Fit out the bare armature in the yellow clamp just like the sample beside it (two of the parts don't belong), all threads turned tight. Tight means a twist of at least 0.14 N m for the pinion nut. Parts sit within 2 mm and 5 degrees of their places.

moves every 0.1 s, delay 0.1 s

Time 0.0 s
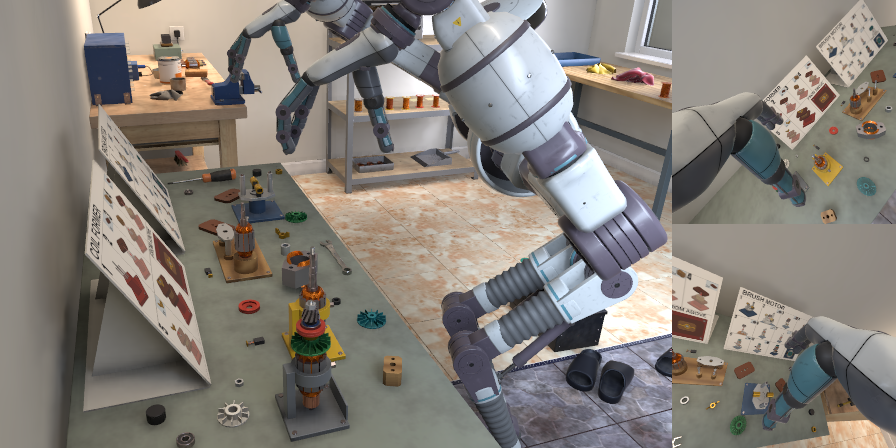C524 R463564608501600500400501505119t521486652i530630654m506630655e511542716 L504562470500600500600500495119t521514652i530370654m506370654e606589455

hold
R500498500e497504499 L500498500
R501492500e492510496 L501492500e496497500
R501485500e490510493 L501485500e494492500
R501480500e490507491 L501479500e493487500
R501476500e492502489 L501476500500500500500e493483500
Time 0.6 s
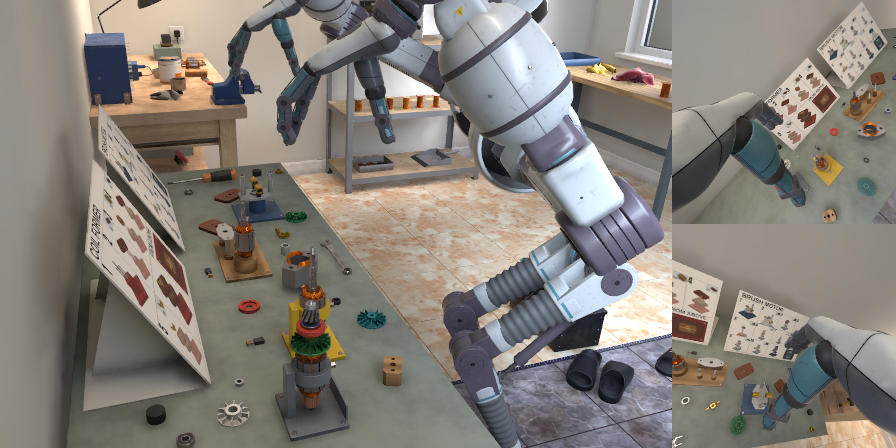C524 R464559608500600500400500505119t521486652i530630654m506630655e509544714 L504557470500600501600500495119t521514652i530370654m506370654e604587455

R500480500e495498492 L501480500e497484500
R500484500e497495495 L500485500e499486500
R500485500e497494495 L500485500e499486500
R500484500e498493495 L500483500e500484500
R500484500e498493495 L500482500e500483500
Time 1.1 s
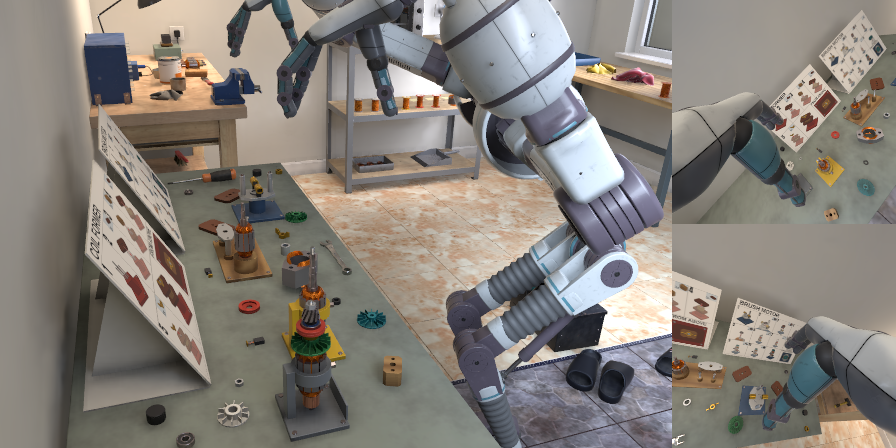C524 R464548608501600500400501505119t521486652i530630654m506630655e506543710 L505547470500600501600500495119t521514652i530370654m506370654e602579455

R500483500e498493494 L500483500e500484500
R500484500e498493495 L500484500500500501500e500485500
R500484500e498492495 L500484500e501485500
R500483499e498492494 L500482500e500483500
R500483499500500501500e498492494 L500483500e500482500
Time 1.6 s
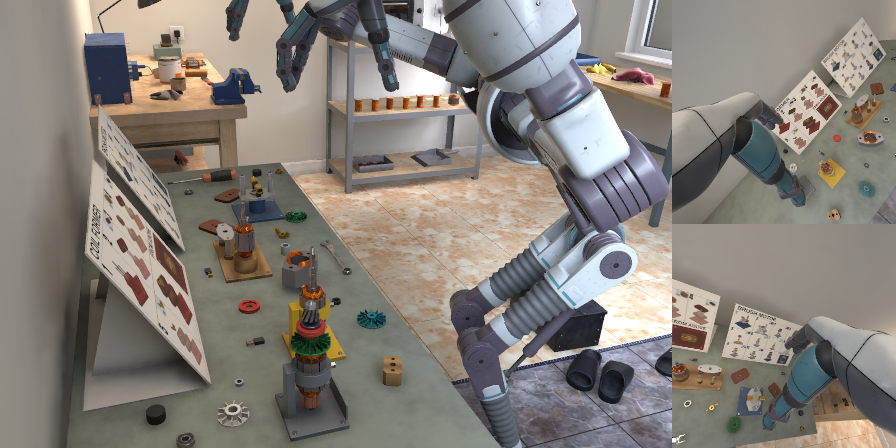C524 R464540608501600500400501505119t521486652i530630654m506630655e505540708 L505539470500600501600500495119t521514652i530370654m506370654e602570455

R500484500e499493495 L500484500e501482500
R500484500e499493494 L500483500e501482500
R500485500e499493494 L499484500e501483500
R500486500e499493495 L499485500e501483500
R499488500501500499500e500491497 L499488500500500499500e502484500
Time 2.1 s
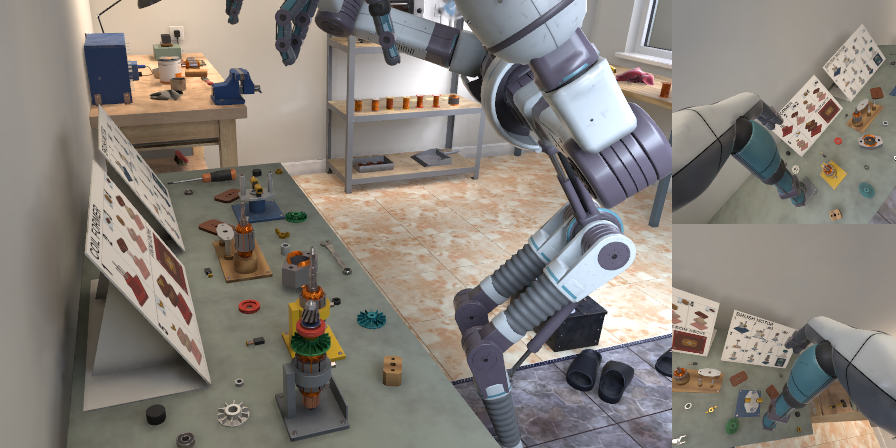C524 R464531608500600500400500505119t521486652i530630654m506630655e504536705 L504529470499600501600501495119t521514652i530370654m506370654e602561455

R498494500e501492500 L499493500e504486499
R498500500 Le503494499
L499501500
hold
hold
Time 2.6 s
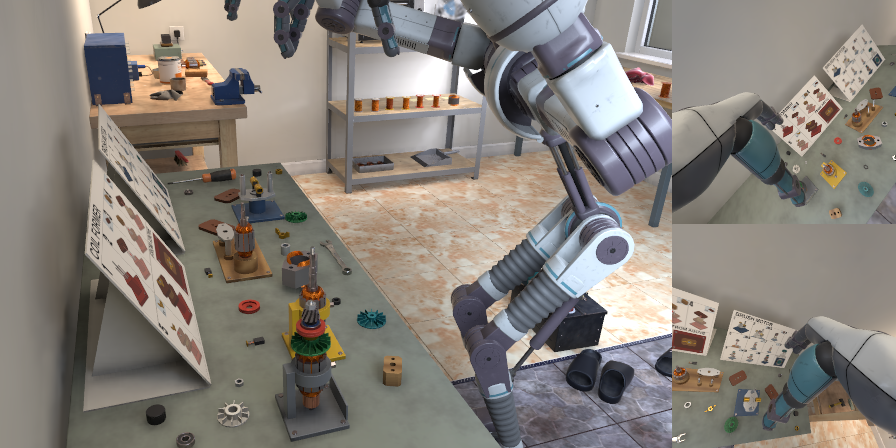C524 R463529608501600501400501505119t521486652i530630654m506630655e505533704 L504527470501600501600499495119t521514652i530370654m506370654e604556455

hold
B501501503
B503504512
B505510525
R500500497500500500500 B508515540
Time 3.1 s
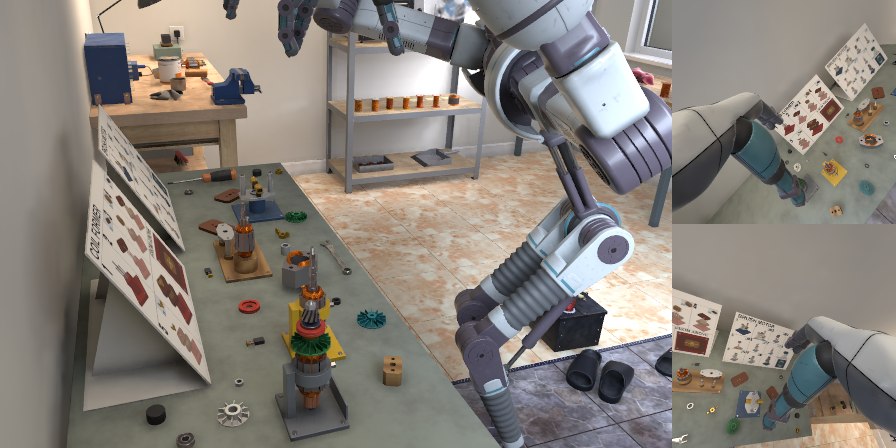C524 R463528604500600500400500502119t521486652i530630654m506630655e503533702 L507526467500600500600500498119t521514652i530370654m506370654e605556454

B511520552
B514524562
R500500497 B515527569
B515529574
B515529575
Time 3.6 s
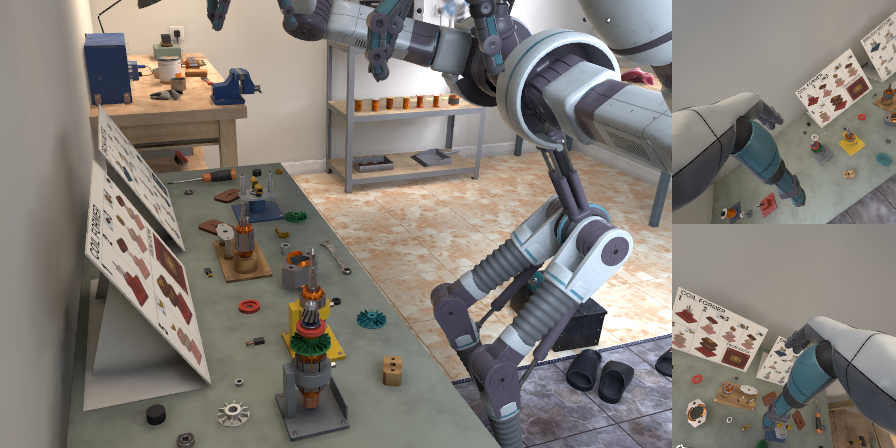C524 R465529555501600500402501481119t521486652i530630654m506630655e485533663 L537527430500600501598500519119t521514652i530370654m506370654e634556440

B515528573
B514526569
B512524562
B510520551
B508515539
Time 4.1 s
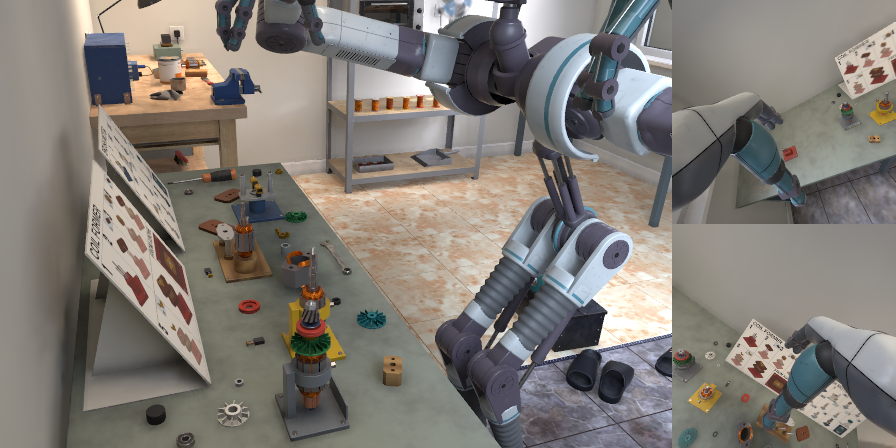C524 R482529499500600501410501457119t521486652i530630654m506630655e473533608 L583527397500600501590500543119t521514652i530370654m506370654e675556432

B506509526
hold
hold
hold
hold
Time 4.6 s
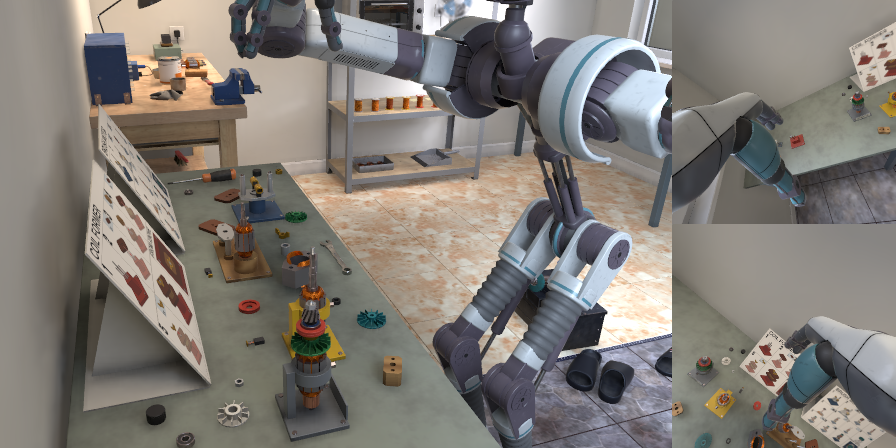C524 R488528488500600501413501451119t521486652i530630654m506630655e472533591 L595527392500600501587500549119t521514652i530370654m506370654e688556432

hold
hold
hold
hold
L499499502
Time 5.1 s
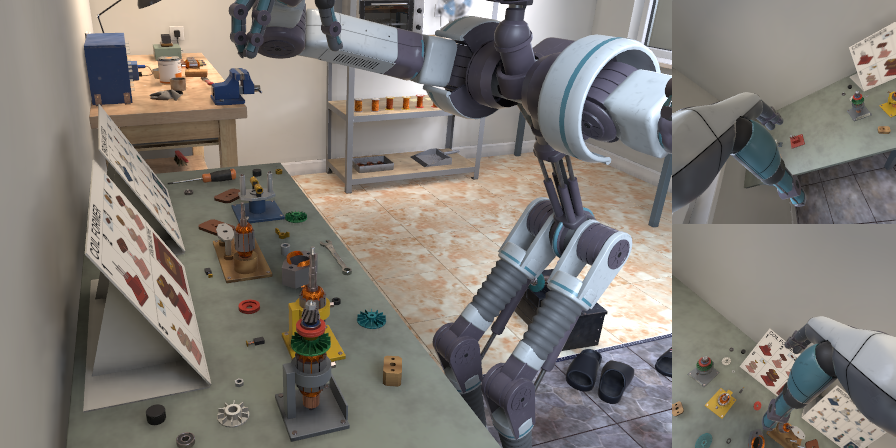C524 R488528487500600501413500451119t521486652i530630654m506630655e472533591 L595527392500600501587500549119t521514652i530370654m506370654e688556432

hold
hold
hold
L500501499
L498501500
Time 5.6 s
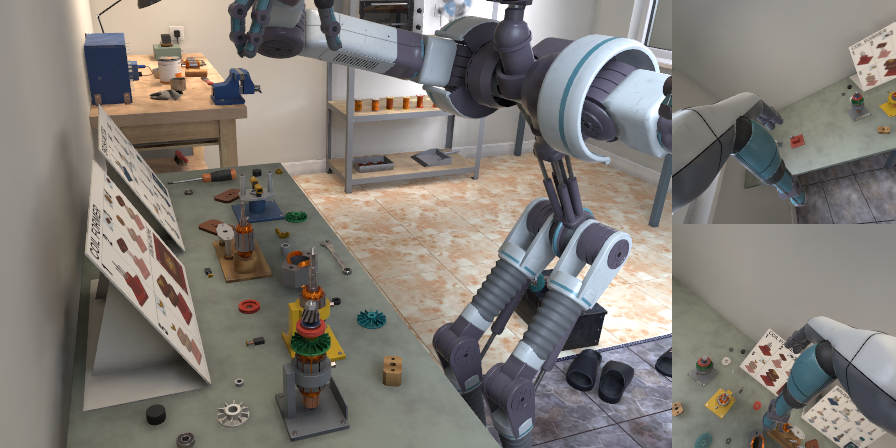C524 R488528488500600500413500451119t521486652i530630654m506630655e472533591 L595527392500600501587500549119t521514652i530370654m506370654e688556432

L497501501
L496501501
L495501501
L494502501
L494503501499499499500
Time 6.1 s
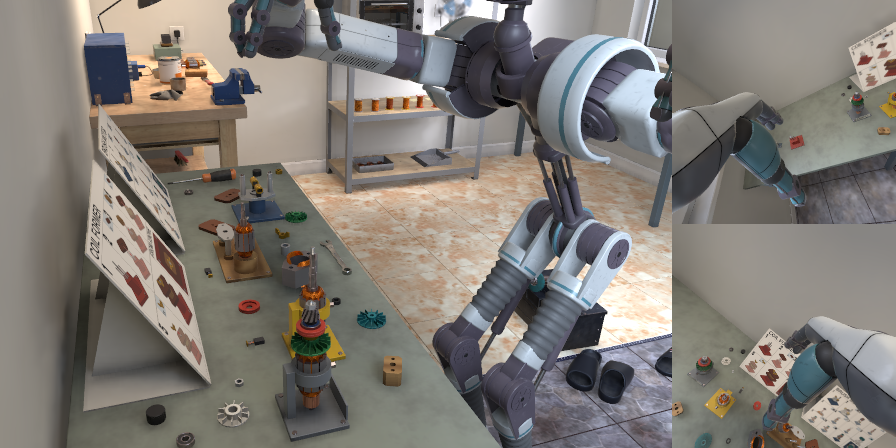C524 R488528488500600500413500451119t521486652i530630654m506630655e472533591 L593527392500600501587500549119t521514652i530370654m506370654e688555432

L493503502
L492503502
L491503502499500500500
L490504502
L490505502499499499500
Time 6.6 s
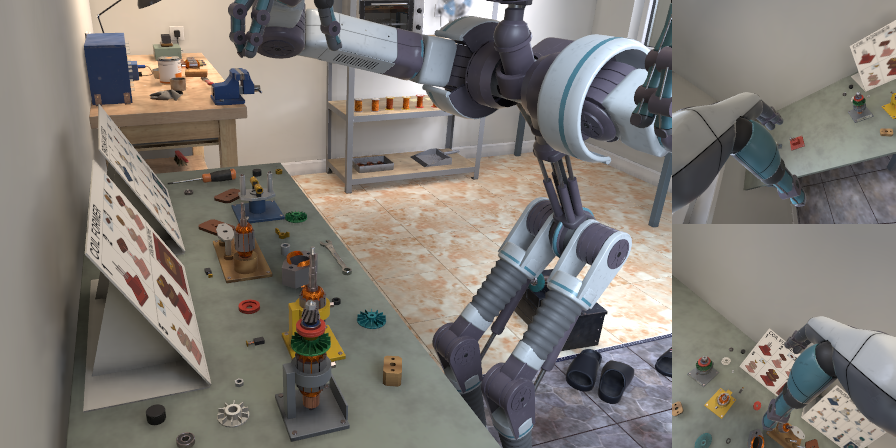C524 R488528488500600500413500451119t521486652i530630654m506630655e472533591 L589529393501600499587500550119t521514652i530370654m506370654e687554431

L490505503499499499500
L489505503
L489505503499500500500
L489506503498499500500
L488506504
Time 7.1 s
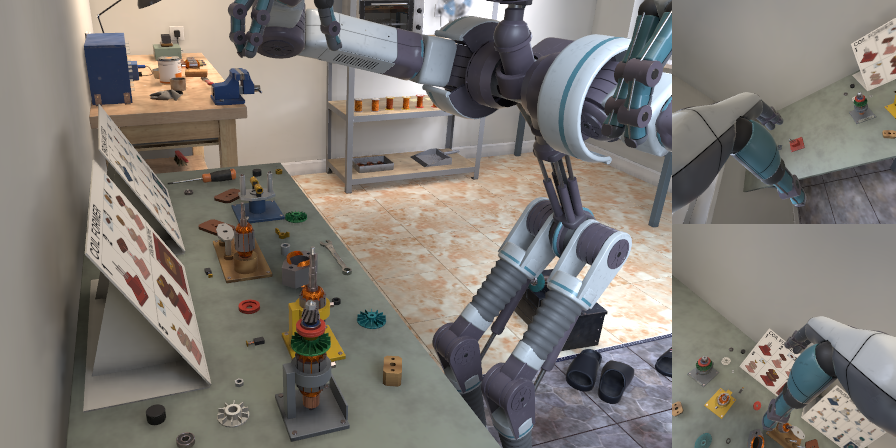C524 R488528488500600500413500451119t521486652i530630654m506630655e472533591 L583532395502600497586499551119t521514652i530370654m506370654e685553431

L488507504499499499500
L488507504499499499500e498496499
L488507504498499499500e498497499
L488508504e498498500
L489509504499499500500e498499500
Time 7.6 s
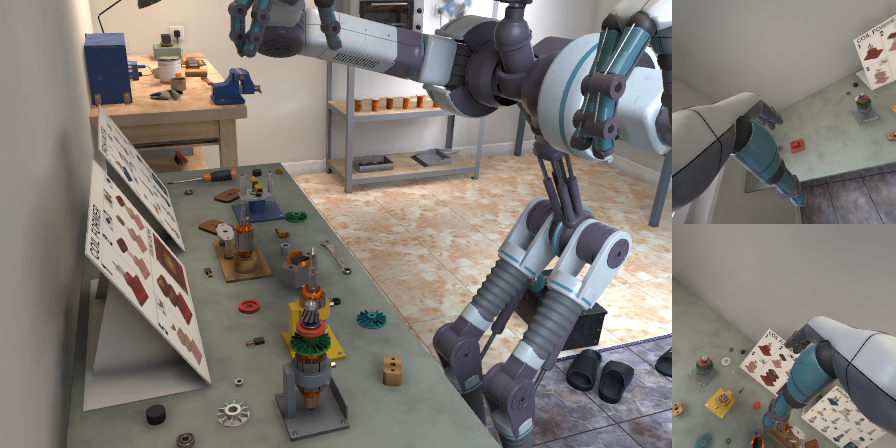C524 R488528488500600500413500451119t521486652i530630654m506630655e472533591 L577536397504600495585499552119t521514652i530370654m506370654e684552430

L490508504498499500500
L490509504498499499500e499499501
L490510504e499498501
L491510504499499500500
L492511504498498500500
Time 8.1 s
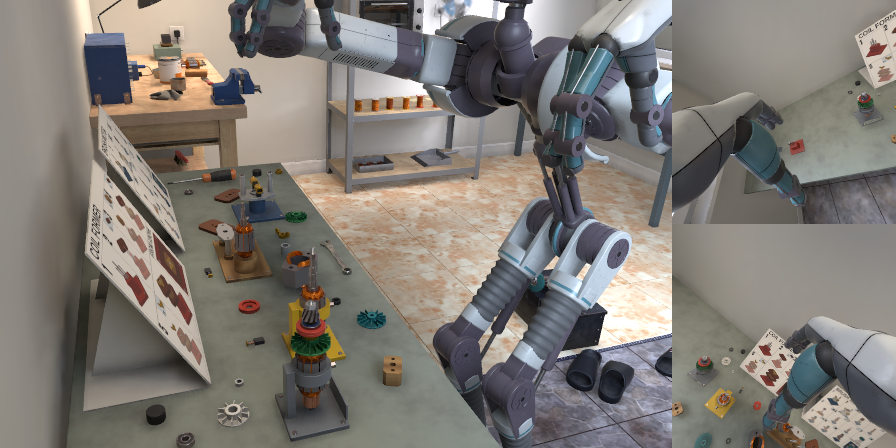C524 R488528488500600500413500451119t521486652i530630654m506630655e472533591 L572541399506600492584499554119t521514652i530370654m506370654e683551430

L493512504
L494512504499499499500e500501501
L494512504499498499500
L494512503499498500500e501502501
L496513503499499500500e502504502
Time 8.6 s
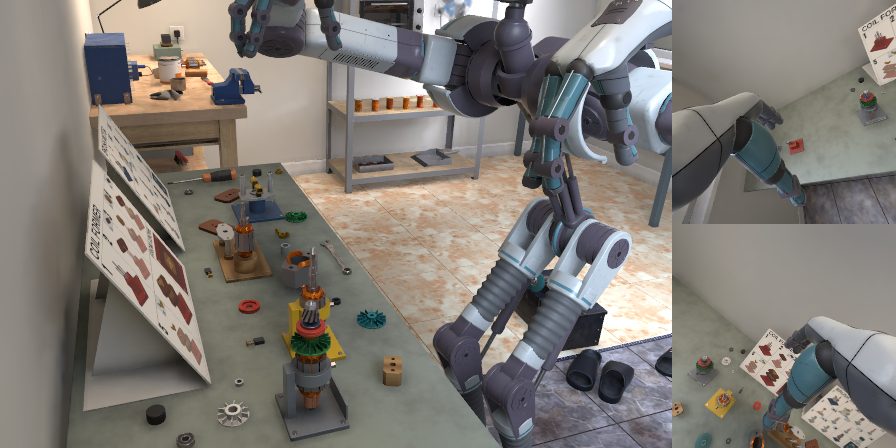C524 R488528488500600500413500451119t521486652i530630654m506630655e472533591 L568547401507599490582500557119t521514652i530370654m506370654e683551430

L497513503499499500500
L497514503499498500500e502506500
L498515503e502508500
L499515503500499500500e503509501
L500515502500498500500e503509501
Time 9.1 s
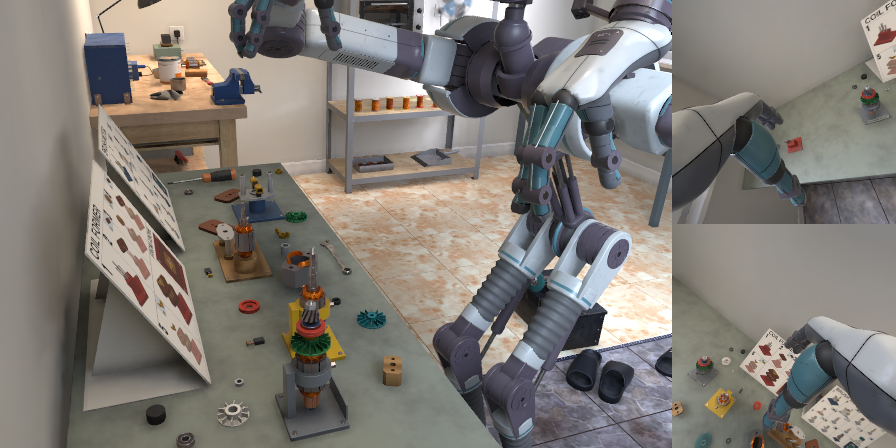C524 R488529488500600500413501451119t521486652i530630654m506630655e472533591 L567554402507599489581501559119t521514652i530370654m506370654e684554430

L500515502500498501500e503510501
L501516503500498501500
L501516503
L501516503500499500500
L502516503501498500500
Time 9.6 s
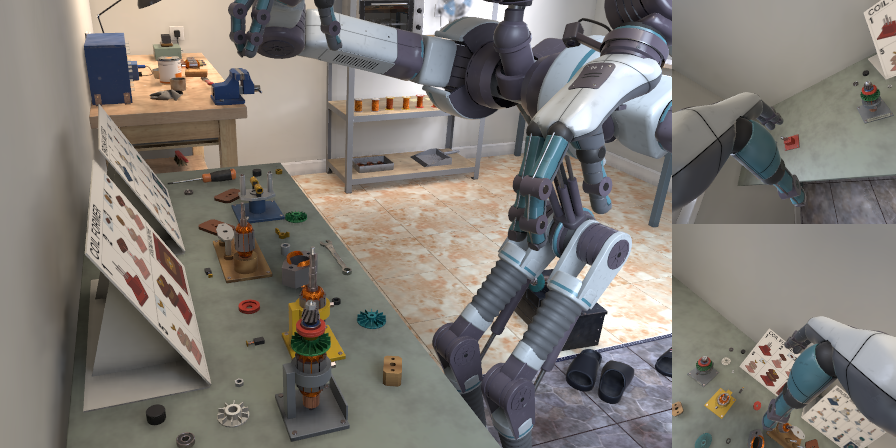C524 R488528488500600500413500451119t521486652i530630654m506630655e472533591 L567563404507599489579502561119t521514652i530370654m506370654e686559431

L502516503501498501500
L502516504501499501500
L503516504501499501500
L503516503501499501500
L503516504502499501500
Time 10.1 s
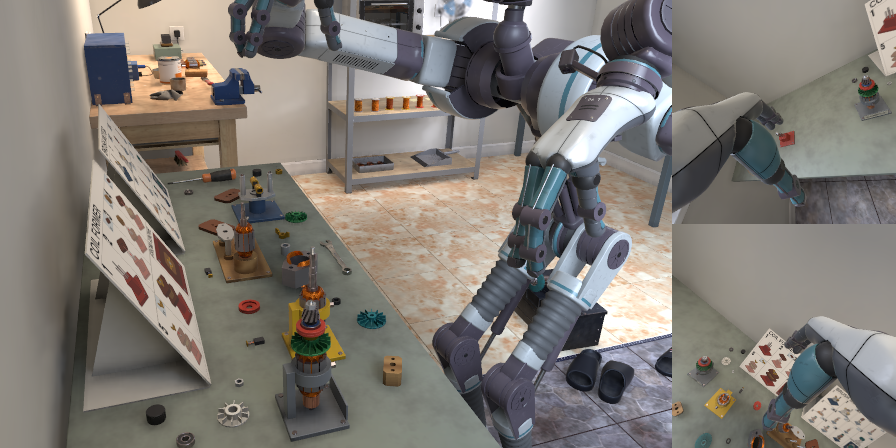C524 R488528488500600500413500451119t521486652i530630654m506630655e472533591 L568570406506599490577502563119t521514652i530370654m506370654e689565432

L503515504502498501500
L502514504
L502514504501499501500
L502514505502499501500
L502514504502499501500
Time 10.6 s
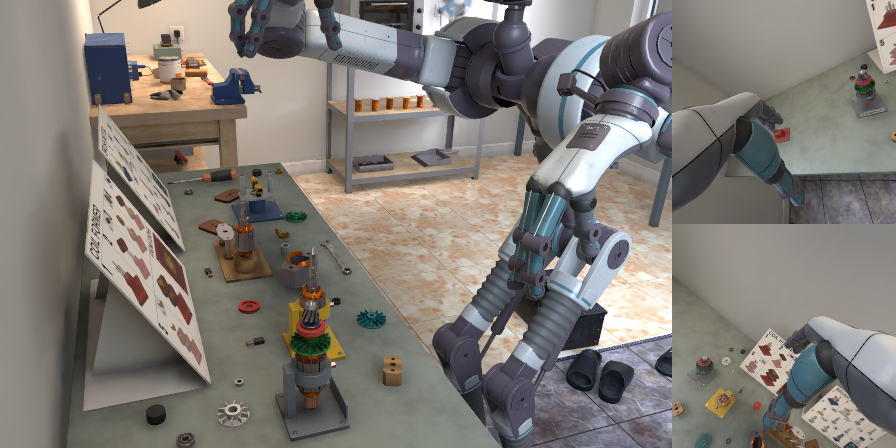C524 R488528488500600500413500451119t521486652i530630654m506630655e472533591 L569579408504600493576501565119t521514652i530370654m506370654e692571434

L502513504502499501500
L502512504502499501500
L501511505502500501500
L501511505502500501500
L501510504
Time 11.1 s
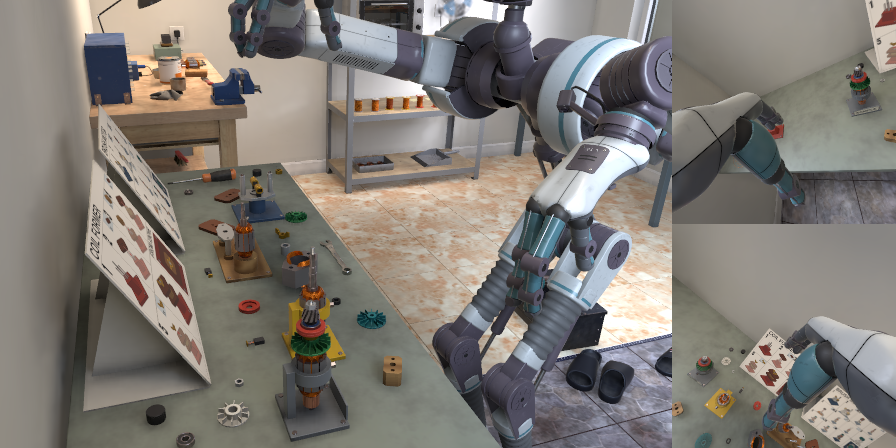C524 R488528488500600500413500451119t521486652i530630654m506630655e472533591 L570586411502600497575500566119t521514652i530370654m506370654e694576436

L501509503501499501500
L501508504
L501507504501500501500
L501505503501500501500
L501505502
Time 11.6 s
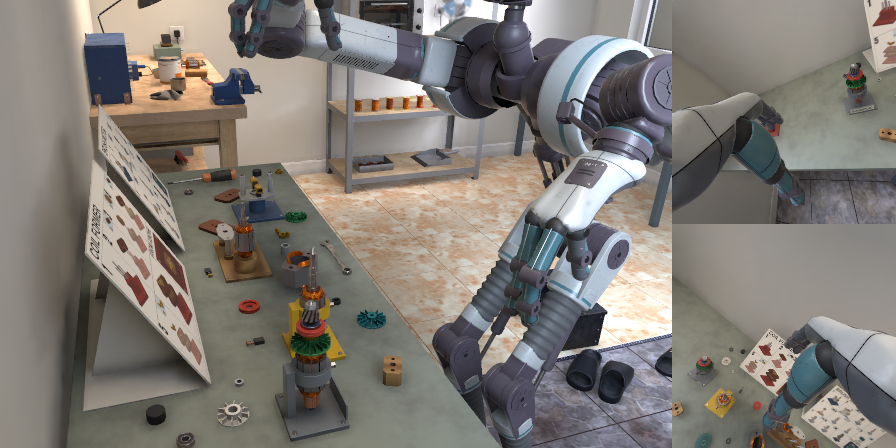C524 R488528488500600500413500451119t521486652i530630654m506630655e472533591 L571590413501600498574500567119t521514652i530370654m506370654e696580438

L500504502501500500500
L500503501
L500502501
hold
L500500500500500501500
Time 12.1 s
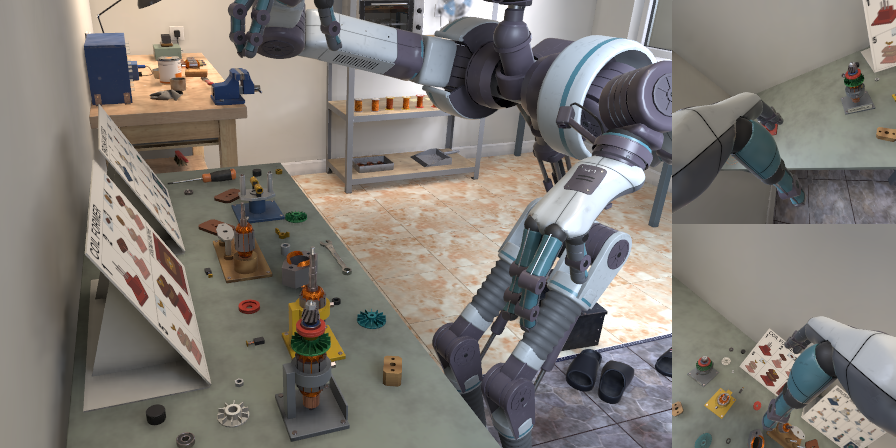C524 R488528488500600500413500451119t521486652i530630654m506630655e472533591 L571592414501600500574500567119t521514652i530370654m506370654e696581438

L500500500
hold
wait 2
Ri498500500m500490500
Ri496500500m500463493
Ri493500499m501436468
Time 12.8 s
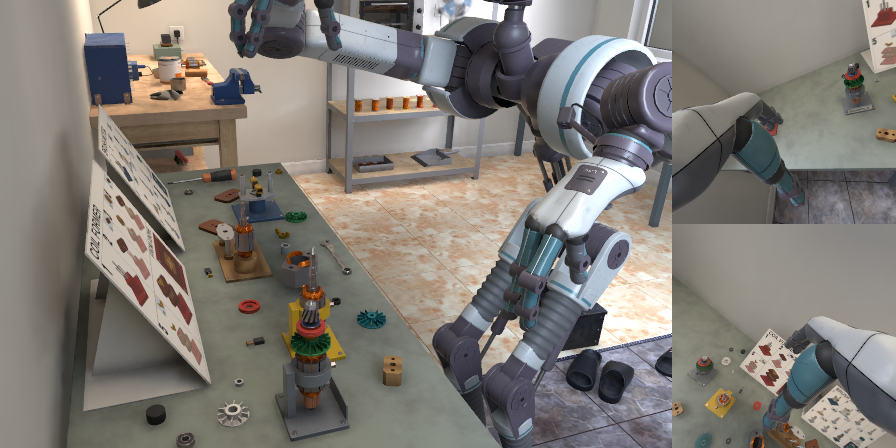C524 R488528488500600500413500451119t521486652i530630654m506630655e472533591 L571592414500600500574500567119t521514652i530370654m506370654e697582439

Ri494500499m502441450
Rm503467450
hold
Rm501498490
Rm500499497
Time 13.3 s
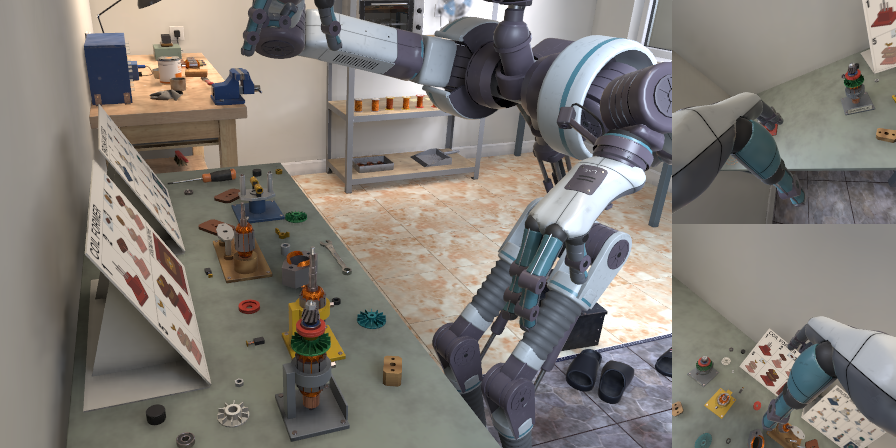C524 R488528488500600500413500451086t521486652i522629653m508555596e472533591 L571592414500600500574500567119t521514652i530370654m506370654e697582439

hold
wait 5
R498500515500499500500t500501500i499492502e495491522
R496500532500497500500t500505501i500488502e491482545
R493499547500496500500t500508501i500487501e490476565
R493499554499495500500t500509501i500489500e494473573
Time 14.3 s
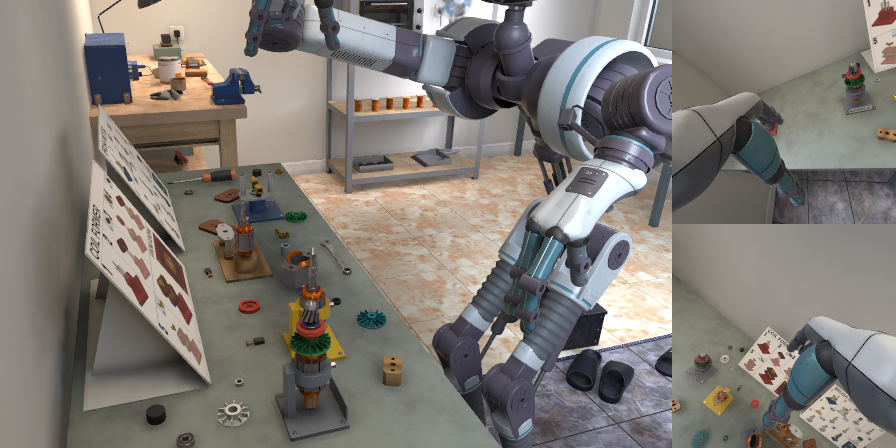C524 R487529493500600501414500450079t522488652i521622654m508554593e470530600 L571592413500600500574500567119t521514652i530370654m506370654e697582439

R493500557499494500500t500510500i500490500e498475580
R493503557500493499500t500510500i500490499e500487577
R492505556500492499500t499510500i500489493e499505569
R492508556500492499500t499510500i501490488e499517563
R492510556500491499500t500510497i502491484e501522561
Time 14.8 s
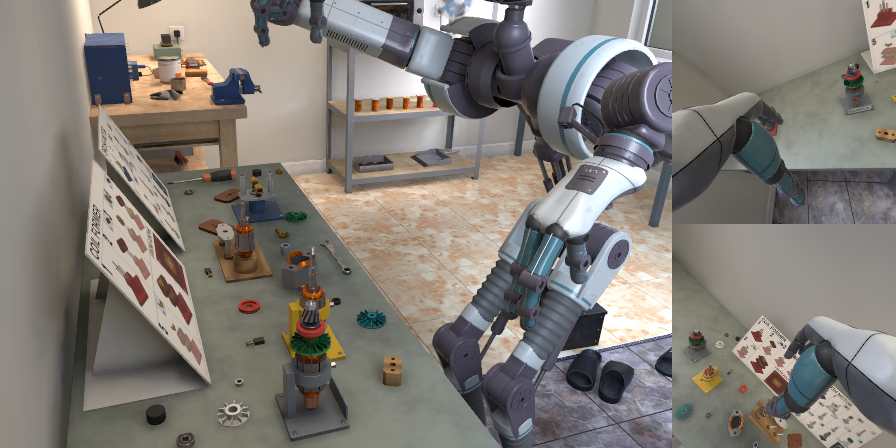C524 R484530522499600500420499440054t522504653i522602652m508554593e469522638 L571592414499600500574501567119t521514652i530370654m506370654e697582439

R492511556501491499500t501511491i502492488e504523559
R492513556501491500500t503511484i502491494e508525561
R493516555500491500500t502509483i501496498e512528561
R493519554500490499500t501508489i500497499e516530560
R493521552501490499500t500509496i500497500e518532557
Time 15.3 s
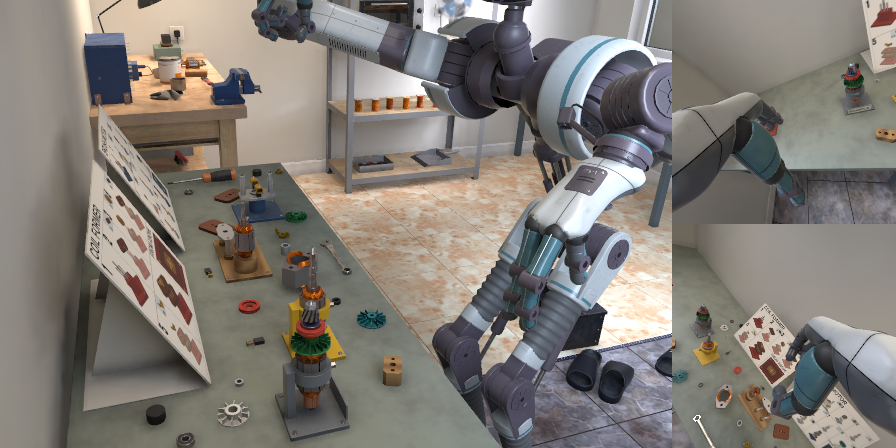C524 R480536549499600499430499429030t524521641i525588636m508554593e472535671 L571592414500600500574500567119t521514652i530370654m506370654e697582439

R492525551501490499500t500502503i501495499m500500498e522533555
R493527550500490500500t500496500i500499500m500501500e529531559
R493530548500489500500t500498499e535526559
R494533546501489500500t500501498m500500501e541520556
R494537543501490499500
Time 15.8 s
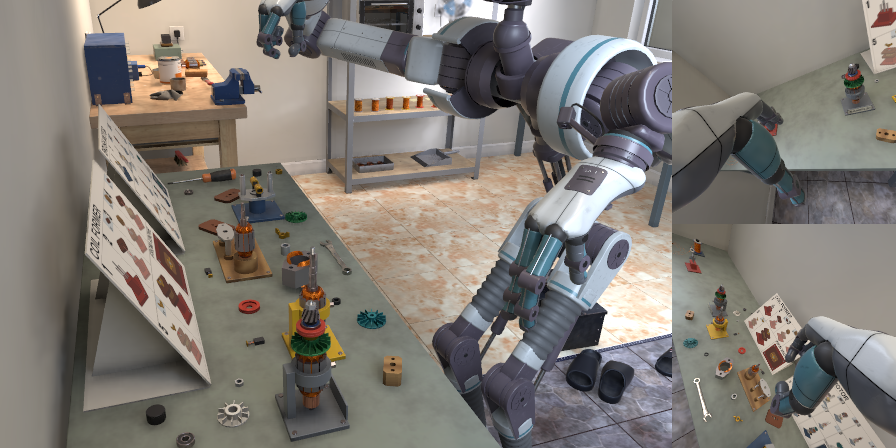C524 R476548576498600499445498417024t524526635i525585635m508554593e486551702 L571592414500600500574500567119t521514652i530370654m506370654e697582439

R495539540500490499500t500505499
R495542538500490499500t501506498i501494498m500500498
R495544535500490500500t500501500i500499500m501500500
R495546532500490500500t500501500i500499500
R496548529500490500500t500499501i500503501m500500501
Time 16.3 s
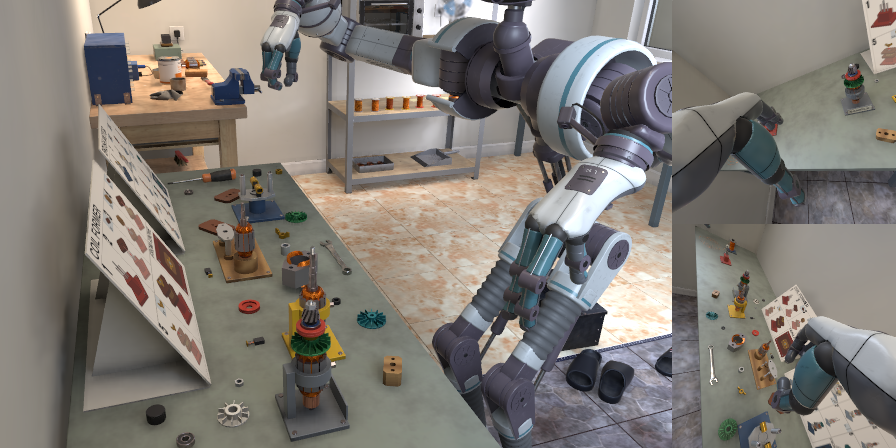C524 R473572599499600499464498407016t524532632i526582634m508554592e510557727 L571592414499600500574501567119t521514652i530370654m506370654e697582439

R497551525500491500500
R497552522500491500500
R497553519500491500500
R498554516500492500500
R498555513500492500500
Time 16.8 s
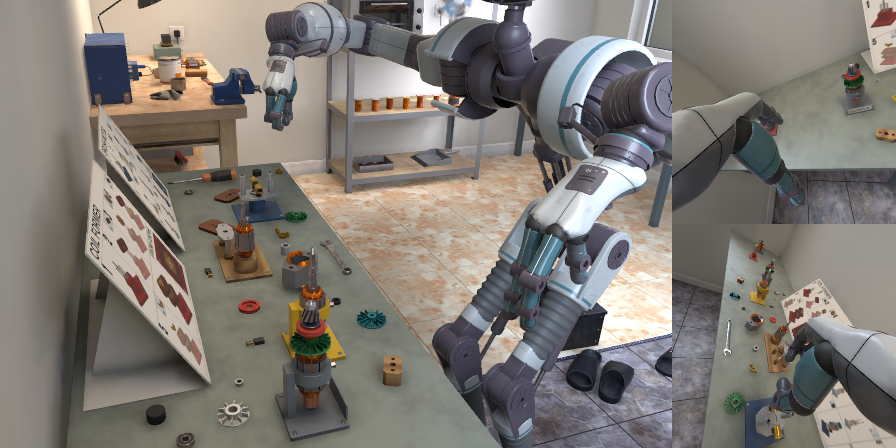C524 R472599612499600498481498402019t524531633i526585635m508554593e528556738 L571592414500600500574500567119t521514652i530370654m506370654e697582439

R498555511500493500500e503504502
R499555509500493500500
R499553506500494500500
R500550505500495500500
R500542503500496500500
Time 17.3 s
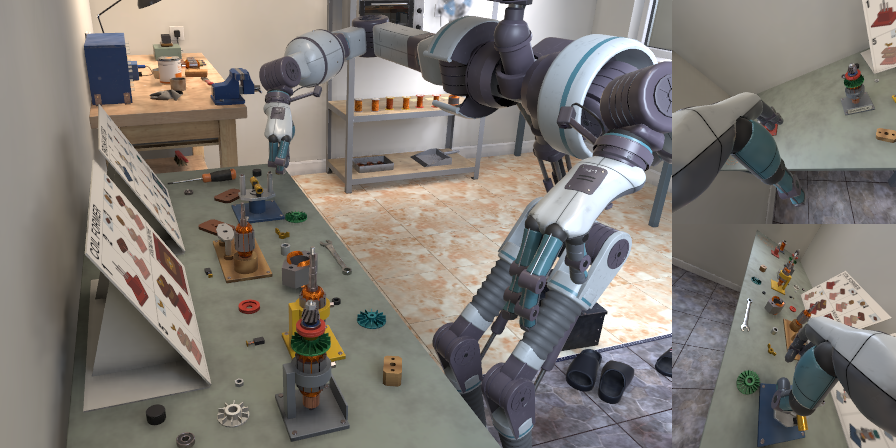C524 R471628618500600497494497400019t524531633i526585635m508554593e529557739 L571592414500600500574500567119t521514652i530370654m506370654e697581439

R500533501
R500525500500499501500
R500513500
R500504501
hold
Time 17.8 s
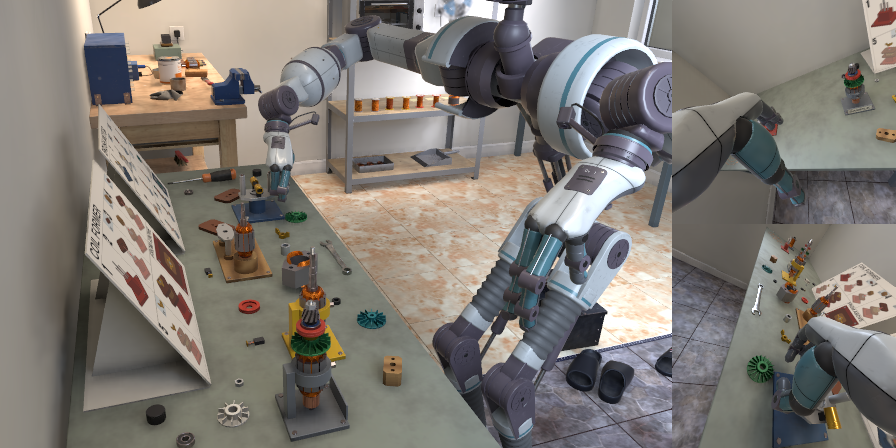C524 R471644618500600497498497400019t524531633i526585635m508554593e526558737 L571592414500600500574500567119t521514652i530370654m506370654e697582439

hold
R509504496
R518508492
R520514491
R516518494501500500500
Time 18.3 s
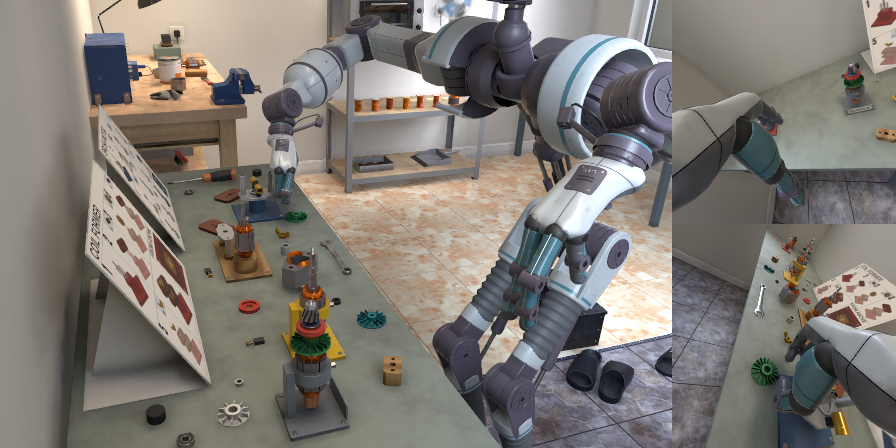C524 R474646617500600497498497400019t524531633i526585635m508554593e526558737 L571592414500600500574500567119t521514652i530370654m506370654e697581439

R510518497
R503516499
R500512500
R500508500
hold
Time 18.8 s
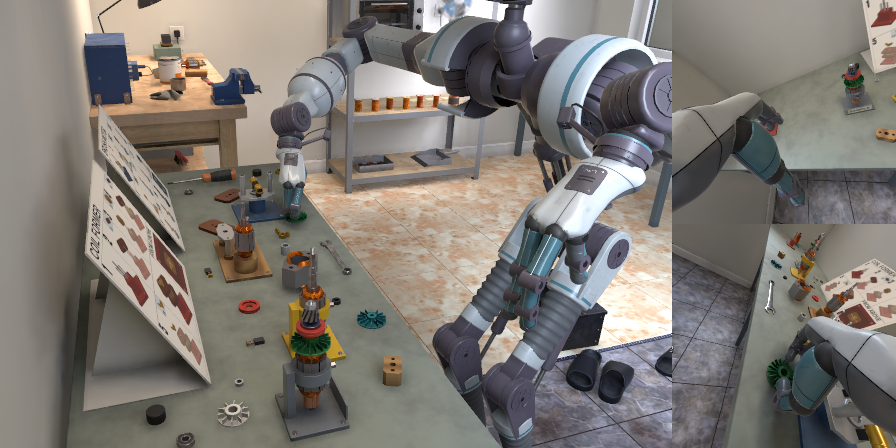C524 R479654615500600498498498400019t524531633i526585635m508554593e524560736 L571592414500600500574500567119t521514652i530370654m506370654e697582439

Ri499500501
hold
Ri499501501
hold
R500501501
R500500501t500502500i500499501
Rt500505500i500496501
R499500500i501495500
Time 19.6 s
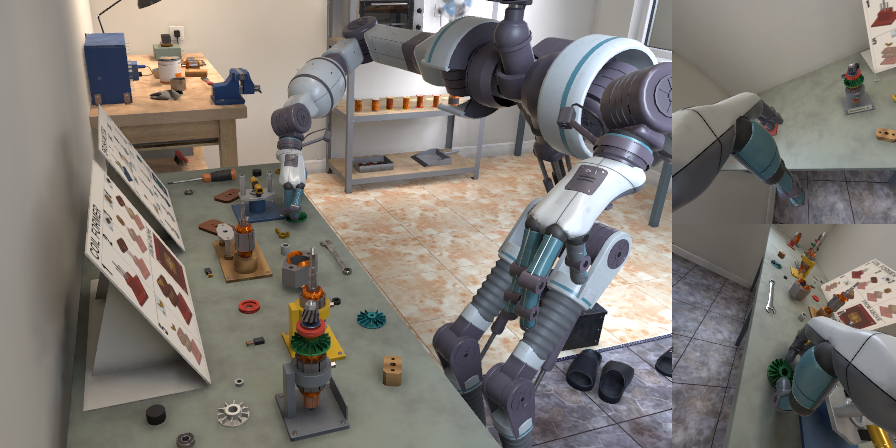C524 R479654615500600498498498400017t524532633i525584635m508554593e524560736 L571592414500600500574500567119t521514652i530370654m506370654e697582439

Ri501495500
Rt500497500i501495500
Ri500495500
Ri500495500
Ri500495500
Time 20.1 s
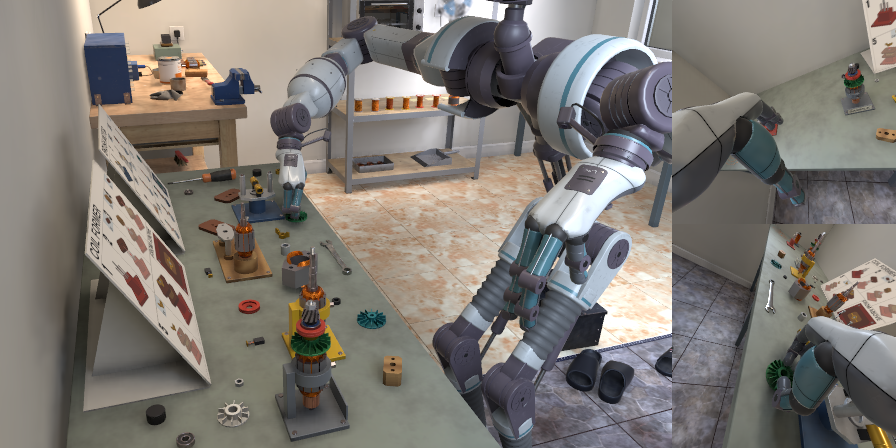C524 R479654615500600498498498400013t524532633i526576635m508554593e524560736 L571592414500600500574500567119t521514652i530370654m506370654e697582439

Ri501495500
Ri501495500
Ri501495500
Ri500495500
Rt500501500i499500500
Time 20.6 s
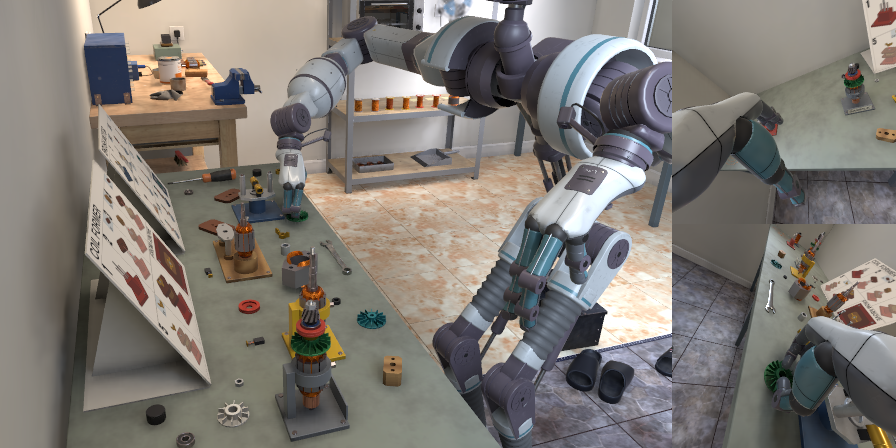C524 R479654615500600498498498400010t524531633i528568635m508554593e524560736 L571592414500600500574500567119t521514652i530370654m506370654e697581439

Rt500504499i500499499m500500498
Rm500499496
Rt500504499i501497499
Ri501496498m500500496
Rm500500496
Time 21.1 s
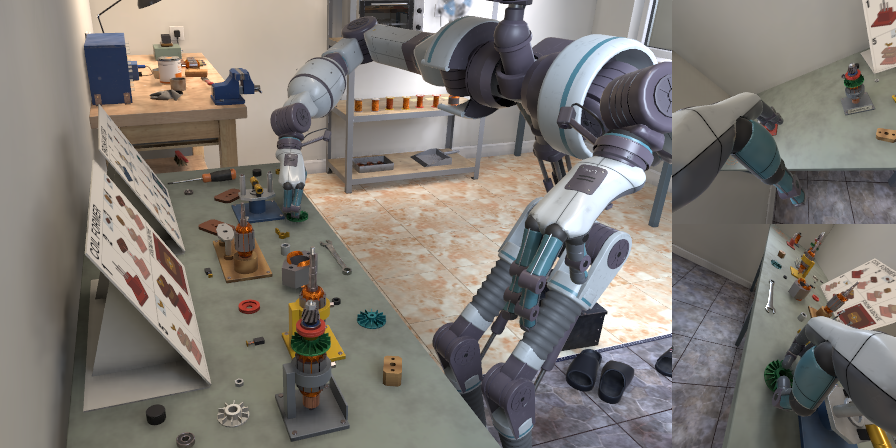C524 R479654615500600498498498400008t525534634i527570636m508553589e524560736 L571592414500600500574500567119t521514652i530370654m506370654e697581439

Rm500500496
Rm500500496
hold
Rm500501497
hold
hold
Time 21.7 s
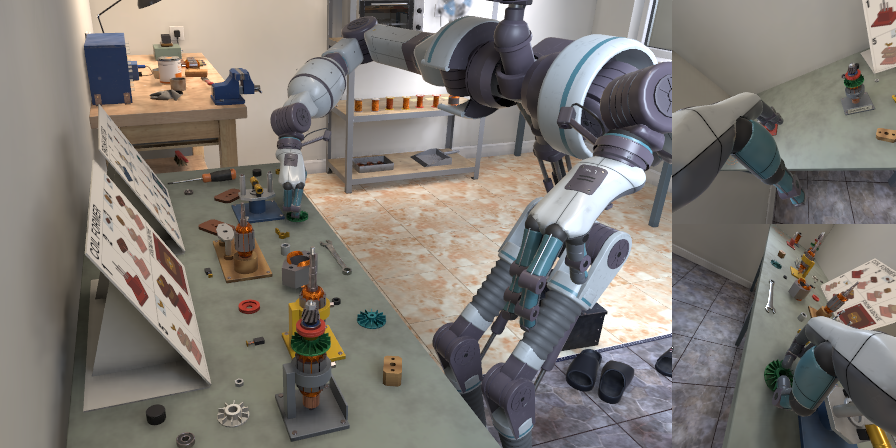C524 R479654615500600498498498400008t525534634i527570636m509554582e524560736 L571592414500600500574500567119t521514652i530370654m506370654e697582439

R500497500
R500492500
R500489500
R500488499
R500483499
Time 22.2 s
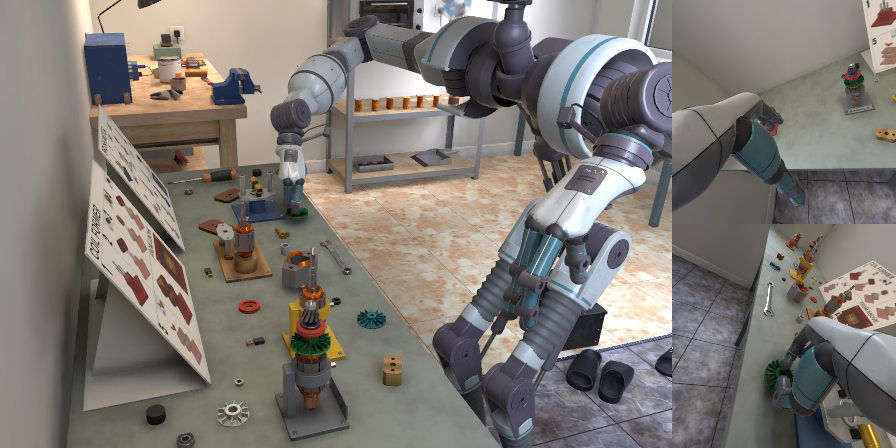C524 R479652615500600498498498400008t525534634i527570636m509555582e525559736 L571592414500600500574500567119t521514652i530370654m506370654e697582439

R500477497
R500469493
R501463488500501499500
R501458479
R501457470500501500500
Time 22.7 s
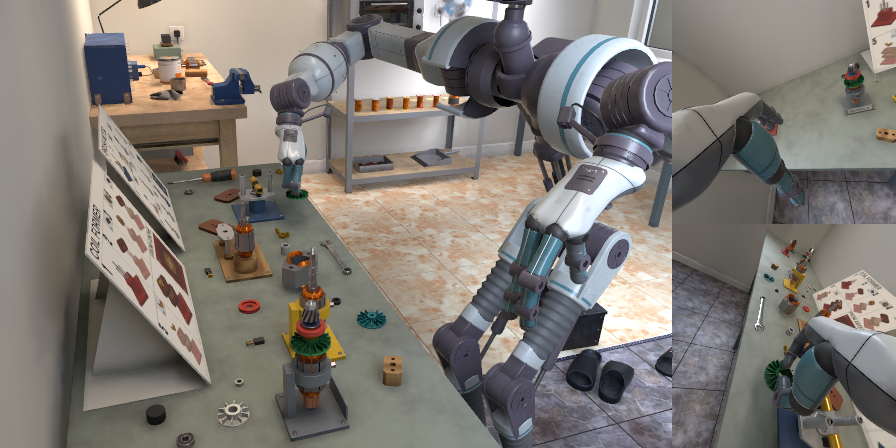C524 R479635611500600498497498400008t525534634i527570636m509555582e526557737 L571592414500600500574500567119t521514652i530370654m506370654e697581439

R501460462500502500500
R501464457
R501470453499501499500
R501474450499502500500
R502478448e455510463
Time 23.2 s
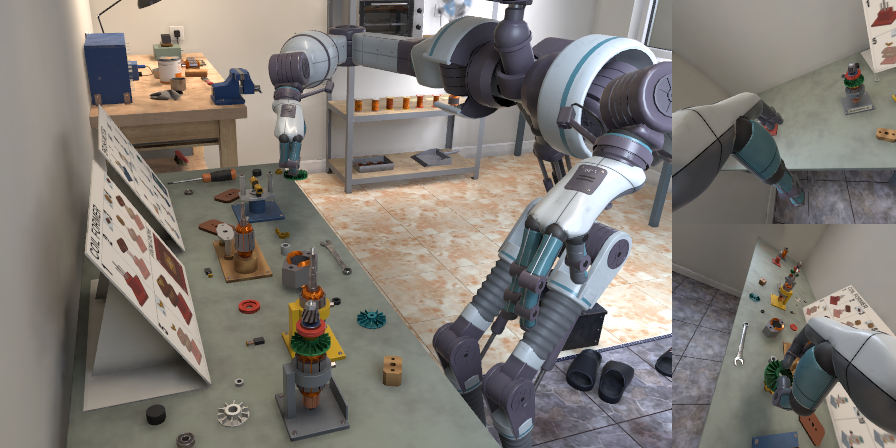C524 R480616590500600498495498400008t525534634i527570636m509555582e511563728 L571592414500600500574500567119t521514652i530370654m506370654e697581439

R503480447500502500500e454507457
R502483446500502500500e455506453
R503486445499502500500e458506450
R502488445e462505449
R502489445499502501500e465504447
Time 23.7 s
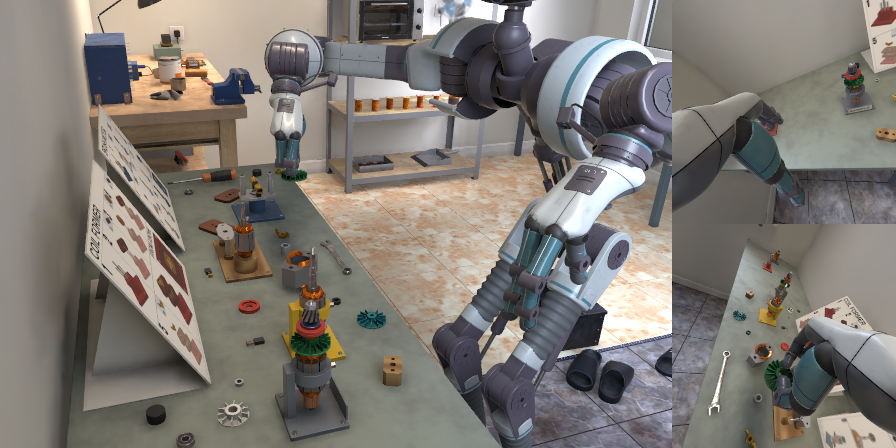C524 R481607561501600498491498400008t525534634i527570636m509555582e487567704 L571592414500600500574500567119t521514652i530370654m506370654e696582439

R502491445e468503444
R503494444499502500500e471503442
R503494444499502500500e475501442
R503495444499502501500e479500442
R502495444499502501500e483499441
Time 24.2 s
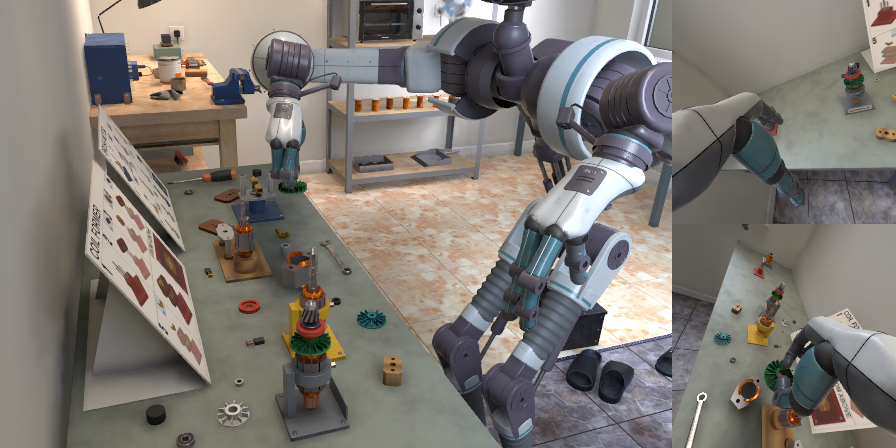C524 R482603534501600498488498401008t525534634i527570636m509555582e470569673 L571592414500600500574500567119t521514652i530370654m506370654e696582439

R502497445e486499443
R502499445499501501500e489499443
R502499444499502501500e492499444
R502499444e495499445
R502500446e498499447
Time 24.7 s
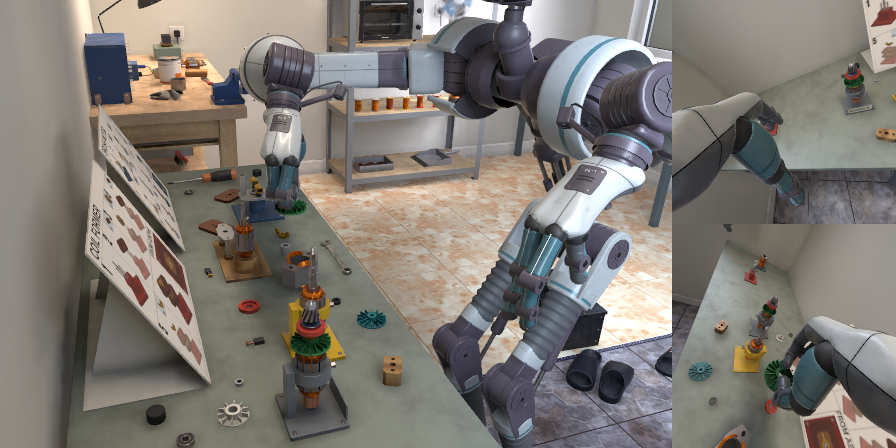C524 R483601501500600498485498401008t525534634i527570636m509555582e463568642 L571592414500600500574500567119t521514652i530370654m506370654e696582439

R502501452499501500500
R501500459
R500501468499501501500
R500501476
R500501488
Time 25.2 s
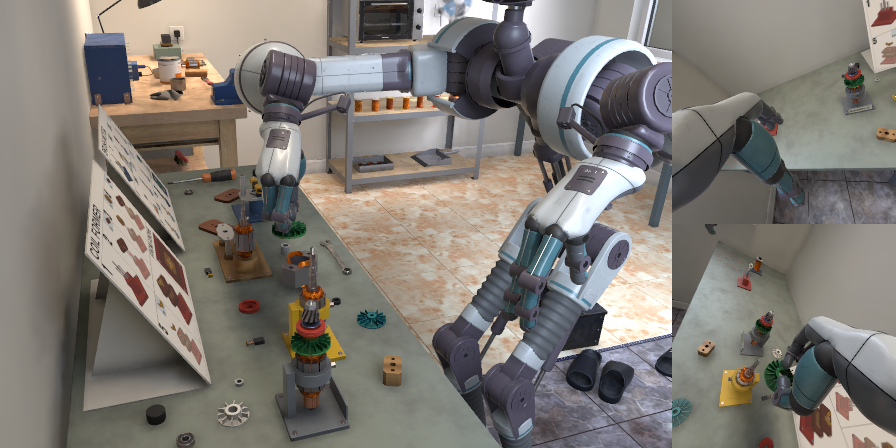C524 R484601479500600498483498401008t525534634i527570636m509555582e463567617 L571592414500600500574500567119t521514652i530370654m506370654e696582439

R500501497
hold
hold
R508501497
R517501494
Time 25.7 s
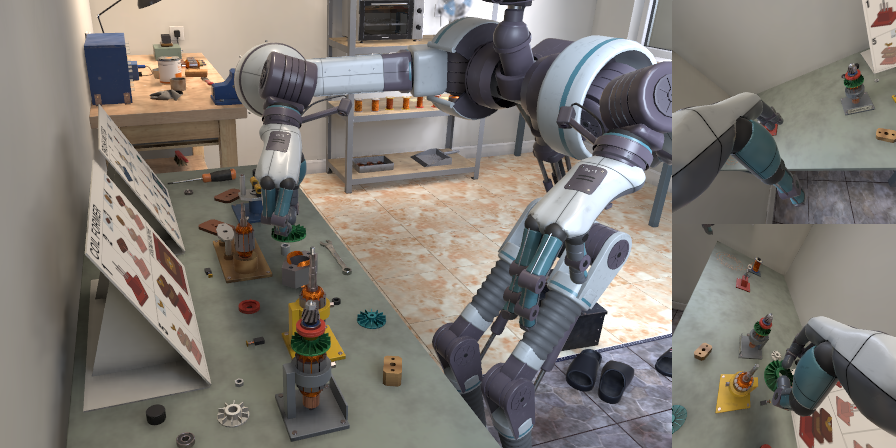C524 R485601477500600498483498401008t525534634i527570636m509555582e463568614 L571592414500600500574500567119t521514652i530370654m506370654e697582439

R521502493t499502498m500501499e502497489
R519503495e502497490
R514504496e501500494
R509507498
R504507499
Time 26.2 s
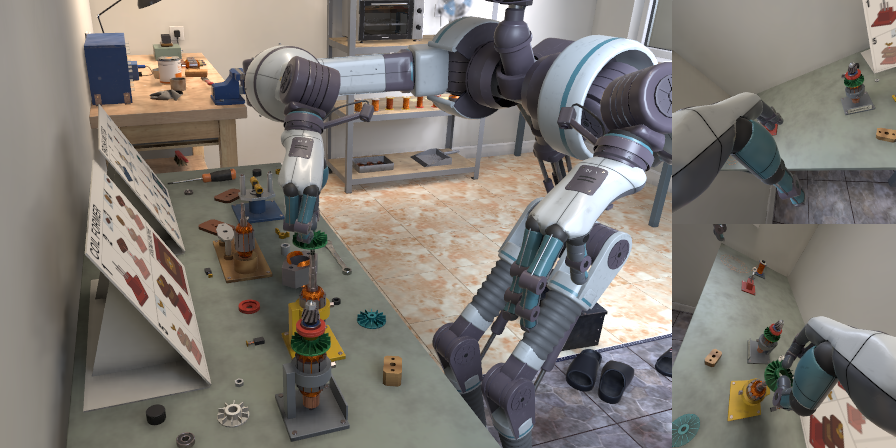C524 R494603474500600498483498401009t524534634i527570636m509556581e464567610 L571592414500600500574500567119t521514652i530370654m506370654e697582439

R501507500
R500509500
R500511500
R500513500
R500515500
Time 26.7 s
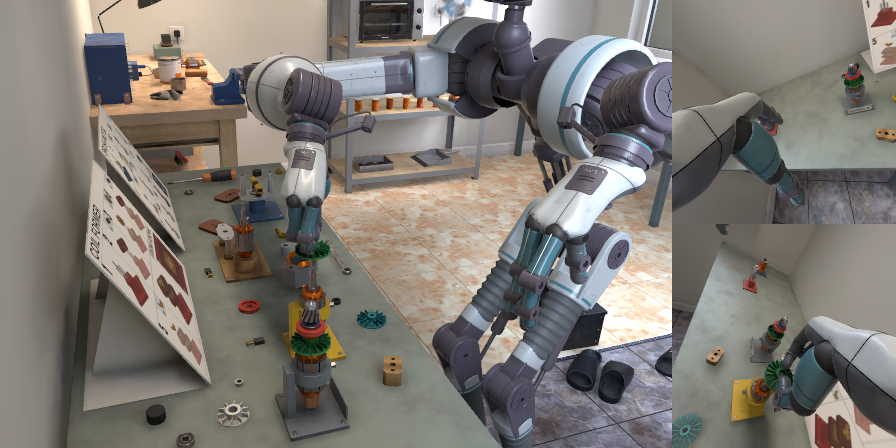C524 R494608474500600498483498401009t524534634i527570636m509556581e464570610 L571592414500600500574500567119t521514652i530370654m506370654e697582439

R500516500
R500516500
R500515500
R500515500e500504502
R500516500
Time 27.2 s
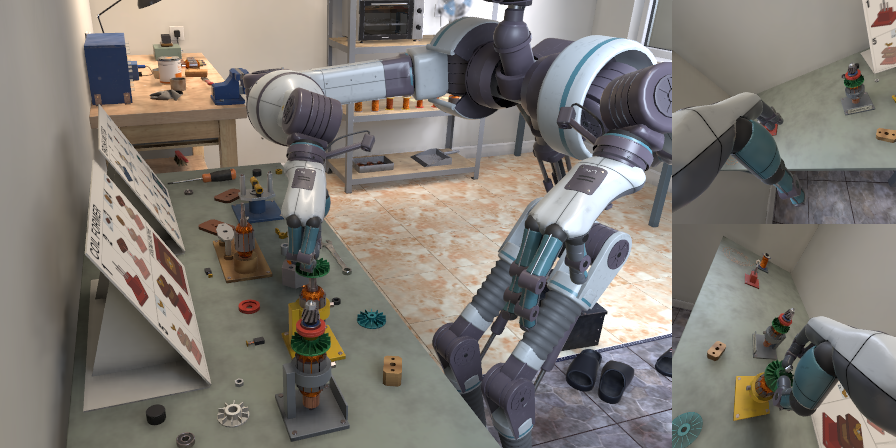C524 R494616474500600498483498401009t524534634i527570636m509556581e465575610 L571592414500600500574500567119t521514652i530370654m506370654e697582439

R500515500
R500513500
R500509501
hold
R500501500
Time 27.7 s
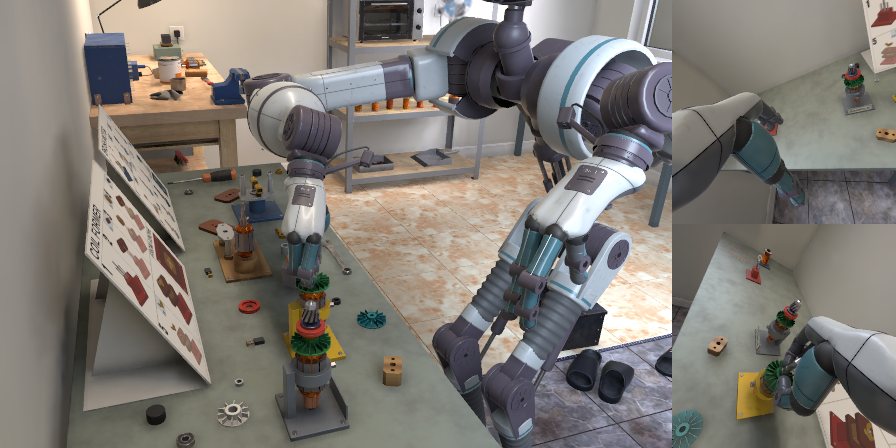C524 R494623474500600497483498401009t524534634i527570636m509556581e465578611 L571592414500600500574500567119t521514652i530370654m506370654e697582439

hold
hold
R500501500
R500502500
R500502500
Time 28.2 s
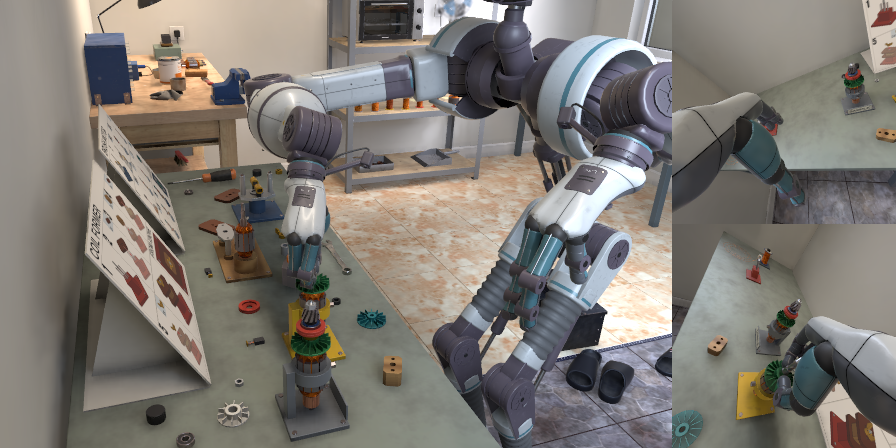C524 R494623474500600498483498401009t524534634i527570636m509556581e465578611 L571592414500600500574500567119t521514652i530370654m506370654e697582439

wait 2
R500501500t500501500i501497499
R500500501t500501500i500499500
R500499502t500499500i500501500
R501500503
Rt500498500i500501500
R500497501t500499500i500499500
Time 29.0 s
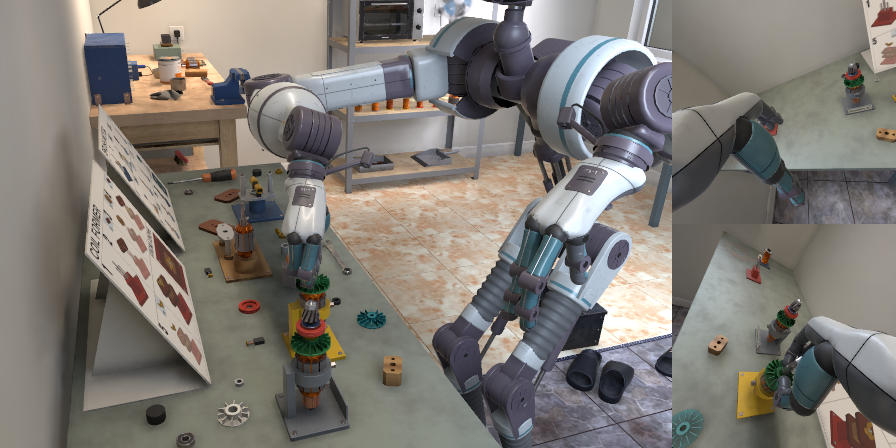C524 R495623474500600498483498401010t524534634i527572637m509556581e465578611 L571592414500600500574500567119t521514652i530370654m506370654e697582439

R500485501t500497500i500502499
R499470501t500494500i499508498m500499504
R497459504t500493499i498514498m500499507e497476501
R492460511501502500500t500496500i498510500m500500507e496475509
R480474529500505500500t501500500m500500507e495485529
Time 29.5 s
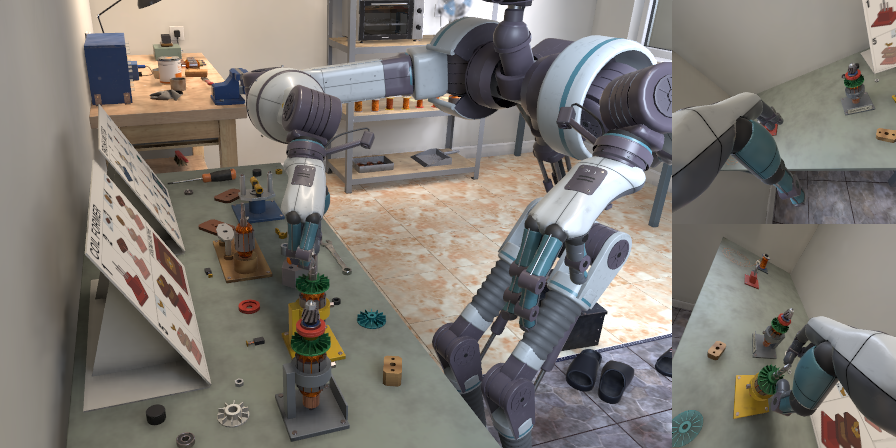C524 R494612475500600497483497401020t524527633i526581635m509555585e464573612 L571592414500600500574500567119t521514652i530370654m506370654e697582439

R467492547500508500500t500502500e495496550
R460501557500510499500t500503500m500500503e497500560
R460500559500511499500t500503500m500500502e500499561
R463500558501513500500t500503500e503499559
R465500557501514500500e506499557
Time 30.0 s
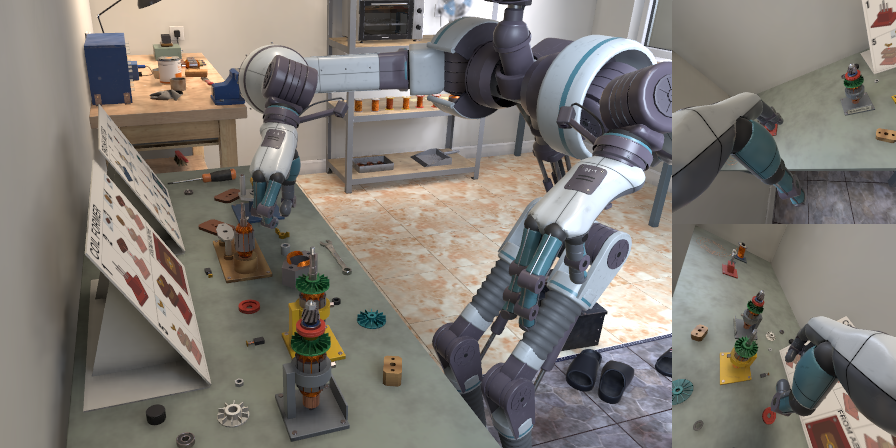C524 R478606499500600497469497405021t524529633i525586636m509555592e462569637 L571592414500600500574500567119t521514652i530370654m506370654e697582439

R465500558501514500500e509497557
R465502560501515500500e512498556
R467500560501516500500e515497555
R469501561501517500500e517497552
R471501562501518500500e520496553
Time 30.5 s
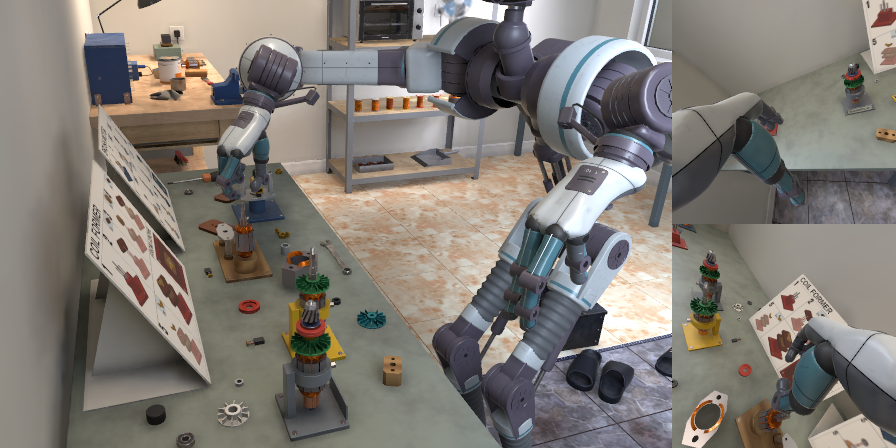C524 R459606530499600497444497417019t524531633i525586636m508555593e468568668 L571592414500600500574500567119t521514652i530370654m506370654e697582439

R474502563501518500500e522497550
R476500563500518500500e525495548
R478503565501519500500e527497547
R482502566501519500500e530494547
R485505566501519500500e532495545
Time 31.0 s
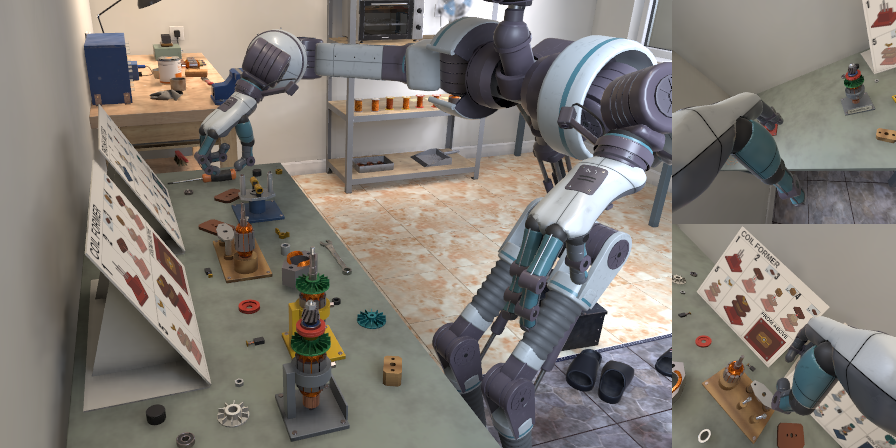C524 R445607564498600498420497441019t524531633i525586636m508555593e481566695 L571592414499600500574501567119t521514652i530370654m506370654e697582439

R489504567501519500500e534494542
R492505567501519500500
R495505568501520500500
R498505568501520500500
R503506568501519500500
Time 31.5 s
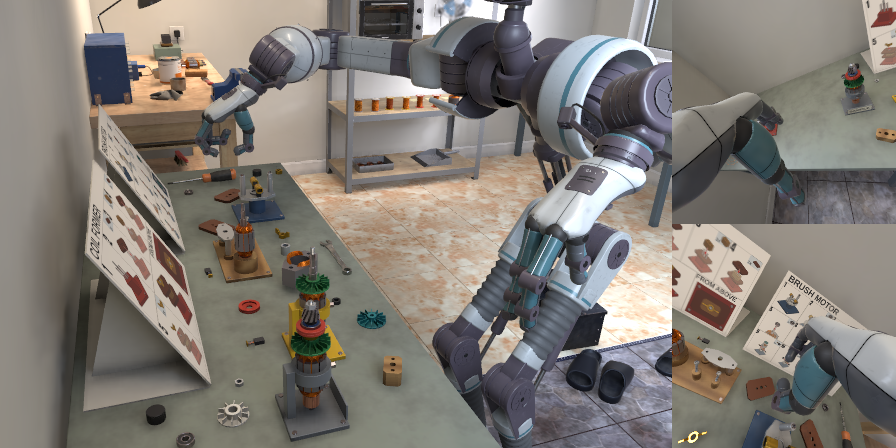C524 R440609600498600499404498473019t524531633i525586636m508555593e500563719 L571592414500600500574500567119t521514652i530370654m506370654e697582439

R505507568501519500500
R509508567501519500500
R511508567501518500500e549489529
R513509566501518500500e549491525
R515510565500518500500e551490523
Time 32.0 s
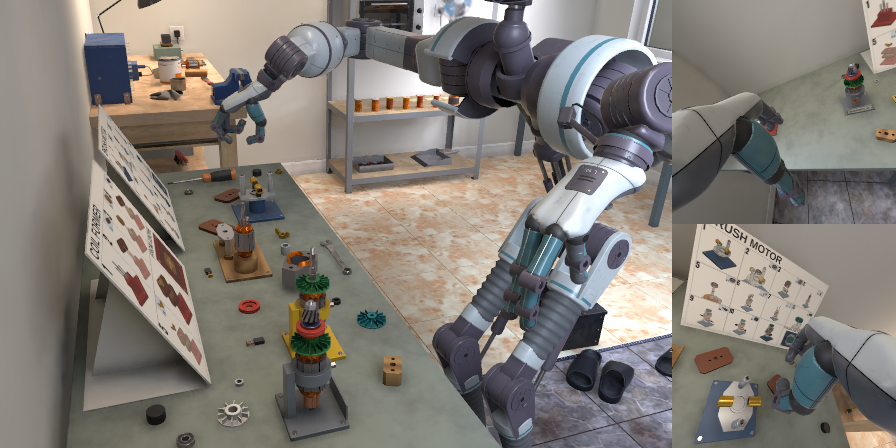C524 R442612633497600500400497505019t524531633i525586636m508555593e526558737 L571592414500600500574500567119t521514652i530370654m506370654e697582439

R517512565500517500500e553488520
R519514565501516500500e553488517
R521516564501515499500e550489512
R521516562501515500500e549489510
R521520561501514500500e548489508
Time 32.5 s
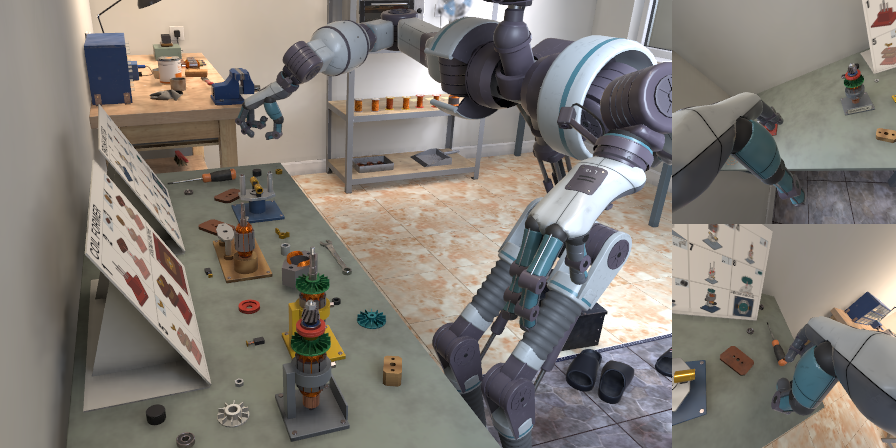C524 R452620671498600500408498538019t524531633i525586636m508555593e555552747 L571592414500600500574501567119t521514652i530370654m506370654e697582439

R522524560501513500500e545490505
R520528554500511500500e539491503
R518530547500509500500e530494501
R514532536501508500500e516497500
R510532525501506500500e506500500
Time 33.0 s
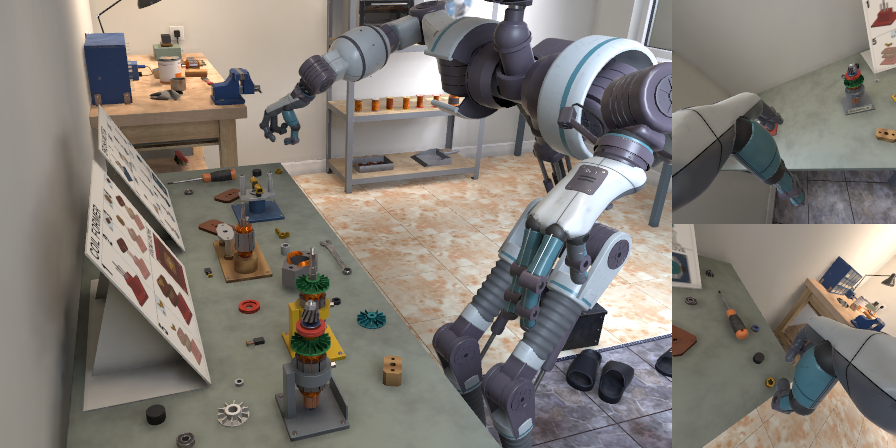C524 R463633701498600501418498558019t524531633i525586636m508555593e577547750 L571592414500600500574500567119t521514652i530370654m506370654e697582439

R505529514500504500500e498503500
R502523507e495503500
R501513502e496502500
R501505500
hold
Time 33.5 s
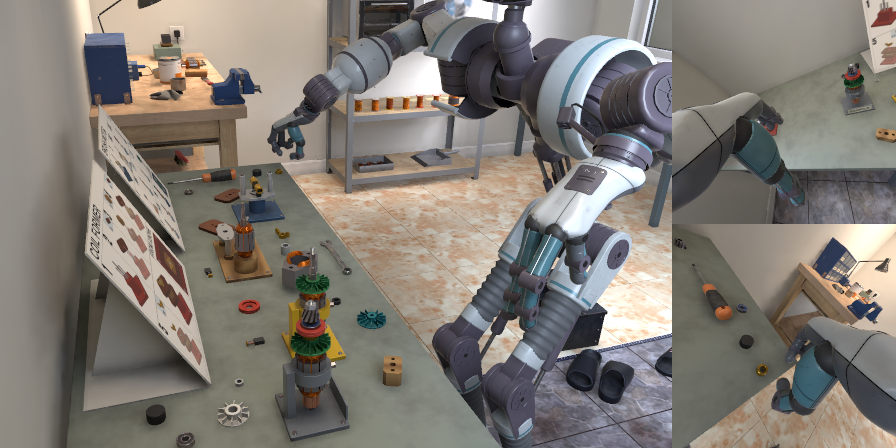C524 R466646708498600501422498563019t524531633i525586636m508555593e577548750 L571592414500600500574500567119t521514652i530370654m506370654e697582439

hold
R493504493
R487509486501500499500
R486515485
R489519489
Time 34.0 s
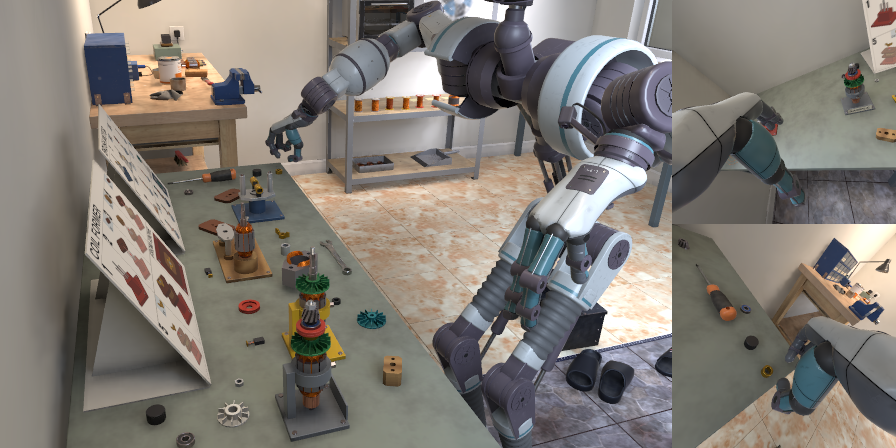C524 R464648706498600502422497563019t524531633i525586636m508555593e572549750 L571592414500600500574500567119t521514652i530370654m506370654e697582439

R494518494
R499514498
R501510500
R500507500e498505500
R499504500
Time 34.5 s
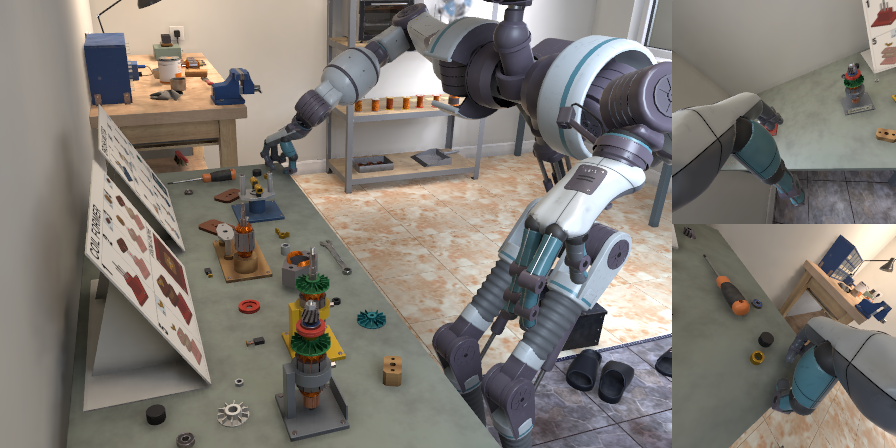C524 R461656703499600502422498563019t524531633i525586636m508555593e564551749 L571592414500600500574500567119t521514652i530370654m506370654e697582439

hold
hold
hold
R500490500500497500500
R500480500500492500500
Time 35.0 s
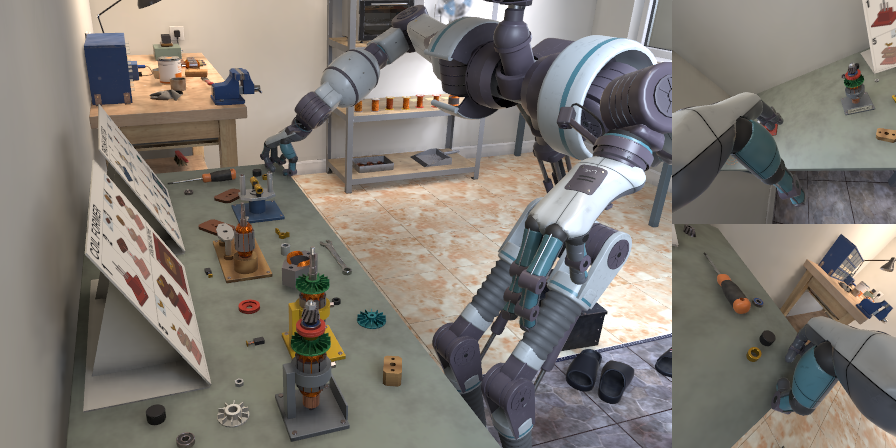C524 R460657703499600502422497563019t524531633i525586636m508555593e564552749 L571592414500600500574500567119t521514652i530370654m506370654e697582439

R500480500500487500500
R500486499500483500500
R498490498500481500500
R497492499499481500500e516491500
R496493498499481500500e513491500
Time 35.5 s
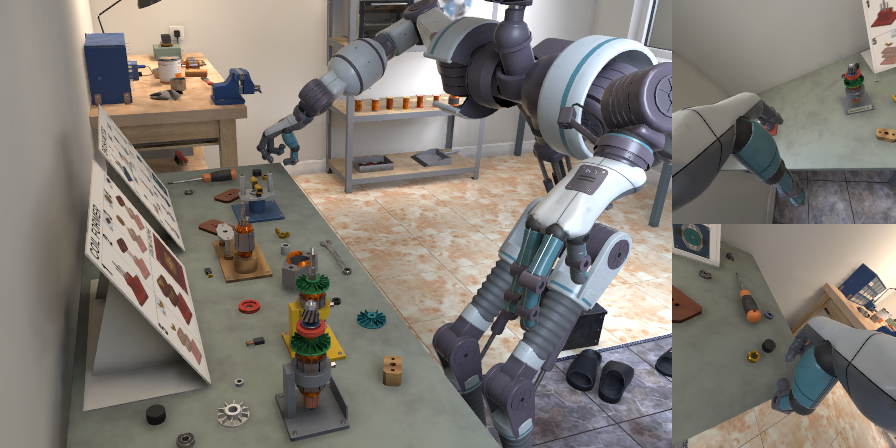C524 R460649702498600502408497538019t524531633i525586636m508555593e572547750 L571592414500600500574500567119t521514652i530370654m506370654e697582439

R496493498499481500500e509488499
R495494497499481500500e503486498
R494496496499481500500
R492497496500481500500
R491498495500481500500
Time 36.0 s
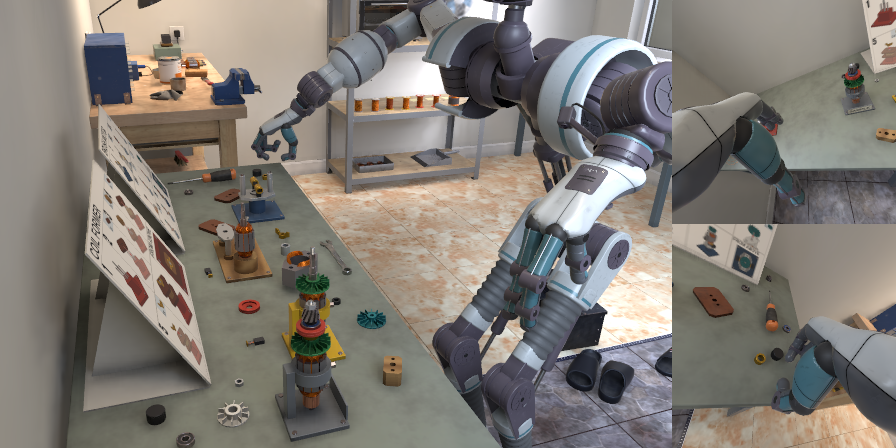C524 R457646700498600501400498504019t524531633i525586636m509555593e575540749 L571592414500600500574500567119t521514652i530370654m506370654e697582439

R489499493499485500500
R487499492499491500500
R491500494499496500500
hold
hold
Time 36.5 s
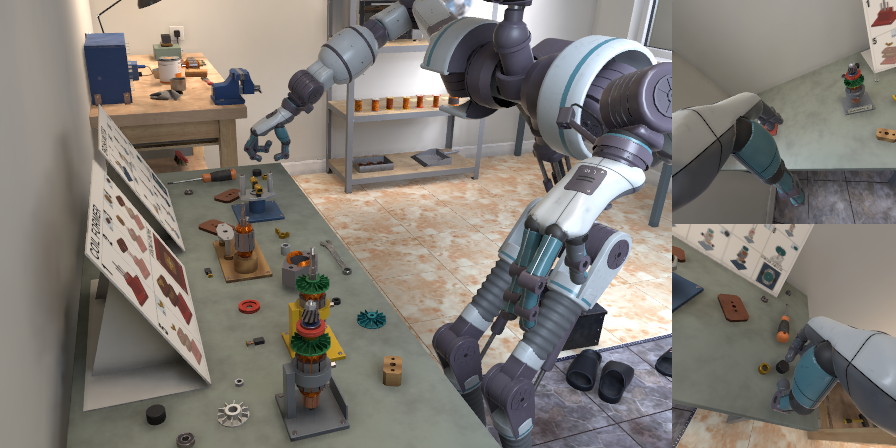C524 R452645697498600500401498485019t524531633i525586636m509555593e567534747 L571592414500600500574500567119t521514652i530370654m506370654e697582439

hold
hold
R498506491
R497512483
R497518482
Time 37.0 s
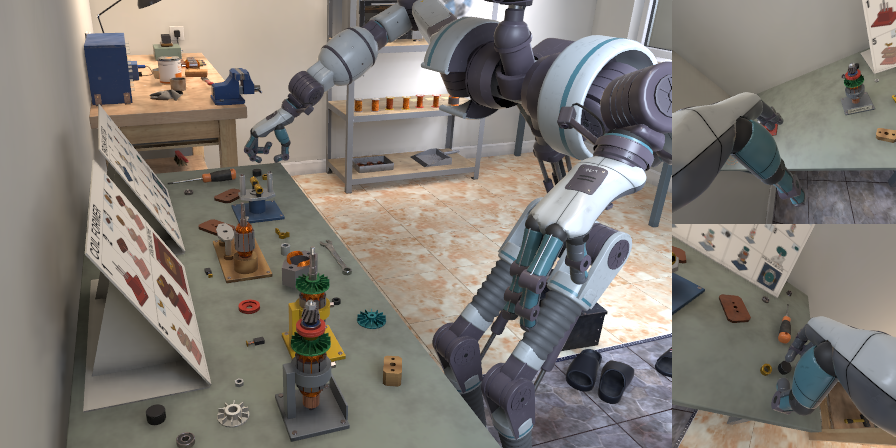C524 R452647695498600500401498485019t524531633i525586636m509555593e567535747 L571592414500600500574500567119t521514652i530370654m506370654e697582439

R497520486e489520502
R498519492500500501500
R500516497
R501511499
R500507499
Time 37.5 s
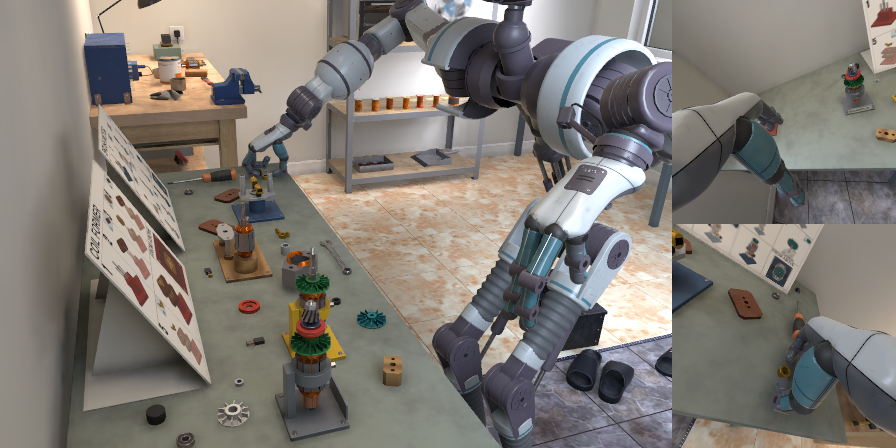C524 R451656690497600500401497485019t524531633i525586636m509555593e562543748 L571592414500600500574500567119t521514652i530370654m506370654e697582439

R500504500
hold
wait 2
R499499501i500498500
Rt500504500i501495500
Ri501495500
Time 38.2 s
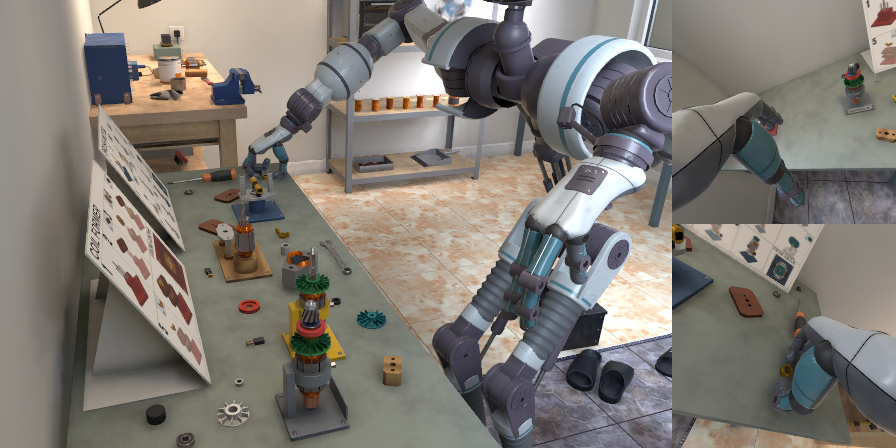C524 R451657690497600500401497485018t524531633i525584636m509555593e561544748 L571592414500600500574500567119t521514652i530370654m506370654e697582439

Rt500504500i501495500
Ri500495500
Rt500502500i500495500
Rt500502500i501495500
Rt500503500i501495500
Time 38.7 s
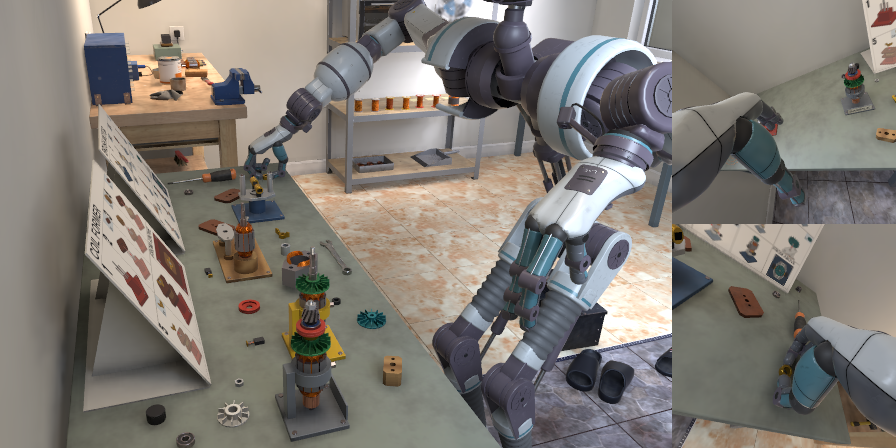C524 R451657690497600500401497485009t524536634i526576636m509555593e561544748 L571592414500600500574500567119t521514652i530370654m506370654e697582439

Rt500500499i500499499m500500499
Rt500502498i500498498m500500496
hold
Rt500504499i500496499m500500496
Rm500500496
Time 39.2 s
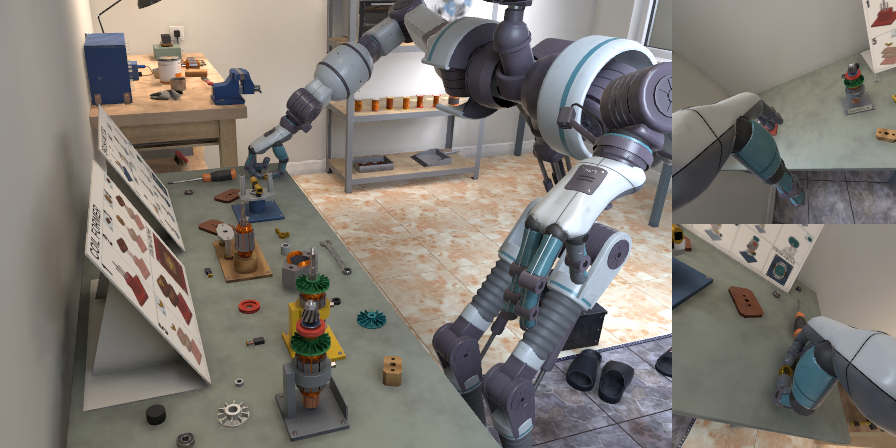C524 R451657690497600500401497485008t524537633i527575635m509555589e561544748 L571592414500600500574500567119t521514652i530370654m506370654e697582439

Ri501496499m500500496
Rm500500496
Rm500500496
hold
hold
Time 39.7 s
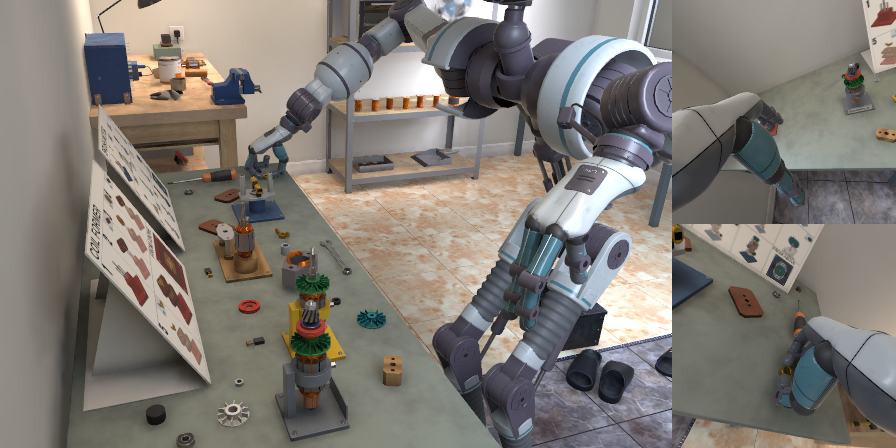C524 R451657690497600500401497485008t524537633i527574636m509555583e561544748 L571592414500600500574500567119t521514652i530370654m506370654e697582439

R500496500
R500492500t501504499m500501499
R500489499
R500487499
R500483498500499500500
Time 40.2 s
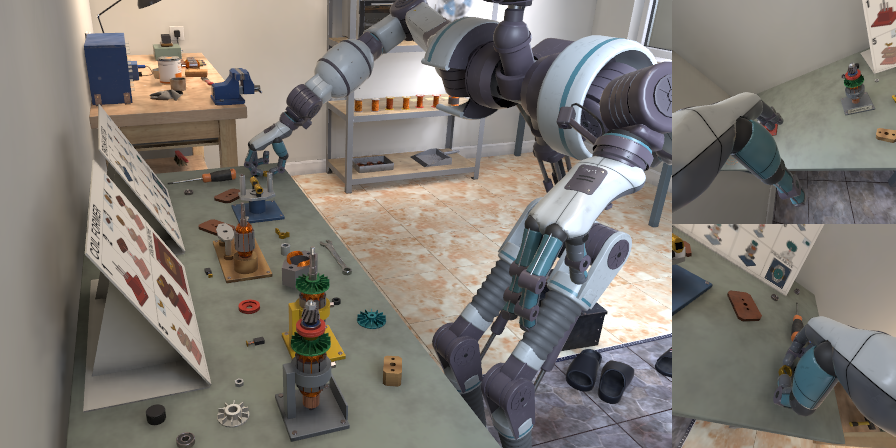C524 R451654690497600500401497485008t524537633i527574636m509556581e562543748 L571592414500600500574500567119t521514652i530370654m506370654e697582439

R500477496500498500500
R501469490500497499500e507487499
R501463483500496499500
R501461472500495500500
R501462464500494500500
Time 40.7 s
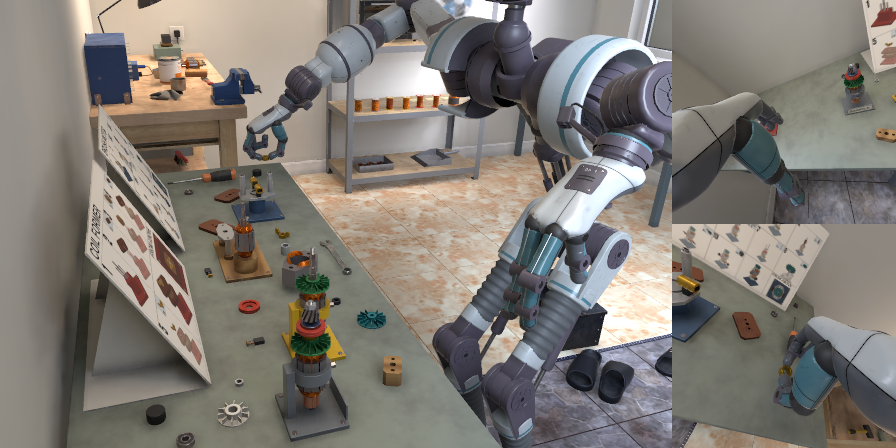C524 R451640685497600500402497481008t524537633i527574636m509556581e565537747 L571592414500600500574500567119t521514652i530370654m506370654e697582439

R501466456500493500500
R501470452499492500500e487507499
R501474450499492500500
R501477448499492500500
R502481447500491499500
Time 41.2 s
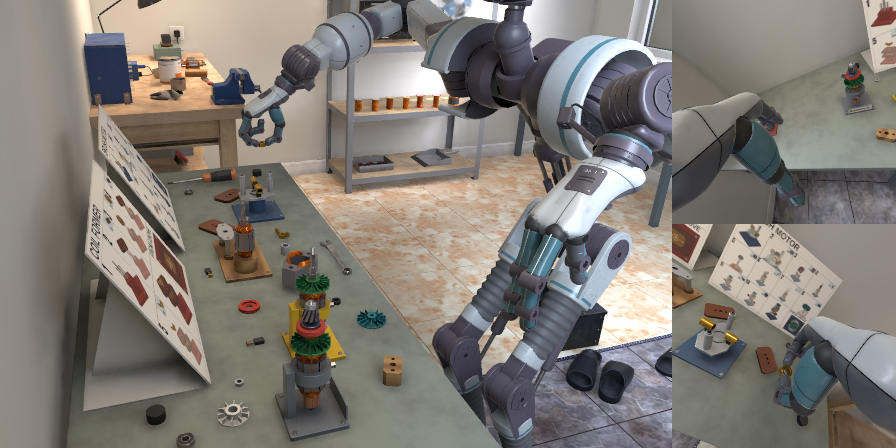C524 R452623662497600500405497468008t524537633i527574636m509556581e560537746 L571592414500600500574500567119t521514652i530370654m506370654e697582439

R502483446500491499500
R503485445500490500500e463522493
R503486445499490500500
R504488444499490500500
R505490444500490500500
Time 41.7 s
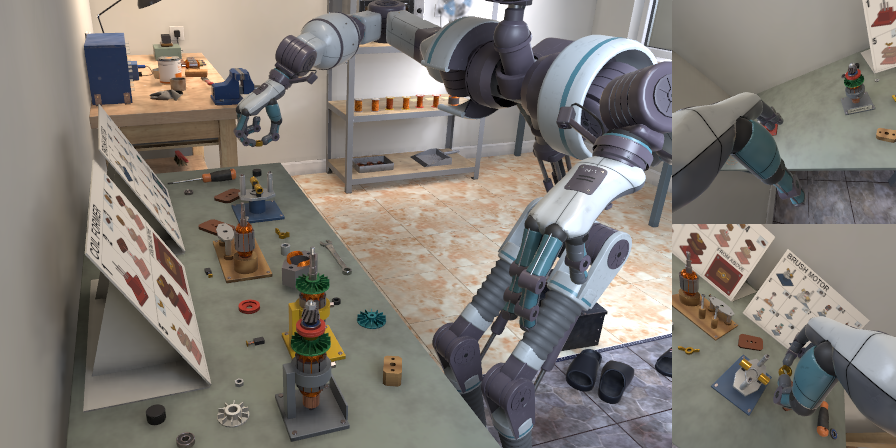C524 R453614634497600499412497452008t524537633i527574636m509556581e541546743 L571592414500600500574500567119t521514652i530370654m506370654e697581439

R505490444500490500500
R505491444499489500500
R506492444499489500500
R508493444500489500500
R508494444500489500500
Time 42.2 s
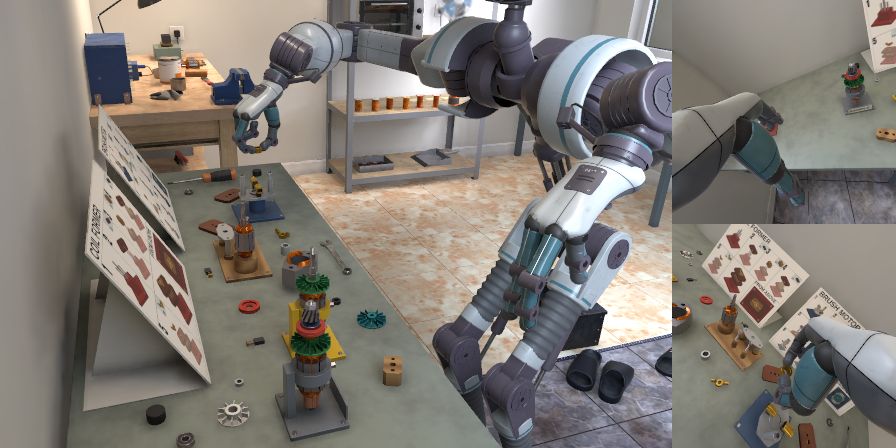C524 R457608601497600498425497434008t524537633i527574636m509556581e516560731 L571592414500600500574500567119t521514652i530370654m506370654e697581439

R508494444499489500500e455525460
R510495444499490500500e457521456
R511495444500490500500e458519453
R511496444500489500500
R512497444500489500500
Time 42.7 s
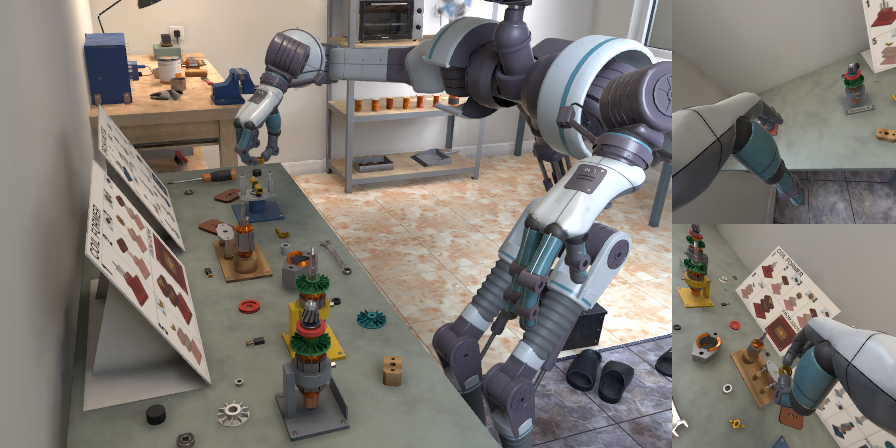C524 R462605571498600498439497421008t524537633i527574636m509556581e491573708 L571592414500600500574500567119t521514652i530370654m506370654e696581439

R512496445499490500500
R513497445499490500500e472511448
R514497445500490500500e474509446
R515498445500490501500e477508445
R515499445499491501500e480507445
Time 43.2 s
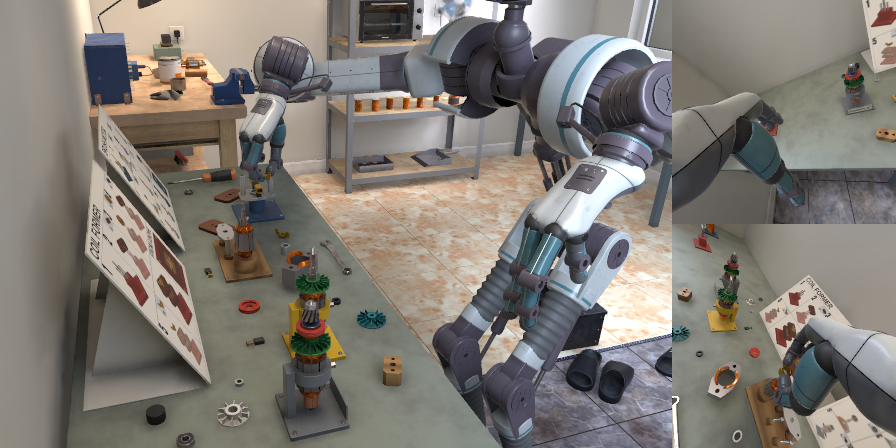C524 R468604545499600498454498411008t524537633i527574636m509556581e474581680 L571592414500600500574500567119t521514652i530370654m506370654e697581439

R515499445499491500500e483505445
R516499446499491500500
R517498446499492500500
R517499446499493500500
R517499446499493500500
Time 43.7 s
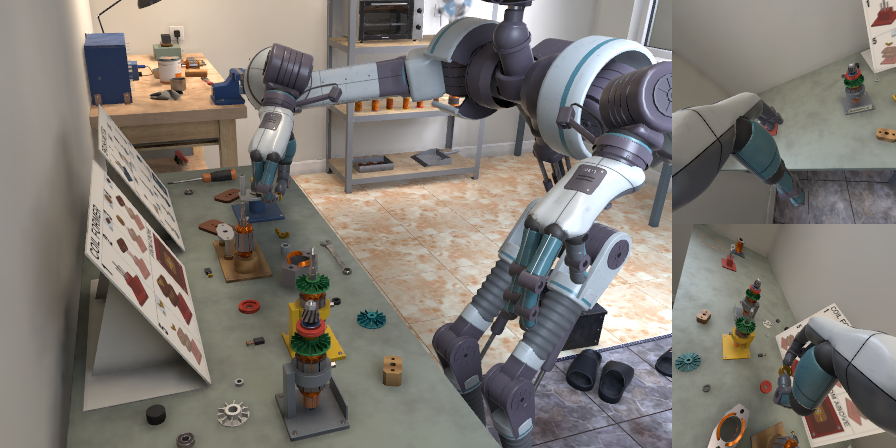C524 R478603512499600498470498405008t524537633i527574636m509556581e466584650 L571592414500600500574500567119t521514652i530370654m506370654e696582439

R517500447499493501500e497497448
R517501448499494501500e500497448
R516500453499495500500e502499453
R514500460499496500500
R510500469
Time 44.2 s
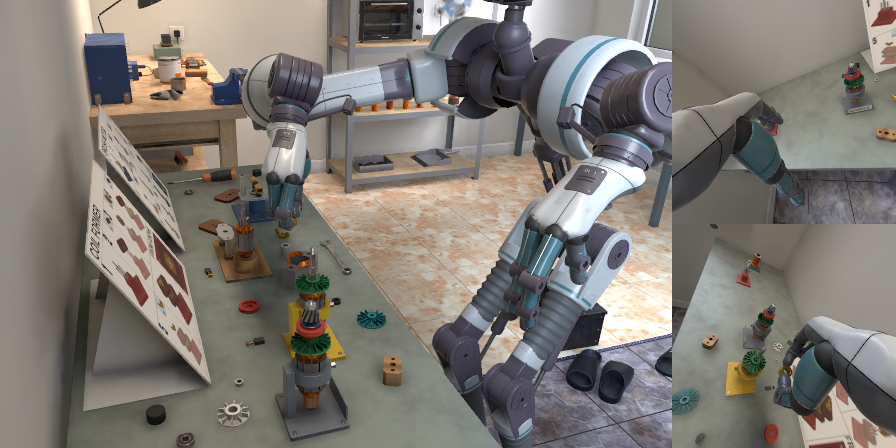C524 R486603485500600498481498402008t524537633i527574636m509556581e464583621 L571592414500600500574500567119t521514652i530370654m506370654e696582439

R508500477499499500500
R504500488
R501500496
hold
hold
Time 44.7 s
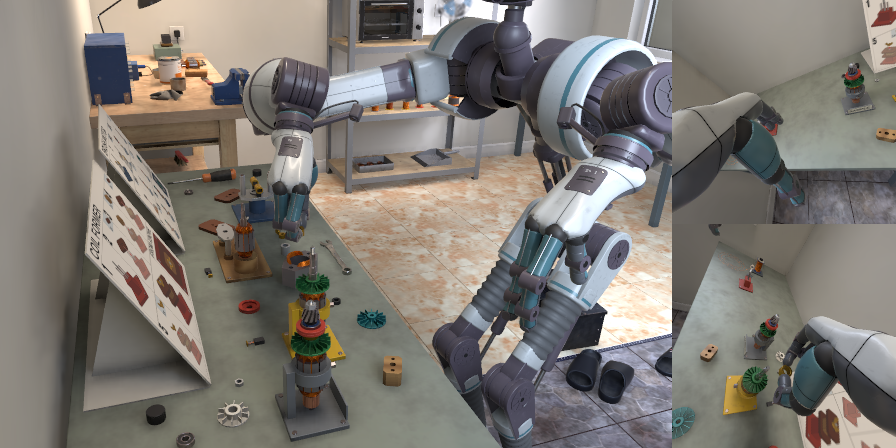C524 R489603477500600497483497402008t524537633i527574636m509556581e466583610 L571592414500600500574500567119t521514652i530370654m506370654e696582439

R509501497
R518504493
R517508493
R509511496
R503511499
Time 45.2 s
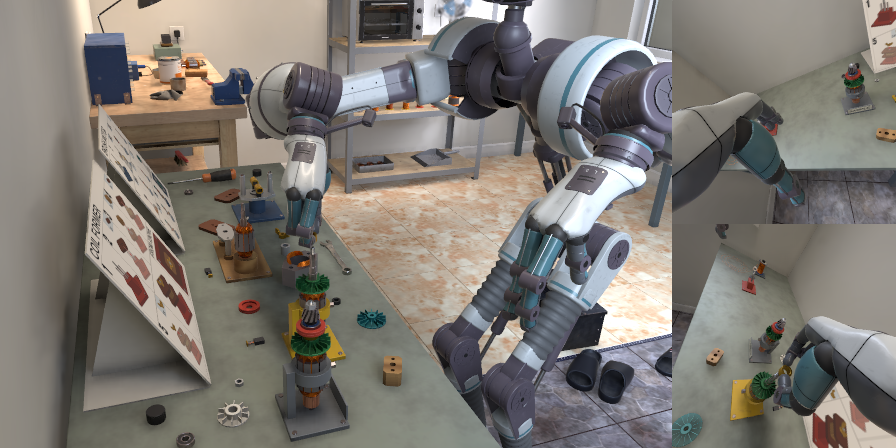C524 R495605475499600497483497402008t524537633i527574636m509556581e467585608 L571592414500600500574500567119t521514652i530370654m506370654e697582439

R500509501
R500509501
R500511500
R501513499e501503502
R500515500
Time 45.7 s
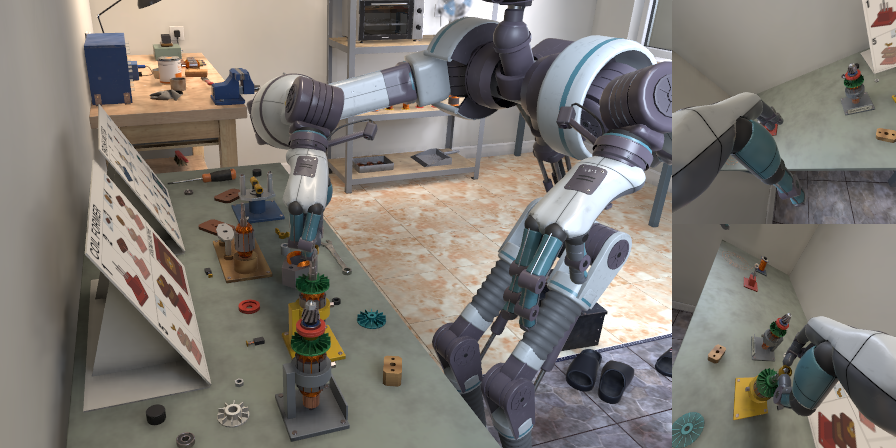C524 R495610475500600497483497402008t524537633i527574636m509556581e467588608 L571592414500600500574500567119t521514652i530370654m506370654e697582439

R500515500
R500517500
R500515500
R500515500
R500512500
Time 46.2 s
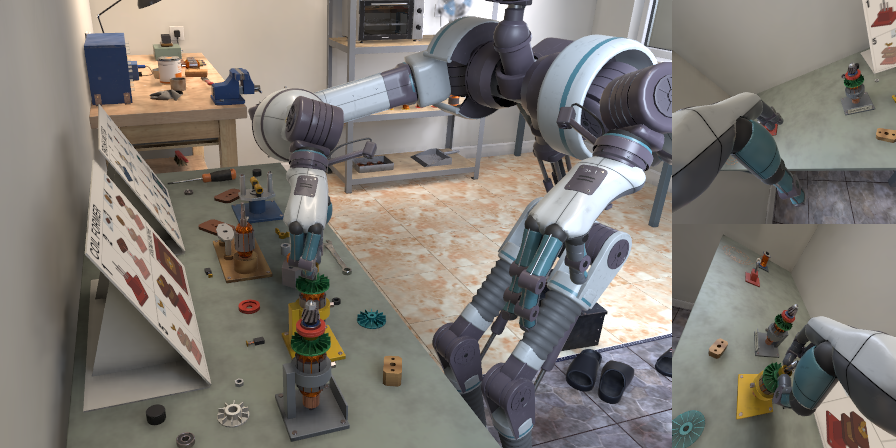C524 R495619475500600497483497402008t524537633i527574636m509556581e468592609 L571592414500600500574500567119t521514652i530370654m506370654e697582439

R500508500
R500504501
hold
hold
R500500500t501502499
R500499500t500501500i500499500
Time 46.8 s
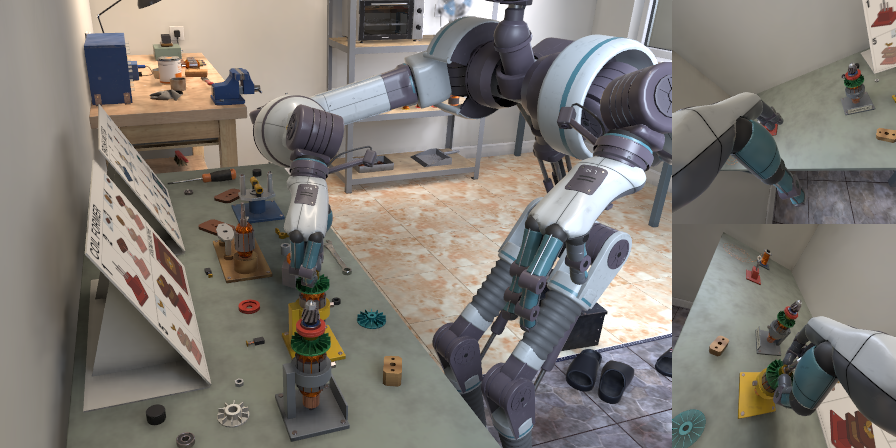C524 R495622475500600497483497402008t524537633i527575636m509556581e469594610 L571592414500600500574500567119t521514652i530370654m506370654e697582439

R500499501t500499500i500501500
R500499502
Rt500499500i500501500
R500497501i500499500
R500484501t500498500i500501499
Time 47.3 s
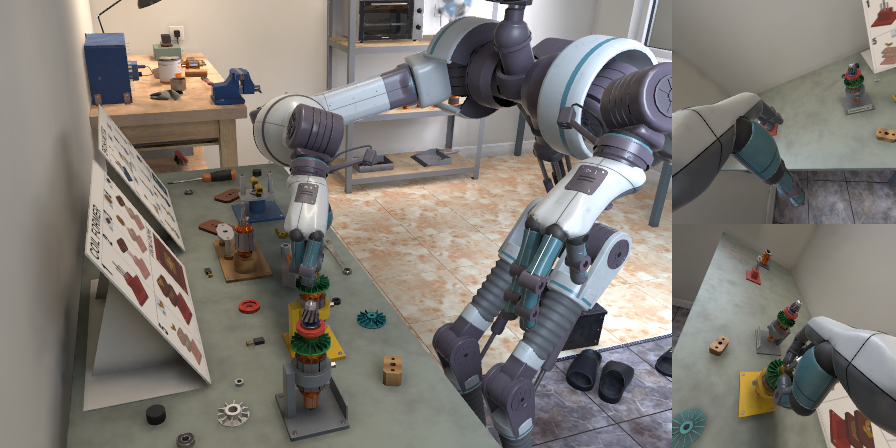C524 R495622475500600497483497402010t524536633i527577636m509556581e469594610 L571592414500600500574500567119t521514652i530370654m506370654e697582439

R499470501t500495500i499506499m500500502
R495462505t500492502i499511499m500499506e494476499
R489465511501501500500t500490502i498511500m500499508
R476478523501502500500t499490504i498510500m500500507
R465494534500504500500t500494502i499506501m500500505
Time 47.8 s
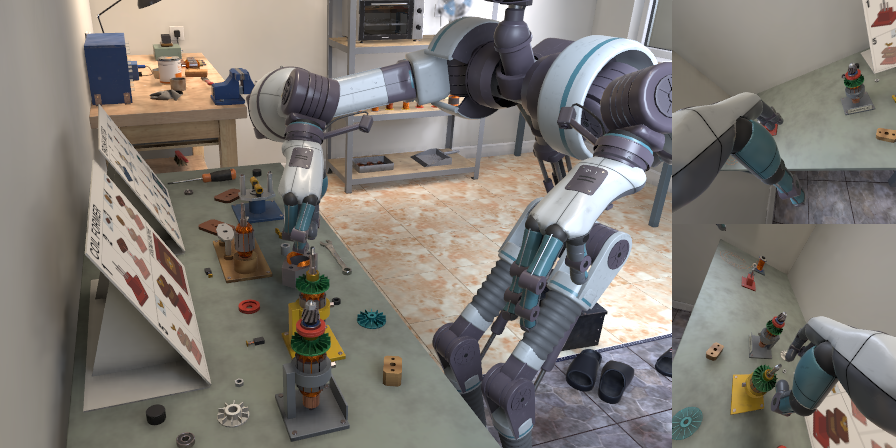C524 R492606478499600497482497402025t524526635i525588635m509555588e466586611 L571592414500600500574500567119t521514652i530370654m506370654e697582439

R459506539500505500500t500498499m500500503
R459510539500506500500t500501497e498503545
R461516537500506500500t500501498m500500501e500504544
R463522535501506500500e502507541
R467530532501507500500
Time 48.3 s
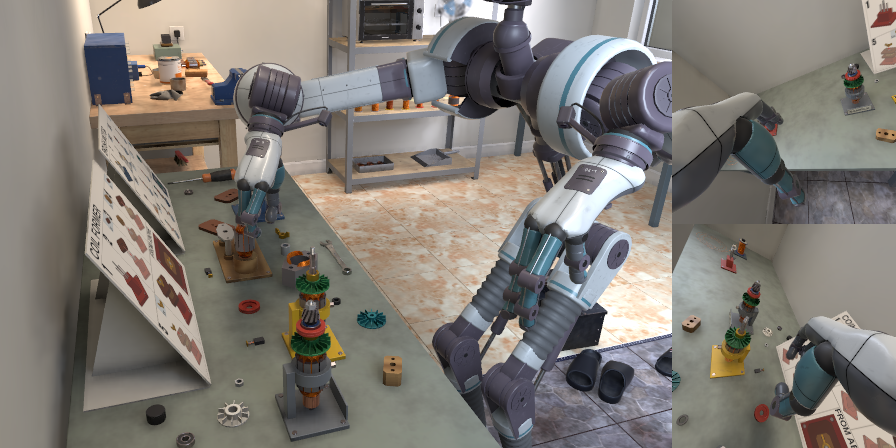C524 R471611498499600497472497404030t524523634i524593636m509555592e465587633 L571592414500600500574500567119t521514652i530370654m506370654e697582439

R470537529501507500500
R476545523500506500500
R482548517500505500500
R489547511500504500500e508518514
R494541506500504501500e507514509
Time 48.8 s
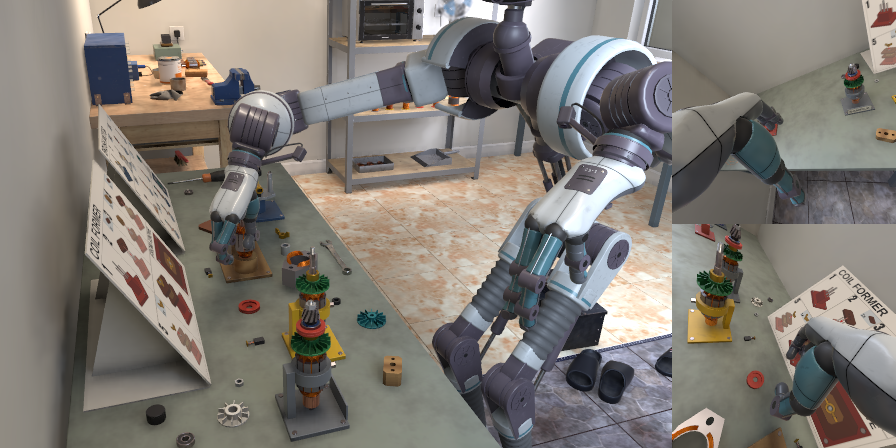C524 R458633511499600498462498408030t524523634i524593636m509555592e469596649 L571592414500600500574500567119t521514652i530370654m506370654e697582439

R497533503
R499525501
R500514501
hold
R500500500
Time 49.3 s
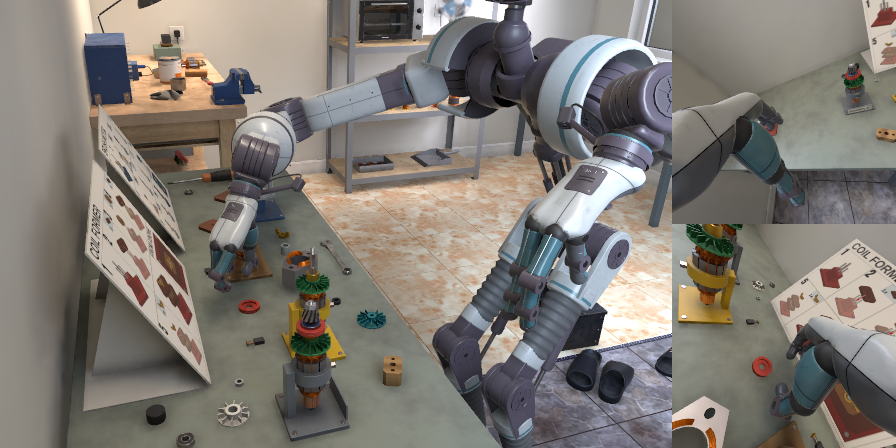C524 R457646512498600498459497409030t524523634i524593636m509555592e471602652 L571592414500600500574500567119t521514652i530370654m506370654e697582439

hold
R501501499
R507504493
R514509487500500499500
R516515485
R513519487
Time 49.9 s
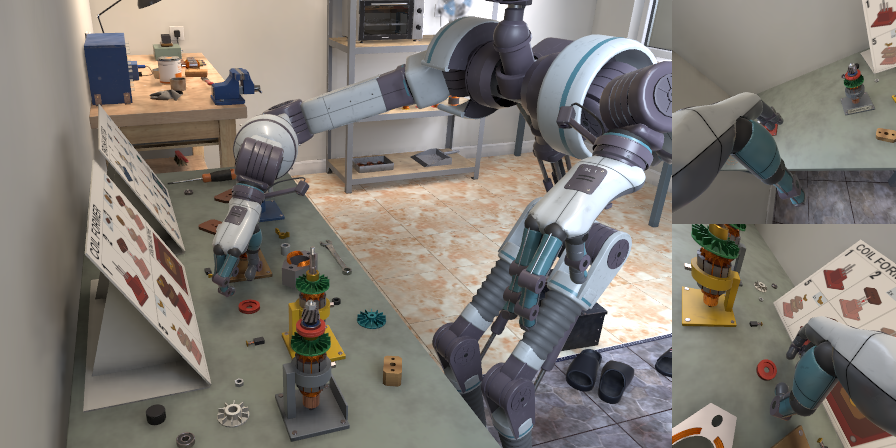C524 R459647510499600498459497409030t524523634i524593636m509555592e472604649 L571592414500600500574500567119t521514652i530370654m506370654e697582439

R507519493
R502516498
R501512500500500500500e500501500
R500508500
hold
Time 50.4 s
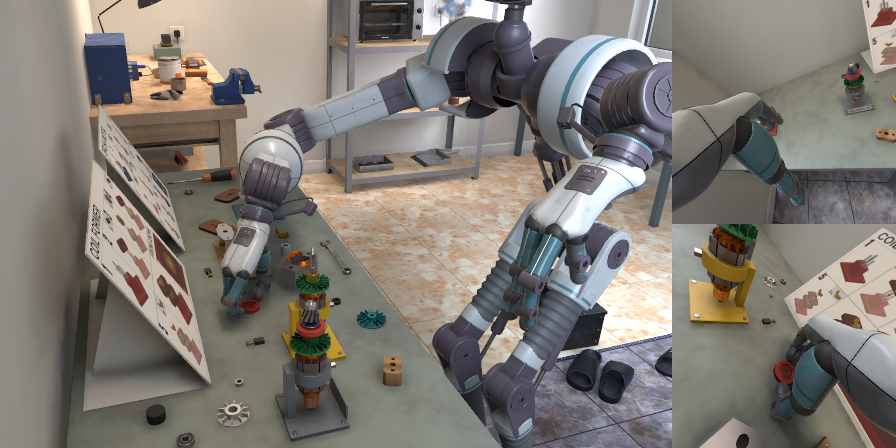C524 R463657506499600498459498409030t524523634i525593636m509555592e473609646 L571592414500600500574500567119t521514652i530370654m506370654e697582439

R500504500
hold
Ri499501500
R500503500
R500502500
R500500501t500501499i500499499
Rt501505499i501495499
R500500500
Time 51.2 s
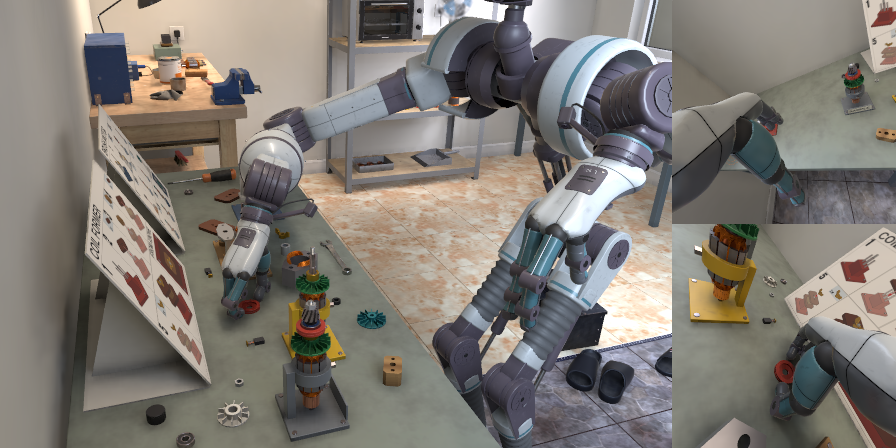C524 R463657506499600498459498409030t524523634i524593636m509555592e473608646 L571592414500600500574500567119t521514652i530370654m506370654e697582439

Rt500503500i500495500
Rt500503500i501495500
Rt500503500
Rt500499500i500499500
R500500500t500501499i500498499m500500498
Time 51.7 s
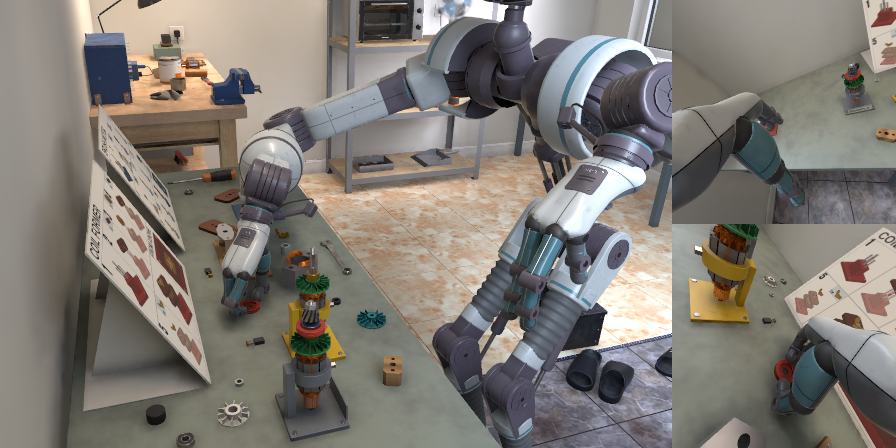C524 R463657506499600498459498409021t524529633i526586635m509555592e473608646 L571592414500600500574500567119t521514652i530370654m506370654e697582439

Rm500499496
Rt500504499i500497499
Rm500500496
Ri500496499m500500496
Rm500500496
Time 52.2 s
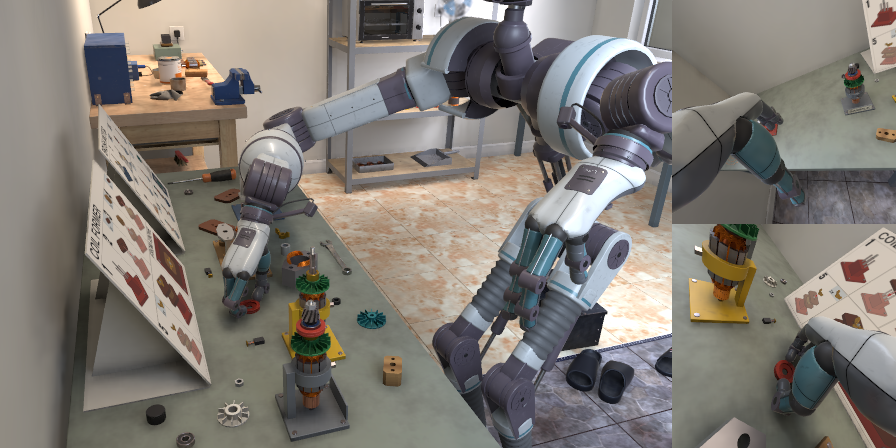C524 R463657506499600498459498409020t524529633i525586635m509554588e473608646 L571592414500600500574500567119t521514652i530370654m506370654e697582439

Rm500500496
Rm500500496
hold
Rm500501498
hold
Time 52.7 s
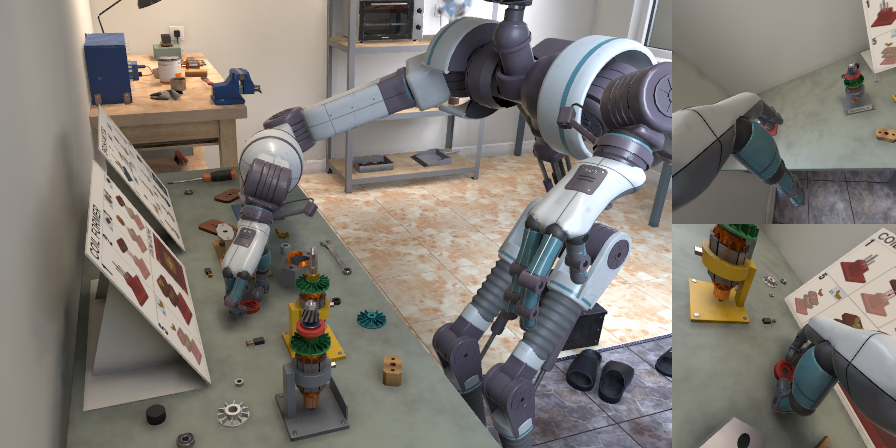C524 R463657506499600498459498409020t524530633i525585635m509554581e473608646 L571592414500600500574500567119t521514652i530370654m506370654e697582439

hold
R500496500
R500492500
R500490500
R500489500
R500484500
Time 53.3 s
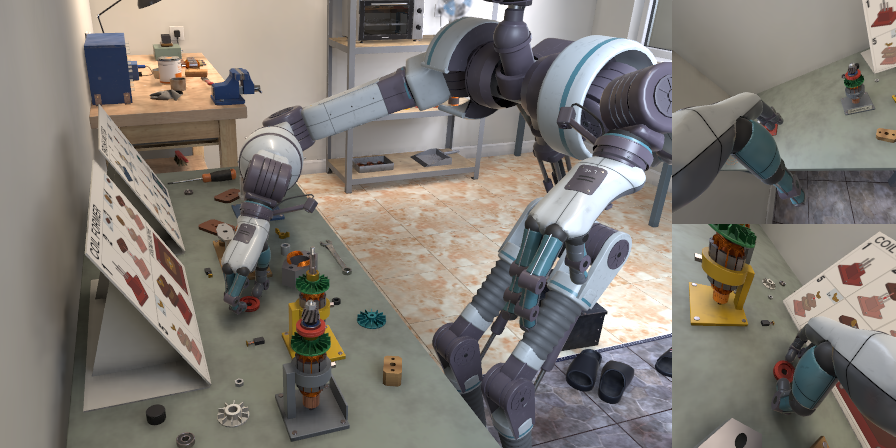C524 R463654506499600498459498409020t524530633i525585635m509555581e472607646 L571592414500600500574500567119t521514652i530370654m506370654e697582439

R500479499500499500500
R501471498500498500500
R502464497500497500500
R503456496500495500500e491478493
R506451493500494499500e490474490
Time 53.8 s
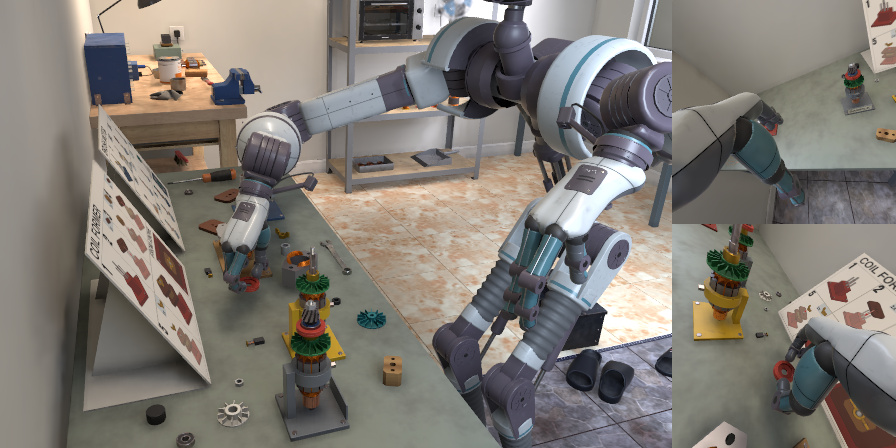C524 R464643506499600498461497408020t524530633i525585635m509555581e470602645 L571592414500600500574500567119t521514652i530370654m506370654e697582439

R509449489501494499500
R512450485501494500500
R516454480500493500500
R521458475500493499500
R525467470500494499500e496482464
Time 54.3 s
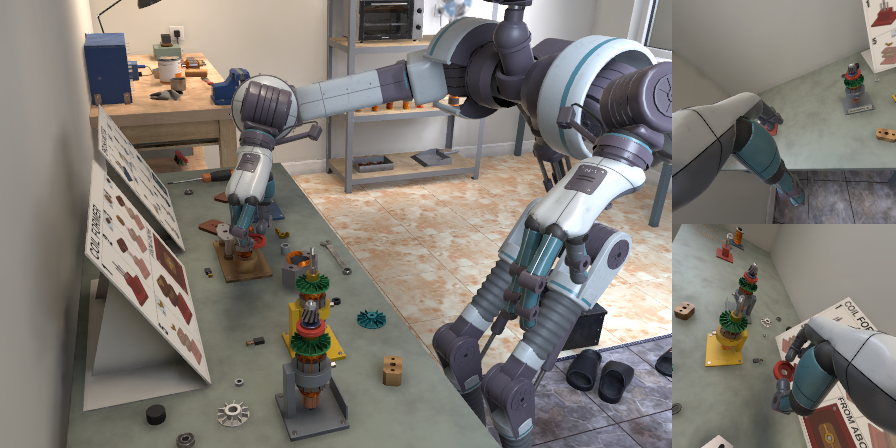C524 R469615499499600498473498404020t524530633i525585635m509555581e466590636 L571592414500600500574500567119t521514652i530370654m506370654e697582439

R528475466500495500500e498484461
R528485467500496500500e500490463
R525493470500496500500
R519498476
R515499482
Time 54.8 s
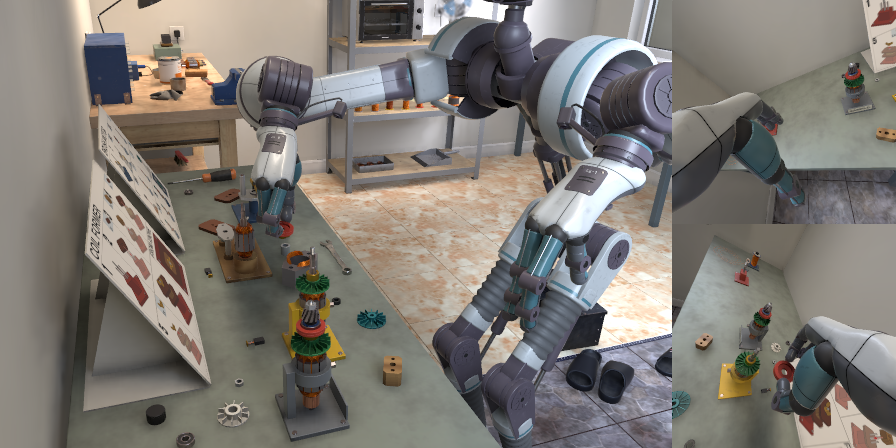C524 R483604482500600498482498402020t524530633i525585635m509555581e465583617 L571592414500600500574500567119t521514652i530370654m506370654e697582439

R508500491
hold
R500500500
hold
R502500500
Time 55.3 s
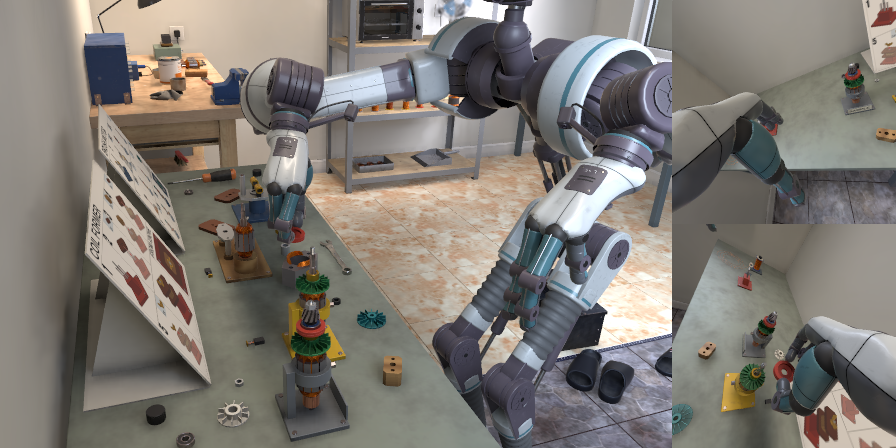C524 R487604478500600498482498402020t524530633i525585635m509555581e466583611 L571592414500600500574500567119t521514652i530370654m506370654e697582439

R508501497
R515502495
R518503494
R517504495
R512506496
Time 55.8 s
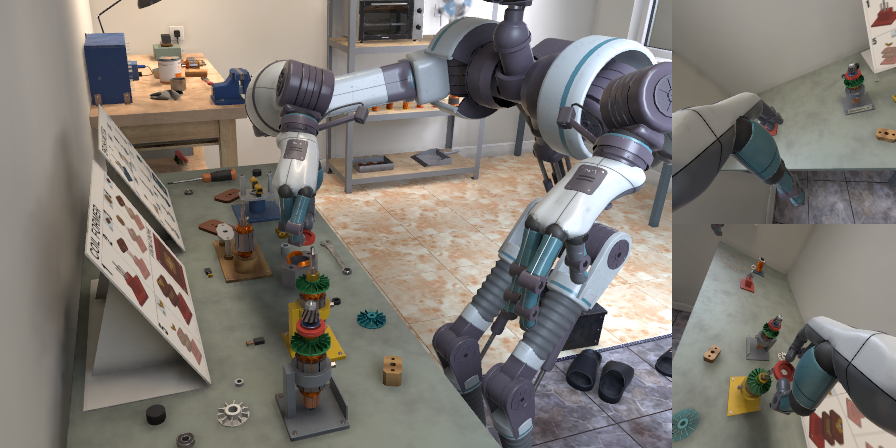C524 R492604476500600498482498402020t524530633i525585635m509555581e466584609 L571592414500600500574500567119t521514652i530370654m506370654e697582439

R506508498
R501508500
R500508500
R500508500
R500510500e500503503
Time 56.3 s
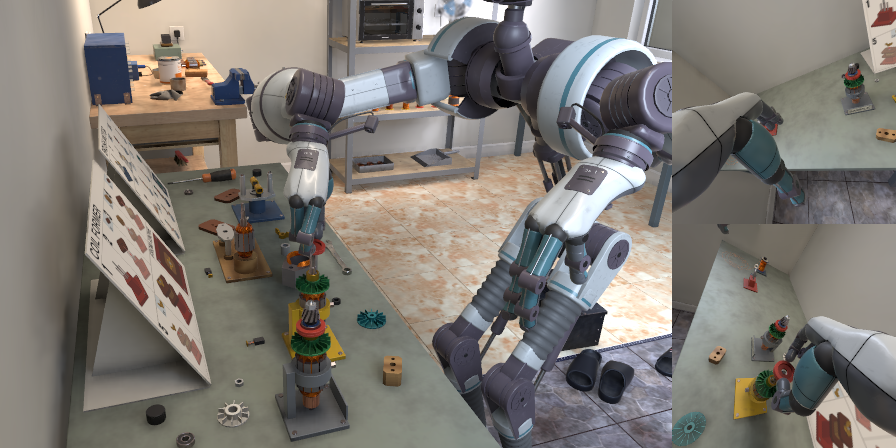C524 R495608475500600498482498402020t524530633i525585635m509555581e467586607 L571592414500600500574500567119t521514652i530370654m506370654e697582439

R500513500e500504504
R500515500
R500517500
R500516500
R500513500
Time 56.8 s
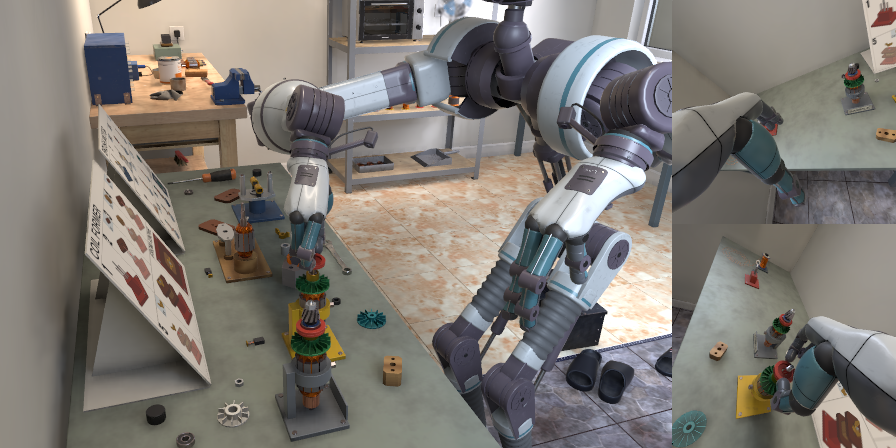C524 R496615475500600498482498402020t524530633i525585635m509555581e468590609 L571592414500600500574500567119t521514652i530370654m506370654e697582439

R500508500
R500504500
hold
hold
hold
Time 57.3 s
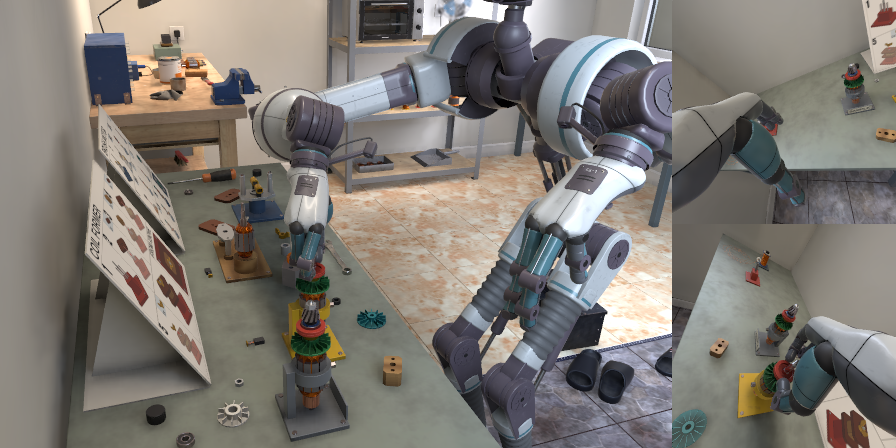C524 R495619475500600498482498402020t524530633i525585635m509555581e468592609 L571592414500600500574500567119t521514652i530370654m506370654e697582439

R500502500
hold
hold
R500501500t501502499i501497499
R500499500t500501500i500499500
Rt500499500i500501500
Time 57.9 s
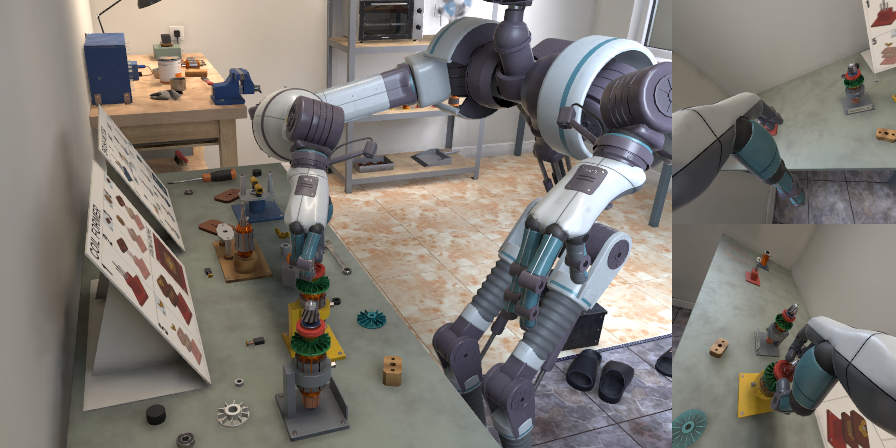C524 R495619475500600498482498402020t524530633i525585635m509555581e468592609 L571592414500600500574500567119t521514652i530370654m506370654e697582439

hold
Rt500498500i500501500
R500498500i500502500
R500485500t500497500i500503500
R500470502t499500500i500501500m500499504
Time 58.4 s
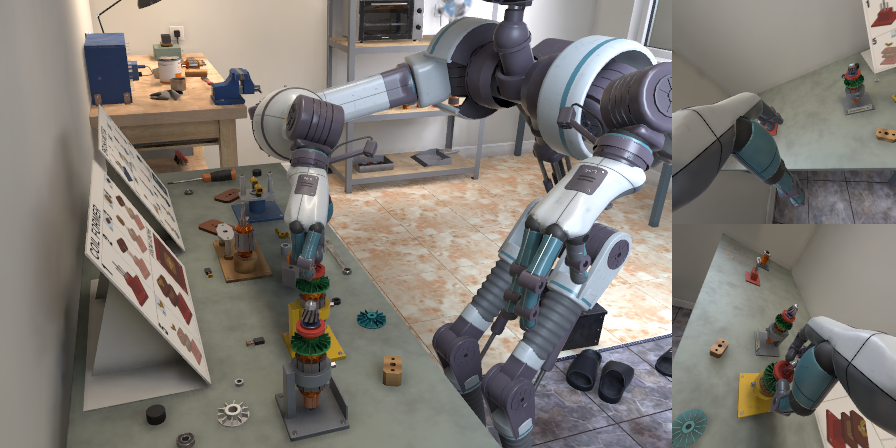C524 R495618475500600498482498402023t524528633i525587635m509555581e468592609 L571592414500600500574500567119t521514652i530370654m506370654e697582439

R497460509500501500500t500501500m500500507e494477504
R493461521500502500500t500501500m500499509e492476515
R487470540500503500500m500500507
R481484556501505500500
R477491563500506499500m500500502
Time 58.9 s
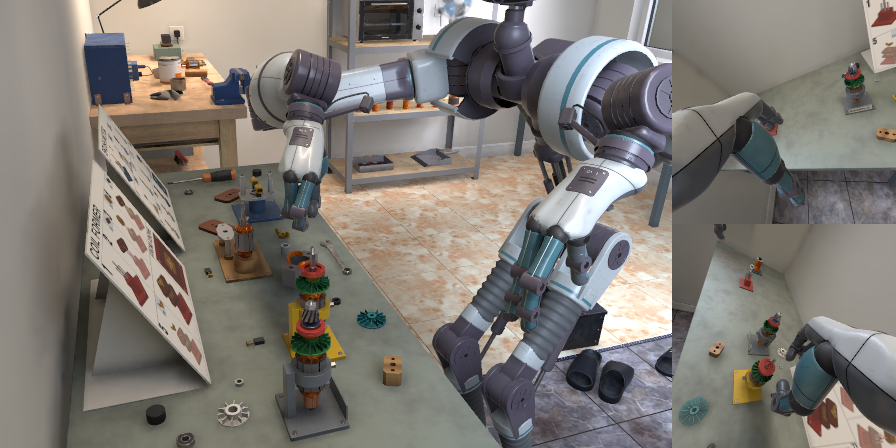C524 R492600487499600497479497402023t524528633i525588635m509554591e465582616 L571592413500600500574500567119t521514652i530370654m506370654e697582439

R478495565500507499500e499496567
R478497565501507499500m500500501
R478498565501507500500
R479500565501508500500
R478501565501509500500e516494567
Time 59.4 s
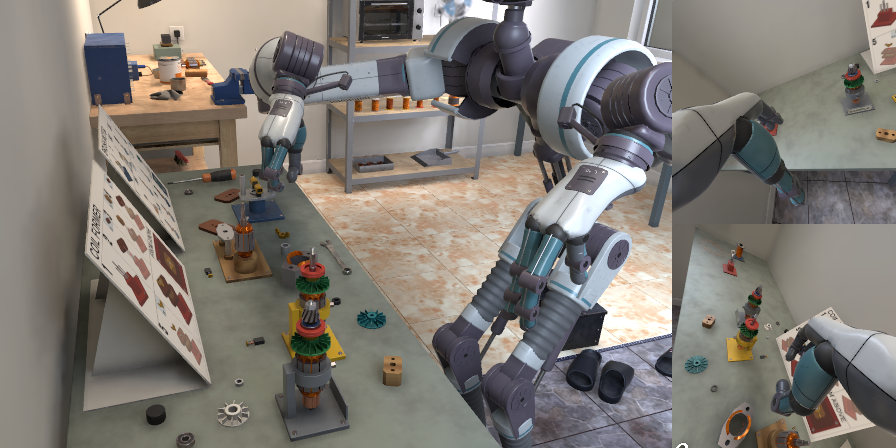C524 R480598521499600497467497406023t524528633i525588635m509554592e465581651 L571592414499600500574500567119t521514652i530370654m506370654e697582439

R478501565501509499500e520491568
R478501565501509499500e525490567
R478502565501510500500e529489565
R478502565501510500500e534487565
R479503565501510499500e538485562
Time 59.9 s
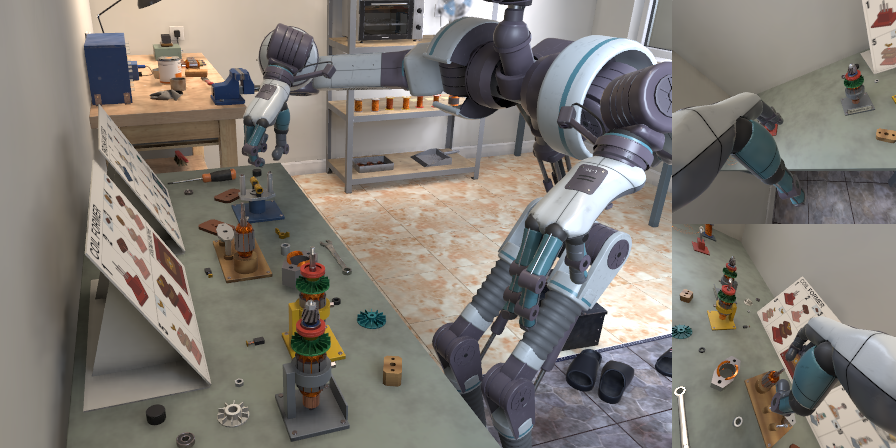C524 R468599556498600497450497413023t524528633i525588635m509554592e477577687 L571592414500600500574500567119t521514652i530370654m506370654e697582439

R479502564501510500500e541482559
R478503564501511500500e544480556
R478503565501511500500
R479503565500511500500
R479505564500511500500
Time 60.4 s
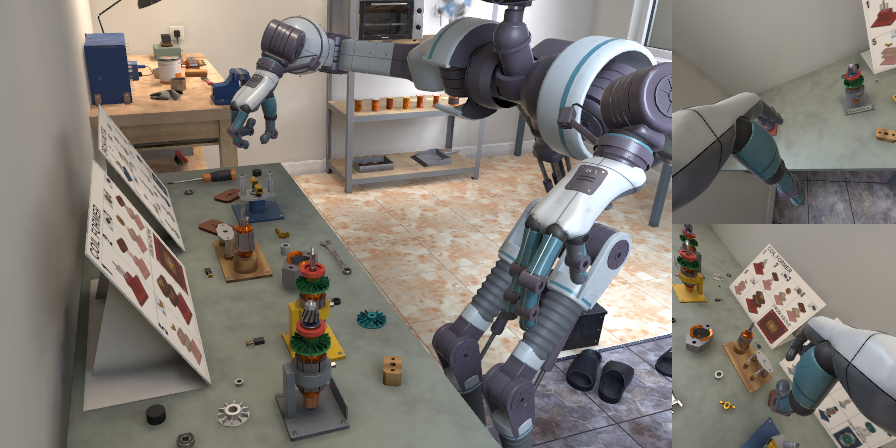C524 R458600587498600498436497423023t524528633i525588635m509554592e500567719 L571592414499600500574501567119t521514652i530370654m506370654e697582439

R479506564501510500500
R479506564501510500500
R479507564500511500500
R479508564500511500500e543476520
R479509564501510500500e539482517
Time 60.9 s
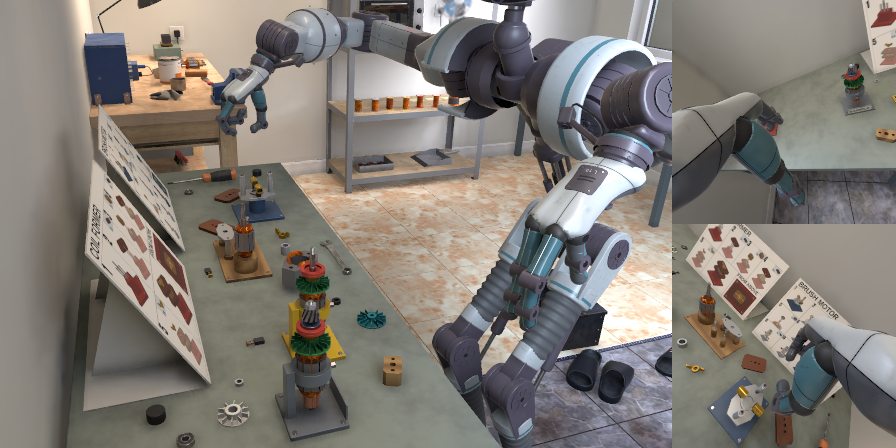C524 R446603624498600498421497439023t524528633i525588635m509554592e527553737 L571592414500600500574500567119t521514652i530370654m506370654e697582439

R478509564501510500500
R479512564500510500500
R480514563500510500500
R480515563501509501500e521490505
R480517562501509501500e517494504
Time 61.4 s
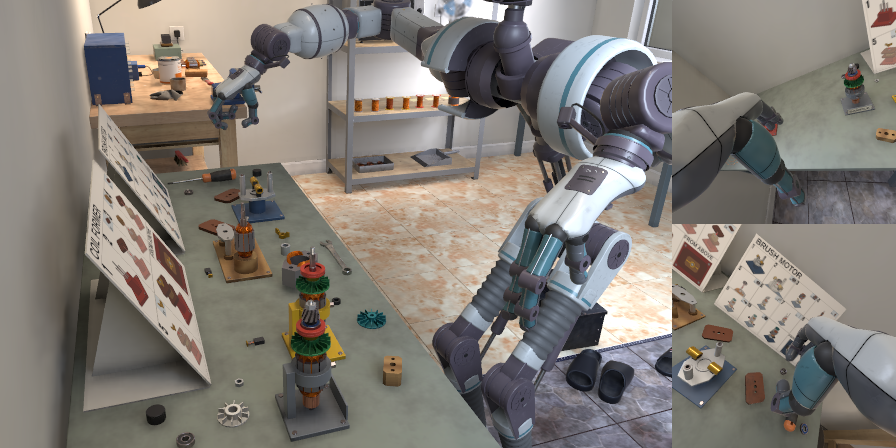C524 R434609658498600498411498454023t524528633i525588635m509554592e545544744 L571592414500600500574500567119t521514652i530370654m506370654e697582439

R480520561500509500500e512496503
R480523561501508500500e508497502
R481527559501507501500e504500501
R482532555501507501500
R484536548501507500500
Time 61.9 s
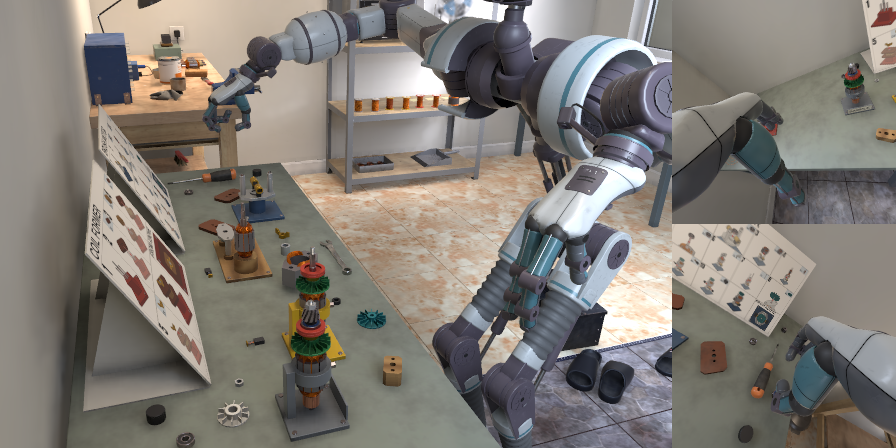C524 R423622690498600499405497468023t524528633i525588635m509554592e551542745 L571592414500600500574500567119t521514652i530370654m506370654e697582439

R487540540501506500500
R491540528500504501500
R494537517500503501500
R497531508
R499524503501501500500
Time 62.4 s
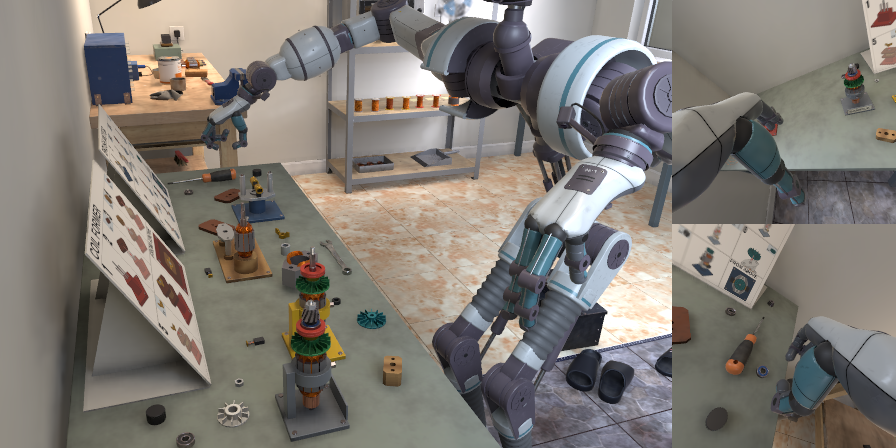C524 R418640707498600498403497475023t524528633i525588635m509554592e546544744 L571592414500600500574500567119t521514652i530370654m506370654e697582439

R500513501
hold
R500500500
hold
R500501498
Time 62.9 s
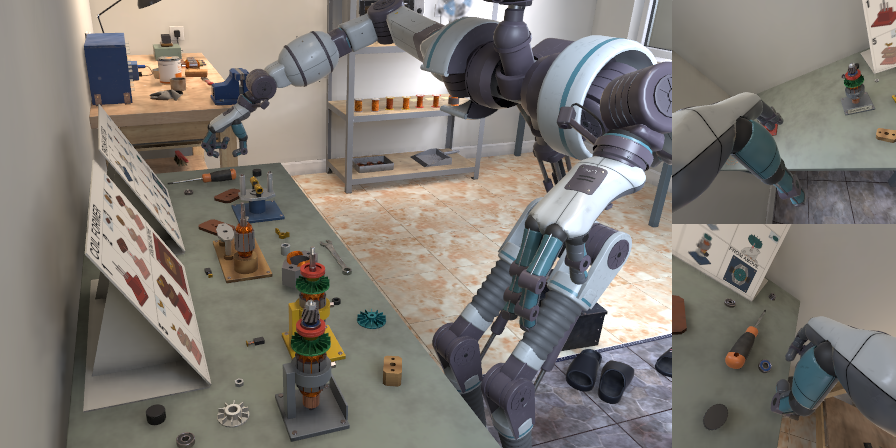C524 R418646708498600499403498476023t524528633i525588635m509554592e544545743 L571592414500600500574500567119t521514652i530370654m506370654e697582439

R498505491
R496510483
R495516481
R495519484501500501500
R497518491e492509498
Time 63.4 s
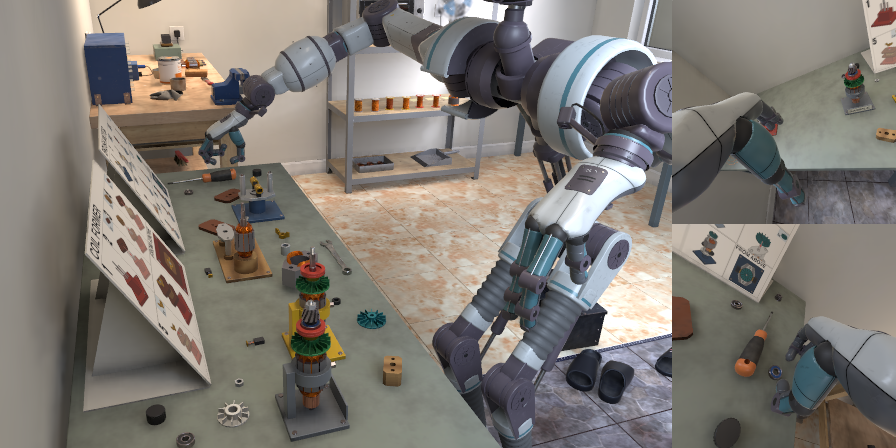C524 R416651701498600499403498476023t524528633i525588635m509554592e540547742 L571592414500600500574500567119t521514652i530370654m506370654e697582439

R500515496
R501511500
R501509501
hold
hold
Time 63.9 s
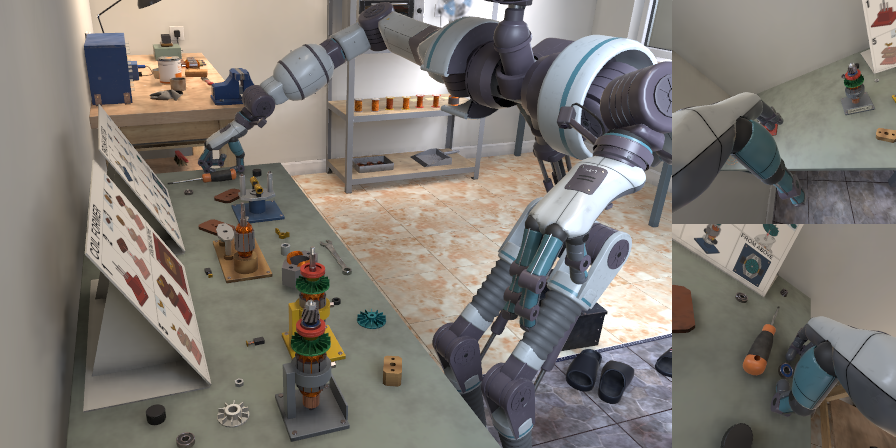C524 R416658700497600500403497476023t524528633i525588635m509554592e537550742 L571592414500600500574500567119t521514652i530370654m506370654e697582439

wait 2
R499500500t500502500i500499500
Rt500505500i500495500
hold
Ri500495500
Rt500502500i500496500
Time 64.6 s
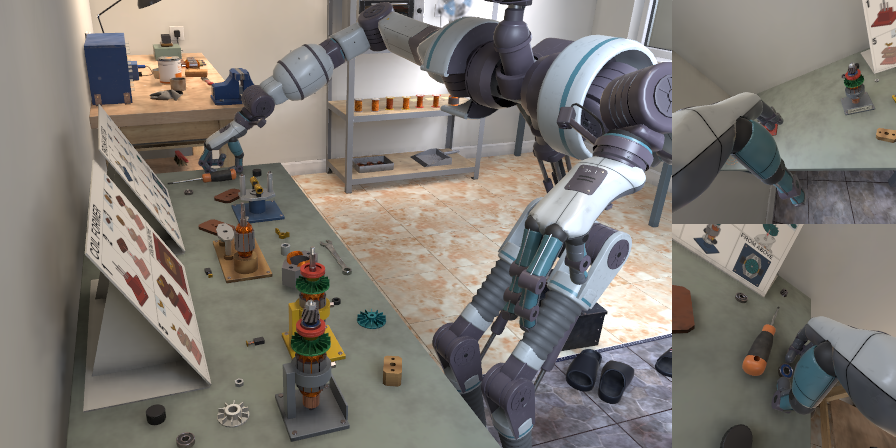C524 R416658700497600500403497476016t524532633i526583635m509554592e537550741 L571592414500600500574500567119t521514652i530370654m506370654e697582439

Ri501496500
Rt500502500i501495500
Rt500503500
Rt500499500i499500500
R500500500t500502499i500499499m500500498
Ri500498499m500499496
Rt500504499i500497499
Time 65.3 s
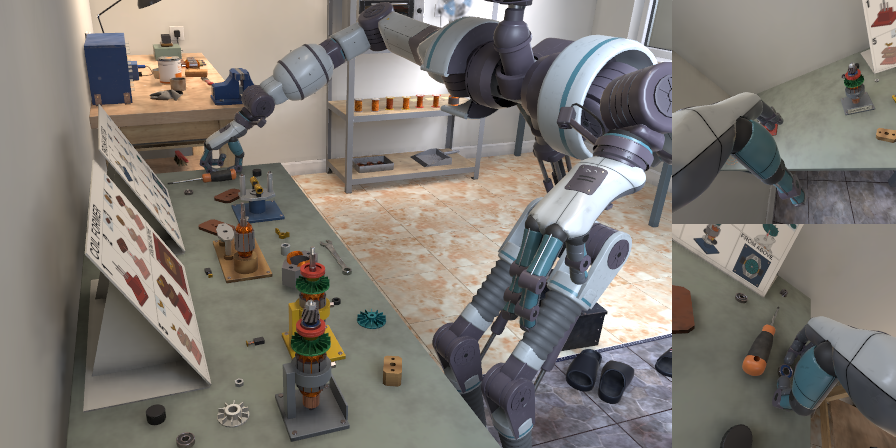C524 R416658700497600500403497476012t524534633i526579635m509554592e537550741 L571592414500600500574500567119t521514652i530370654m506370654e697582439

Ri500496499m500500496
Rm500500496
Rm500500496
Rm500500496
Rm500500497
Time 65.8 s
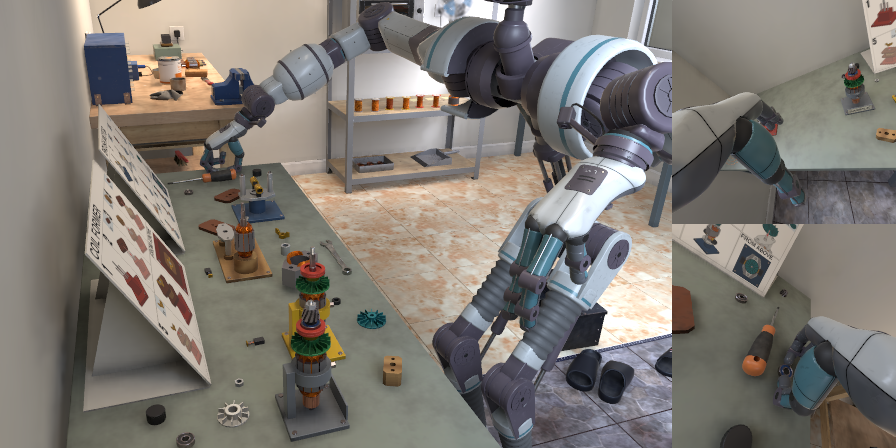C524 R416657700497600500403497476010t524535633i526578635m509554586e537550741 L571592414500600500574500567119t521514652i530370654m506370654e697582439

Rm500501497
hold
hold
R500496500
R500492500
R500489500
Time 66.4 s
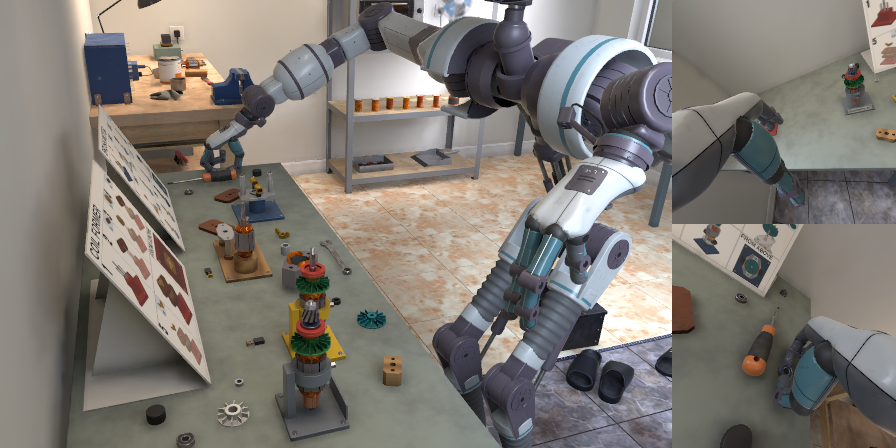C524 R416657700497600500403497476010t524536633i526578635m509555581e537550742 L571592414500600500574500567119t521514652i530370654m506370654e697582439

R500488500
R500484499500499500500
R501478496500498500500
R503470491500498500500
R505464484499497499500
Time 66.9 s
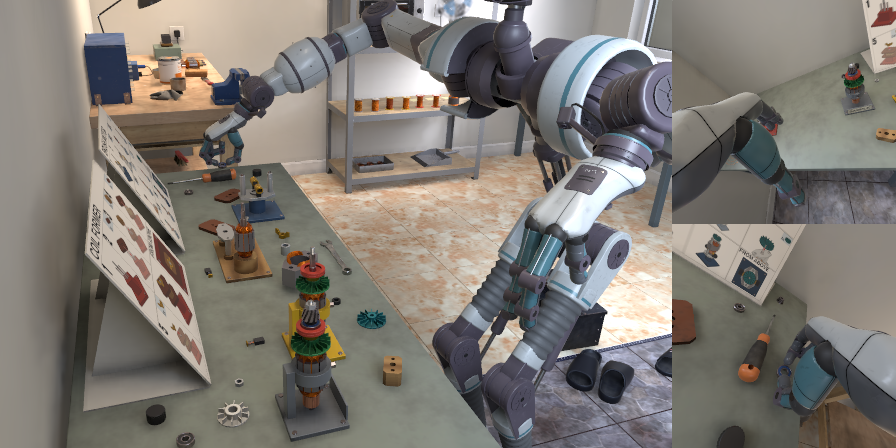C524 R416650699497600500403497475010t524536633i526577635m509555581e540548742 L571592414500600500574500567119t521514652i530370654m506370654e697582439

R509461473499496499500e510497503
R512461463500494500500t501504499i501496499e510497503
R514464455500493500500e506499502
R515469451500493499500
R516474447500493499500
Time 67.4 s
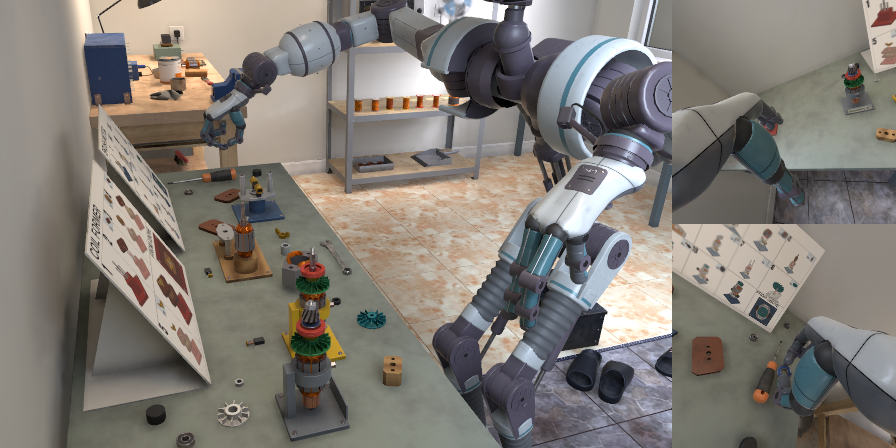C524 R421629683497600500406497467010t524536633i527577635m509555581e545545744 L571592414500600500574500567119t521514652i530370654m506370654e697582439

R517477445500492500500
R518480444499492500500
R518482443499492499500e485510496
R518485443499491499500e482513495
R517486443499490500500e478512492
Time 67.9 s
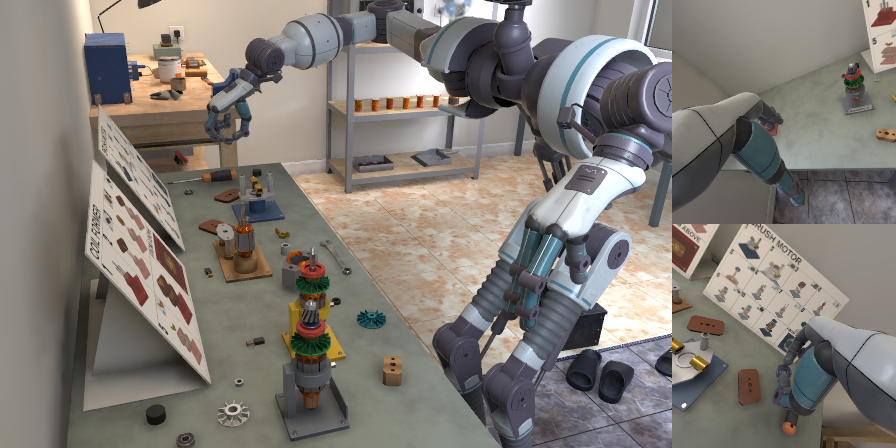C524 R431617654497600499411497454010t525536633i527577636m509555581e540547742 L571592414500600500574500567119t521514652i530370654m506370654e697582439

R518489442500490499500e474515491
R519489441500490499500
R518490441499490500500
R518492442499490500500
R519493442500490499500
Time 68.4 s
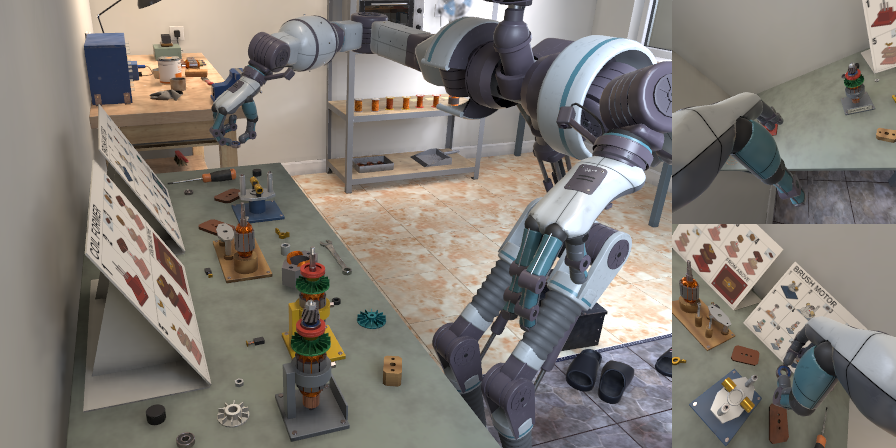C524 R440611623497600499421497438010t525536633i527577636m509555581e525555737 L571592414500600500574500567119t521514652i530370654m506370654e697582439

R519493441500490499500
R518493441499490500500
R519494441499490500500
R519495441500489500500e458519462
R519496441500489500500e458517457
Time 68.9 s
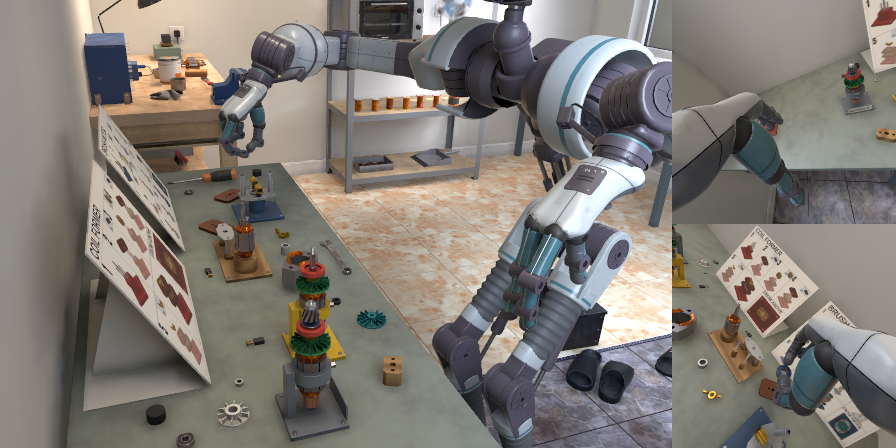C524 R451607592498600498434497425010t525536633i527577636m509555581e504567722 L571592414500600500574500567119t521514652i530370654m506370654e696582439

R519495441500490500500e460517456
R520497441499490500500e463517453
R519496441499490500500e465515450
R519497442500491500500e466513445
R519498441500491500500e469512443
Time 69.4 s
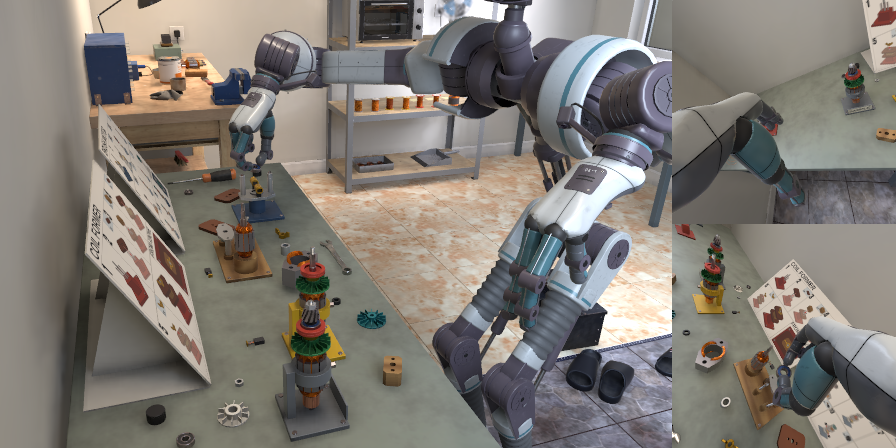C524 R460605564498600498448497415010t525536633i527577636m509555581e483576697 L571592414500600500574500567119t521514652i530370654m506370654e697581439

R519498441499491500500e473509441
R519498441499491500500e477509442
R520499441499491500500e480508440
R520499441499492500500e483505440
R519499442499492500500
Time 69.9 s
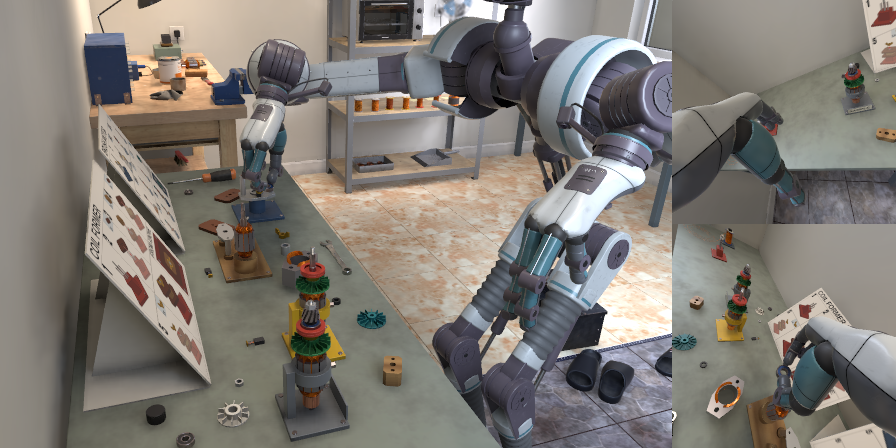C524 R471604529499600498465497406010t525536633i527577636m509555581e469581666 L571592414500600500574500567119t521514652i530370654m506370654e696581439

R519499442499493500500
R519500442500493501500
R519500443499494501500e496498442
R519499445499495500500e499497445
R516500452499496500500
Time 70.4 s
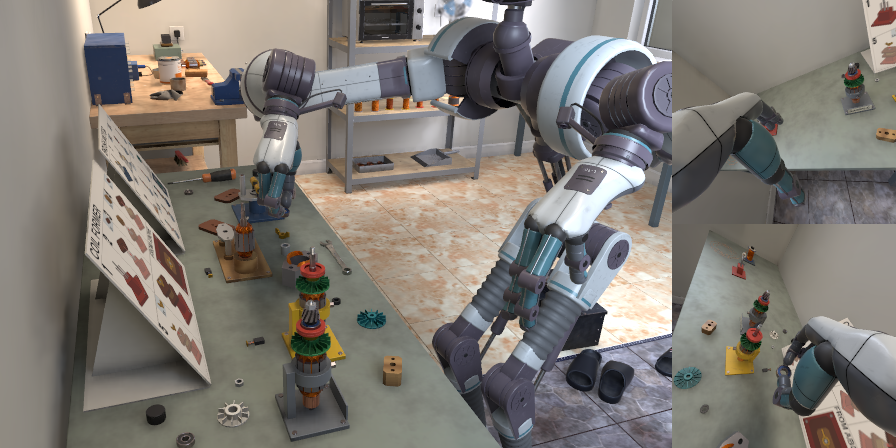C524 R481604498499600498477498403010t525536633i527577636m509555581e464582633 L571592414500600500574500567119t521514652i530370654m506370654e696582439

R513500460499496501500
R510500469
R507499477499499500500
R504500488
hold
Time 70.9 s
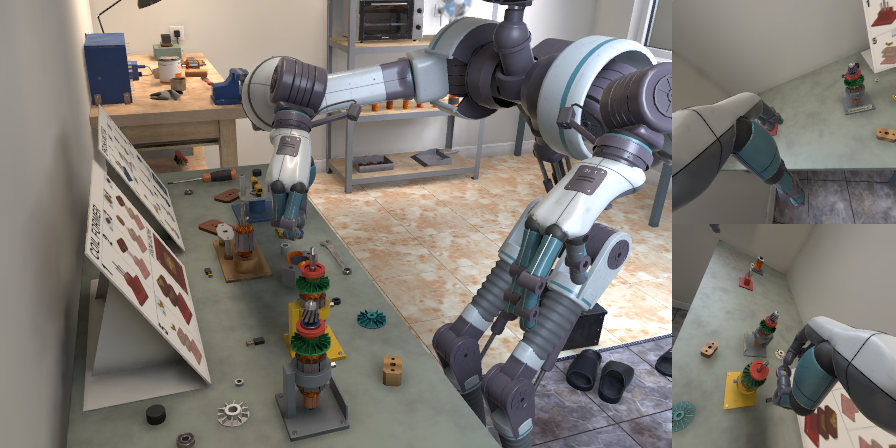C524 R488603478499600498483498401010t525536633i527577636m509555581e465582612 L571592414500600500574500567119t521514652i530370654m506370654e696582439

hold
hold
R509501497
R518503493
R518506493
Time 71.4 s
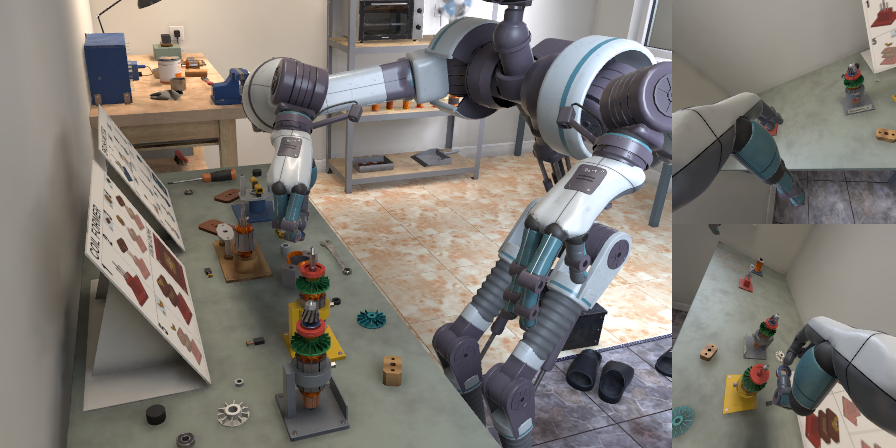C524 R489604477499600497483497402010t525536633i527577636m509555581e465582611 L571592414500600500574500567119t521514652i530370654m506370654e697582439

R511507496
R505508498e501502498
R501508500e500500501
R500509500
R500510500
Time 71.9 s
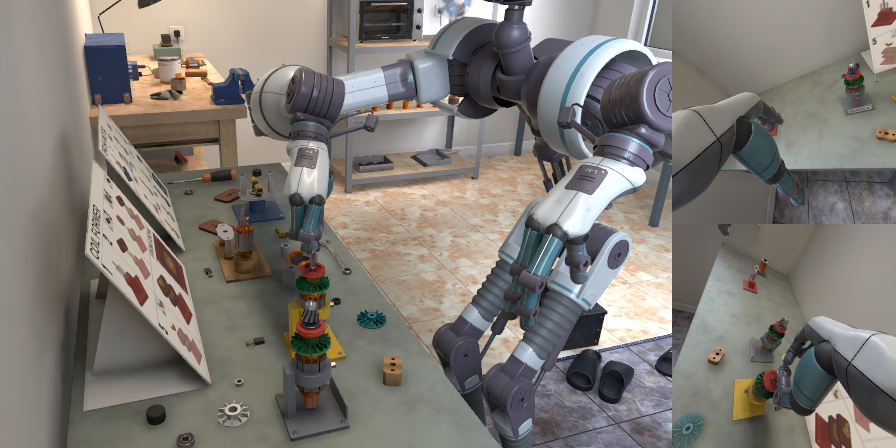C524 R495607475499600497483497401010t525536633i527577636m509555581e466583608 L571592414500600500574500567119t521514652i530370654m506370654e697582439

R500512500
R500514500
R500515500
R500514500
R500512500
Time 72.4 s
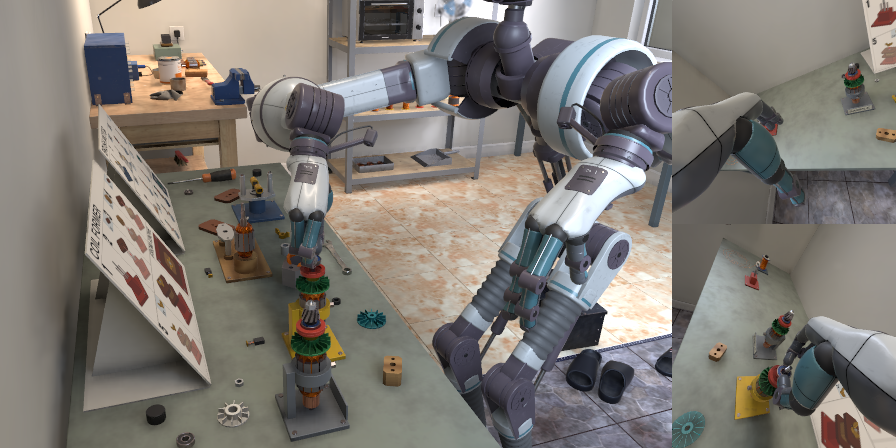C524 R495613475500600497483497401010t525536633i527577636m509555581e467587609 L571592414500600500574500567119t521514652i530370654m506370654e697582439

R500509500
hold
hold
Rt500503499i500497499
R500500500t500501500i500499500
R500499501t500499500i500501500
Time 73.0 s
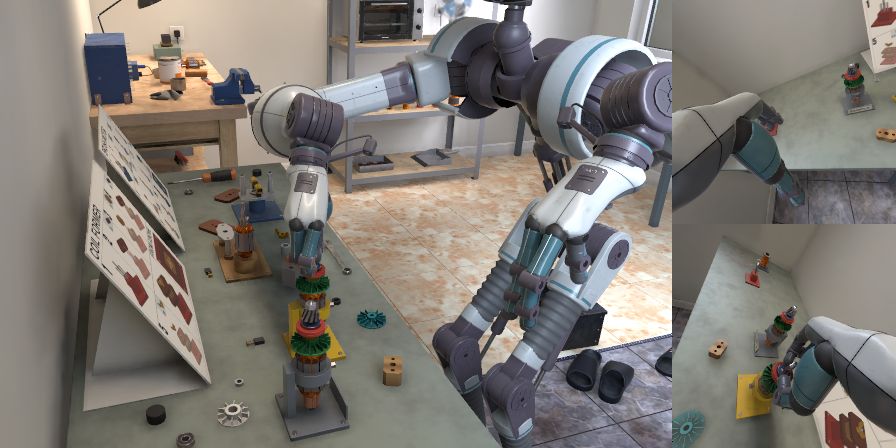C524 R495617475499600497483497402010t525536633i527577636m509555581e467589610 L571592414500600500574500567119t521514652i530370654m506370654e697582439

hold
Rt500498500i500501500
R501497500t500498500i500502500m500500501
R501484500t500495500i499506500m500499506
R500469501t500499500i499503500m500500508
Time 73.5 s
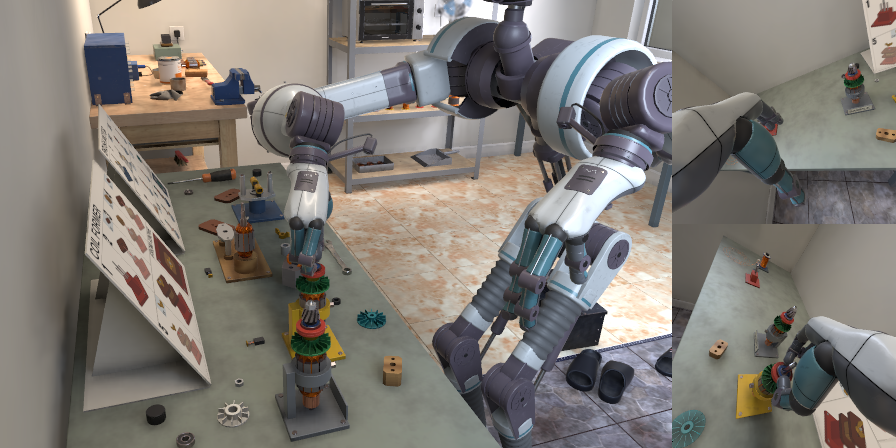C524 R495616475500600497483497402013t524534633i526579636m509555582e467589610 L571592414500600500574500567119t521514652i530370654m506370654e697582439

R501459507500501500500t500499500i500503500m500500508e495475500
R502457516500503500500t500501500i500501500m500500505
R503471533500505500500t500501500m500500503
R504489547501506500500m500500502
R504506554501507500500
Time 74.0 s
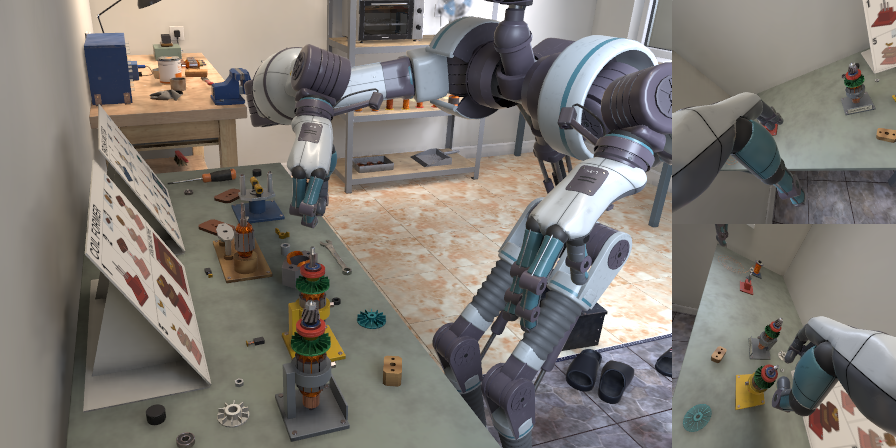C524 R496599482499600497479497402016t524533633i526583636m509554591e465580613 L571592413500600500574500567119t521514652i530370654m506370654e697582439

R505516553500507499500e499509548
R505527548501508499500e501513546
R504536541501508500500e504516541
R503545533501508500500
R502550526501508500500
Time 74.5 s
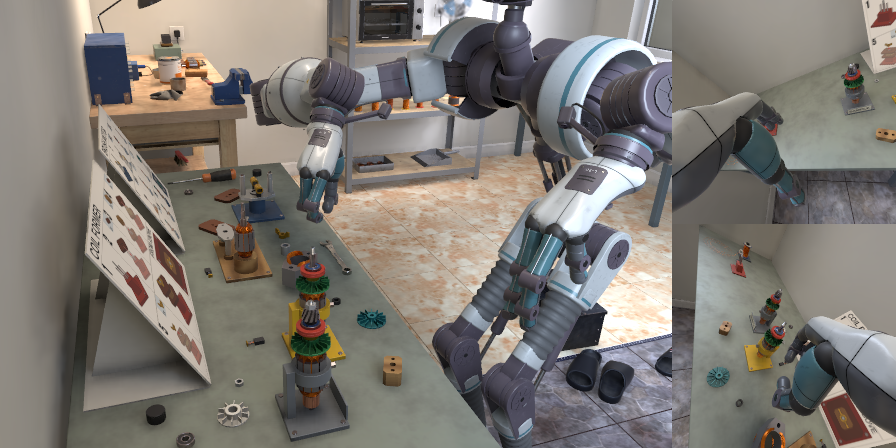C524 R499611510498600497464496407015t524533633i526583636m509554593e465585638 L571592414500600500574500567119t521514652i530370654m506370654e697582439

R502553519501508500500
R502553513501507500500e510527517
R501548508501505500500e509523512
R501542505500504500500e509521509
R501534503e508518506
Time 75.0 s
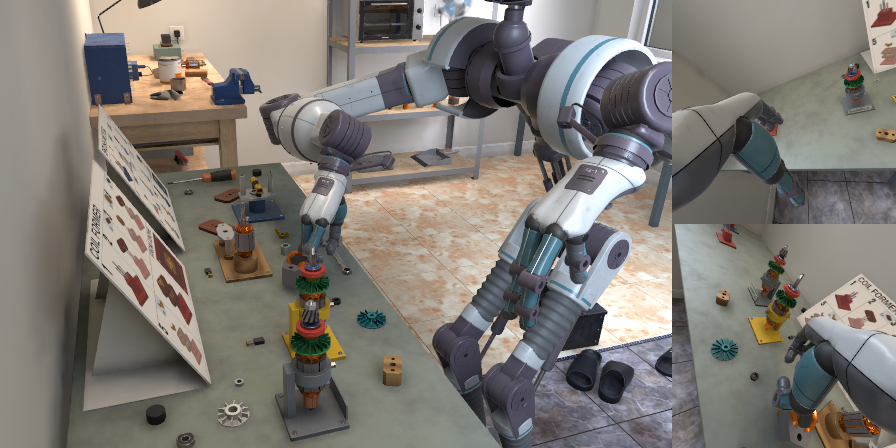C524 R499638518499600498453497412015t524533633i526583636m509554593e470599649 L571592414500600500574500567119t521514652i530370654m506370654e697582439

R500525501e506512503
R500514500
hold
hold
hold
R507504494
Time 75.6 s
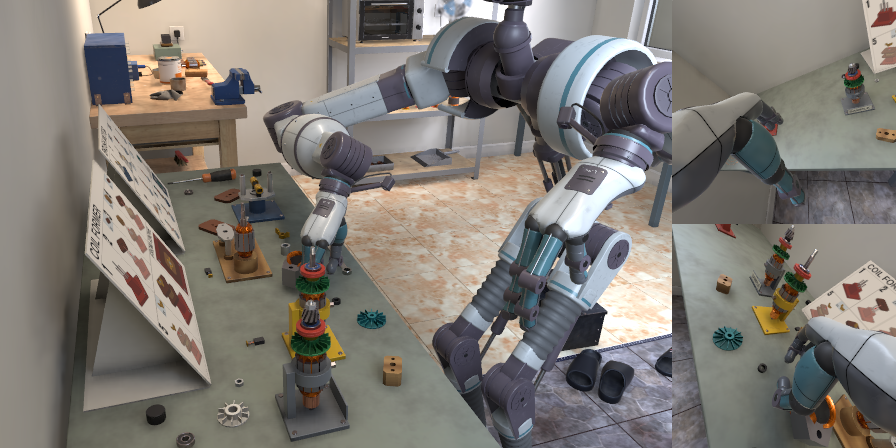C524 R500646518499600497452497412015t524533633i526583636m509554593e472605651 L571592414500600500574500567119t521514652i530370654m506370654e697582439

R513509487
R515516486501500500500
R512519488
R507518494
R502515499e503506500
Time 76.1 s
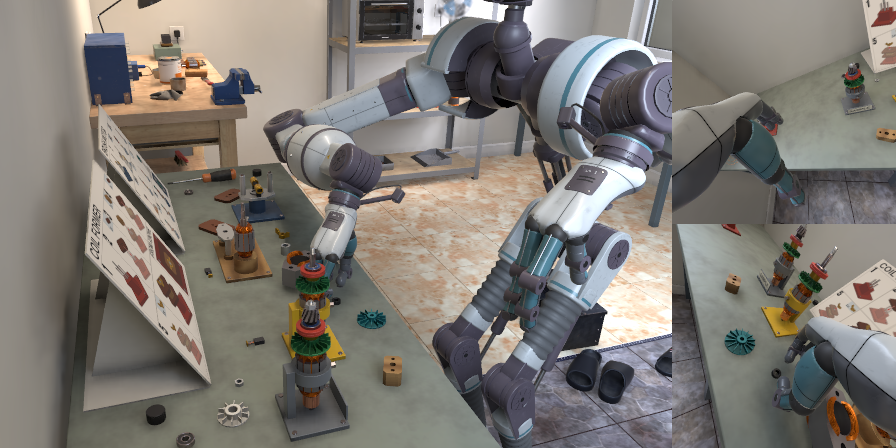C524 R504651514499600498452498412015t524533633i526583636m509554593e473611644 L571592414500600500574500567119t521514652i530370654m506370654e697582439

R500511501e502503502
R500508500e501503501
R500504499e501502501
Re501501500
R500501500
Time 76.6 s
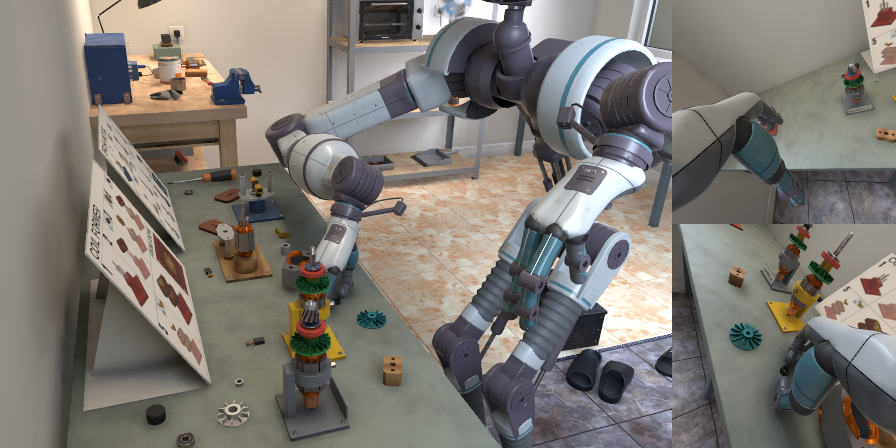C524 R505657513499600498452498412015t524533633i526583635m509554593e474613644 L571592414500600500574500567119t521514652i530370654m506370654e697582439

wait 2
R500500500
Rt500501500i500498500
R500499500t500505500i501495500
hold
Ri501495500
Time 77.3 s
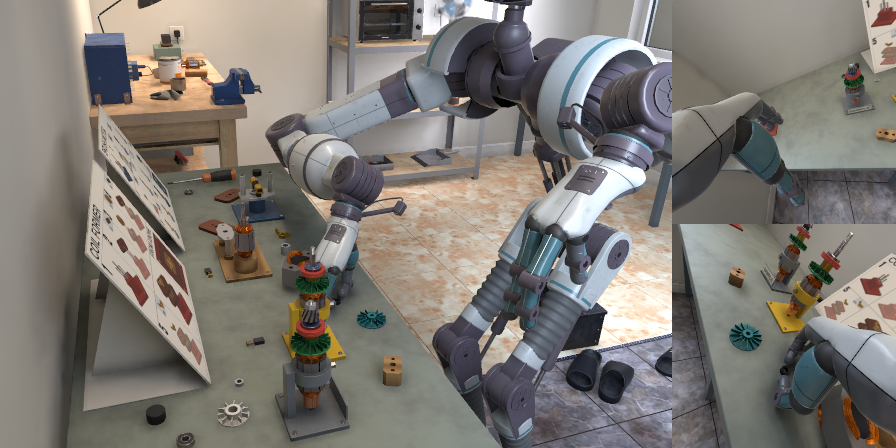C524 R505657513499600498452498412011t524536633i526580635m509554593e475613644 L571592414500600500574500567119t521514652i530370654m506370654e697582439

Ri500495500
Rt500501500i500495500
Rt500502500i500495500
Rt500503500i501495500
Rt500500499i500499499
Rt500502498i500498498m500500498
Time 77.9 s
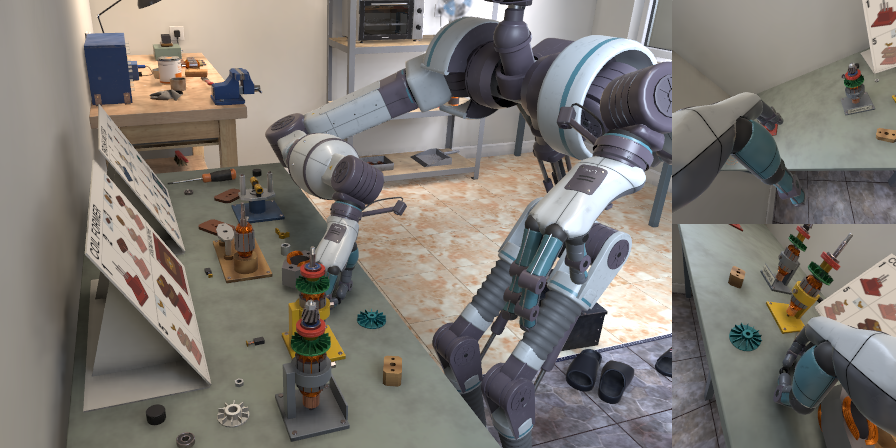C524 R505657513499600498452498412004t524539634i527572636m509554593e475613644 L571592414500600500574500567119t521514652i530370654m506370654e697582439

R500501500m500499496
Rt500504499i500497499
Rm500500496
Rm500500496
Rm500500496
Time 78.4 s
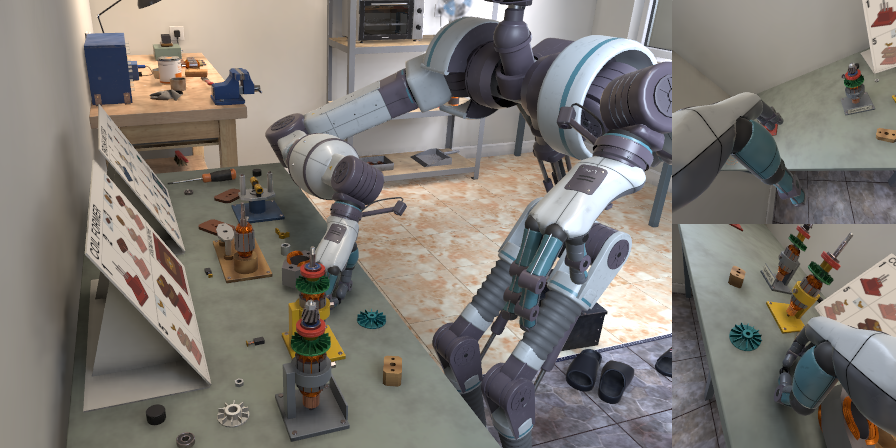C524 R505657513499600498452498412003t524539633i527572635m509553588e475613644 L571592414500600500574500567119t521514652i530370654m506370654e697582439

Rm500500496
hold
Rm500501497
hold
hold
R500496500
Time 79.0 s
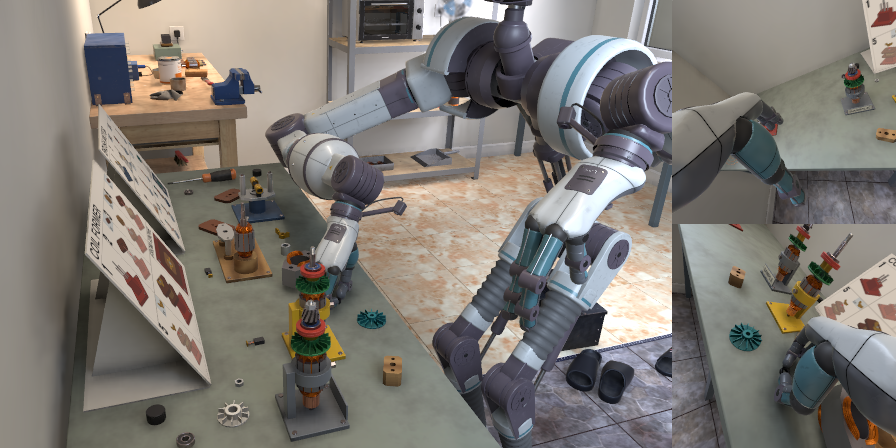C524 R505657513499600498452498412004t524540633i527572635m509554582e475613644 L571592414500600500574500567119t521514652i530370654m506370654e697582439

R500492500
R500489500t501504499i501496499m500501499
R500489500
R500484499
R499478499500498500500e493486497
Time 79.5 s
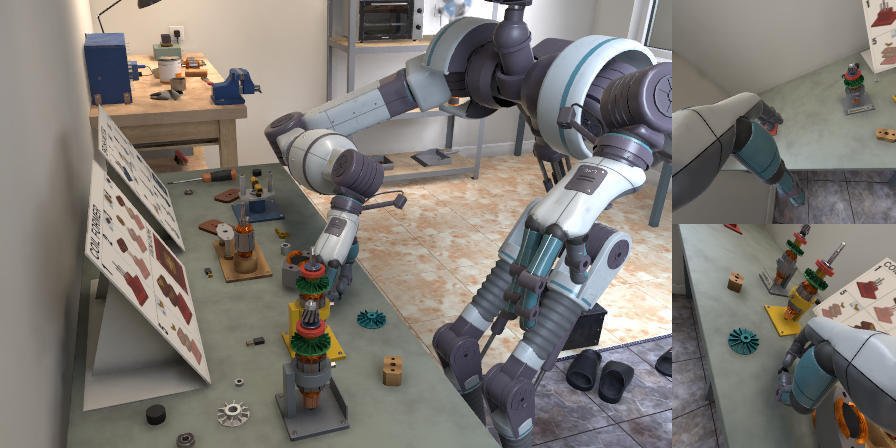C524 R505653513499600498452498412003t525540633i527572636m509555581e474611644 L571592414500600500574500567119t521514652i530370654m506370654e697582439

R499469498500497500500e491480496
R499462497500496500500e490477494
R498454494500494500500e489474491
R496450491500493499500e489471489
R493448486500492499500e490469484
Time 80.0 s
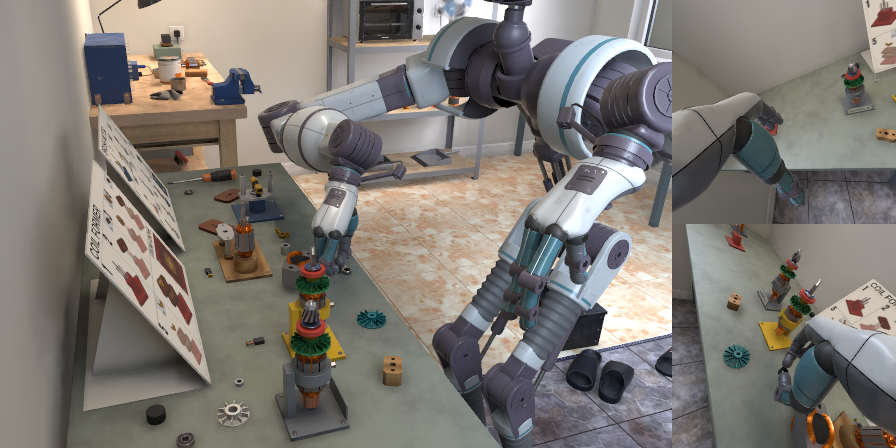C524 R505636511498600498458497409003t525540633i527572636m509555580e469601641 L571592414500600500574500567119t521514652i530370654m506370654e697582439

R491450481501491500500e490470481
R488454475501491500500e492473476
R485459468500491499500e494476473
R482467462500492499500e496481469
R481476459500493500500e498485467
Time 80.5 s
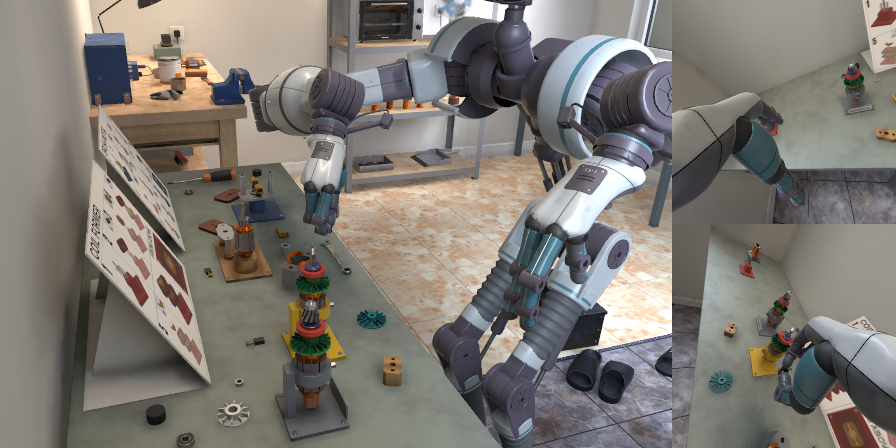C524 R500610500499600498473498404003t525540633i527572636m509555580e465586629 L571592414500600500574500567119t521514652i530370654m506370654e697582439

R482486460499494500500
R484493464499496500500
R486498471499498501500
R489499479499499501500
R494501489
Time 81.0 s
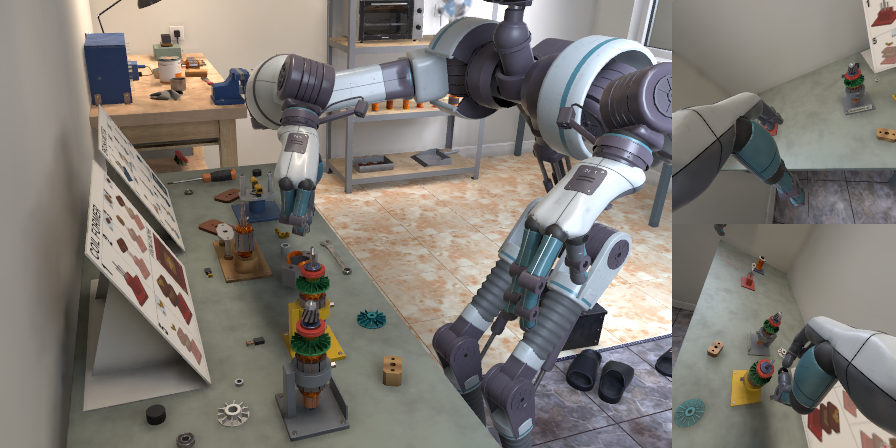C524 R491603480500600499482499402003t525540633i527572636m509555580e465581613 L571592414500600500574500567119t521514652i530370654m506370654e697582439

hold
hold
hold
R510502497
R518504493
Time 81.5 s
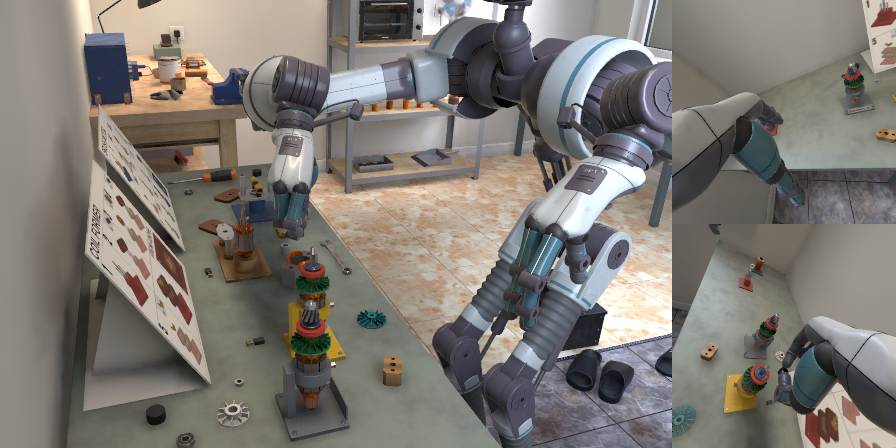C524 R489603477499600498483498402003t525540633i527572636m509555580e465581611 L571592414500600500574500567119t521514652i530370654m506370654e697582439

R517507493
R509508496
R504509499
R501509500e500502501
R500510500
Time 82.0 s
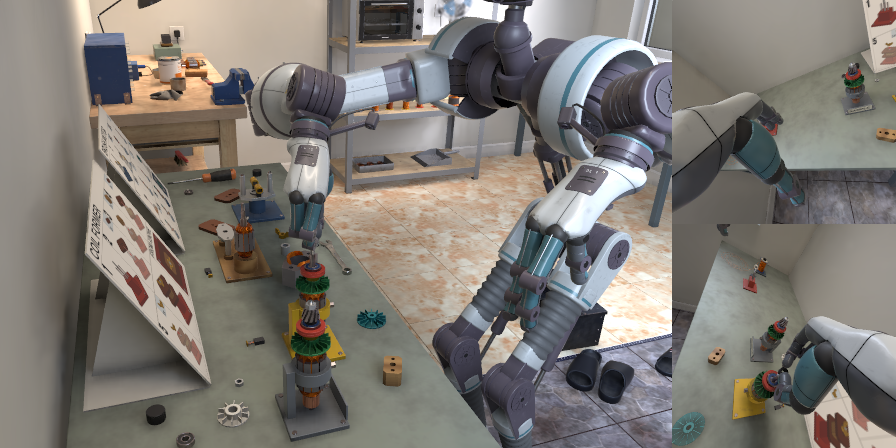C524 R495606475499600498482498402003t525540633i527572636m509555580e466583608 L571592414500600500574500567119t521514652i530370654m506370654e697582439

R500513500
R500517500
R501518501
R501514501
R501510501i501495497
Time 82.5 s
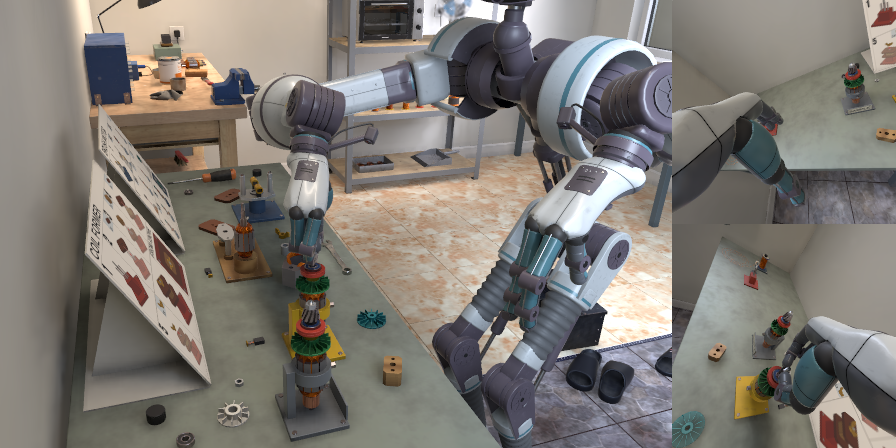C524 R495613475499600498482498402003t524541633i527573636m509555580e467587608 L571592414500600500574500567119t521514652i530370654m506370654e697582439

hold
R501502501
hold
hold
Rt500501500i500496498
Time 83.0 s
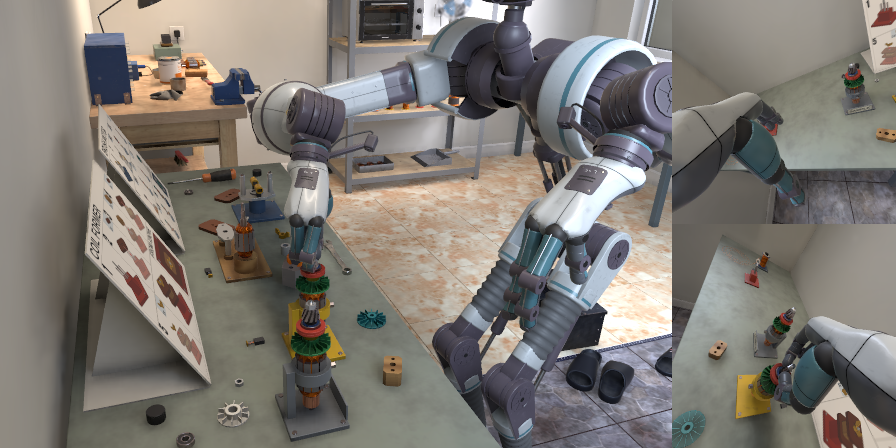C524 R495616475499600498482498402003t524541633i527573636m509555580e467588609 L571592414500600500574500567119t521514652i530370654m506370654e697582439

R500500501i500499499
Rt500499500i500501500
R500500502
Rt500498500i500501500
R500497501t500499500
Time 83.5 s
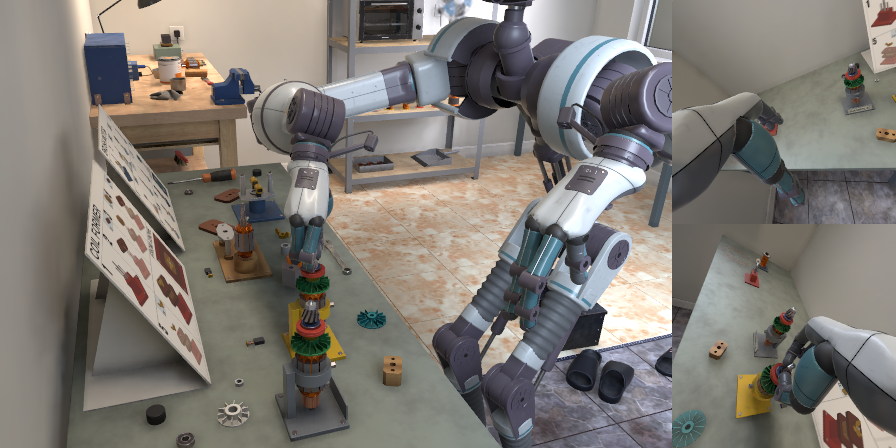C524 R495616475499600498482498402004t524540633i527574636m509555580e467588609 L571592414500600500574500567119t521514652i530370654m506370654e697582439

R500485500t500498500i500501500
R500469500t500495500i500505500m500500501e497481496
R500455500t500491501i499510499m500499506e496473494
R500448502t500490501i498511499m500500507e496470494
R497441506t500492501i498508499m500500507e496467497
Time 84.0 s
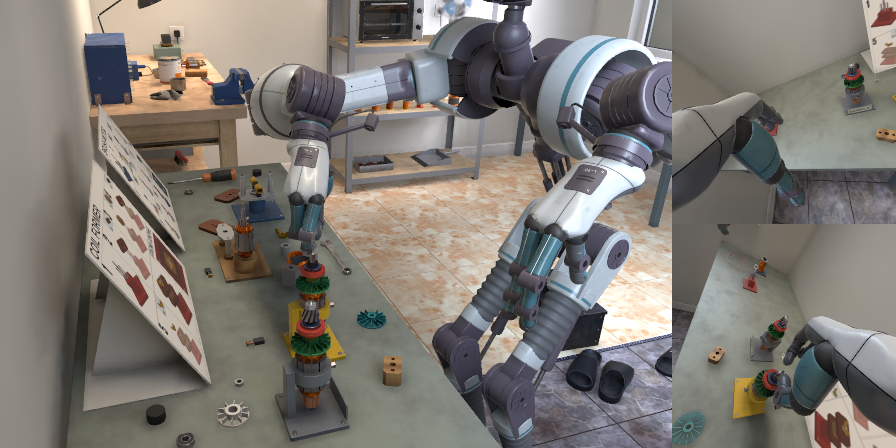C524 R495604475499600498482497402013t524535633i527580636m509555582e466581608 L571592414500600500574500567119t521514652i530370654m506370654e697582439

R490438513t500497500i499504500m500500506e495466505
R477456532500501499500m500499505e493478527
R466479550500503499500e493493547
R458493560500505500500e494502562
R457498563500507500500e498503563
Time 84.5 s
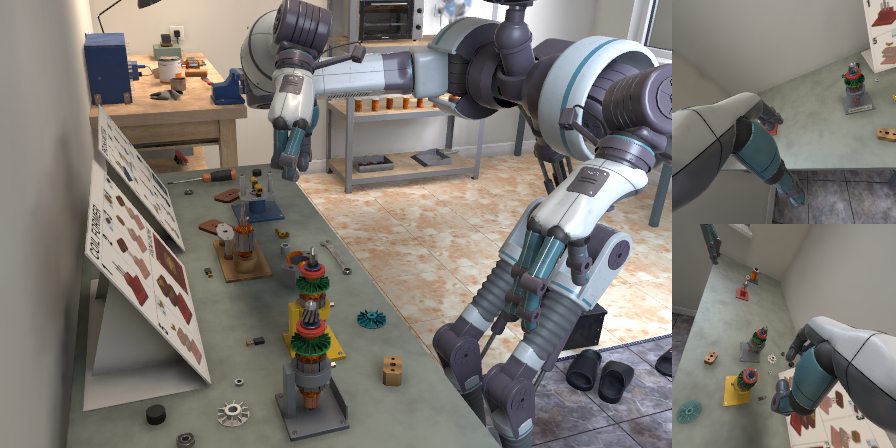C524 R489580485499600498481497402023t524528634i525588635m509554592e463569618 L571592413500600500574500567119t521514652i530370654m506370654e697582439

R457502563501509499500e501504564
R458501561501510499500e505502563
R458502561501510500500e508501562
R458500562501511500500e511499560
R457501563501512500500e514500557
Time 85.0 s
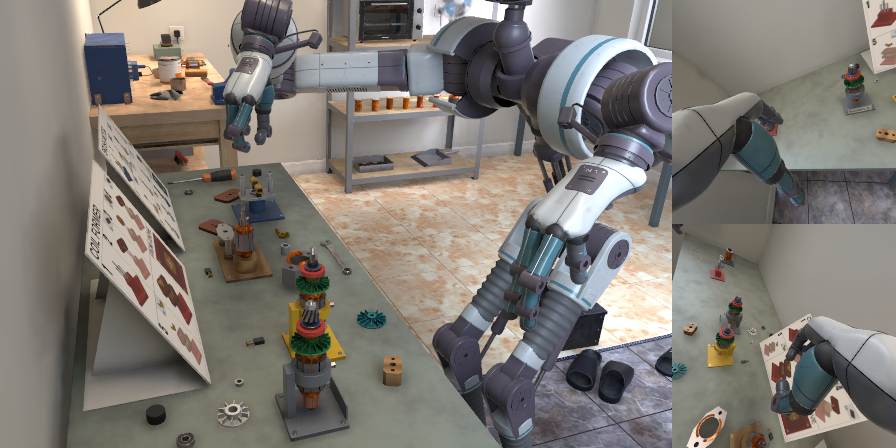C524 R464579521499600497466497406023t524528634i525588635m509554592e464570652 L571592414499600500574501567119t521514652i530370654m506370654e697582439

R458500562500513500500e517498556
R458501561501513500500e518497552
R459501561501513500500e520497549
R459500561501513500500e521496545
R461499557501513500500e520495539
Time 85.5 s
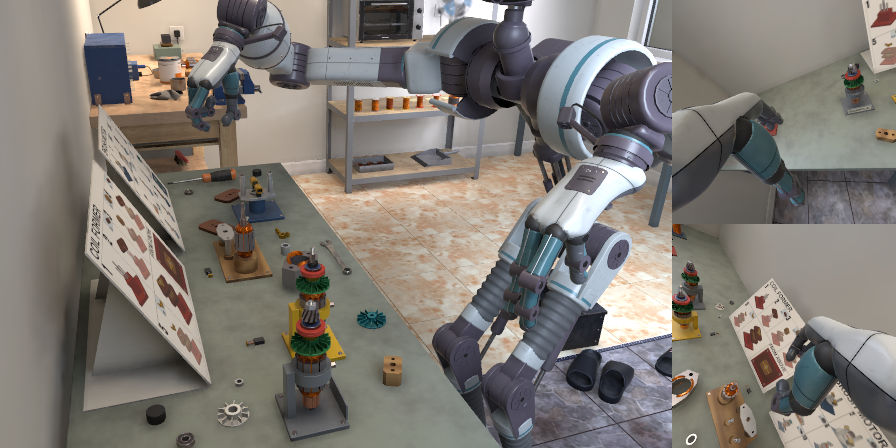C524 R442580554499600497445497417023t524528634i525588635m509554592e473570681 L571592414500600500574500567119t521514652i530370654m506370654e697582439

R475500536501509500500
R491500512
hold
hold
hold
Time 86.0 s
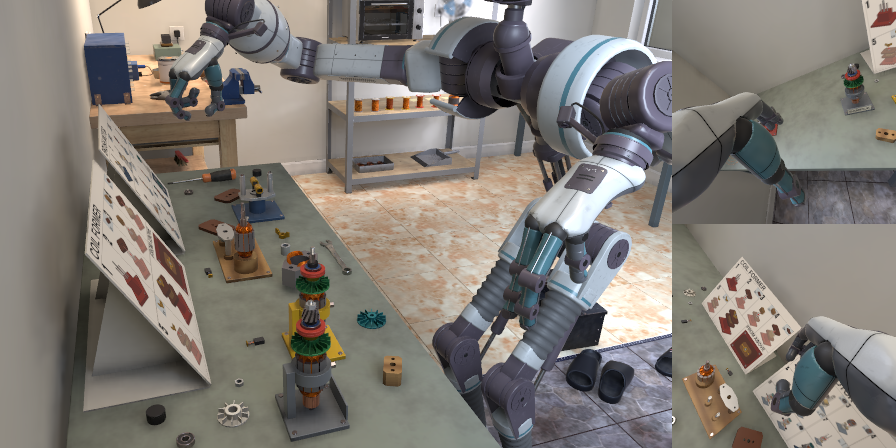C524 R431579569499600498434498425023t524528634i525588635m509554592e479569692 L571592414500600500574500567119t521514652i530370654m506370654e697582439

hold
R483500527500506500500
R466500551500511500500
R458500564499514500500
R458500564499514500500e522493531
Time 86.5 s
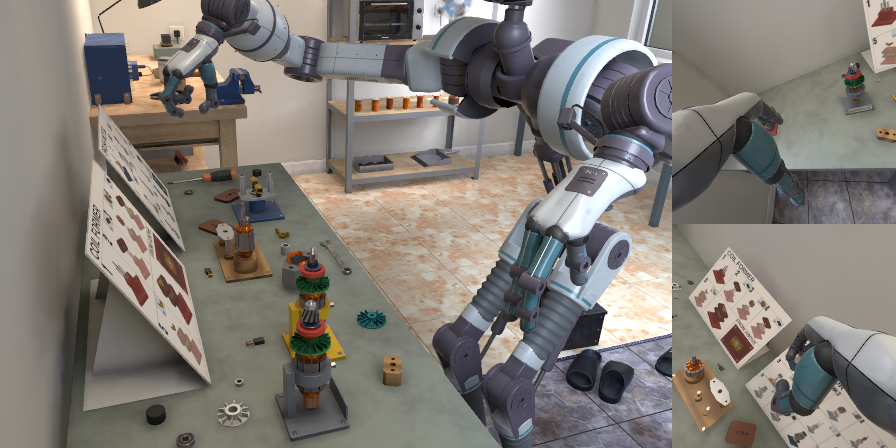C524 R424579579498600499429498430023t524528634i525588635m509554592e483568698 L571592413500600500574500567119t521514652i530370654m506370654e697582439

R458501562500514501500
R458500561501514501500
R459500560501513500500
R458500561500513500500
R458500562500513501500e510496511
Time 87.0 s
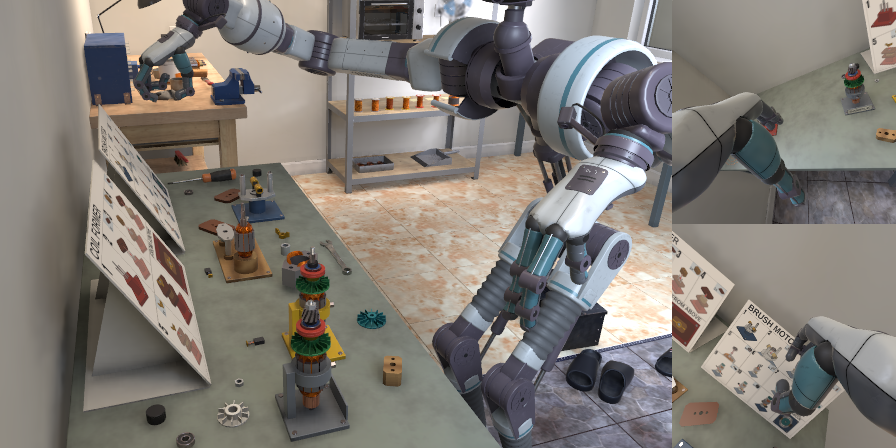C524 R401579612498600498413498450023t524528634i525588635m509554592e492566710 L571592414500600500574500567119t521514652i530370654m506370654e697582439

R458500563501512501500e507494508
R459500561501511501500
R459501560501510501500
R459501560501509501500
R459504560501508501500
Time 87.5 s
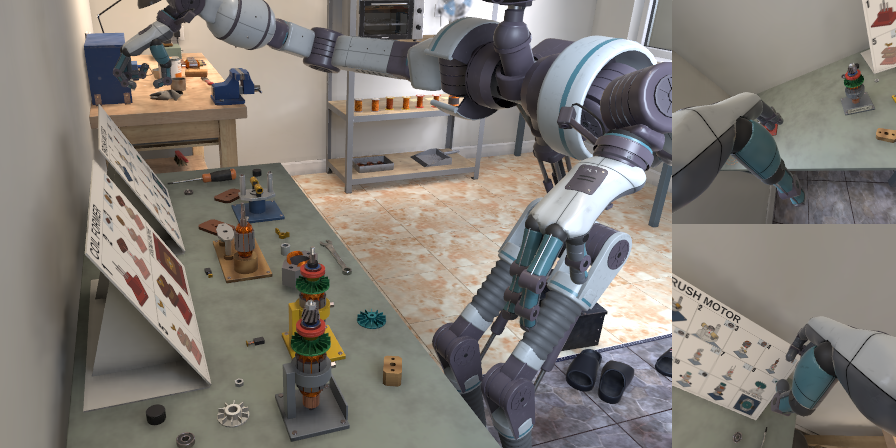C524 R379579645498600498405498469023t524528634i525588635m509554592e494564713 L571592414500600500574500567119t521514652i530370654m506370654e697582439

R464522552501507501500e498501497
R471543542501505501500
R480560529
R487569518
R492573510
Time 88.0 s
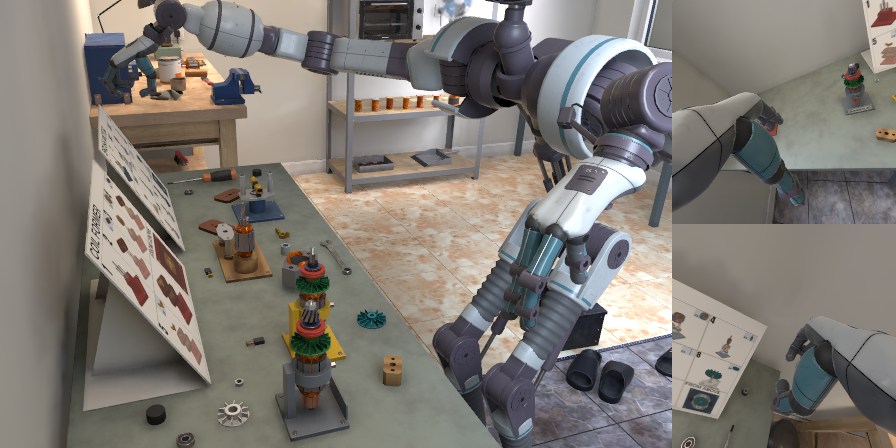C524 R362595670498600499402498479023t524528634i525588635m509554592e493567711 L571592414500600500574500567119t521514652i530370654m506370654e697582439

R495572506
R498567503e503513502
R499560501e501511500
R499550500
R500542500
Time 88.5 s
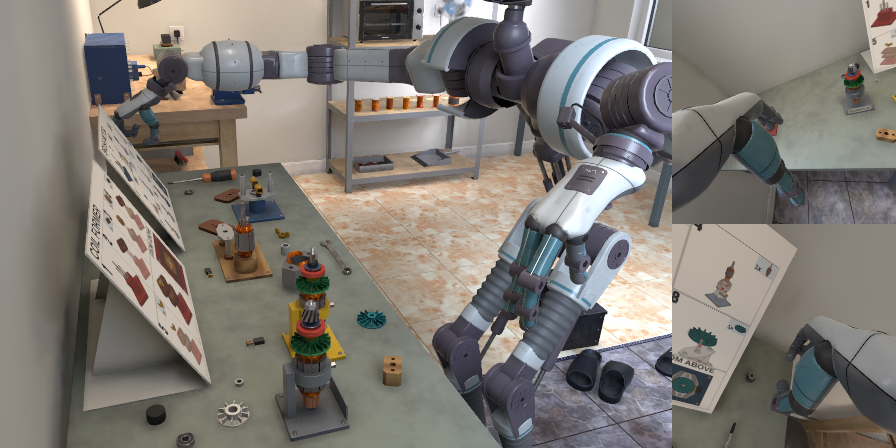C524 R359630674498600499402498479023t524528634i525588635m509554592e495575712 L571592414500600500574500567119t521514652i530370654m506370654e697582439

R500533500
R500525499
R500513499
R500504500
hold
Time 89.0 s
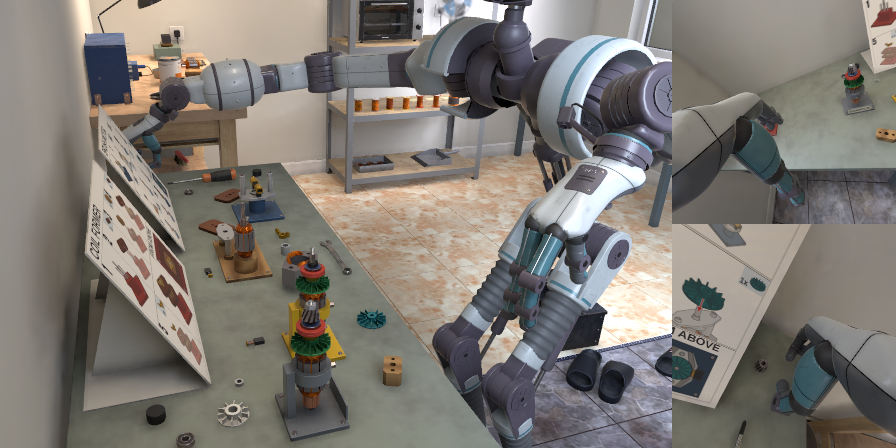C524 R359646674498600499402497479023t524528634i525588635m509554592e495580711 L571592414500600500574500567119t521514652i530370654m506370654e697582439

hold
R499504489
R498509479501500500500
R498516476
R498518481
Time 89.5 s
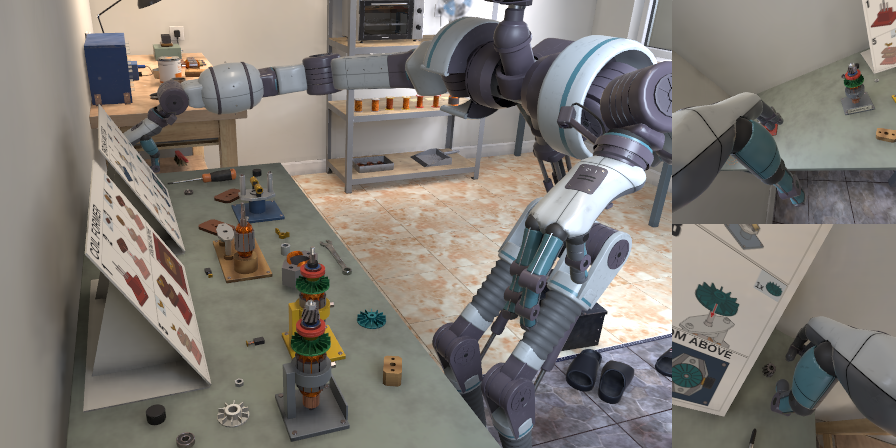C524 R358649669497600500402497479023t524528634i525588635m509554592e493581709 L571592414500600500574500567119t521514652i530370654m506370654e697582439

R499519488
R499516496
R500512501
R500508500
R500504500
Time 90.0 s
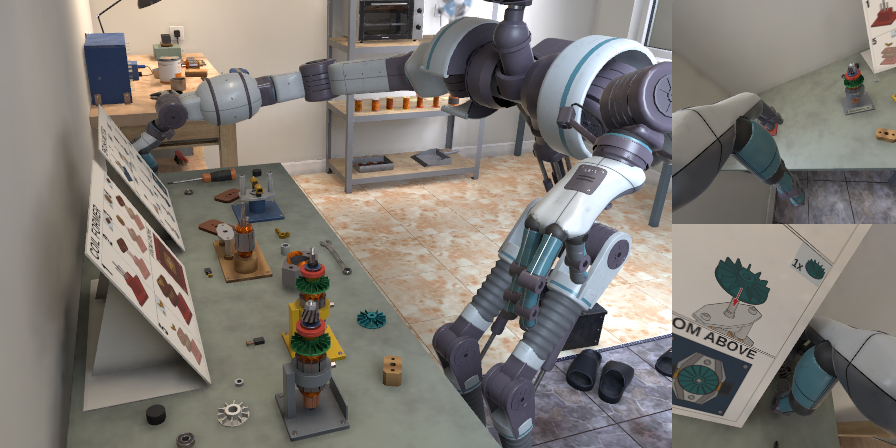C524 R358657665498600500402498480023t524528634i525588635m509554592e492585706 L571592414500600500574500567119t521514652i530370654m506370654e697582439

hold
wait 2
R500501499t500501500
R500500499t500502500i500498500
Rt500505500i500495500
R500499500i501495500
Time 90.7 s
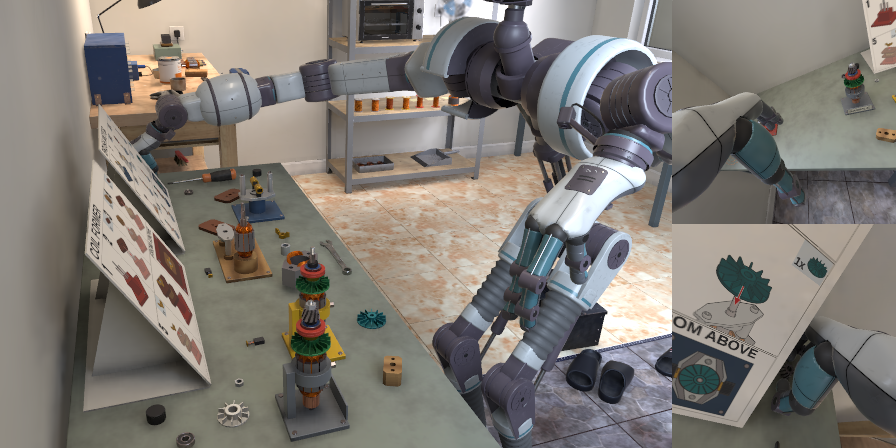C524 R358657665497600500402497480022t524529633i525587635m509554592e492585706 L571592414500600500574500567119t521514652i530370654m506370654e697582439

Ri501495500
Rt500502500i501495500
Rt500502500i500495500
Rt500502500i500495500
Rt500503500i500495500
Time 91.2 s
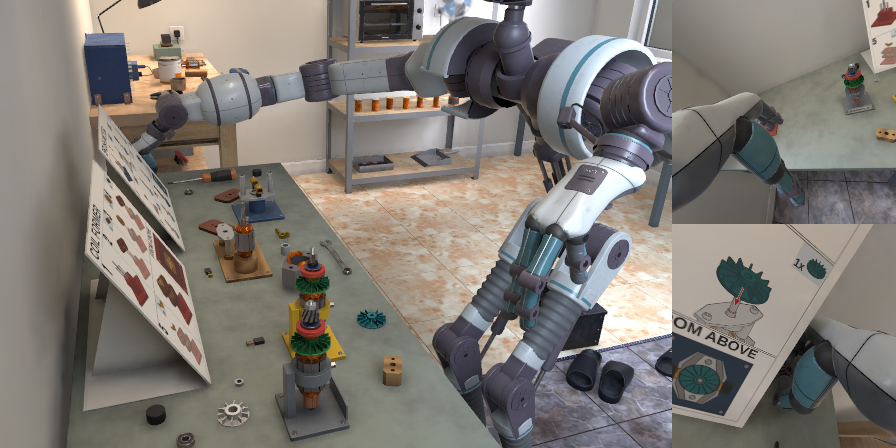C524 R358657665497600500402497480011t524535634i526578635m509554592e492585706 L571592414500600500574500567119t521514652i530370654m506370654e697582439

Rt500503500i501495500
Rt500501500i500499500
R500501500t500501499i500498499
Rt500502498i500497498m500500496
hold
Rt501504499i501496499m500500496
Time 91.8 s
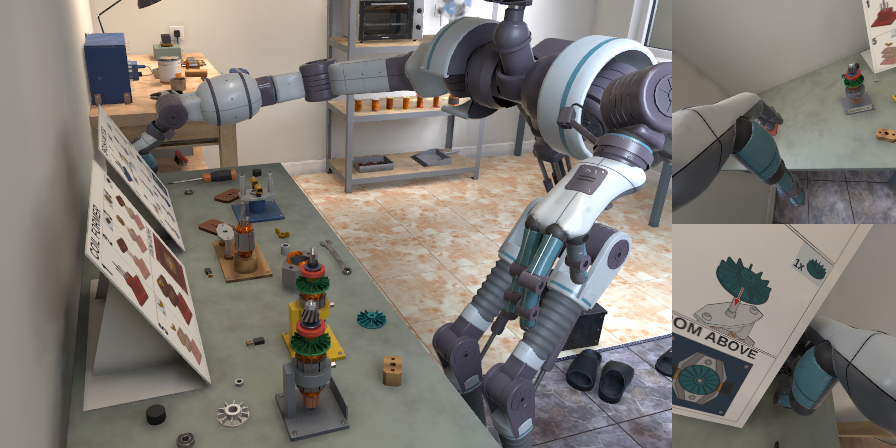C524 R358657665497600500402497480009t524536634i526576636m509554592e492585706 L571592414500600500574500567119t521514652i530370654m506370654e697582439

Rt500504499m500500496
Rm500500496
Rm500500496
hold
Ri500496498m500501497
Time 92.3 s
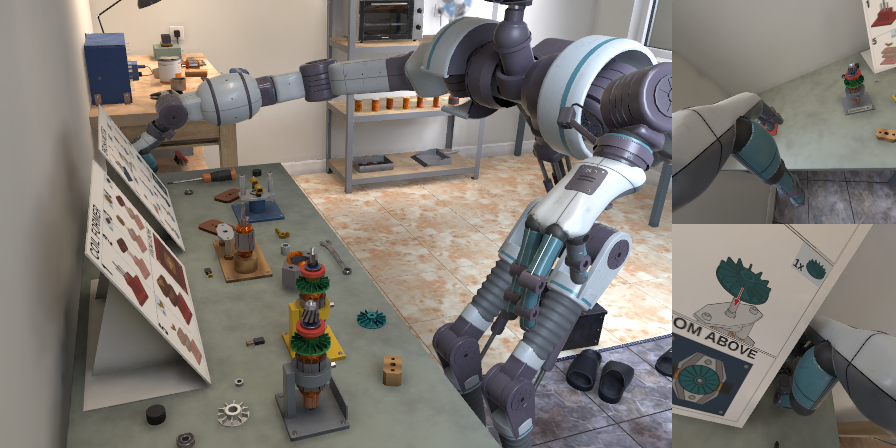C524 R358657665497600500402497480009t524536634i527575636m509554584e492585706 L571592414500600500574500567119t521514652i530370654m506370654e697582439

hold
hold
R500496500
R500492500e500493502
R500489500
R500487500
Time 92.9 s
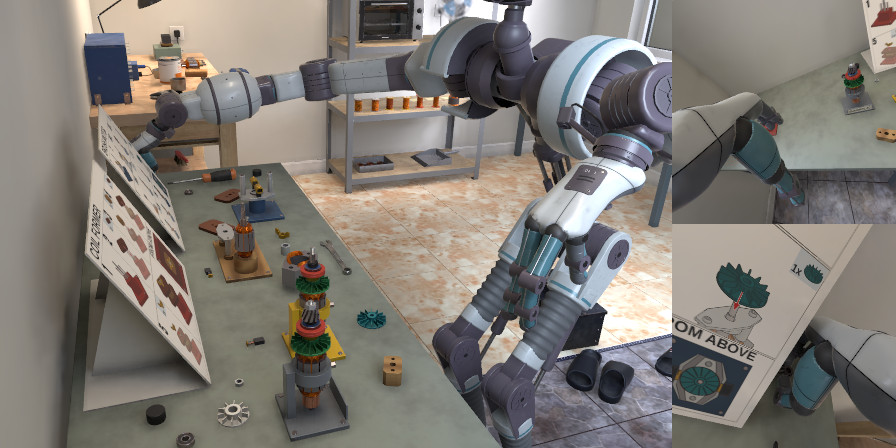C524 R358656664497600500402497479009t524536634i526575636m509555582e492584707 L571592414500600500574500567119t521514652i530370654m506370654e697582439

R500483500
R500476501
R500468500
R500460500
R501450498
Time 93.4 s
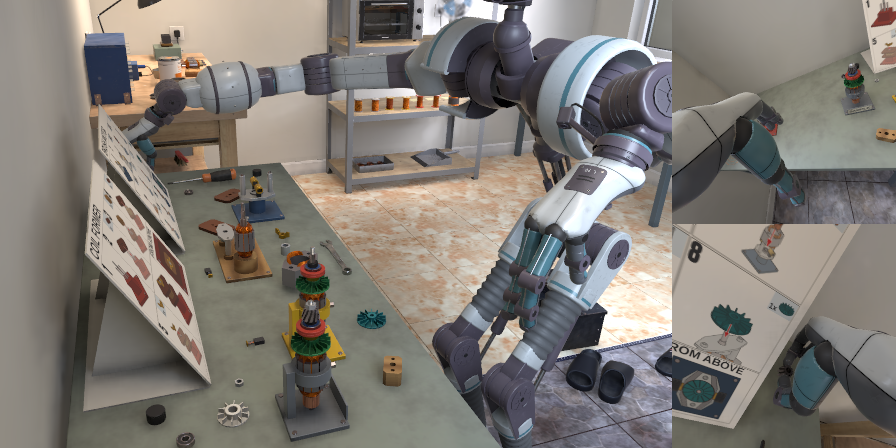C524 R358645665497600500402497480009t524536634i526575636m509555582e492580708 L571592414500600500574500567119t521514652i530370654m506370654e697582439

R501442497
R502434496e500482502
R504429495e497480500
R506426492e497482498
R508427488e494485494
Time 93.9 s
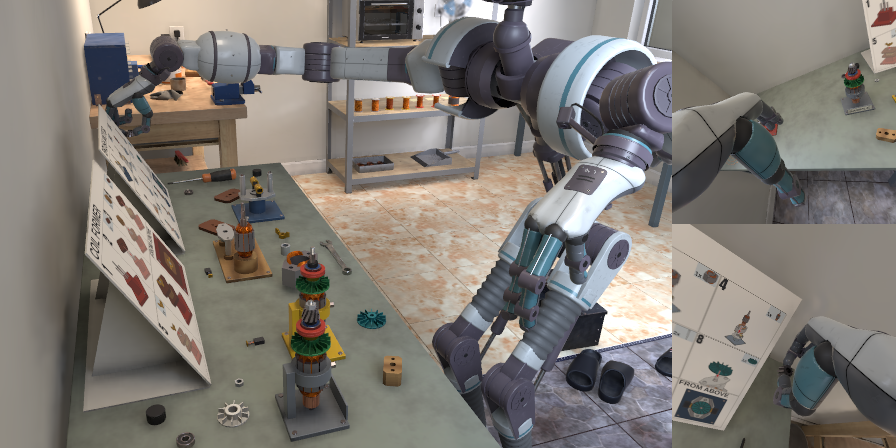C524 R359613663497600500402497479009t524536634i526575636m509555582e492572710 L571592414500600500574500567119t521514652i530370654m506370654e697582439

R513430479e493484493
R519439470500498499500
R529461456500495499500
R537484444500493500500
R541498438500491500500
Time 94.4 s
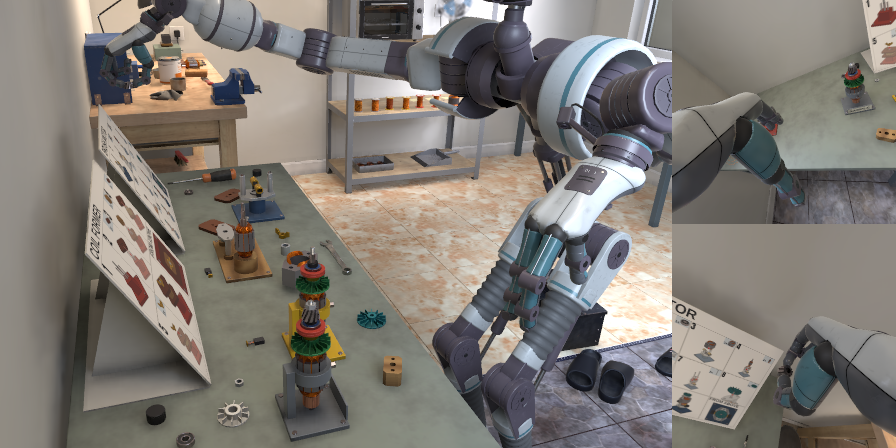C524 R368580650497600500403497476009t524536634i527575635m509555582e490565708 L571592414500600500574500567119t521514652i530370654m506370654e697582439

R543501437500490499500e500500500
R543501437500489499500
R543501436499488499500
R543502436499487498500
R543502436499486498500e488503485
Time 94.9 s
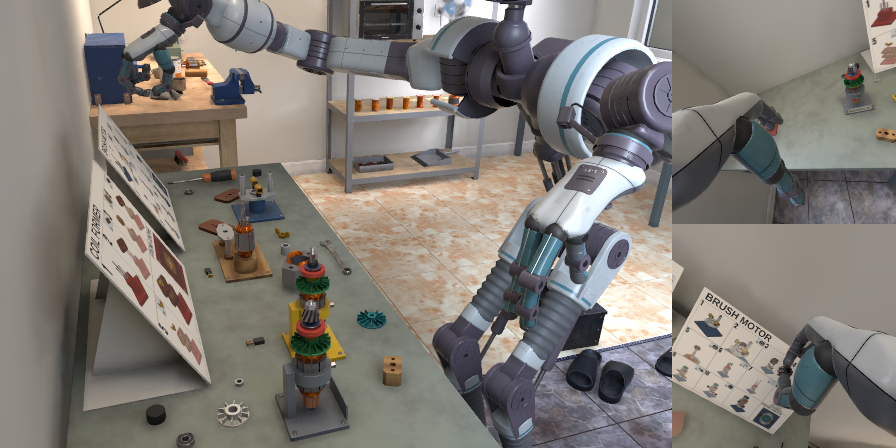C524 R391579617496600500409496459009t524536634i527575635m509555582e490566707 L571592414500600500574500567119t521514652i530370654m506370654e697581439

R543502436499486499500e487502483
R543501436499485499500e484503478
R544501435499485499500e482504474
R543502436500485499500e481505471
R543501436500485499500e480505467
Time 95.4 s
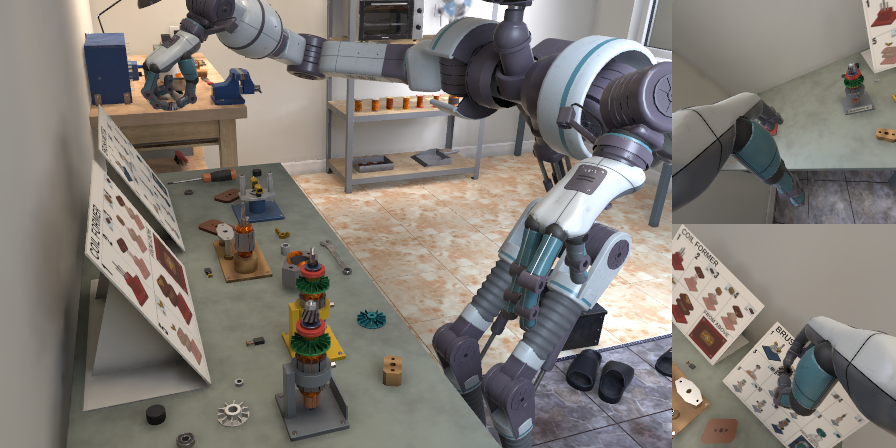C524 R414579584497600499422497437009t524536634i527575635m509555582e482567698 L571592414500600500574500567119t521514652i530370654m506370654e696582439

R543501436499485499500e480504464
R543501437499485499500e480504460
R543500438499485499500e481504458
R544500437500485499500e481504454
R543500437500486500500e482503450
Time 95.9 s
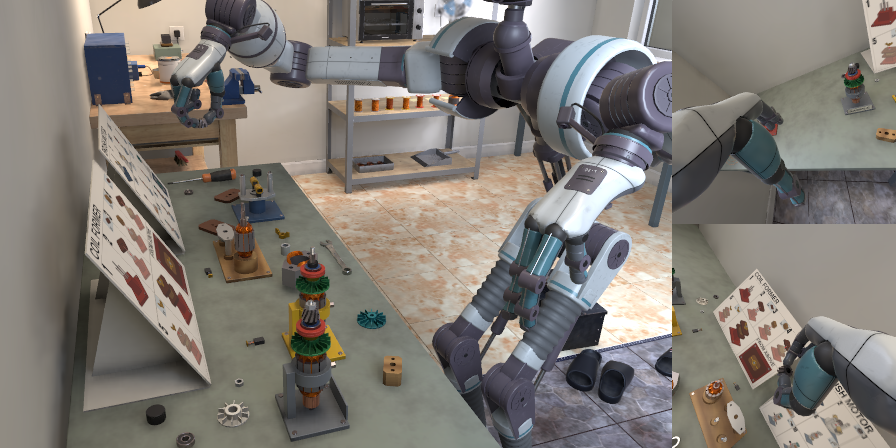C524 R437579551498600498442497418009t524536634i527575635m509555582e472569678 L571592414500600500574500567119t521514652i530370654m506370654e697582439

R543500437499486500500e484503448
R543500438499487499500e487502447
R543500438499488499500e489501443
R543499438499488500500e492499441
R543501438500489500500e495501438
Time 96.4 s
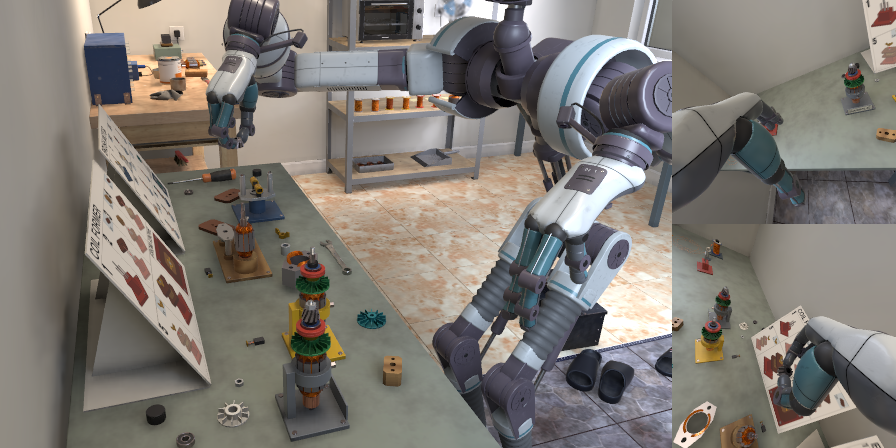C524 R461579517499600498464497407009t524536634i527575635m509555582e464570648 L571592414500600500574500567119t521514652i530370654m506370654e697581439

R543500438499490500500e498498438
R543501439499491500500e501497439
R541503443499493500500e505498441
R531519456499496500500e506508458
R519537472499498500500
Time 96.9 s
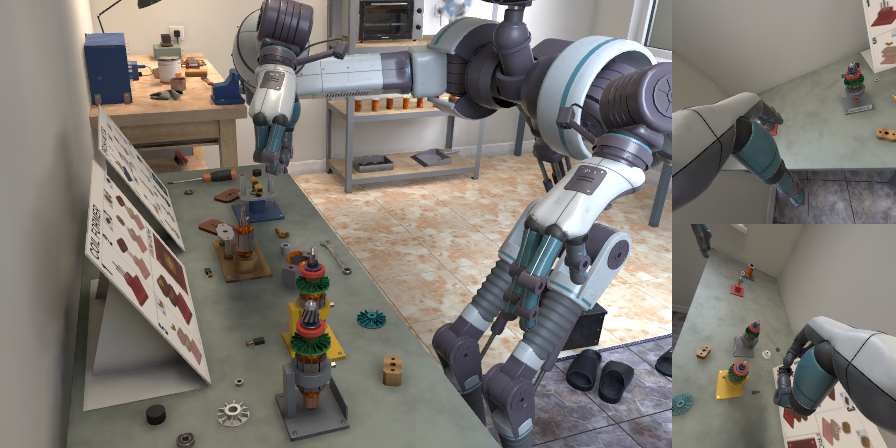C524 R483580485499600498481498402009t524536634i527575635m509555582e463569615 L571592414500600500574500567119t521514652i530370654m506370654e696582439

R508546488
R502541496
R500534500
R500525501
R500513500
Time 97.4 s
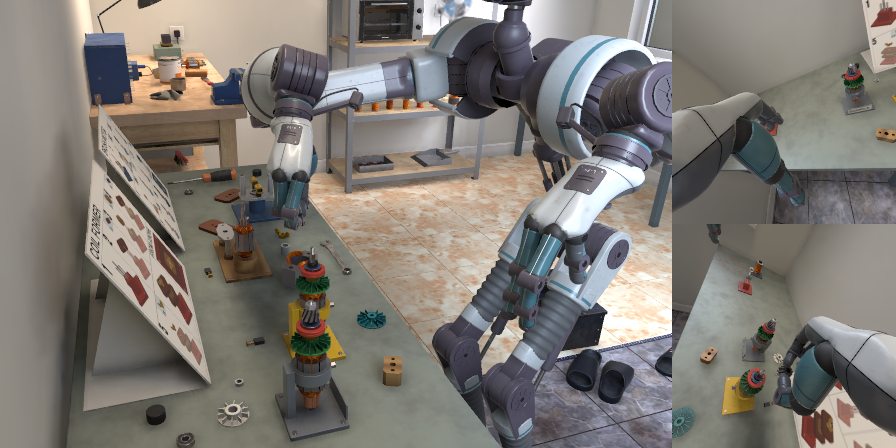C524 R489600477500600498483498401009t524536634i527575635m509555582e465580610 L571592414500600500574500567119t521514652i530370654m506370654e697582439

R500505500
hold
hold
R510501497e500497496
R519503494t502504498m500500499
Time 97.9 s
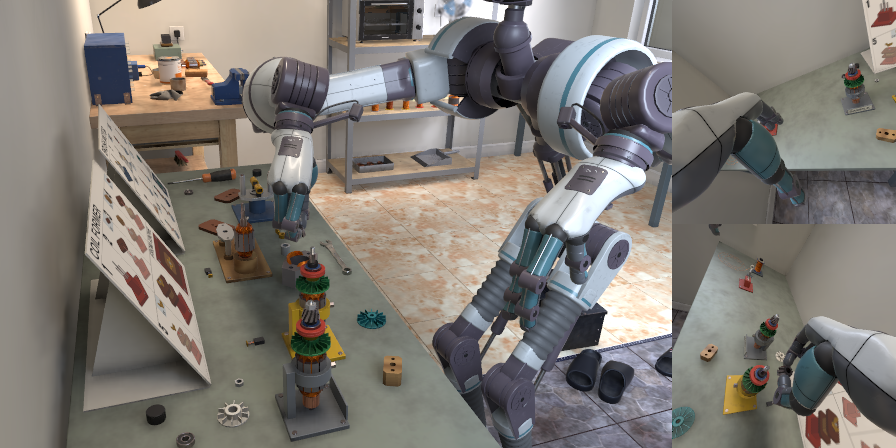C524 R489603477499600497483497402009t524536634i527575635m509555582e466582611 L571592414500600500574500567119t521514652i530370654m506370654e697582439

R518506493
R510510496
R504510499
R501509500
R500508500
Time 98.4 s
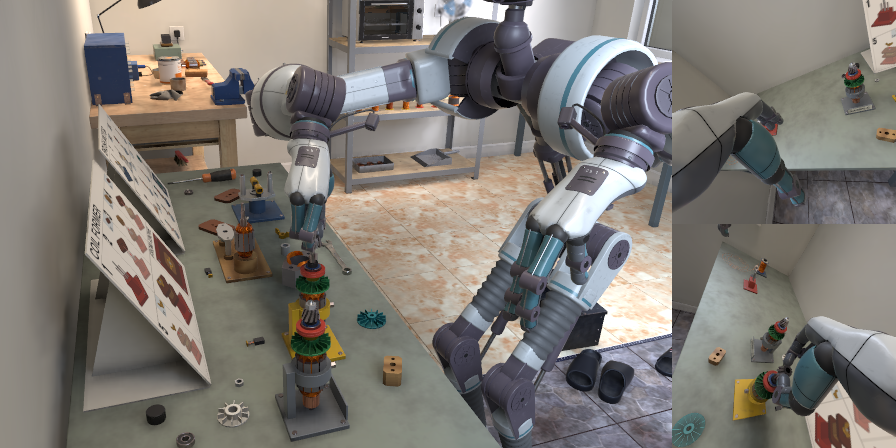C524 R496606475499600497483497402009t526536633i527575635m509555581e466584608 L571592414500600500574500567119t521514652i530370654m506370654e697582439

R500511500
R500515500
R500516500t500503499
R500512501
R501506501
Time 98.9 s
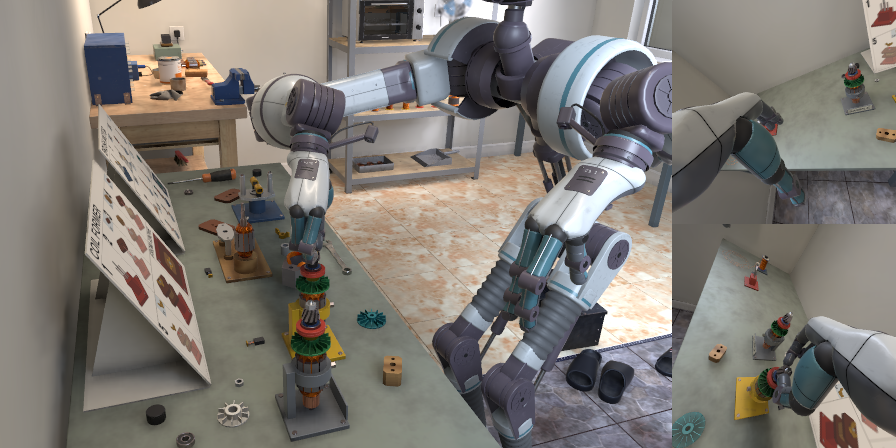C524 R495612475500600497483497402008t525537633i526575635m509555581e467587608 L571592414500600500574500567119t521514652i530370654m506370654e697582439

R501503500
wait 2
R500501501t500502500
R500500501t500501500i500499500
R501499501t500499500i500501500
R501500502
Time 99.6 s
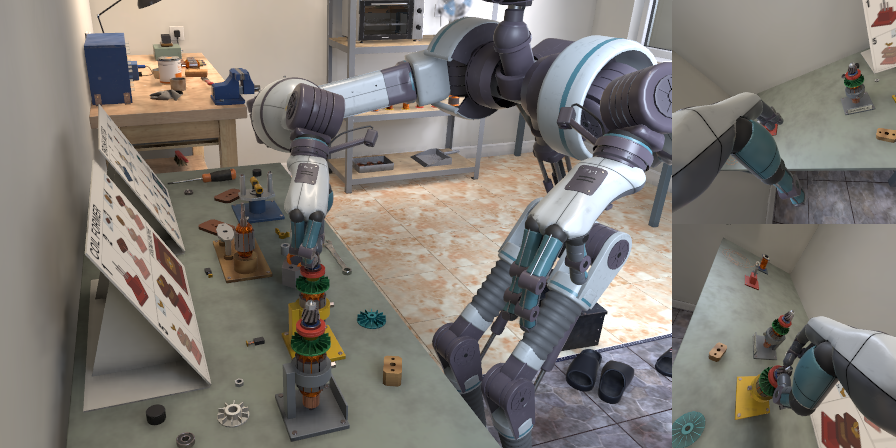C524 R495613475499600497483497402008t525537633i526575635m509555581e467588609 L571592414500600500574500567119t521514652i530370654m506370654e697582439

Rt500498500i500501500
R500498501t500498500i500501500
R500486500t500496500i500503500
R497475498500499501500t500498500i500502499m500500501e497483496
R485479488500496501500t500500501i500503499m500499504e499484490
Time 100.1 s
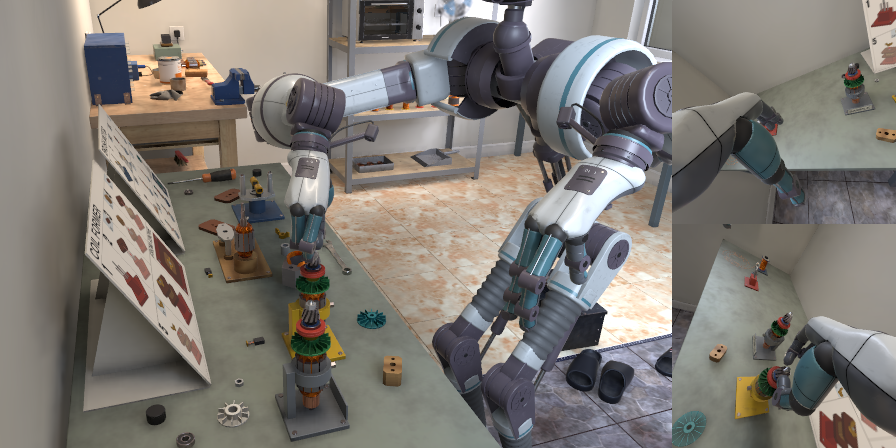C524 R496610475499600497483497401013t525534633i526579636m509555581e467587609 L571592414500600500574500567119t521514652i530370654m506370654e697582439

R471492478500492500500t500502501m500499507e502492485
R462503471500487499500m500500507e504498482
R459508470500485500500t499501500m500500507
R462512472500483500500
R466515474500483500500m500500503
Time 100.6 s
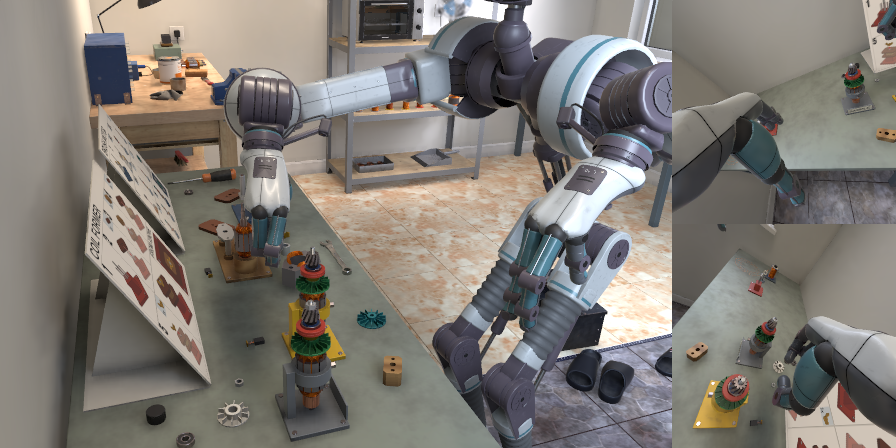C524 R479608462500600498504498400013t524535633i526581635m509554590e468582600 L571592414500600500574500567119t521514652i530370654m506370654e697582439

R469521477499483500500
R472526479499483501500
R475532482500483501500m500500501
R480537484500483501500
R484543487500483501500
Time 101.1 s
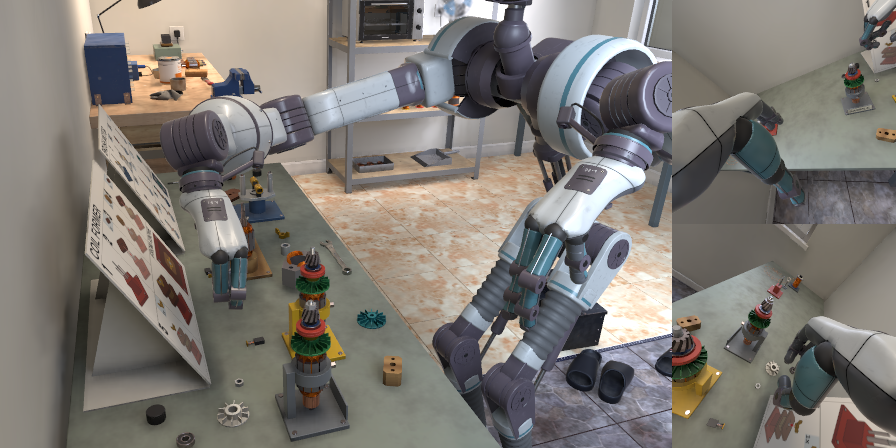C524 R464621451501600498535497407012t524535633i526581635m509554593e474586584 L571592414500600500574500567119t521514652i530370654m506370654e697582439

R488544491500484501500
R492541494500488501500e514508478
R496536497500491501500e511507484 L500500500
R498528499500495501500e508507490
R499521500500498501500
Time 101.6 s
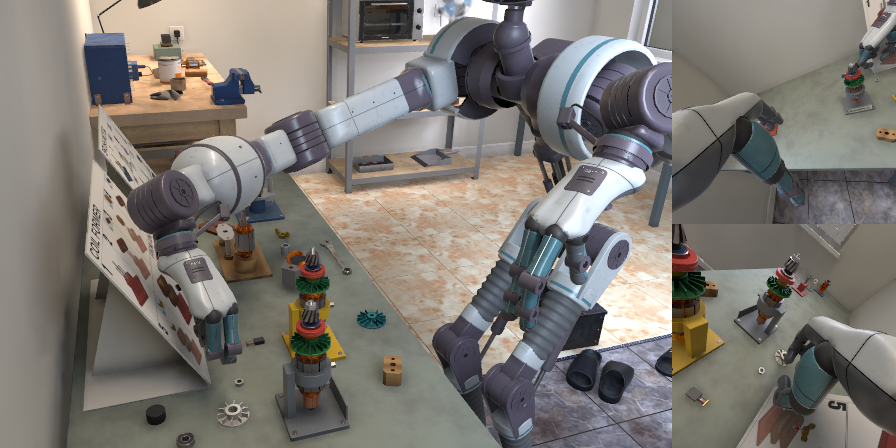C524 R459642447502600497556497417012t524535633i526581635m509554593e483592570 L571592414500600500574500567119t521514652i530370654m506370654e697582439

R499512500
hold
R500499500500500500500
hold
R502501500500499500500
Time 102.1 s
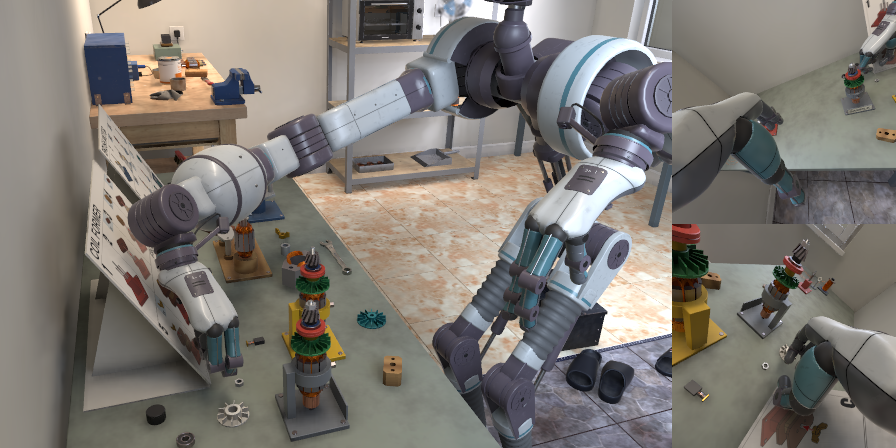C524 R459646447501600498557497418012t524535633i526581635m509554593e485594569 L571592414500600500574500567119t521514652i530370654m506370654e697582439

R509505501500496500500
R517509501500493500500
R519515501501493500500
R516518501501494500500
R509519501
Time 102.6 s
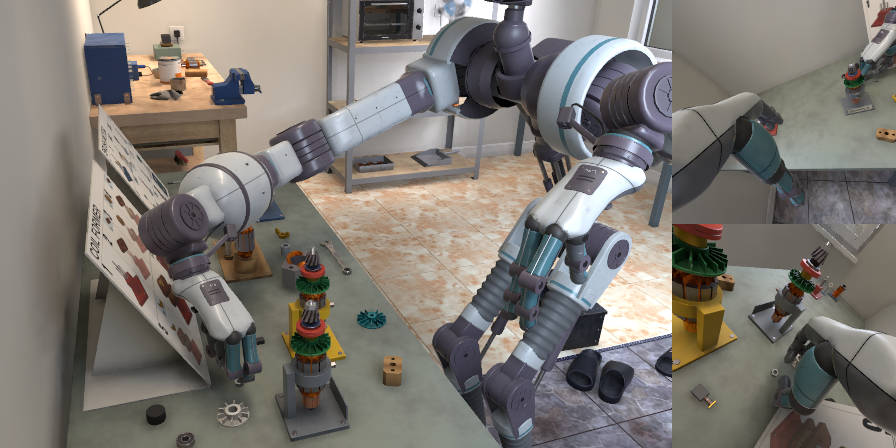C524 R465651447501600498564498423012t524535633i526581635m509554593e486596569 L571592414500600500574500567119t521514652i530370654m506370654e697582439

R503516501500499499500
R500511501
R500508500
hold
R501503500
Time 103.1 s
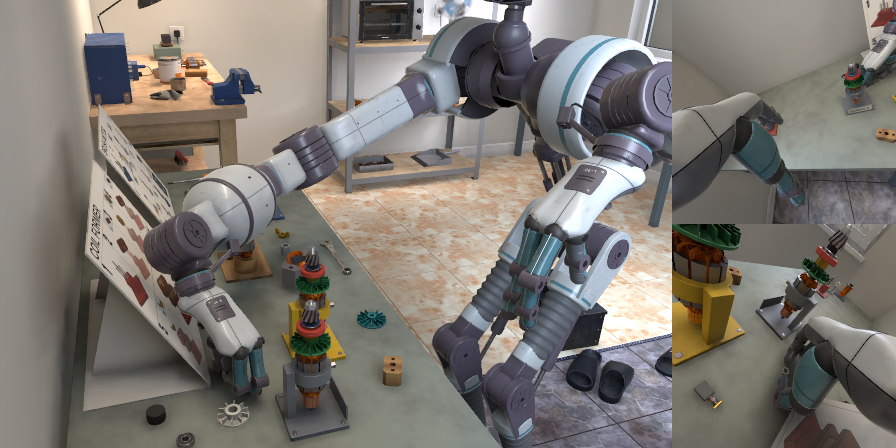C524 R467657448502600498566497425012t524535633i526581635m509554593e487600568 L571592414500600500574500567119t521514652i530370654m506370654e697582439

Rt501502499i500498500m500500498
Rt501503499m500499496
R500502500
R499500500t500502500i500498500m500500496
R499499501m500500496
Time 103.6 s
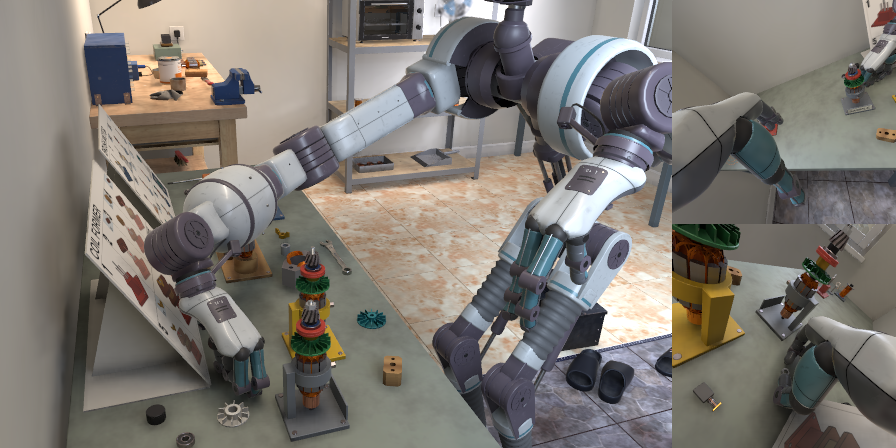C524 R467657447502600498566497425009t524538632i526579634m509553589e488600568 L571592414500600500574500567119t521514652i530370654m506370654e697582439

Rt500502500m500500496
Ri500499500m500500496
Rt500499501i500500501m500501507
Rt500502501i500497501
Rt500504501i501496501
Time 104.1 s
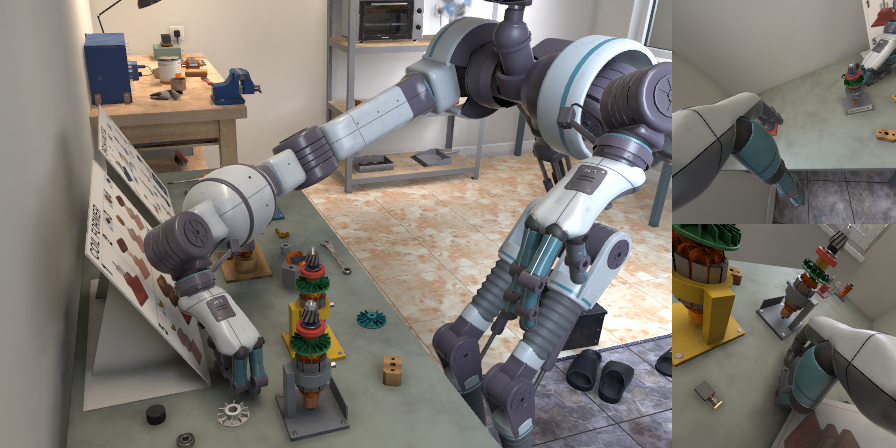C524 R467657448502600498566497425007t524539633i526578635m509554589e487600568 L571592414500600500574500567119t521514652i530370654m506370654e697582439

Ri501496500
R500500500t500504500i501495500
Rt500503500i500495500
Rt500499500i499500500
Rt500501499i500499499m500500499
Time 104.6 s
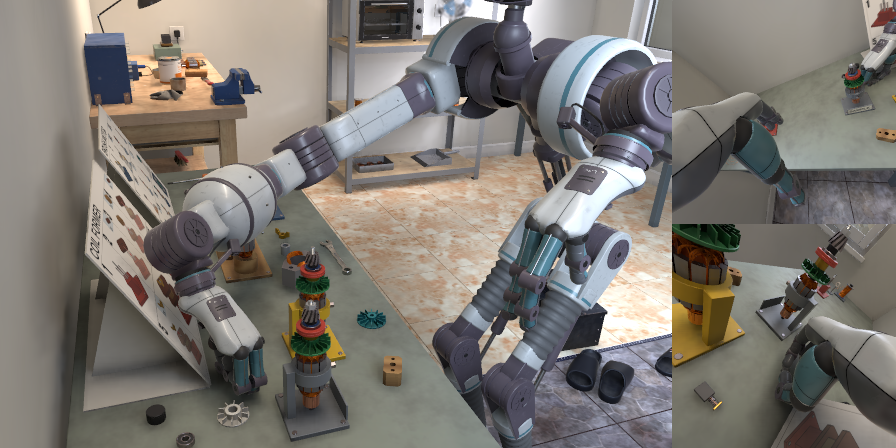C524 R467657448502600498566497425000t524543634i527572636m509555593e487600568 L571592414500600500574500567119t521514652i530370654m506370654e697582439

Rt500502498i500498498m500499496
hold
Rt500503499i500497499m500500496
Rm500500496
Rm500500496
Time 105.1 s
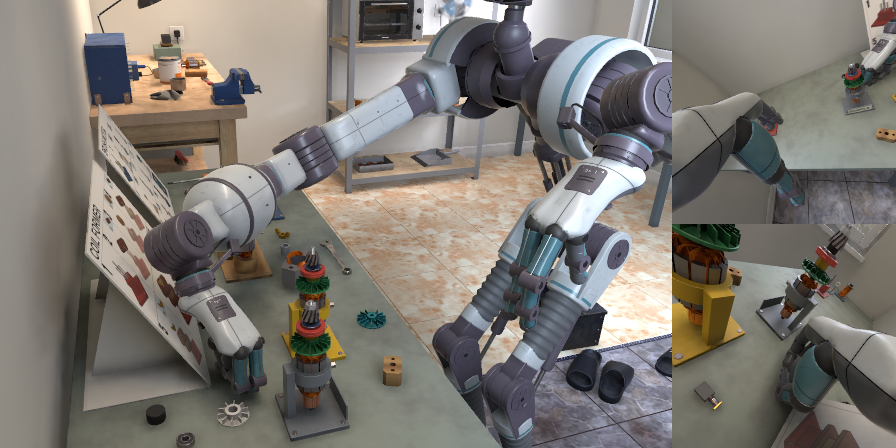C524 R467657448502600498566497425000t524544633i527572635m509554588e487600568 L571592414500600500574500567119t521514652i530370654m506370654e697582439

Rm500500496
Ri501496499m500500496
hold
Rm500501498
hold
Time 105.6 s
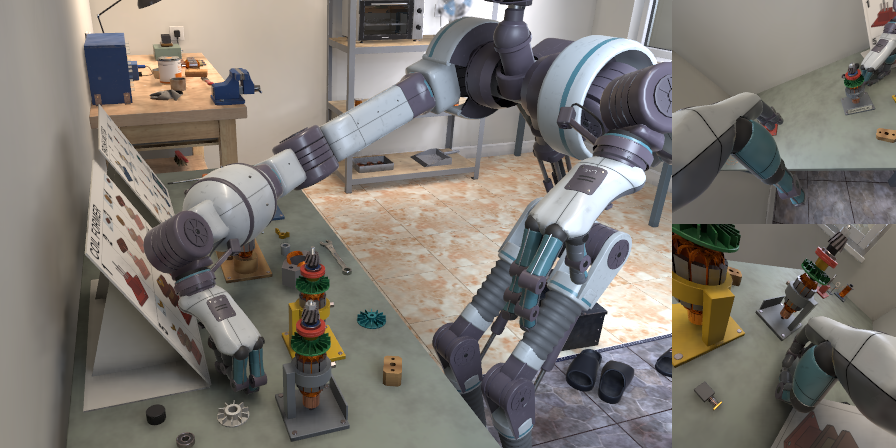C524 R467657448502600498566497425000t524544633i527571636m509554582e487600568 L571592414500600500574500567119t521514652i530370654m506370654e697582439

hold
R500497500
R500493500
R500490500
R500489500500499500500
R500485500e496490500
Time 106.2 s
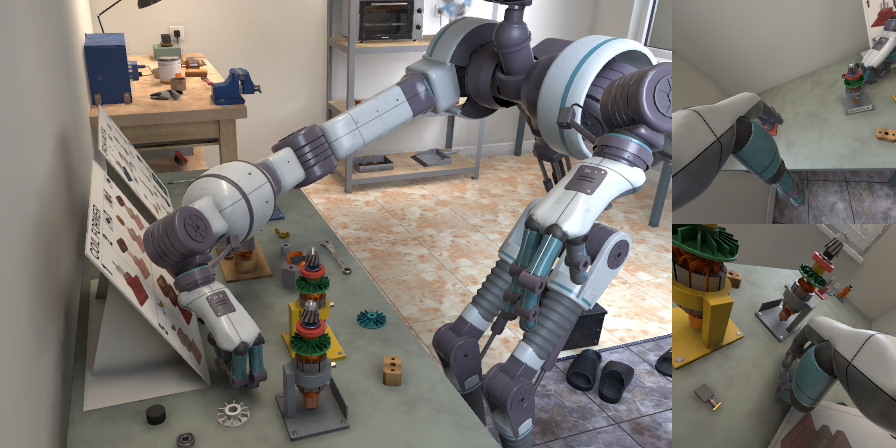C524 R467654448502600498566497425000t524543633i527571636m509555581e487599569 L571592414500600500574500567119t521514652i530370654m506370654e697582439

R500480500500498500500e495488500
R500472500500497500500e496486499
R502467501500496500500e495484499
R503458502500495500500
R505453505501493500500
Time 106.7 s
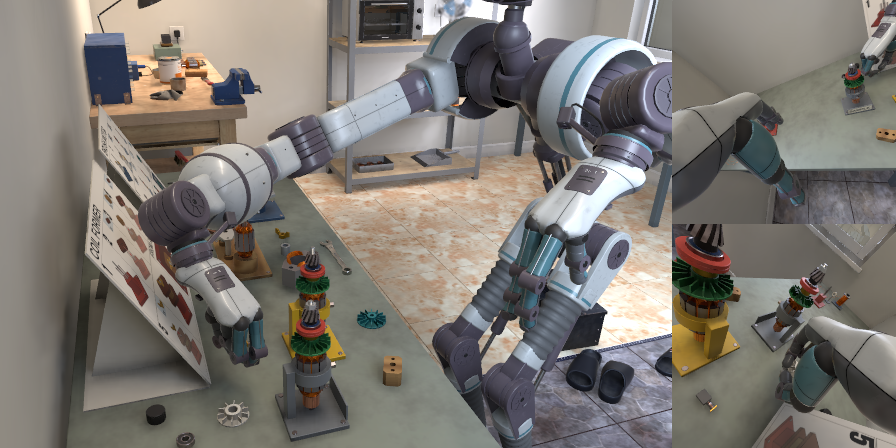C524 R467642448502600498569497428000t524543633i527571636m509555581e484593568 L571592414500600500574500567119t521514652i530370654m506370654e697582439

R508450507500491499500
R511450509500491499500
R515453514501491500500e492480506
R520456518501491500500e490482511
R526464522501491499500e490492517
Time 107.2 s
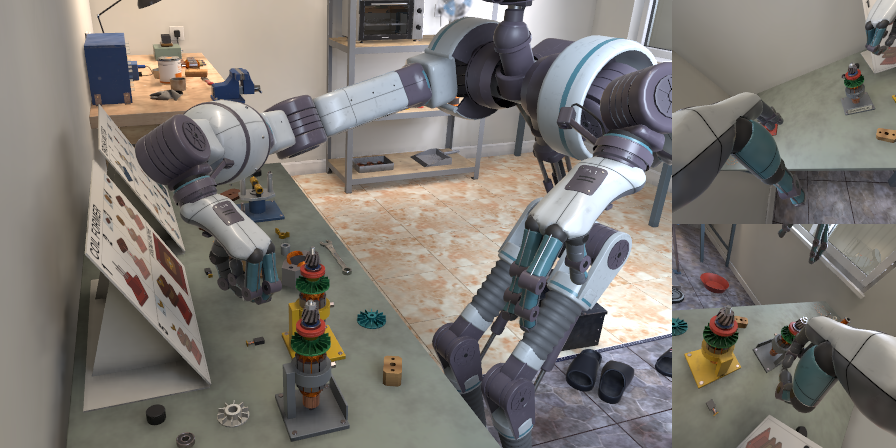C524 R472616452501600498579498439000t524543633i527571636m509555581e481582570 L571592414500600500574500567119t521514652i530370654m506370654e697582439

R530473526501492499500e489500520
R530483526501494499500e490506522
R527490524501496499500e491506521
R522497519501497498500
R517500514
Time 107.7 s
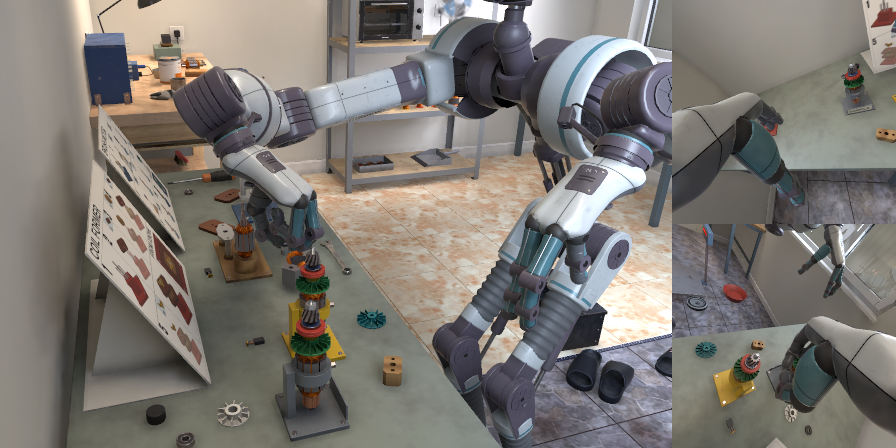C524 R487603465501600499586499449000t524543633i527571636m509555581e475581580 L571592414500600500574500567119t521514652i530370654m506370654e697582439

R510502508
R504501503500500499500
hold
hold
R506502507
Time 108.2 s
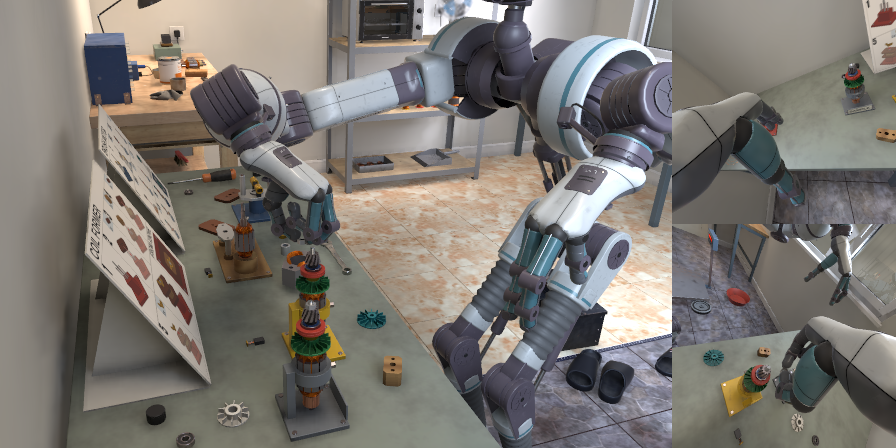C524 R492603469502600499587498450000t524543633i527571636m509555581e474584584 L571592414500600500574500567119t521514652i530370654m506370654e697582439

R511504514
R510508513
R506510507
R502510502
R500508500
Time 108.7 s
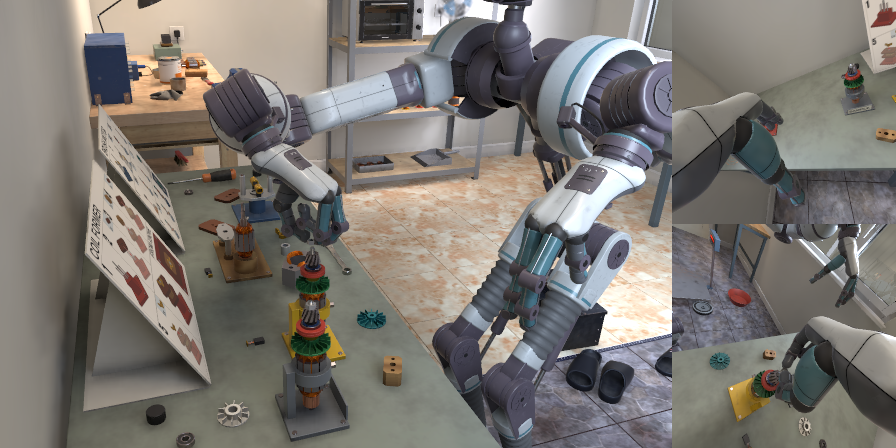C524 R496606474502600499587498450000t524543633i527571636m509555581e473588589 L571592414500600500574500567119t521514652i530370654m506370654e697582439

R500507500
R500505500t501504499i500496498
hold
hold
hold
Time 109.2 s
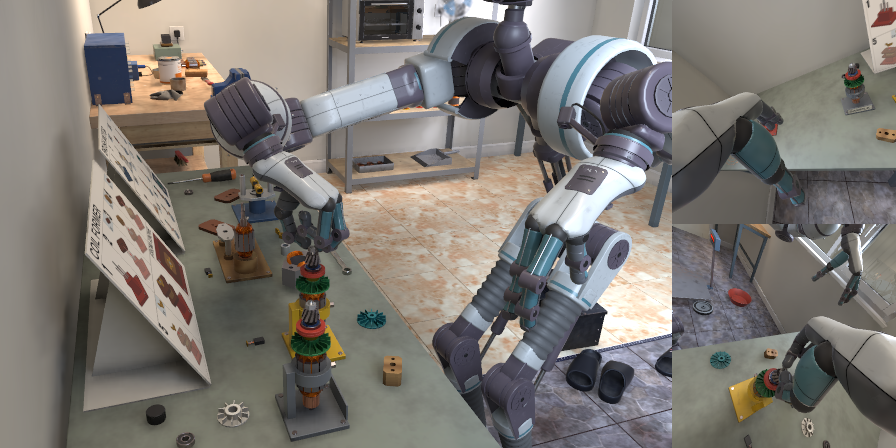C524 R496608474502600499587497450000t524544633i527571636m509555581e473589589 L571592414500600500574500567119t521514652i530370654m506370654e697582439

R499502501500520500500t501505498i501494496m500500499e493502521
R498502501500540500500t502506498i502493496
R498502502499547500500m500501498
R499502503499545500500t501506498
R500502502499544499500i501493496e496507525
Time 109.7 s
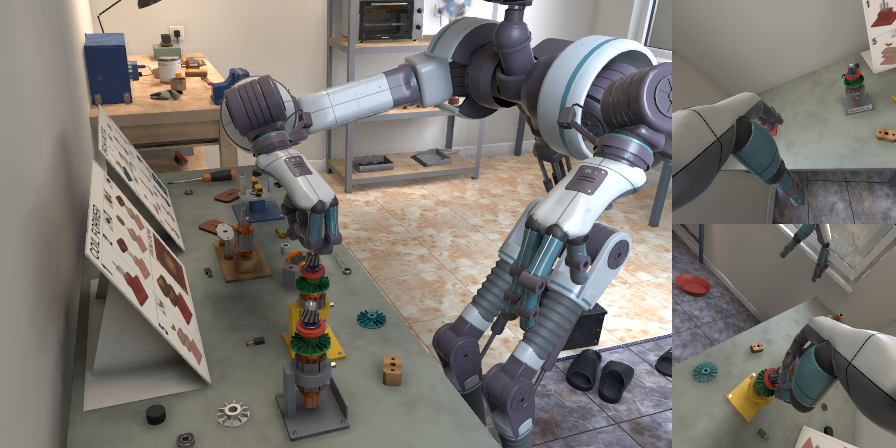C524 R495609474501600499556498417000t525544633i528571635m509555580e470590600 L571592414500600500574500567119t521514652i530370654m506370654e697582439

R501502502499543500500
R502501502499543500500
R502501502499544500500
R502501502499545501500
R503501501500547501500
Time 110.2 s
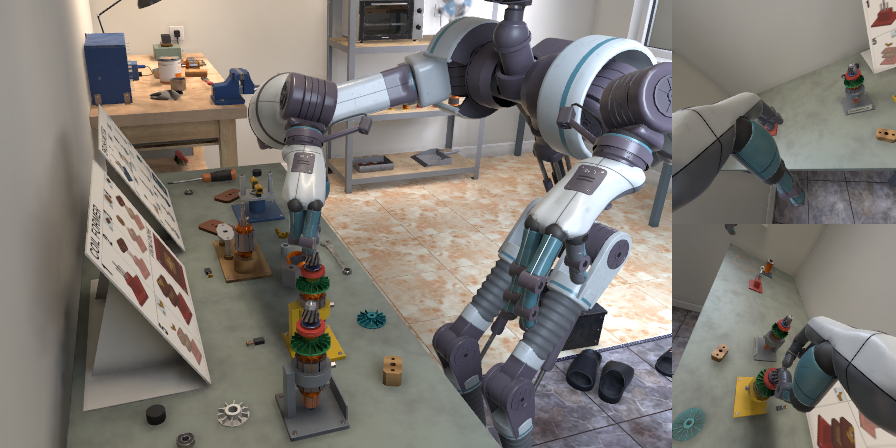C524 R495609475501600498479498402000t525544633i527572635m509556579e468591606 L571592414500600500574500567119t521514652i530370654m506370654e697582439

R504501501500549501500
R504501501500550501500e512498458
R505501500500549501500e513492455
R504501500501533502500e510489466
R503501500501514502500e505492484
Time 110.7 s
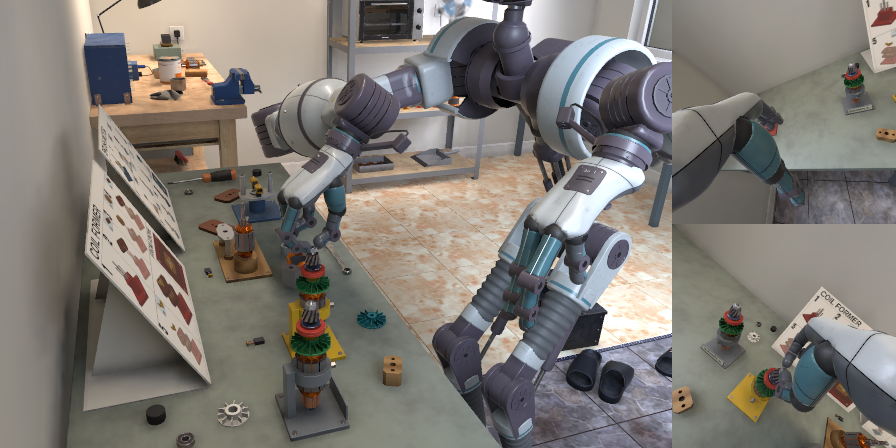C524 R495609476500600498411498454000t525544633i527572635m509556579e473590589 L571592414500600500574500567119t521514652i530370654m506370654e696582439

R502501500501503501500
hold
Rt501504499i501493497
Rt500502500i500497499
Rt500499500i500501500
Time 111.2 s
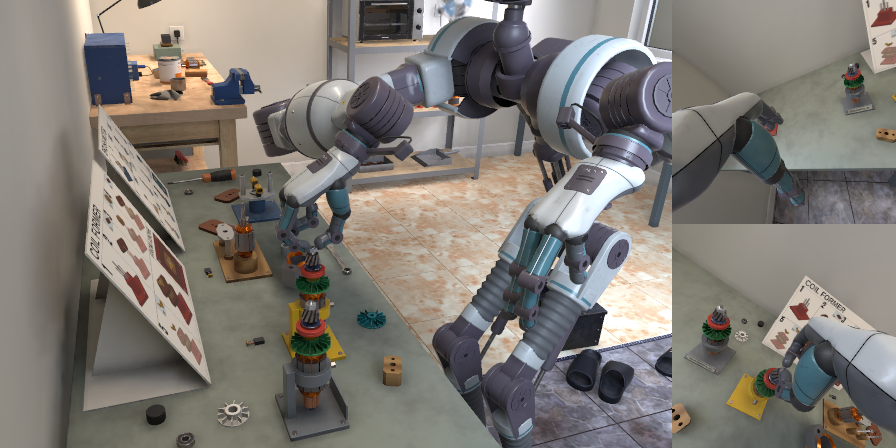C524 R495609476498600499406498466000t525545633i527572636m509556579e474588586 L571592414500600500574500567119t521514652i530370654m506370654e697582439

hold
Rt500498500i500501500
Rt500498500i500501500
Rt500497500i500502500
Rt500496500i500504500
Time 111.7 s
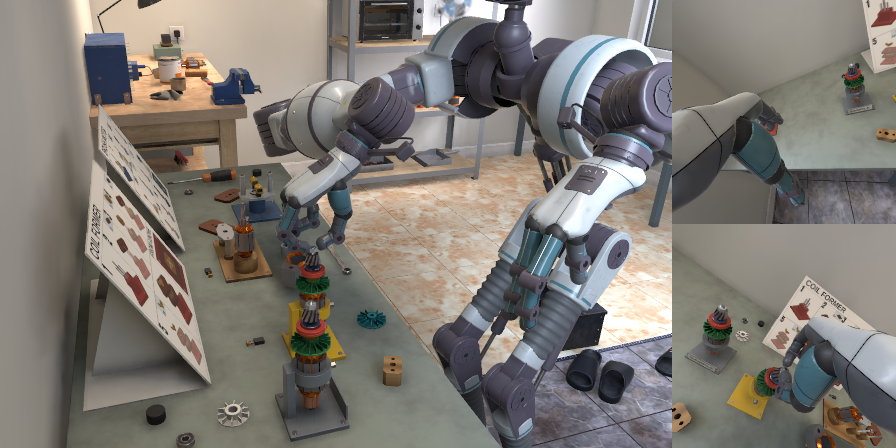C524 R496609476498600499406497465002t525543633i527574636m509556579e474588586 L571592414500600500574500567119t521514652i530370654m506370654e697582439

Ri499504500
Rm500499503
R500500500500499500500t500499500i499500500m500498508
R499500499500482500500m500498509
R497500498500461500500m500500509
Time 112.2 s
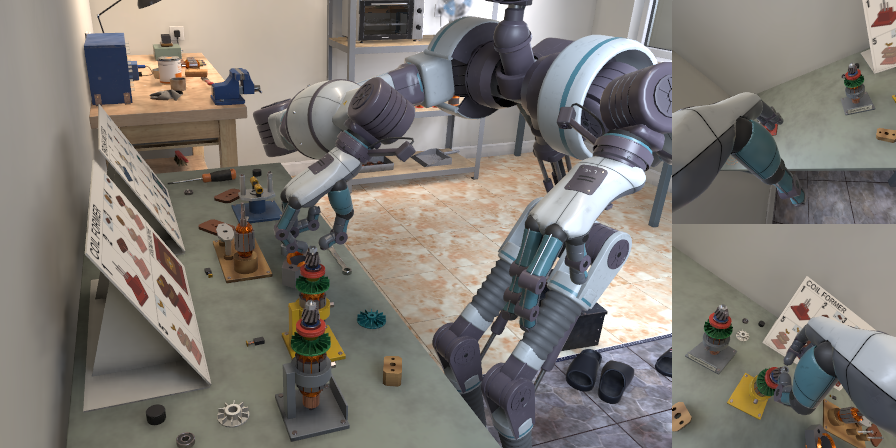C524 R496609476498600499407498462007t524539633i526578636m509554585e474588586 L571592414500600500574500567119t521514652i530370654m506370654e697582439

R496500500500450500500e484499547
R497499501499447499500m500500504e487500544
R498499499499449499500e489495538
R499499498499453499500e492492528
R500499498499456498500e492479520
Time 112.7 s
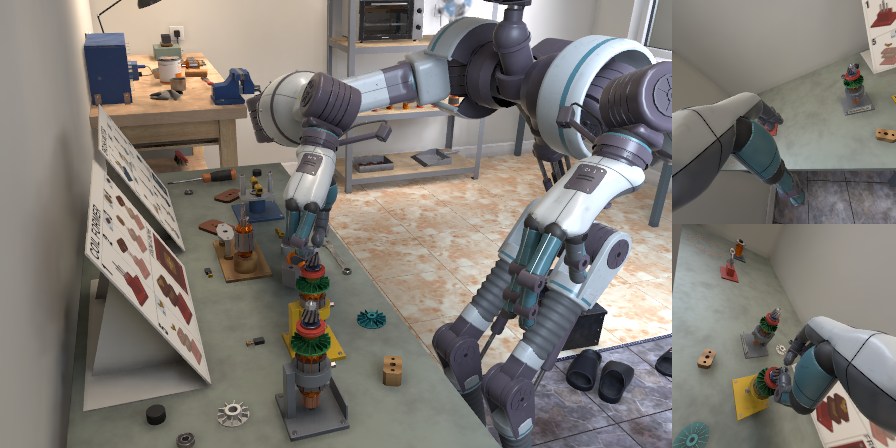C524 R495610475498600499472498404007t524539633i526578636m509554593e467586605 L571592414500600500574500567119t521514652i530370654m506370654e697582439

R499500499499459498500e492470513
R498498499499460498500e496481502
R499499499500460498500
R500500498500460498500e506508478
R500500497500459498500e507502472
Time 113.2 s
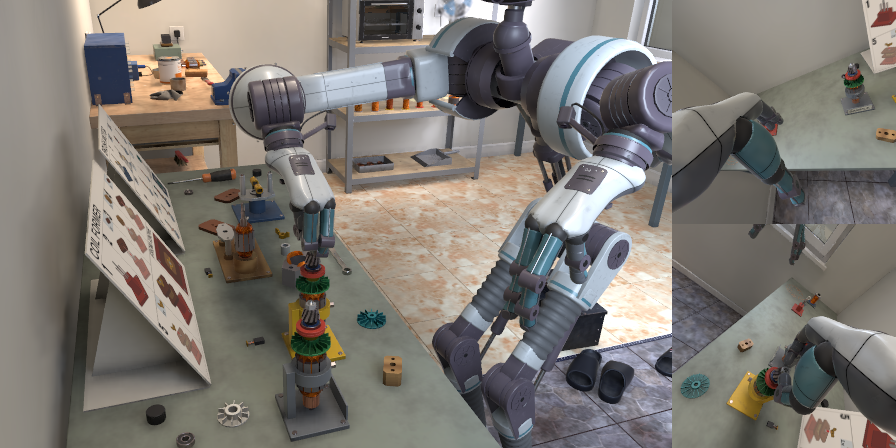C524 R495609475500600498545498411007t524539633i526578636m509554593e465578608 L571592414500600500574500567119t521514652i530370654m506370654e697582439

R501501498501456499500
R502501499501453499500
R502500498501450499500e518495447
R502500498502447500500
R502499498502446501500e523470443
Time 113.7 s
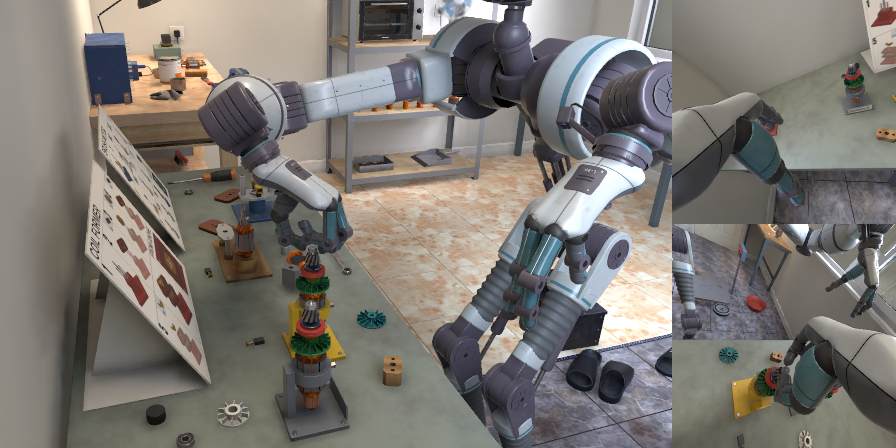C524 R495609474503600498597497476007t524539633i526578636m509554593e471579588 L571592414500600500574500567119t521514652i530370654m506370654e696582439

R503500499502449501500t499501500i500498500e521453450
R501497500502467501500t500505500i501495500e515460468
R500498501502487500500i501494500
R499500501501497500500i501494499
Rt500503500i501494500
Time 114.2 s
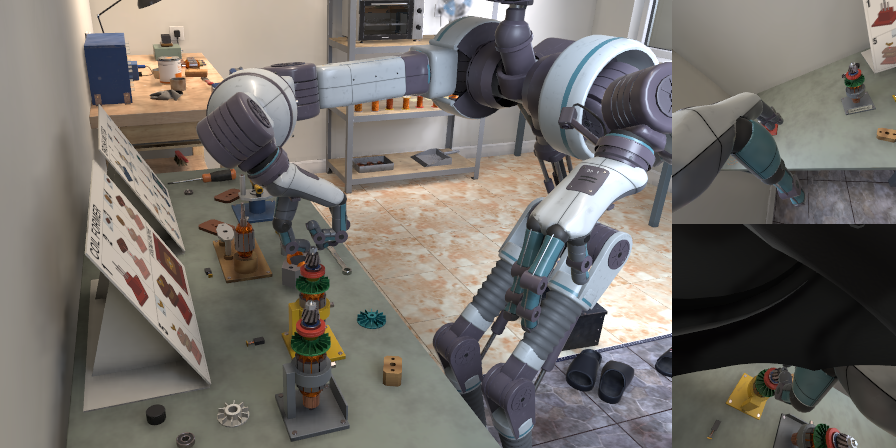C524 R496609474503600501594497534000t524543633i527573636m509554593e479564569 L571592414500600500574500567119t521514652i530370654m506370654e697581439

Rt500499500i500499499
Rt500501499i500496498m500500498
Rt501502498i501496497m500499496
R499500500500503500500t500504498i501494497
R498501500500520500500t500505498m500500496e489502518
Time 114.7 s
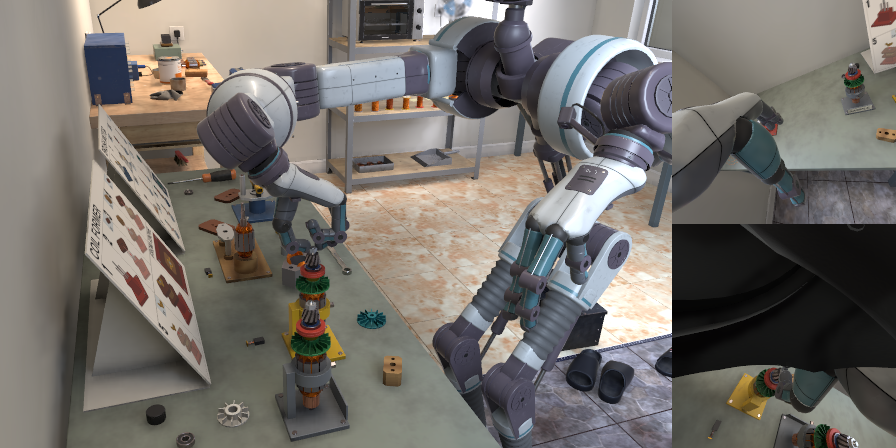C524 R496609474503600501594497534000t524544632i527572636m509553590e480564568 L571592414500600500574500567119t521514652i530370654m506370654e697582439

R498501500500540500500i501493497m500500496
R497501501499551500500m500500496e473506554
R497500501498553499500t501505498m500500496e474502559
R498500502498552499500m500500496
R498500502498550499500e482490555
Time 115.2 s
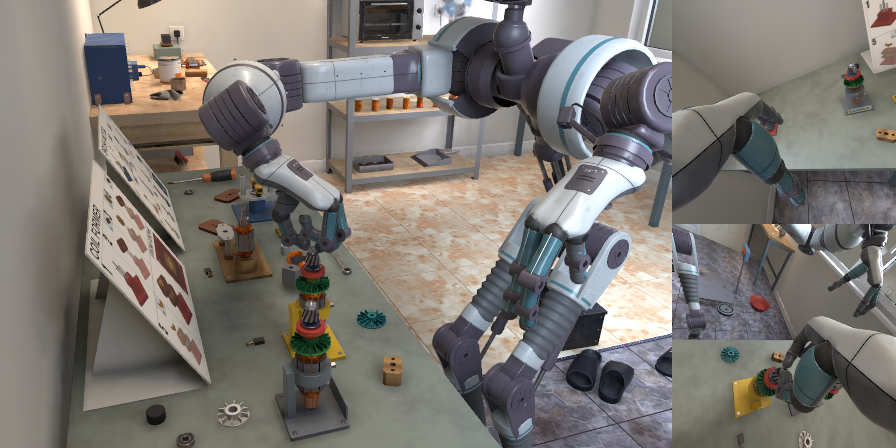C524 R496609474501600500591499459000t524544632i527572636m509553584e470565587 L571592414500600500574500567119t521514652i530370654m506370654e697582439

R499500502498545499500m500501497
R500500502498540499500e491477538
R500500502498537499500
R500500502498535499500m500502498
R501500502498533500500e500469516
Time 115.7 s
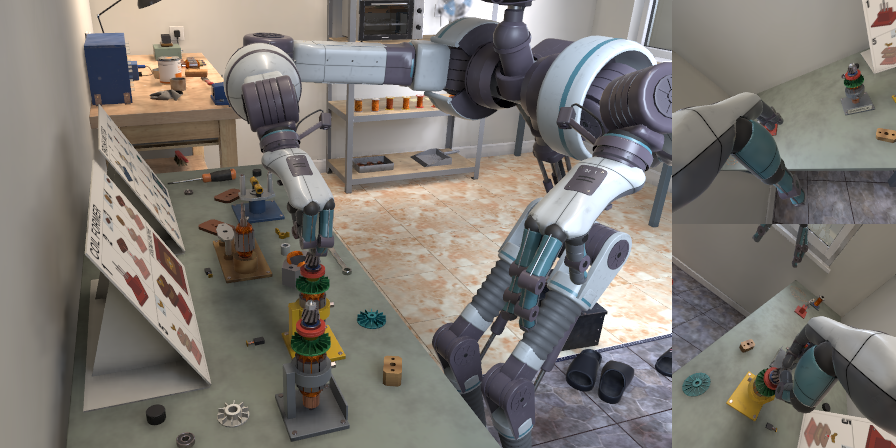C524 R495609474501600499536499407000t524544632i527571636m509554580e464555608 L571592414500600500574500567119t521514652i530370654m506370654e697582439

R501500501498532500500e501479508
R502500501499533500500e499505503
R501500501499536500500e498525497
R501500501499538500500
R502500501499541501500
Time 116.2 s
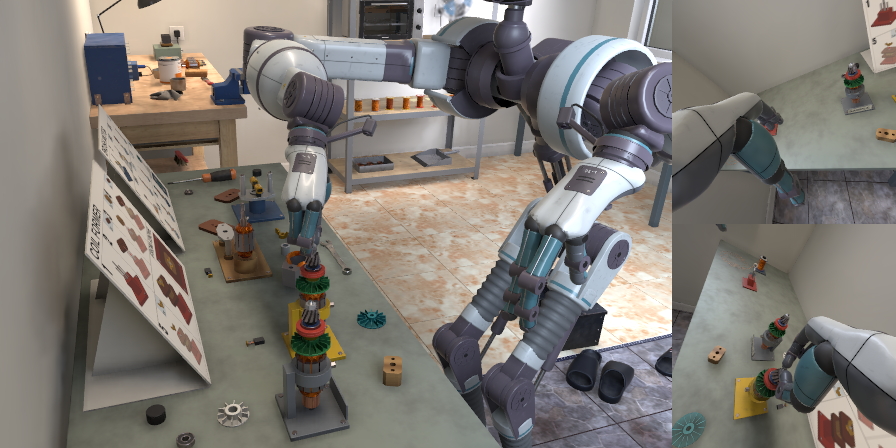C524 R495609475501600498474498403000t524544633i527571636m509556578e464552612 L571592414500600500574500567119t521514652i530370654m506370654e697582439

R503501500500544501500
R503501500500547501500e510492460
R503501500500550501500
R502501499501542501500e515495454
R502501498501523501500
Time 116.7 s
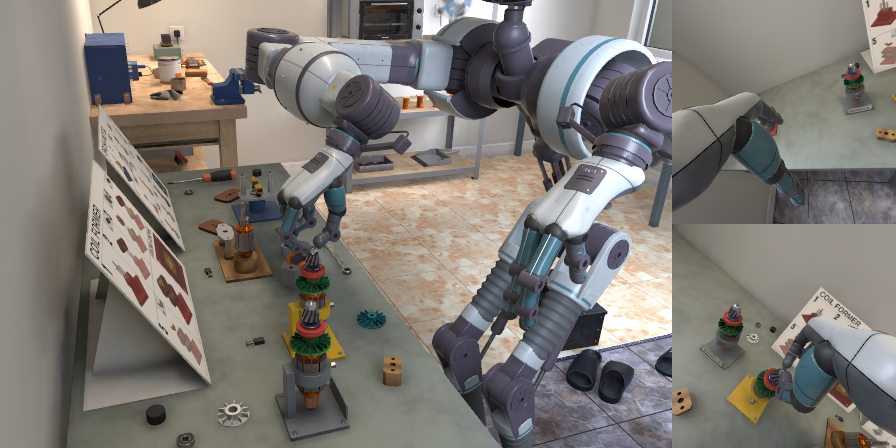C524 R495609476499600497411498454000t524544633i527571636m509556578e468551596 L571592414500600500574500567119t521514652i530370654m506370654e696582439

hold
hold
hold
Rt501503499i501496498
Rt500501500i500499500
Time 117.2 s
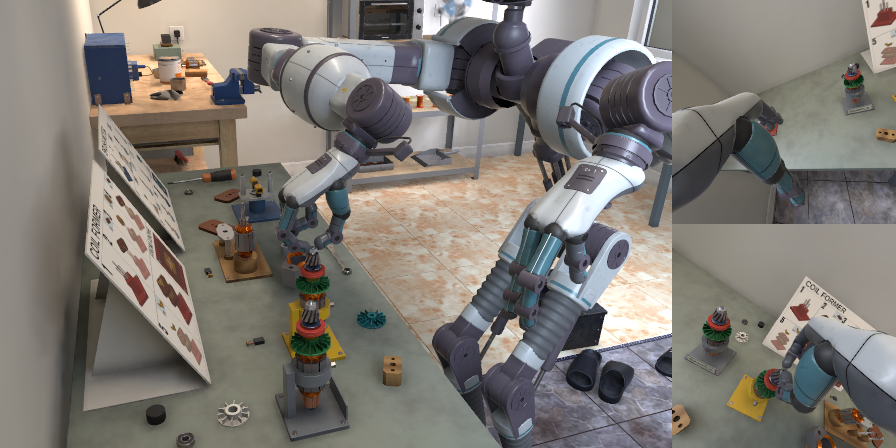C524 R495609476498600498406497465000t523543633i527571636m509556578e470550589 L571592414500600500574500567119t521514652i530370654m506370654e697582439

Rt500499500i500501500
hold
Rt500498500i500502500
Rt500498500
Rt500495500i499505500m500500501
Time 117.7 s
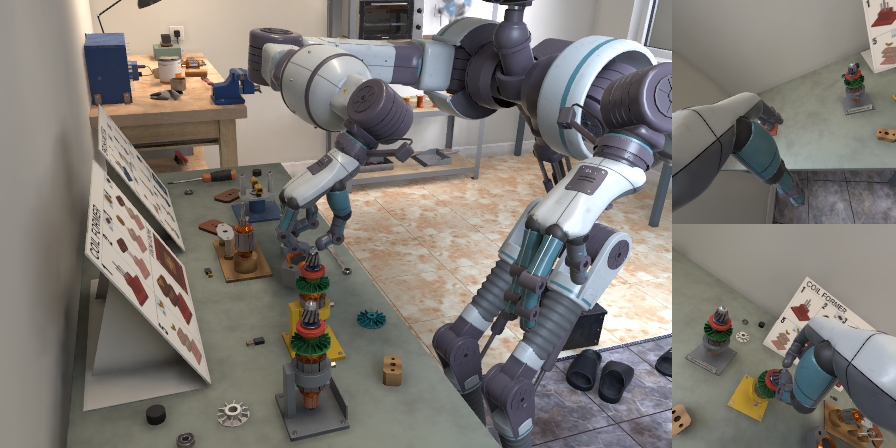C524 R495610475498600499406497465002t523542633i527573636m509556578e470550589 L571592414500600500574500567119t521514652i530370654m506370654e697582439

Rt500496500i499505499m500499506
Rt501498500m500500507
Rm500500507
R500500500500490500500m500500507
R499500500501470500500m500499506e490499530
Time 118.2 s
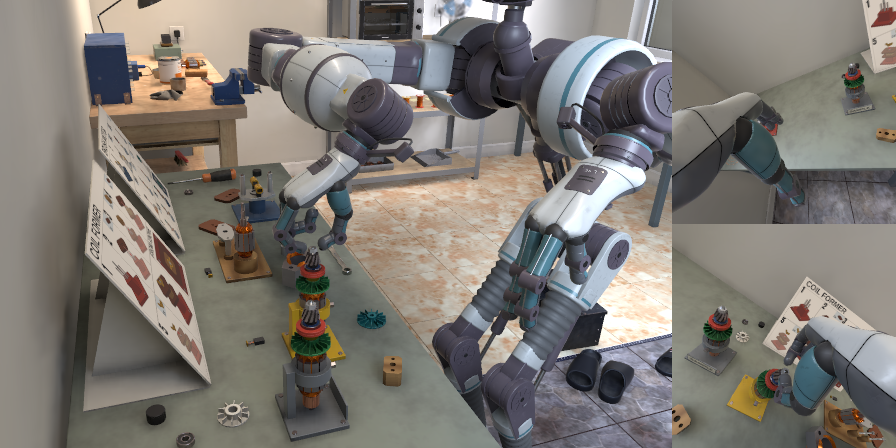C524 R495610475498600499406497465008t524538633i526578635m509556586e470550589 L571592414500600500574500567119t521514652i530370654m506370654e697582439

R498499501500455500500m500499505
R498498501499451500500e487507546
R499500501499453499500e490504541
R499500499499458499500e494499530
R499499498499463499500
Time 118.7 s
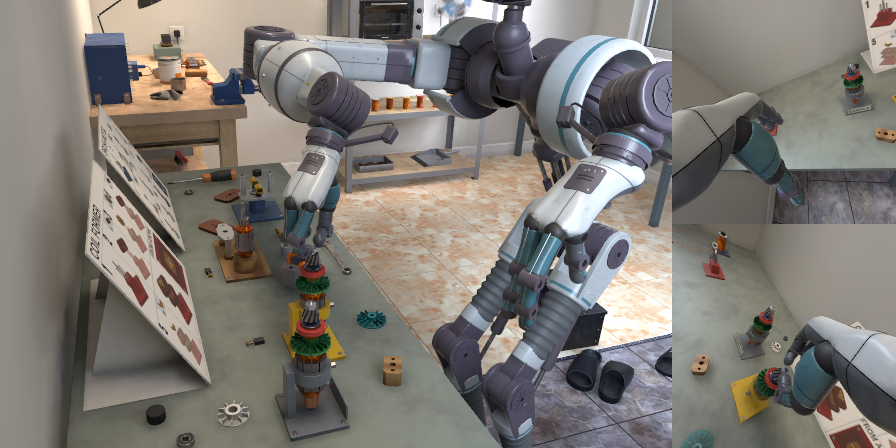C524 R495610475498600499460498409008t524538633i526578635m509554593e465551607 L571592414500600500574501567119t521514652i530370654m506370654e697582439

R499500499499465499500
R499500499500465498500
R498500499500465498500
R499501499500465499500e500518495
R500500499500465499500e502515487
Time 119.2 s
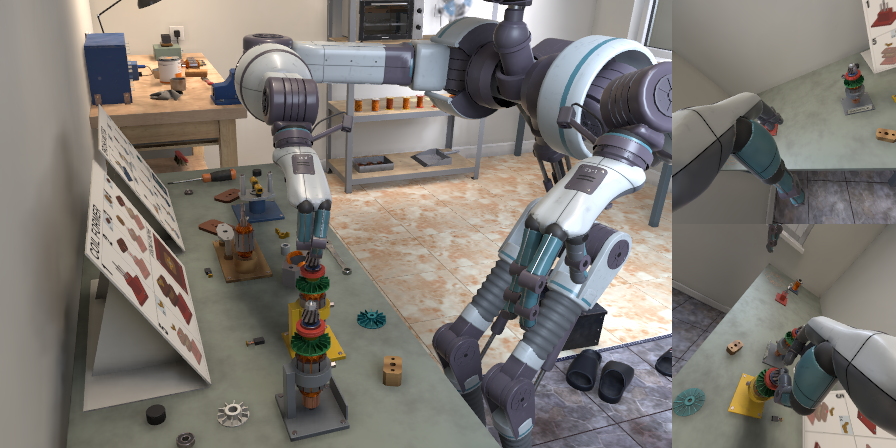C524 R495609475500600498524498403008t524538633i526578635m509554593e463555612 L571592414500600500574500567119t521514652i530370654m506370654e697582439

R500500498500465499500
R501500498501464499500
R501502499501460499500e509520463
R501501498501454499500
R501501499501450500500e517505446
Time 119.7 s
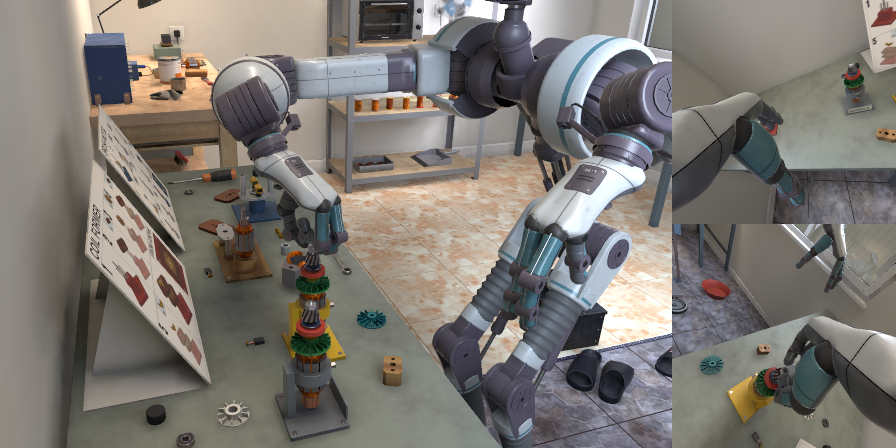C524 R495609474502600498580497441008t524538633i526578635m509554593e466565601 L571592414500600500574500567119t521514652i530370654m506370654e697581439

R502501499502448500500
R502500499502447501500e526494439
R503500499502448501500i500499500e528485442
R502499499502464501500t500504500i500496500
R501499500502485501500i501495500
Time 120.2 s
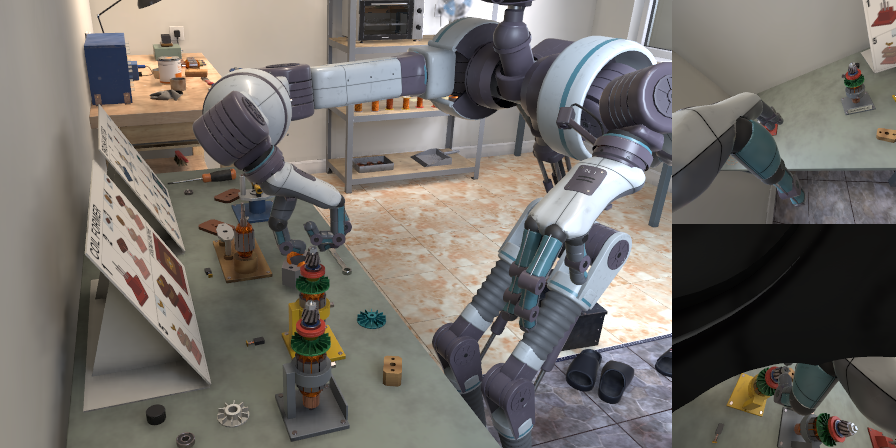C524 R496609474503600499596497529007t524538633i526577635m509554593e477565573 L571592413500600500574500567119t521514652i530370654m506370654e696582439

Rt500504500i501495500
R499499501t500503500i501495500
Ri499500500
Rt500503501
Rt500503500i500501499
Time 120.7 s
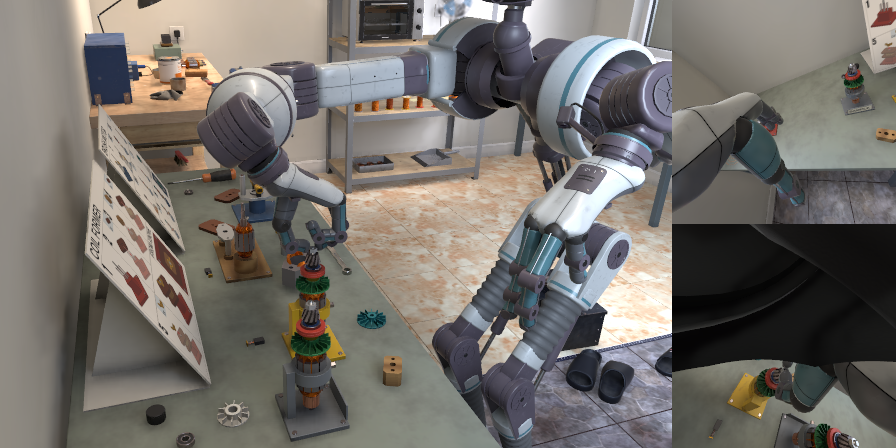C524 R496609474502600501594498534000t524544633i527573636m509554593e479564568 L571592414500600500574500567119t521514652i530370654m506370654e696582439

Rt500500499i500497499
Rt500501498i501495498m500500497
R500501500500501500500t500501499m500499496
R499501500500517500500m500499496e491501516
R498501500500538500500t501503499i501495498m500500496e479502538
R497501501499550500500m500500496
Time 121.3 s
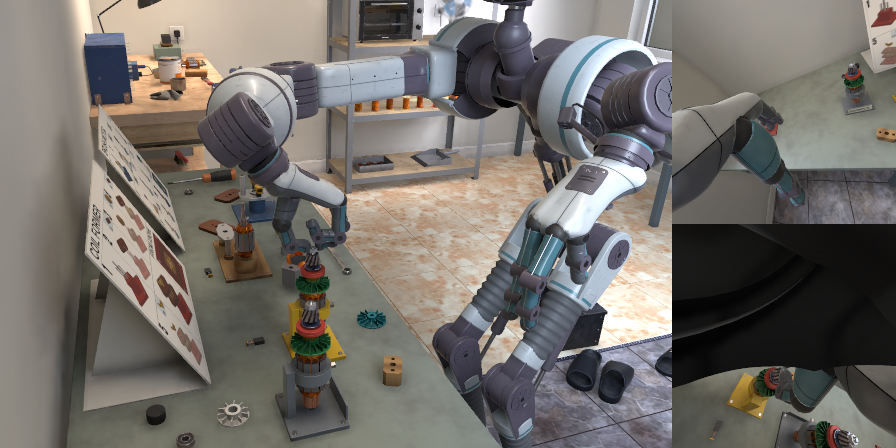C524 R496609474502600501597498525000t524544632i527572635m509554589e478564571 L571592413500600500574500567119t521514652i530370654m506370654e697582439

R497501502498553499500t501505498i501495498m500500496e474504559
R498500502498552499500i501494498m500500496
R498500502498550499500m500500496e482489555
R499500502498546499500m500500497
R500500502497541499500t500505498m500501497e491476539
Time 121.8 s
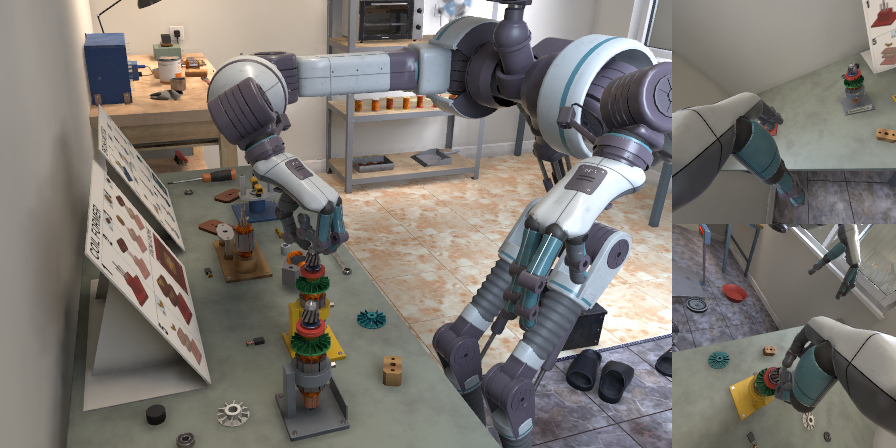C524 R495609474501600501584500445000t524544632i527572635m509554583e467561598 L571592414500600500574500567119t521514652i530370654m506370654e697582439

R500500502497538499500
R501500502498535499500
R501500502498533500500e500469516
R501500501498531500500
R502500501499531500500e501487504
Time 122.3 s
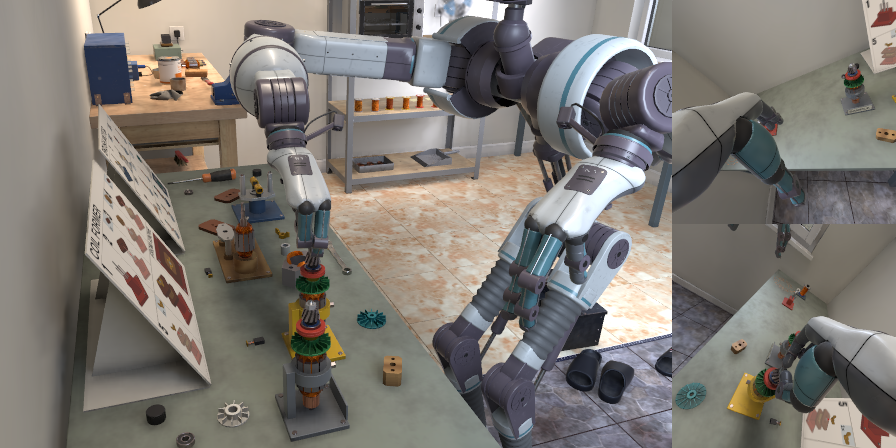C524 R495609475501600498520498402000t524544633i527571636m509555579e464546611 L571592414500600500574500567119t521514652i530370654m506370654e697582439

R502500501499533500500e499513497
R502501501499535500500e498525493
R501501501499538500500
R502501500500542501500
R503501500501545501500e509490464
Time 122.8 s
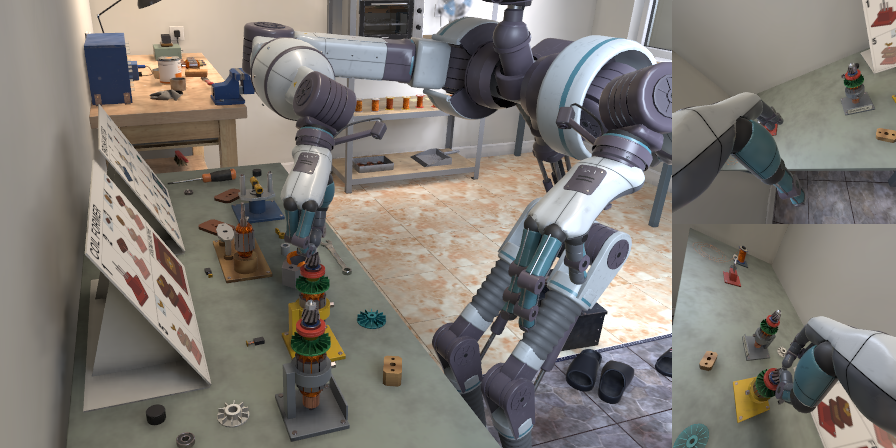C524 R495610475501600497459498409000t524544633i527571636m509555579e464549609 L571592414500600500574500567119t521514652i530370654m506370654e697582439

R503501500501549501500
R502501499500548501500e516494450
R502501499500531501500
R501500499501512502500
R501500499
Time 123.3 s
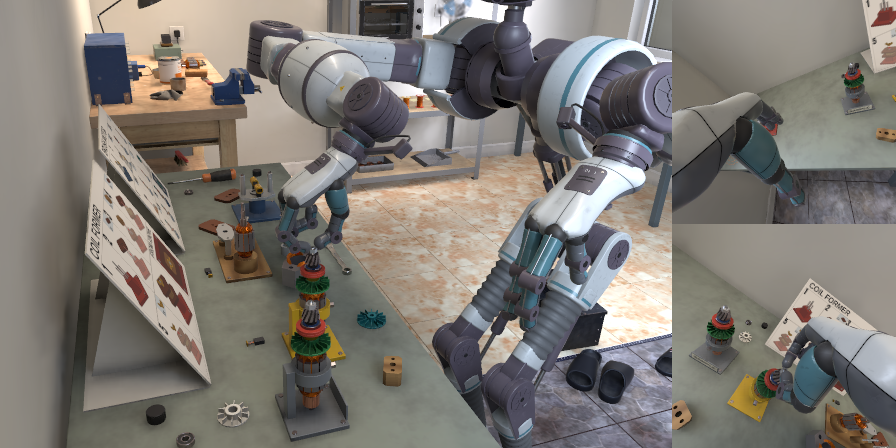C524 R495610476499600497408498461000t523544633i527571636m509555579e470547591 L571592414500600500574500567119t521514652i530370654m506370654e696582439

hold
Rt502504498i500496498m500501499
Rt501501499i500499499m500500499
Rt500499500i500501500m500499500
Rm500499501
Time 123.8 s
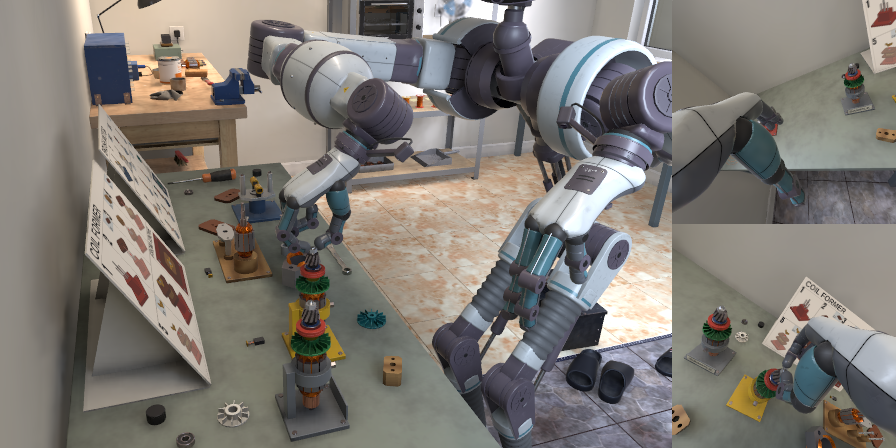C524 R495610476497600498406497465000t523543633i527571636m509556579e470546589 L571592414500600500574500567119t521514652i530370654m506370654e696582439

Rt500499500i500501500
Rt500497500i500504500m500500503
Rt500495501i499506500m500500507
Rt501496501m500500507
Rm499500508
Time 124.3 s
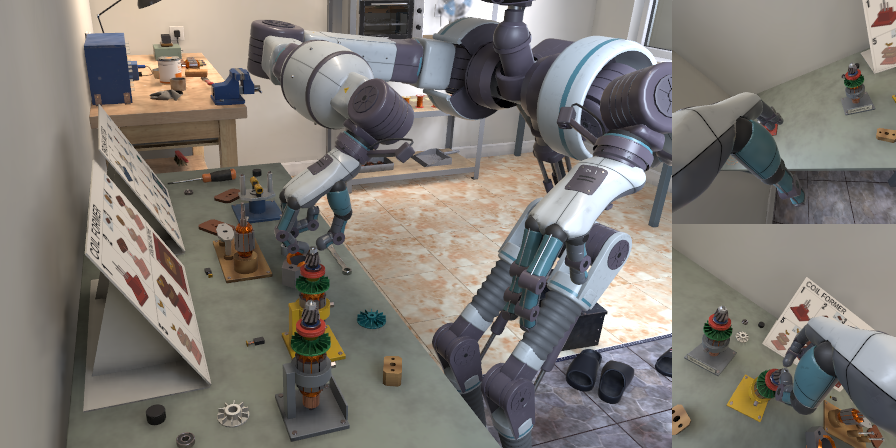C524 R495610476497600499406497465004t523540633i527576636m509554583e470546589 L571592414500600500574500567119t521514652i530370654m506370654e696582439

Rt501500500m499500506
R500500500500496500500m500500505
R499500500500478500500e493500521
R499500500500460499500
R498499501500452499500e486508546
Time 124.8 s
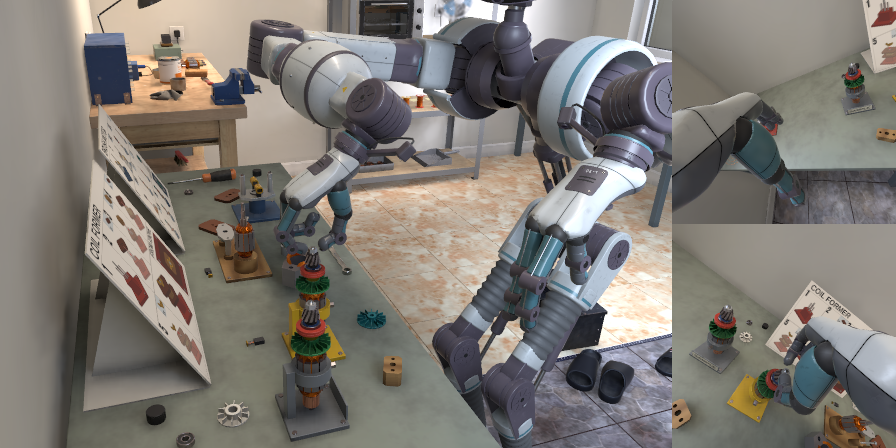C524 R496610475497600499412497453007t524539633i526578636m509554592e469546592 L571592413500600500574500567119t521514652i530370654m506370654e697582439

R498500501500452500500
R498499499499456500500e493493535
R499500499499462499500e499474523
R500498498499465498500e502465515
R499499499499467498500e502480508
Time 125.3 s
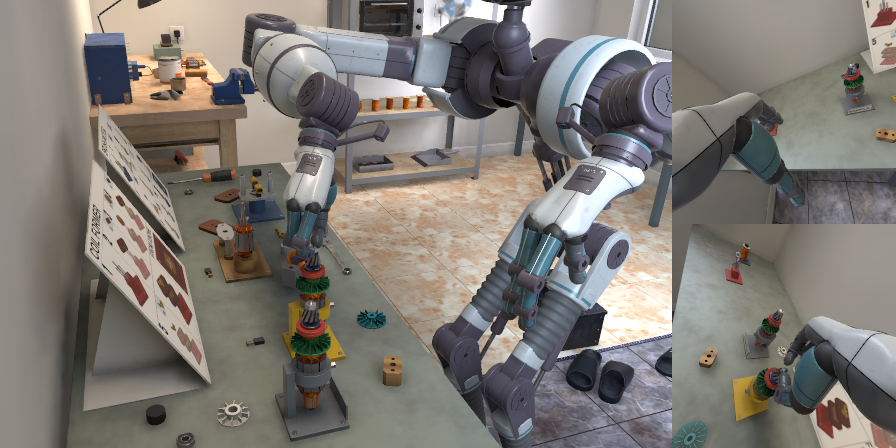C524 R495610475498600499473498404007t524539633i526578636m509554593e465543610 L571592414500600500574500567119t521514652i530370654m506370654e697582439

R498499499499469499500
R498501500500469499500
R498501499500469498500
R499501498500468498500
R501501499501466499500
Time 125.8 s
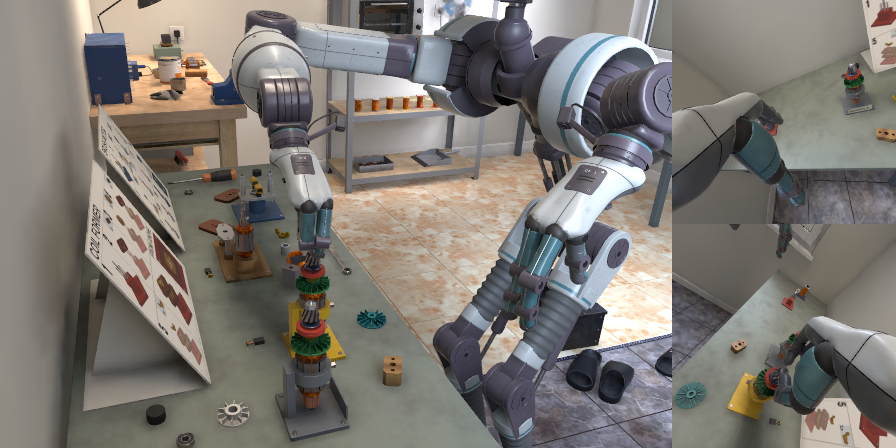C524 R495609475500600498531498405007t524539633i526578636m509554593e465546611 L571592414500600500574500567119t521514652i530370654m506370654e697581439

R501501499501463500500e503529475
R501500499501458500500
R501501498502454499500e513520453
R501499498502450499500
R502501499502448500500e523504440
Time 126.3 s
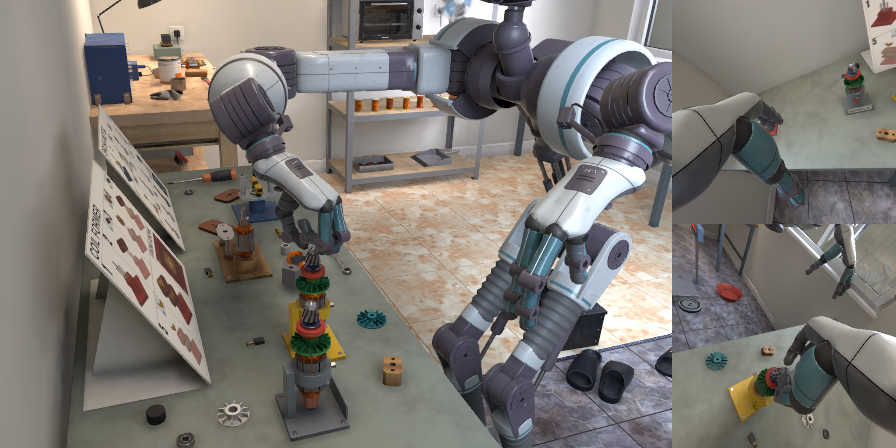C524 R495609474502600498586497450007t524539633i526578636m509554593e467561596 L571592414500600500574500567119t521514652i530370654m506370654e697582439

R503502499502447501500
R502499499502449501500t500501500i500498500e528493444
R502499499502466501500t500505500i501494500
R501499500502486501500
Ri501494500
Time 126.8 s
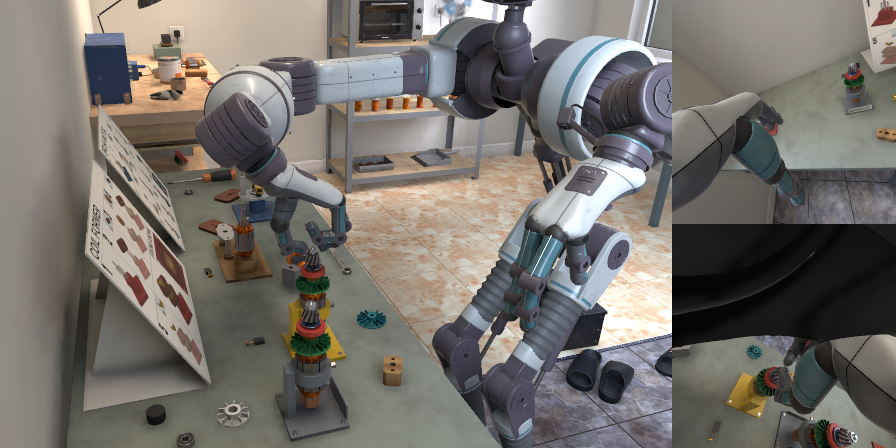C524 R496610474503600500595497532004t524540633i526576636m509554593e478562570 L571592413500600500574500567119t521514652i530370654m506370654e696582439

Rt500503500i501494500
Rt500499500i500499499
Rt500501498i500497497m500500498
Rt501502498m500499496
R499501500500503500500t501504499i501495498
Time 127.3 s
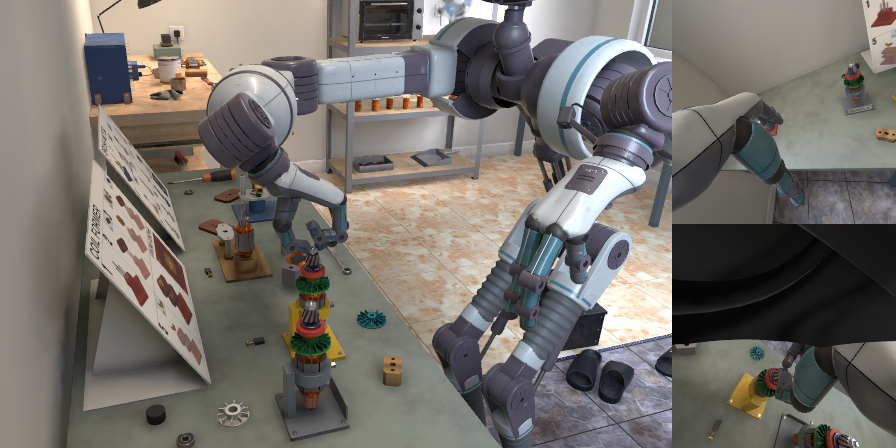C524 R496609474502600501594498535000t524543633i527572636m509554592e479561569 L571592414500600500574500567119t521514652i530370654m506370654e697582439

R498501500500520500500t501504499i501494498m500500496e489502520
R498501500500540500500m500500496
R497501501499551500500t500505498m500500496e473503555
R497501501498553499500i501493497m500500496
R498501501498552499500m500500496e479493558
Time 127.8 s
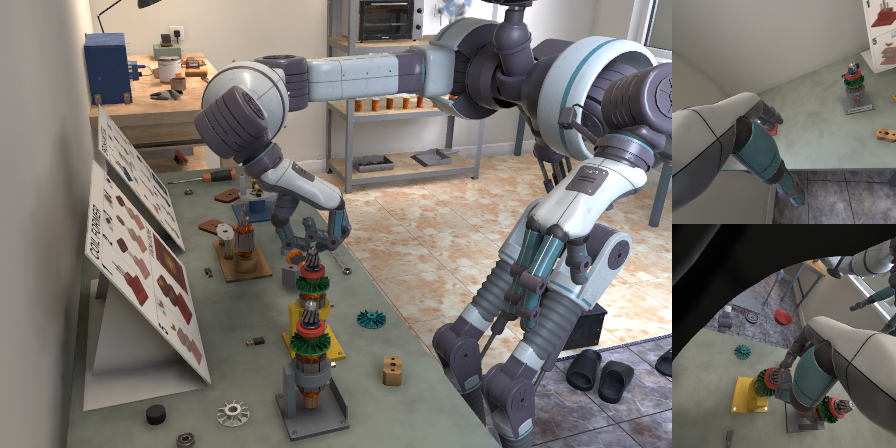C524 R496609474501600501599499487000t525544633i527571636m509554585e472562582 L571592414500600500574500567119t521514652i530370654m506370654e697582439

R498501501498550499500
R499500502498545499500m500501497e488479547
R499500502497539499500
R500500502497536499500e496470529
R500500502498534499500m500501498
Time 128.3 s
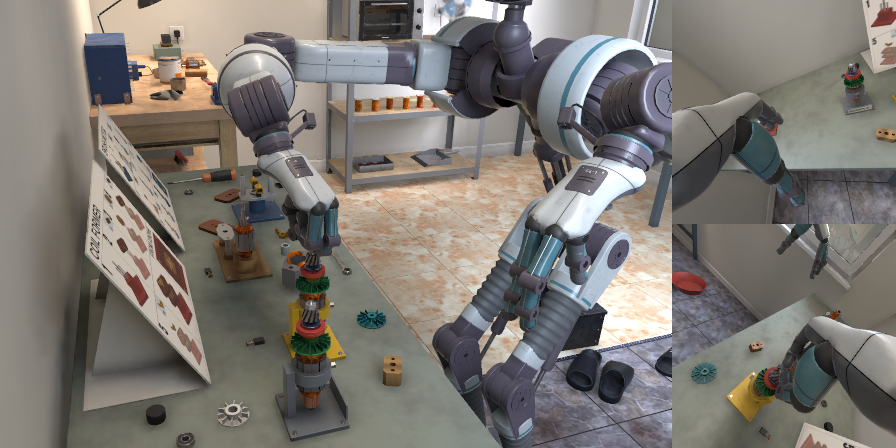C524 R495609474501600500555499416000t524543633i527571636m509555580e465553606 L571592414500600500574500567119t521514652i530370654m506370654e697582439

R501500502498531499500e503463512
R501500501498529500500
R501500501499529500500e504477502
R501500501500531500500e499503499
R502500501499533500500e496525496 Le500501500
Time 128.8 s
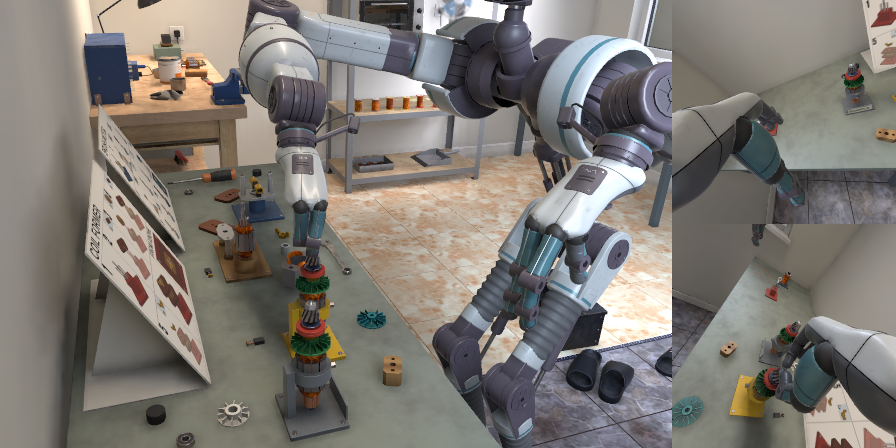C524 R495610475501600498500498400000t524543633i527571636m509556578e466536611 L571592414500600500574500567119t521514652i530370654m506370654e697582439

R502501501499534500500e496536490
R502501501500539500500e500532478
R502501501500545501500
R503501500500549501500e511498457
R503501500500551501500e516492449
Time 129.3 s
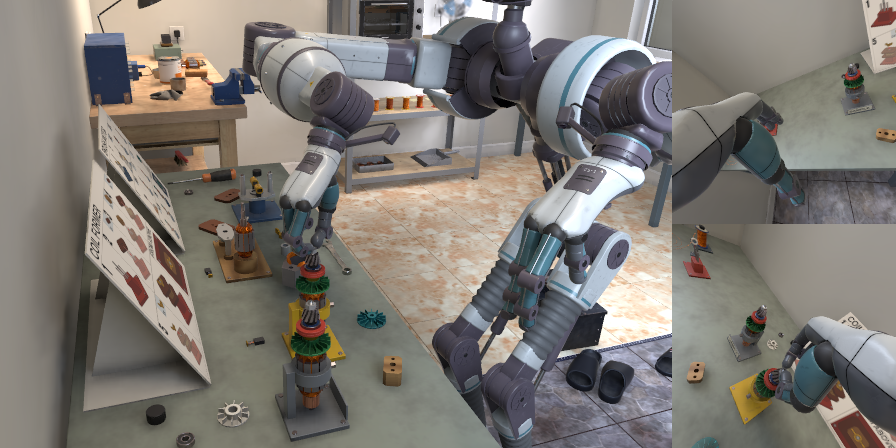C524 R495610475500600498443498418000t524543633i527571636m509556578e466549604 L571592414500600500574500567119t521514652i530370654m506370654e696582439

R502501499500537501500
R502501499501517501500
hold
hold
Ri501494496
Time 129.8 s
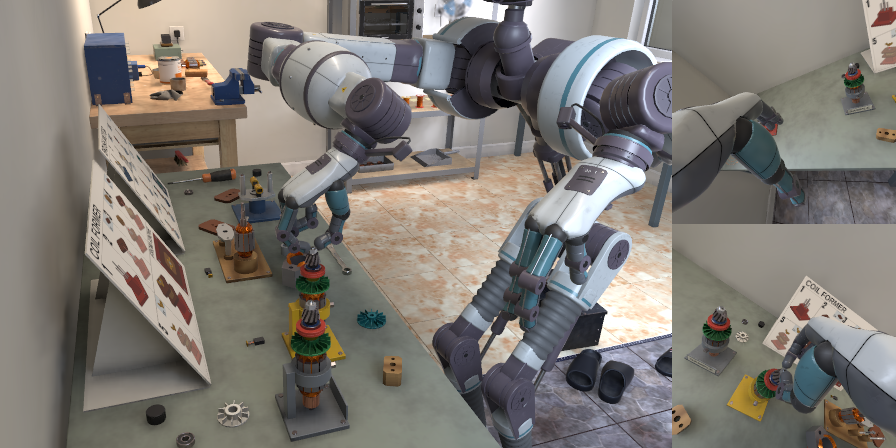C524 R495610476498600498406498466000t523543633i527571636m509556578e470547590 L571592414500600500574500567119t521514652i530370654m506370654e696582439

Rt501502499i501497498
Rt500499500i500500501
Ri500501500
hold
Rt500498500i500502499
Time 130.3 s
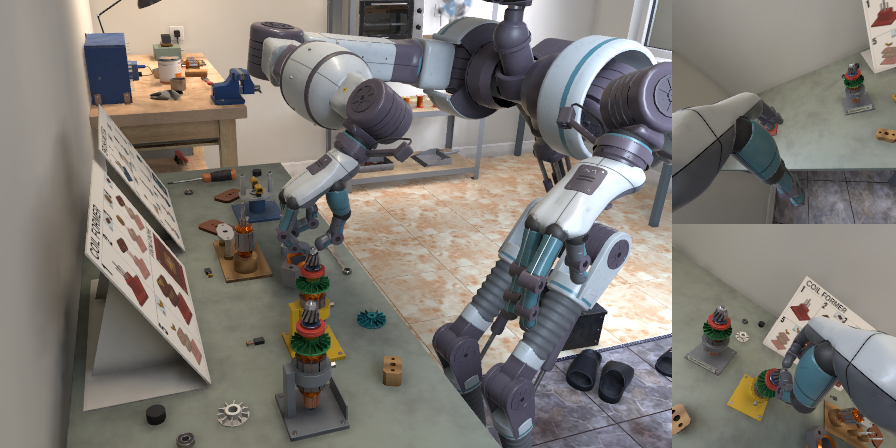C524 R495610476498600499406498465001t523543633i527571636m509556578e470547589 L571592414500600500574500567119t521514652i530370654m506370654e697582439

Rt500497500i500502500
Rt500495500i499506500m500499502
Rt500497500m500499507
Rt501499500m500498509
R500500500500499500500m500499509
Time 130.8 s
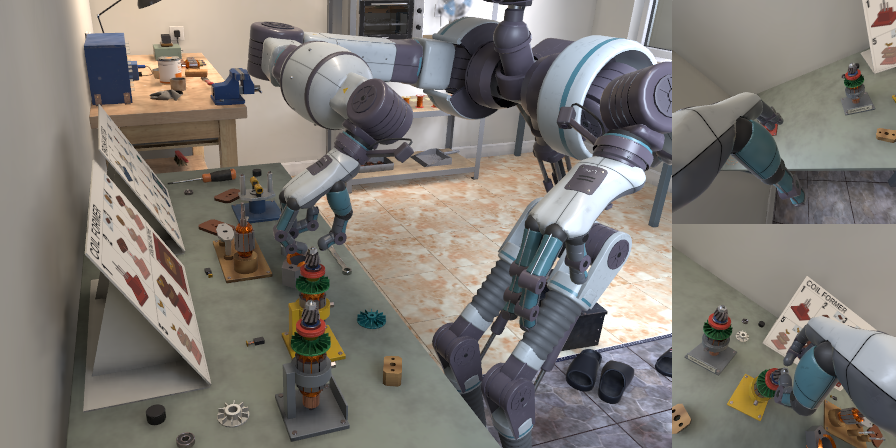C524 R495610476498600499406498465007t523538633i526577636m509555581e470547589 L571592414500600500574500567119t521514652i530370654m506370654e697582439

R500500499500484500500m500500507
R499500499500464500500e488501536
R498499501500453500500i500500499m500501503
R497498502499452500500e488507544
R498500500499455500500e492499536
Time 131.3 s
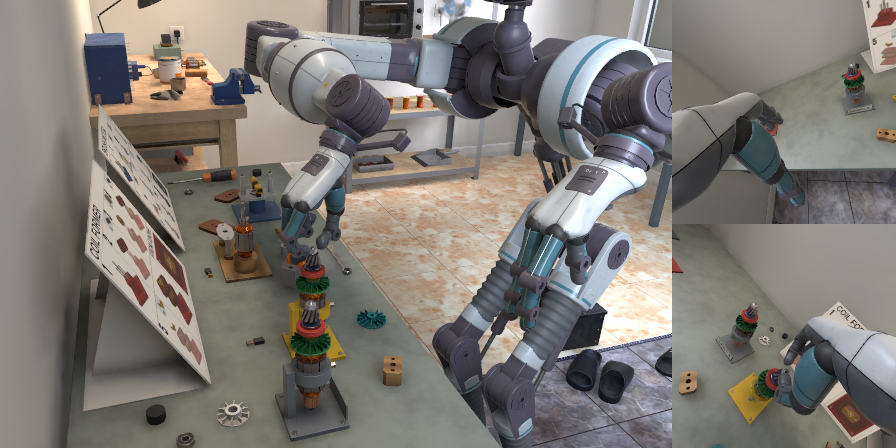C524 R496610475498600499436498423007t524539633i526578635m509554592e467548600 L571592414500600500574500567119t521514652i530370654m506370654e697582439

R499500498499460499500e497480527
R500499498499464499500e501468517
R499499499499466499500e502475510
R499499500499468498500
R498499499500469498500
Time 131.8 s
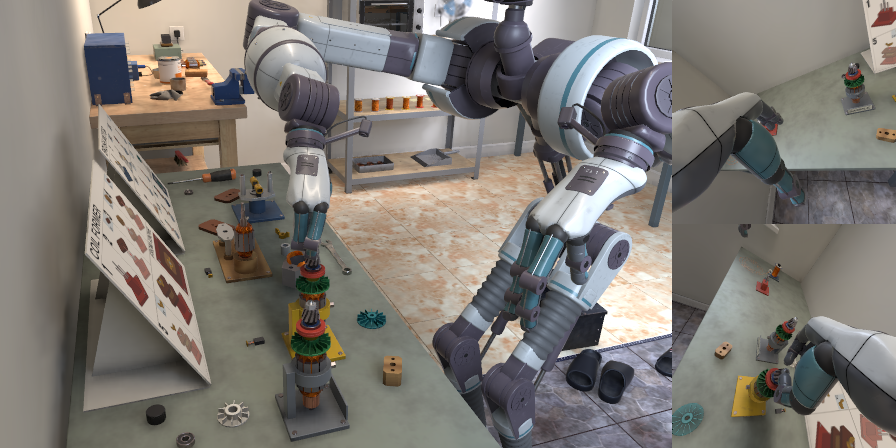C524 R496610475499600498500498400008t524539633i526578635m509554593e466538611 L571592413500600500574500567119t521514652i530370654m506370654e697582439

R498502499500470499500
R499501498500468499500
R500501499501466499500e500532483
R501501499501464499500
R501500499501460499500
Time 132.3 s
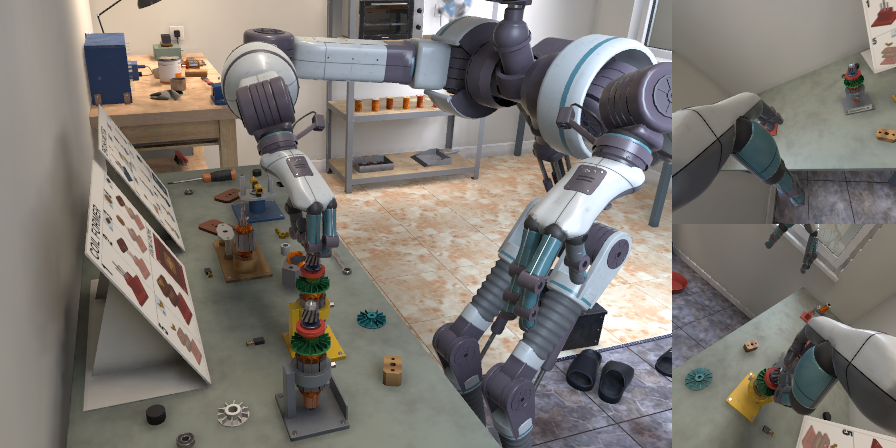C524 R495610474501600498556498417008t524539633i526578635m509554593e464552608 L571592414500600500574500567119t521514652i530370654m506370654e697582439

R501501498501456500500e511522456
R501501498501452500500
R502501498502448500500e522506440
R502501499502446500500
R502499499502447501500e529493439
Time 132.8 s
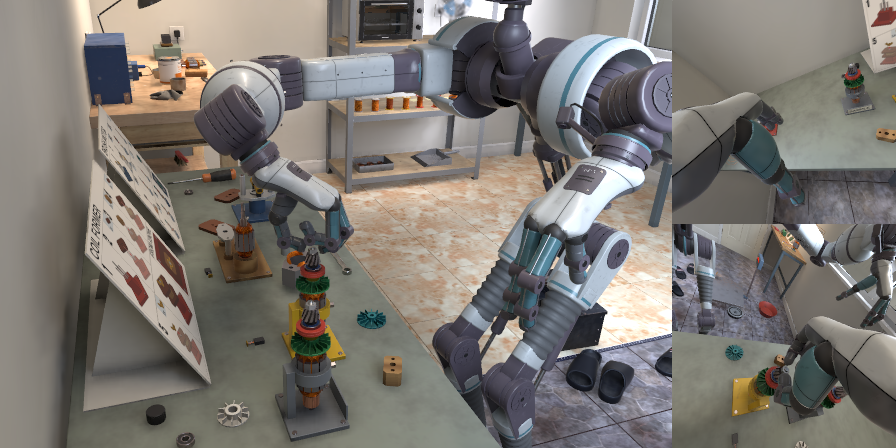C524 R496610474503600498599497490008t524539633i526578635m509554593e471563586 L571592414500600500574500567119t521514652i530370654m506370654e697581439

R502500500502461501500t500503500i500497500
R501499500502481501500t500504500i501495500
Rt500504500
Rt500503500i501495500
Ri500496500
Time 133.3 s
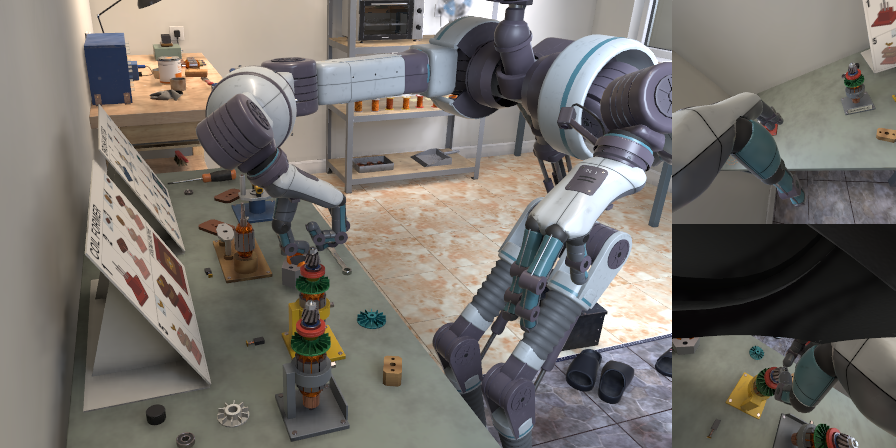C524 R496610474503600500594497535001t524543633i527573635m509554593e479562569 L571592414500600500574500567119t521514652i530370654m506370654e697582439

Rt500503500i499500500
Ri500501500
Rt500499500i500498499
Rt500501499i501495498m500500498
Rm500499496
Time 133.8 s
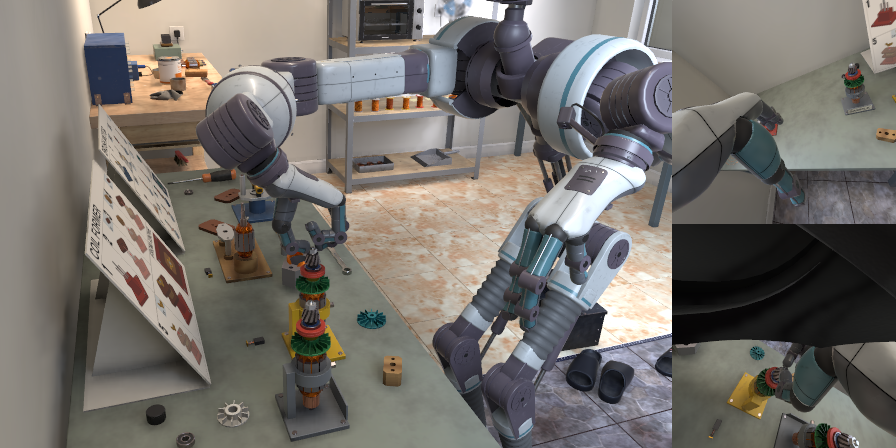C524 R496609474503600501594497535000t524544633i527573635m509554593e479562569 L571592414500600500574500567119t521514652i530370654m506370654e697582439

R500501500500514500500t500503499i501495498
R499501500500535500500i501495498m500500496e480502535
R497501501500548500500t501504498m500500496
R497501501499553500500t501505498i501495498m500500496e474500558
R498500501498553499500t501506498m500500496
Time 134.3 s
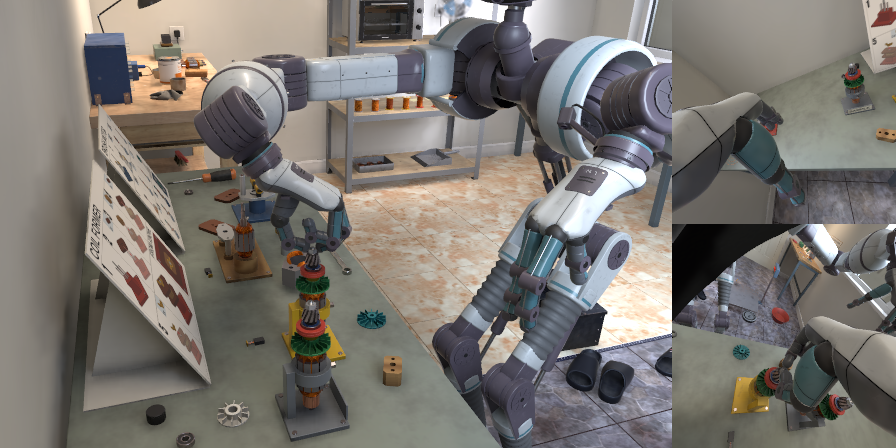C524 R496610474502600501600499493000t524544633i527572635m509554587e473562580 L571592414500600500574500567119t521514652i530370654m506370654e697582439

R498500502498550499500e481489558
R499500502497546499500i501494497m500500496
R500500502497541499500e491477541
R500500502498537499500
R500500501498534499500m500501498e499465523
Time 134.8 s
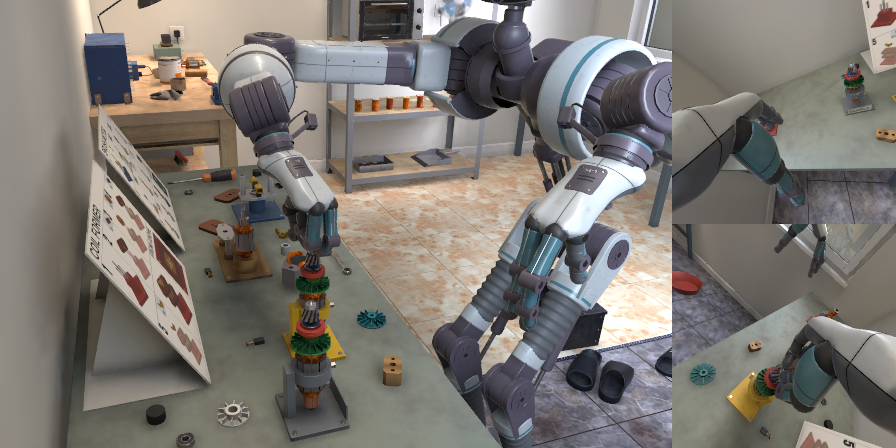C524 R495610474501600499553499415000t524544633i527572636m509554581e465554605 L571592414500600500574500567119t521514652i530370654m506370654e696582439

R501500501498532500500
R501499501498530500500
R501500501499529500500e504474504
R502500501499531500500e501495499
R502500501499532500500e497518496 Le500499500
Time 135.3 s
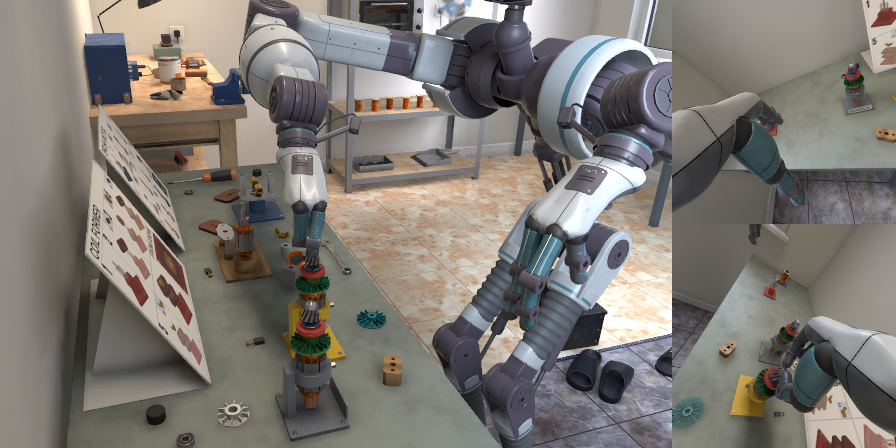C524 R495610475501600498498498400000t524544633i527572636m509555579e466537612 L571592414500600500574500567119t521514652i530370654m506370654e697582439

R502500500499533500500e496534491
R502501500500537501500e498535483
R502501500500543501500
R502501500500548501500
R502501499500552501500e515494449
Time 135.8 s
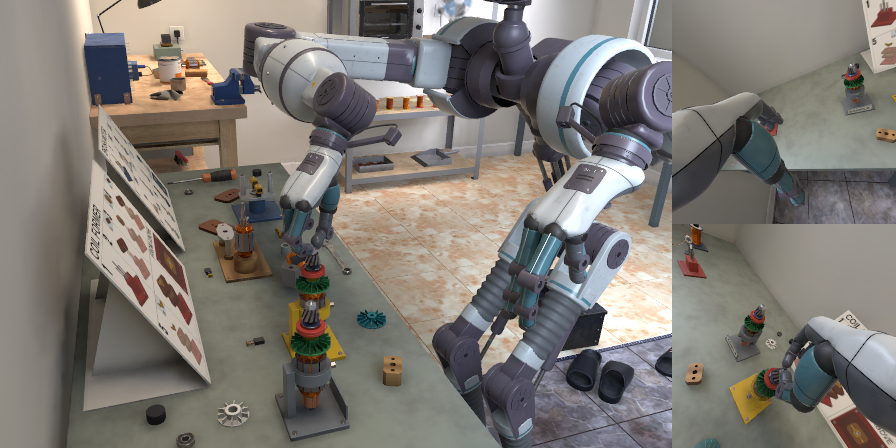C524 R495610476500600498434498425000t524544633i527571636m509555579e465549605 L571592414500600500574500567119t521514652i530370654m506370654e697581439

R502501499500543501500e516484455
R502500498501523501500
R501500499
R500501500501501501500
hold
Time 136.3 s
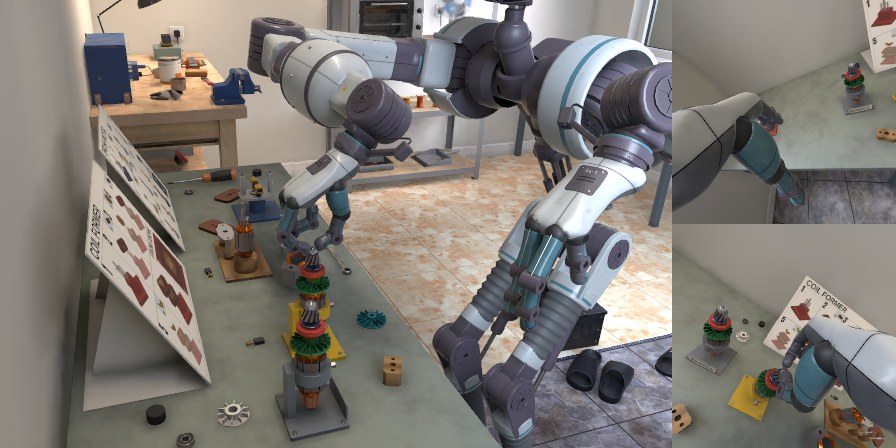C524 R495610476498600498406498465000t523544633i527572636m509555579e470545589 L571592414500600500574500567119t521514652i530370654m506370654e697581439

hold
Rt501503499i500497499
Rt500501500i500499500
Rt500499500i500501500
hold
Rt500498500i500502500
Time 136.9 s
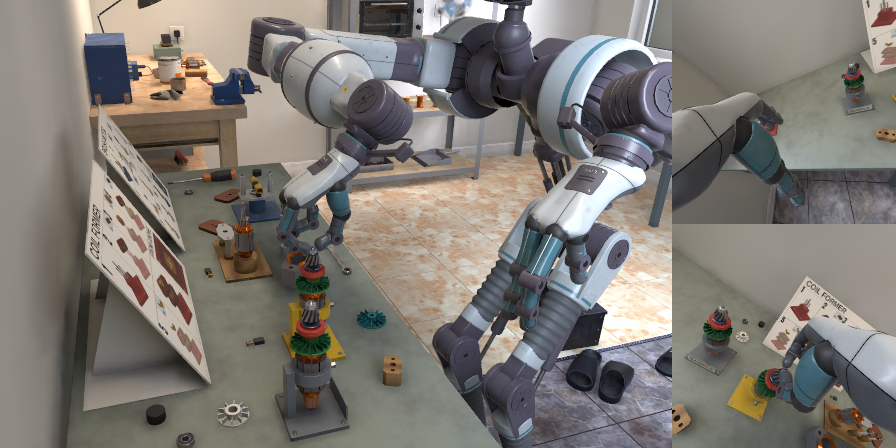C524 R495610476498600499406497465000t523544633i527572636m509555579e471545589 L571592414500600500574500567119t521514652i530370654m506370654e697581439

Rt500498500i500502500
Rt500495500i499505500
Rt500497500m500499506
Rt501498500m500500507
Rm500500507
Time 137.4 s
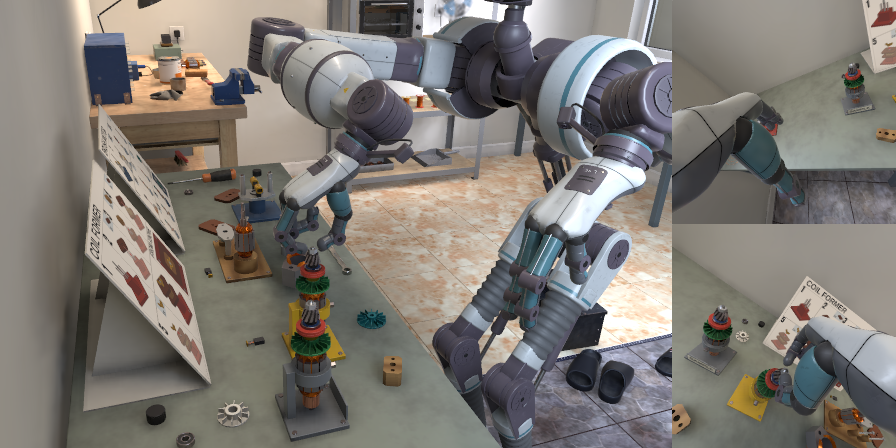C524 R495610476498600499406497465006t523539633i526577636m509554583e471545589 L571592414500600500574500567119t521514652i530370654m506370654e697581439

R500500500500490500500m500500507
R499500499500470500500m500500506e490502529
R498499500500455500500
R498499502500451500500m499500502e487506545
R498500501499454499500e490503540
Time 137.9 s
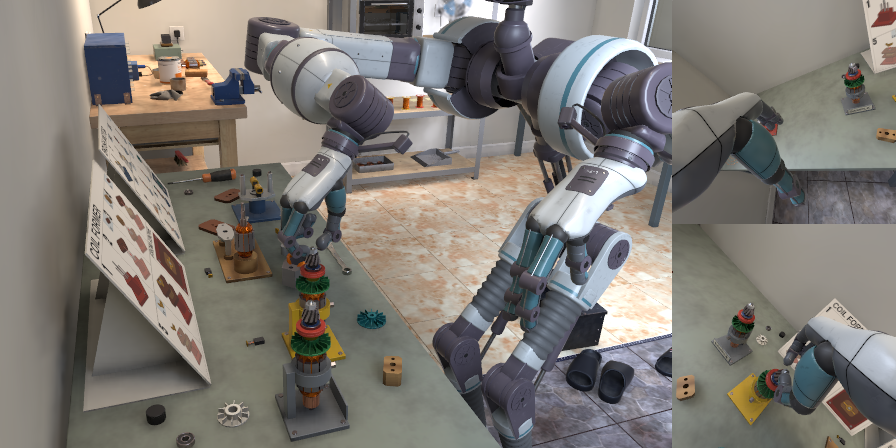C524 R495610475498600499432498427007t524539633i526578636m509554592e467546598 L571592414500600500574500567119t521514652i530370654m506370654e697582439

R499499499499459499500m500500501e496487528
R499499498499464499500e500471520
R500498499499466499500e504468511 Le500498500
R499498499499468499500e502487506
R498499499499470498500
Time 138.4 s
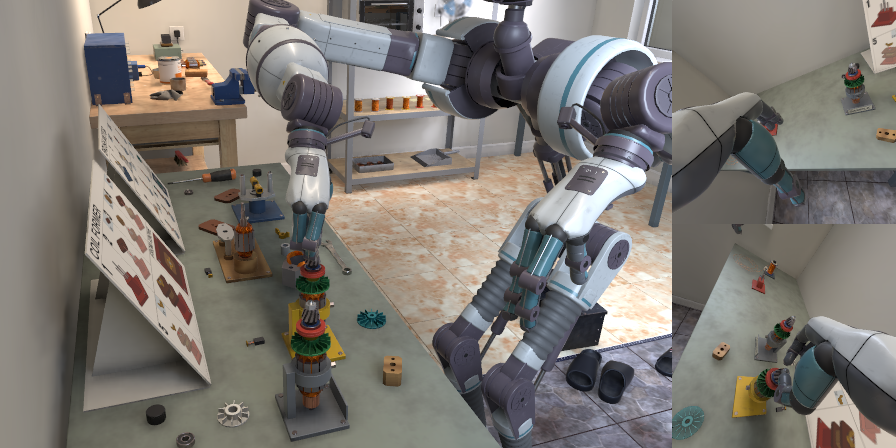C524 R496610475499600498490498401007t524539633i526578636m509554593e466537611 L571592414500600500574500567119t521514652i530370654m506370654e697581439

R498500499500471498500
R498501499500470499500
R500500499500467499500
R501500499501465499500e501533479
R501500499501463499500
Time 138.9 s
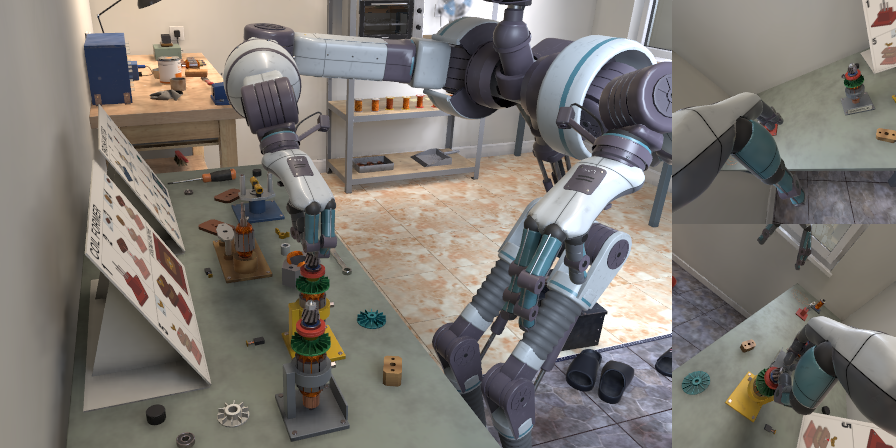C524 R495610475501600497551497414007t524539633i526578636m509554593e464550609 L571592414500600500574500567119t521514652i530370654m506370654e697581439

R501500498501458500500
R501502498501453500500e513520452
R501501498502449500500
R502500499502448500500e523503440
R503499499502447500500
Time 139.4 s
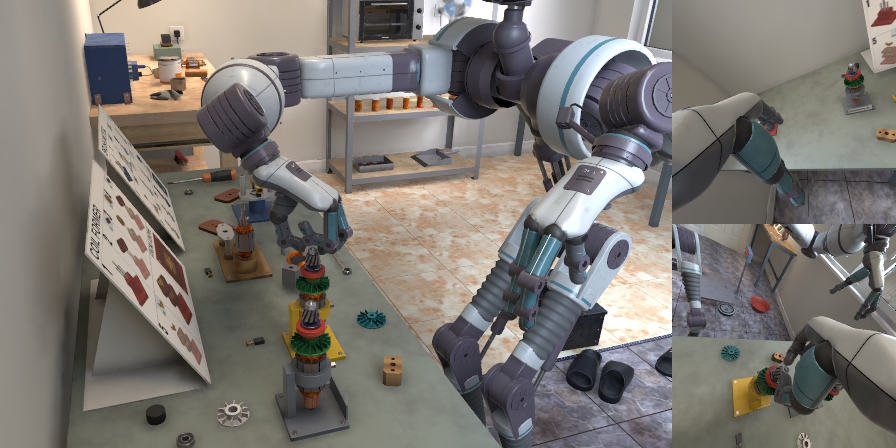C524 R495610474502600498596497471007t524539633i526578636m509554593e469562589 L571592414500600500574500567119t521514652i530370654m506370654e697581439

R502499500502451501500t500502500i500497499e528493445
R502499500502470501500t500505500i501495500
R500499500i501495500
Ri501495500
Rt500498500i500495500
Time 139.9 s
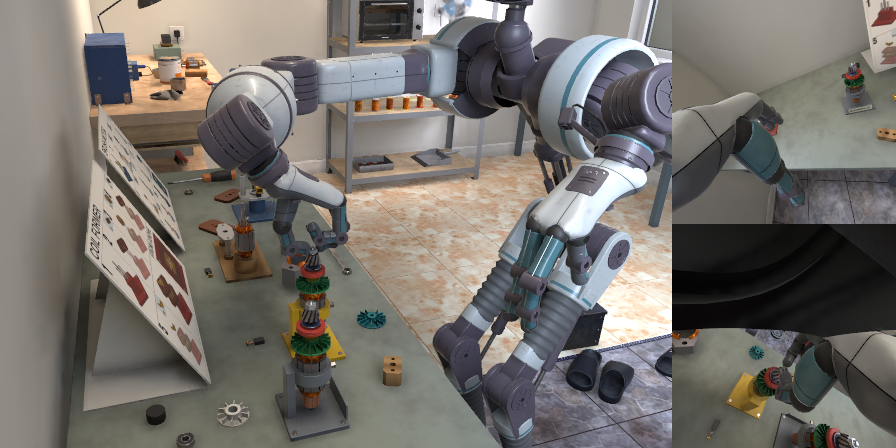C524 R496610474503600500594497535001t524543633i527573636m509554593e479561569 L571592413500600500574500567119t521514652i530370654m506370654e697581439

R500500500t500499500i500499499
Rt500502499i500497498m500500497
Rt501505498i501495497m500499496
Ri501495497m500500496
Rt501505498i501493497m500500496
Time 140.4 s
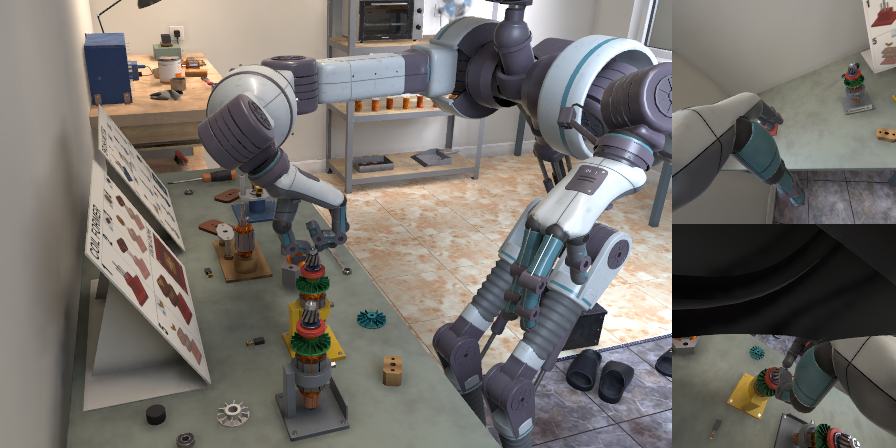C524 R496610474502600501594497534000t524544633i527572635m509554590e479561569 L571592414500600500574500567119t521514652i530370654m506370654e697581439

R499500500500505500500m500500496
R498500500500523500500m500500496
R498501500500542500500m500500496e477503544
R497501501499552499500t500505498m500500496
R497500501499553499500m500500496e476497559
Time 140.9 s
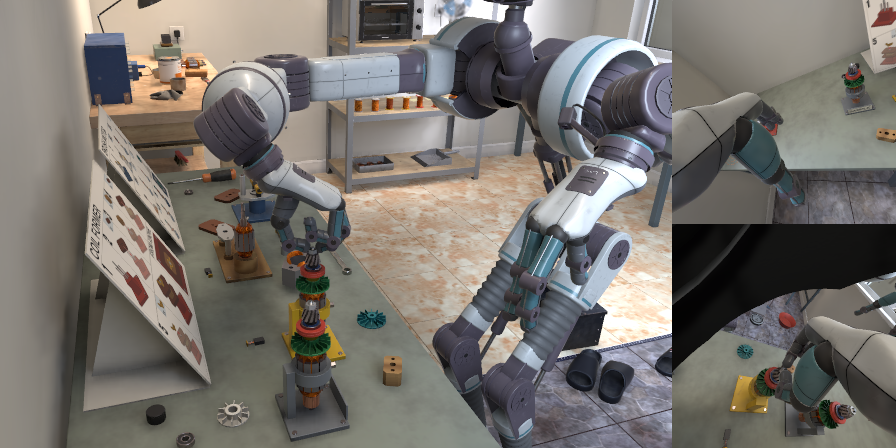C524 R496610474501600501600499493000t525544632i527571636m509554583e474561577 L571592414500600500574500567119t521514652i530370654m506370654e697582439

R498500501498551499500
R499500502498549499500m500501498e484483553
R499501502498544499500
R500500502497539499500e493473536
R500500502497536499500
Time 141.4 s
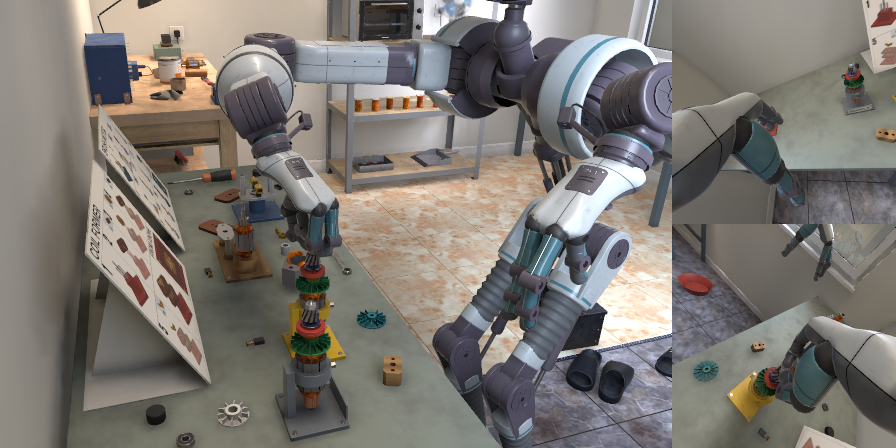C524 R495610474501600500558499419000t524544633i527571636m509555579e465554603 L571592414500600500574500567119t521514652i530370654m506370654e697581439

R501500502498533499500e501462519
R501500501499530500500
R501500501499529500500
R502500501499530500500e503482503
R502500501499531500500e498508500
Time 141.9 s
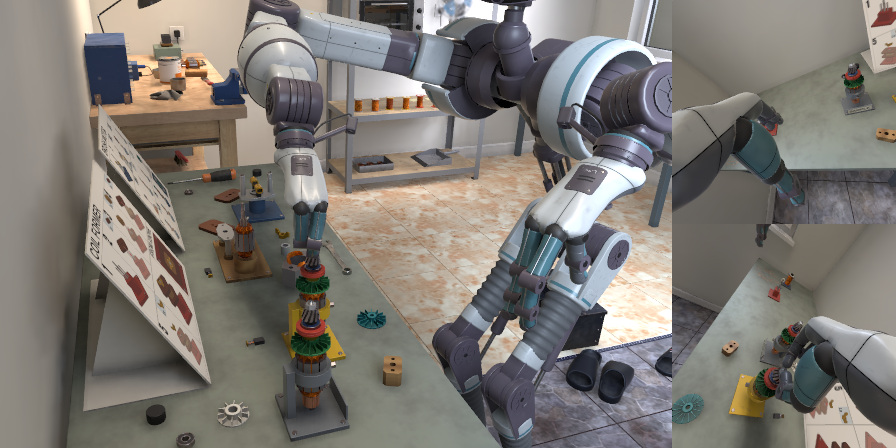C524 R495610475501600498503498400000t524544633i527571636m509555579e466536611 L571592414500600500574500567119t521514652i530370654m506370654e697582439

R502500501499533500500e495528495 Le499499500
R502501501499535500500e496538488
R502501501500540501500e500528478
R502501500500546501500
R503501500500550501500e512496455
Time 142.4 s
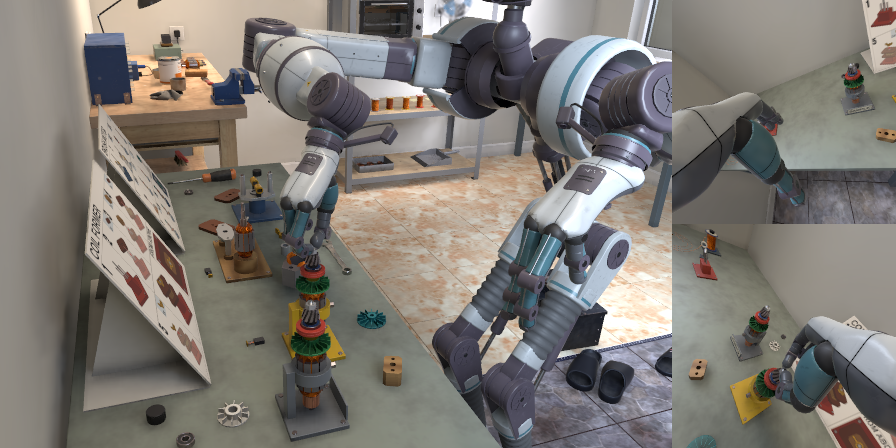C524 R495610476500600498440498420000t524543633i527571636m509555579e465547607 L571592414500600500574500567119t521514652i530370654m506370654e697581439

R503501499500550501500e516492450
R502501499501533501500
R502500499501513501500
hold
hold
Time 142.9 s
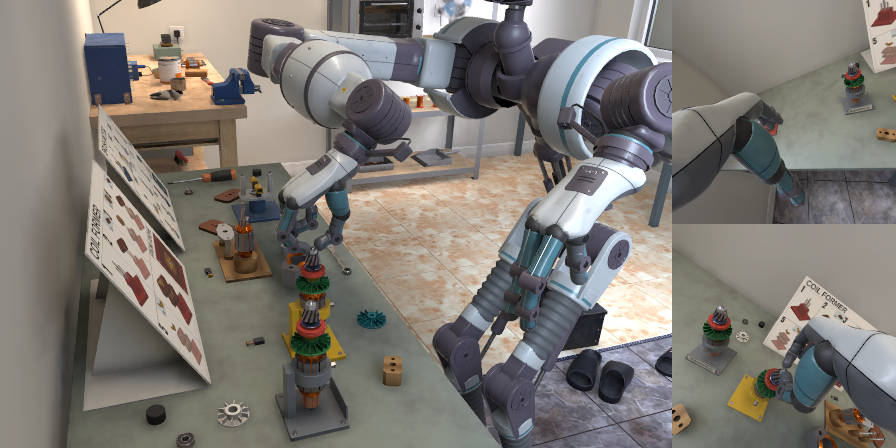C524 R495610476498600498406498465000t523543633i527571636m509555579e470546590 L571592414500600500574500567119t521514652i530370654m506370654e697581439

R501501499t502504498i501495497
Rt500502499i500498499
Rt500499500i500501500
hold
Rt500498500i500501500
Ri500502500
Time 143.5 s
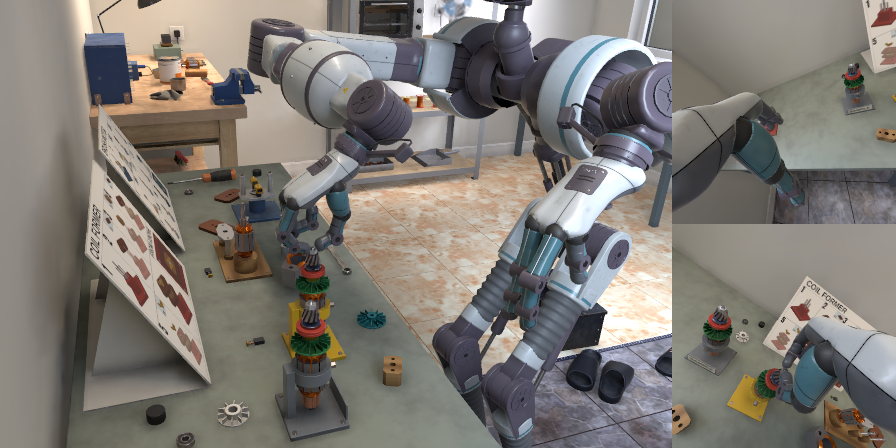C524 R495610476498600498406497465000t523543633i527571636m509555579e470545589 L571592414500600500574500567119t521514652i530370654m506370654e697581439

Rt500497500i499504500m500500501
Rt500496500i499506500m500499507
Rt501498501m500500507
Rm500500508
R500500500500498500500t501500500m500500507
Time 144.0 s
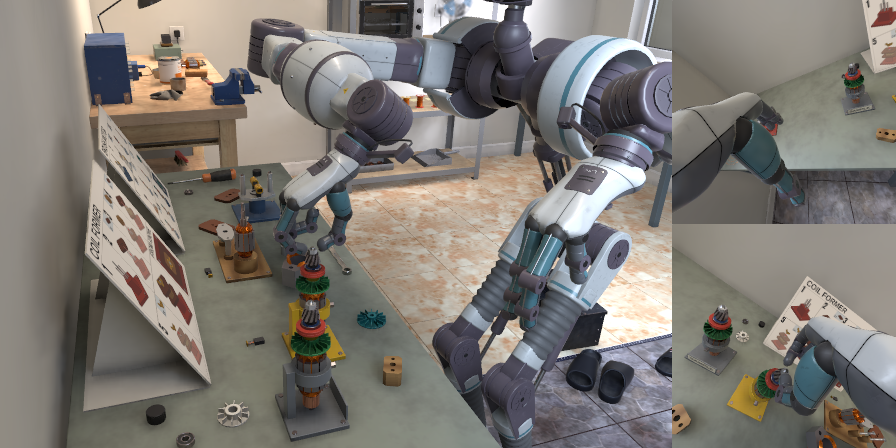C524 R495610476498600498406497465006t523539633i526577636m509554584e470545589 L571592414500600500574500567119t521514652i530370654m506370654e697581439

R500500500500481500500
R499500500501460500500m500500503e487502539
R497499501500452500500
R498498501499452500500e488507544
R499500500499456499500e493496534
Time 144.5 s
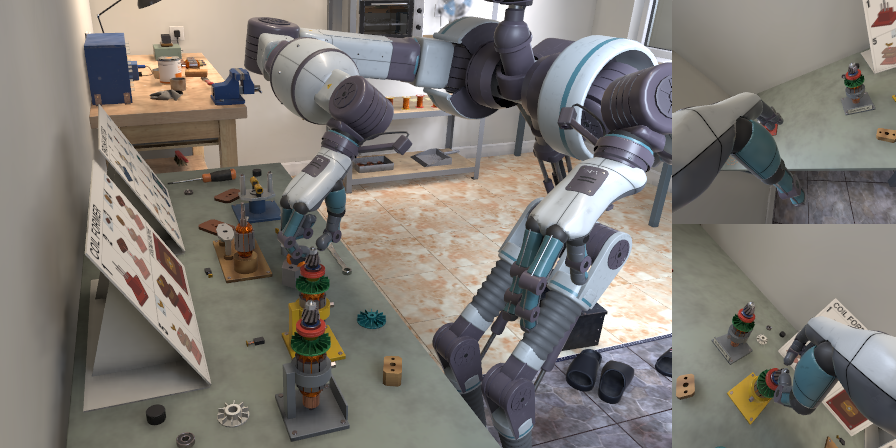C524 R495610475498600499432498427008t524539633i526578636m509554592e467546601 L571592414500600500574500567119t521514652i530370654m506370654e697581439

R499499498499461499500e499475523
R500499498499464499500e503466514 Le500500500
R499497499499467499500e503478509 Le500499500
R498499500499469498500
R498500499500470498500
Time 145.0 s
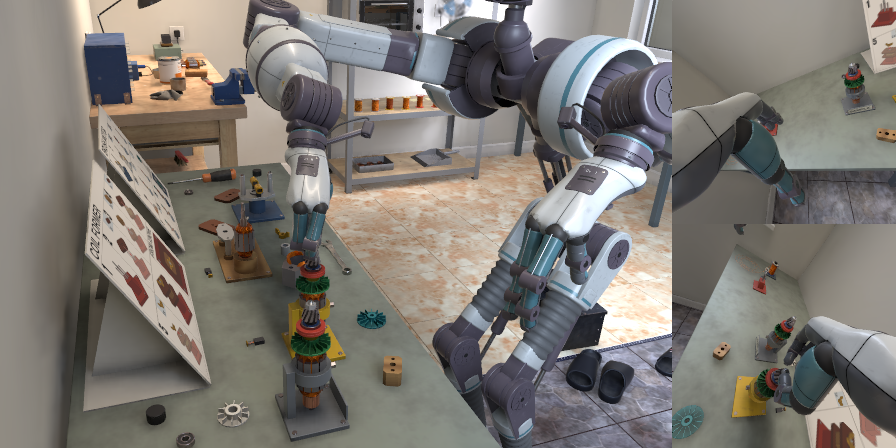C524 R496610475499600498497498400008t524539633i526578636m509554592e466536611 L571592413500600500574500567119t521514652i530370654m506370654e697581439

R498501499500469499500
R499500498500467499500e498534488
R501501499501466499500 Le500500500
R501500498501464499500
R501502499501459499500e507530464
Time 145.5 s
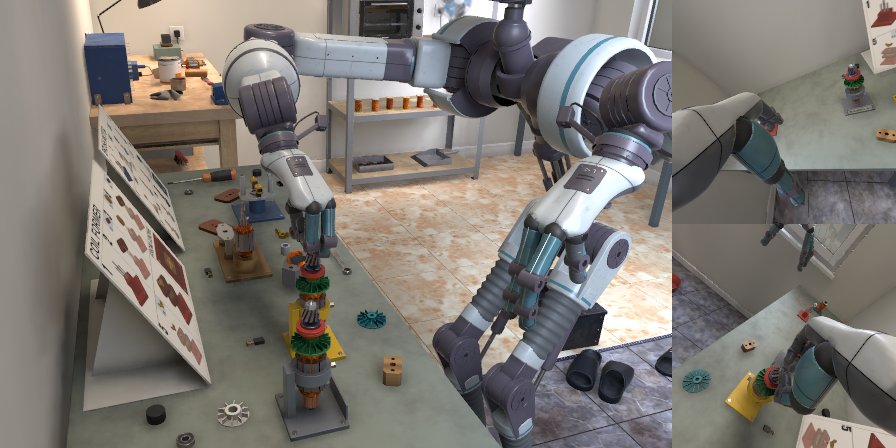C524 R495609474501600497553497415008t524539633i526578636m509554592e465552608 L571592414500600500574501567119t521514652i530370654m506370654e697581439

R501499498501454500500
R501500499502451500500e517513446
R502502499502448500500
R503500499502447500500e526499439
R503499499502448501500t500501500i500498499
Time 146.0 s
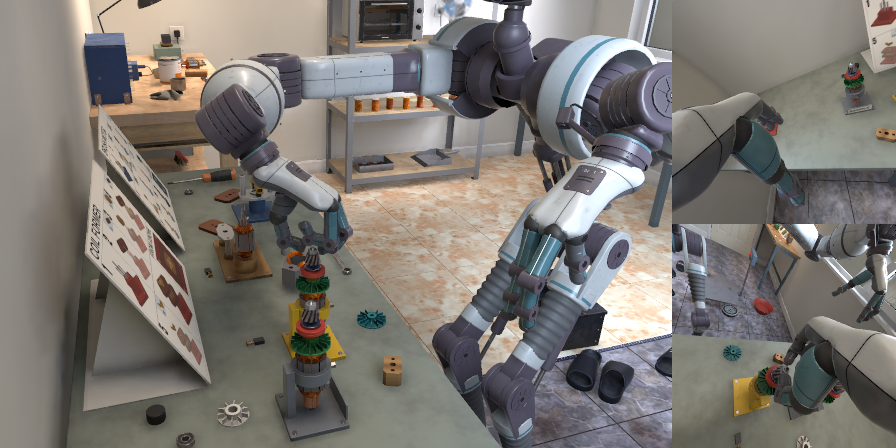C524 R495610474503600498599497484008t524539633i526578636m509554592e471563585 L571592414500600500574500567119t521514652i530370654m506370654e697581439

R501498499502464501500t500504500i501495499
R501500500502485501500t500504500i501495500
R500500501502497501500t500504500i501495500
Ri500495500
Rt500503500i499500500
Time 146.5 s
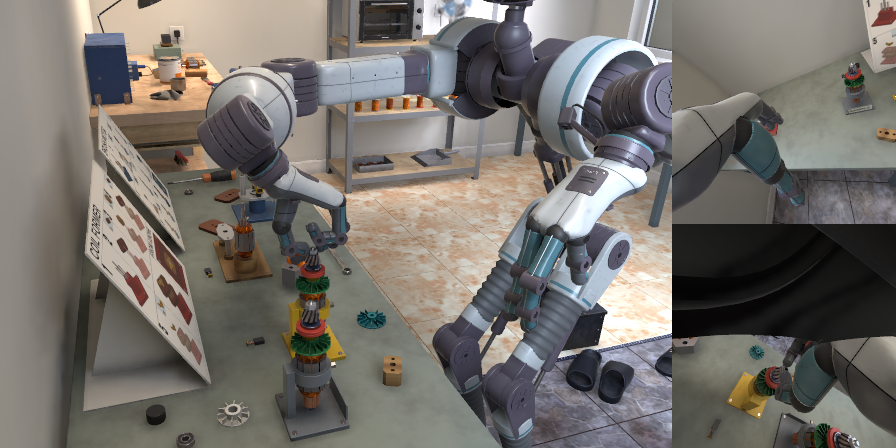C524 R496610474503600500594497535001t524543633i527573635m509554592e479562569 L571592414500600500574500567119t521514652i530370654m506370654e697581439

Rt500503500i500501500
Rt500500499i500498499
R500501500500501500500t500501498i501495498m500500498
R500501500500517500500t500501499m500499496e491499516
R498500500500538500500
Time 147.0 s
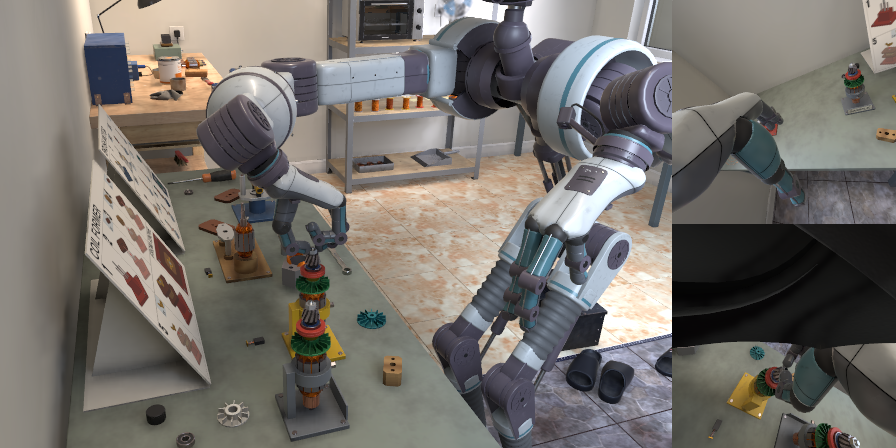C524 R496610474502600501594497534000t524544633i527573636m509554592e479562569 L571592414500600500574500567119t521514652i530370654m506370654e697581439

R497500501499551500500m500500496e473502553
R497501502498554499500t501504499i501496499m500500496e473499560
R497500502498552499500i501495498m500500496
R498500502498550499500t501505498m500500496e482487555
R499500502498545499500i501494497m500500497
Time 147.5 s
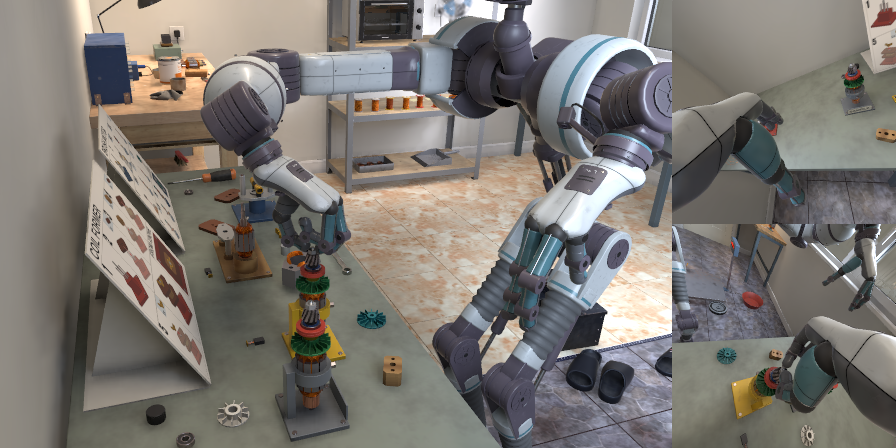C524 R496610474501600501588499453000t524544633i527571636m509554585e468560593 L571592414500600500574500567119t521514652i530370654m506370654e697581439

R500500502497540499500t501506497m500501497e492474539
R500500502497537499500m500501497
R501500502498534500500
R501499502498531500500m500501498e503461512
R501499501498529500500
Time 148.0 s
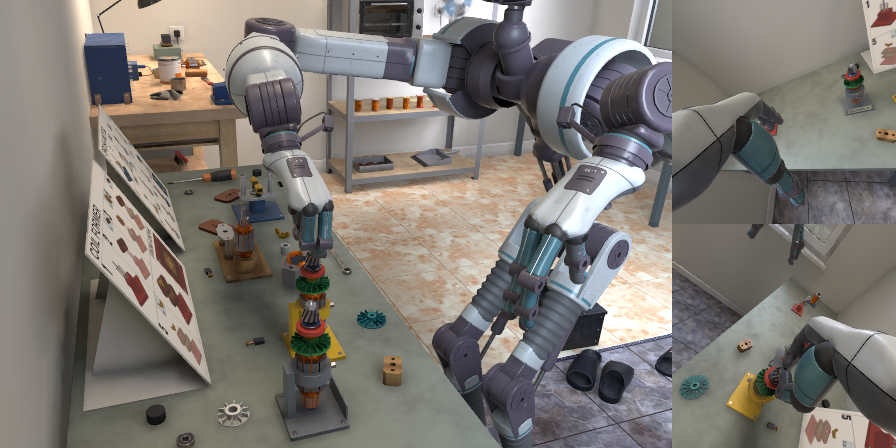C524 R495610474501600499533498406000t524544633i527571635m509555580e465545610 L571592414500600500574500567119t521514652i530370654m506370654e697581439

R502499501499529500500e504477503
R502500501499531500500e500500499
R502500501499533500500e497521496 Le501498500
R502500501499534500500e496533491
R502501501500538500500e499533480 Le499502500
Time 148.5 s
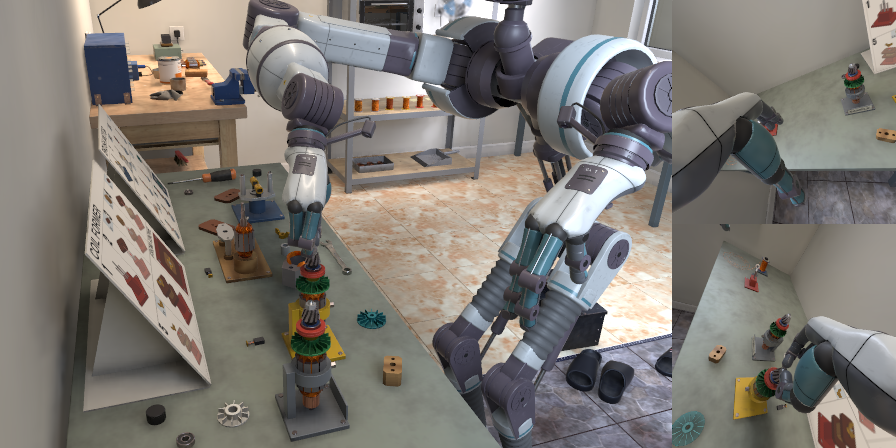C524 R495610475500600497477498403000t524544633i527571636m509556579e466539611 L571592414500600500574501567119t521514652i530370654m506370654e697581439

R502501500500544501500
R502501499500549501500
R502501499500552501500e516493448
R502500499501539501500
R502500498501518502500
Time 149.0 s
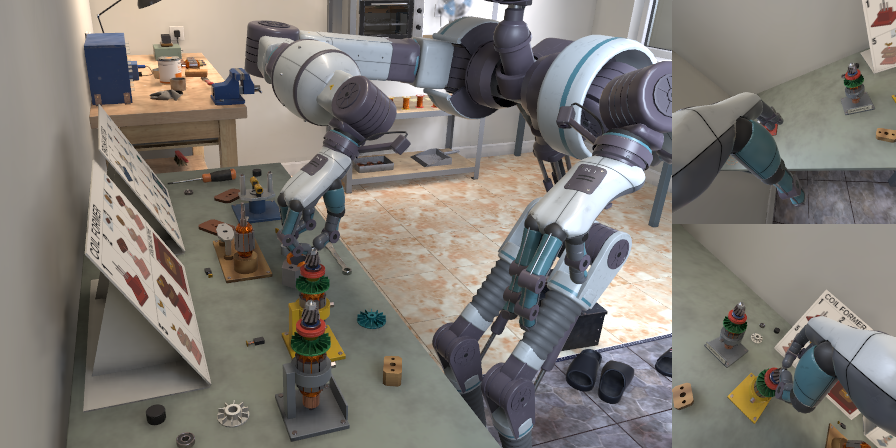C524 R495610476500600497413498451000t524544632i527571635m509556579e468547595 L571592414500600500574500567119t521514652i530370654m506370654e697581439

R501500499501505501500
hold
Rt502505498
Rt501502499i500497499
Rt499500500i500501500
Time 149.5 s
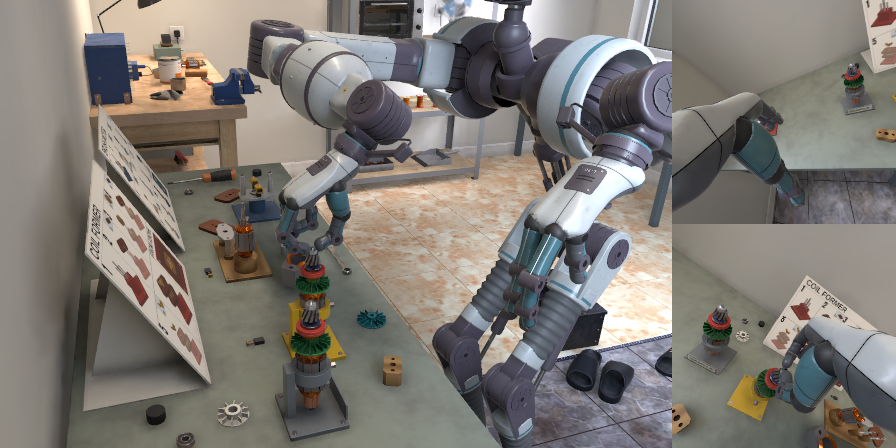C524 R495610476498600498406498465000t524544632i527571636m509556579e470546589 L571592414500600500574500567119t521514652i530370654m506370654e697581439

Rt500499500
Ri500501500
Rt501498500i500502500m500500501
Rt500495501i499506500m500499506
Rm500500507
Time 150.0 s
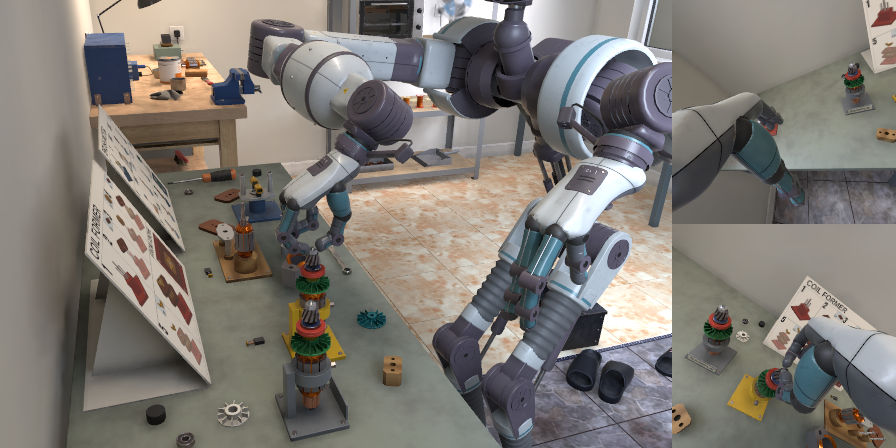C524 R495610476498600499406498465001t524543632i527573636m509556579e470546589 L571592414500600500574500567119t521514652i530370654m506370654e697581439

Rm500500507
Rm500500507
Rt501500500m500499506
R500500499500486500500
R499500499500465500500e488502535
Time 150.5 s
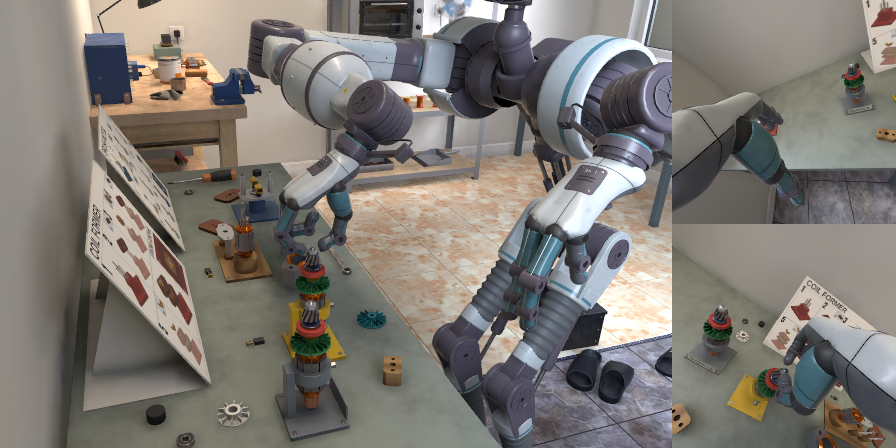C524 R495610476498600499406498465008t524538633i526578636m509555591e470546589 L571592414500600500574500567119t521514652i530370654m506370654e697581439

R498500501500454500500m500500501
R497499502500452500500e487506546
R498500500499454500500e491502538
R499499498499459499500e497483526
R500500498499464498500e501468518
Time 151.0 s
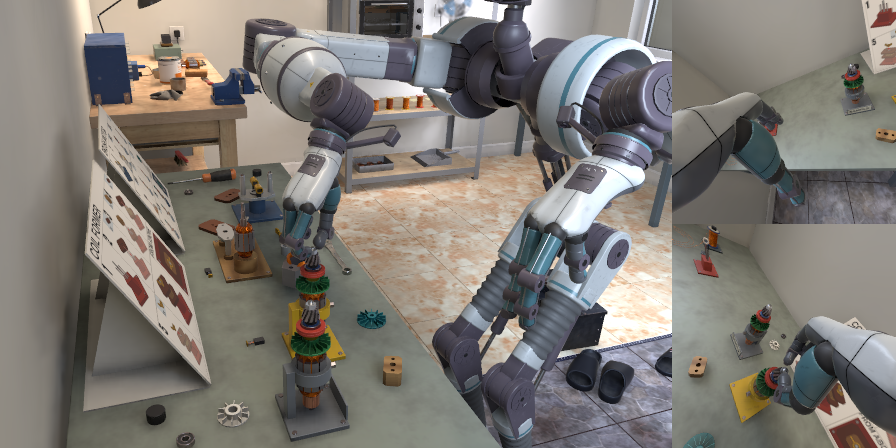C524 R495610475498600499455498411008t524539633i526578636m509554593e465547607 L571592414500600500574500567119t521514652i530370654m506370654e697582439

R499497498499466499500e503471510 Le501499500
R499499500499468499500
R499499500499469498500e496519503
R498501500500470498500
R498500498500469499500
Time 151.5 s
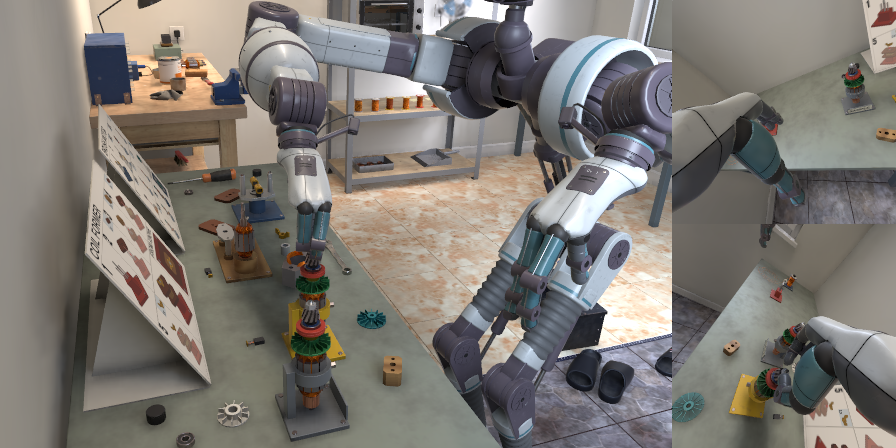C524 R496610475500600498516498401008t524539633i526578636m509554593e465541611 L571592414500600500574500567119t521514652i530370654m506370654e697581439

R500502498501466499500
R501501498501464499500e502534478
R501501499501461499500
R501501499501456500500e510522459
R501501499501451500500
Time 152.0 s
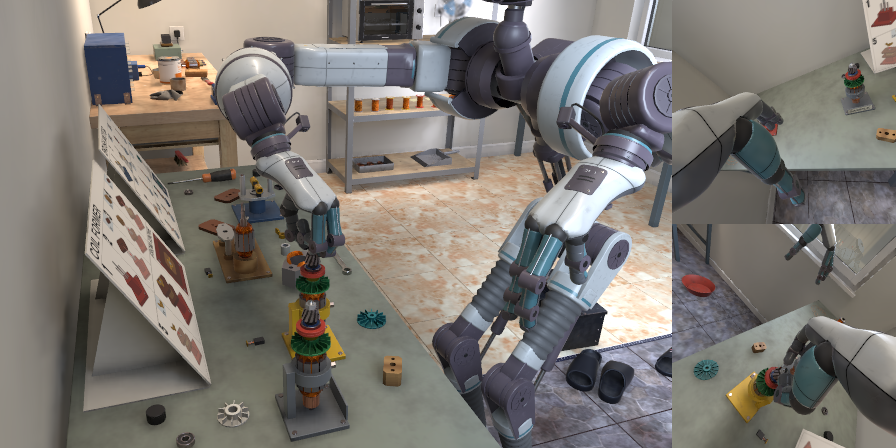C524 R495610474502600498572497430008t524539633i526578636m509554593e465558602 L571592414500600500574500567119t521514652i530370654m506370654e697581439

R502500498502448500500e521507442
R502501498502447500500
R503500498502447501500e529495440
R502500500502459501500t500503500i500496500
R501499500503479501500t500505500i501495500
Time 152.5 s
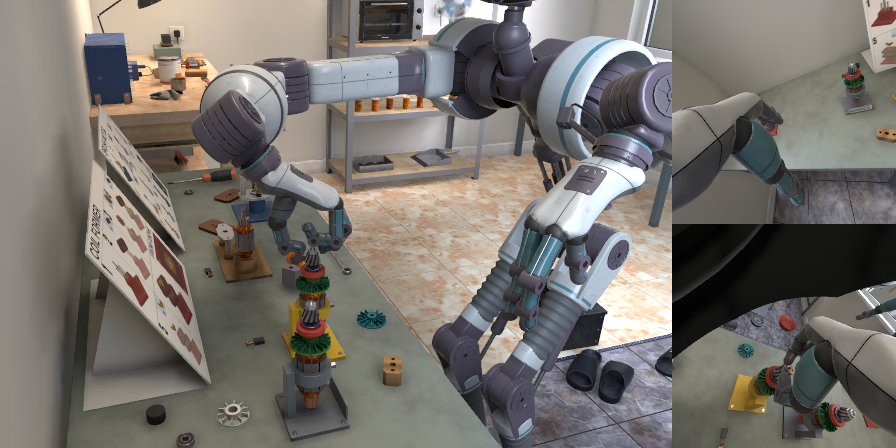C524 R496610474503600498600497507008t524539633i526578636m509554593e476563575 L571592414500600500574500567119t521514652i530370654m506370654e697581439

Ri501494500
Rt500503500i501494500
Rt499503500i500494500
Rt500503500i500500499
R500500500500500500500t500500499i500497498
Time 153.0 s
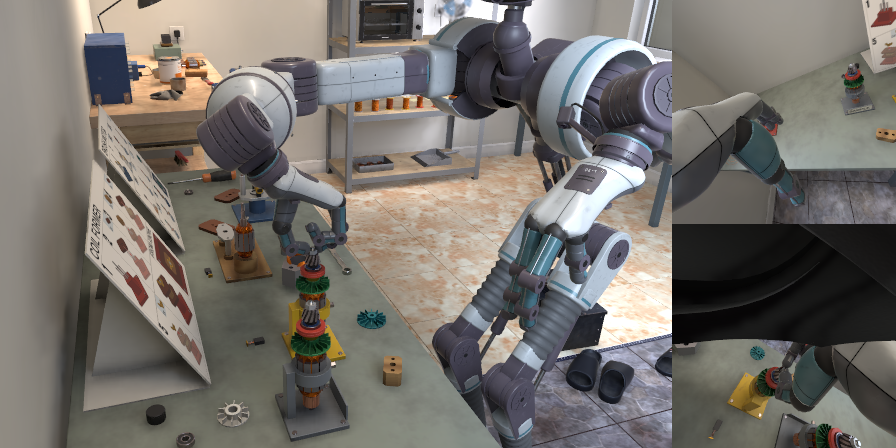C524 R496610474503600501594497534000t524544634i527572637m509554593e479562568 L571592414500600500574500567119t521514652i530370654m506370654e697581439

Rt501502498i501495497m500500498
R499501500500511500500m500499496
R498501499500532500500t500503499e483502533
R497501500499548500500t500504499i501494498m500500496
R497501501499553500500t500504498m500500496e473500561
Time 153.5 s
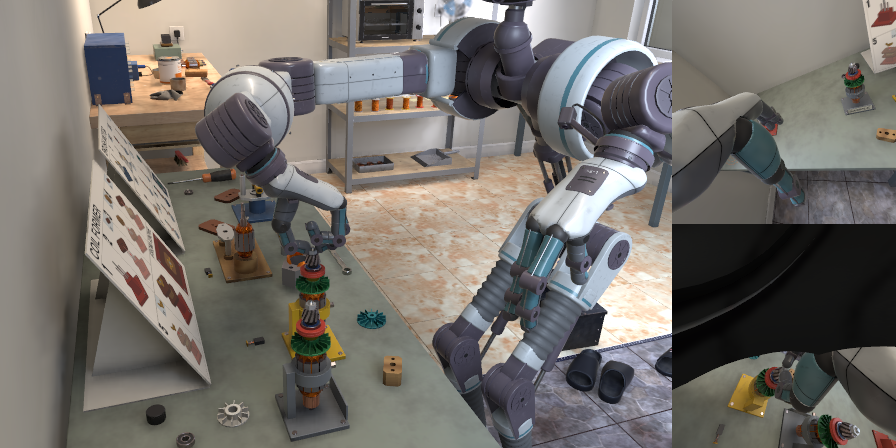C524 R496610474502600502599498514000t525544633i527571636m509554589e476562574 L571592413500600500574500567119t521514652i530370654m506370654e697581439

R497501501498553499500t500505498i501493497m500500496
R498501501498551499500t501505498m500500496e481489557
R499500502498547499500
R499500502497541499500m500500496e491475541
R500500502497537499500
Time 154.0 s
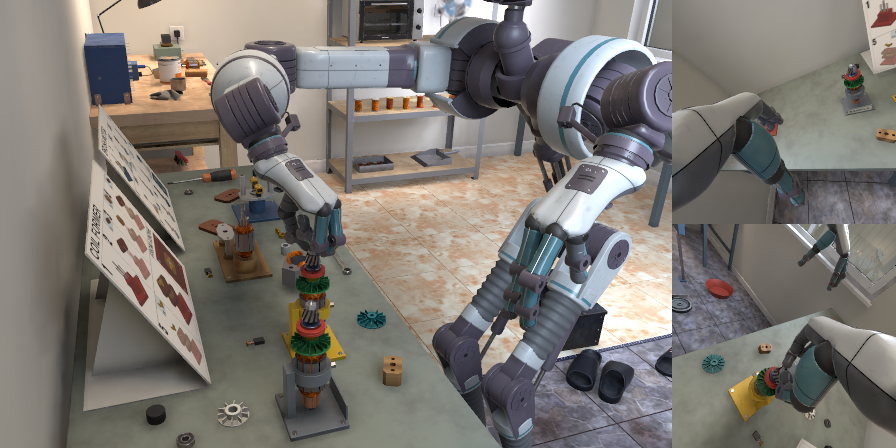C524 R495610474501600500570500429000t524544633i527571636m509554583e466557601 L571592414500600500574501567119t521514652i530370654m506370654e697581439

R500500502498535499500
R500500501498532499500m500501498e502462516
R501500501498530500500
R501500501499529500500e505470504
R502500501499530500500e501495500
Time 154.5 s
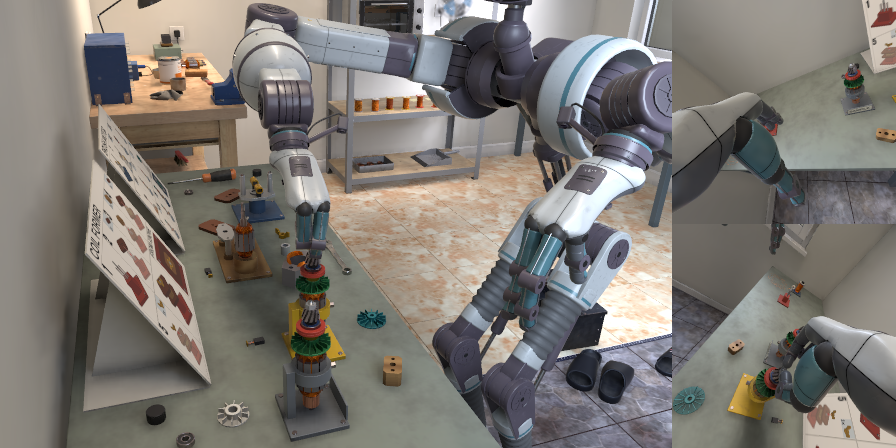C524 R495610475501600498515498401000t524543633i527571636m509555579e466538611 L571592414500600500574500567119t521514652i530370654m506370654e697581439

R502500501499532500500e496517497
R501500501499533500500e496531493 Le499502500
R501501501500537501500e497536485
R502501501500543501500
R503502500500548500500
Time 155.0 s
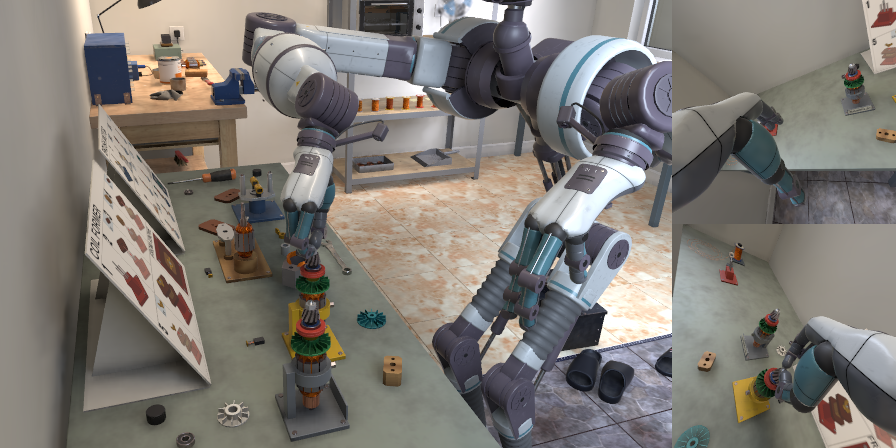C524 R495610475500600498456498410000t524543633i527571636m509555579e465546608 L571592414500600500574501567119t521514652i530370654m506370654e696582439

R503501499500551501500e514495451
R503501499501545501500
R502501499501525502500
R501501499501508501500
hold
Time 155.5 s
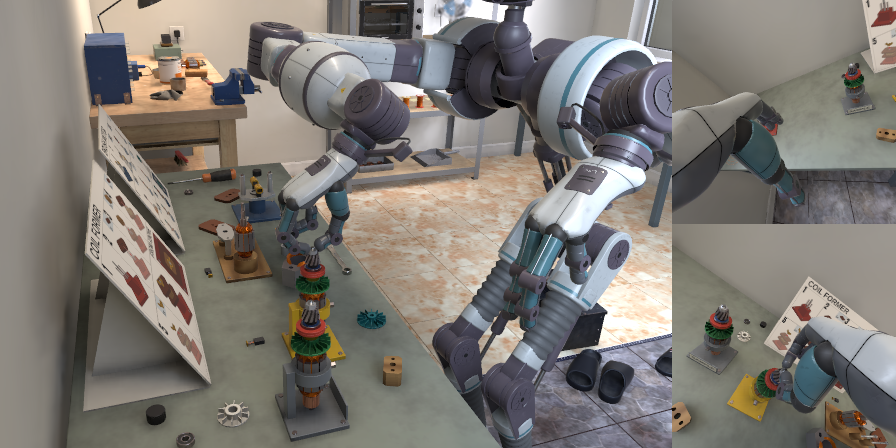C524 R495610476498600498407498465000t523543633i527571636m509555579e470547590 L571592414500600500574500567119t521514652i530370654m506370654e696582439

hold
R501501499t501504499i501496498m500501500
Rt500501500i500499500m500501500
Rt500499500i500501500m500499500
Rm500499500
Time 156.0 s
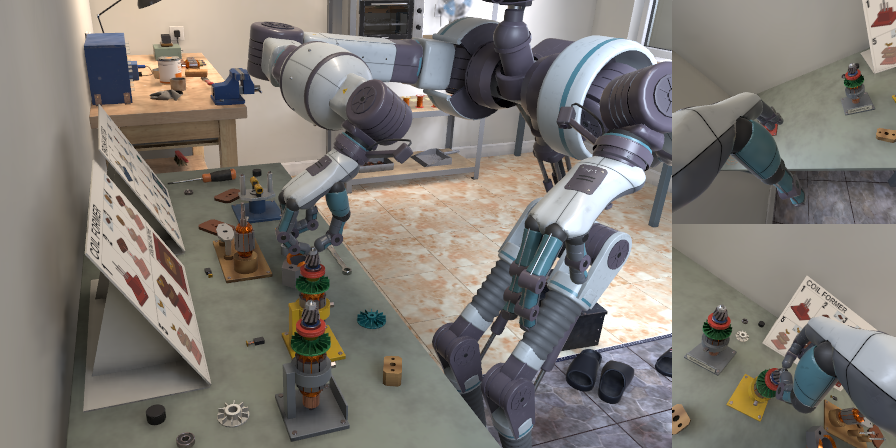C524 R495610476498600499406498465000t523543633i527571636m509556579e470547589 L571592414500600500574500567119t521514652i530370654m506370654e696582439

Rt500498500i500501500
Rt500498500i500502500
Rt500495500i499504500
Rt501496500i499506499m500499506
Rt501498500m500499508
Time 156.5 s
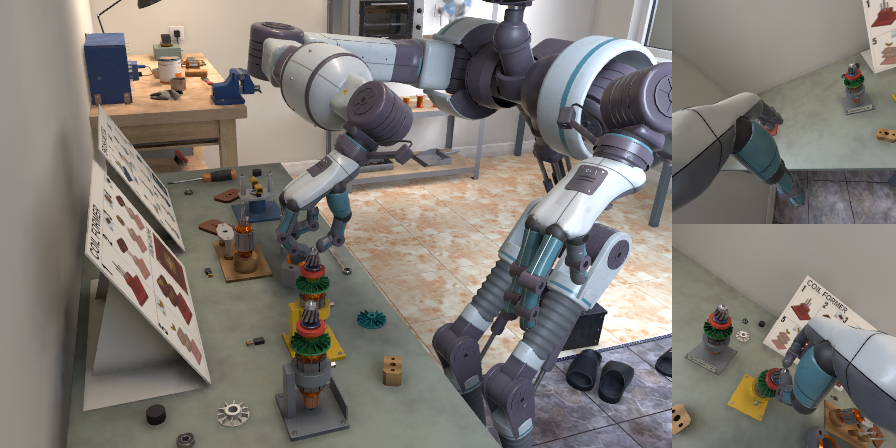C524 R495611476498600499406498465004t523540633i527574636m509555579e470547589 L571592414500600500574500567119t521514652i530370654m506370654e696582439

Rt501500500m500500510
R500500500500492500500m500501507e498497507
R500500500500472500500m499501505
R499499500500456500500e486502544
R497499501500451500500i500499500
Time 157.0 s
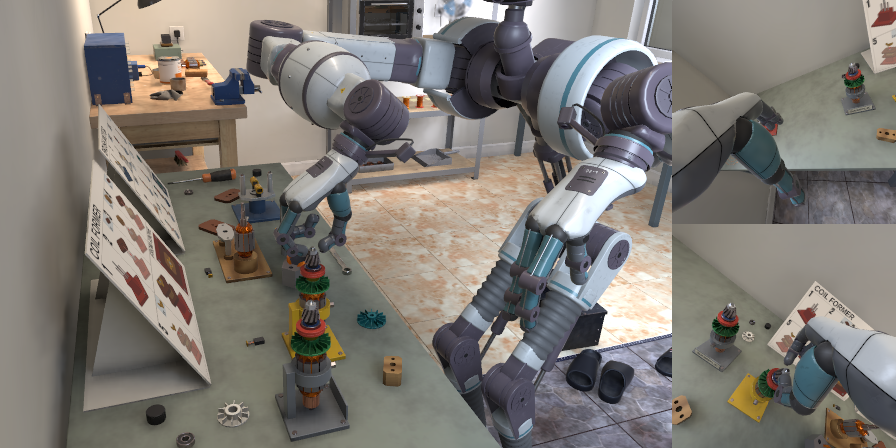C524 R496611475498600499414498449008t524538633i526578635m509554591e469547593 L571592413500600500574500567119t521514652i530370654m506370654e696582439

R498499501499453500500m500500501e490505540
R499501500499458499500e495490530
R499499498499463499500e500470521
R499498498499465499500e503467512 Le501500500
R499498499499467498500e500488508
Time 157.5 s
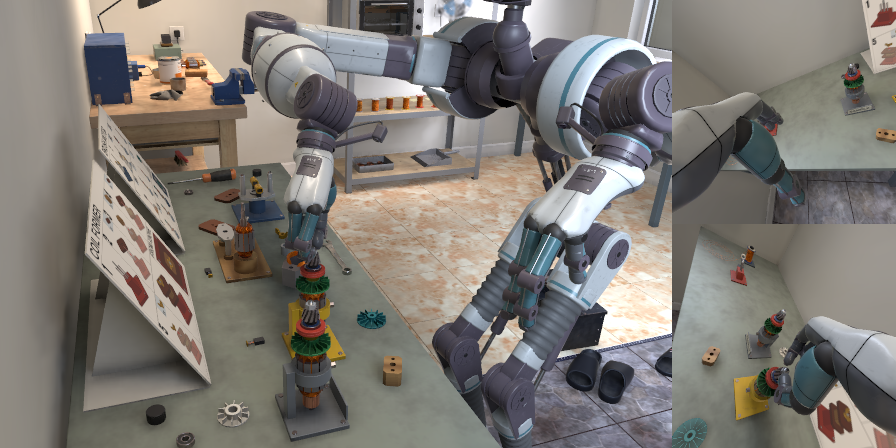C524 R495611475498600499477498403008t524538633i526578636m508554593e465541610 L571592414500600500574500567119t521514652i530370654m506370654e696582439

R498499499499469498500
R498502500500470499500
R498502499500469499500
R500501498501467499500
R501501498501465499500e501534480
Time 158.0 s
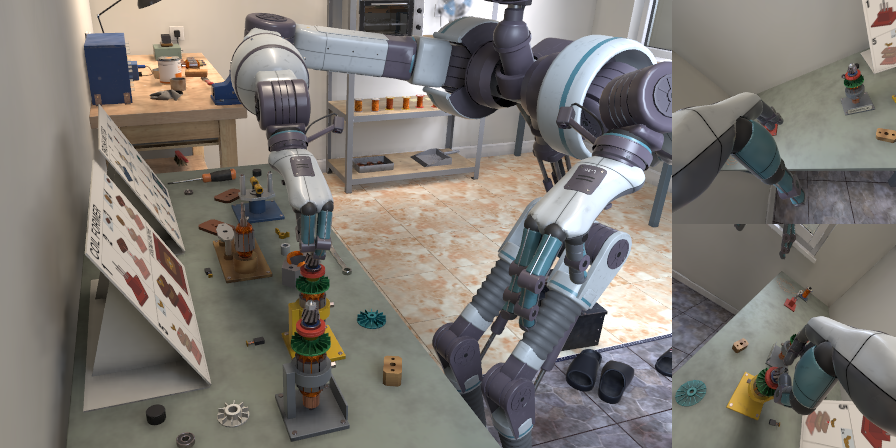C524 R495610475500600498535498406008t524538633i526578636m508554593e464547610 L571592414500600500574500567119t521514652i530370654m506370654e696582439

R501501499501462499500
R500501499501457499500e509524462
R501500499501453500500
R502501498502449500500e520510443
R502502499502447500500
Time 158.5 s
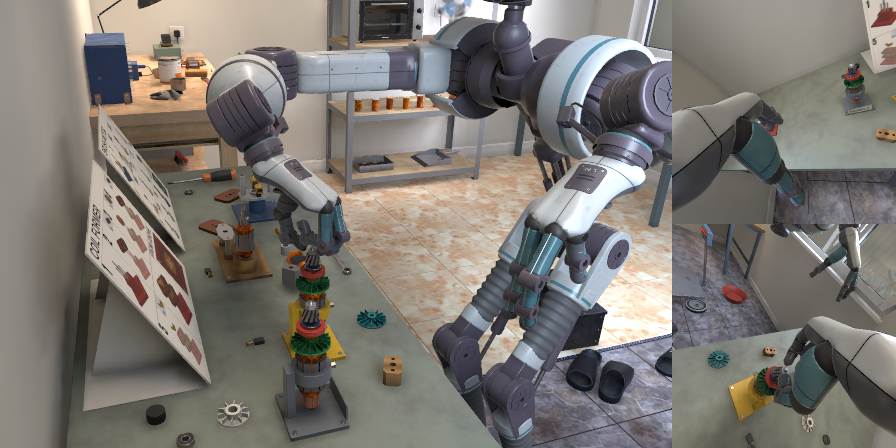C524 R495610474502600498589497454008t524538633i526578636m508554593e468561594 L571592414500600500574500567119t521514652i530370654m506370654e696582439

R502500499502446500500e528497439
R502500499502453501500t500502500i500497500
R502499499502473501500t500505500i501495500
R501500501502491501500i501495500
Rt500504500i501495500
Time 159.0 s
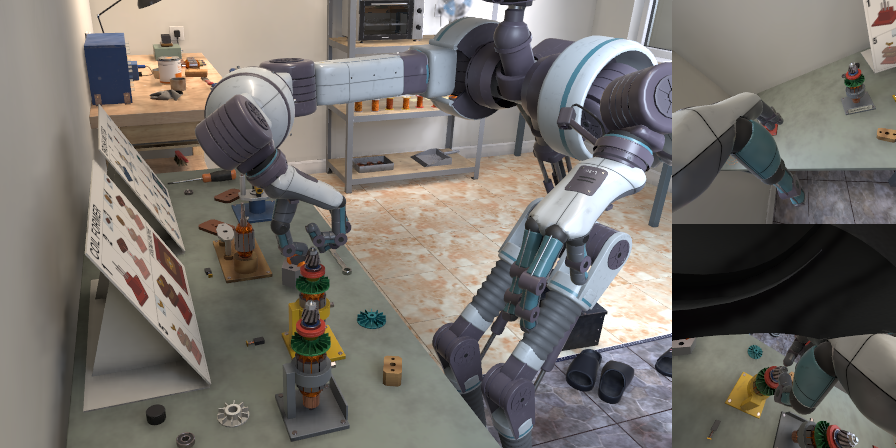C524 R496610474503600500594497533004t524540633i527575636m508554593e479562569 L571592413500600500574500567119t521514652i530370654m506370654e696582439

Rt500503500i500495500
Rt500498500i500499500
R500501499t501502498i501496497m500500499
Rt501503498i501495497m500500496
R499501500500506500500t501505498i501494497
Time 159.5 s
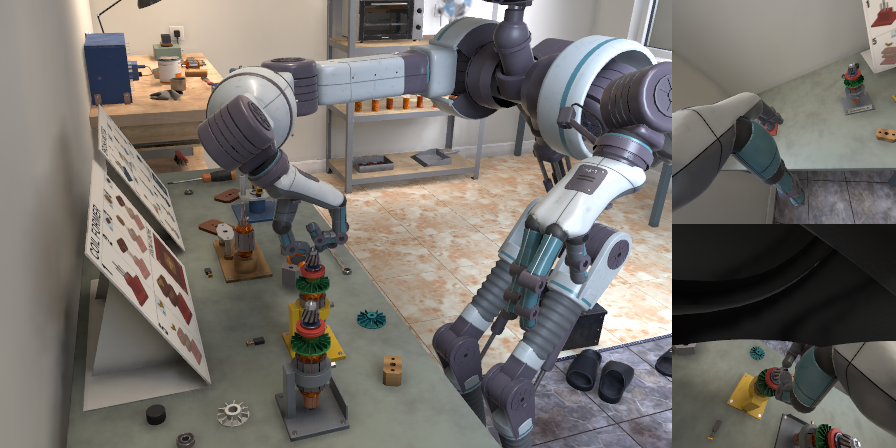C524 R496610474503600501594497534000t524543633i527572636m508554593e479562569 L571592414500600500574500567119t521514652i530370654m506370654e696582439

R498501500500526500500t501505498i501493497m500500496e486500525
R497501500500544500500t501506498m500500496
R497501501499552500500i501492497m500500496e473501557
R497501501498553499500t502507497i501492496m500500496
R498501501498552499500t503508497m500500496e479492559
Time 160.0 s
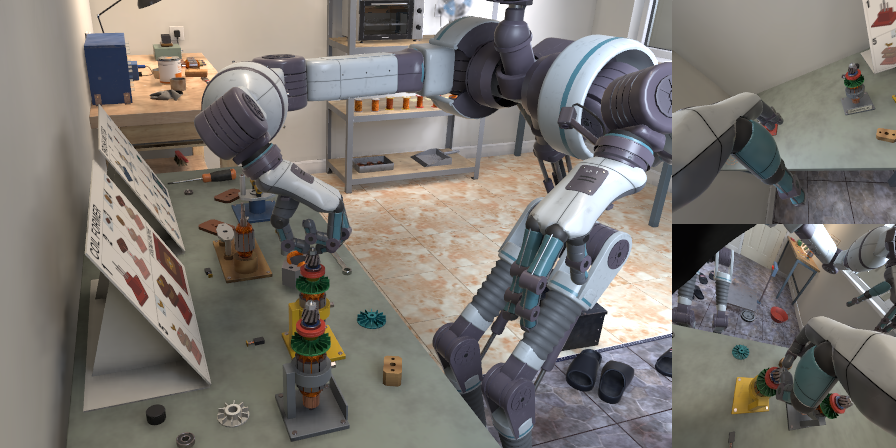C524 R496610474501600501598499482000t522543633i527571635m508555586e472562583 L571592414500600500574500567119t521514652i530370654m506370654e697582439

R498501502498549499500
R498500502497543499500i502492496m500501498e489479545
R499500502497538499500t503509496m500501498
R500500502498536499500i502491495e498466525
R501500502498533500500
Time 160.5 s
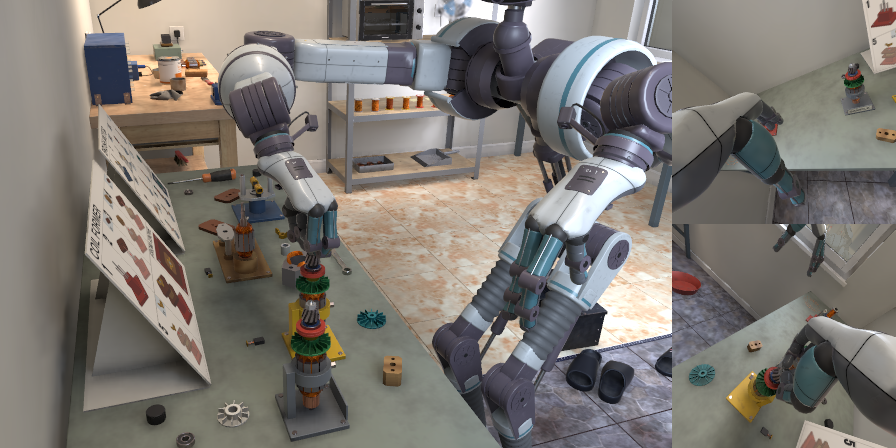C524 R495610474501600499552499414000t523543633i528571636m508555581e465552606 L571592414500600500574500567119t521514652i530370654m506370654e696582439

R501500502498531500500m500500498
R502500502499530500500
R502500502499530500500e503485500
R502501501499531500500e498509499
R501501501499533500500e496529495 Le500501500
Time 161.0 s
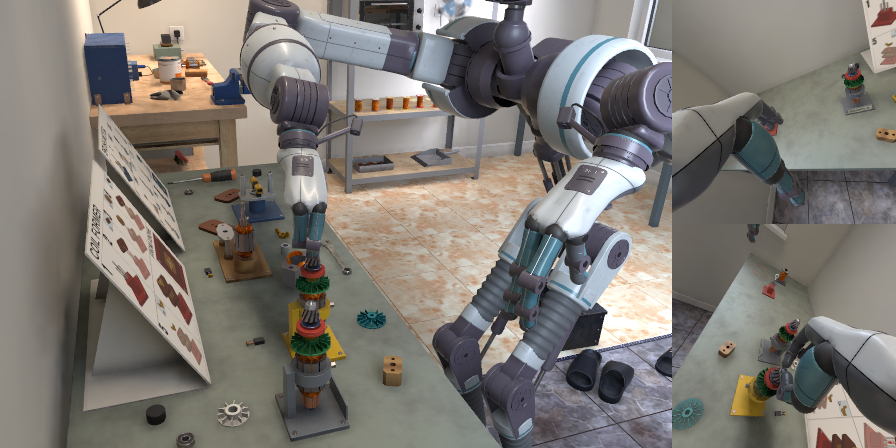C524 R495610475501600498496498400000t522543633i528571636m508556579e466536611 L571592414500600500574500567119t521514652i530370654m506370654e696582439

R501501501500535501500e497537486
R502501501500541501500
R503501500500547501500
R504501499500550501500
R503501499500549501500
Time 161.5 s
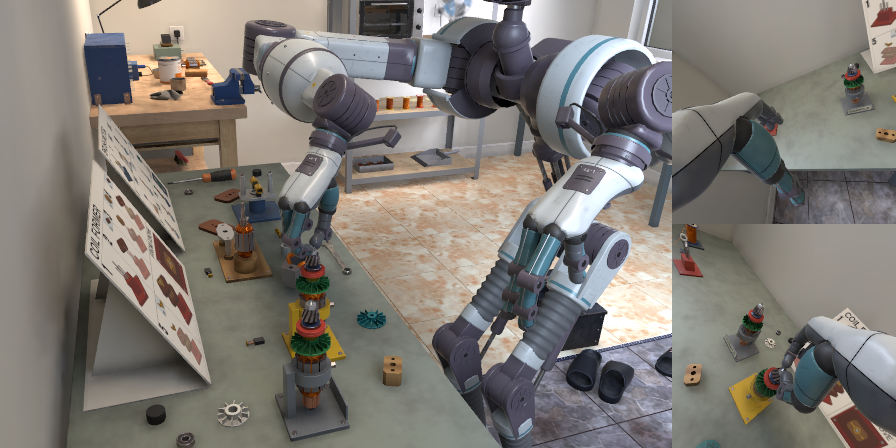C524 R495610476500600498432498427000t522543633i528570635m508556578e466548602 L570592414500600500574500567119t521514652i530370654m506370654e696582439

R503501499501532502500t505510495i501491496e512498464
R502501499501512502500
hold
hold
Rt504508497i501493497
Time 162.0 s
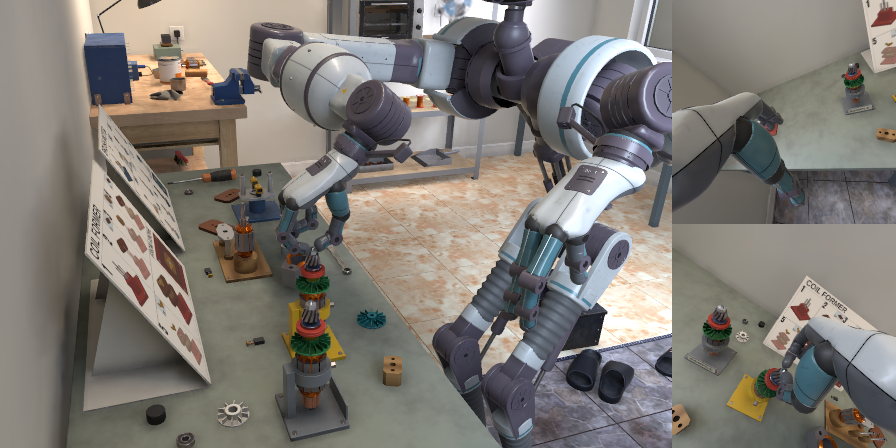C524 R495610476498600498406497465000t522543633i528571636m508556578e470547590 L571592414500600500574500567119t521514652i530370654m506370654e696582439

R501498498t501503499i500498499
R502490499t500499500i500501500
R501481500500499500500
R499480504500492500500t500498500i500503500m500499502e497486514
R496485508501485500500t501495500i499506500m500499507
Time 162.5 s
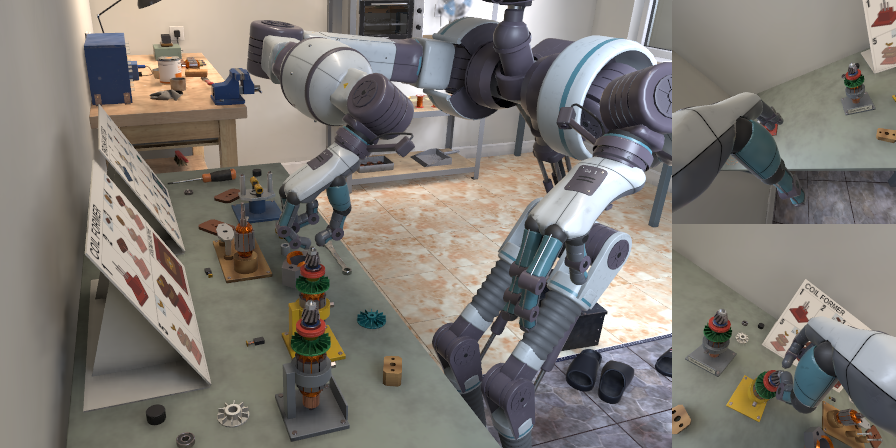C524 R495606476498600498407497465001t523543633i527571636m508556578e470546589 L571592413500600500574500567119t521514652i530370654m506370654e696582439

R494490510500481500500t501493500i499508500m500498509
R494493510500480500500t501495500m500499509
R493493510500480500500m500500507
R493493510500482499500
R496496507500489499500
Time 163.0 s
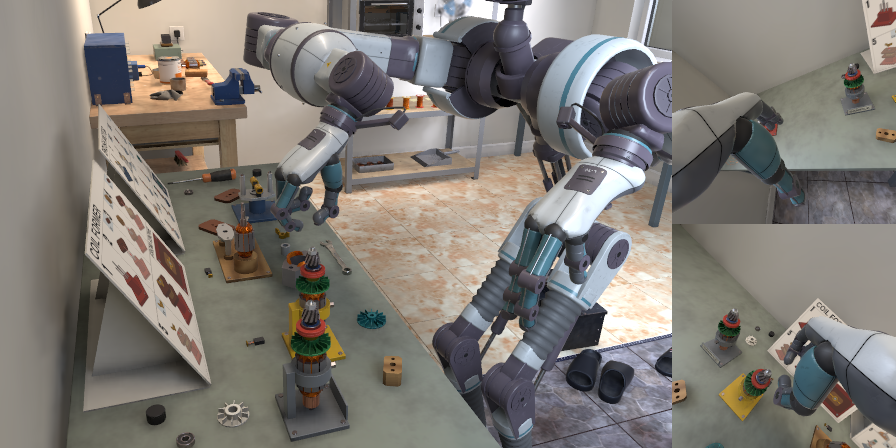C524 R493601480497600499423497436011t524536633i526580636m508553590e466543604 L571592414500600500574500567119t521514652i530370654m506370654e696582439

Rm500501501
hold
hold
hold
R501500515500493500500e497499519 L486500505501500501500t500499500i500501500m500502500
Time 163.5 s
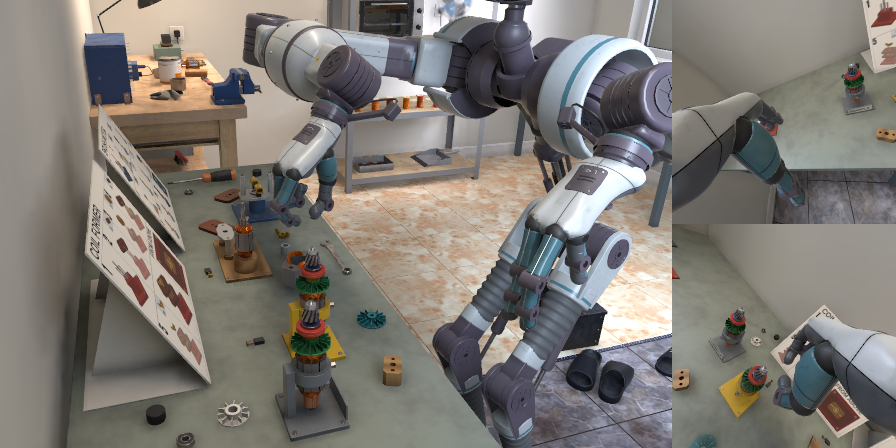C524 R492600482498600498430498429012t524536633i526580636m508555592e465544609 L571592414500600500574500567119t521514652i530370654m506370654e696582439

R504500529500486500500e494501538 L472500509501501503500t500495501i500505501m500505500
R504499535499483500500e494504546 L461499513501502504500t500492501i500508501m500508500
R504500533499482499500e496507544 L456501515501502506500t500490501i500509501m500510500
R504500529500481499500e497506544 L453505515501503508500t500490500i500510500m500511500
R504503527501480499500e499507540 L453511514502504510500t500490500i500510500m500511500
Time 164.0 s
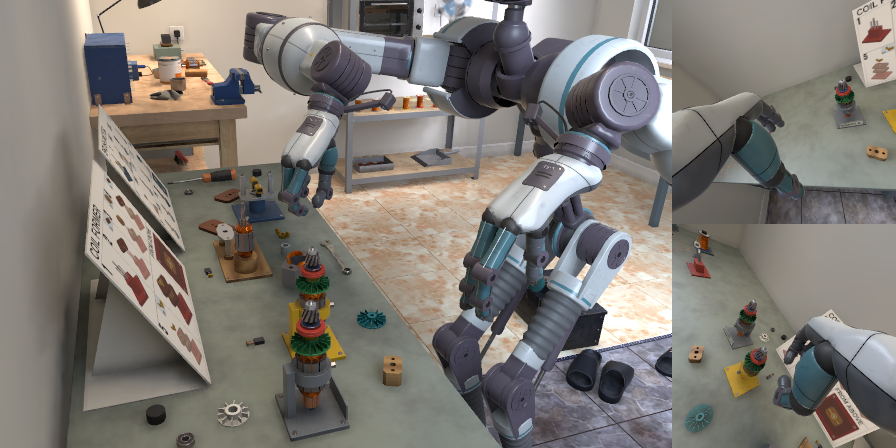C524 R494599495498600497447496415012t524536633i526580636m508555592e463545626 L555592418494600502575503566106t522505653i530379655m506378654e690570433

R504502525500480500500 L454516513503504510500t500490500i500510500m500510500
R504502524500481500500 L457522513503503510500t500490500i500510500m500510500
R503504524500481499500 L463531512502503510500t500489500i500510500m500511500
R503503523500481499500 L469536510502503509500t500489500i500510500m500511500
R504503522500481499500 L479538506502503508500t500490500i500510500m500511500
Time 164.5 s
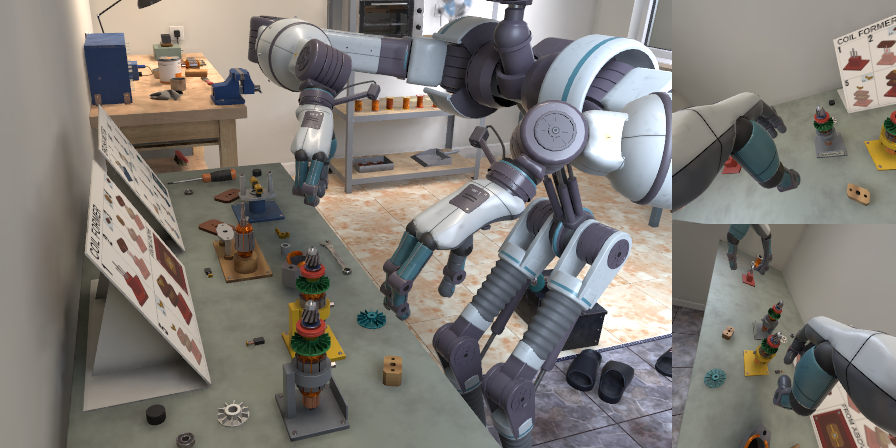C524 R496600508499600497480496402012t524536633i526580636m508555592e463549644 L532602426479598506578513561072t522489653i530396655m506396654e680554428

R504503521501481499500 L488536503502502506500t500491500i500511500m500511500e493503497
R503504520501481499500 L495530501501501504500t500491500i500511500m500511500e497507498
R503504519500481499500 L498522501t500491500i500511500m500511500
R502505520500481499500 L499512501t500491500i500507500m500505500
R502506520501481499500e503507513 L500505501t500491500i500506500m500505500
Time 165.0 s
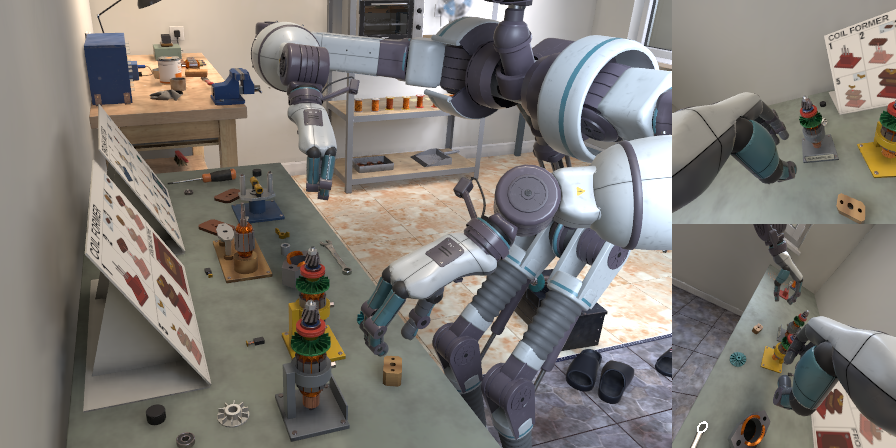C524 R498602519500600496515496401012t524536633i526580636m508555592e465554657 L525619428472595509579518559040t522474653i530413655m506414655e675553426

R503506519501481500500 Lt500498499i500505499m500502499
R503507518501481500500 Lt501488497i500512497m500507498
R503508518501481499500 Lt500499500i500501500m500502500
R503507518501481499500 Lt500498500i500501500
R503508518501481499500 Lt500490497i500505498m500503499
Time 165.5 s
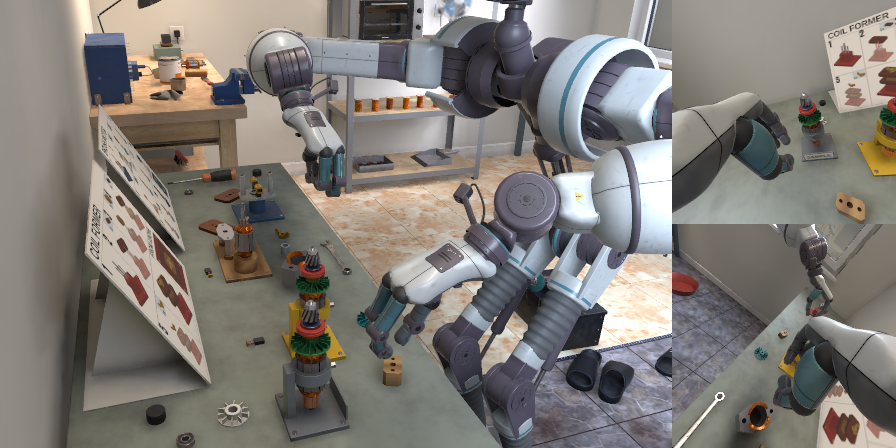C524 R499605529501600497548496413012t524536633i526580636m508555592e466559663 L525620428471595509579518559018t522462652i530425653m506421653e675553426

R502509518501481499500 Lt499501501i500497501m500499501
R502510517501481500500e500508501 Lm500499501
R503511517501480500500e500507499
R503511516501480500500e499508497 Li500498500
R503512516501481499500e499508496
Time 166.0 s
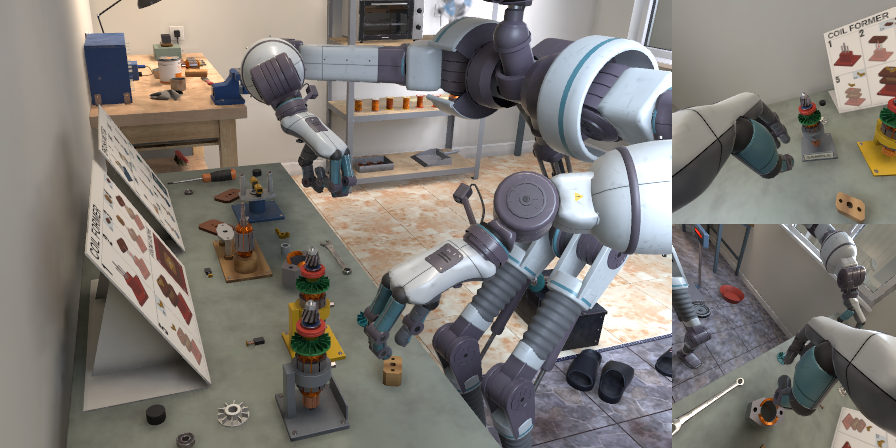C524 R501610539503600497576496435012t524536633i526580636m508555592e467565665 L525620428471595509579518559023t521464653i530420655m506420655e675553426

R503514516502481499500
R502513515501481500500
R502516515501481500500
R502517515501481500500
R503518514501481500500e499508491
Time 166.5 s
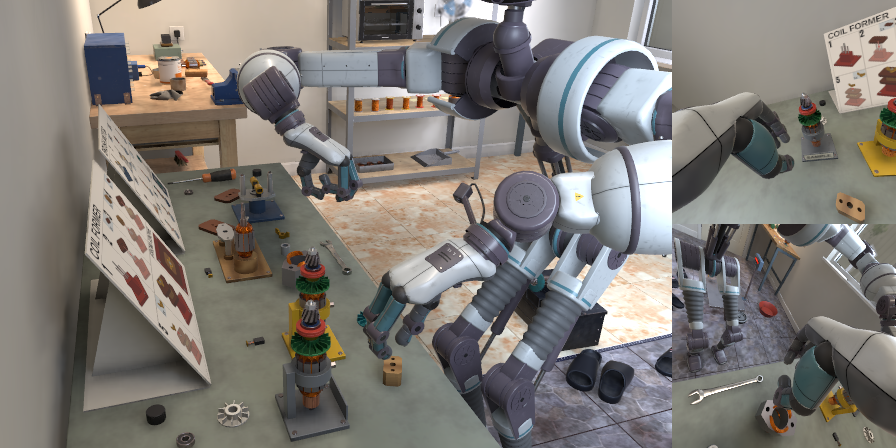C524 R502617547504600498594495465012t524536633i526580636m508555592e467570664 L525620428471595509579518559024t521464653i530420655m506420655e675554426

R503519512501481500500e498506489
R502521511502481500500e498508488
R502524511502481500500e498510487
R502525510501481501500e498509487
R502529509501481501500e498512486
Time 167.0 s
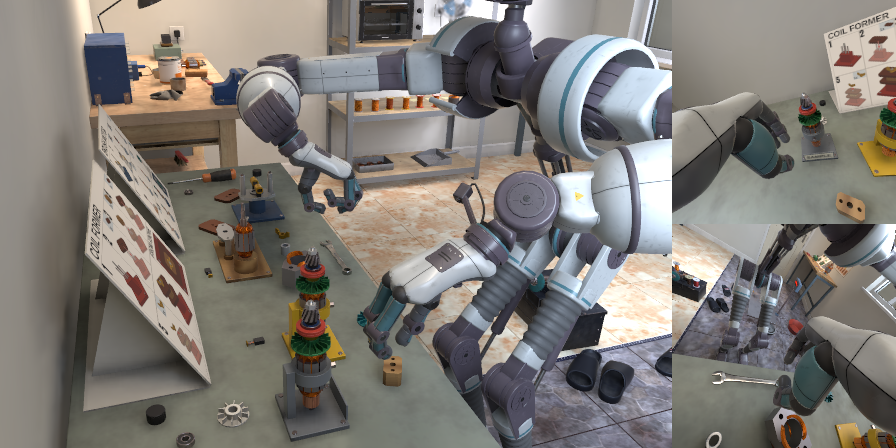C524 R503627554505600500600495499012t524536633i526580636m508555592e466575660 L525620428471595509579518559024t521464653i530420655m506420655e675553426

R501530507501481500500e498512484
R501531505501483500500
R501529502501488501500
R501523501500493501500
R500513501
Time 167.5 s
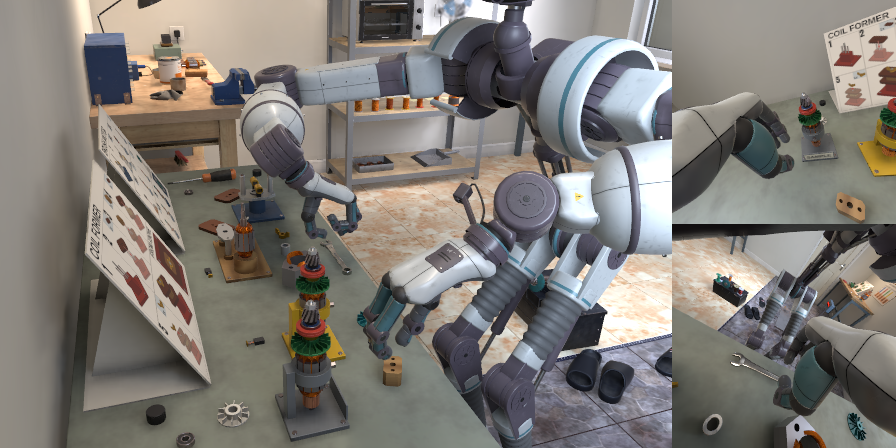C524 R504643557504600502595495530012t524536633i526580636m508555592e466582653 L525620428471595509579518559024t521464653i530420655m506420655e675554426

hold
hold
hold
R503505508
R505510516501499500500
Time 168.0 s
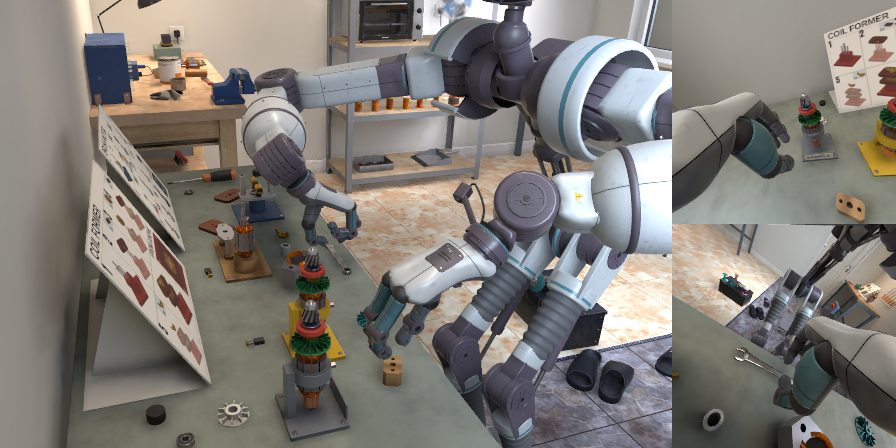C524 R504647558504600501595496532012t524536633i526580636m508555592e466584652 L525620428471595509579518559024t521464653i530420655m506420655e675554426

R505516517
R503518512e503504510
R502518506
R501514501
R500511500
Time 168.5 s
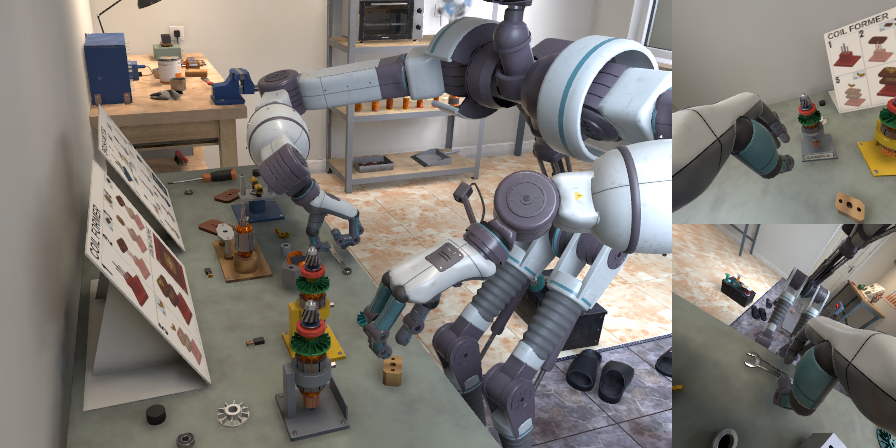C524 R506654564504600502594496533012t524536633i526580636m508555592e468586658 L525620428471595509579518559024t521464653i530420655m506420655e675553426

R500507500
hold
Ri499500500
Rt500501500
Ri499501500
R500502500t501501501
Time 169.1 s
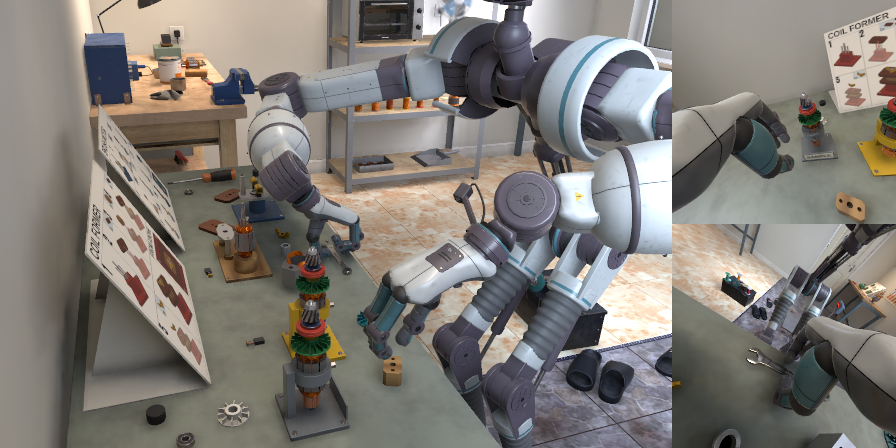C524 R506657564504600502594496533011t524536633i526580635m508555592e468588657 L525620428471595509579518559024t521464653i530420655m506420655e675553426

R500501500
R500500500i500499501
Rt500504500i500496500
Ri501495500
Rt500504500i501495500
R500500500i500495500
Rt500502500i500495500
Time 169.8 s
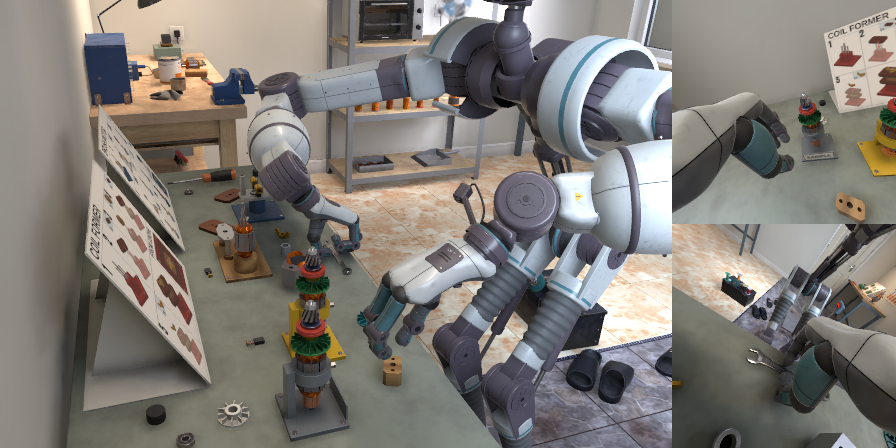C524 R506657564504600502594496533004t524540633i527575635m508555592e468588657 L525620428471595509579518559024t521464653i530420655m506420655e675553426

Rt500503500i500495500
Rt500504500i501495500
Rt500500499i500499500
Rt500502498i500498498m500500499
Rm500499496
Rt501504499i501496499
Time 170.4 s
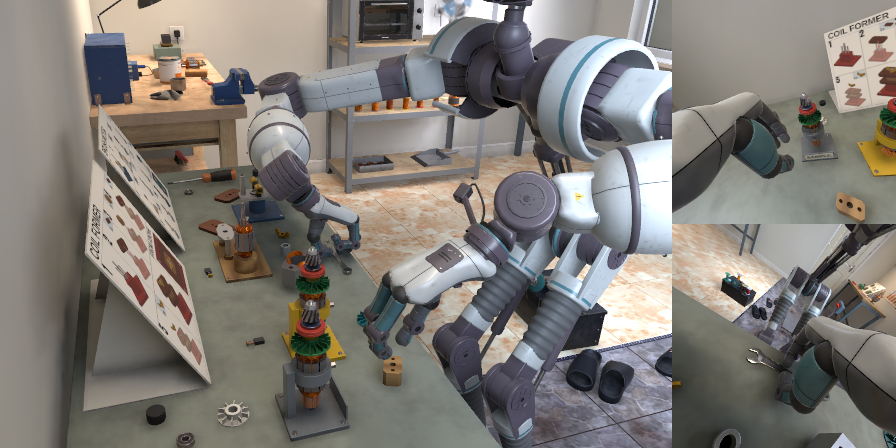C524 R506657564504600502594496533000t524542633i527570635m508555592e468588657 L525620428471595509579518559024t521464653i530420655m506420655e675553426

Rm500500496
Rm500500496
Rt500503499i500497498m500500496
Rm500500496
hold
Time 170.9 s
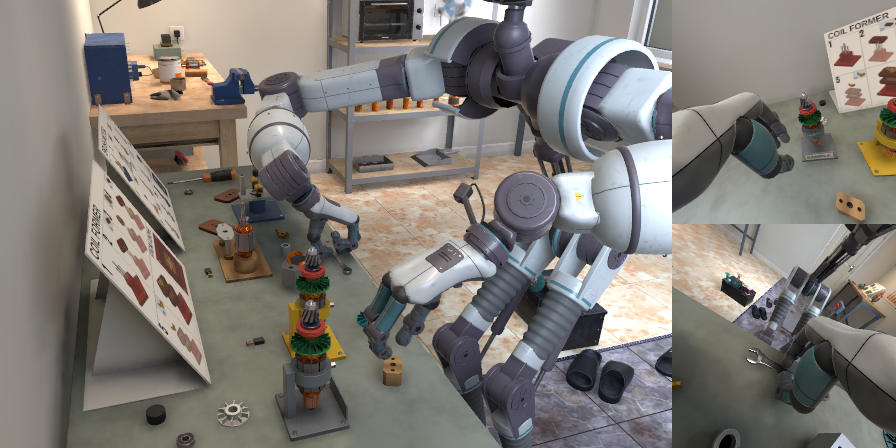C524 R506657564504600502594496533000t524542633i527570636m509554585e468588657 L525620428471595509579518559024t521464653i530420655m506420655e675553426

Rm500501497
hold
hold
R500497500
R500493500
R500490500
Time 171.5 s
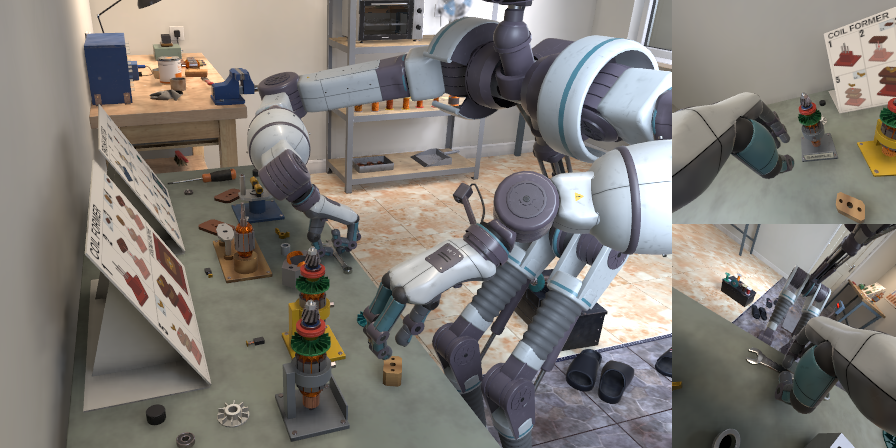C524 R506656564504600502594496533000t524542633i527570635m509555581e468588657 L525620428471595509579518559024t521464653i530420655m506420655e675554426

R500489500
R500486500
R500480500500501500500e498489502
R500472498500502500500e497484502
R499464495500503500500e497483500
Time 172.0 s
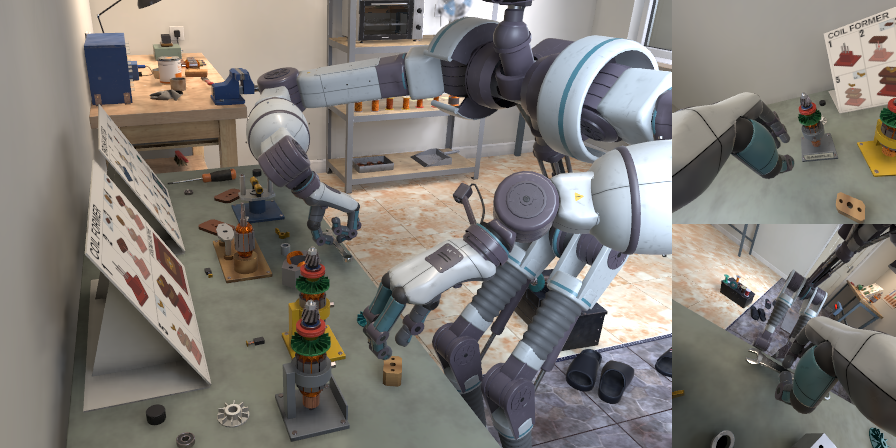C524 R506649564504600502594496533000t524542633i527570635m509555581e467584658 L525620428471595509579518559024t521464653i530420655m506420655e675554426

R498456490500505499500e496481496
R498452485500507499500e495479492
R496452477501507500500
R495454470501508500500
R494458462500509499500e494483471
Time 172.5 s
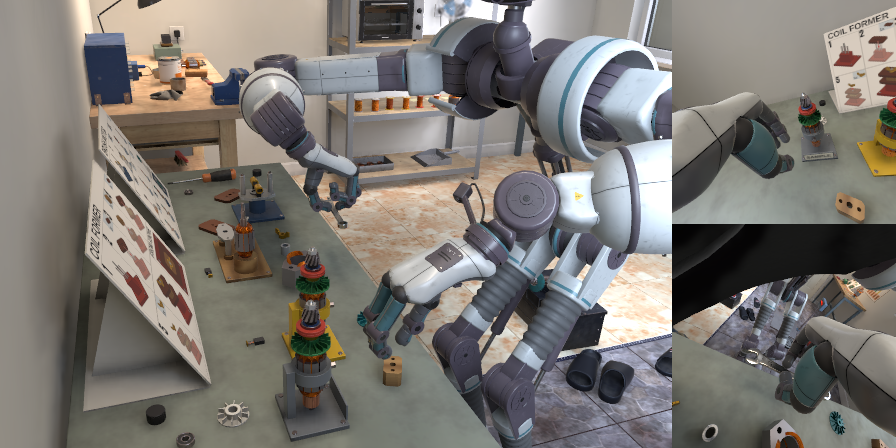C524 R504624556504600502597496522000t524542633i527570635m509555581e465574655 L525620428471595509579518559024t521464653i530420655m506420655e675554426

R494464458500509499500e494482467
R493469454500510500500e495484463
R492475451501510500500e496488461
R491478448500511500500e498488459
R491482447500511500500e500489458
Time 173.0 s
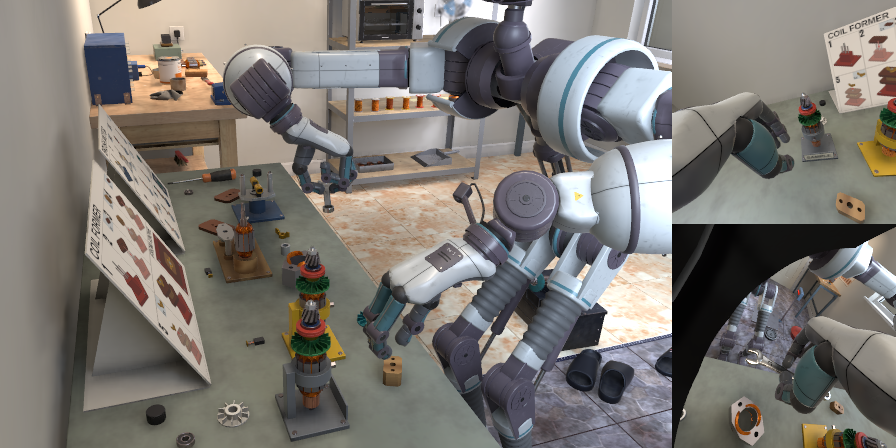C524 R501606532505600503600495504000t524542633i527570635m509555581e462565636 L525620428471595509579518559024t521464653i530420655m506420655e675553426

R491485447500511500500e502490458
R491488446499511501500e503492459
R491491445499511501500e505493458
R491493445499510500500e506493458
R491495444499510500500e508493457
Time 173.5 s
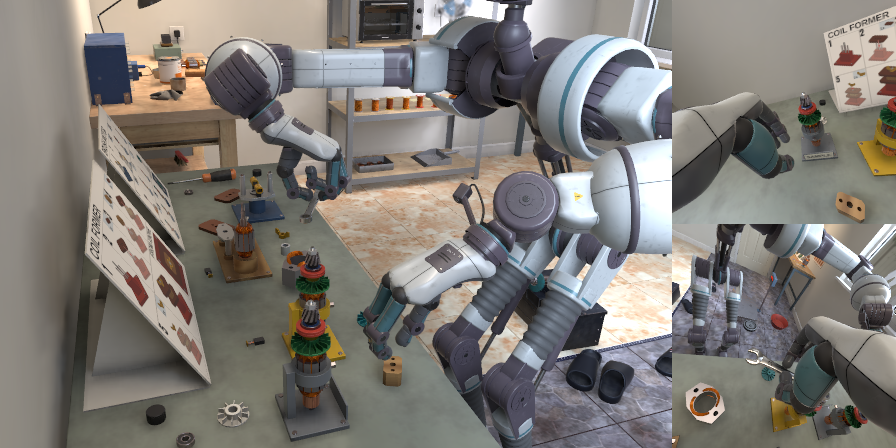C524 R496599503506600504599494484000t524542633i527570635m509555581e463561613 L525620428471595509579518559024t521464653i530420655m506420655e675553426

R491498444500510501500e511496456
R491497444500510501500e514495455
R491500445499509501500e516496454
R491505445499508501500e518498454
R491507446499508501500e520499452
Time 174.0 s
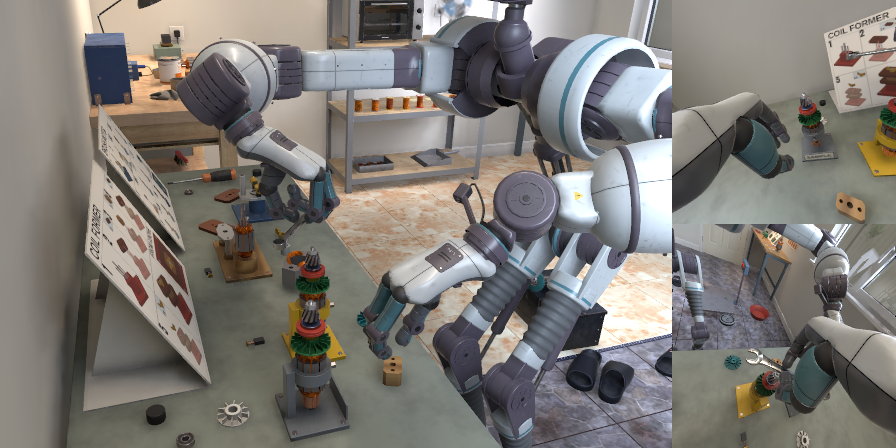C524 R491598473508600503594494467000t524542633i527570635m509555581e470557588 L525620428471595509579518559024t521464653i530420655m506420655e675553426

R492512450499507501500e522502455
R493514457499505502500
R495520471499503502500 L500500500
R497524485499502501500
R498518498499501501500
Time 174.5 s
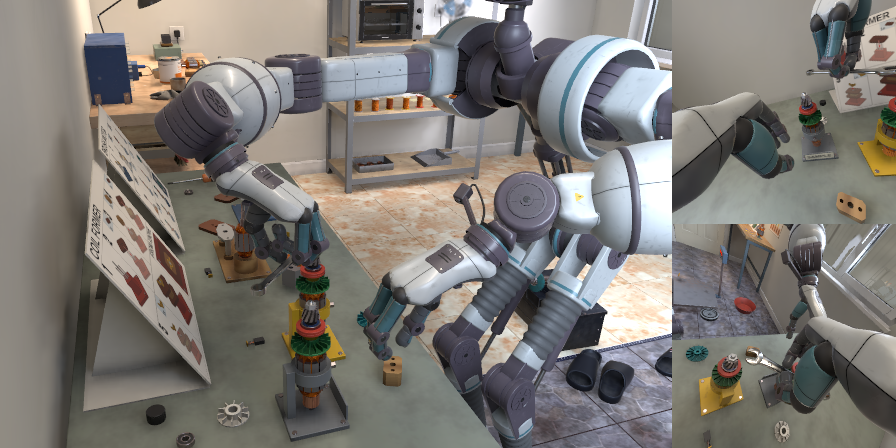C524 R488605452508600503591494459000t524542633i527570635m509555581e482559565 L525620428471595509579518559024t521464653i530420655m506420655e675553426

R500510507
R501504508
hold
R500500500
hold
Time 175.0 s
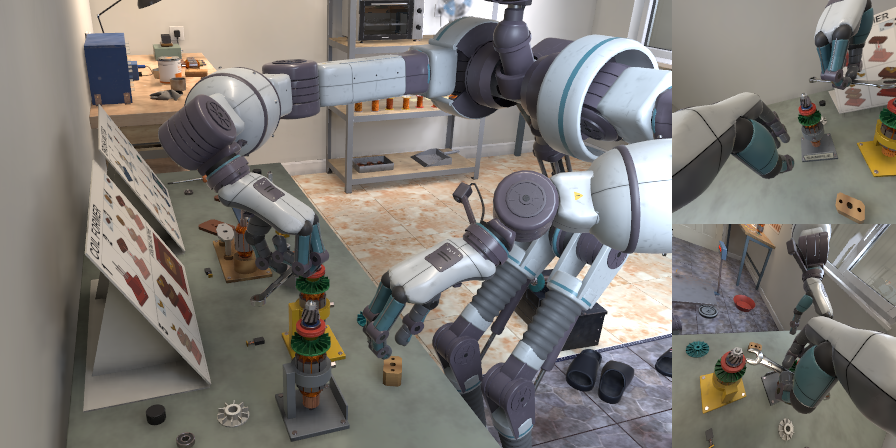C524 R488609453507600502591495458000t524542633i527570635m509555581e480562567 L525620428471595509579518559024t521464653i530420655m506420655e675553426

hold
hold
R499500502501503502500
R499500503502505504500
R499499503502506505500
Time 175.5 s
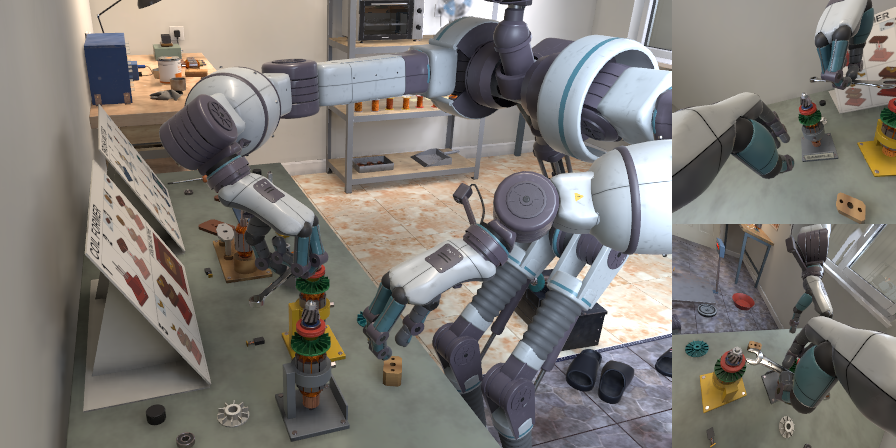C524 R488609453506600503590496457000t524542633i527570635m509555581e480562567 L525620428471595509579518559024t521464653i530420655m506420655e675553426

R499500503502506505500e495490508
hold
R500499501500501501500
hold
hold
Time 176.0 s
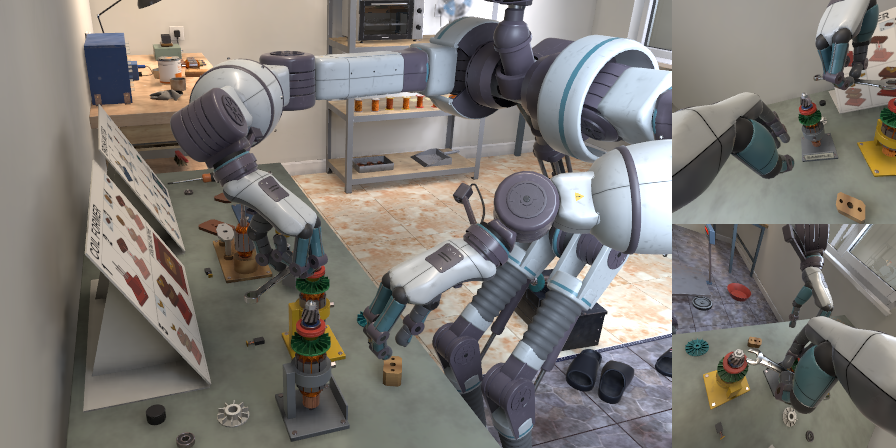C524 R487609455500600505587503450000t524542633i527570635m509555581e478559571 L525620428471595509579518559024t521464653i530420655m506420655e675553426

R499500500499500499500
R499500501499500498500
R500500503499500498500
R501500504
R501500504
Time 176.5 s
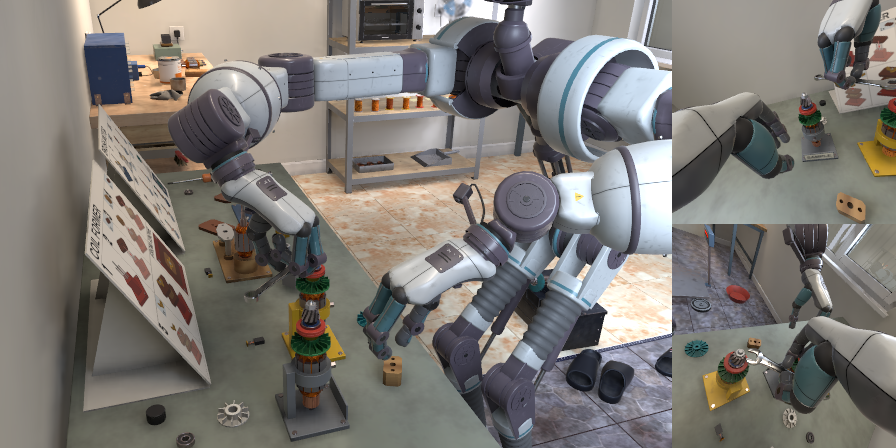C524 R487609455502600504587500450000t524542633i527570635m509555581e478560572 L525620428471595509579518559024t521464653i530420655m506420655e675553426

R501500504
R501500503
R500500503
hold
hold
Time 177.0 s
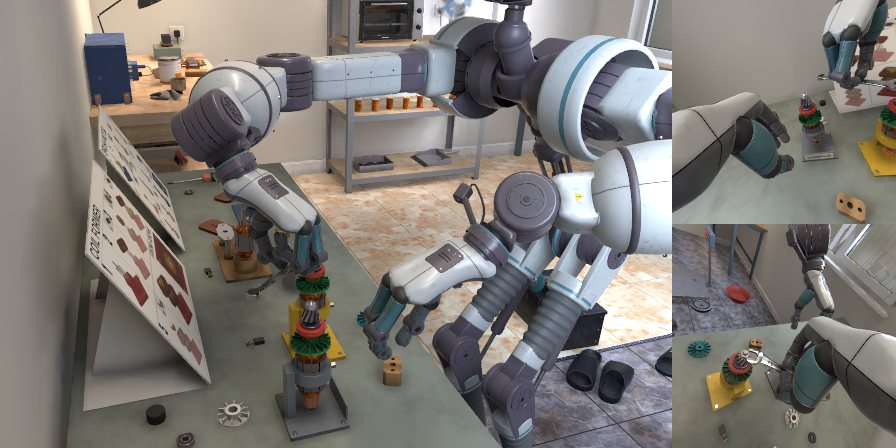C524 R488610457502600504587500450000t524542633i527570635m509555581e476560574 L525620428471595509579518559024t521464653i530420655m506420655e675553426

hold
R501500503500499501500
R502501506500499503500
R502500507
R501500506
R500500504
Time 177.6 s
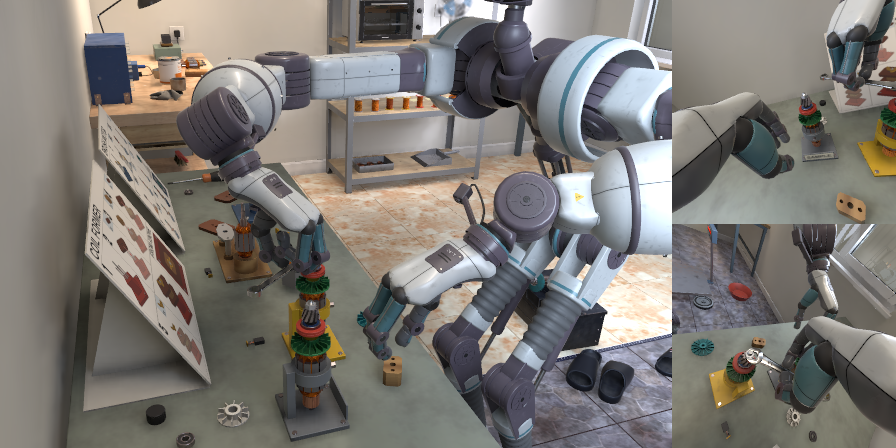C524 R488610459499600504587502451000t524542633i527570635m509555581e475560576 L525620428471595509579518559024t521464653i530420655m506420655e675553426

hold
hold
R498500501501504500500
R495499503501509500500e495495511
R493499505500514500500e491493519
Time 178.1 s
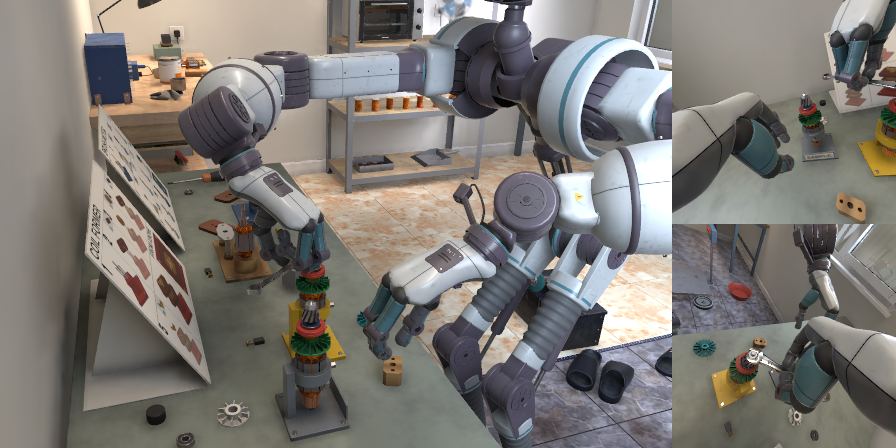C524 R488610460499600505586503449000t524542633i527570635m509555581e474560578 L525620428471595509579518559024t521464653i530420655m506420655e675553426

R491499506499518500500e489494524
R491499508499519500500e489494527
R491499508499519499500e490494527
R492500509499519499500e491492526
R492500509499518500500
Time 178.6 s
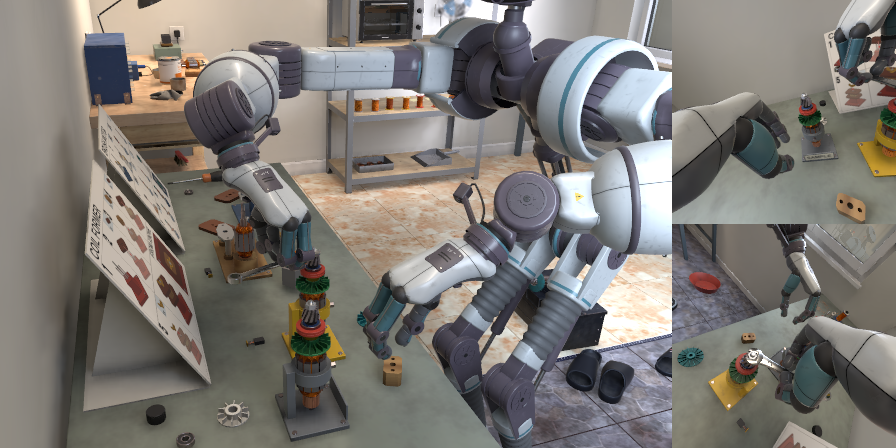C524 R484610463501600505566503425000t524543633i527570635m509555581e469556589 L525620428471595509579518559024t521464653i530420655m506420655e675554426

R493499510499518500500t502503499i501496498m500500499
R494500510499519500500
R495499510499519500500e495483523
R496499511500519500500e497479522
R496499512500519500500e498479519
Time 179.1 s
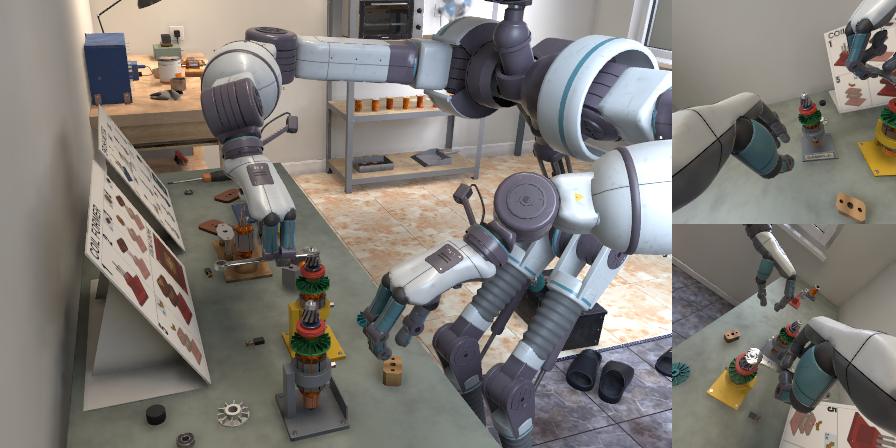C524 R481610467502600504540503408000t525543633i527570635m509555581e466550601 L525620428471595509579518559024t521464653i530420655m506420655e675553426

R497498511499518500500e499478518
R498501512499518500500
R499499512499519500500
R500499512500519500500
R501499512500519500500
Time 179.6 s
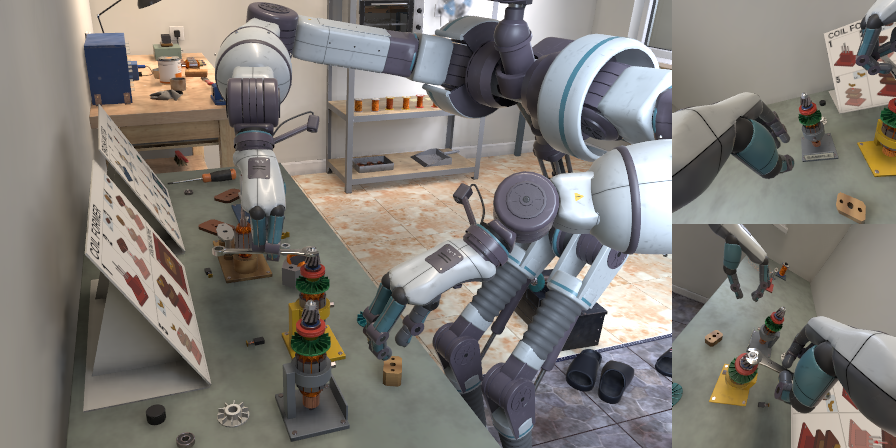C524 R479610473504600503503503400000t525543633i527570635m509555580e466538610 L525620428471595509579518559024t521464653i530420655m506420655e675553426

R502499511500519500500e504477509
R502500511499518500500e505477506
R503499511500518501500
R504499512500519501500
R505499511500519500500
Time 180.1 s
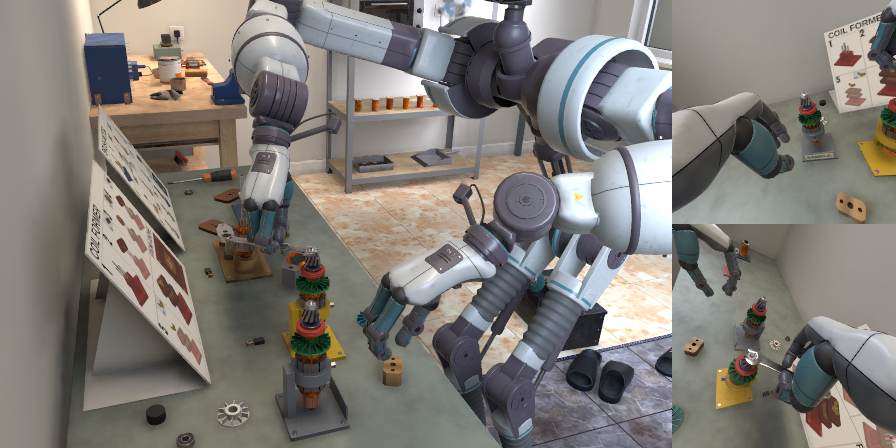C524 R480610479505600501469503405000t525543633i527571635m509555580e468527614 L525620428471595509579518559024t521464653i530420655m506420655e675553426

R506500511500519500500e504488499
R506499510500517500500e505487497
R506500508500515500500
R506500507500512500500
R505499505500509501500t500502499
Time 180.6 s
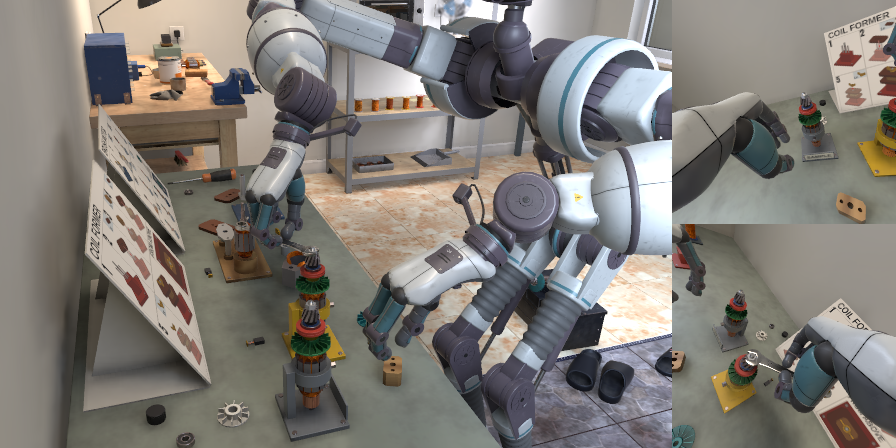C524 R482610484505600499440503420000t525544633i527571636m509555580e470522614 L525620428471595509579518559024t521464653i530420655m506420655e675553426

Ri501494497
hold
R502500501501500500500
hold
hold
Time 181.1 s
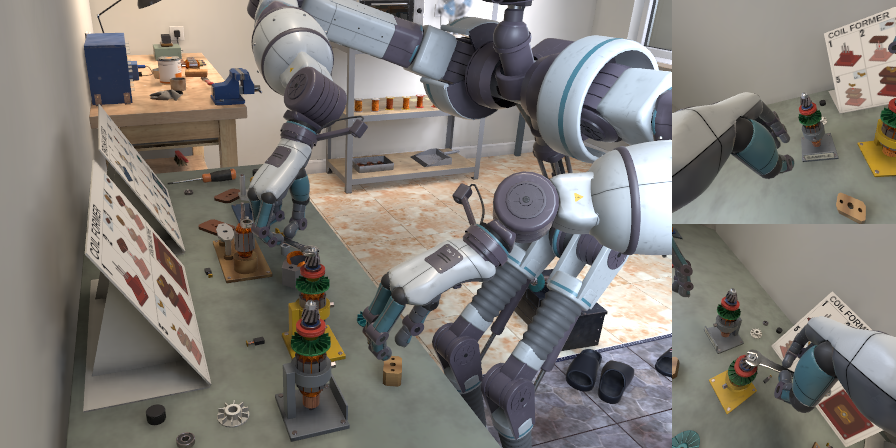C524 R482610485504600499434503425000t525544633i527572636m509555580e470521613 L525620428471595509579518559024t521464653i530420655m506420655e675553426

R500500498500494500500
R498500496500489500500
R498500497500491500500
hold
hold
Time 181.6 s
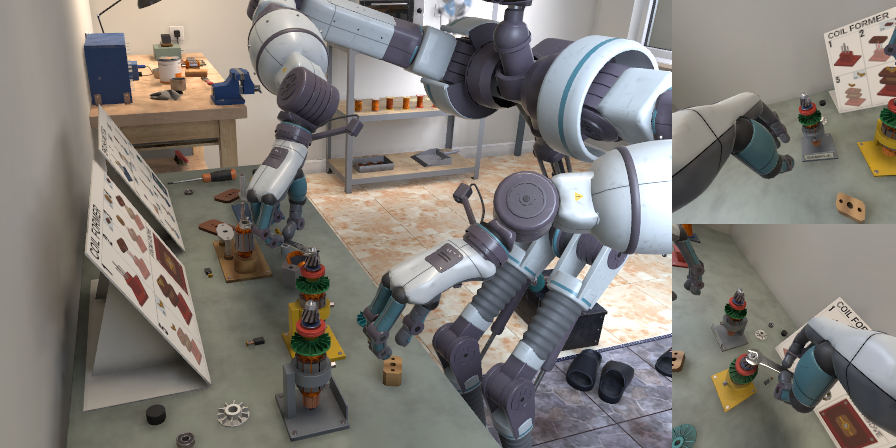C524 R482610484505600500442503419000t525543633i527570635m509555580e469523614 L525620428471595509579518559024t521464653i530420655m506420655e675553426

hold
R499500501
R497500502
R494500502
R492499503
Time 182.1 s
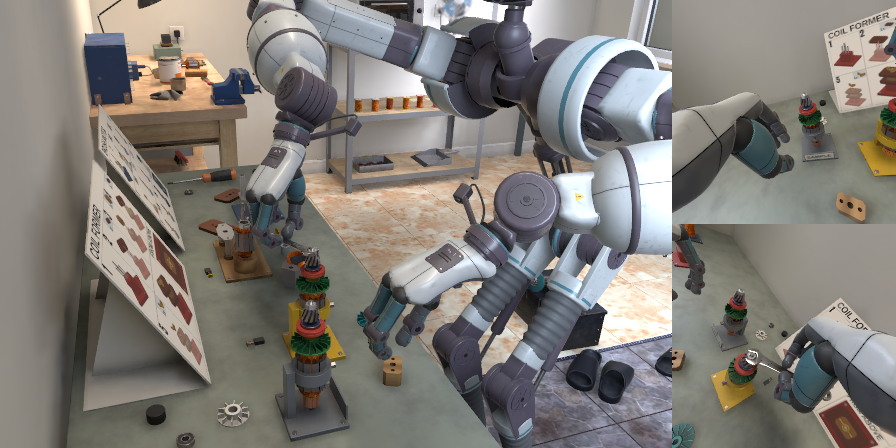C524 R482610484505600500442503419000t525542633i527570635m509555580e469523614 L525620428471595509579518559024t521464653i530420655m506420655e675553426

Re501497501
hold
hold
R500500500
R499500500 L500497500t501501500i500499500m500499500
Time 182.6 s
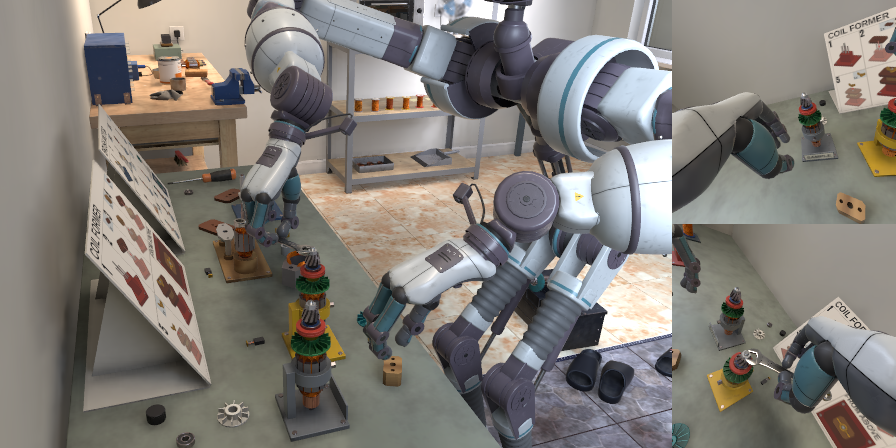C524 R479610485505600500442503419000t525542634i527570635m509555580e469522615 L525620428471595509579518559024t521464653i530420655m506420655e675553426

R496499502 L500485500t501505500i500496500m500495500
R492498504 L502472500500499499500i500496500
R487495506 L506461500499499496500t500503500
R486494508 L512455498498498494500
R494495514500496500500 L522457495497498492500
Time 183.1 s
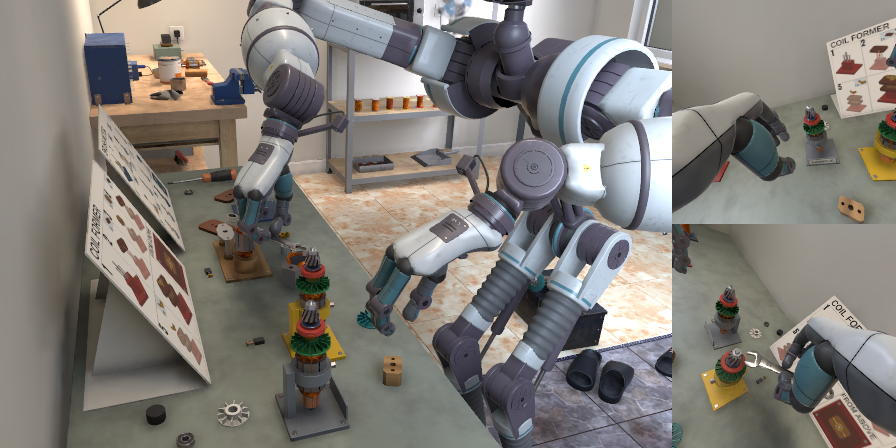C524 R475609487505600500442503419000t525542634i528569635m509555580e469523618 L527607427474596508579516560033t522469653i530416655m506415655e677553427

R505498521500491501500 L532463493497498490500
R512499528500486501500e498501533 L540470491498497490500
R514499532500482500500e499501537 L545478490498497490500
R513500532500481500500e499505537 L547486490498497490500
R512501529500481500500e499508534 L546492489498497490500
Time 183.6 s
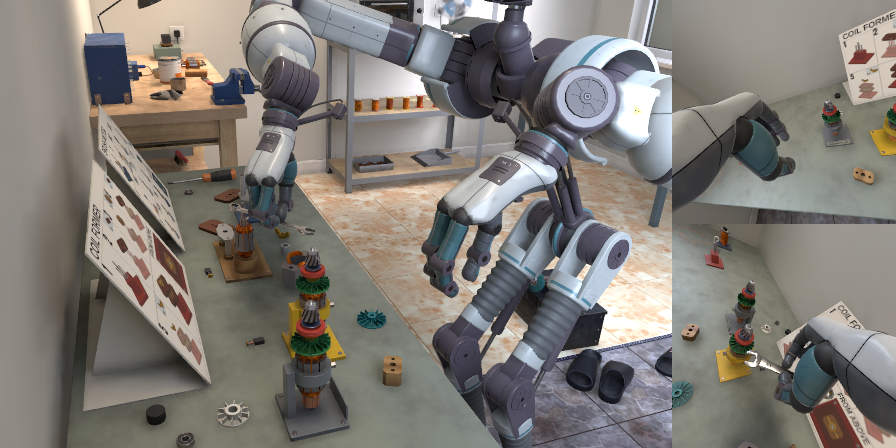C524 R479608500503600500462502408000t525542634i528569635m509555580e468523632 L546591423489599503577507563033t522469653i530415655m506415655e685561430

R511503527500480500500e500508531 L542497490498498491500
R510502525500480499500 L537500491499499493500
R510502525500480499500 L529500493499499495500
R510503524500480499500 L522500494
R509504523500481500500 L512500497
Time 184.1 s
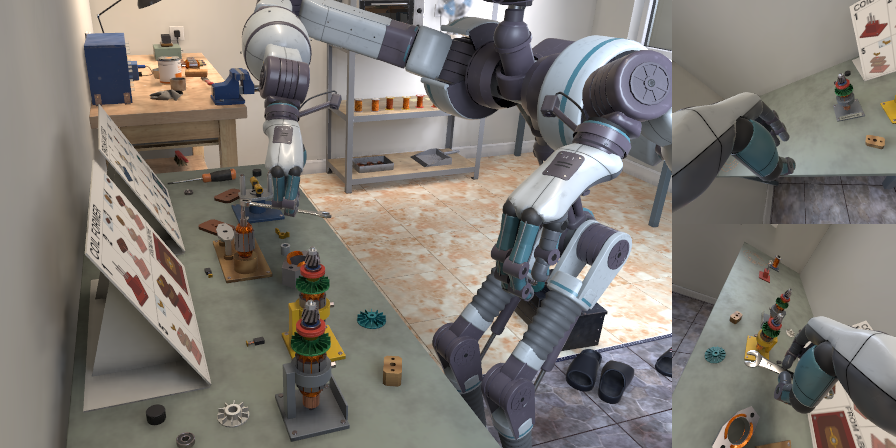C524 R485609514502600500497500400000t525542634i528569635m509555580e468528649 L566589419499600500576501565033t522469653i530415655m506415655e693577436

R509504522501481500500
R509504522501480499500 L500501499
R509505521500480499500e500517514 L500501499
R508505521500480499500
R509505521500480499500
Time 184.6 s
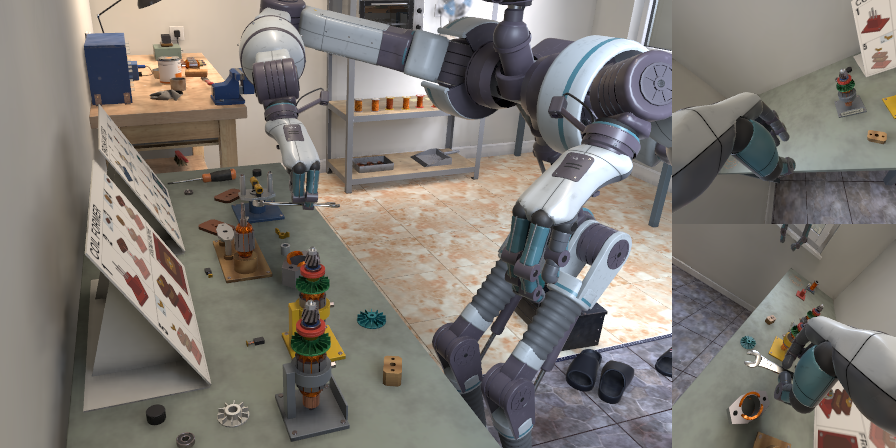C524 R490611526501600500533500406000t525542634i528569635m509555580e468538659 L568590418500600500576500565033t522469653i530415655m506415655e694580437

R509506521501480499500
R508507520501480499500
R508507519501480499500e499514505
R508508519500481500500e500511504 Le501497500
R508508519500481500500e500510503
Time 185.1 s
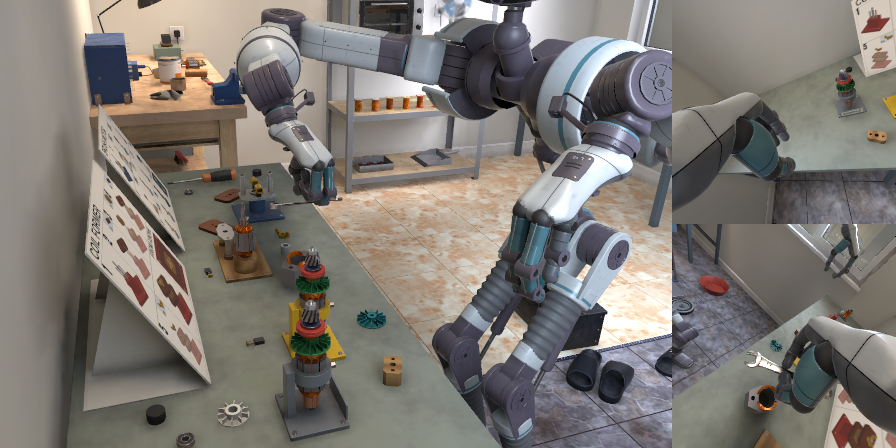C524 R494614536502600500564499424000t525542634i528569635m509555580e468547665 L568590418500600500576500565033t522469653i530415655m506415655e694580437

R509507519501480499500t499504498i500497499e499510500
R509511520501480499500e499511500
R508511518501480499500e499509500
R508512518501480499500e498509497 Le500501500
R508514518501480499500e498509497
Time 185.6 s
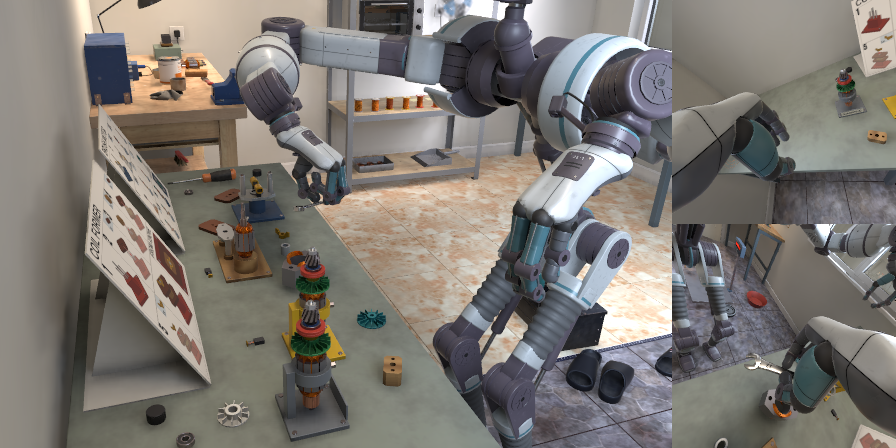C524 R498618547502600499587498451000t524542634i527569635m509555580e468552667 L568589418500600500576500565033t522469653i530415655m506415655e695579437

R508516518501480500500
R508514517501480500500
R508519517501480499500
R507520516501480499500e497509492
R507523515501480500500e497509490
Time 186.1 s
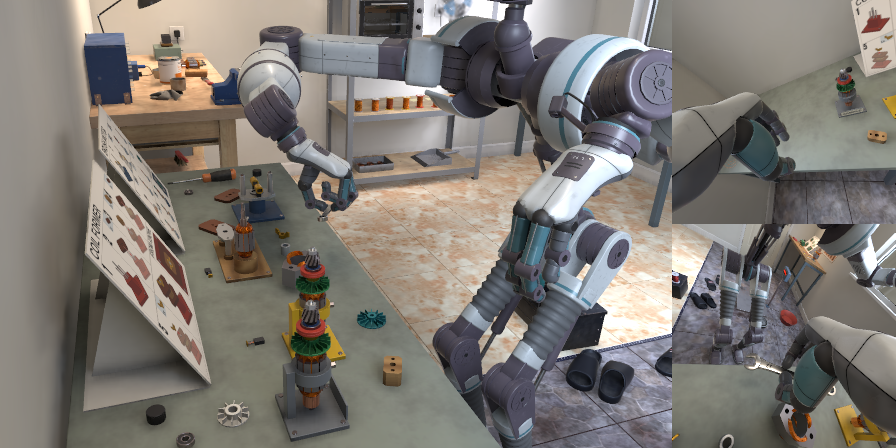C524 R502627556503600499599497486000t524542634i527569635m509555580e467558665 L568589418500600500576500565033t522469653i530415655m506415655e695579437

R507525514501480500500e497510489
R506528513501480499500e496510487
R505532511501481499500
R503534508501482500500
R502535505500484501500
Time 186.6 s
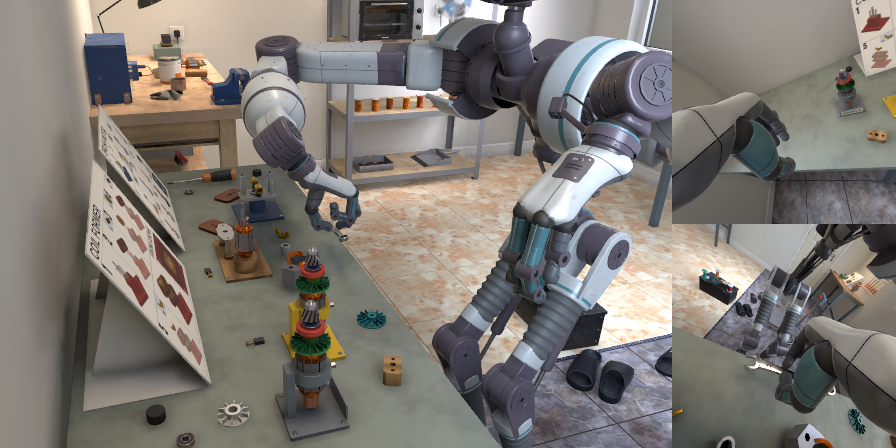C524 R505642563504600501598495522000t524542634i527569635m509555580e465564660 L568590418500600500576500565033t522469653i530415655m506415655e694580437

R502532503501490500500e498513487
R501524501501497500500e499508492
R500515500e500505497
R500510501e500504499
R500506500
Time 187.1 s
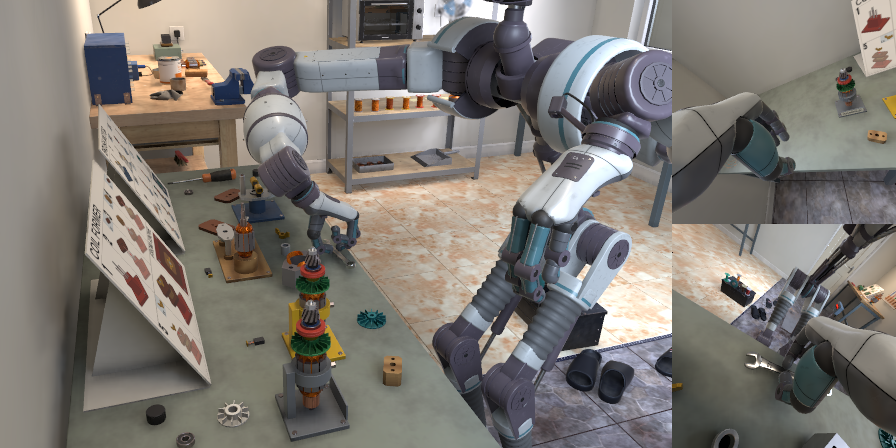C524 R506655564505600502594495533000t524542634i527569635m509555580e465571654 L568589418500600500576500565033t522469653i530415655m506415655e694579437

R500505500
hold
hold
hold
R500501500t500502499i500498499
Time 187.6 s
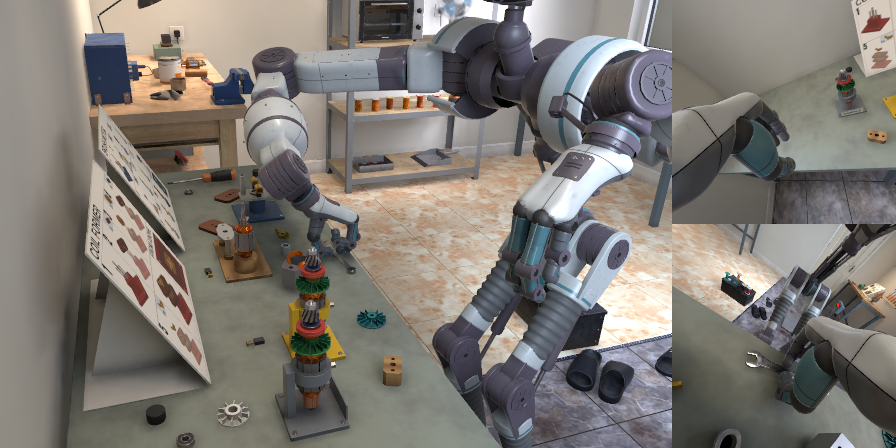C524 R506657564504600502594496533000t524543633i527570636m509555580e465571654 L568589418500600500576500565033t522469653i530415655m506415655e694579437

Rt500501500i500499500
Rt500499500i500501500
hold
Rt500498500i500501500
Rt500498500i500502500
Rt500495500i499506500m500500501
Rt500493500i498512499m500499506
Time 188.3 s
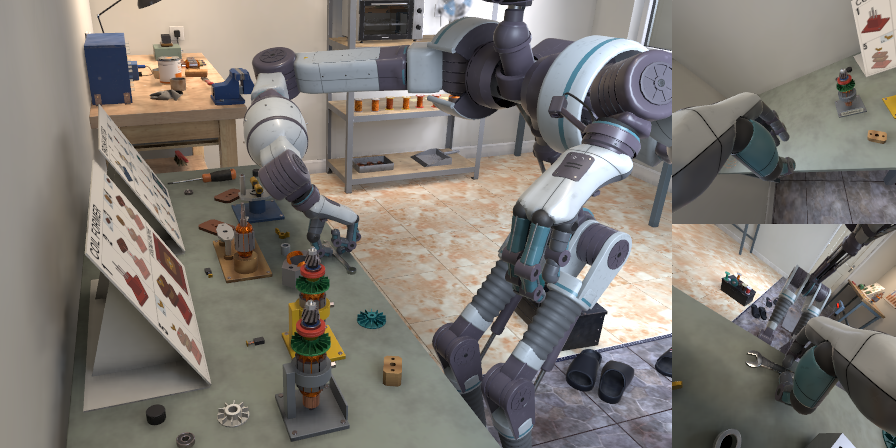C524 R506657564504600502594496533002t523541633i527572636m509555580e465572654 L568589418500600500576500565033t522469653i530415655m506415655e694579437

Rt501495500i499508499m500500507
Rt501498500m500500508
Rm500500506
Rt500501500m500500504
R500497500m500500503
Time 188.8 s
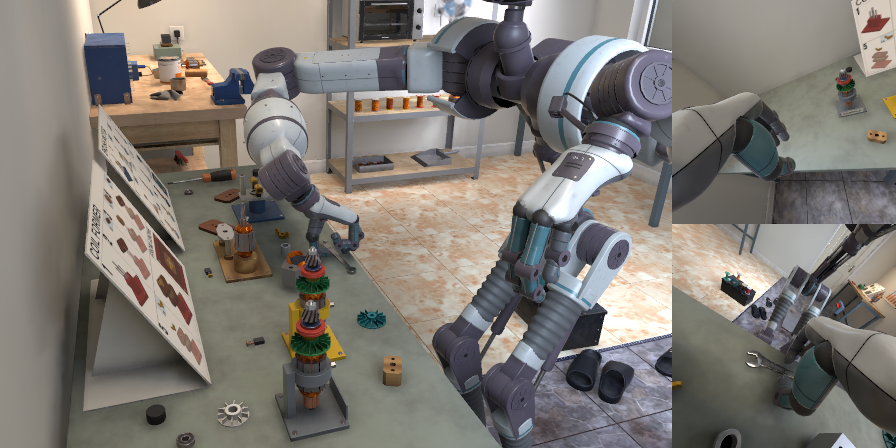C524 R506657564504600502594495533013t524535633i526581635m509554589e465572654 L568589418500600500576500565033t522469653i530415655m506415655e694579437

R500492500
R500484500
R500477500
R502469500e500485504
R506461502e500479505
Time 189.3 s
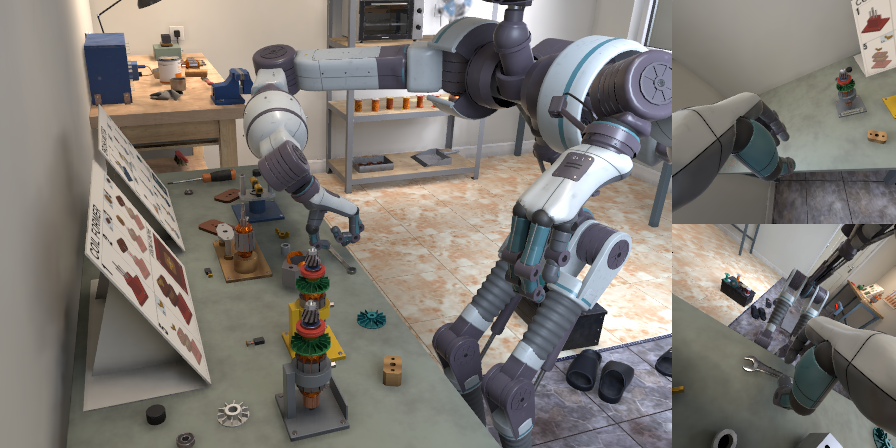C524 R506651564504600501594496533012t524536633i526581635m509554593e465569655 L568589418500600500576500565033t522469653i530415655m506415655e694579437

R511454503e501478506
R517451505e501478509
R520450507t500495500i499504500e502476508
R522451508t500492500i499507500e502478508
R521453506t500489500i499510500e502478507
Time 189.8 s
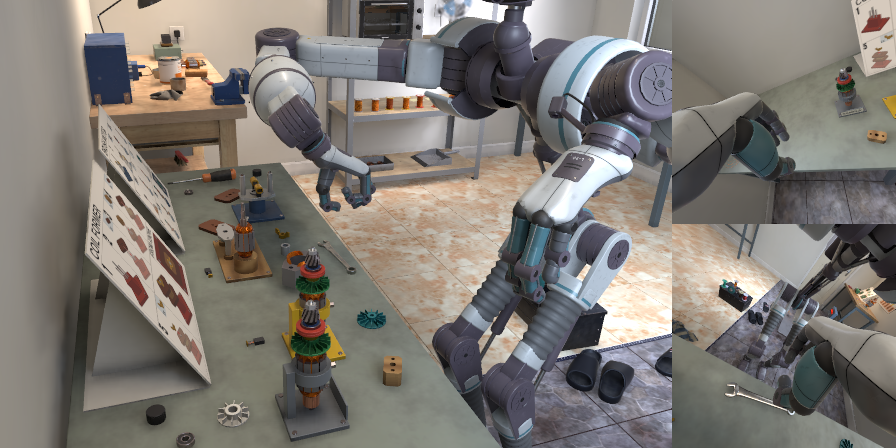C524 R512627567503600501594496533013t524535633i526582635m509554593e465557659 L568590418500600500576499565033t522469653i530415655m506415655e694579437

R519460506t499489506i498510506e502482505
R515466505500500499500t496491510i497509510e503483502
R512474504t498494508i498506508
R507483502t498498504i499503504
R503493501t499499502
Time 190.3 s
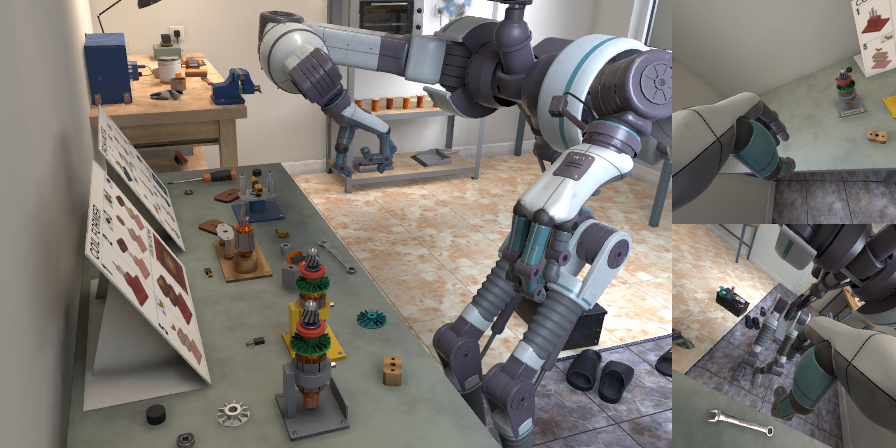C524 R522606570503600501594497533037t521519642i522598644m509554593e467547662 L568589418500600500576500565033t522469653i530415655m506415655e695579437

hold
Rt501499501
hold
hold
hold
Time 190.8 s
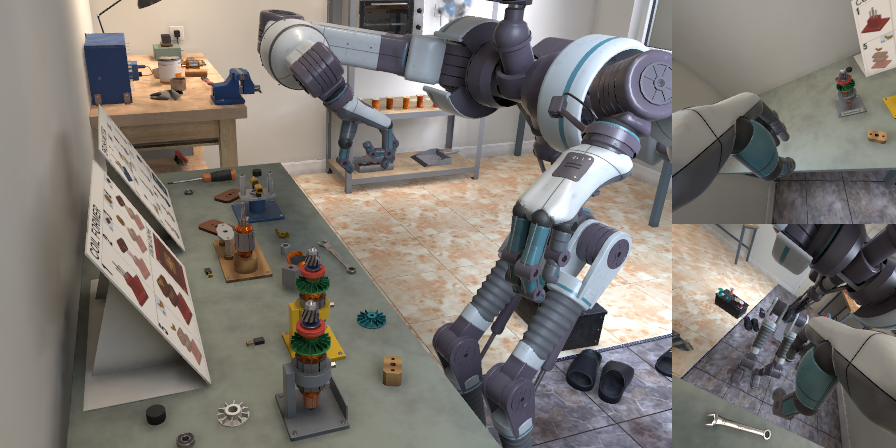C524 R522604570504600501594496533038t521518644i522599645m509554593e467547662 L568590418500600500576500565033t522469653i530415655m506415655e695579437

hold
hold
hold
hold
hold
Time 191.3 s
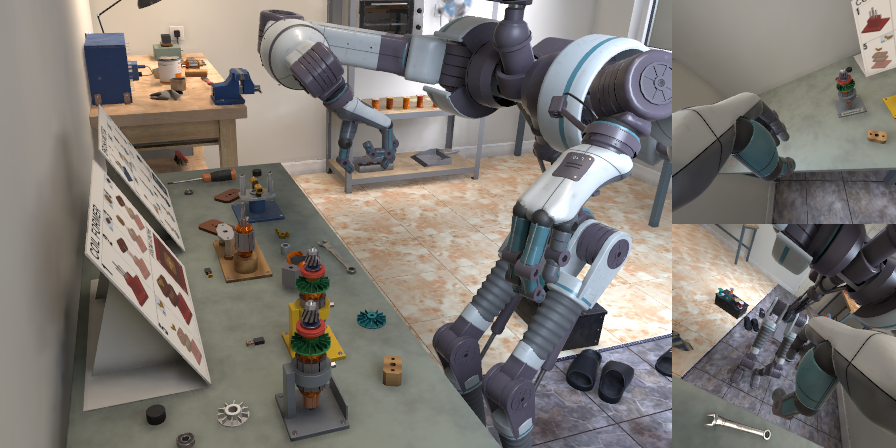C524 R522604570504600501594496533039t522518644i522599645m509554593e467547662 L568589418500600500576500565033t522469653i530415655m506415655e695579437

done
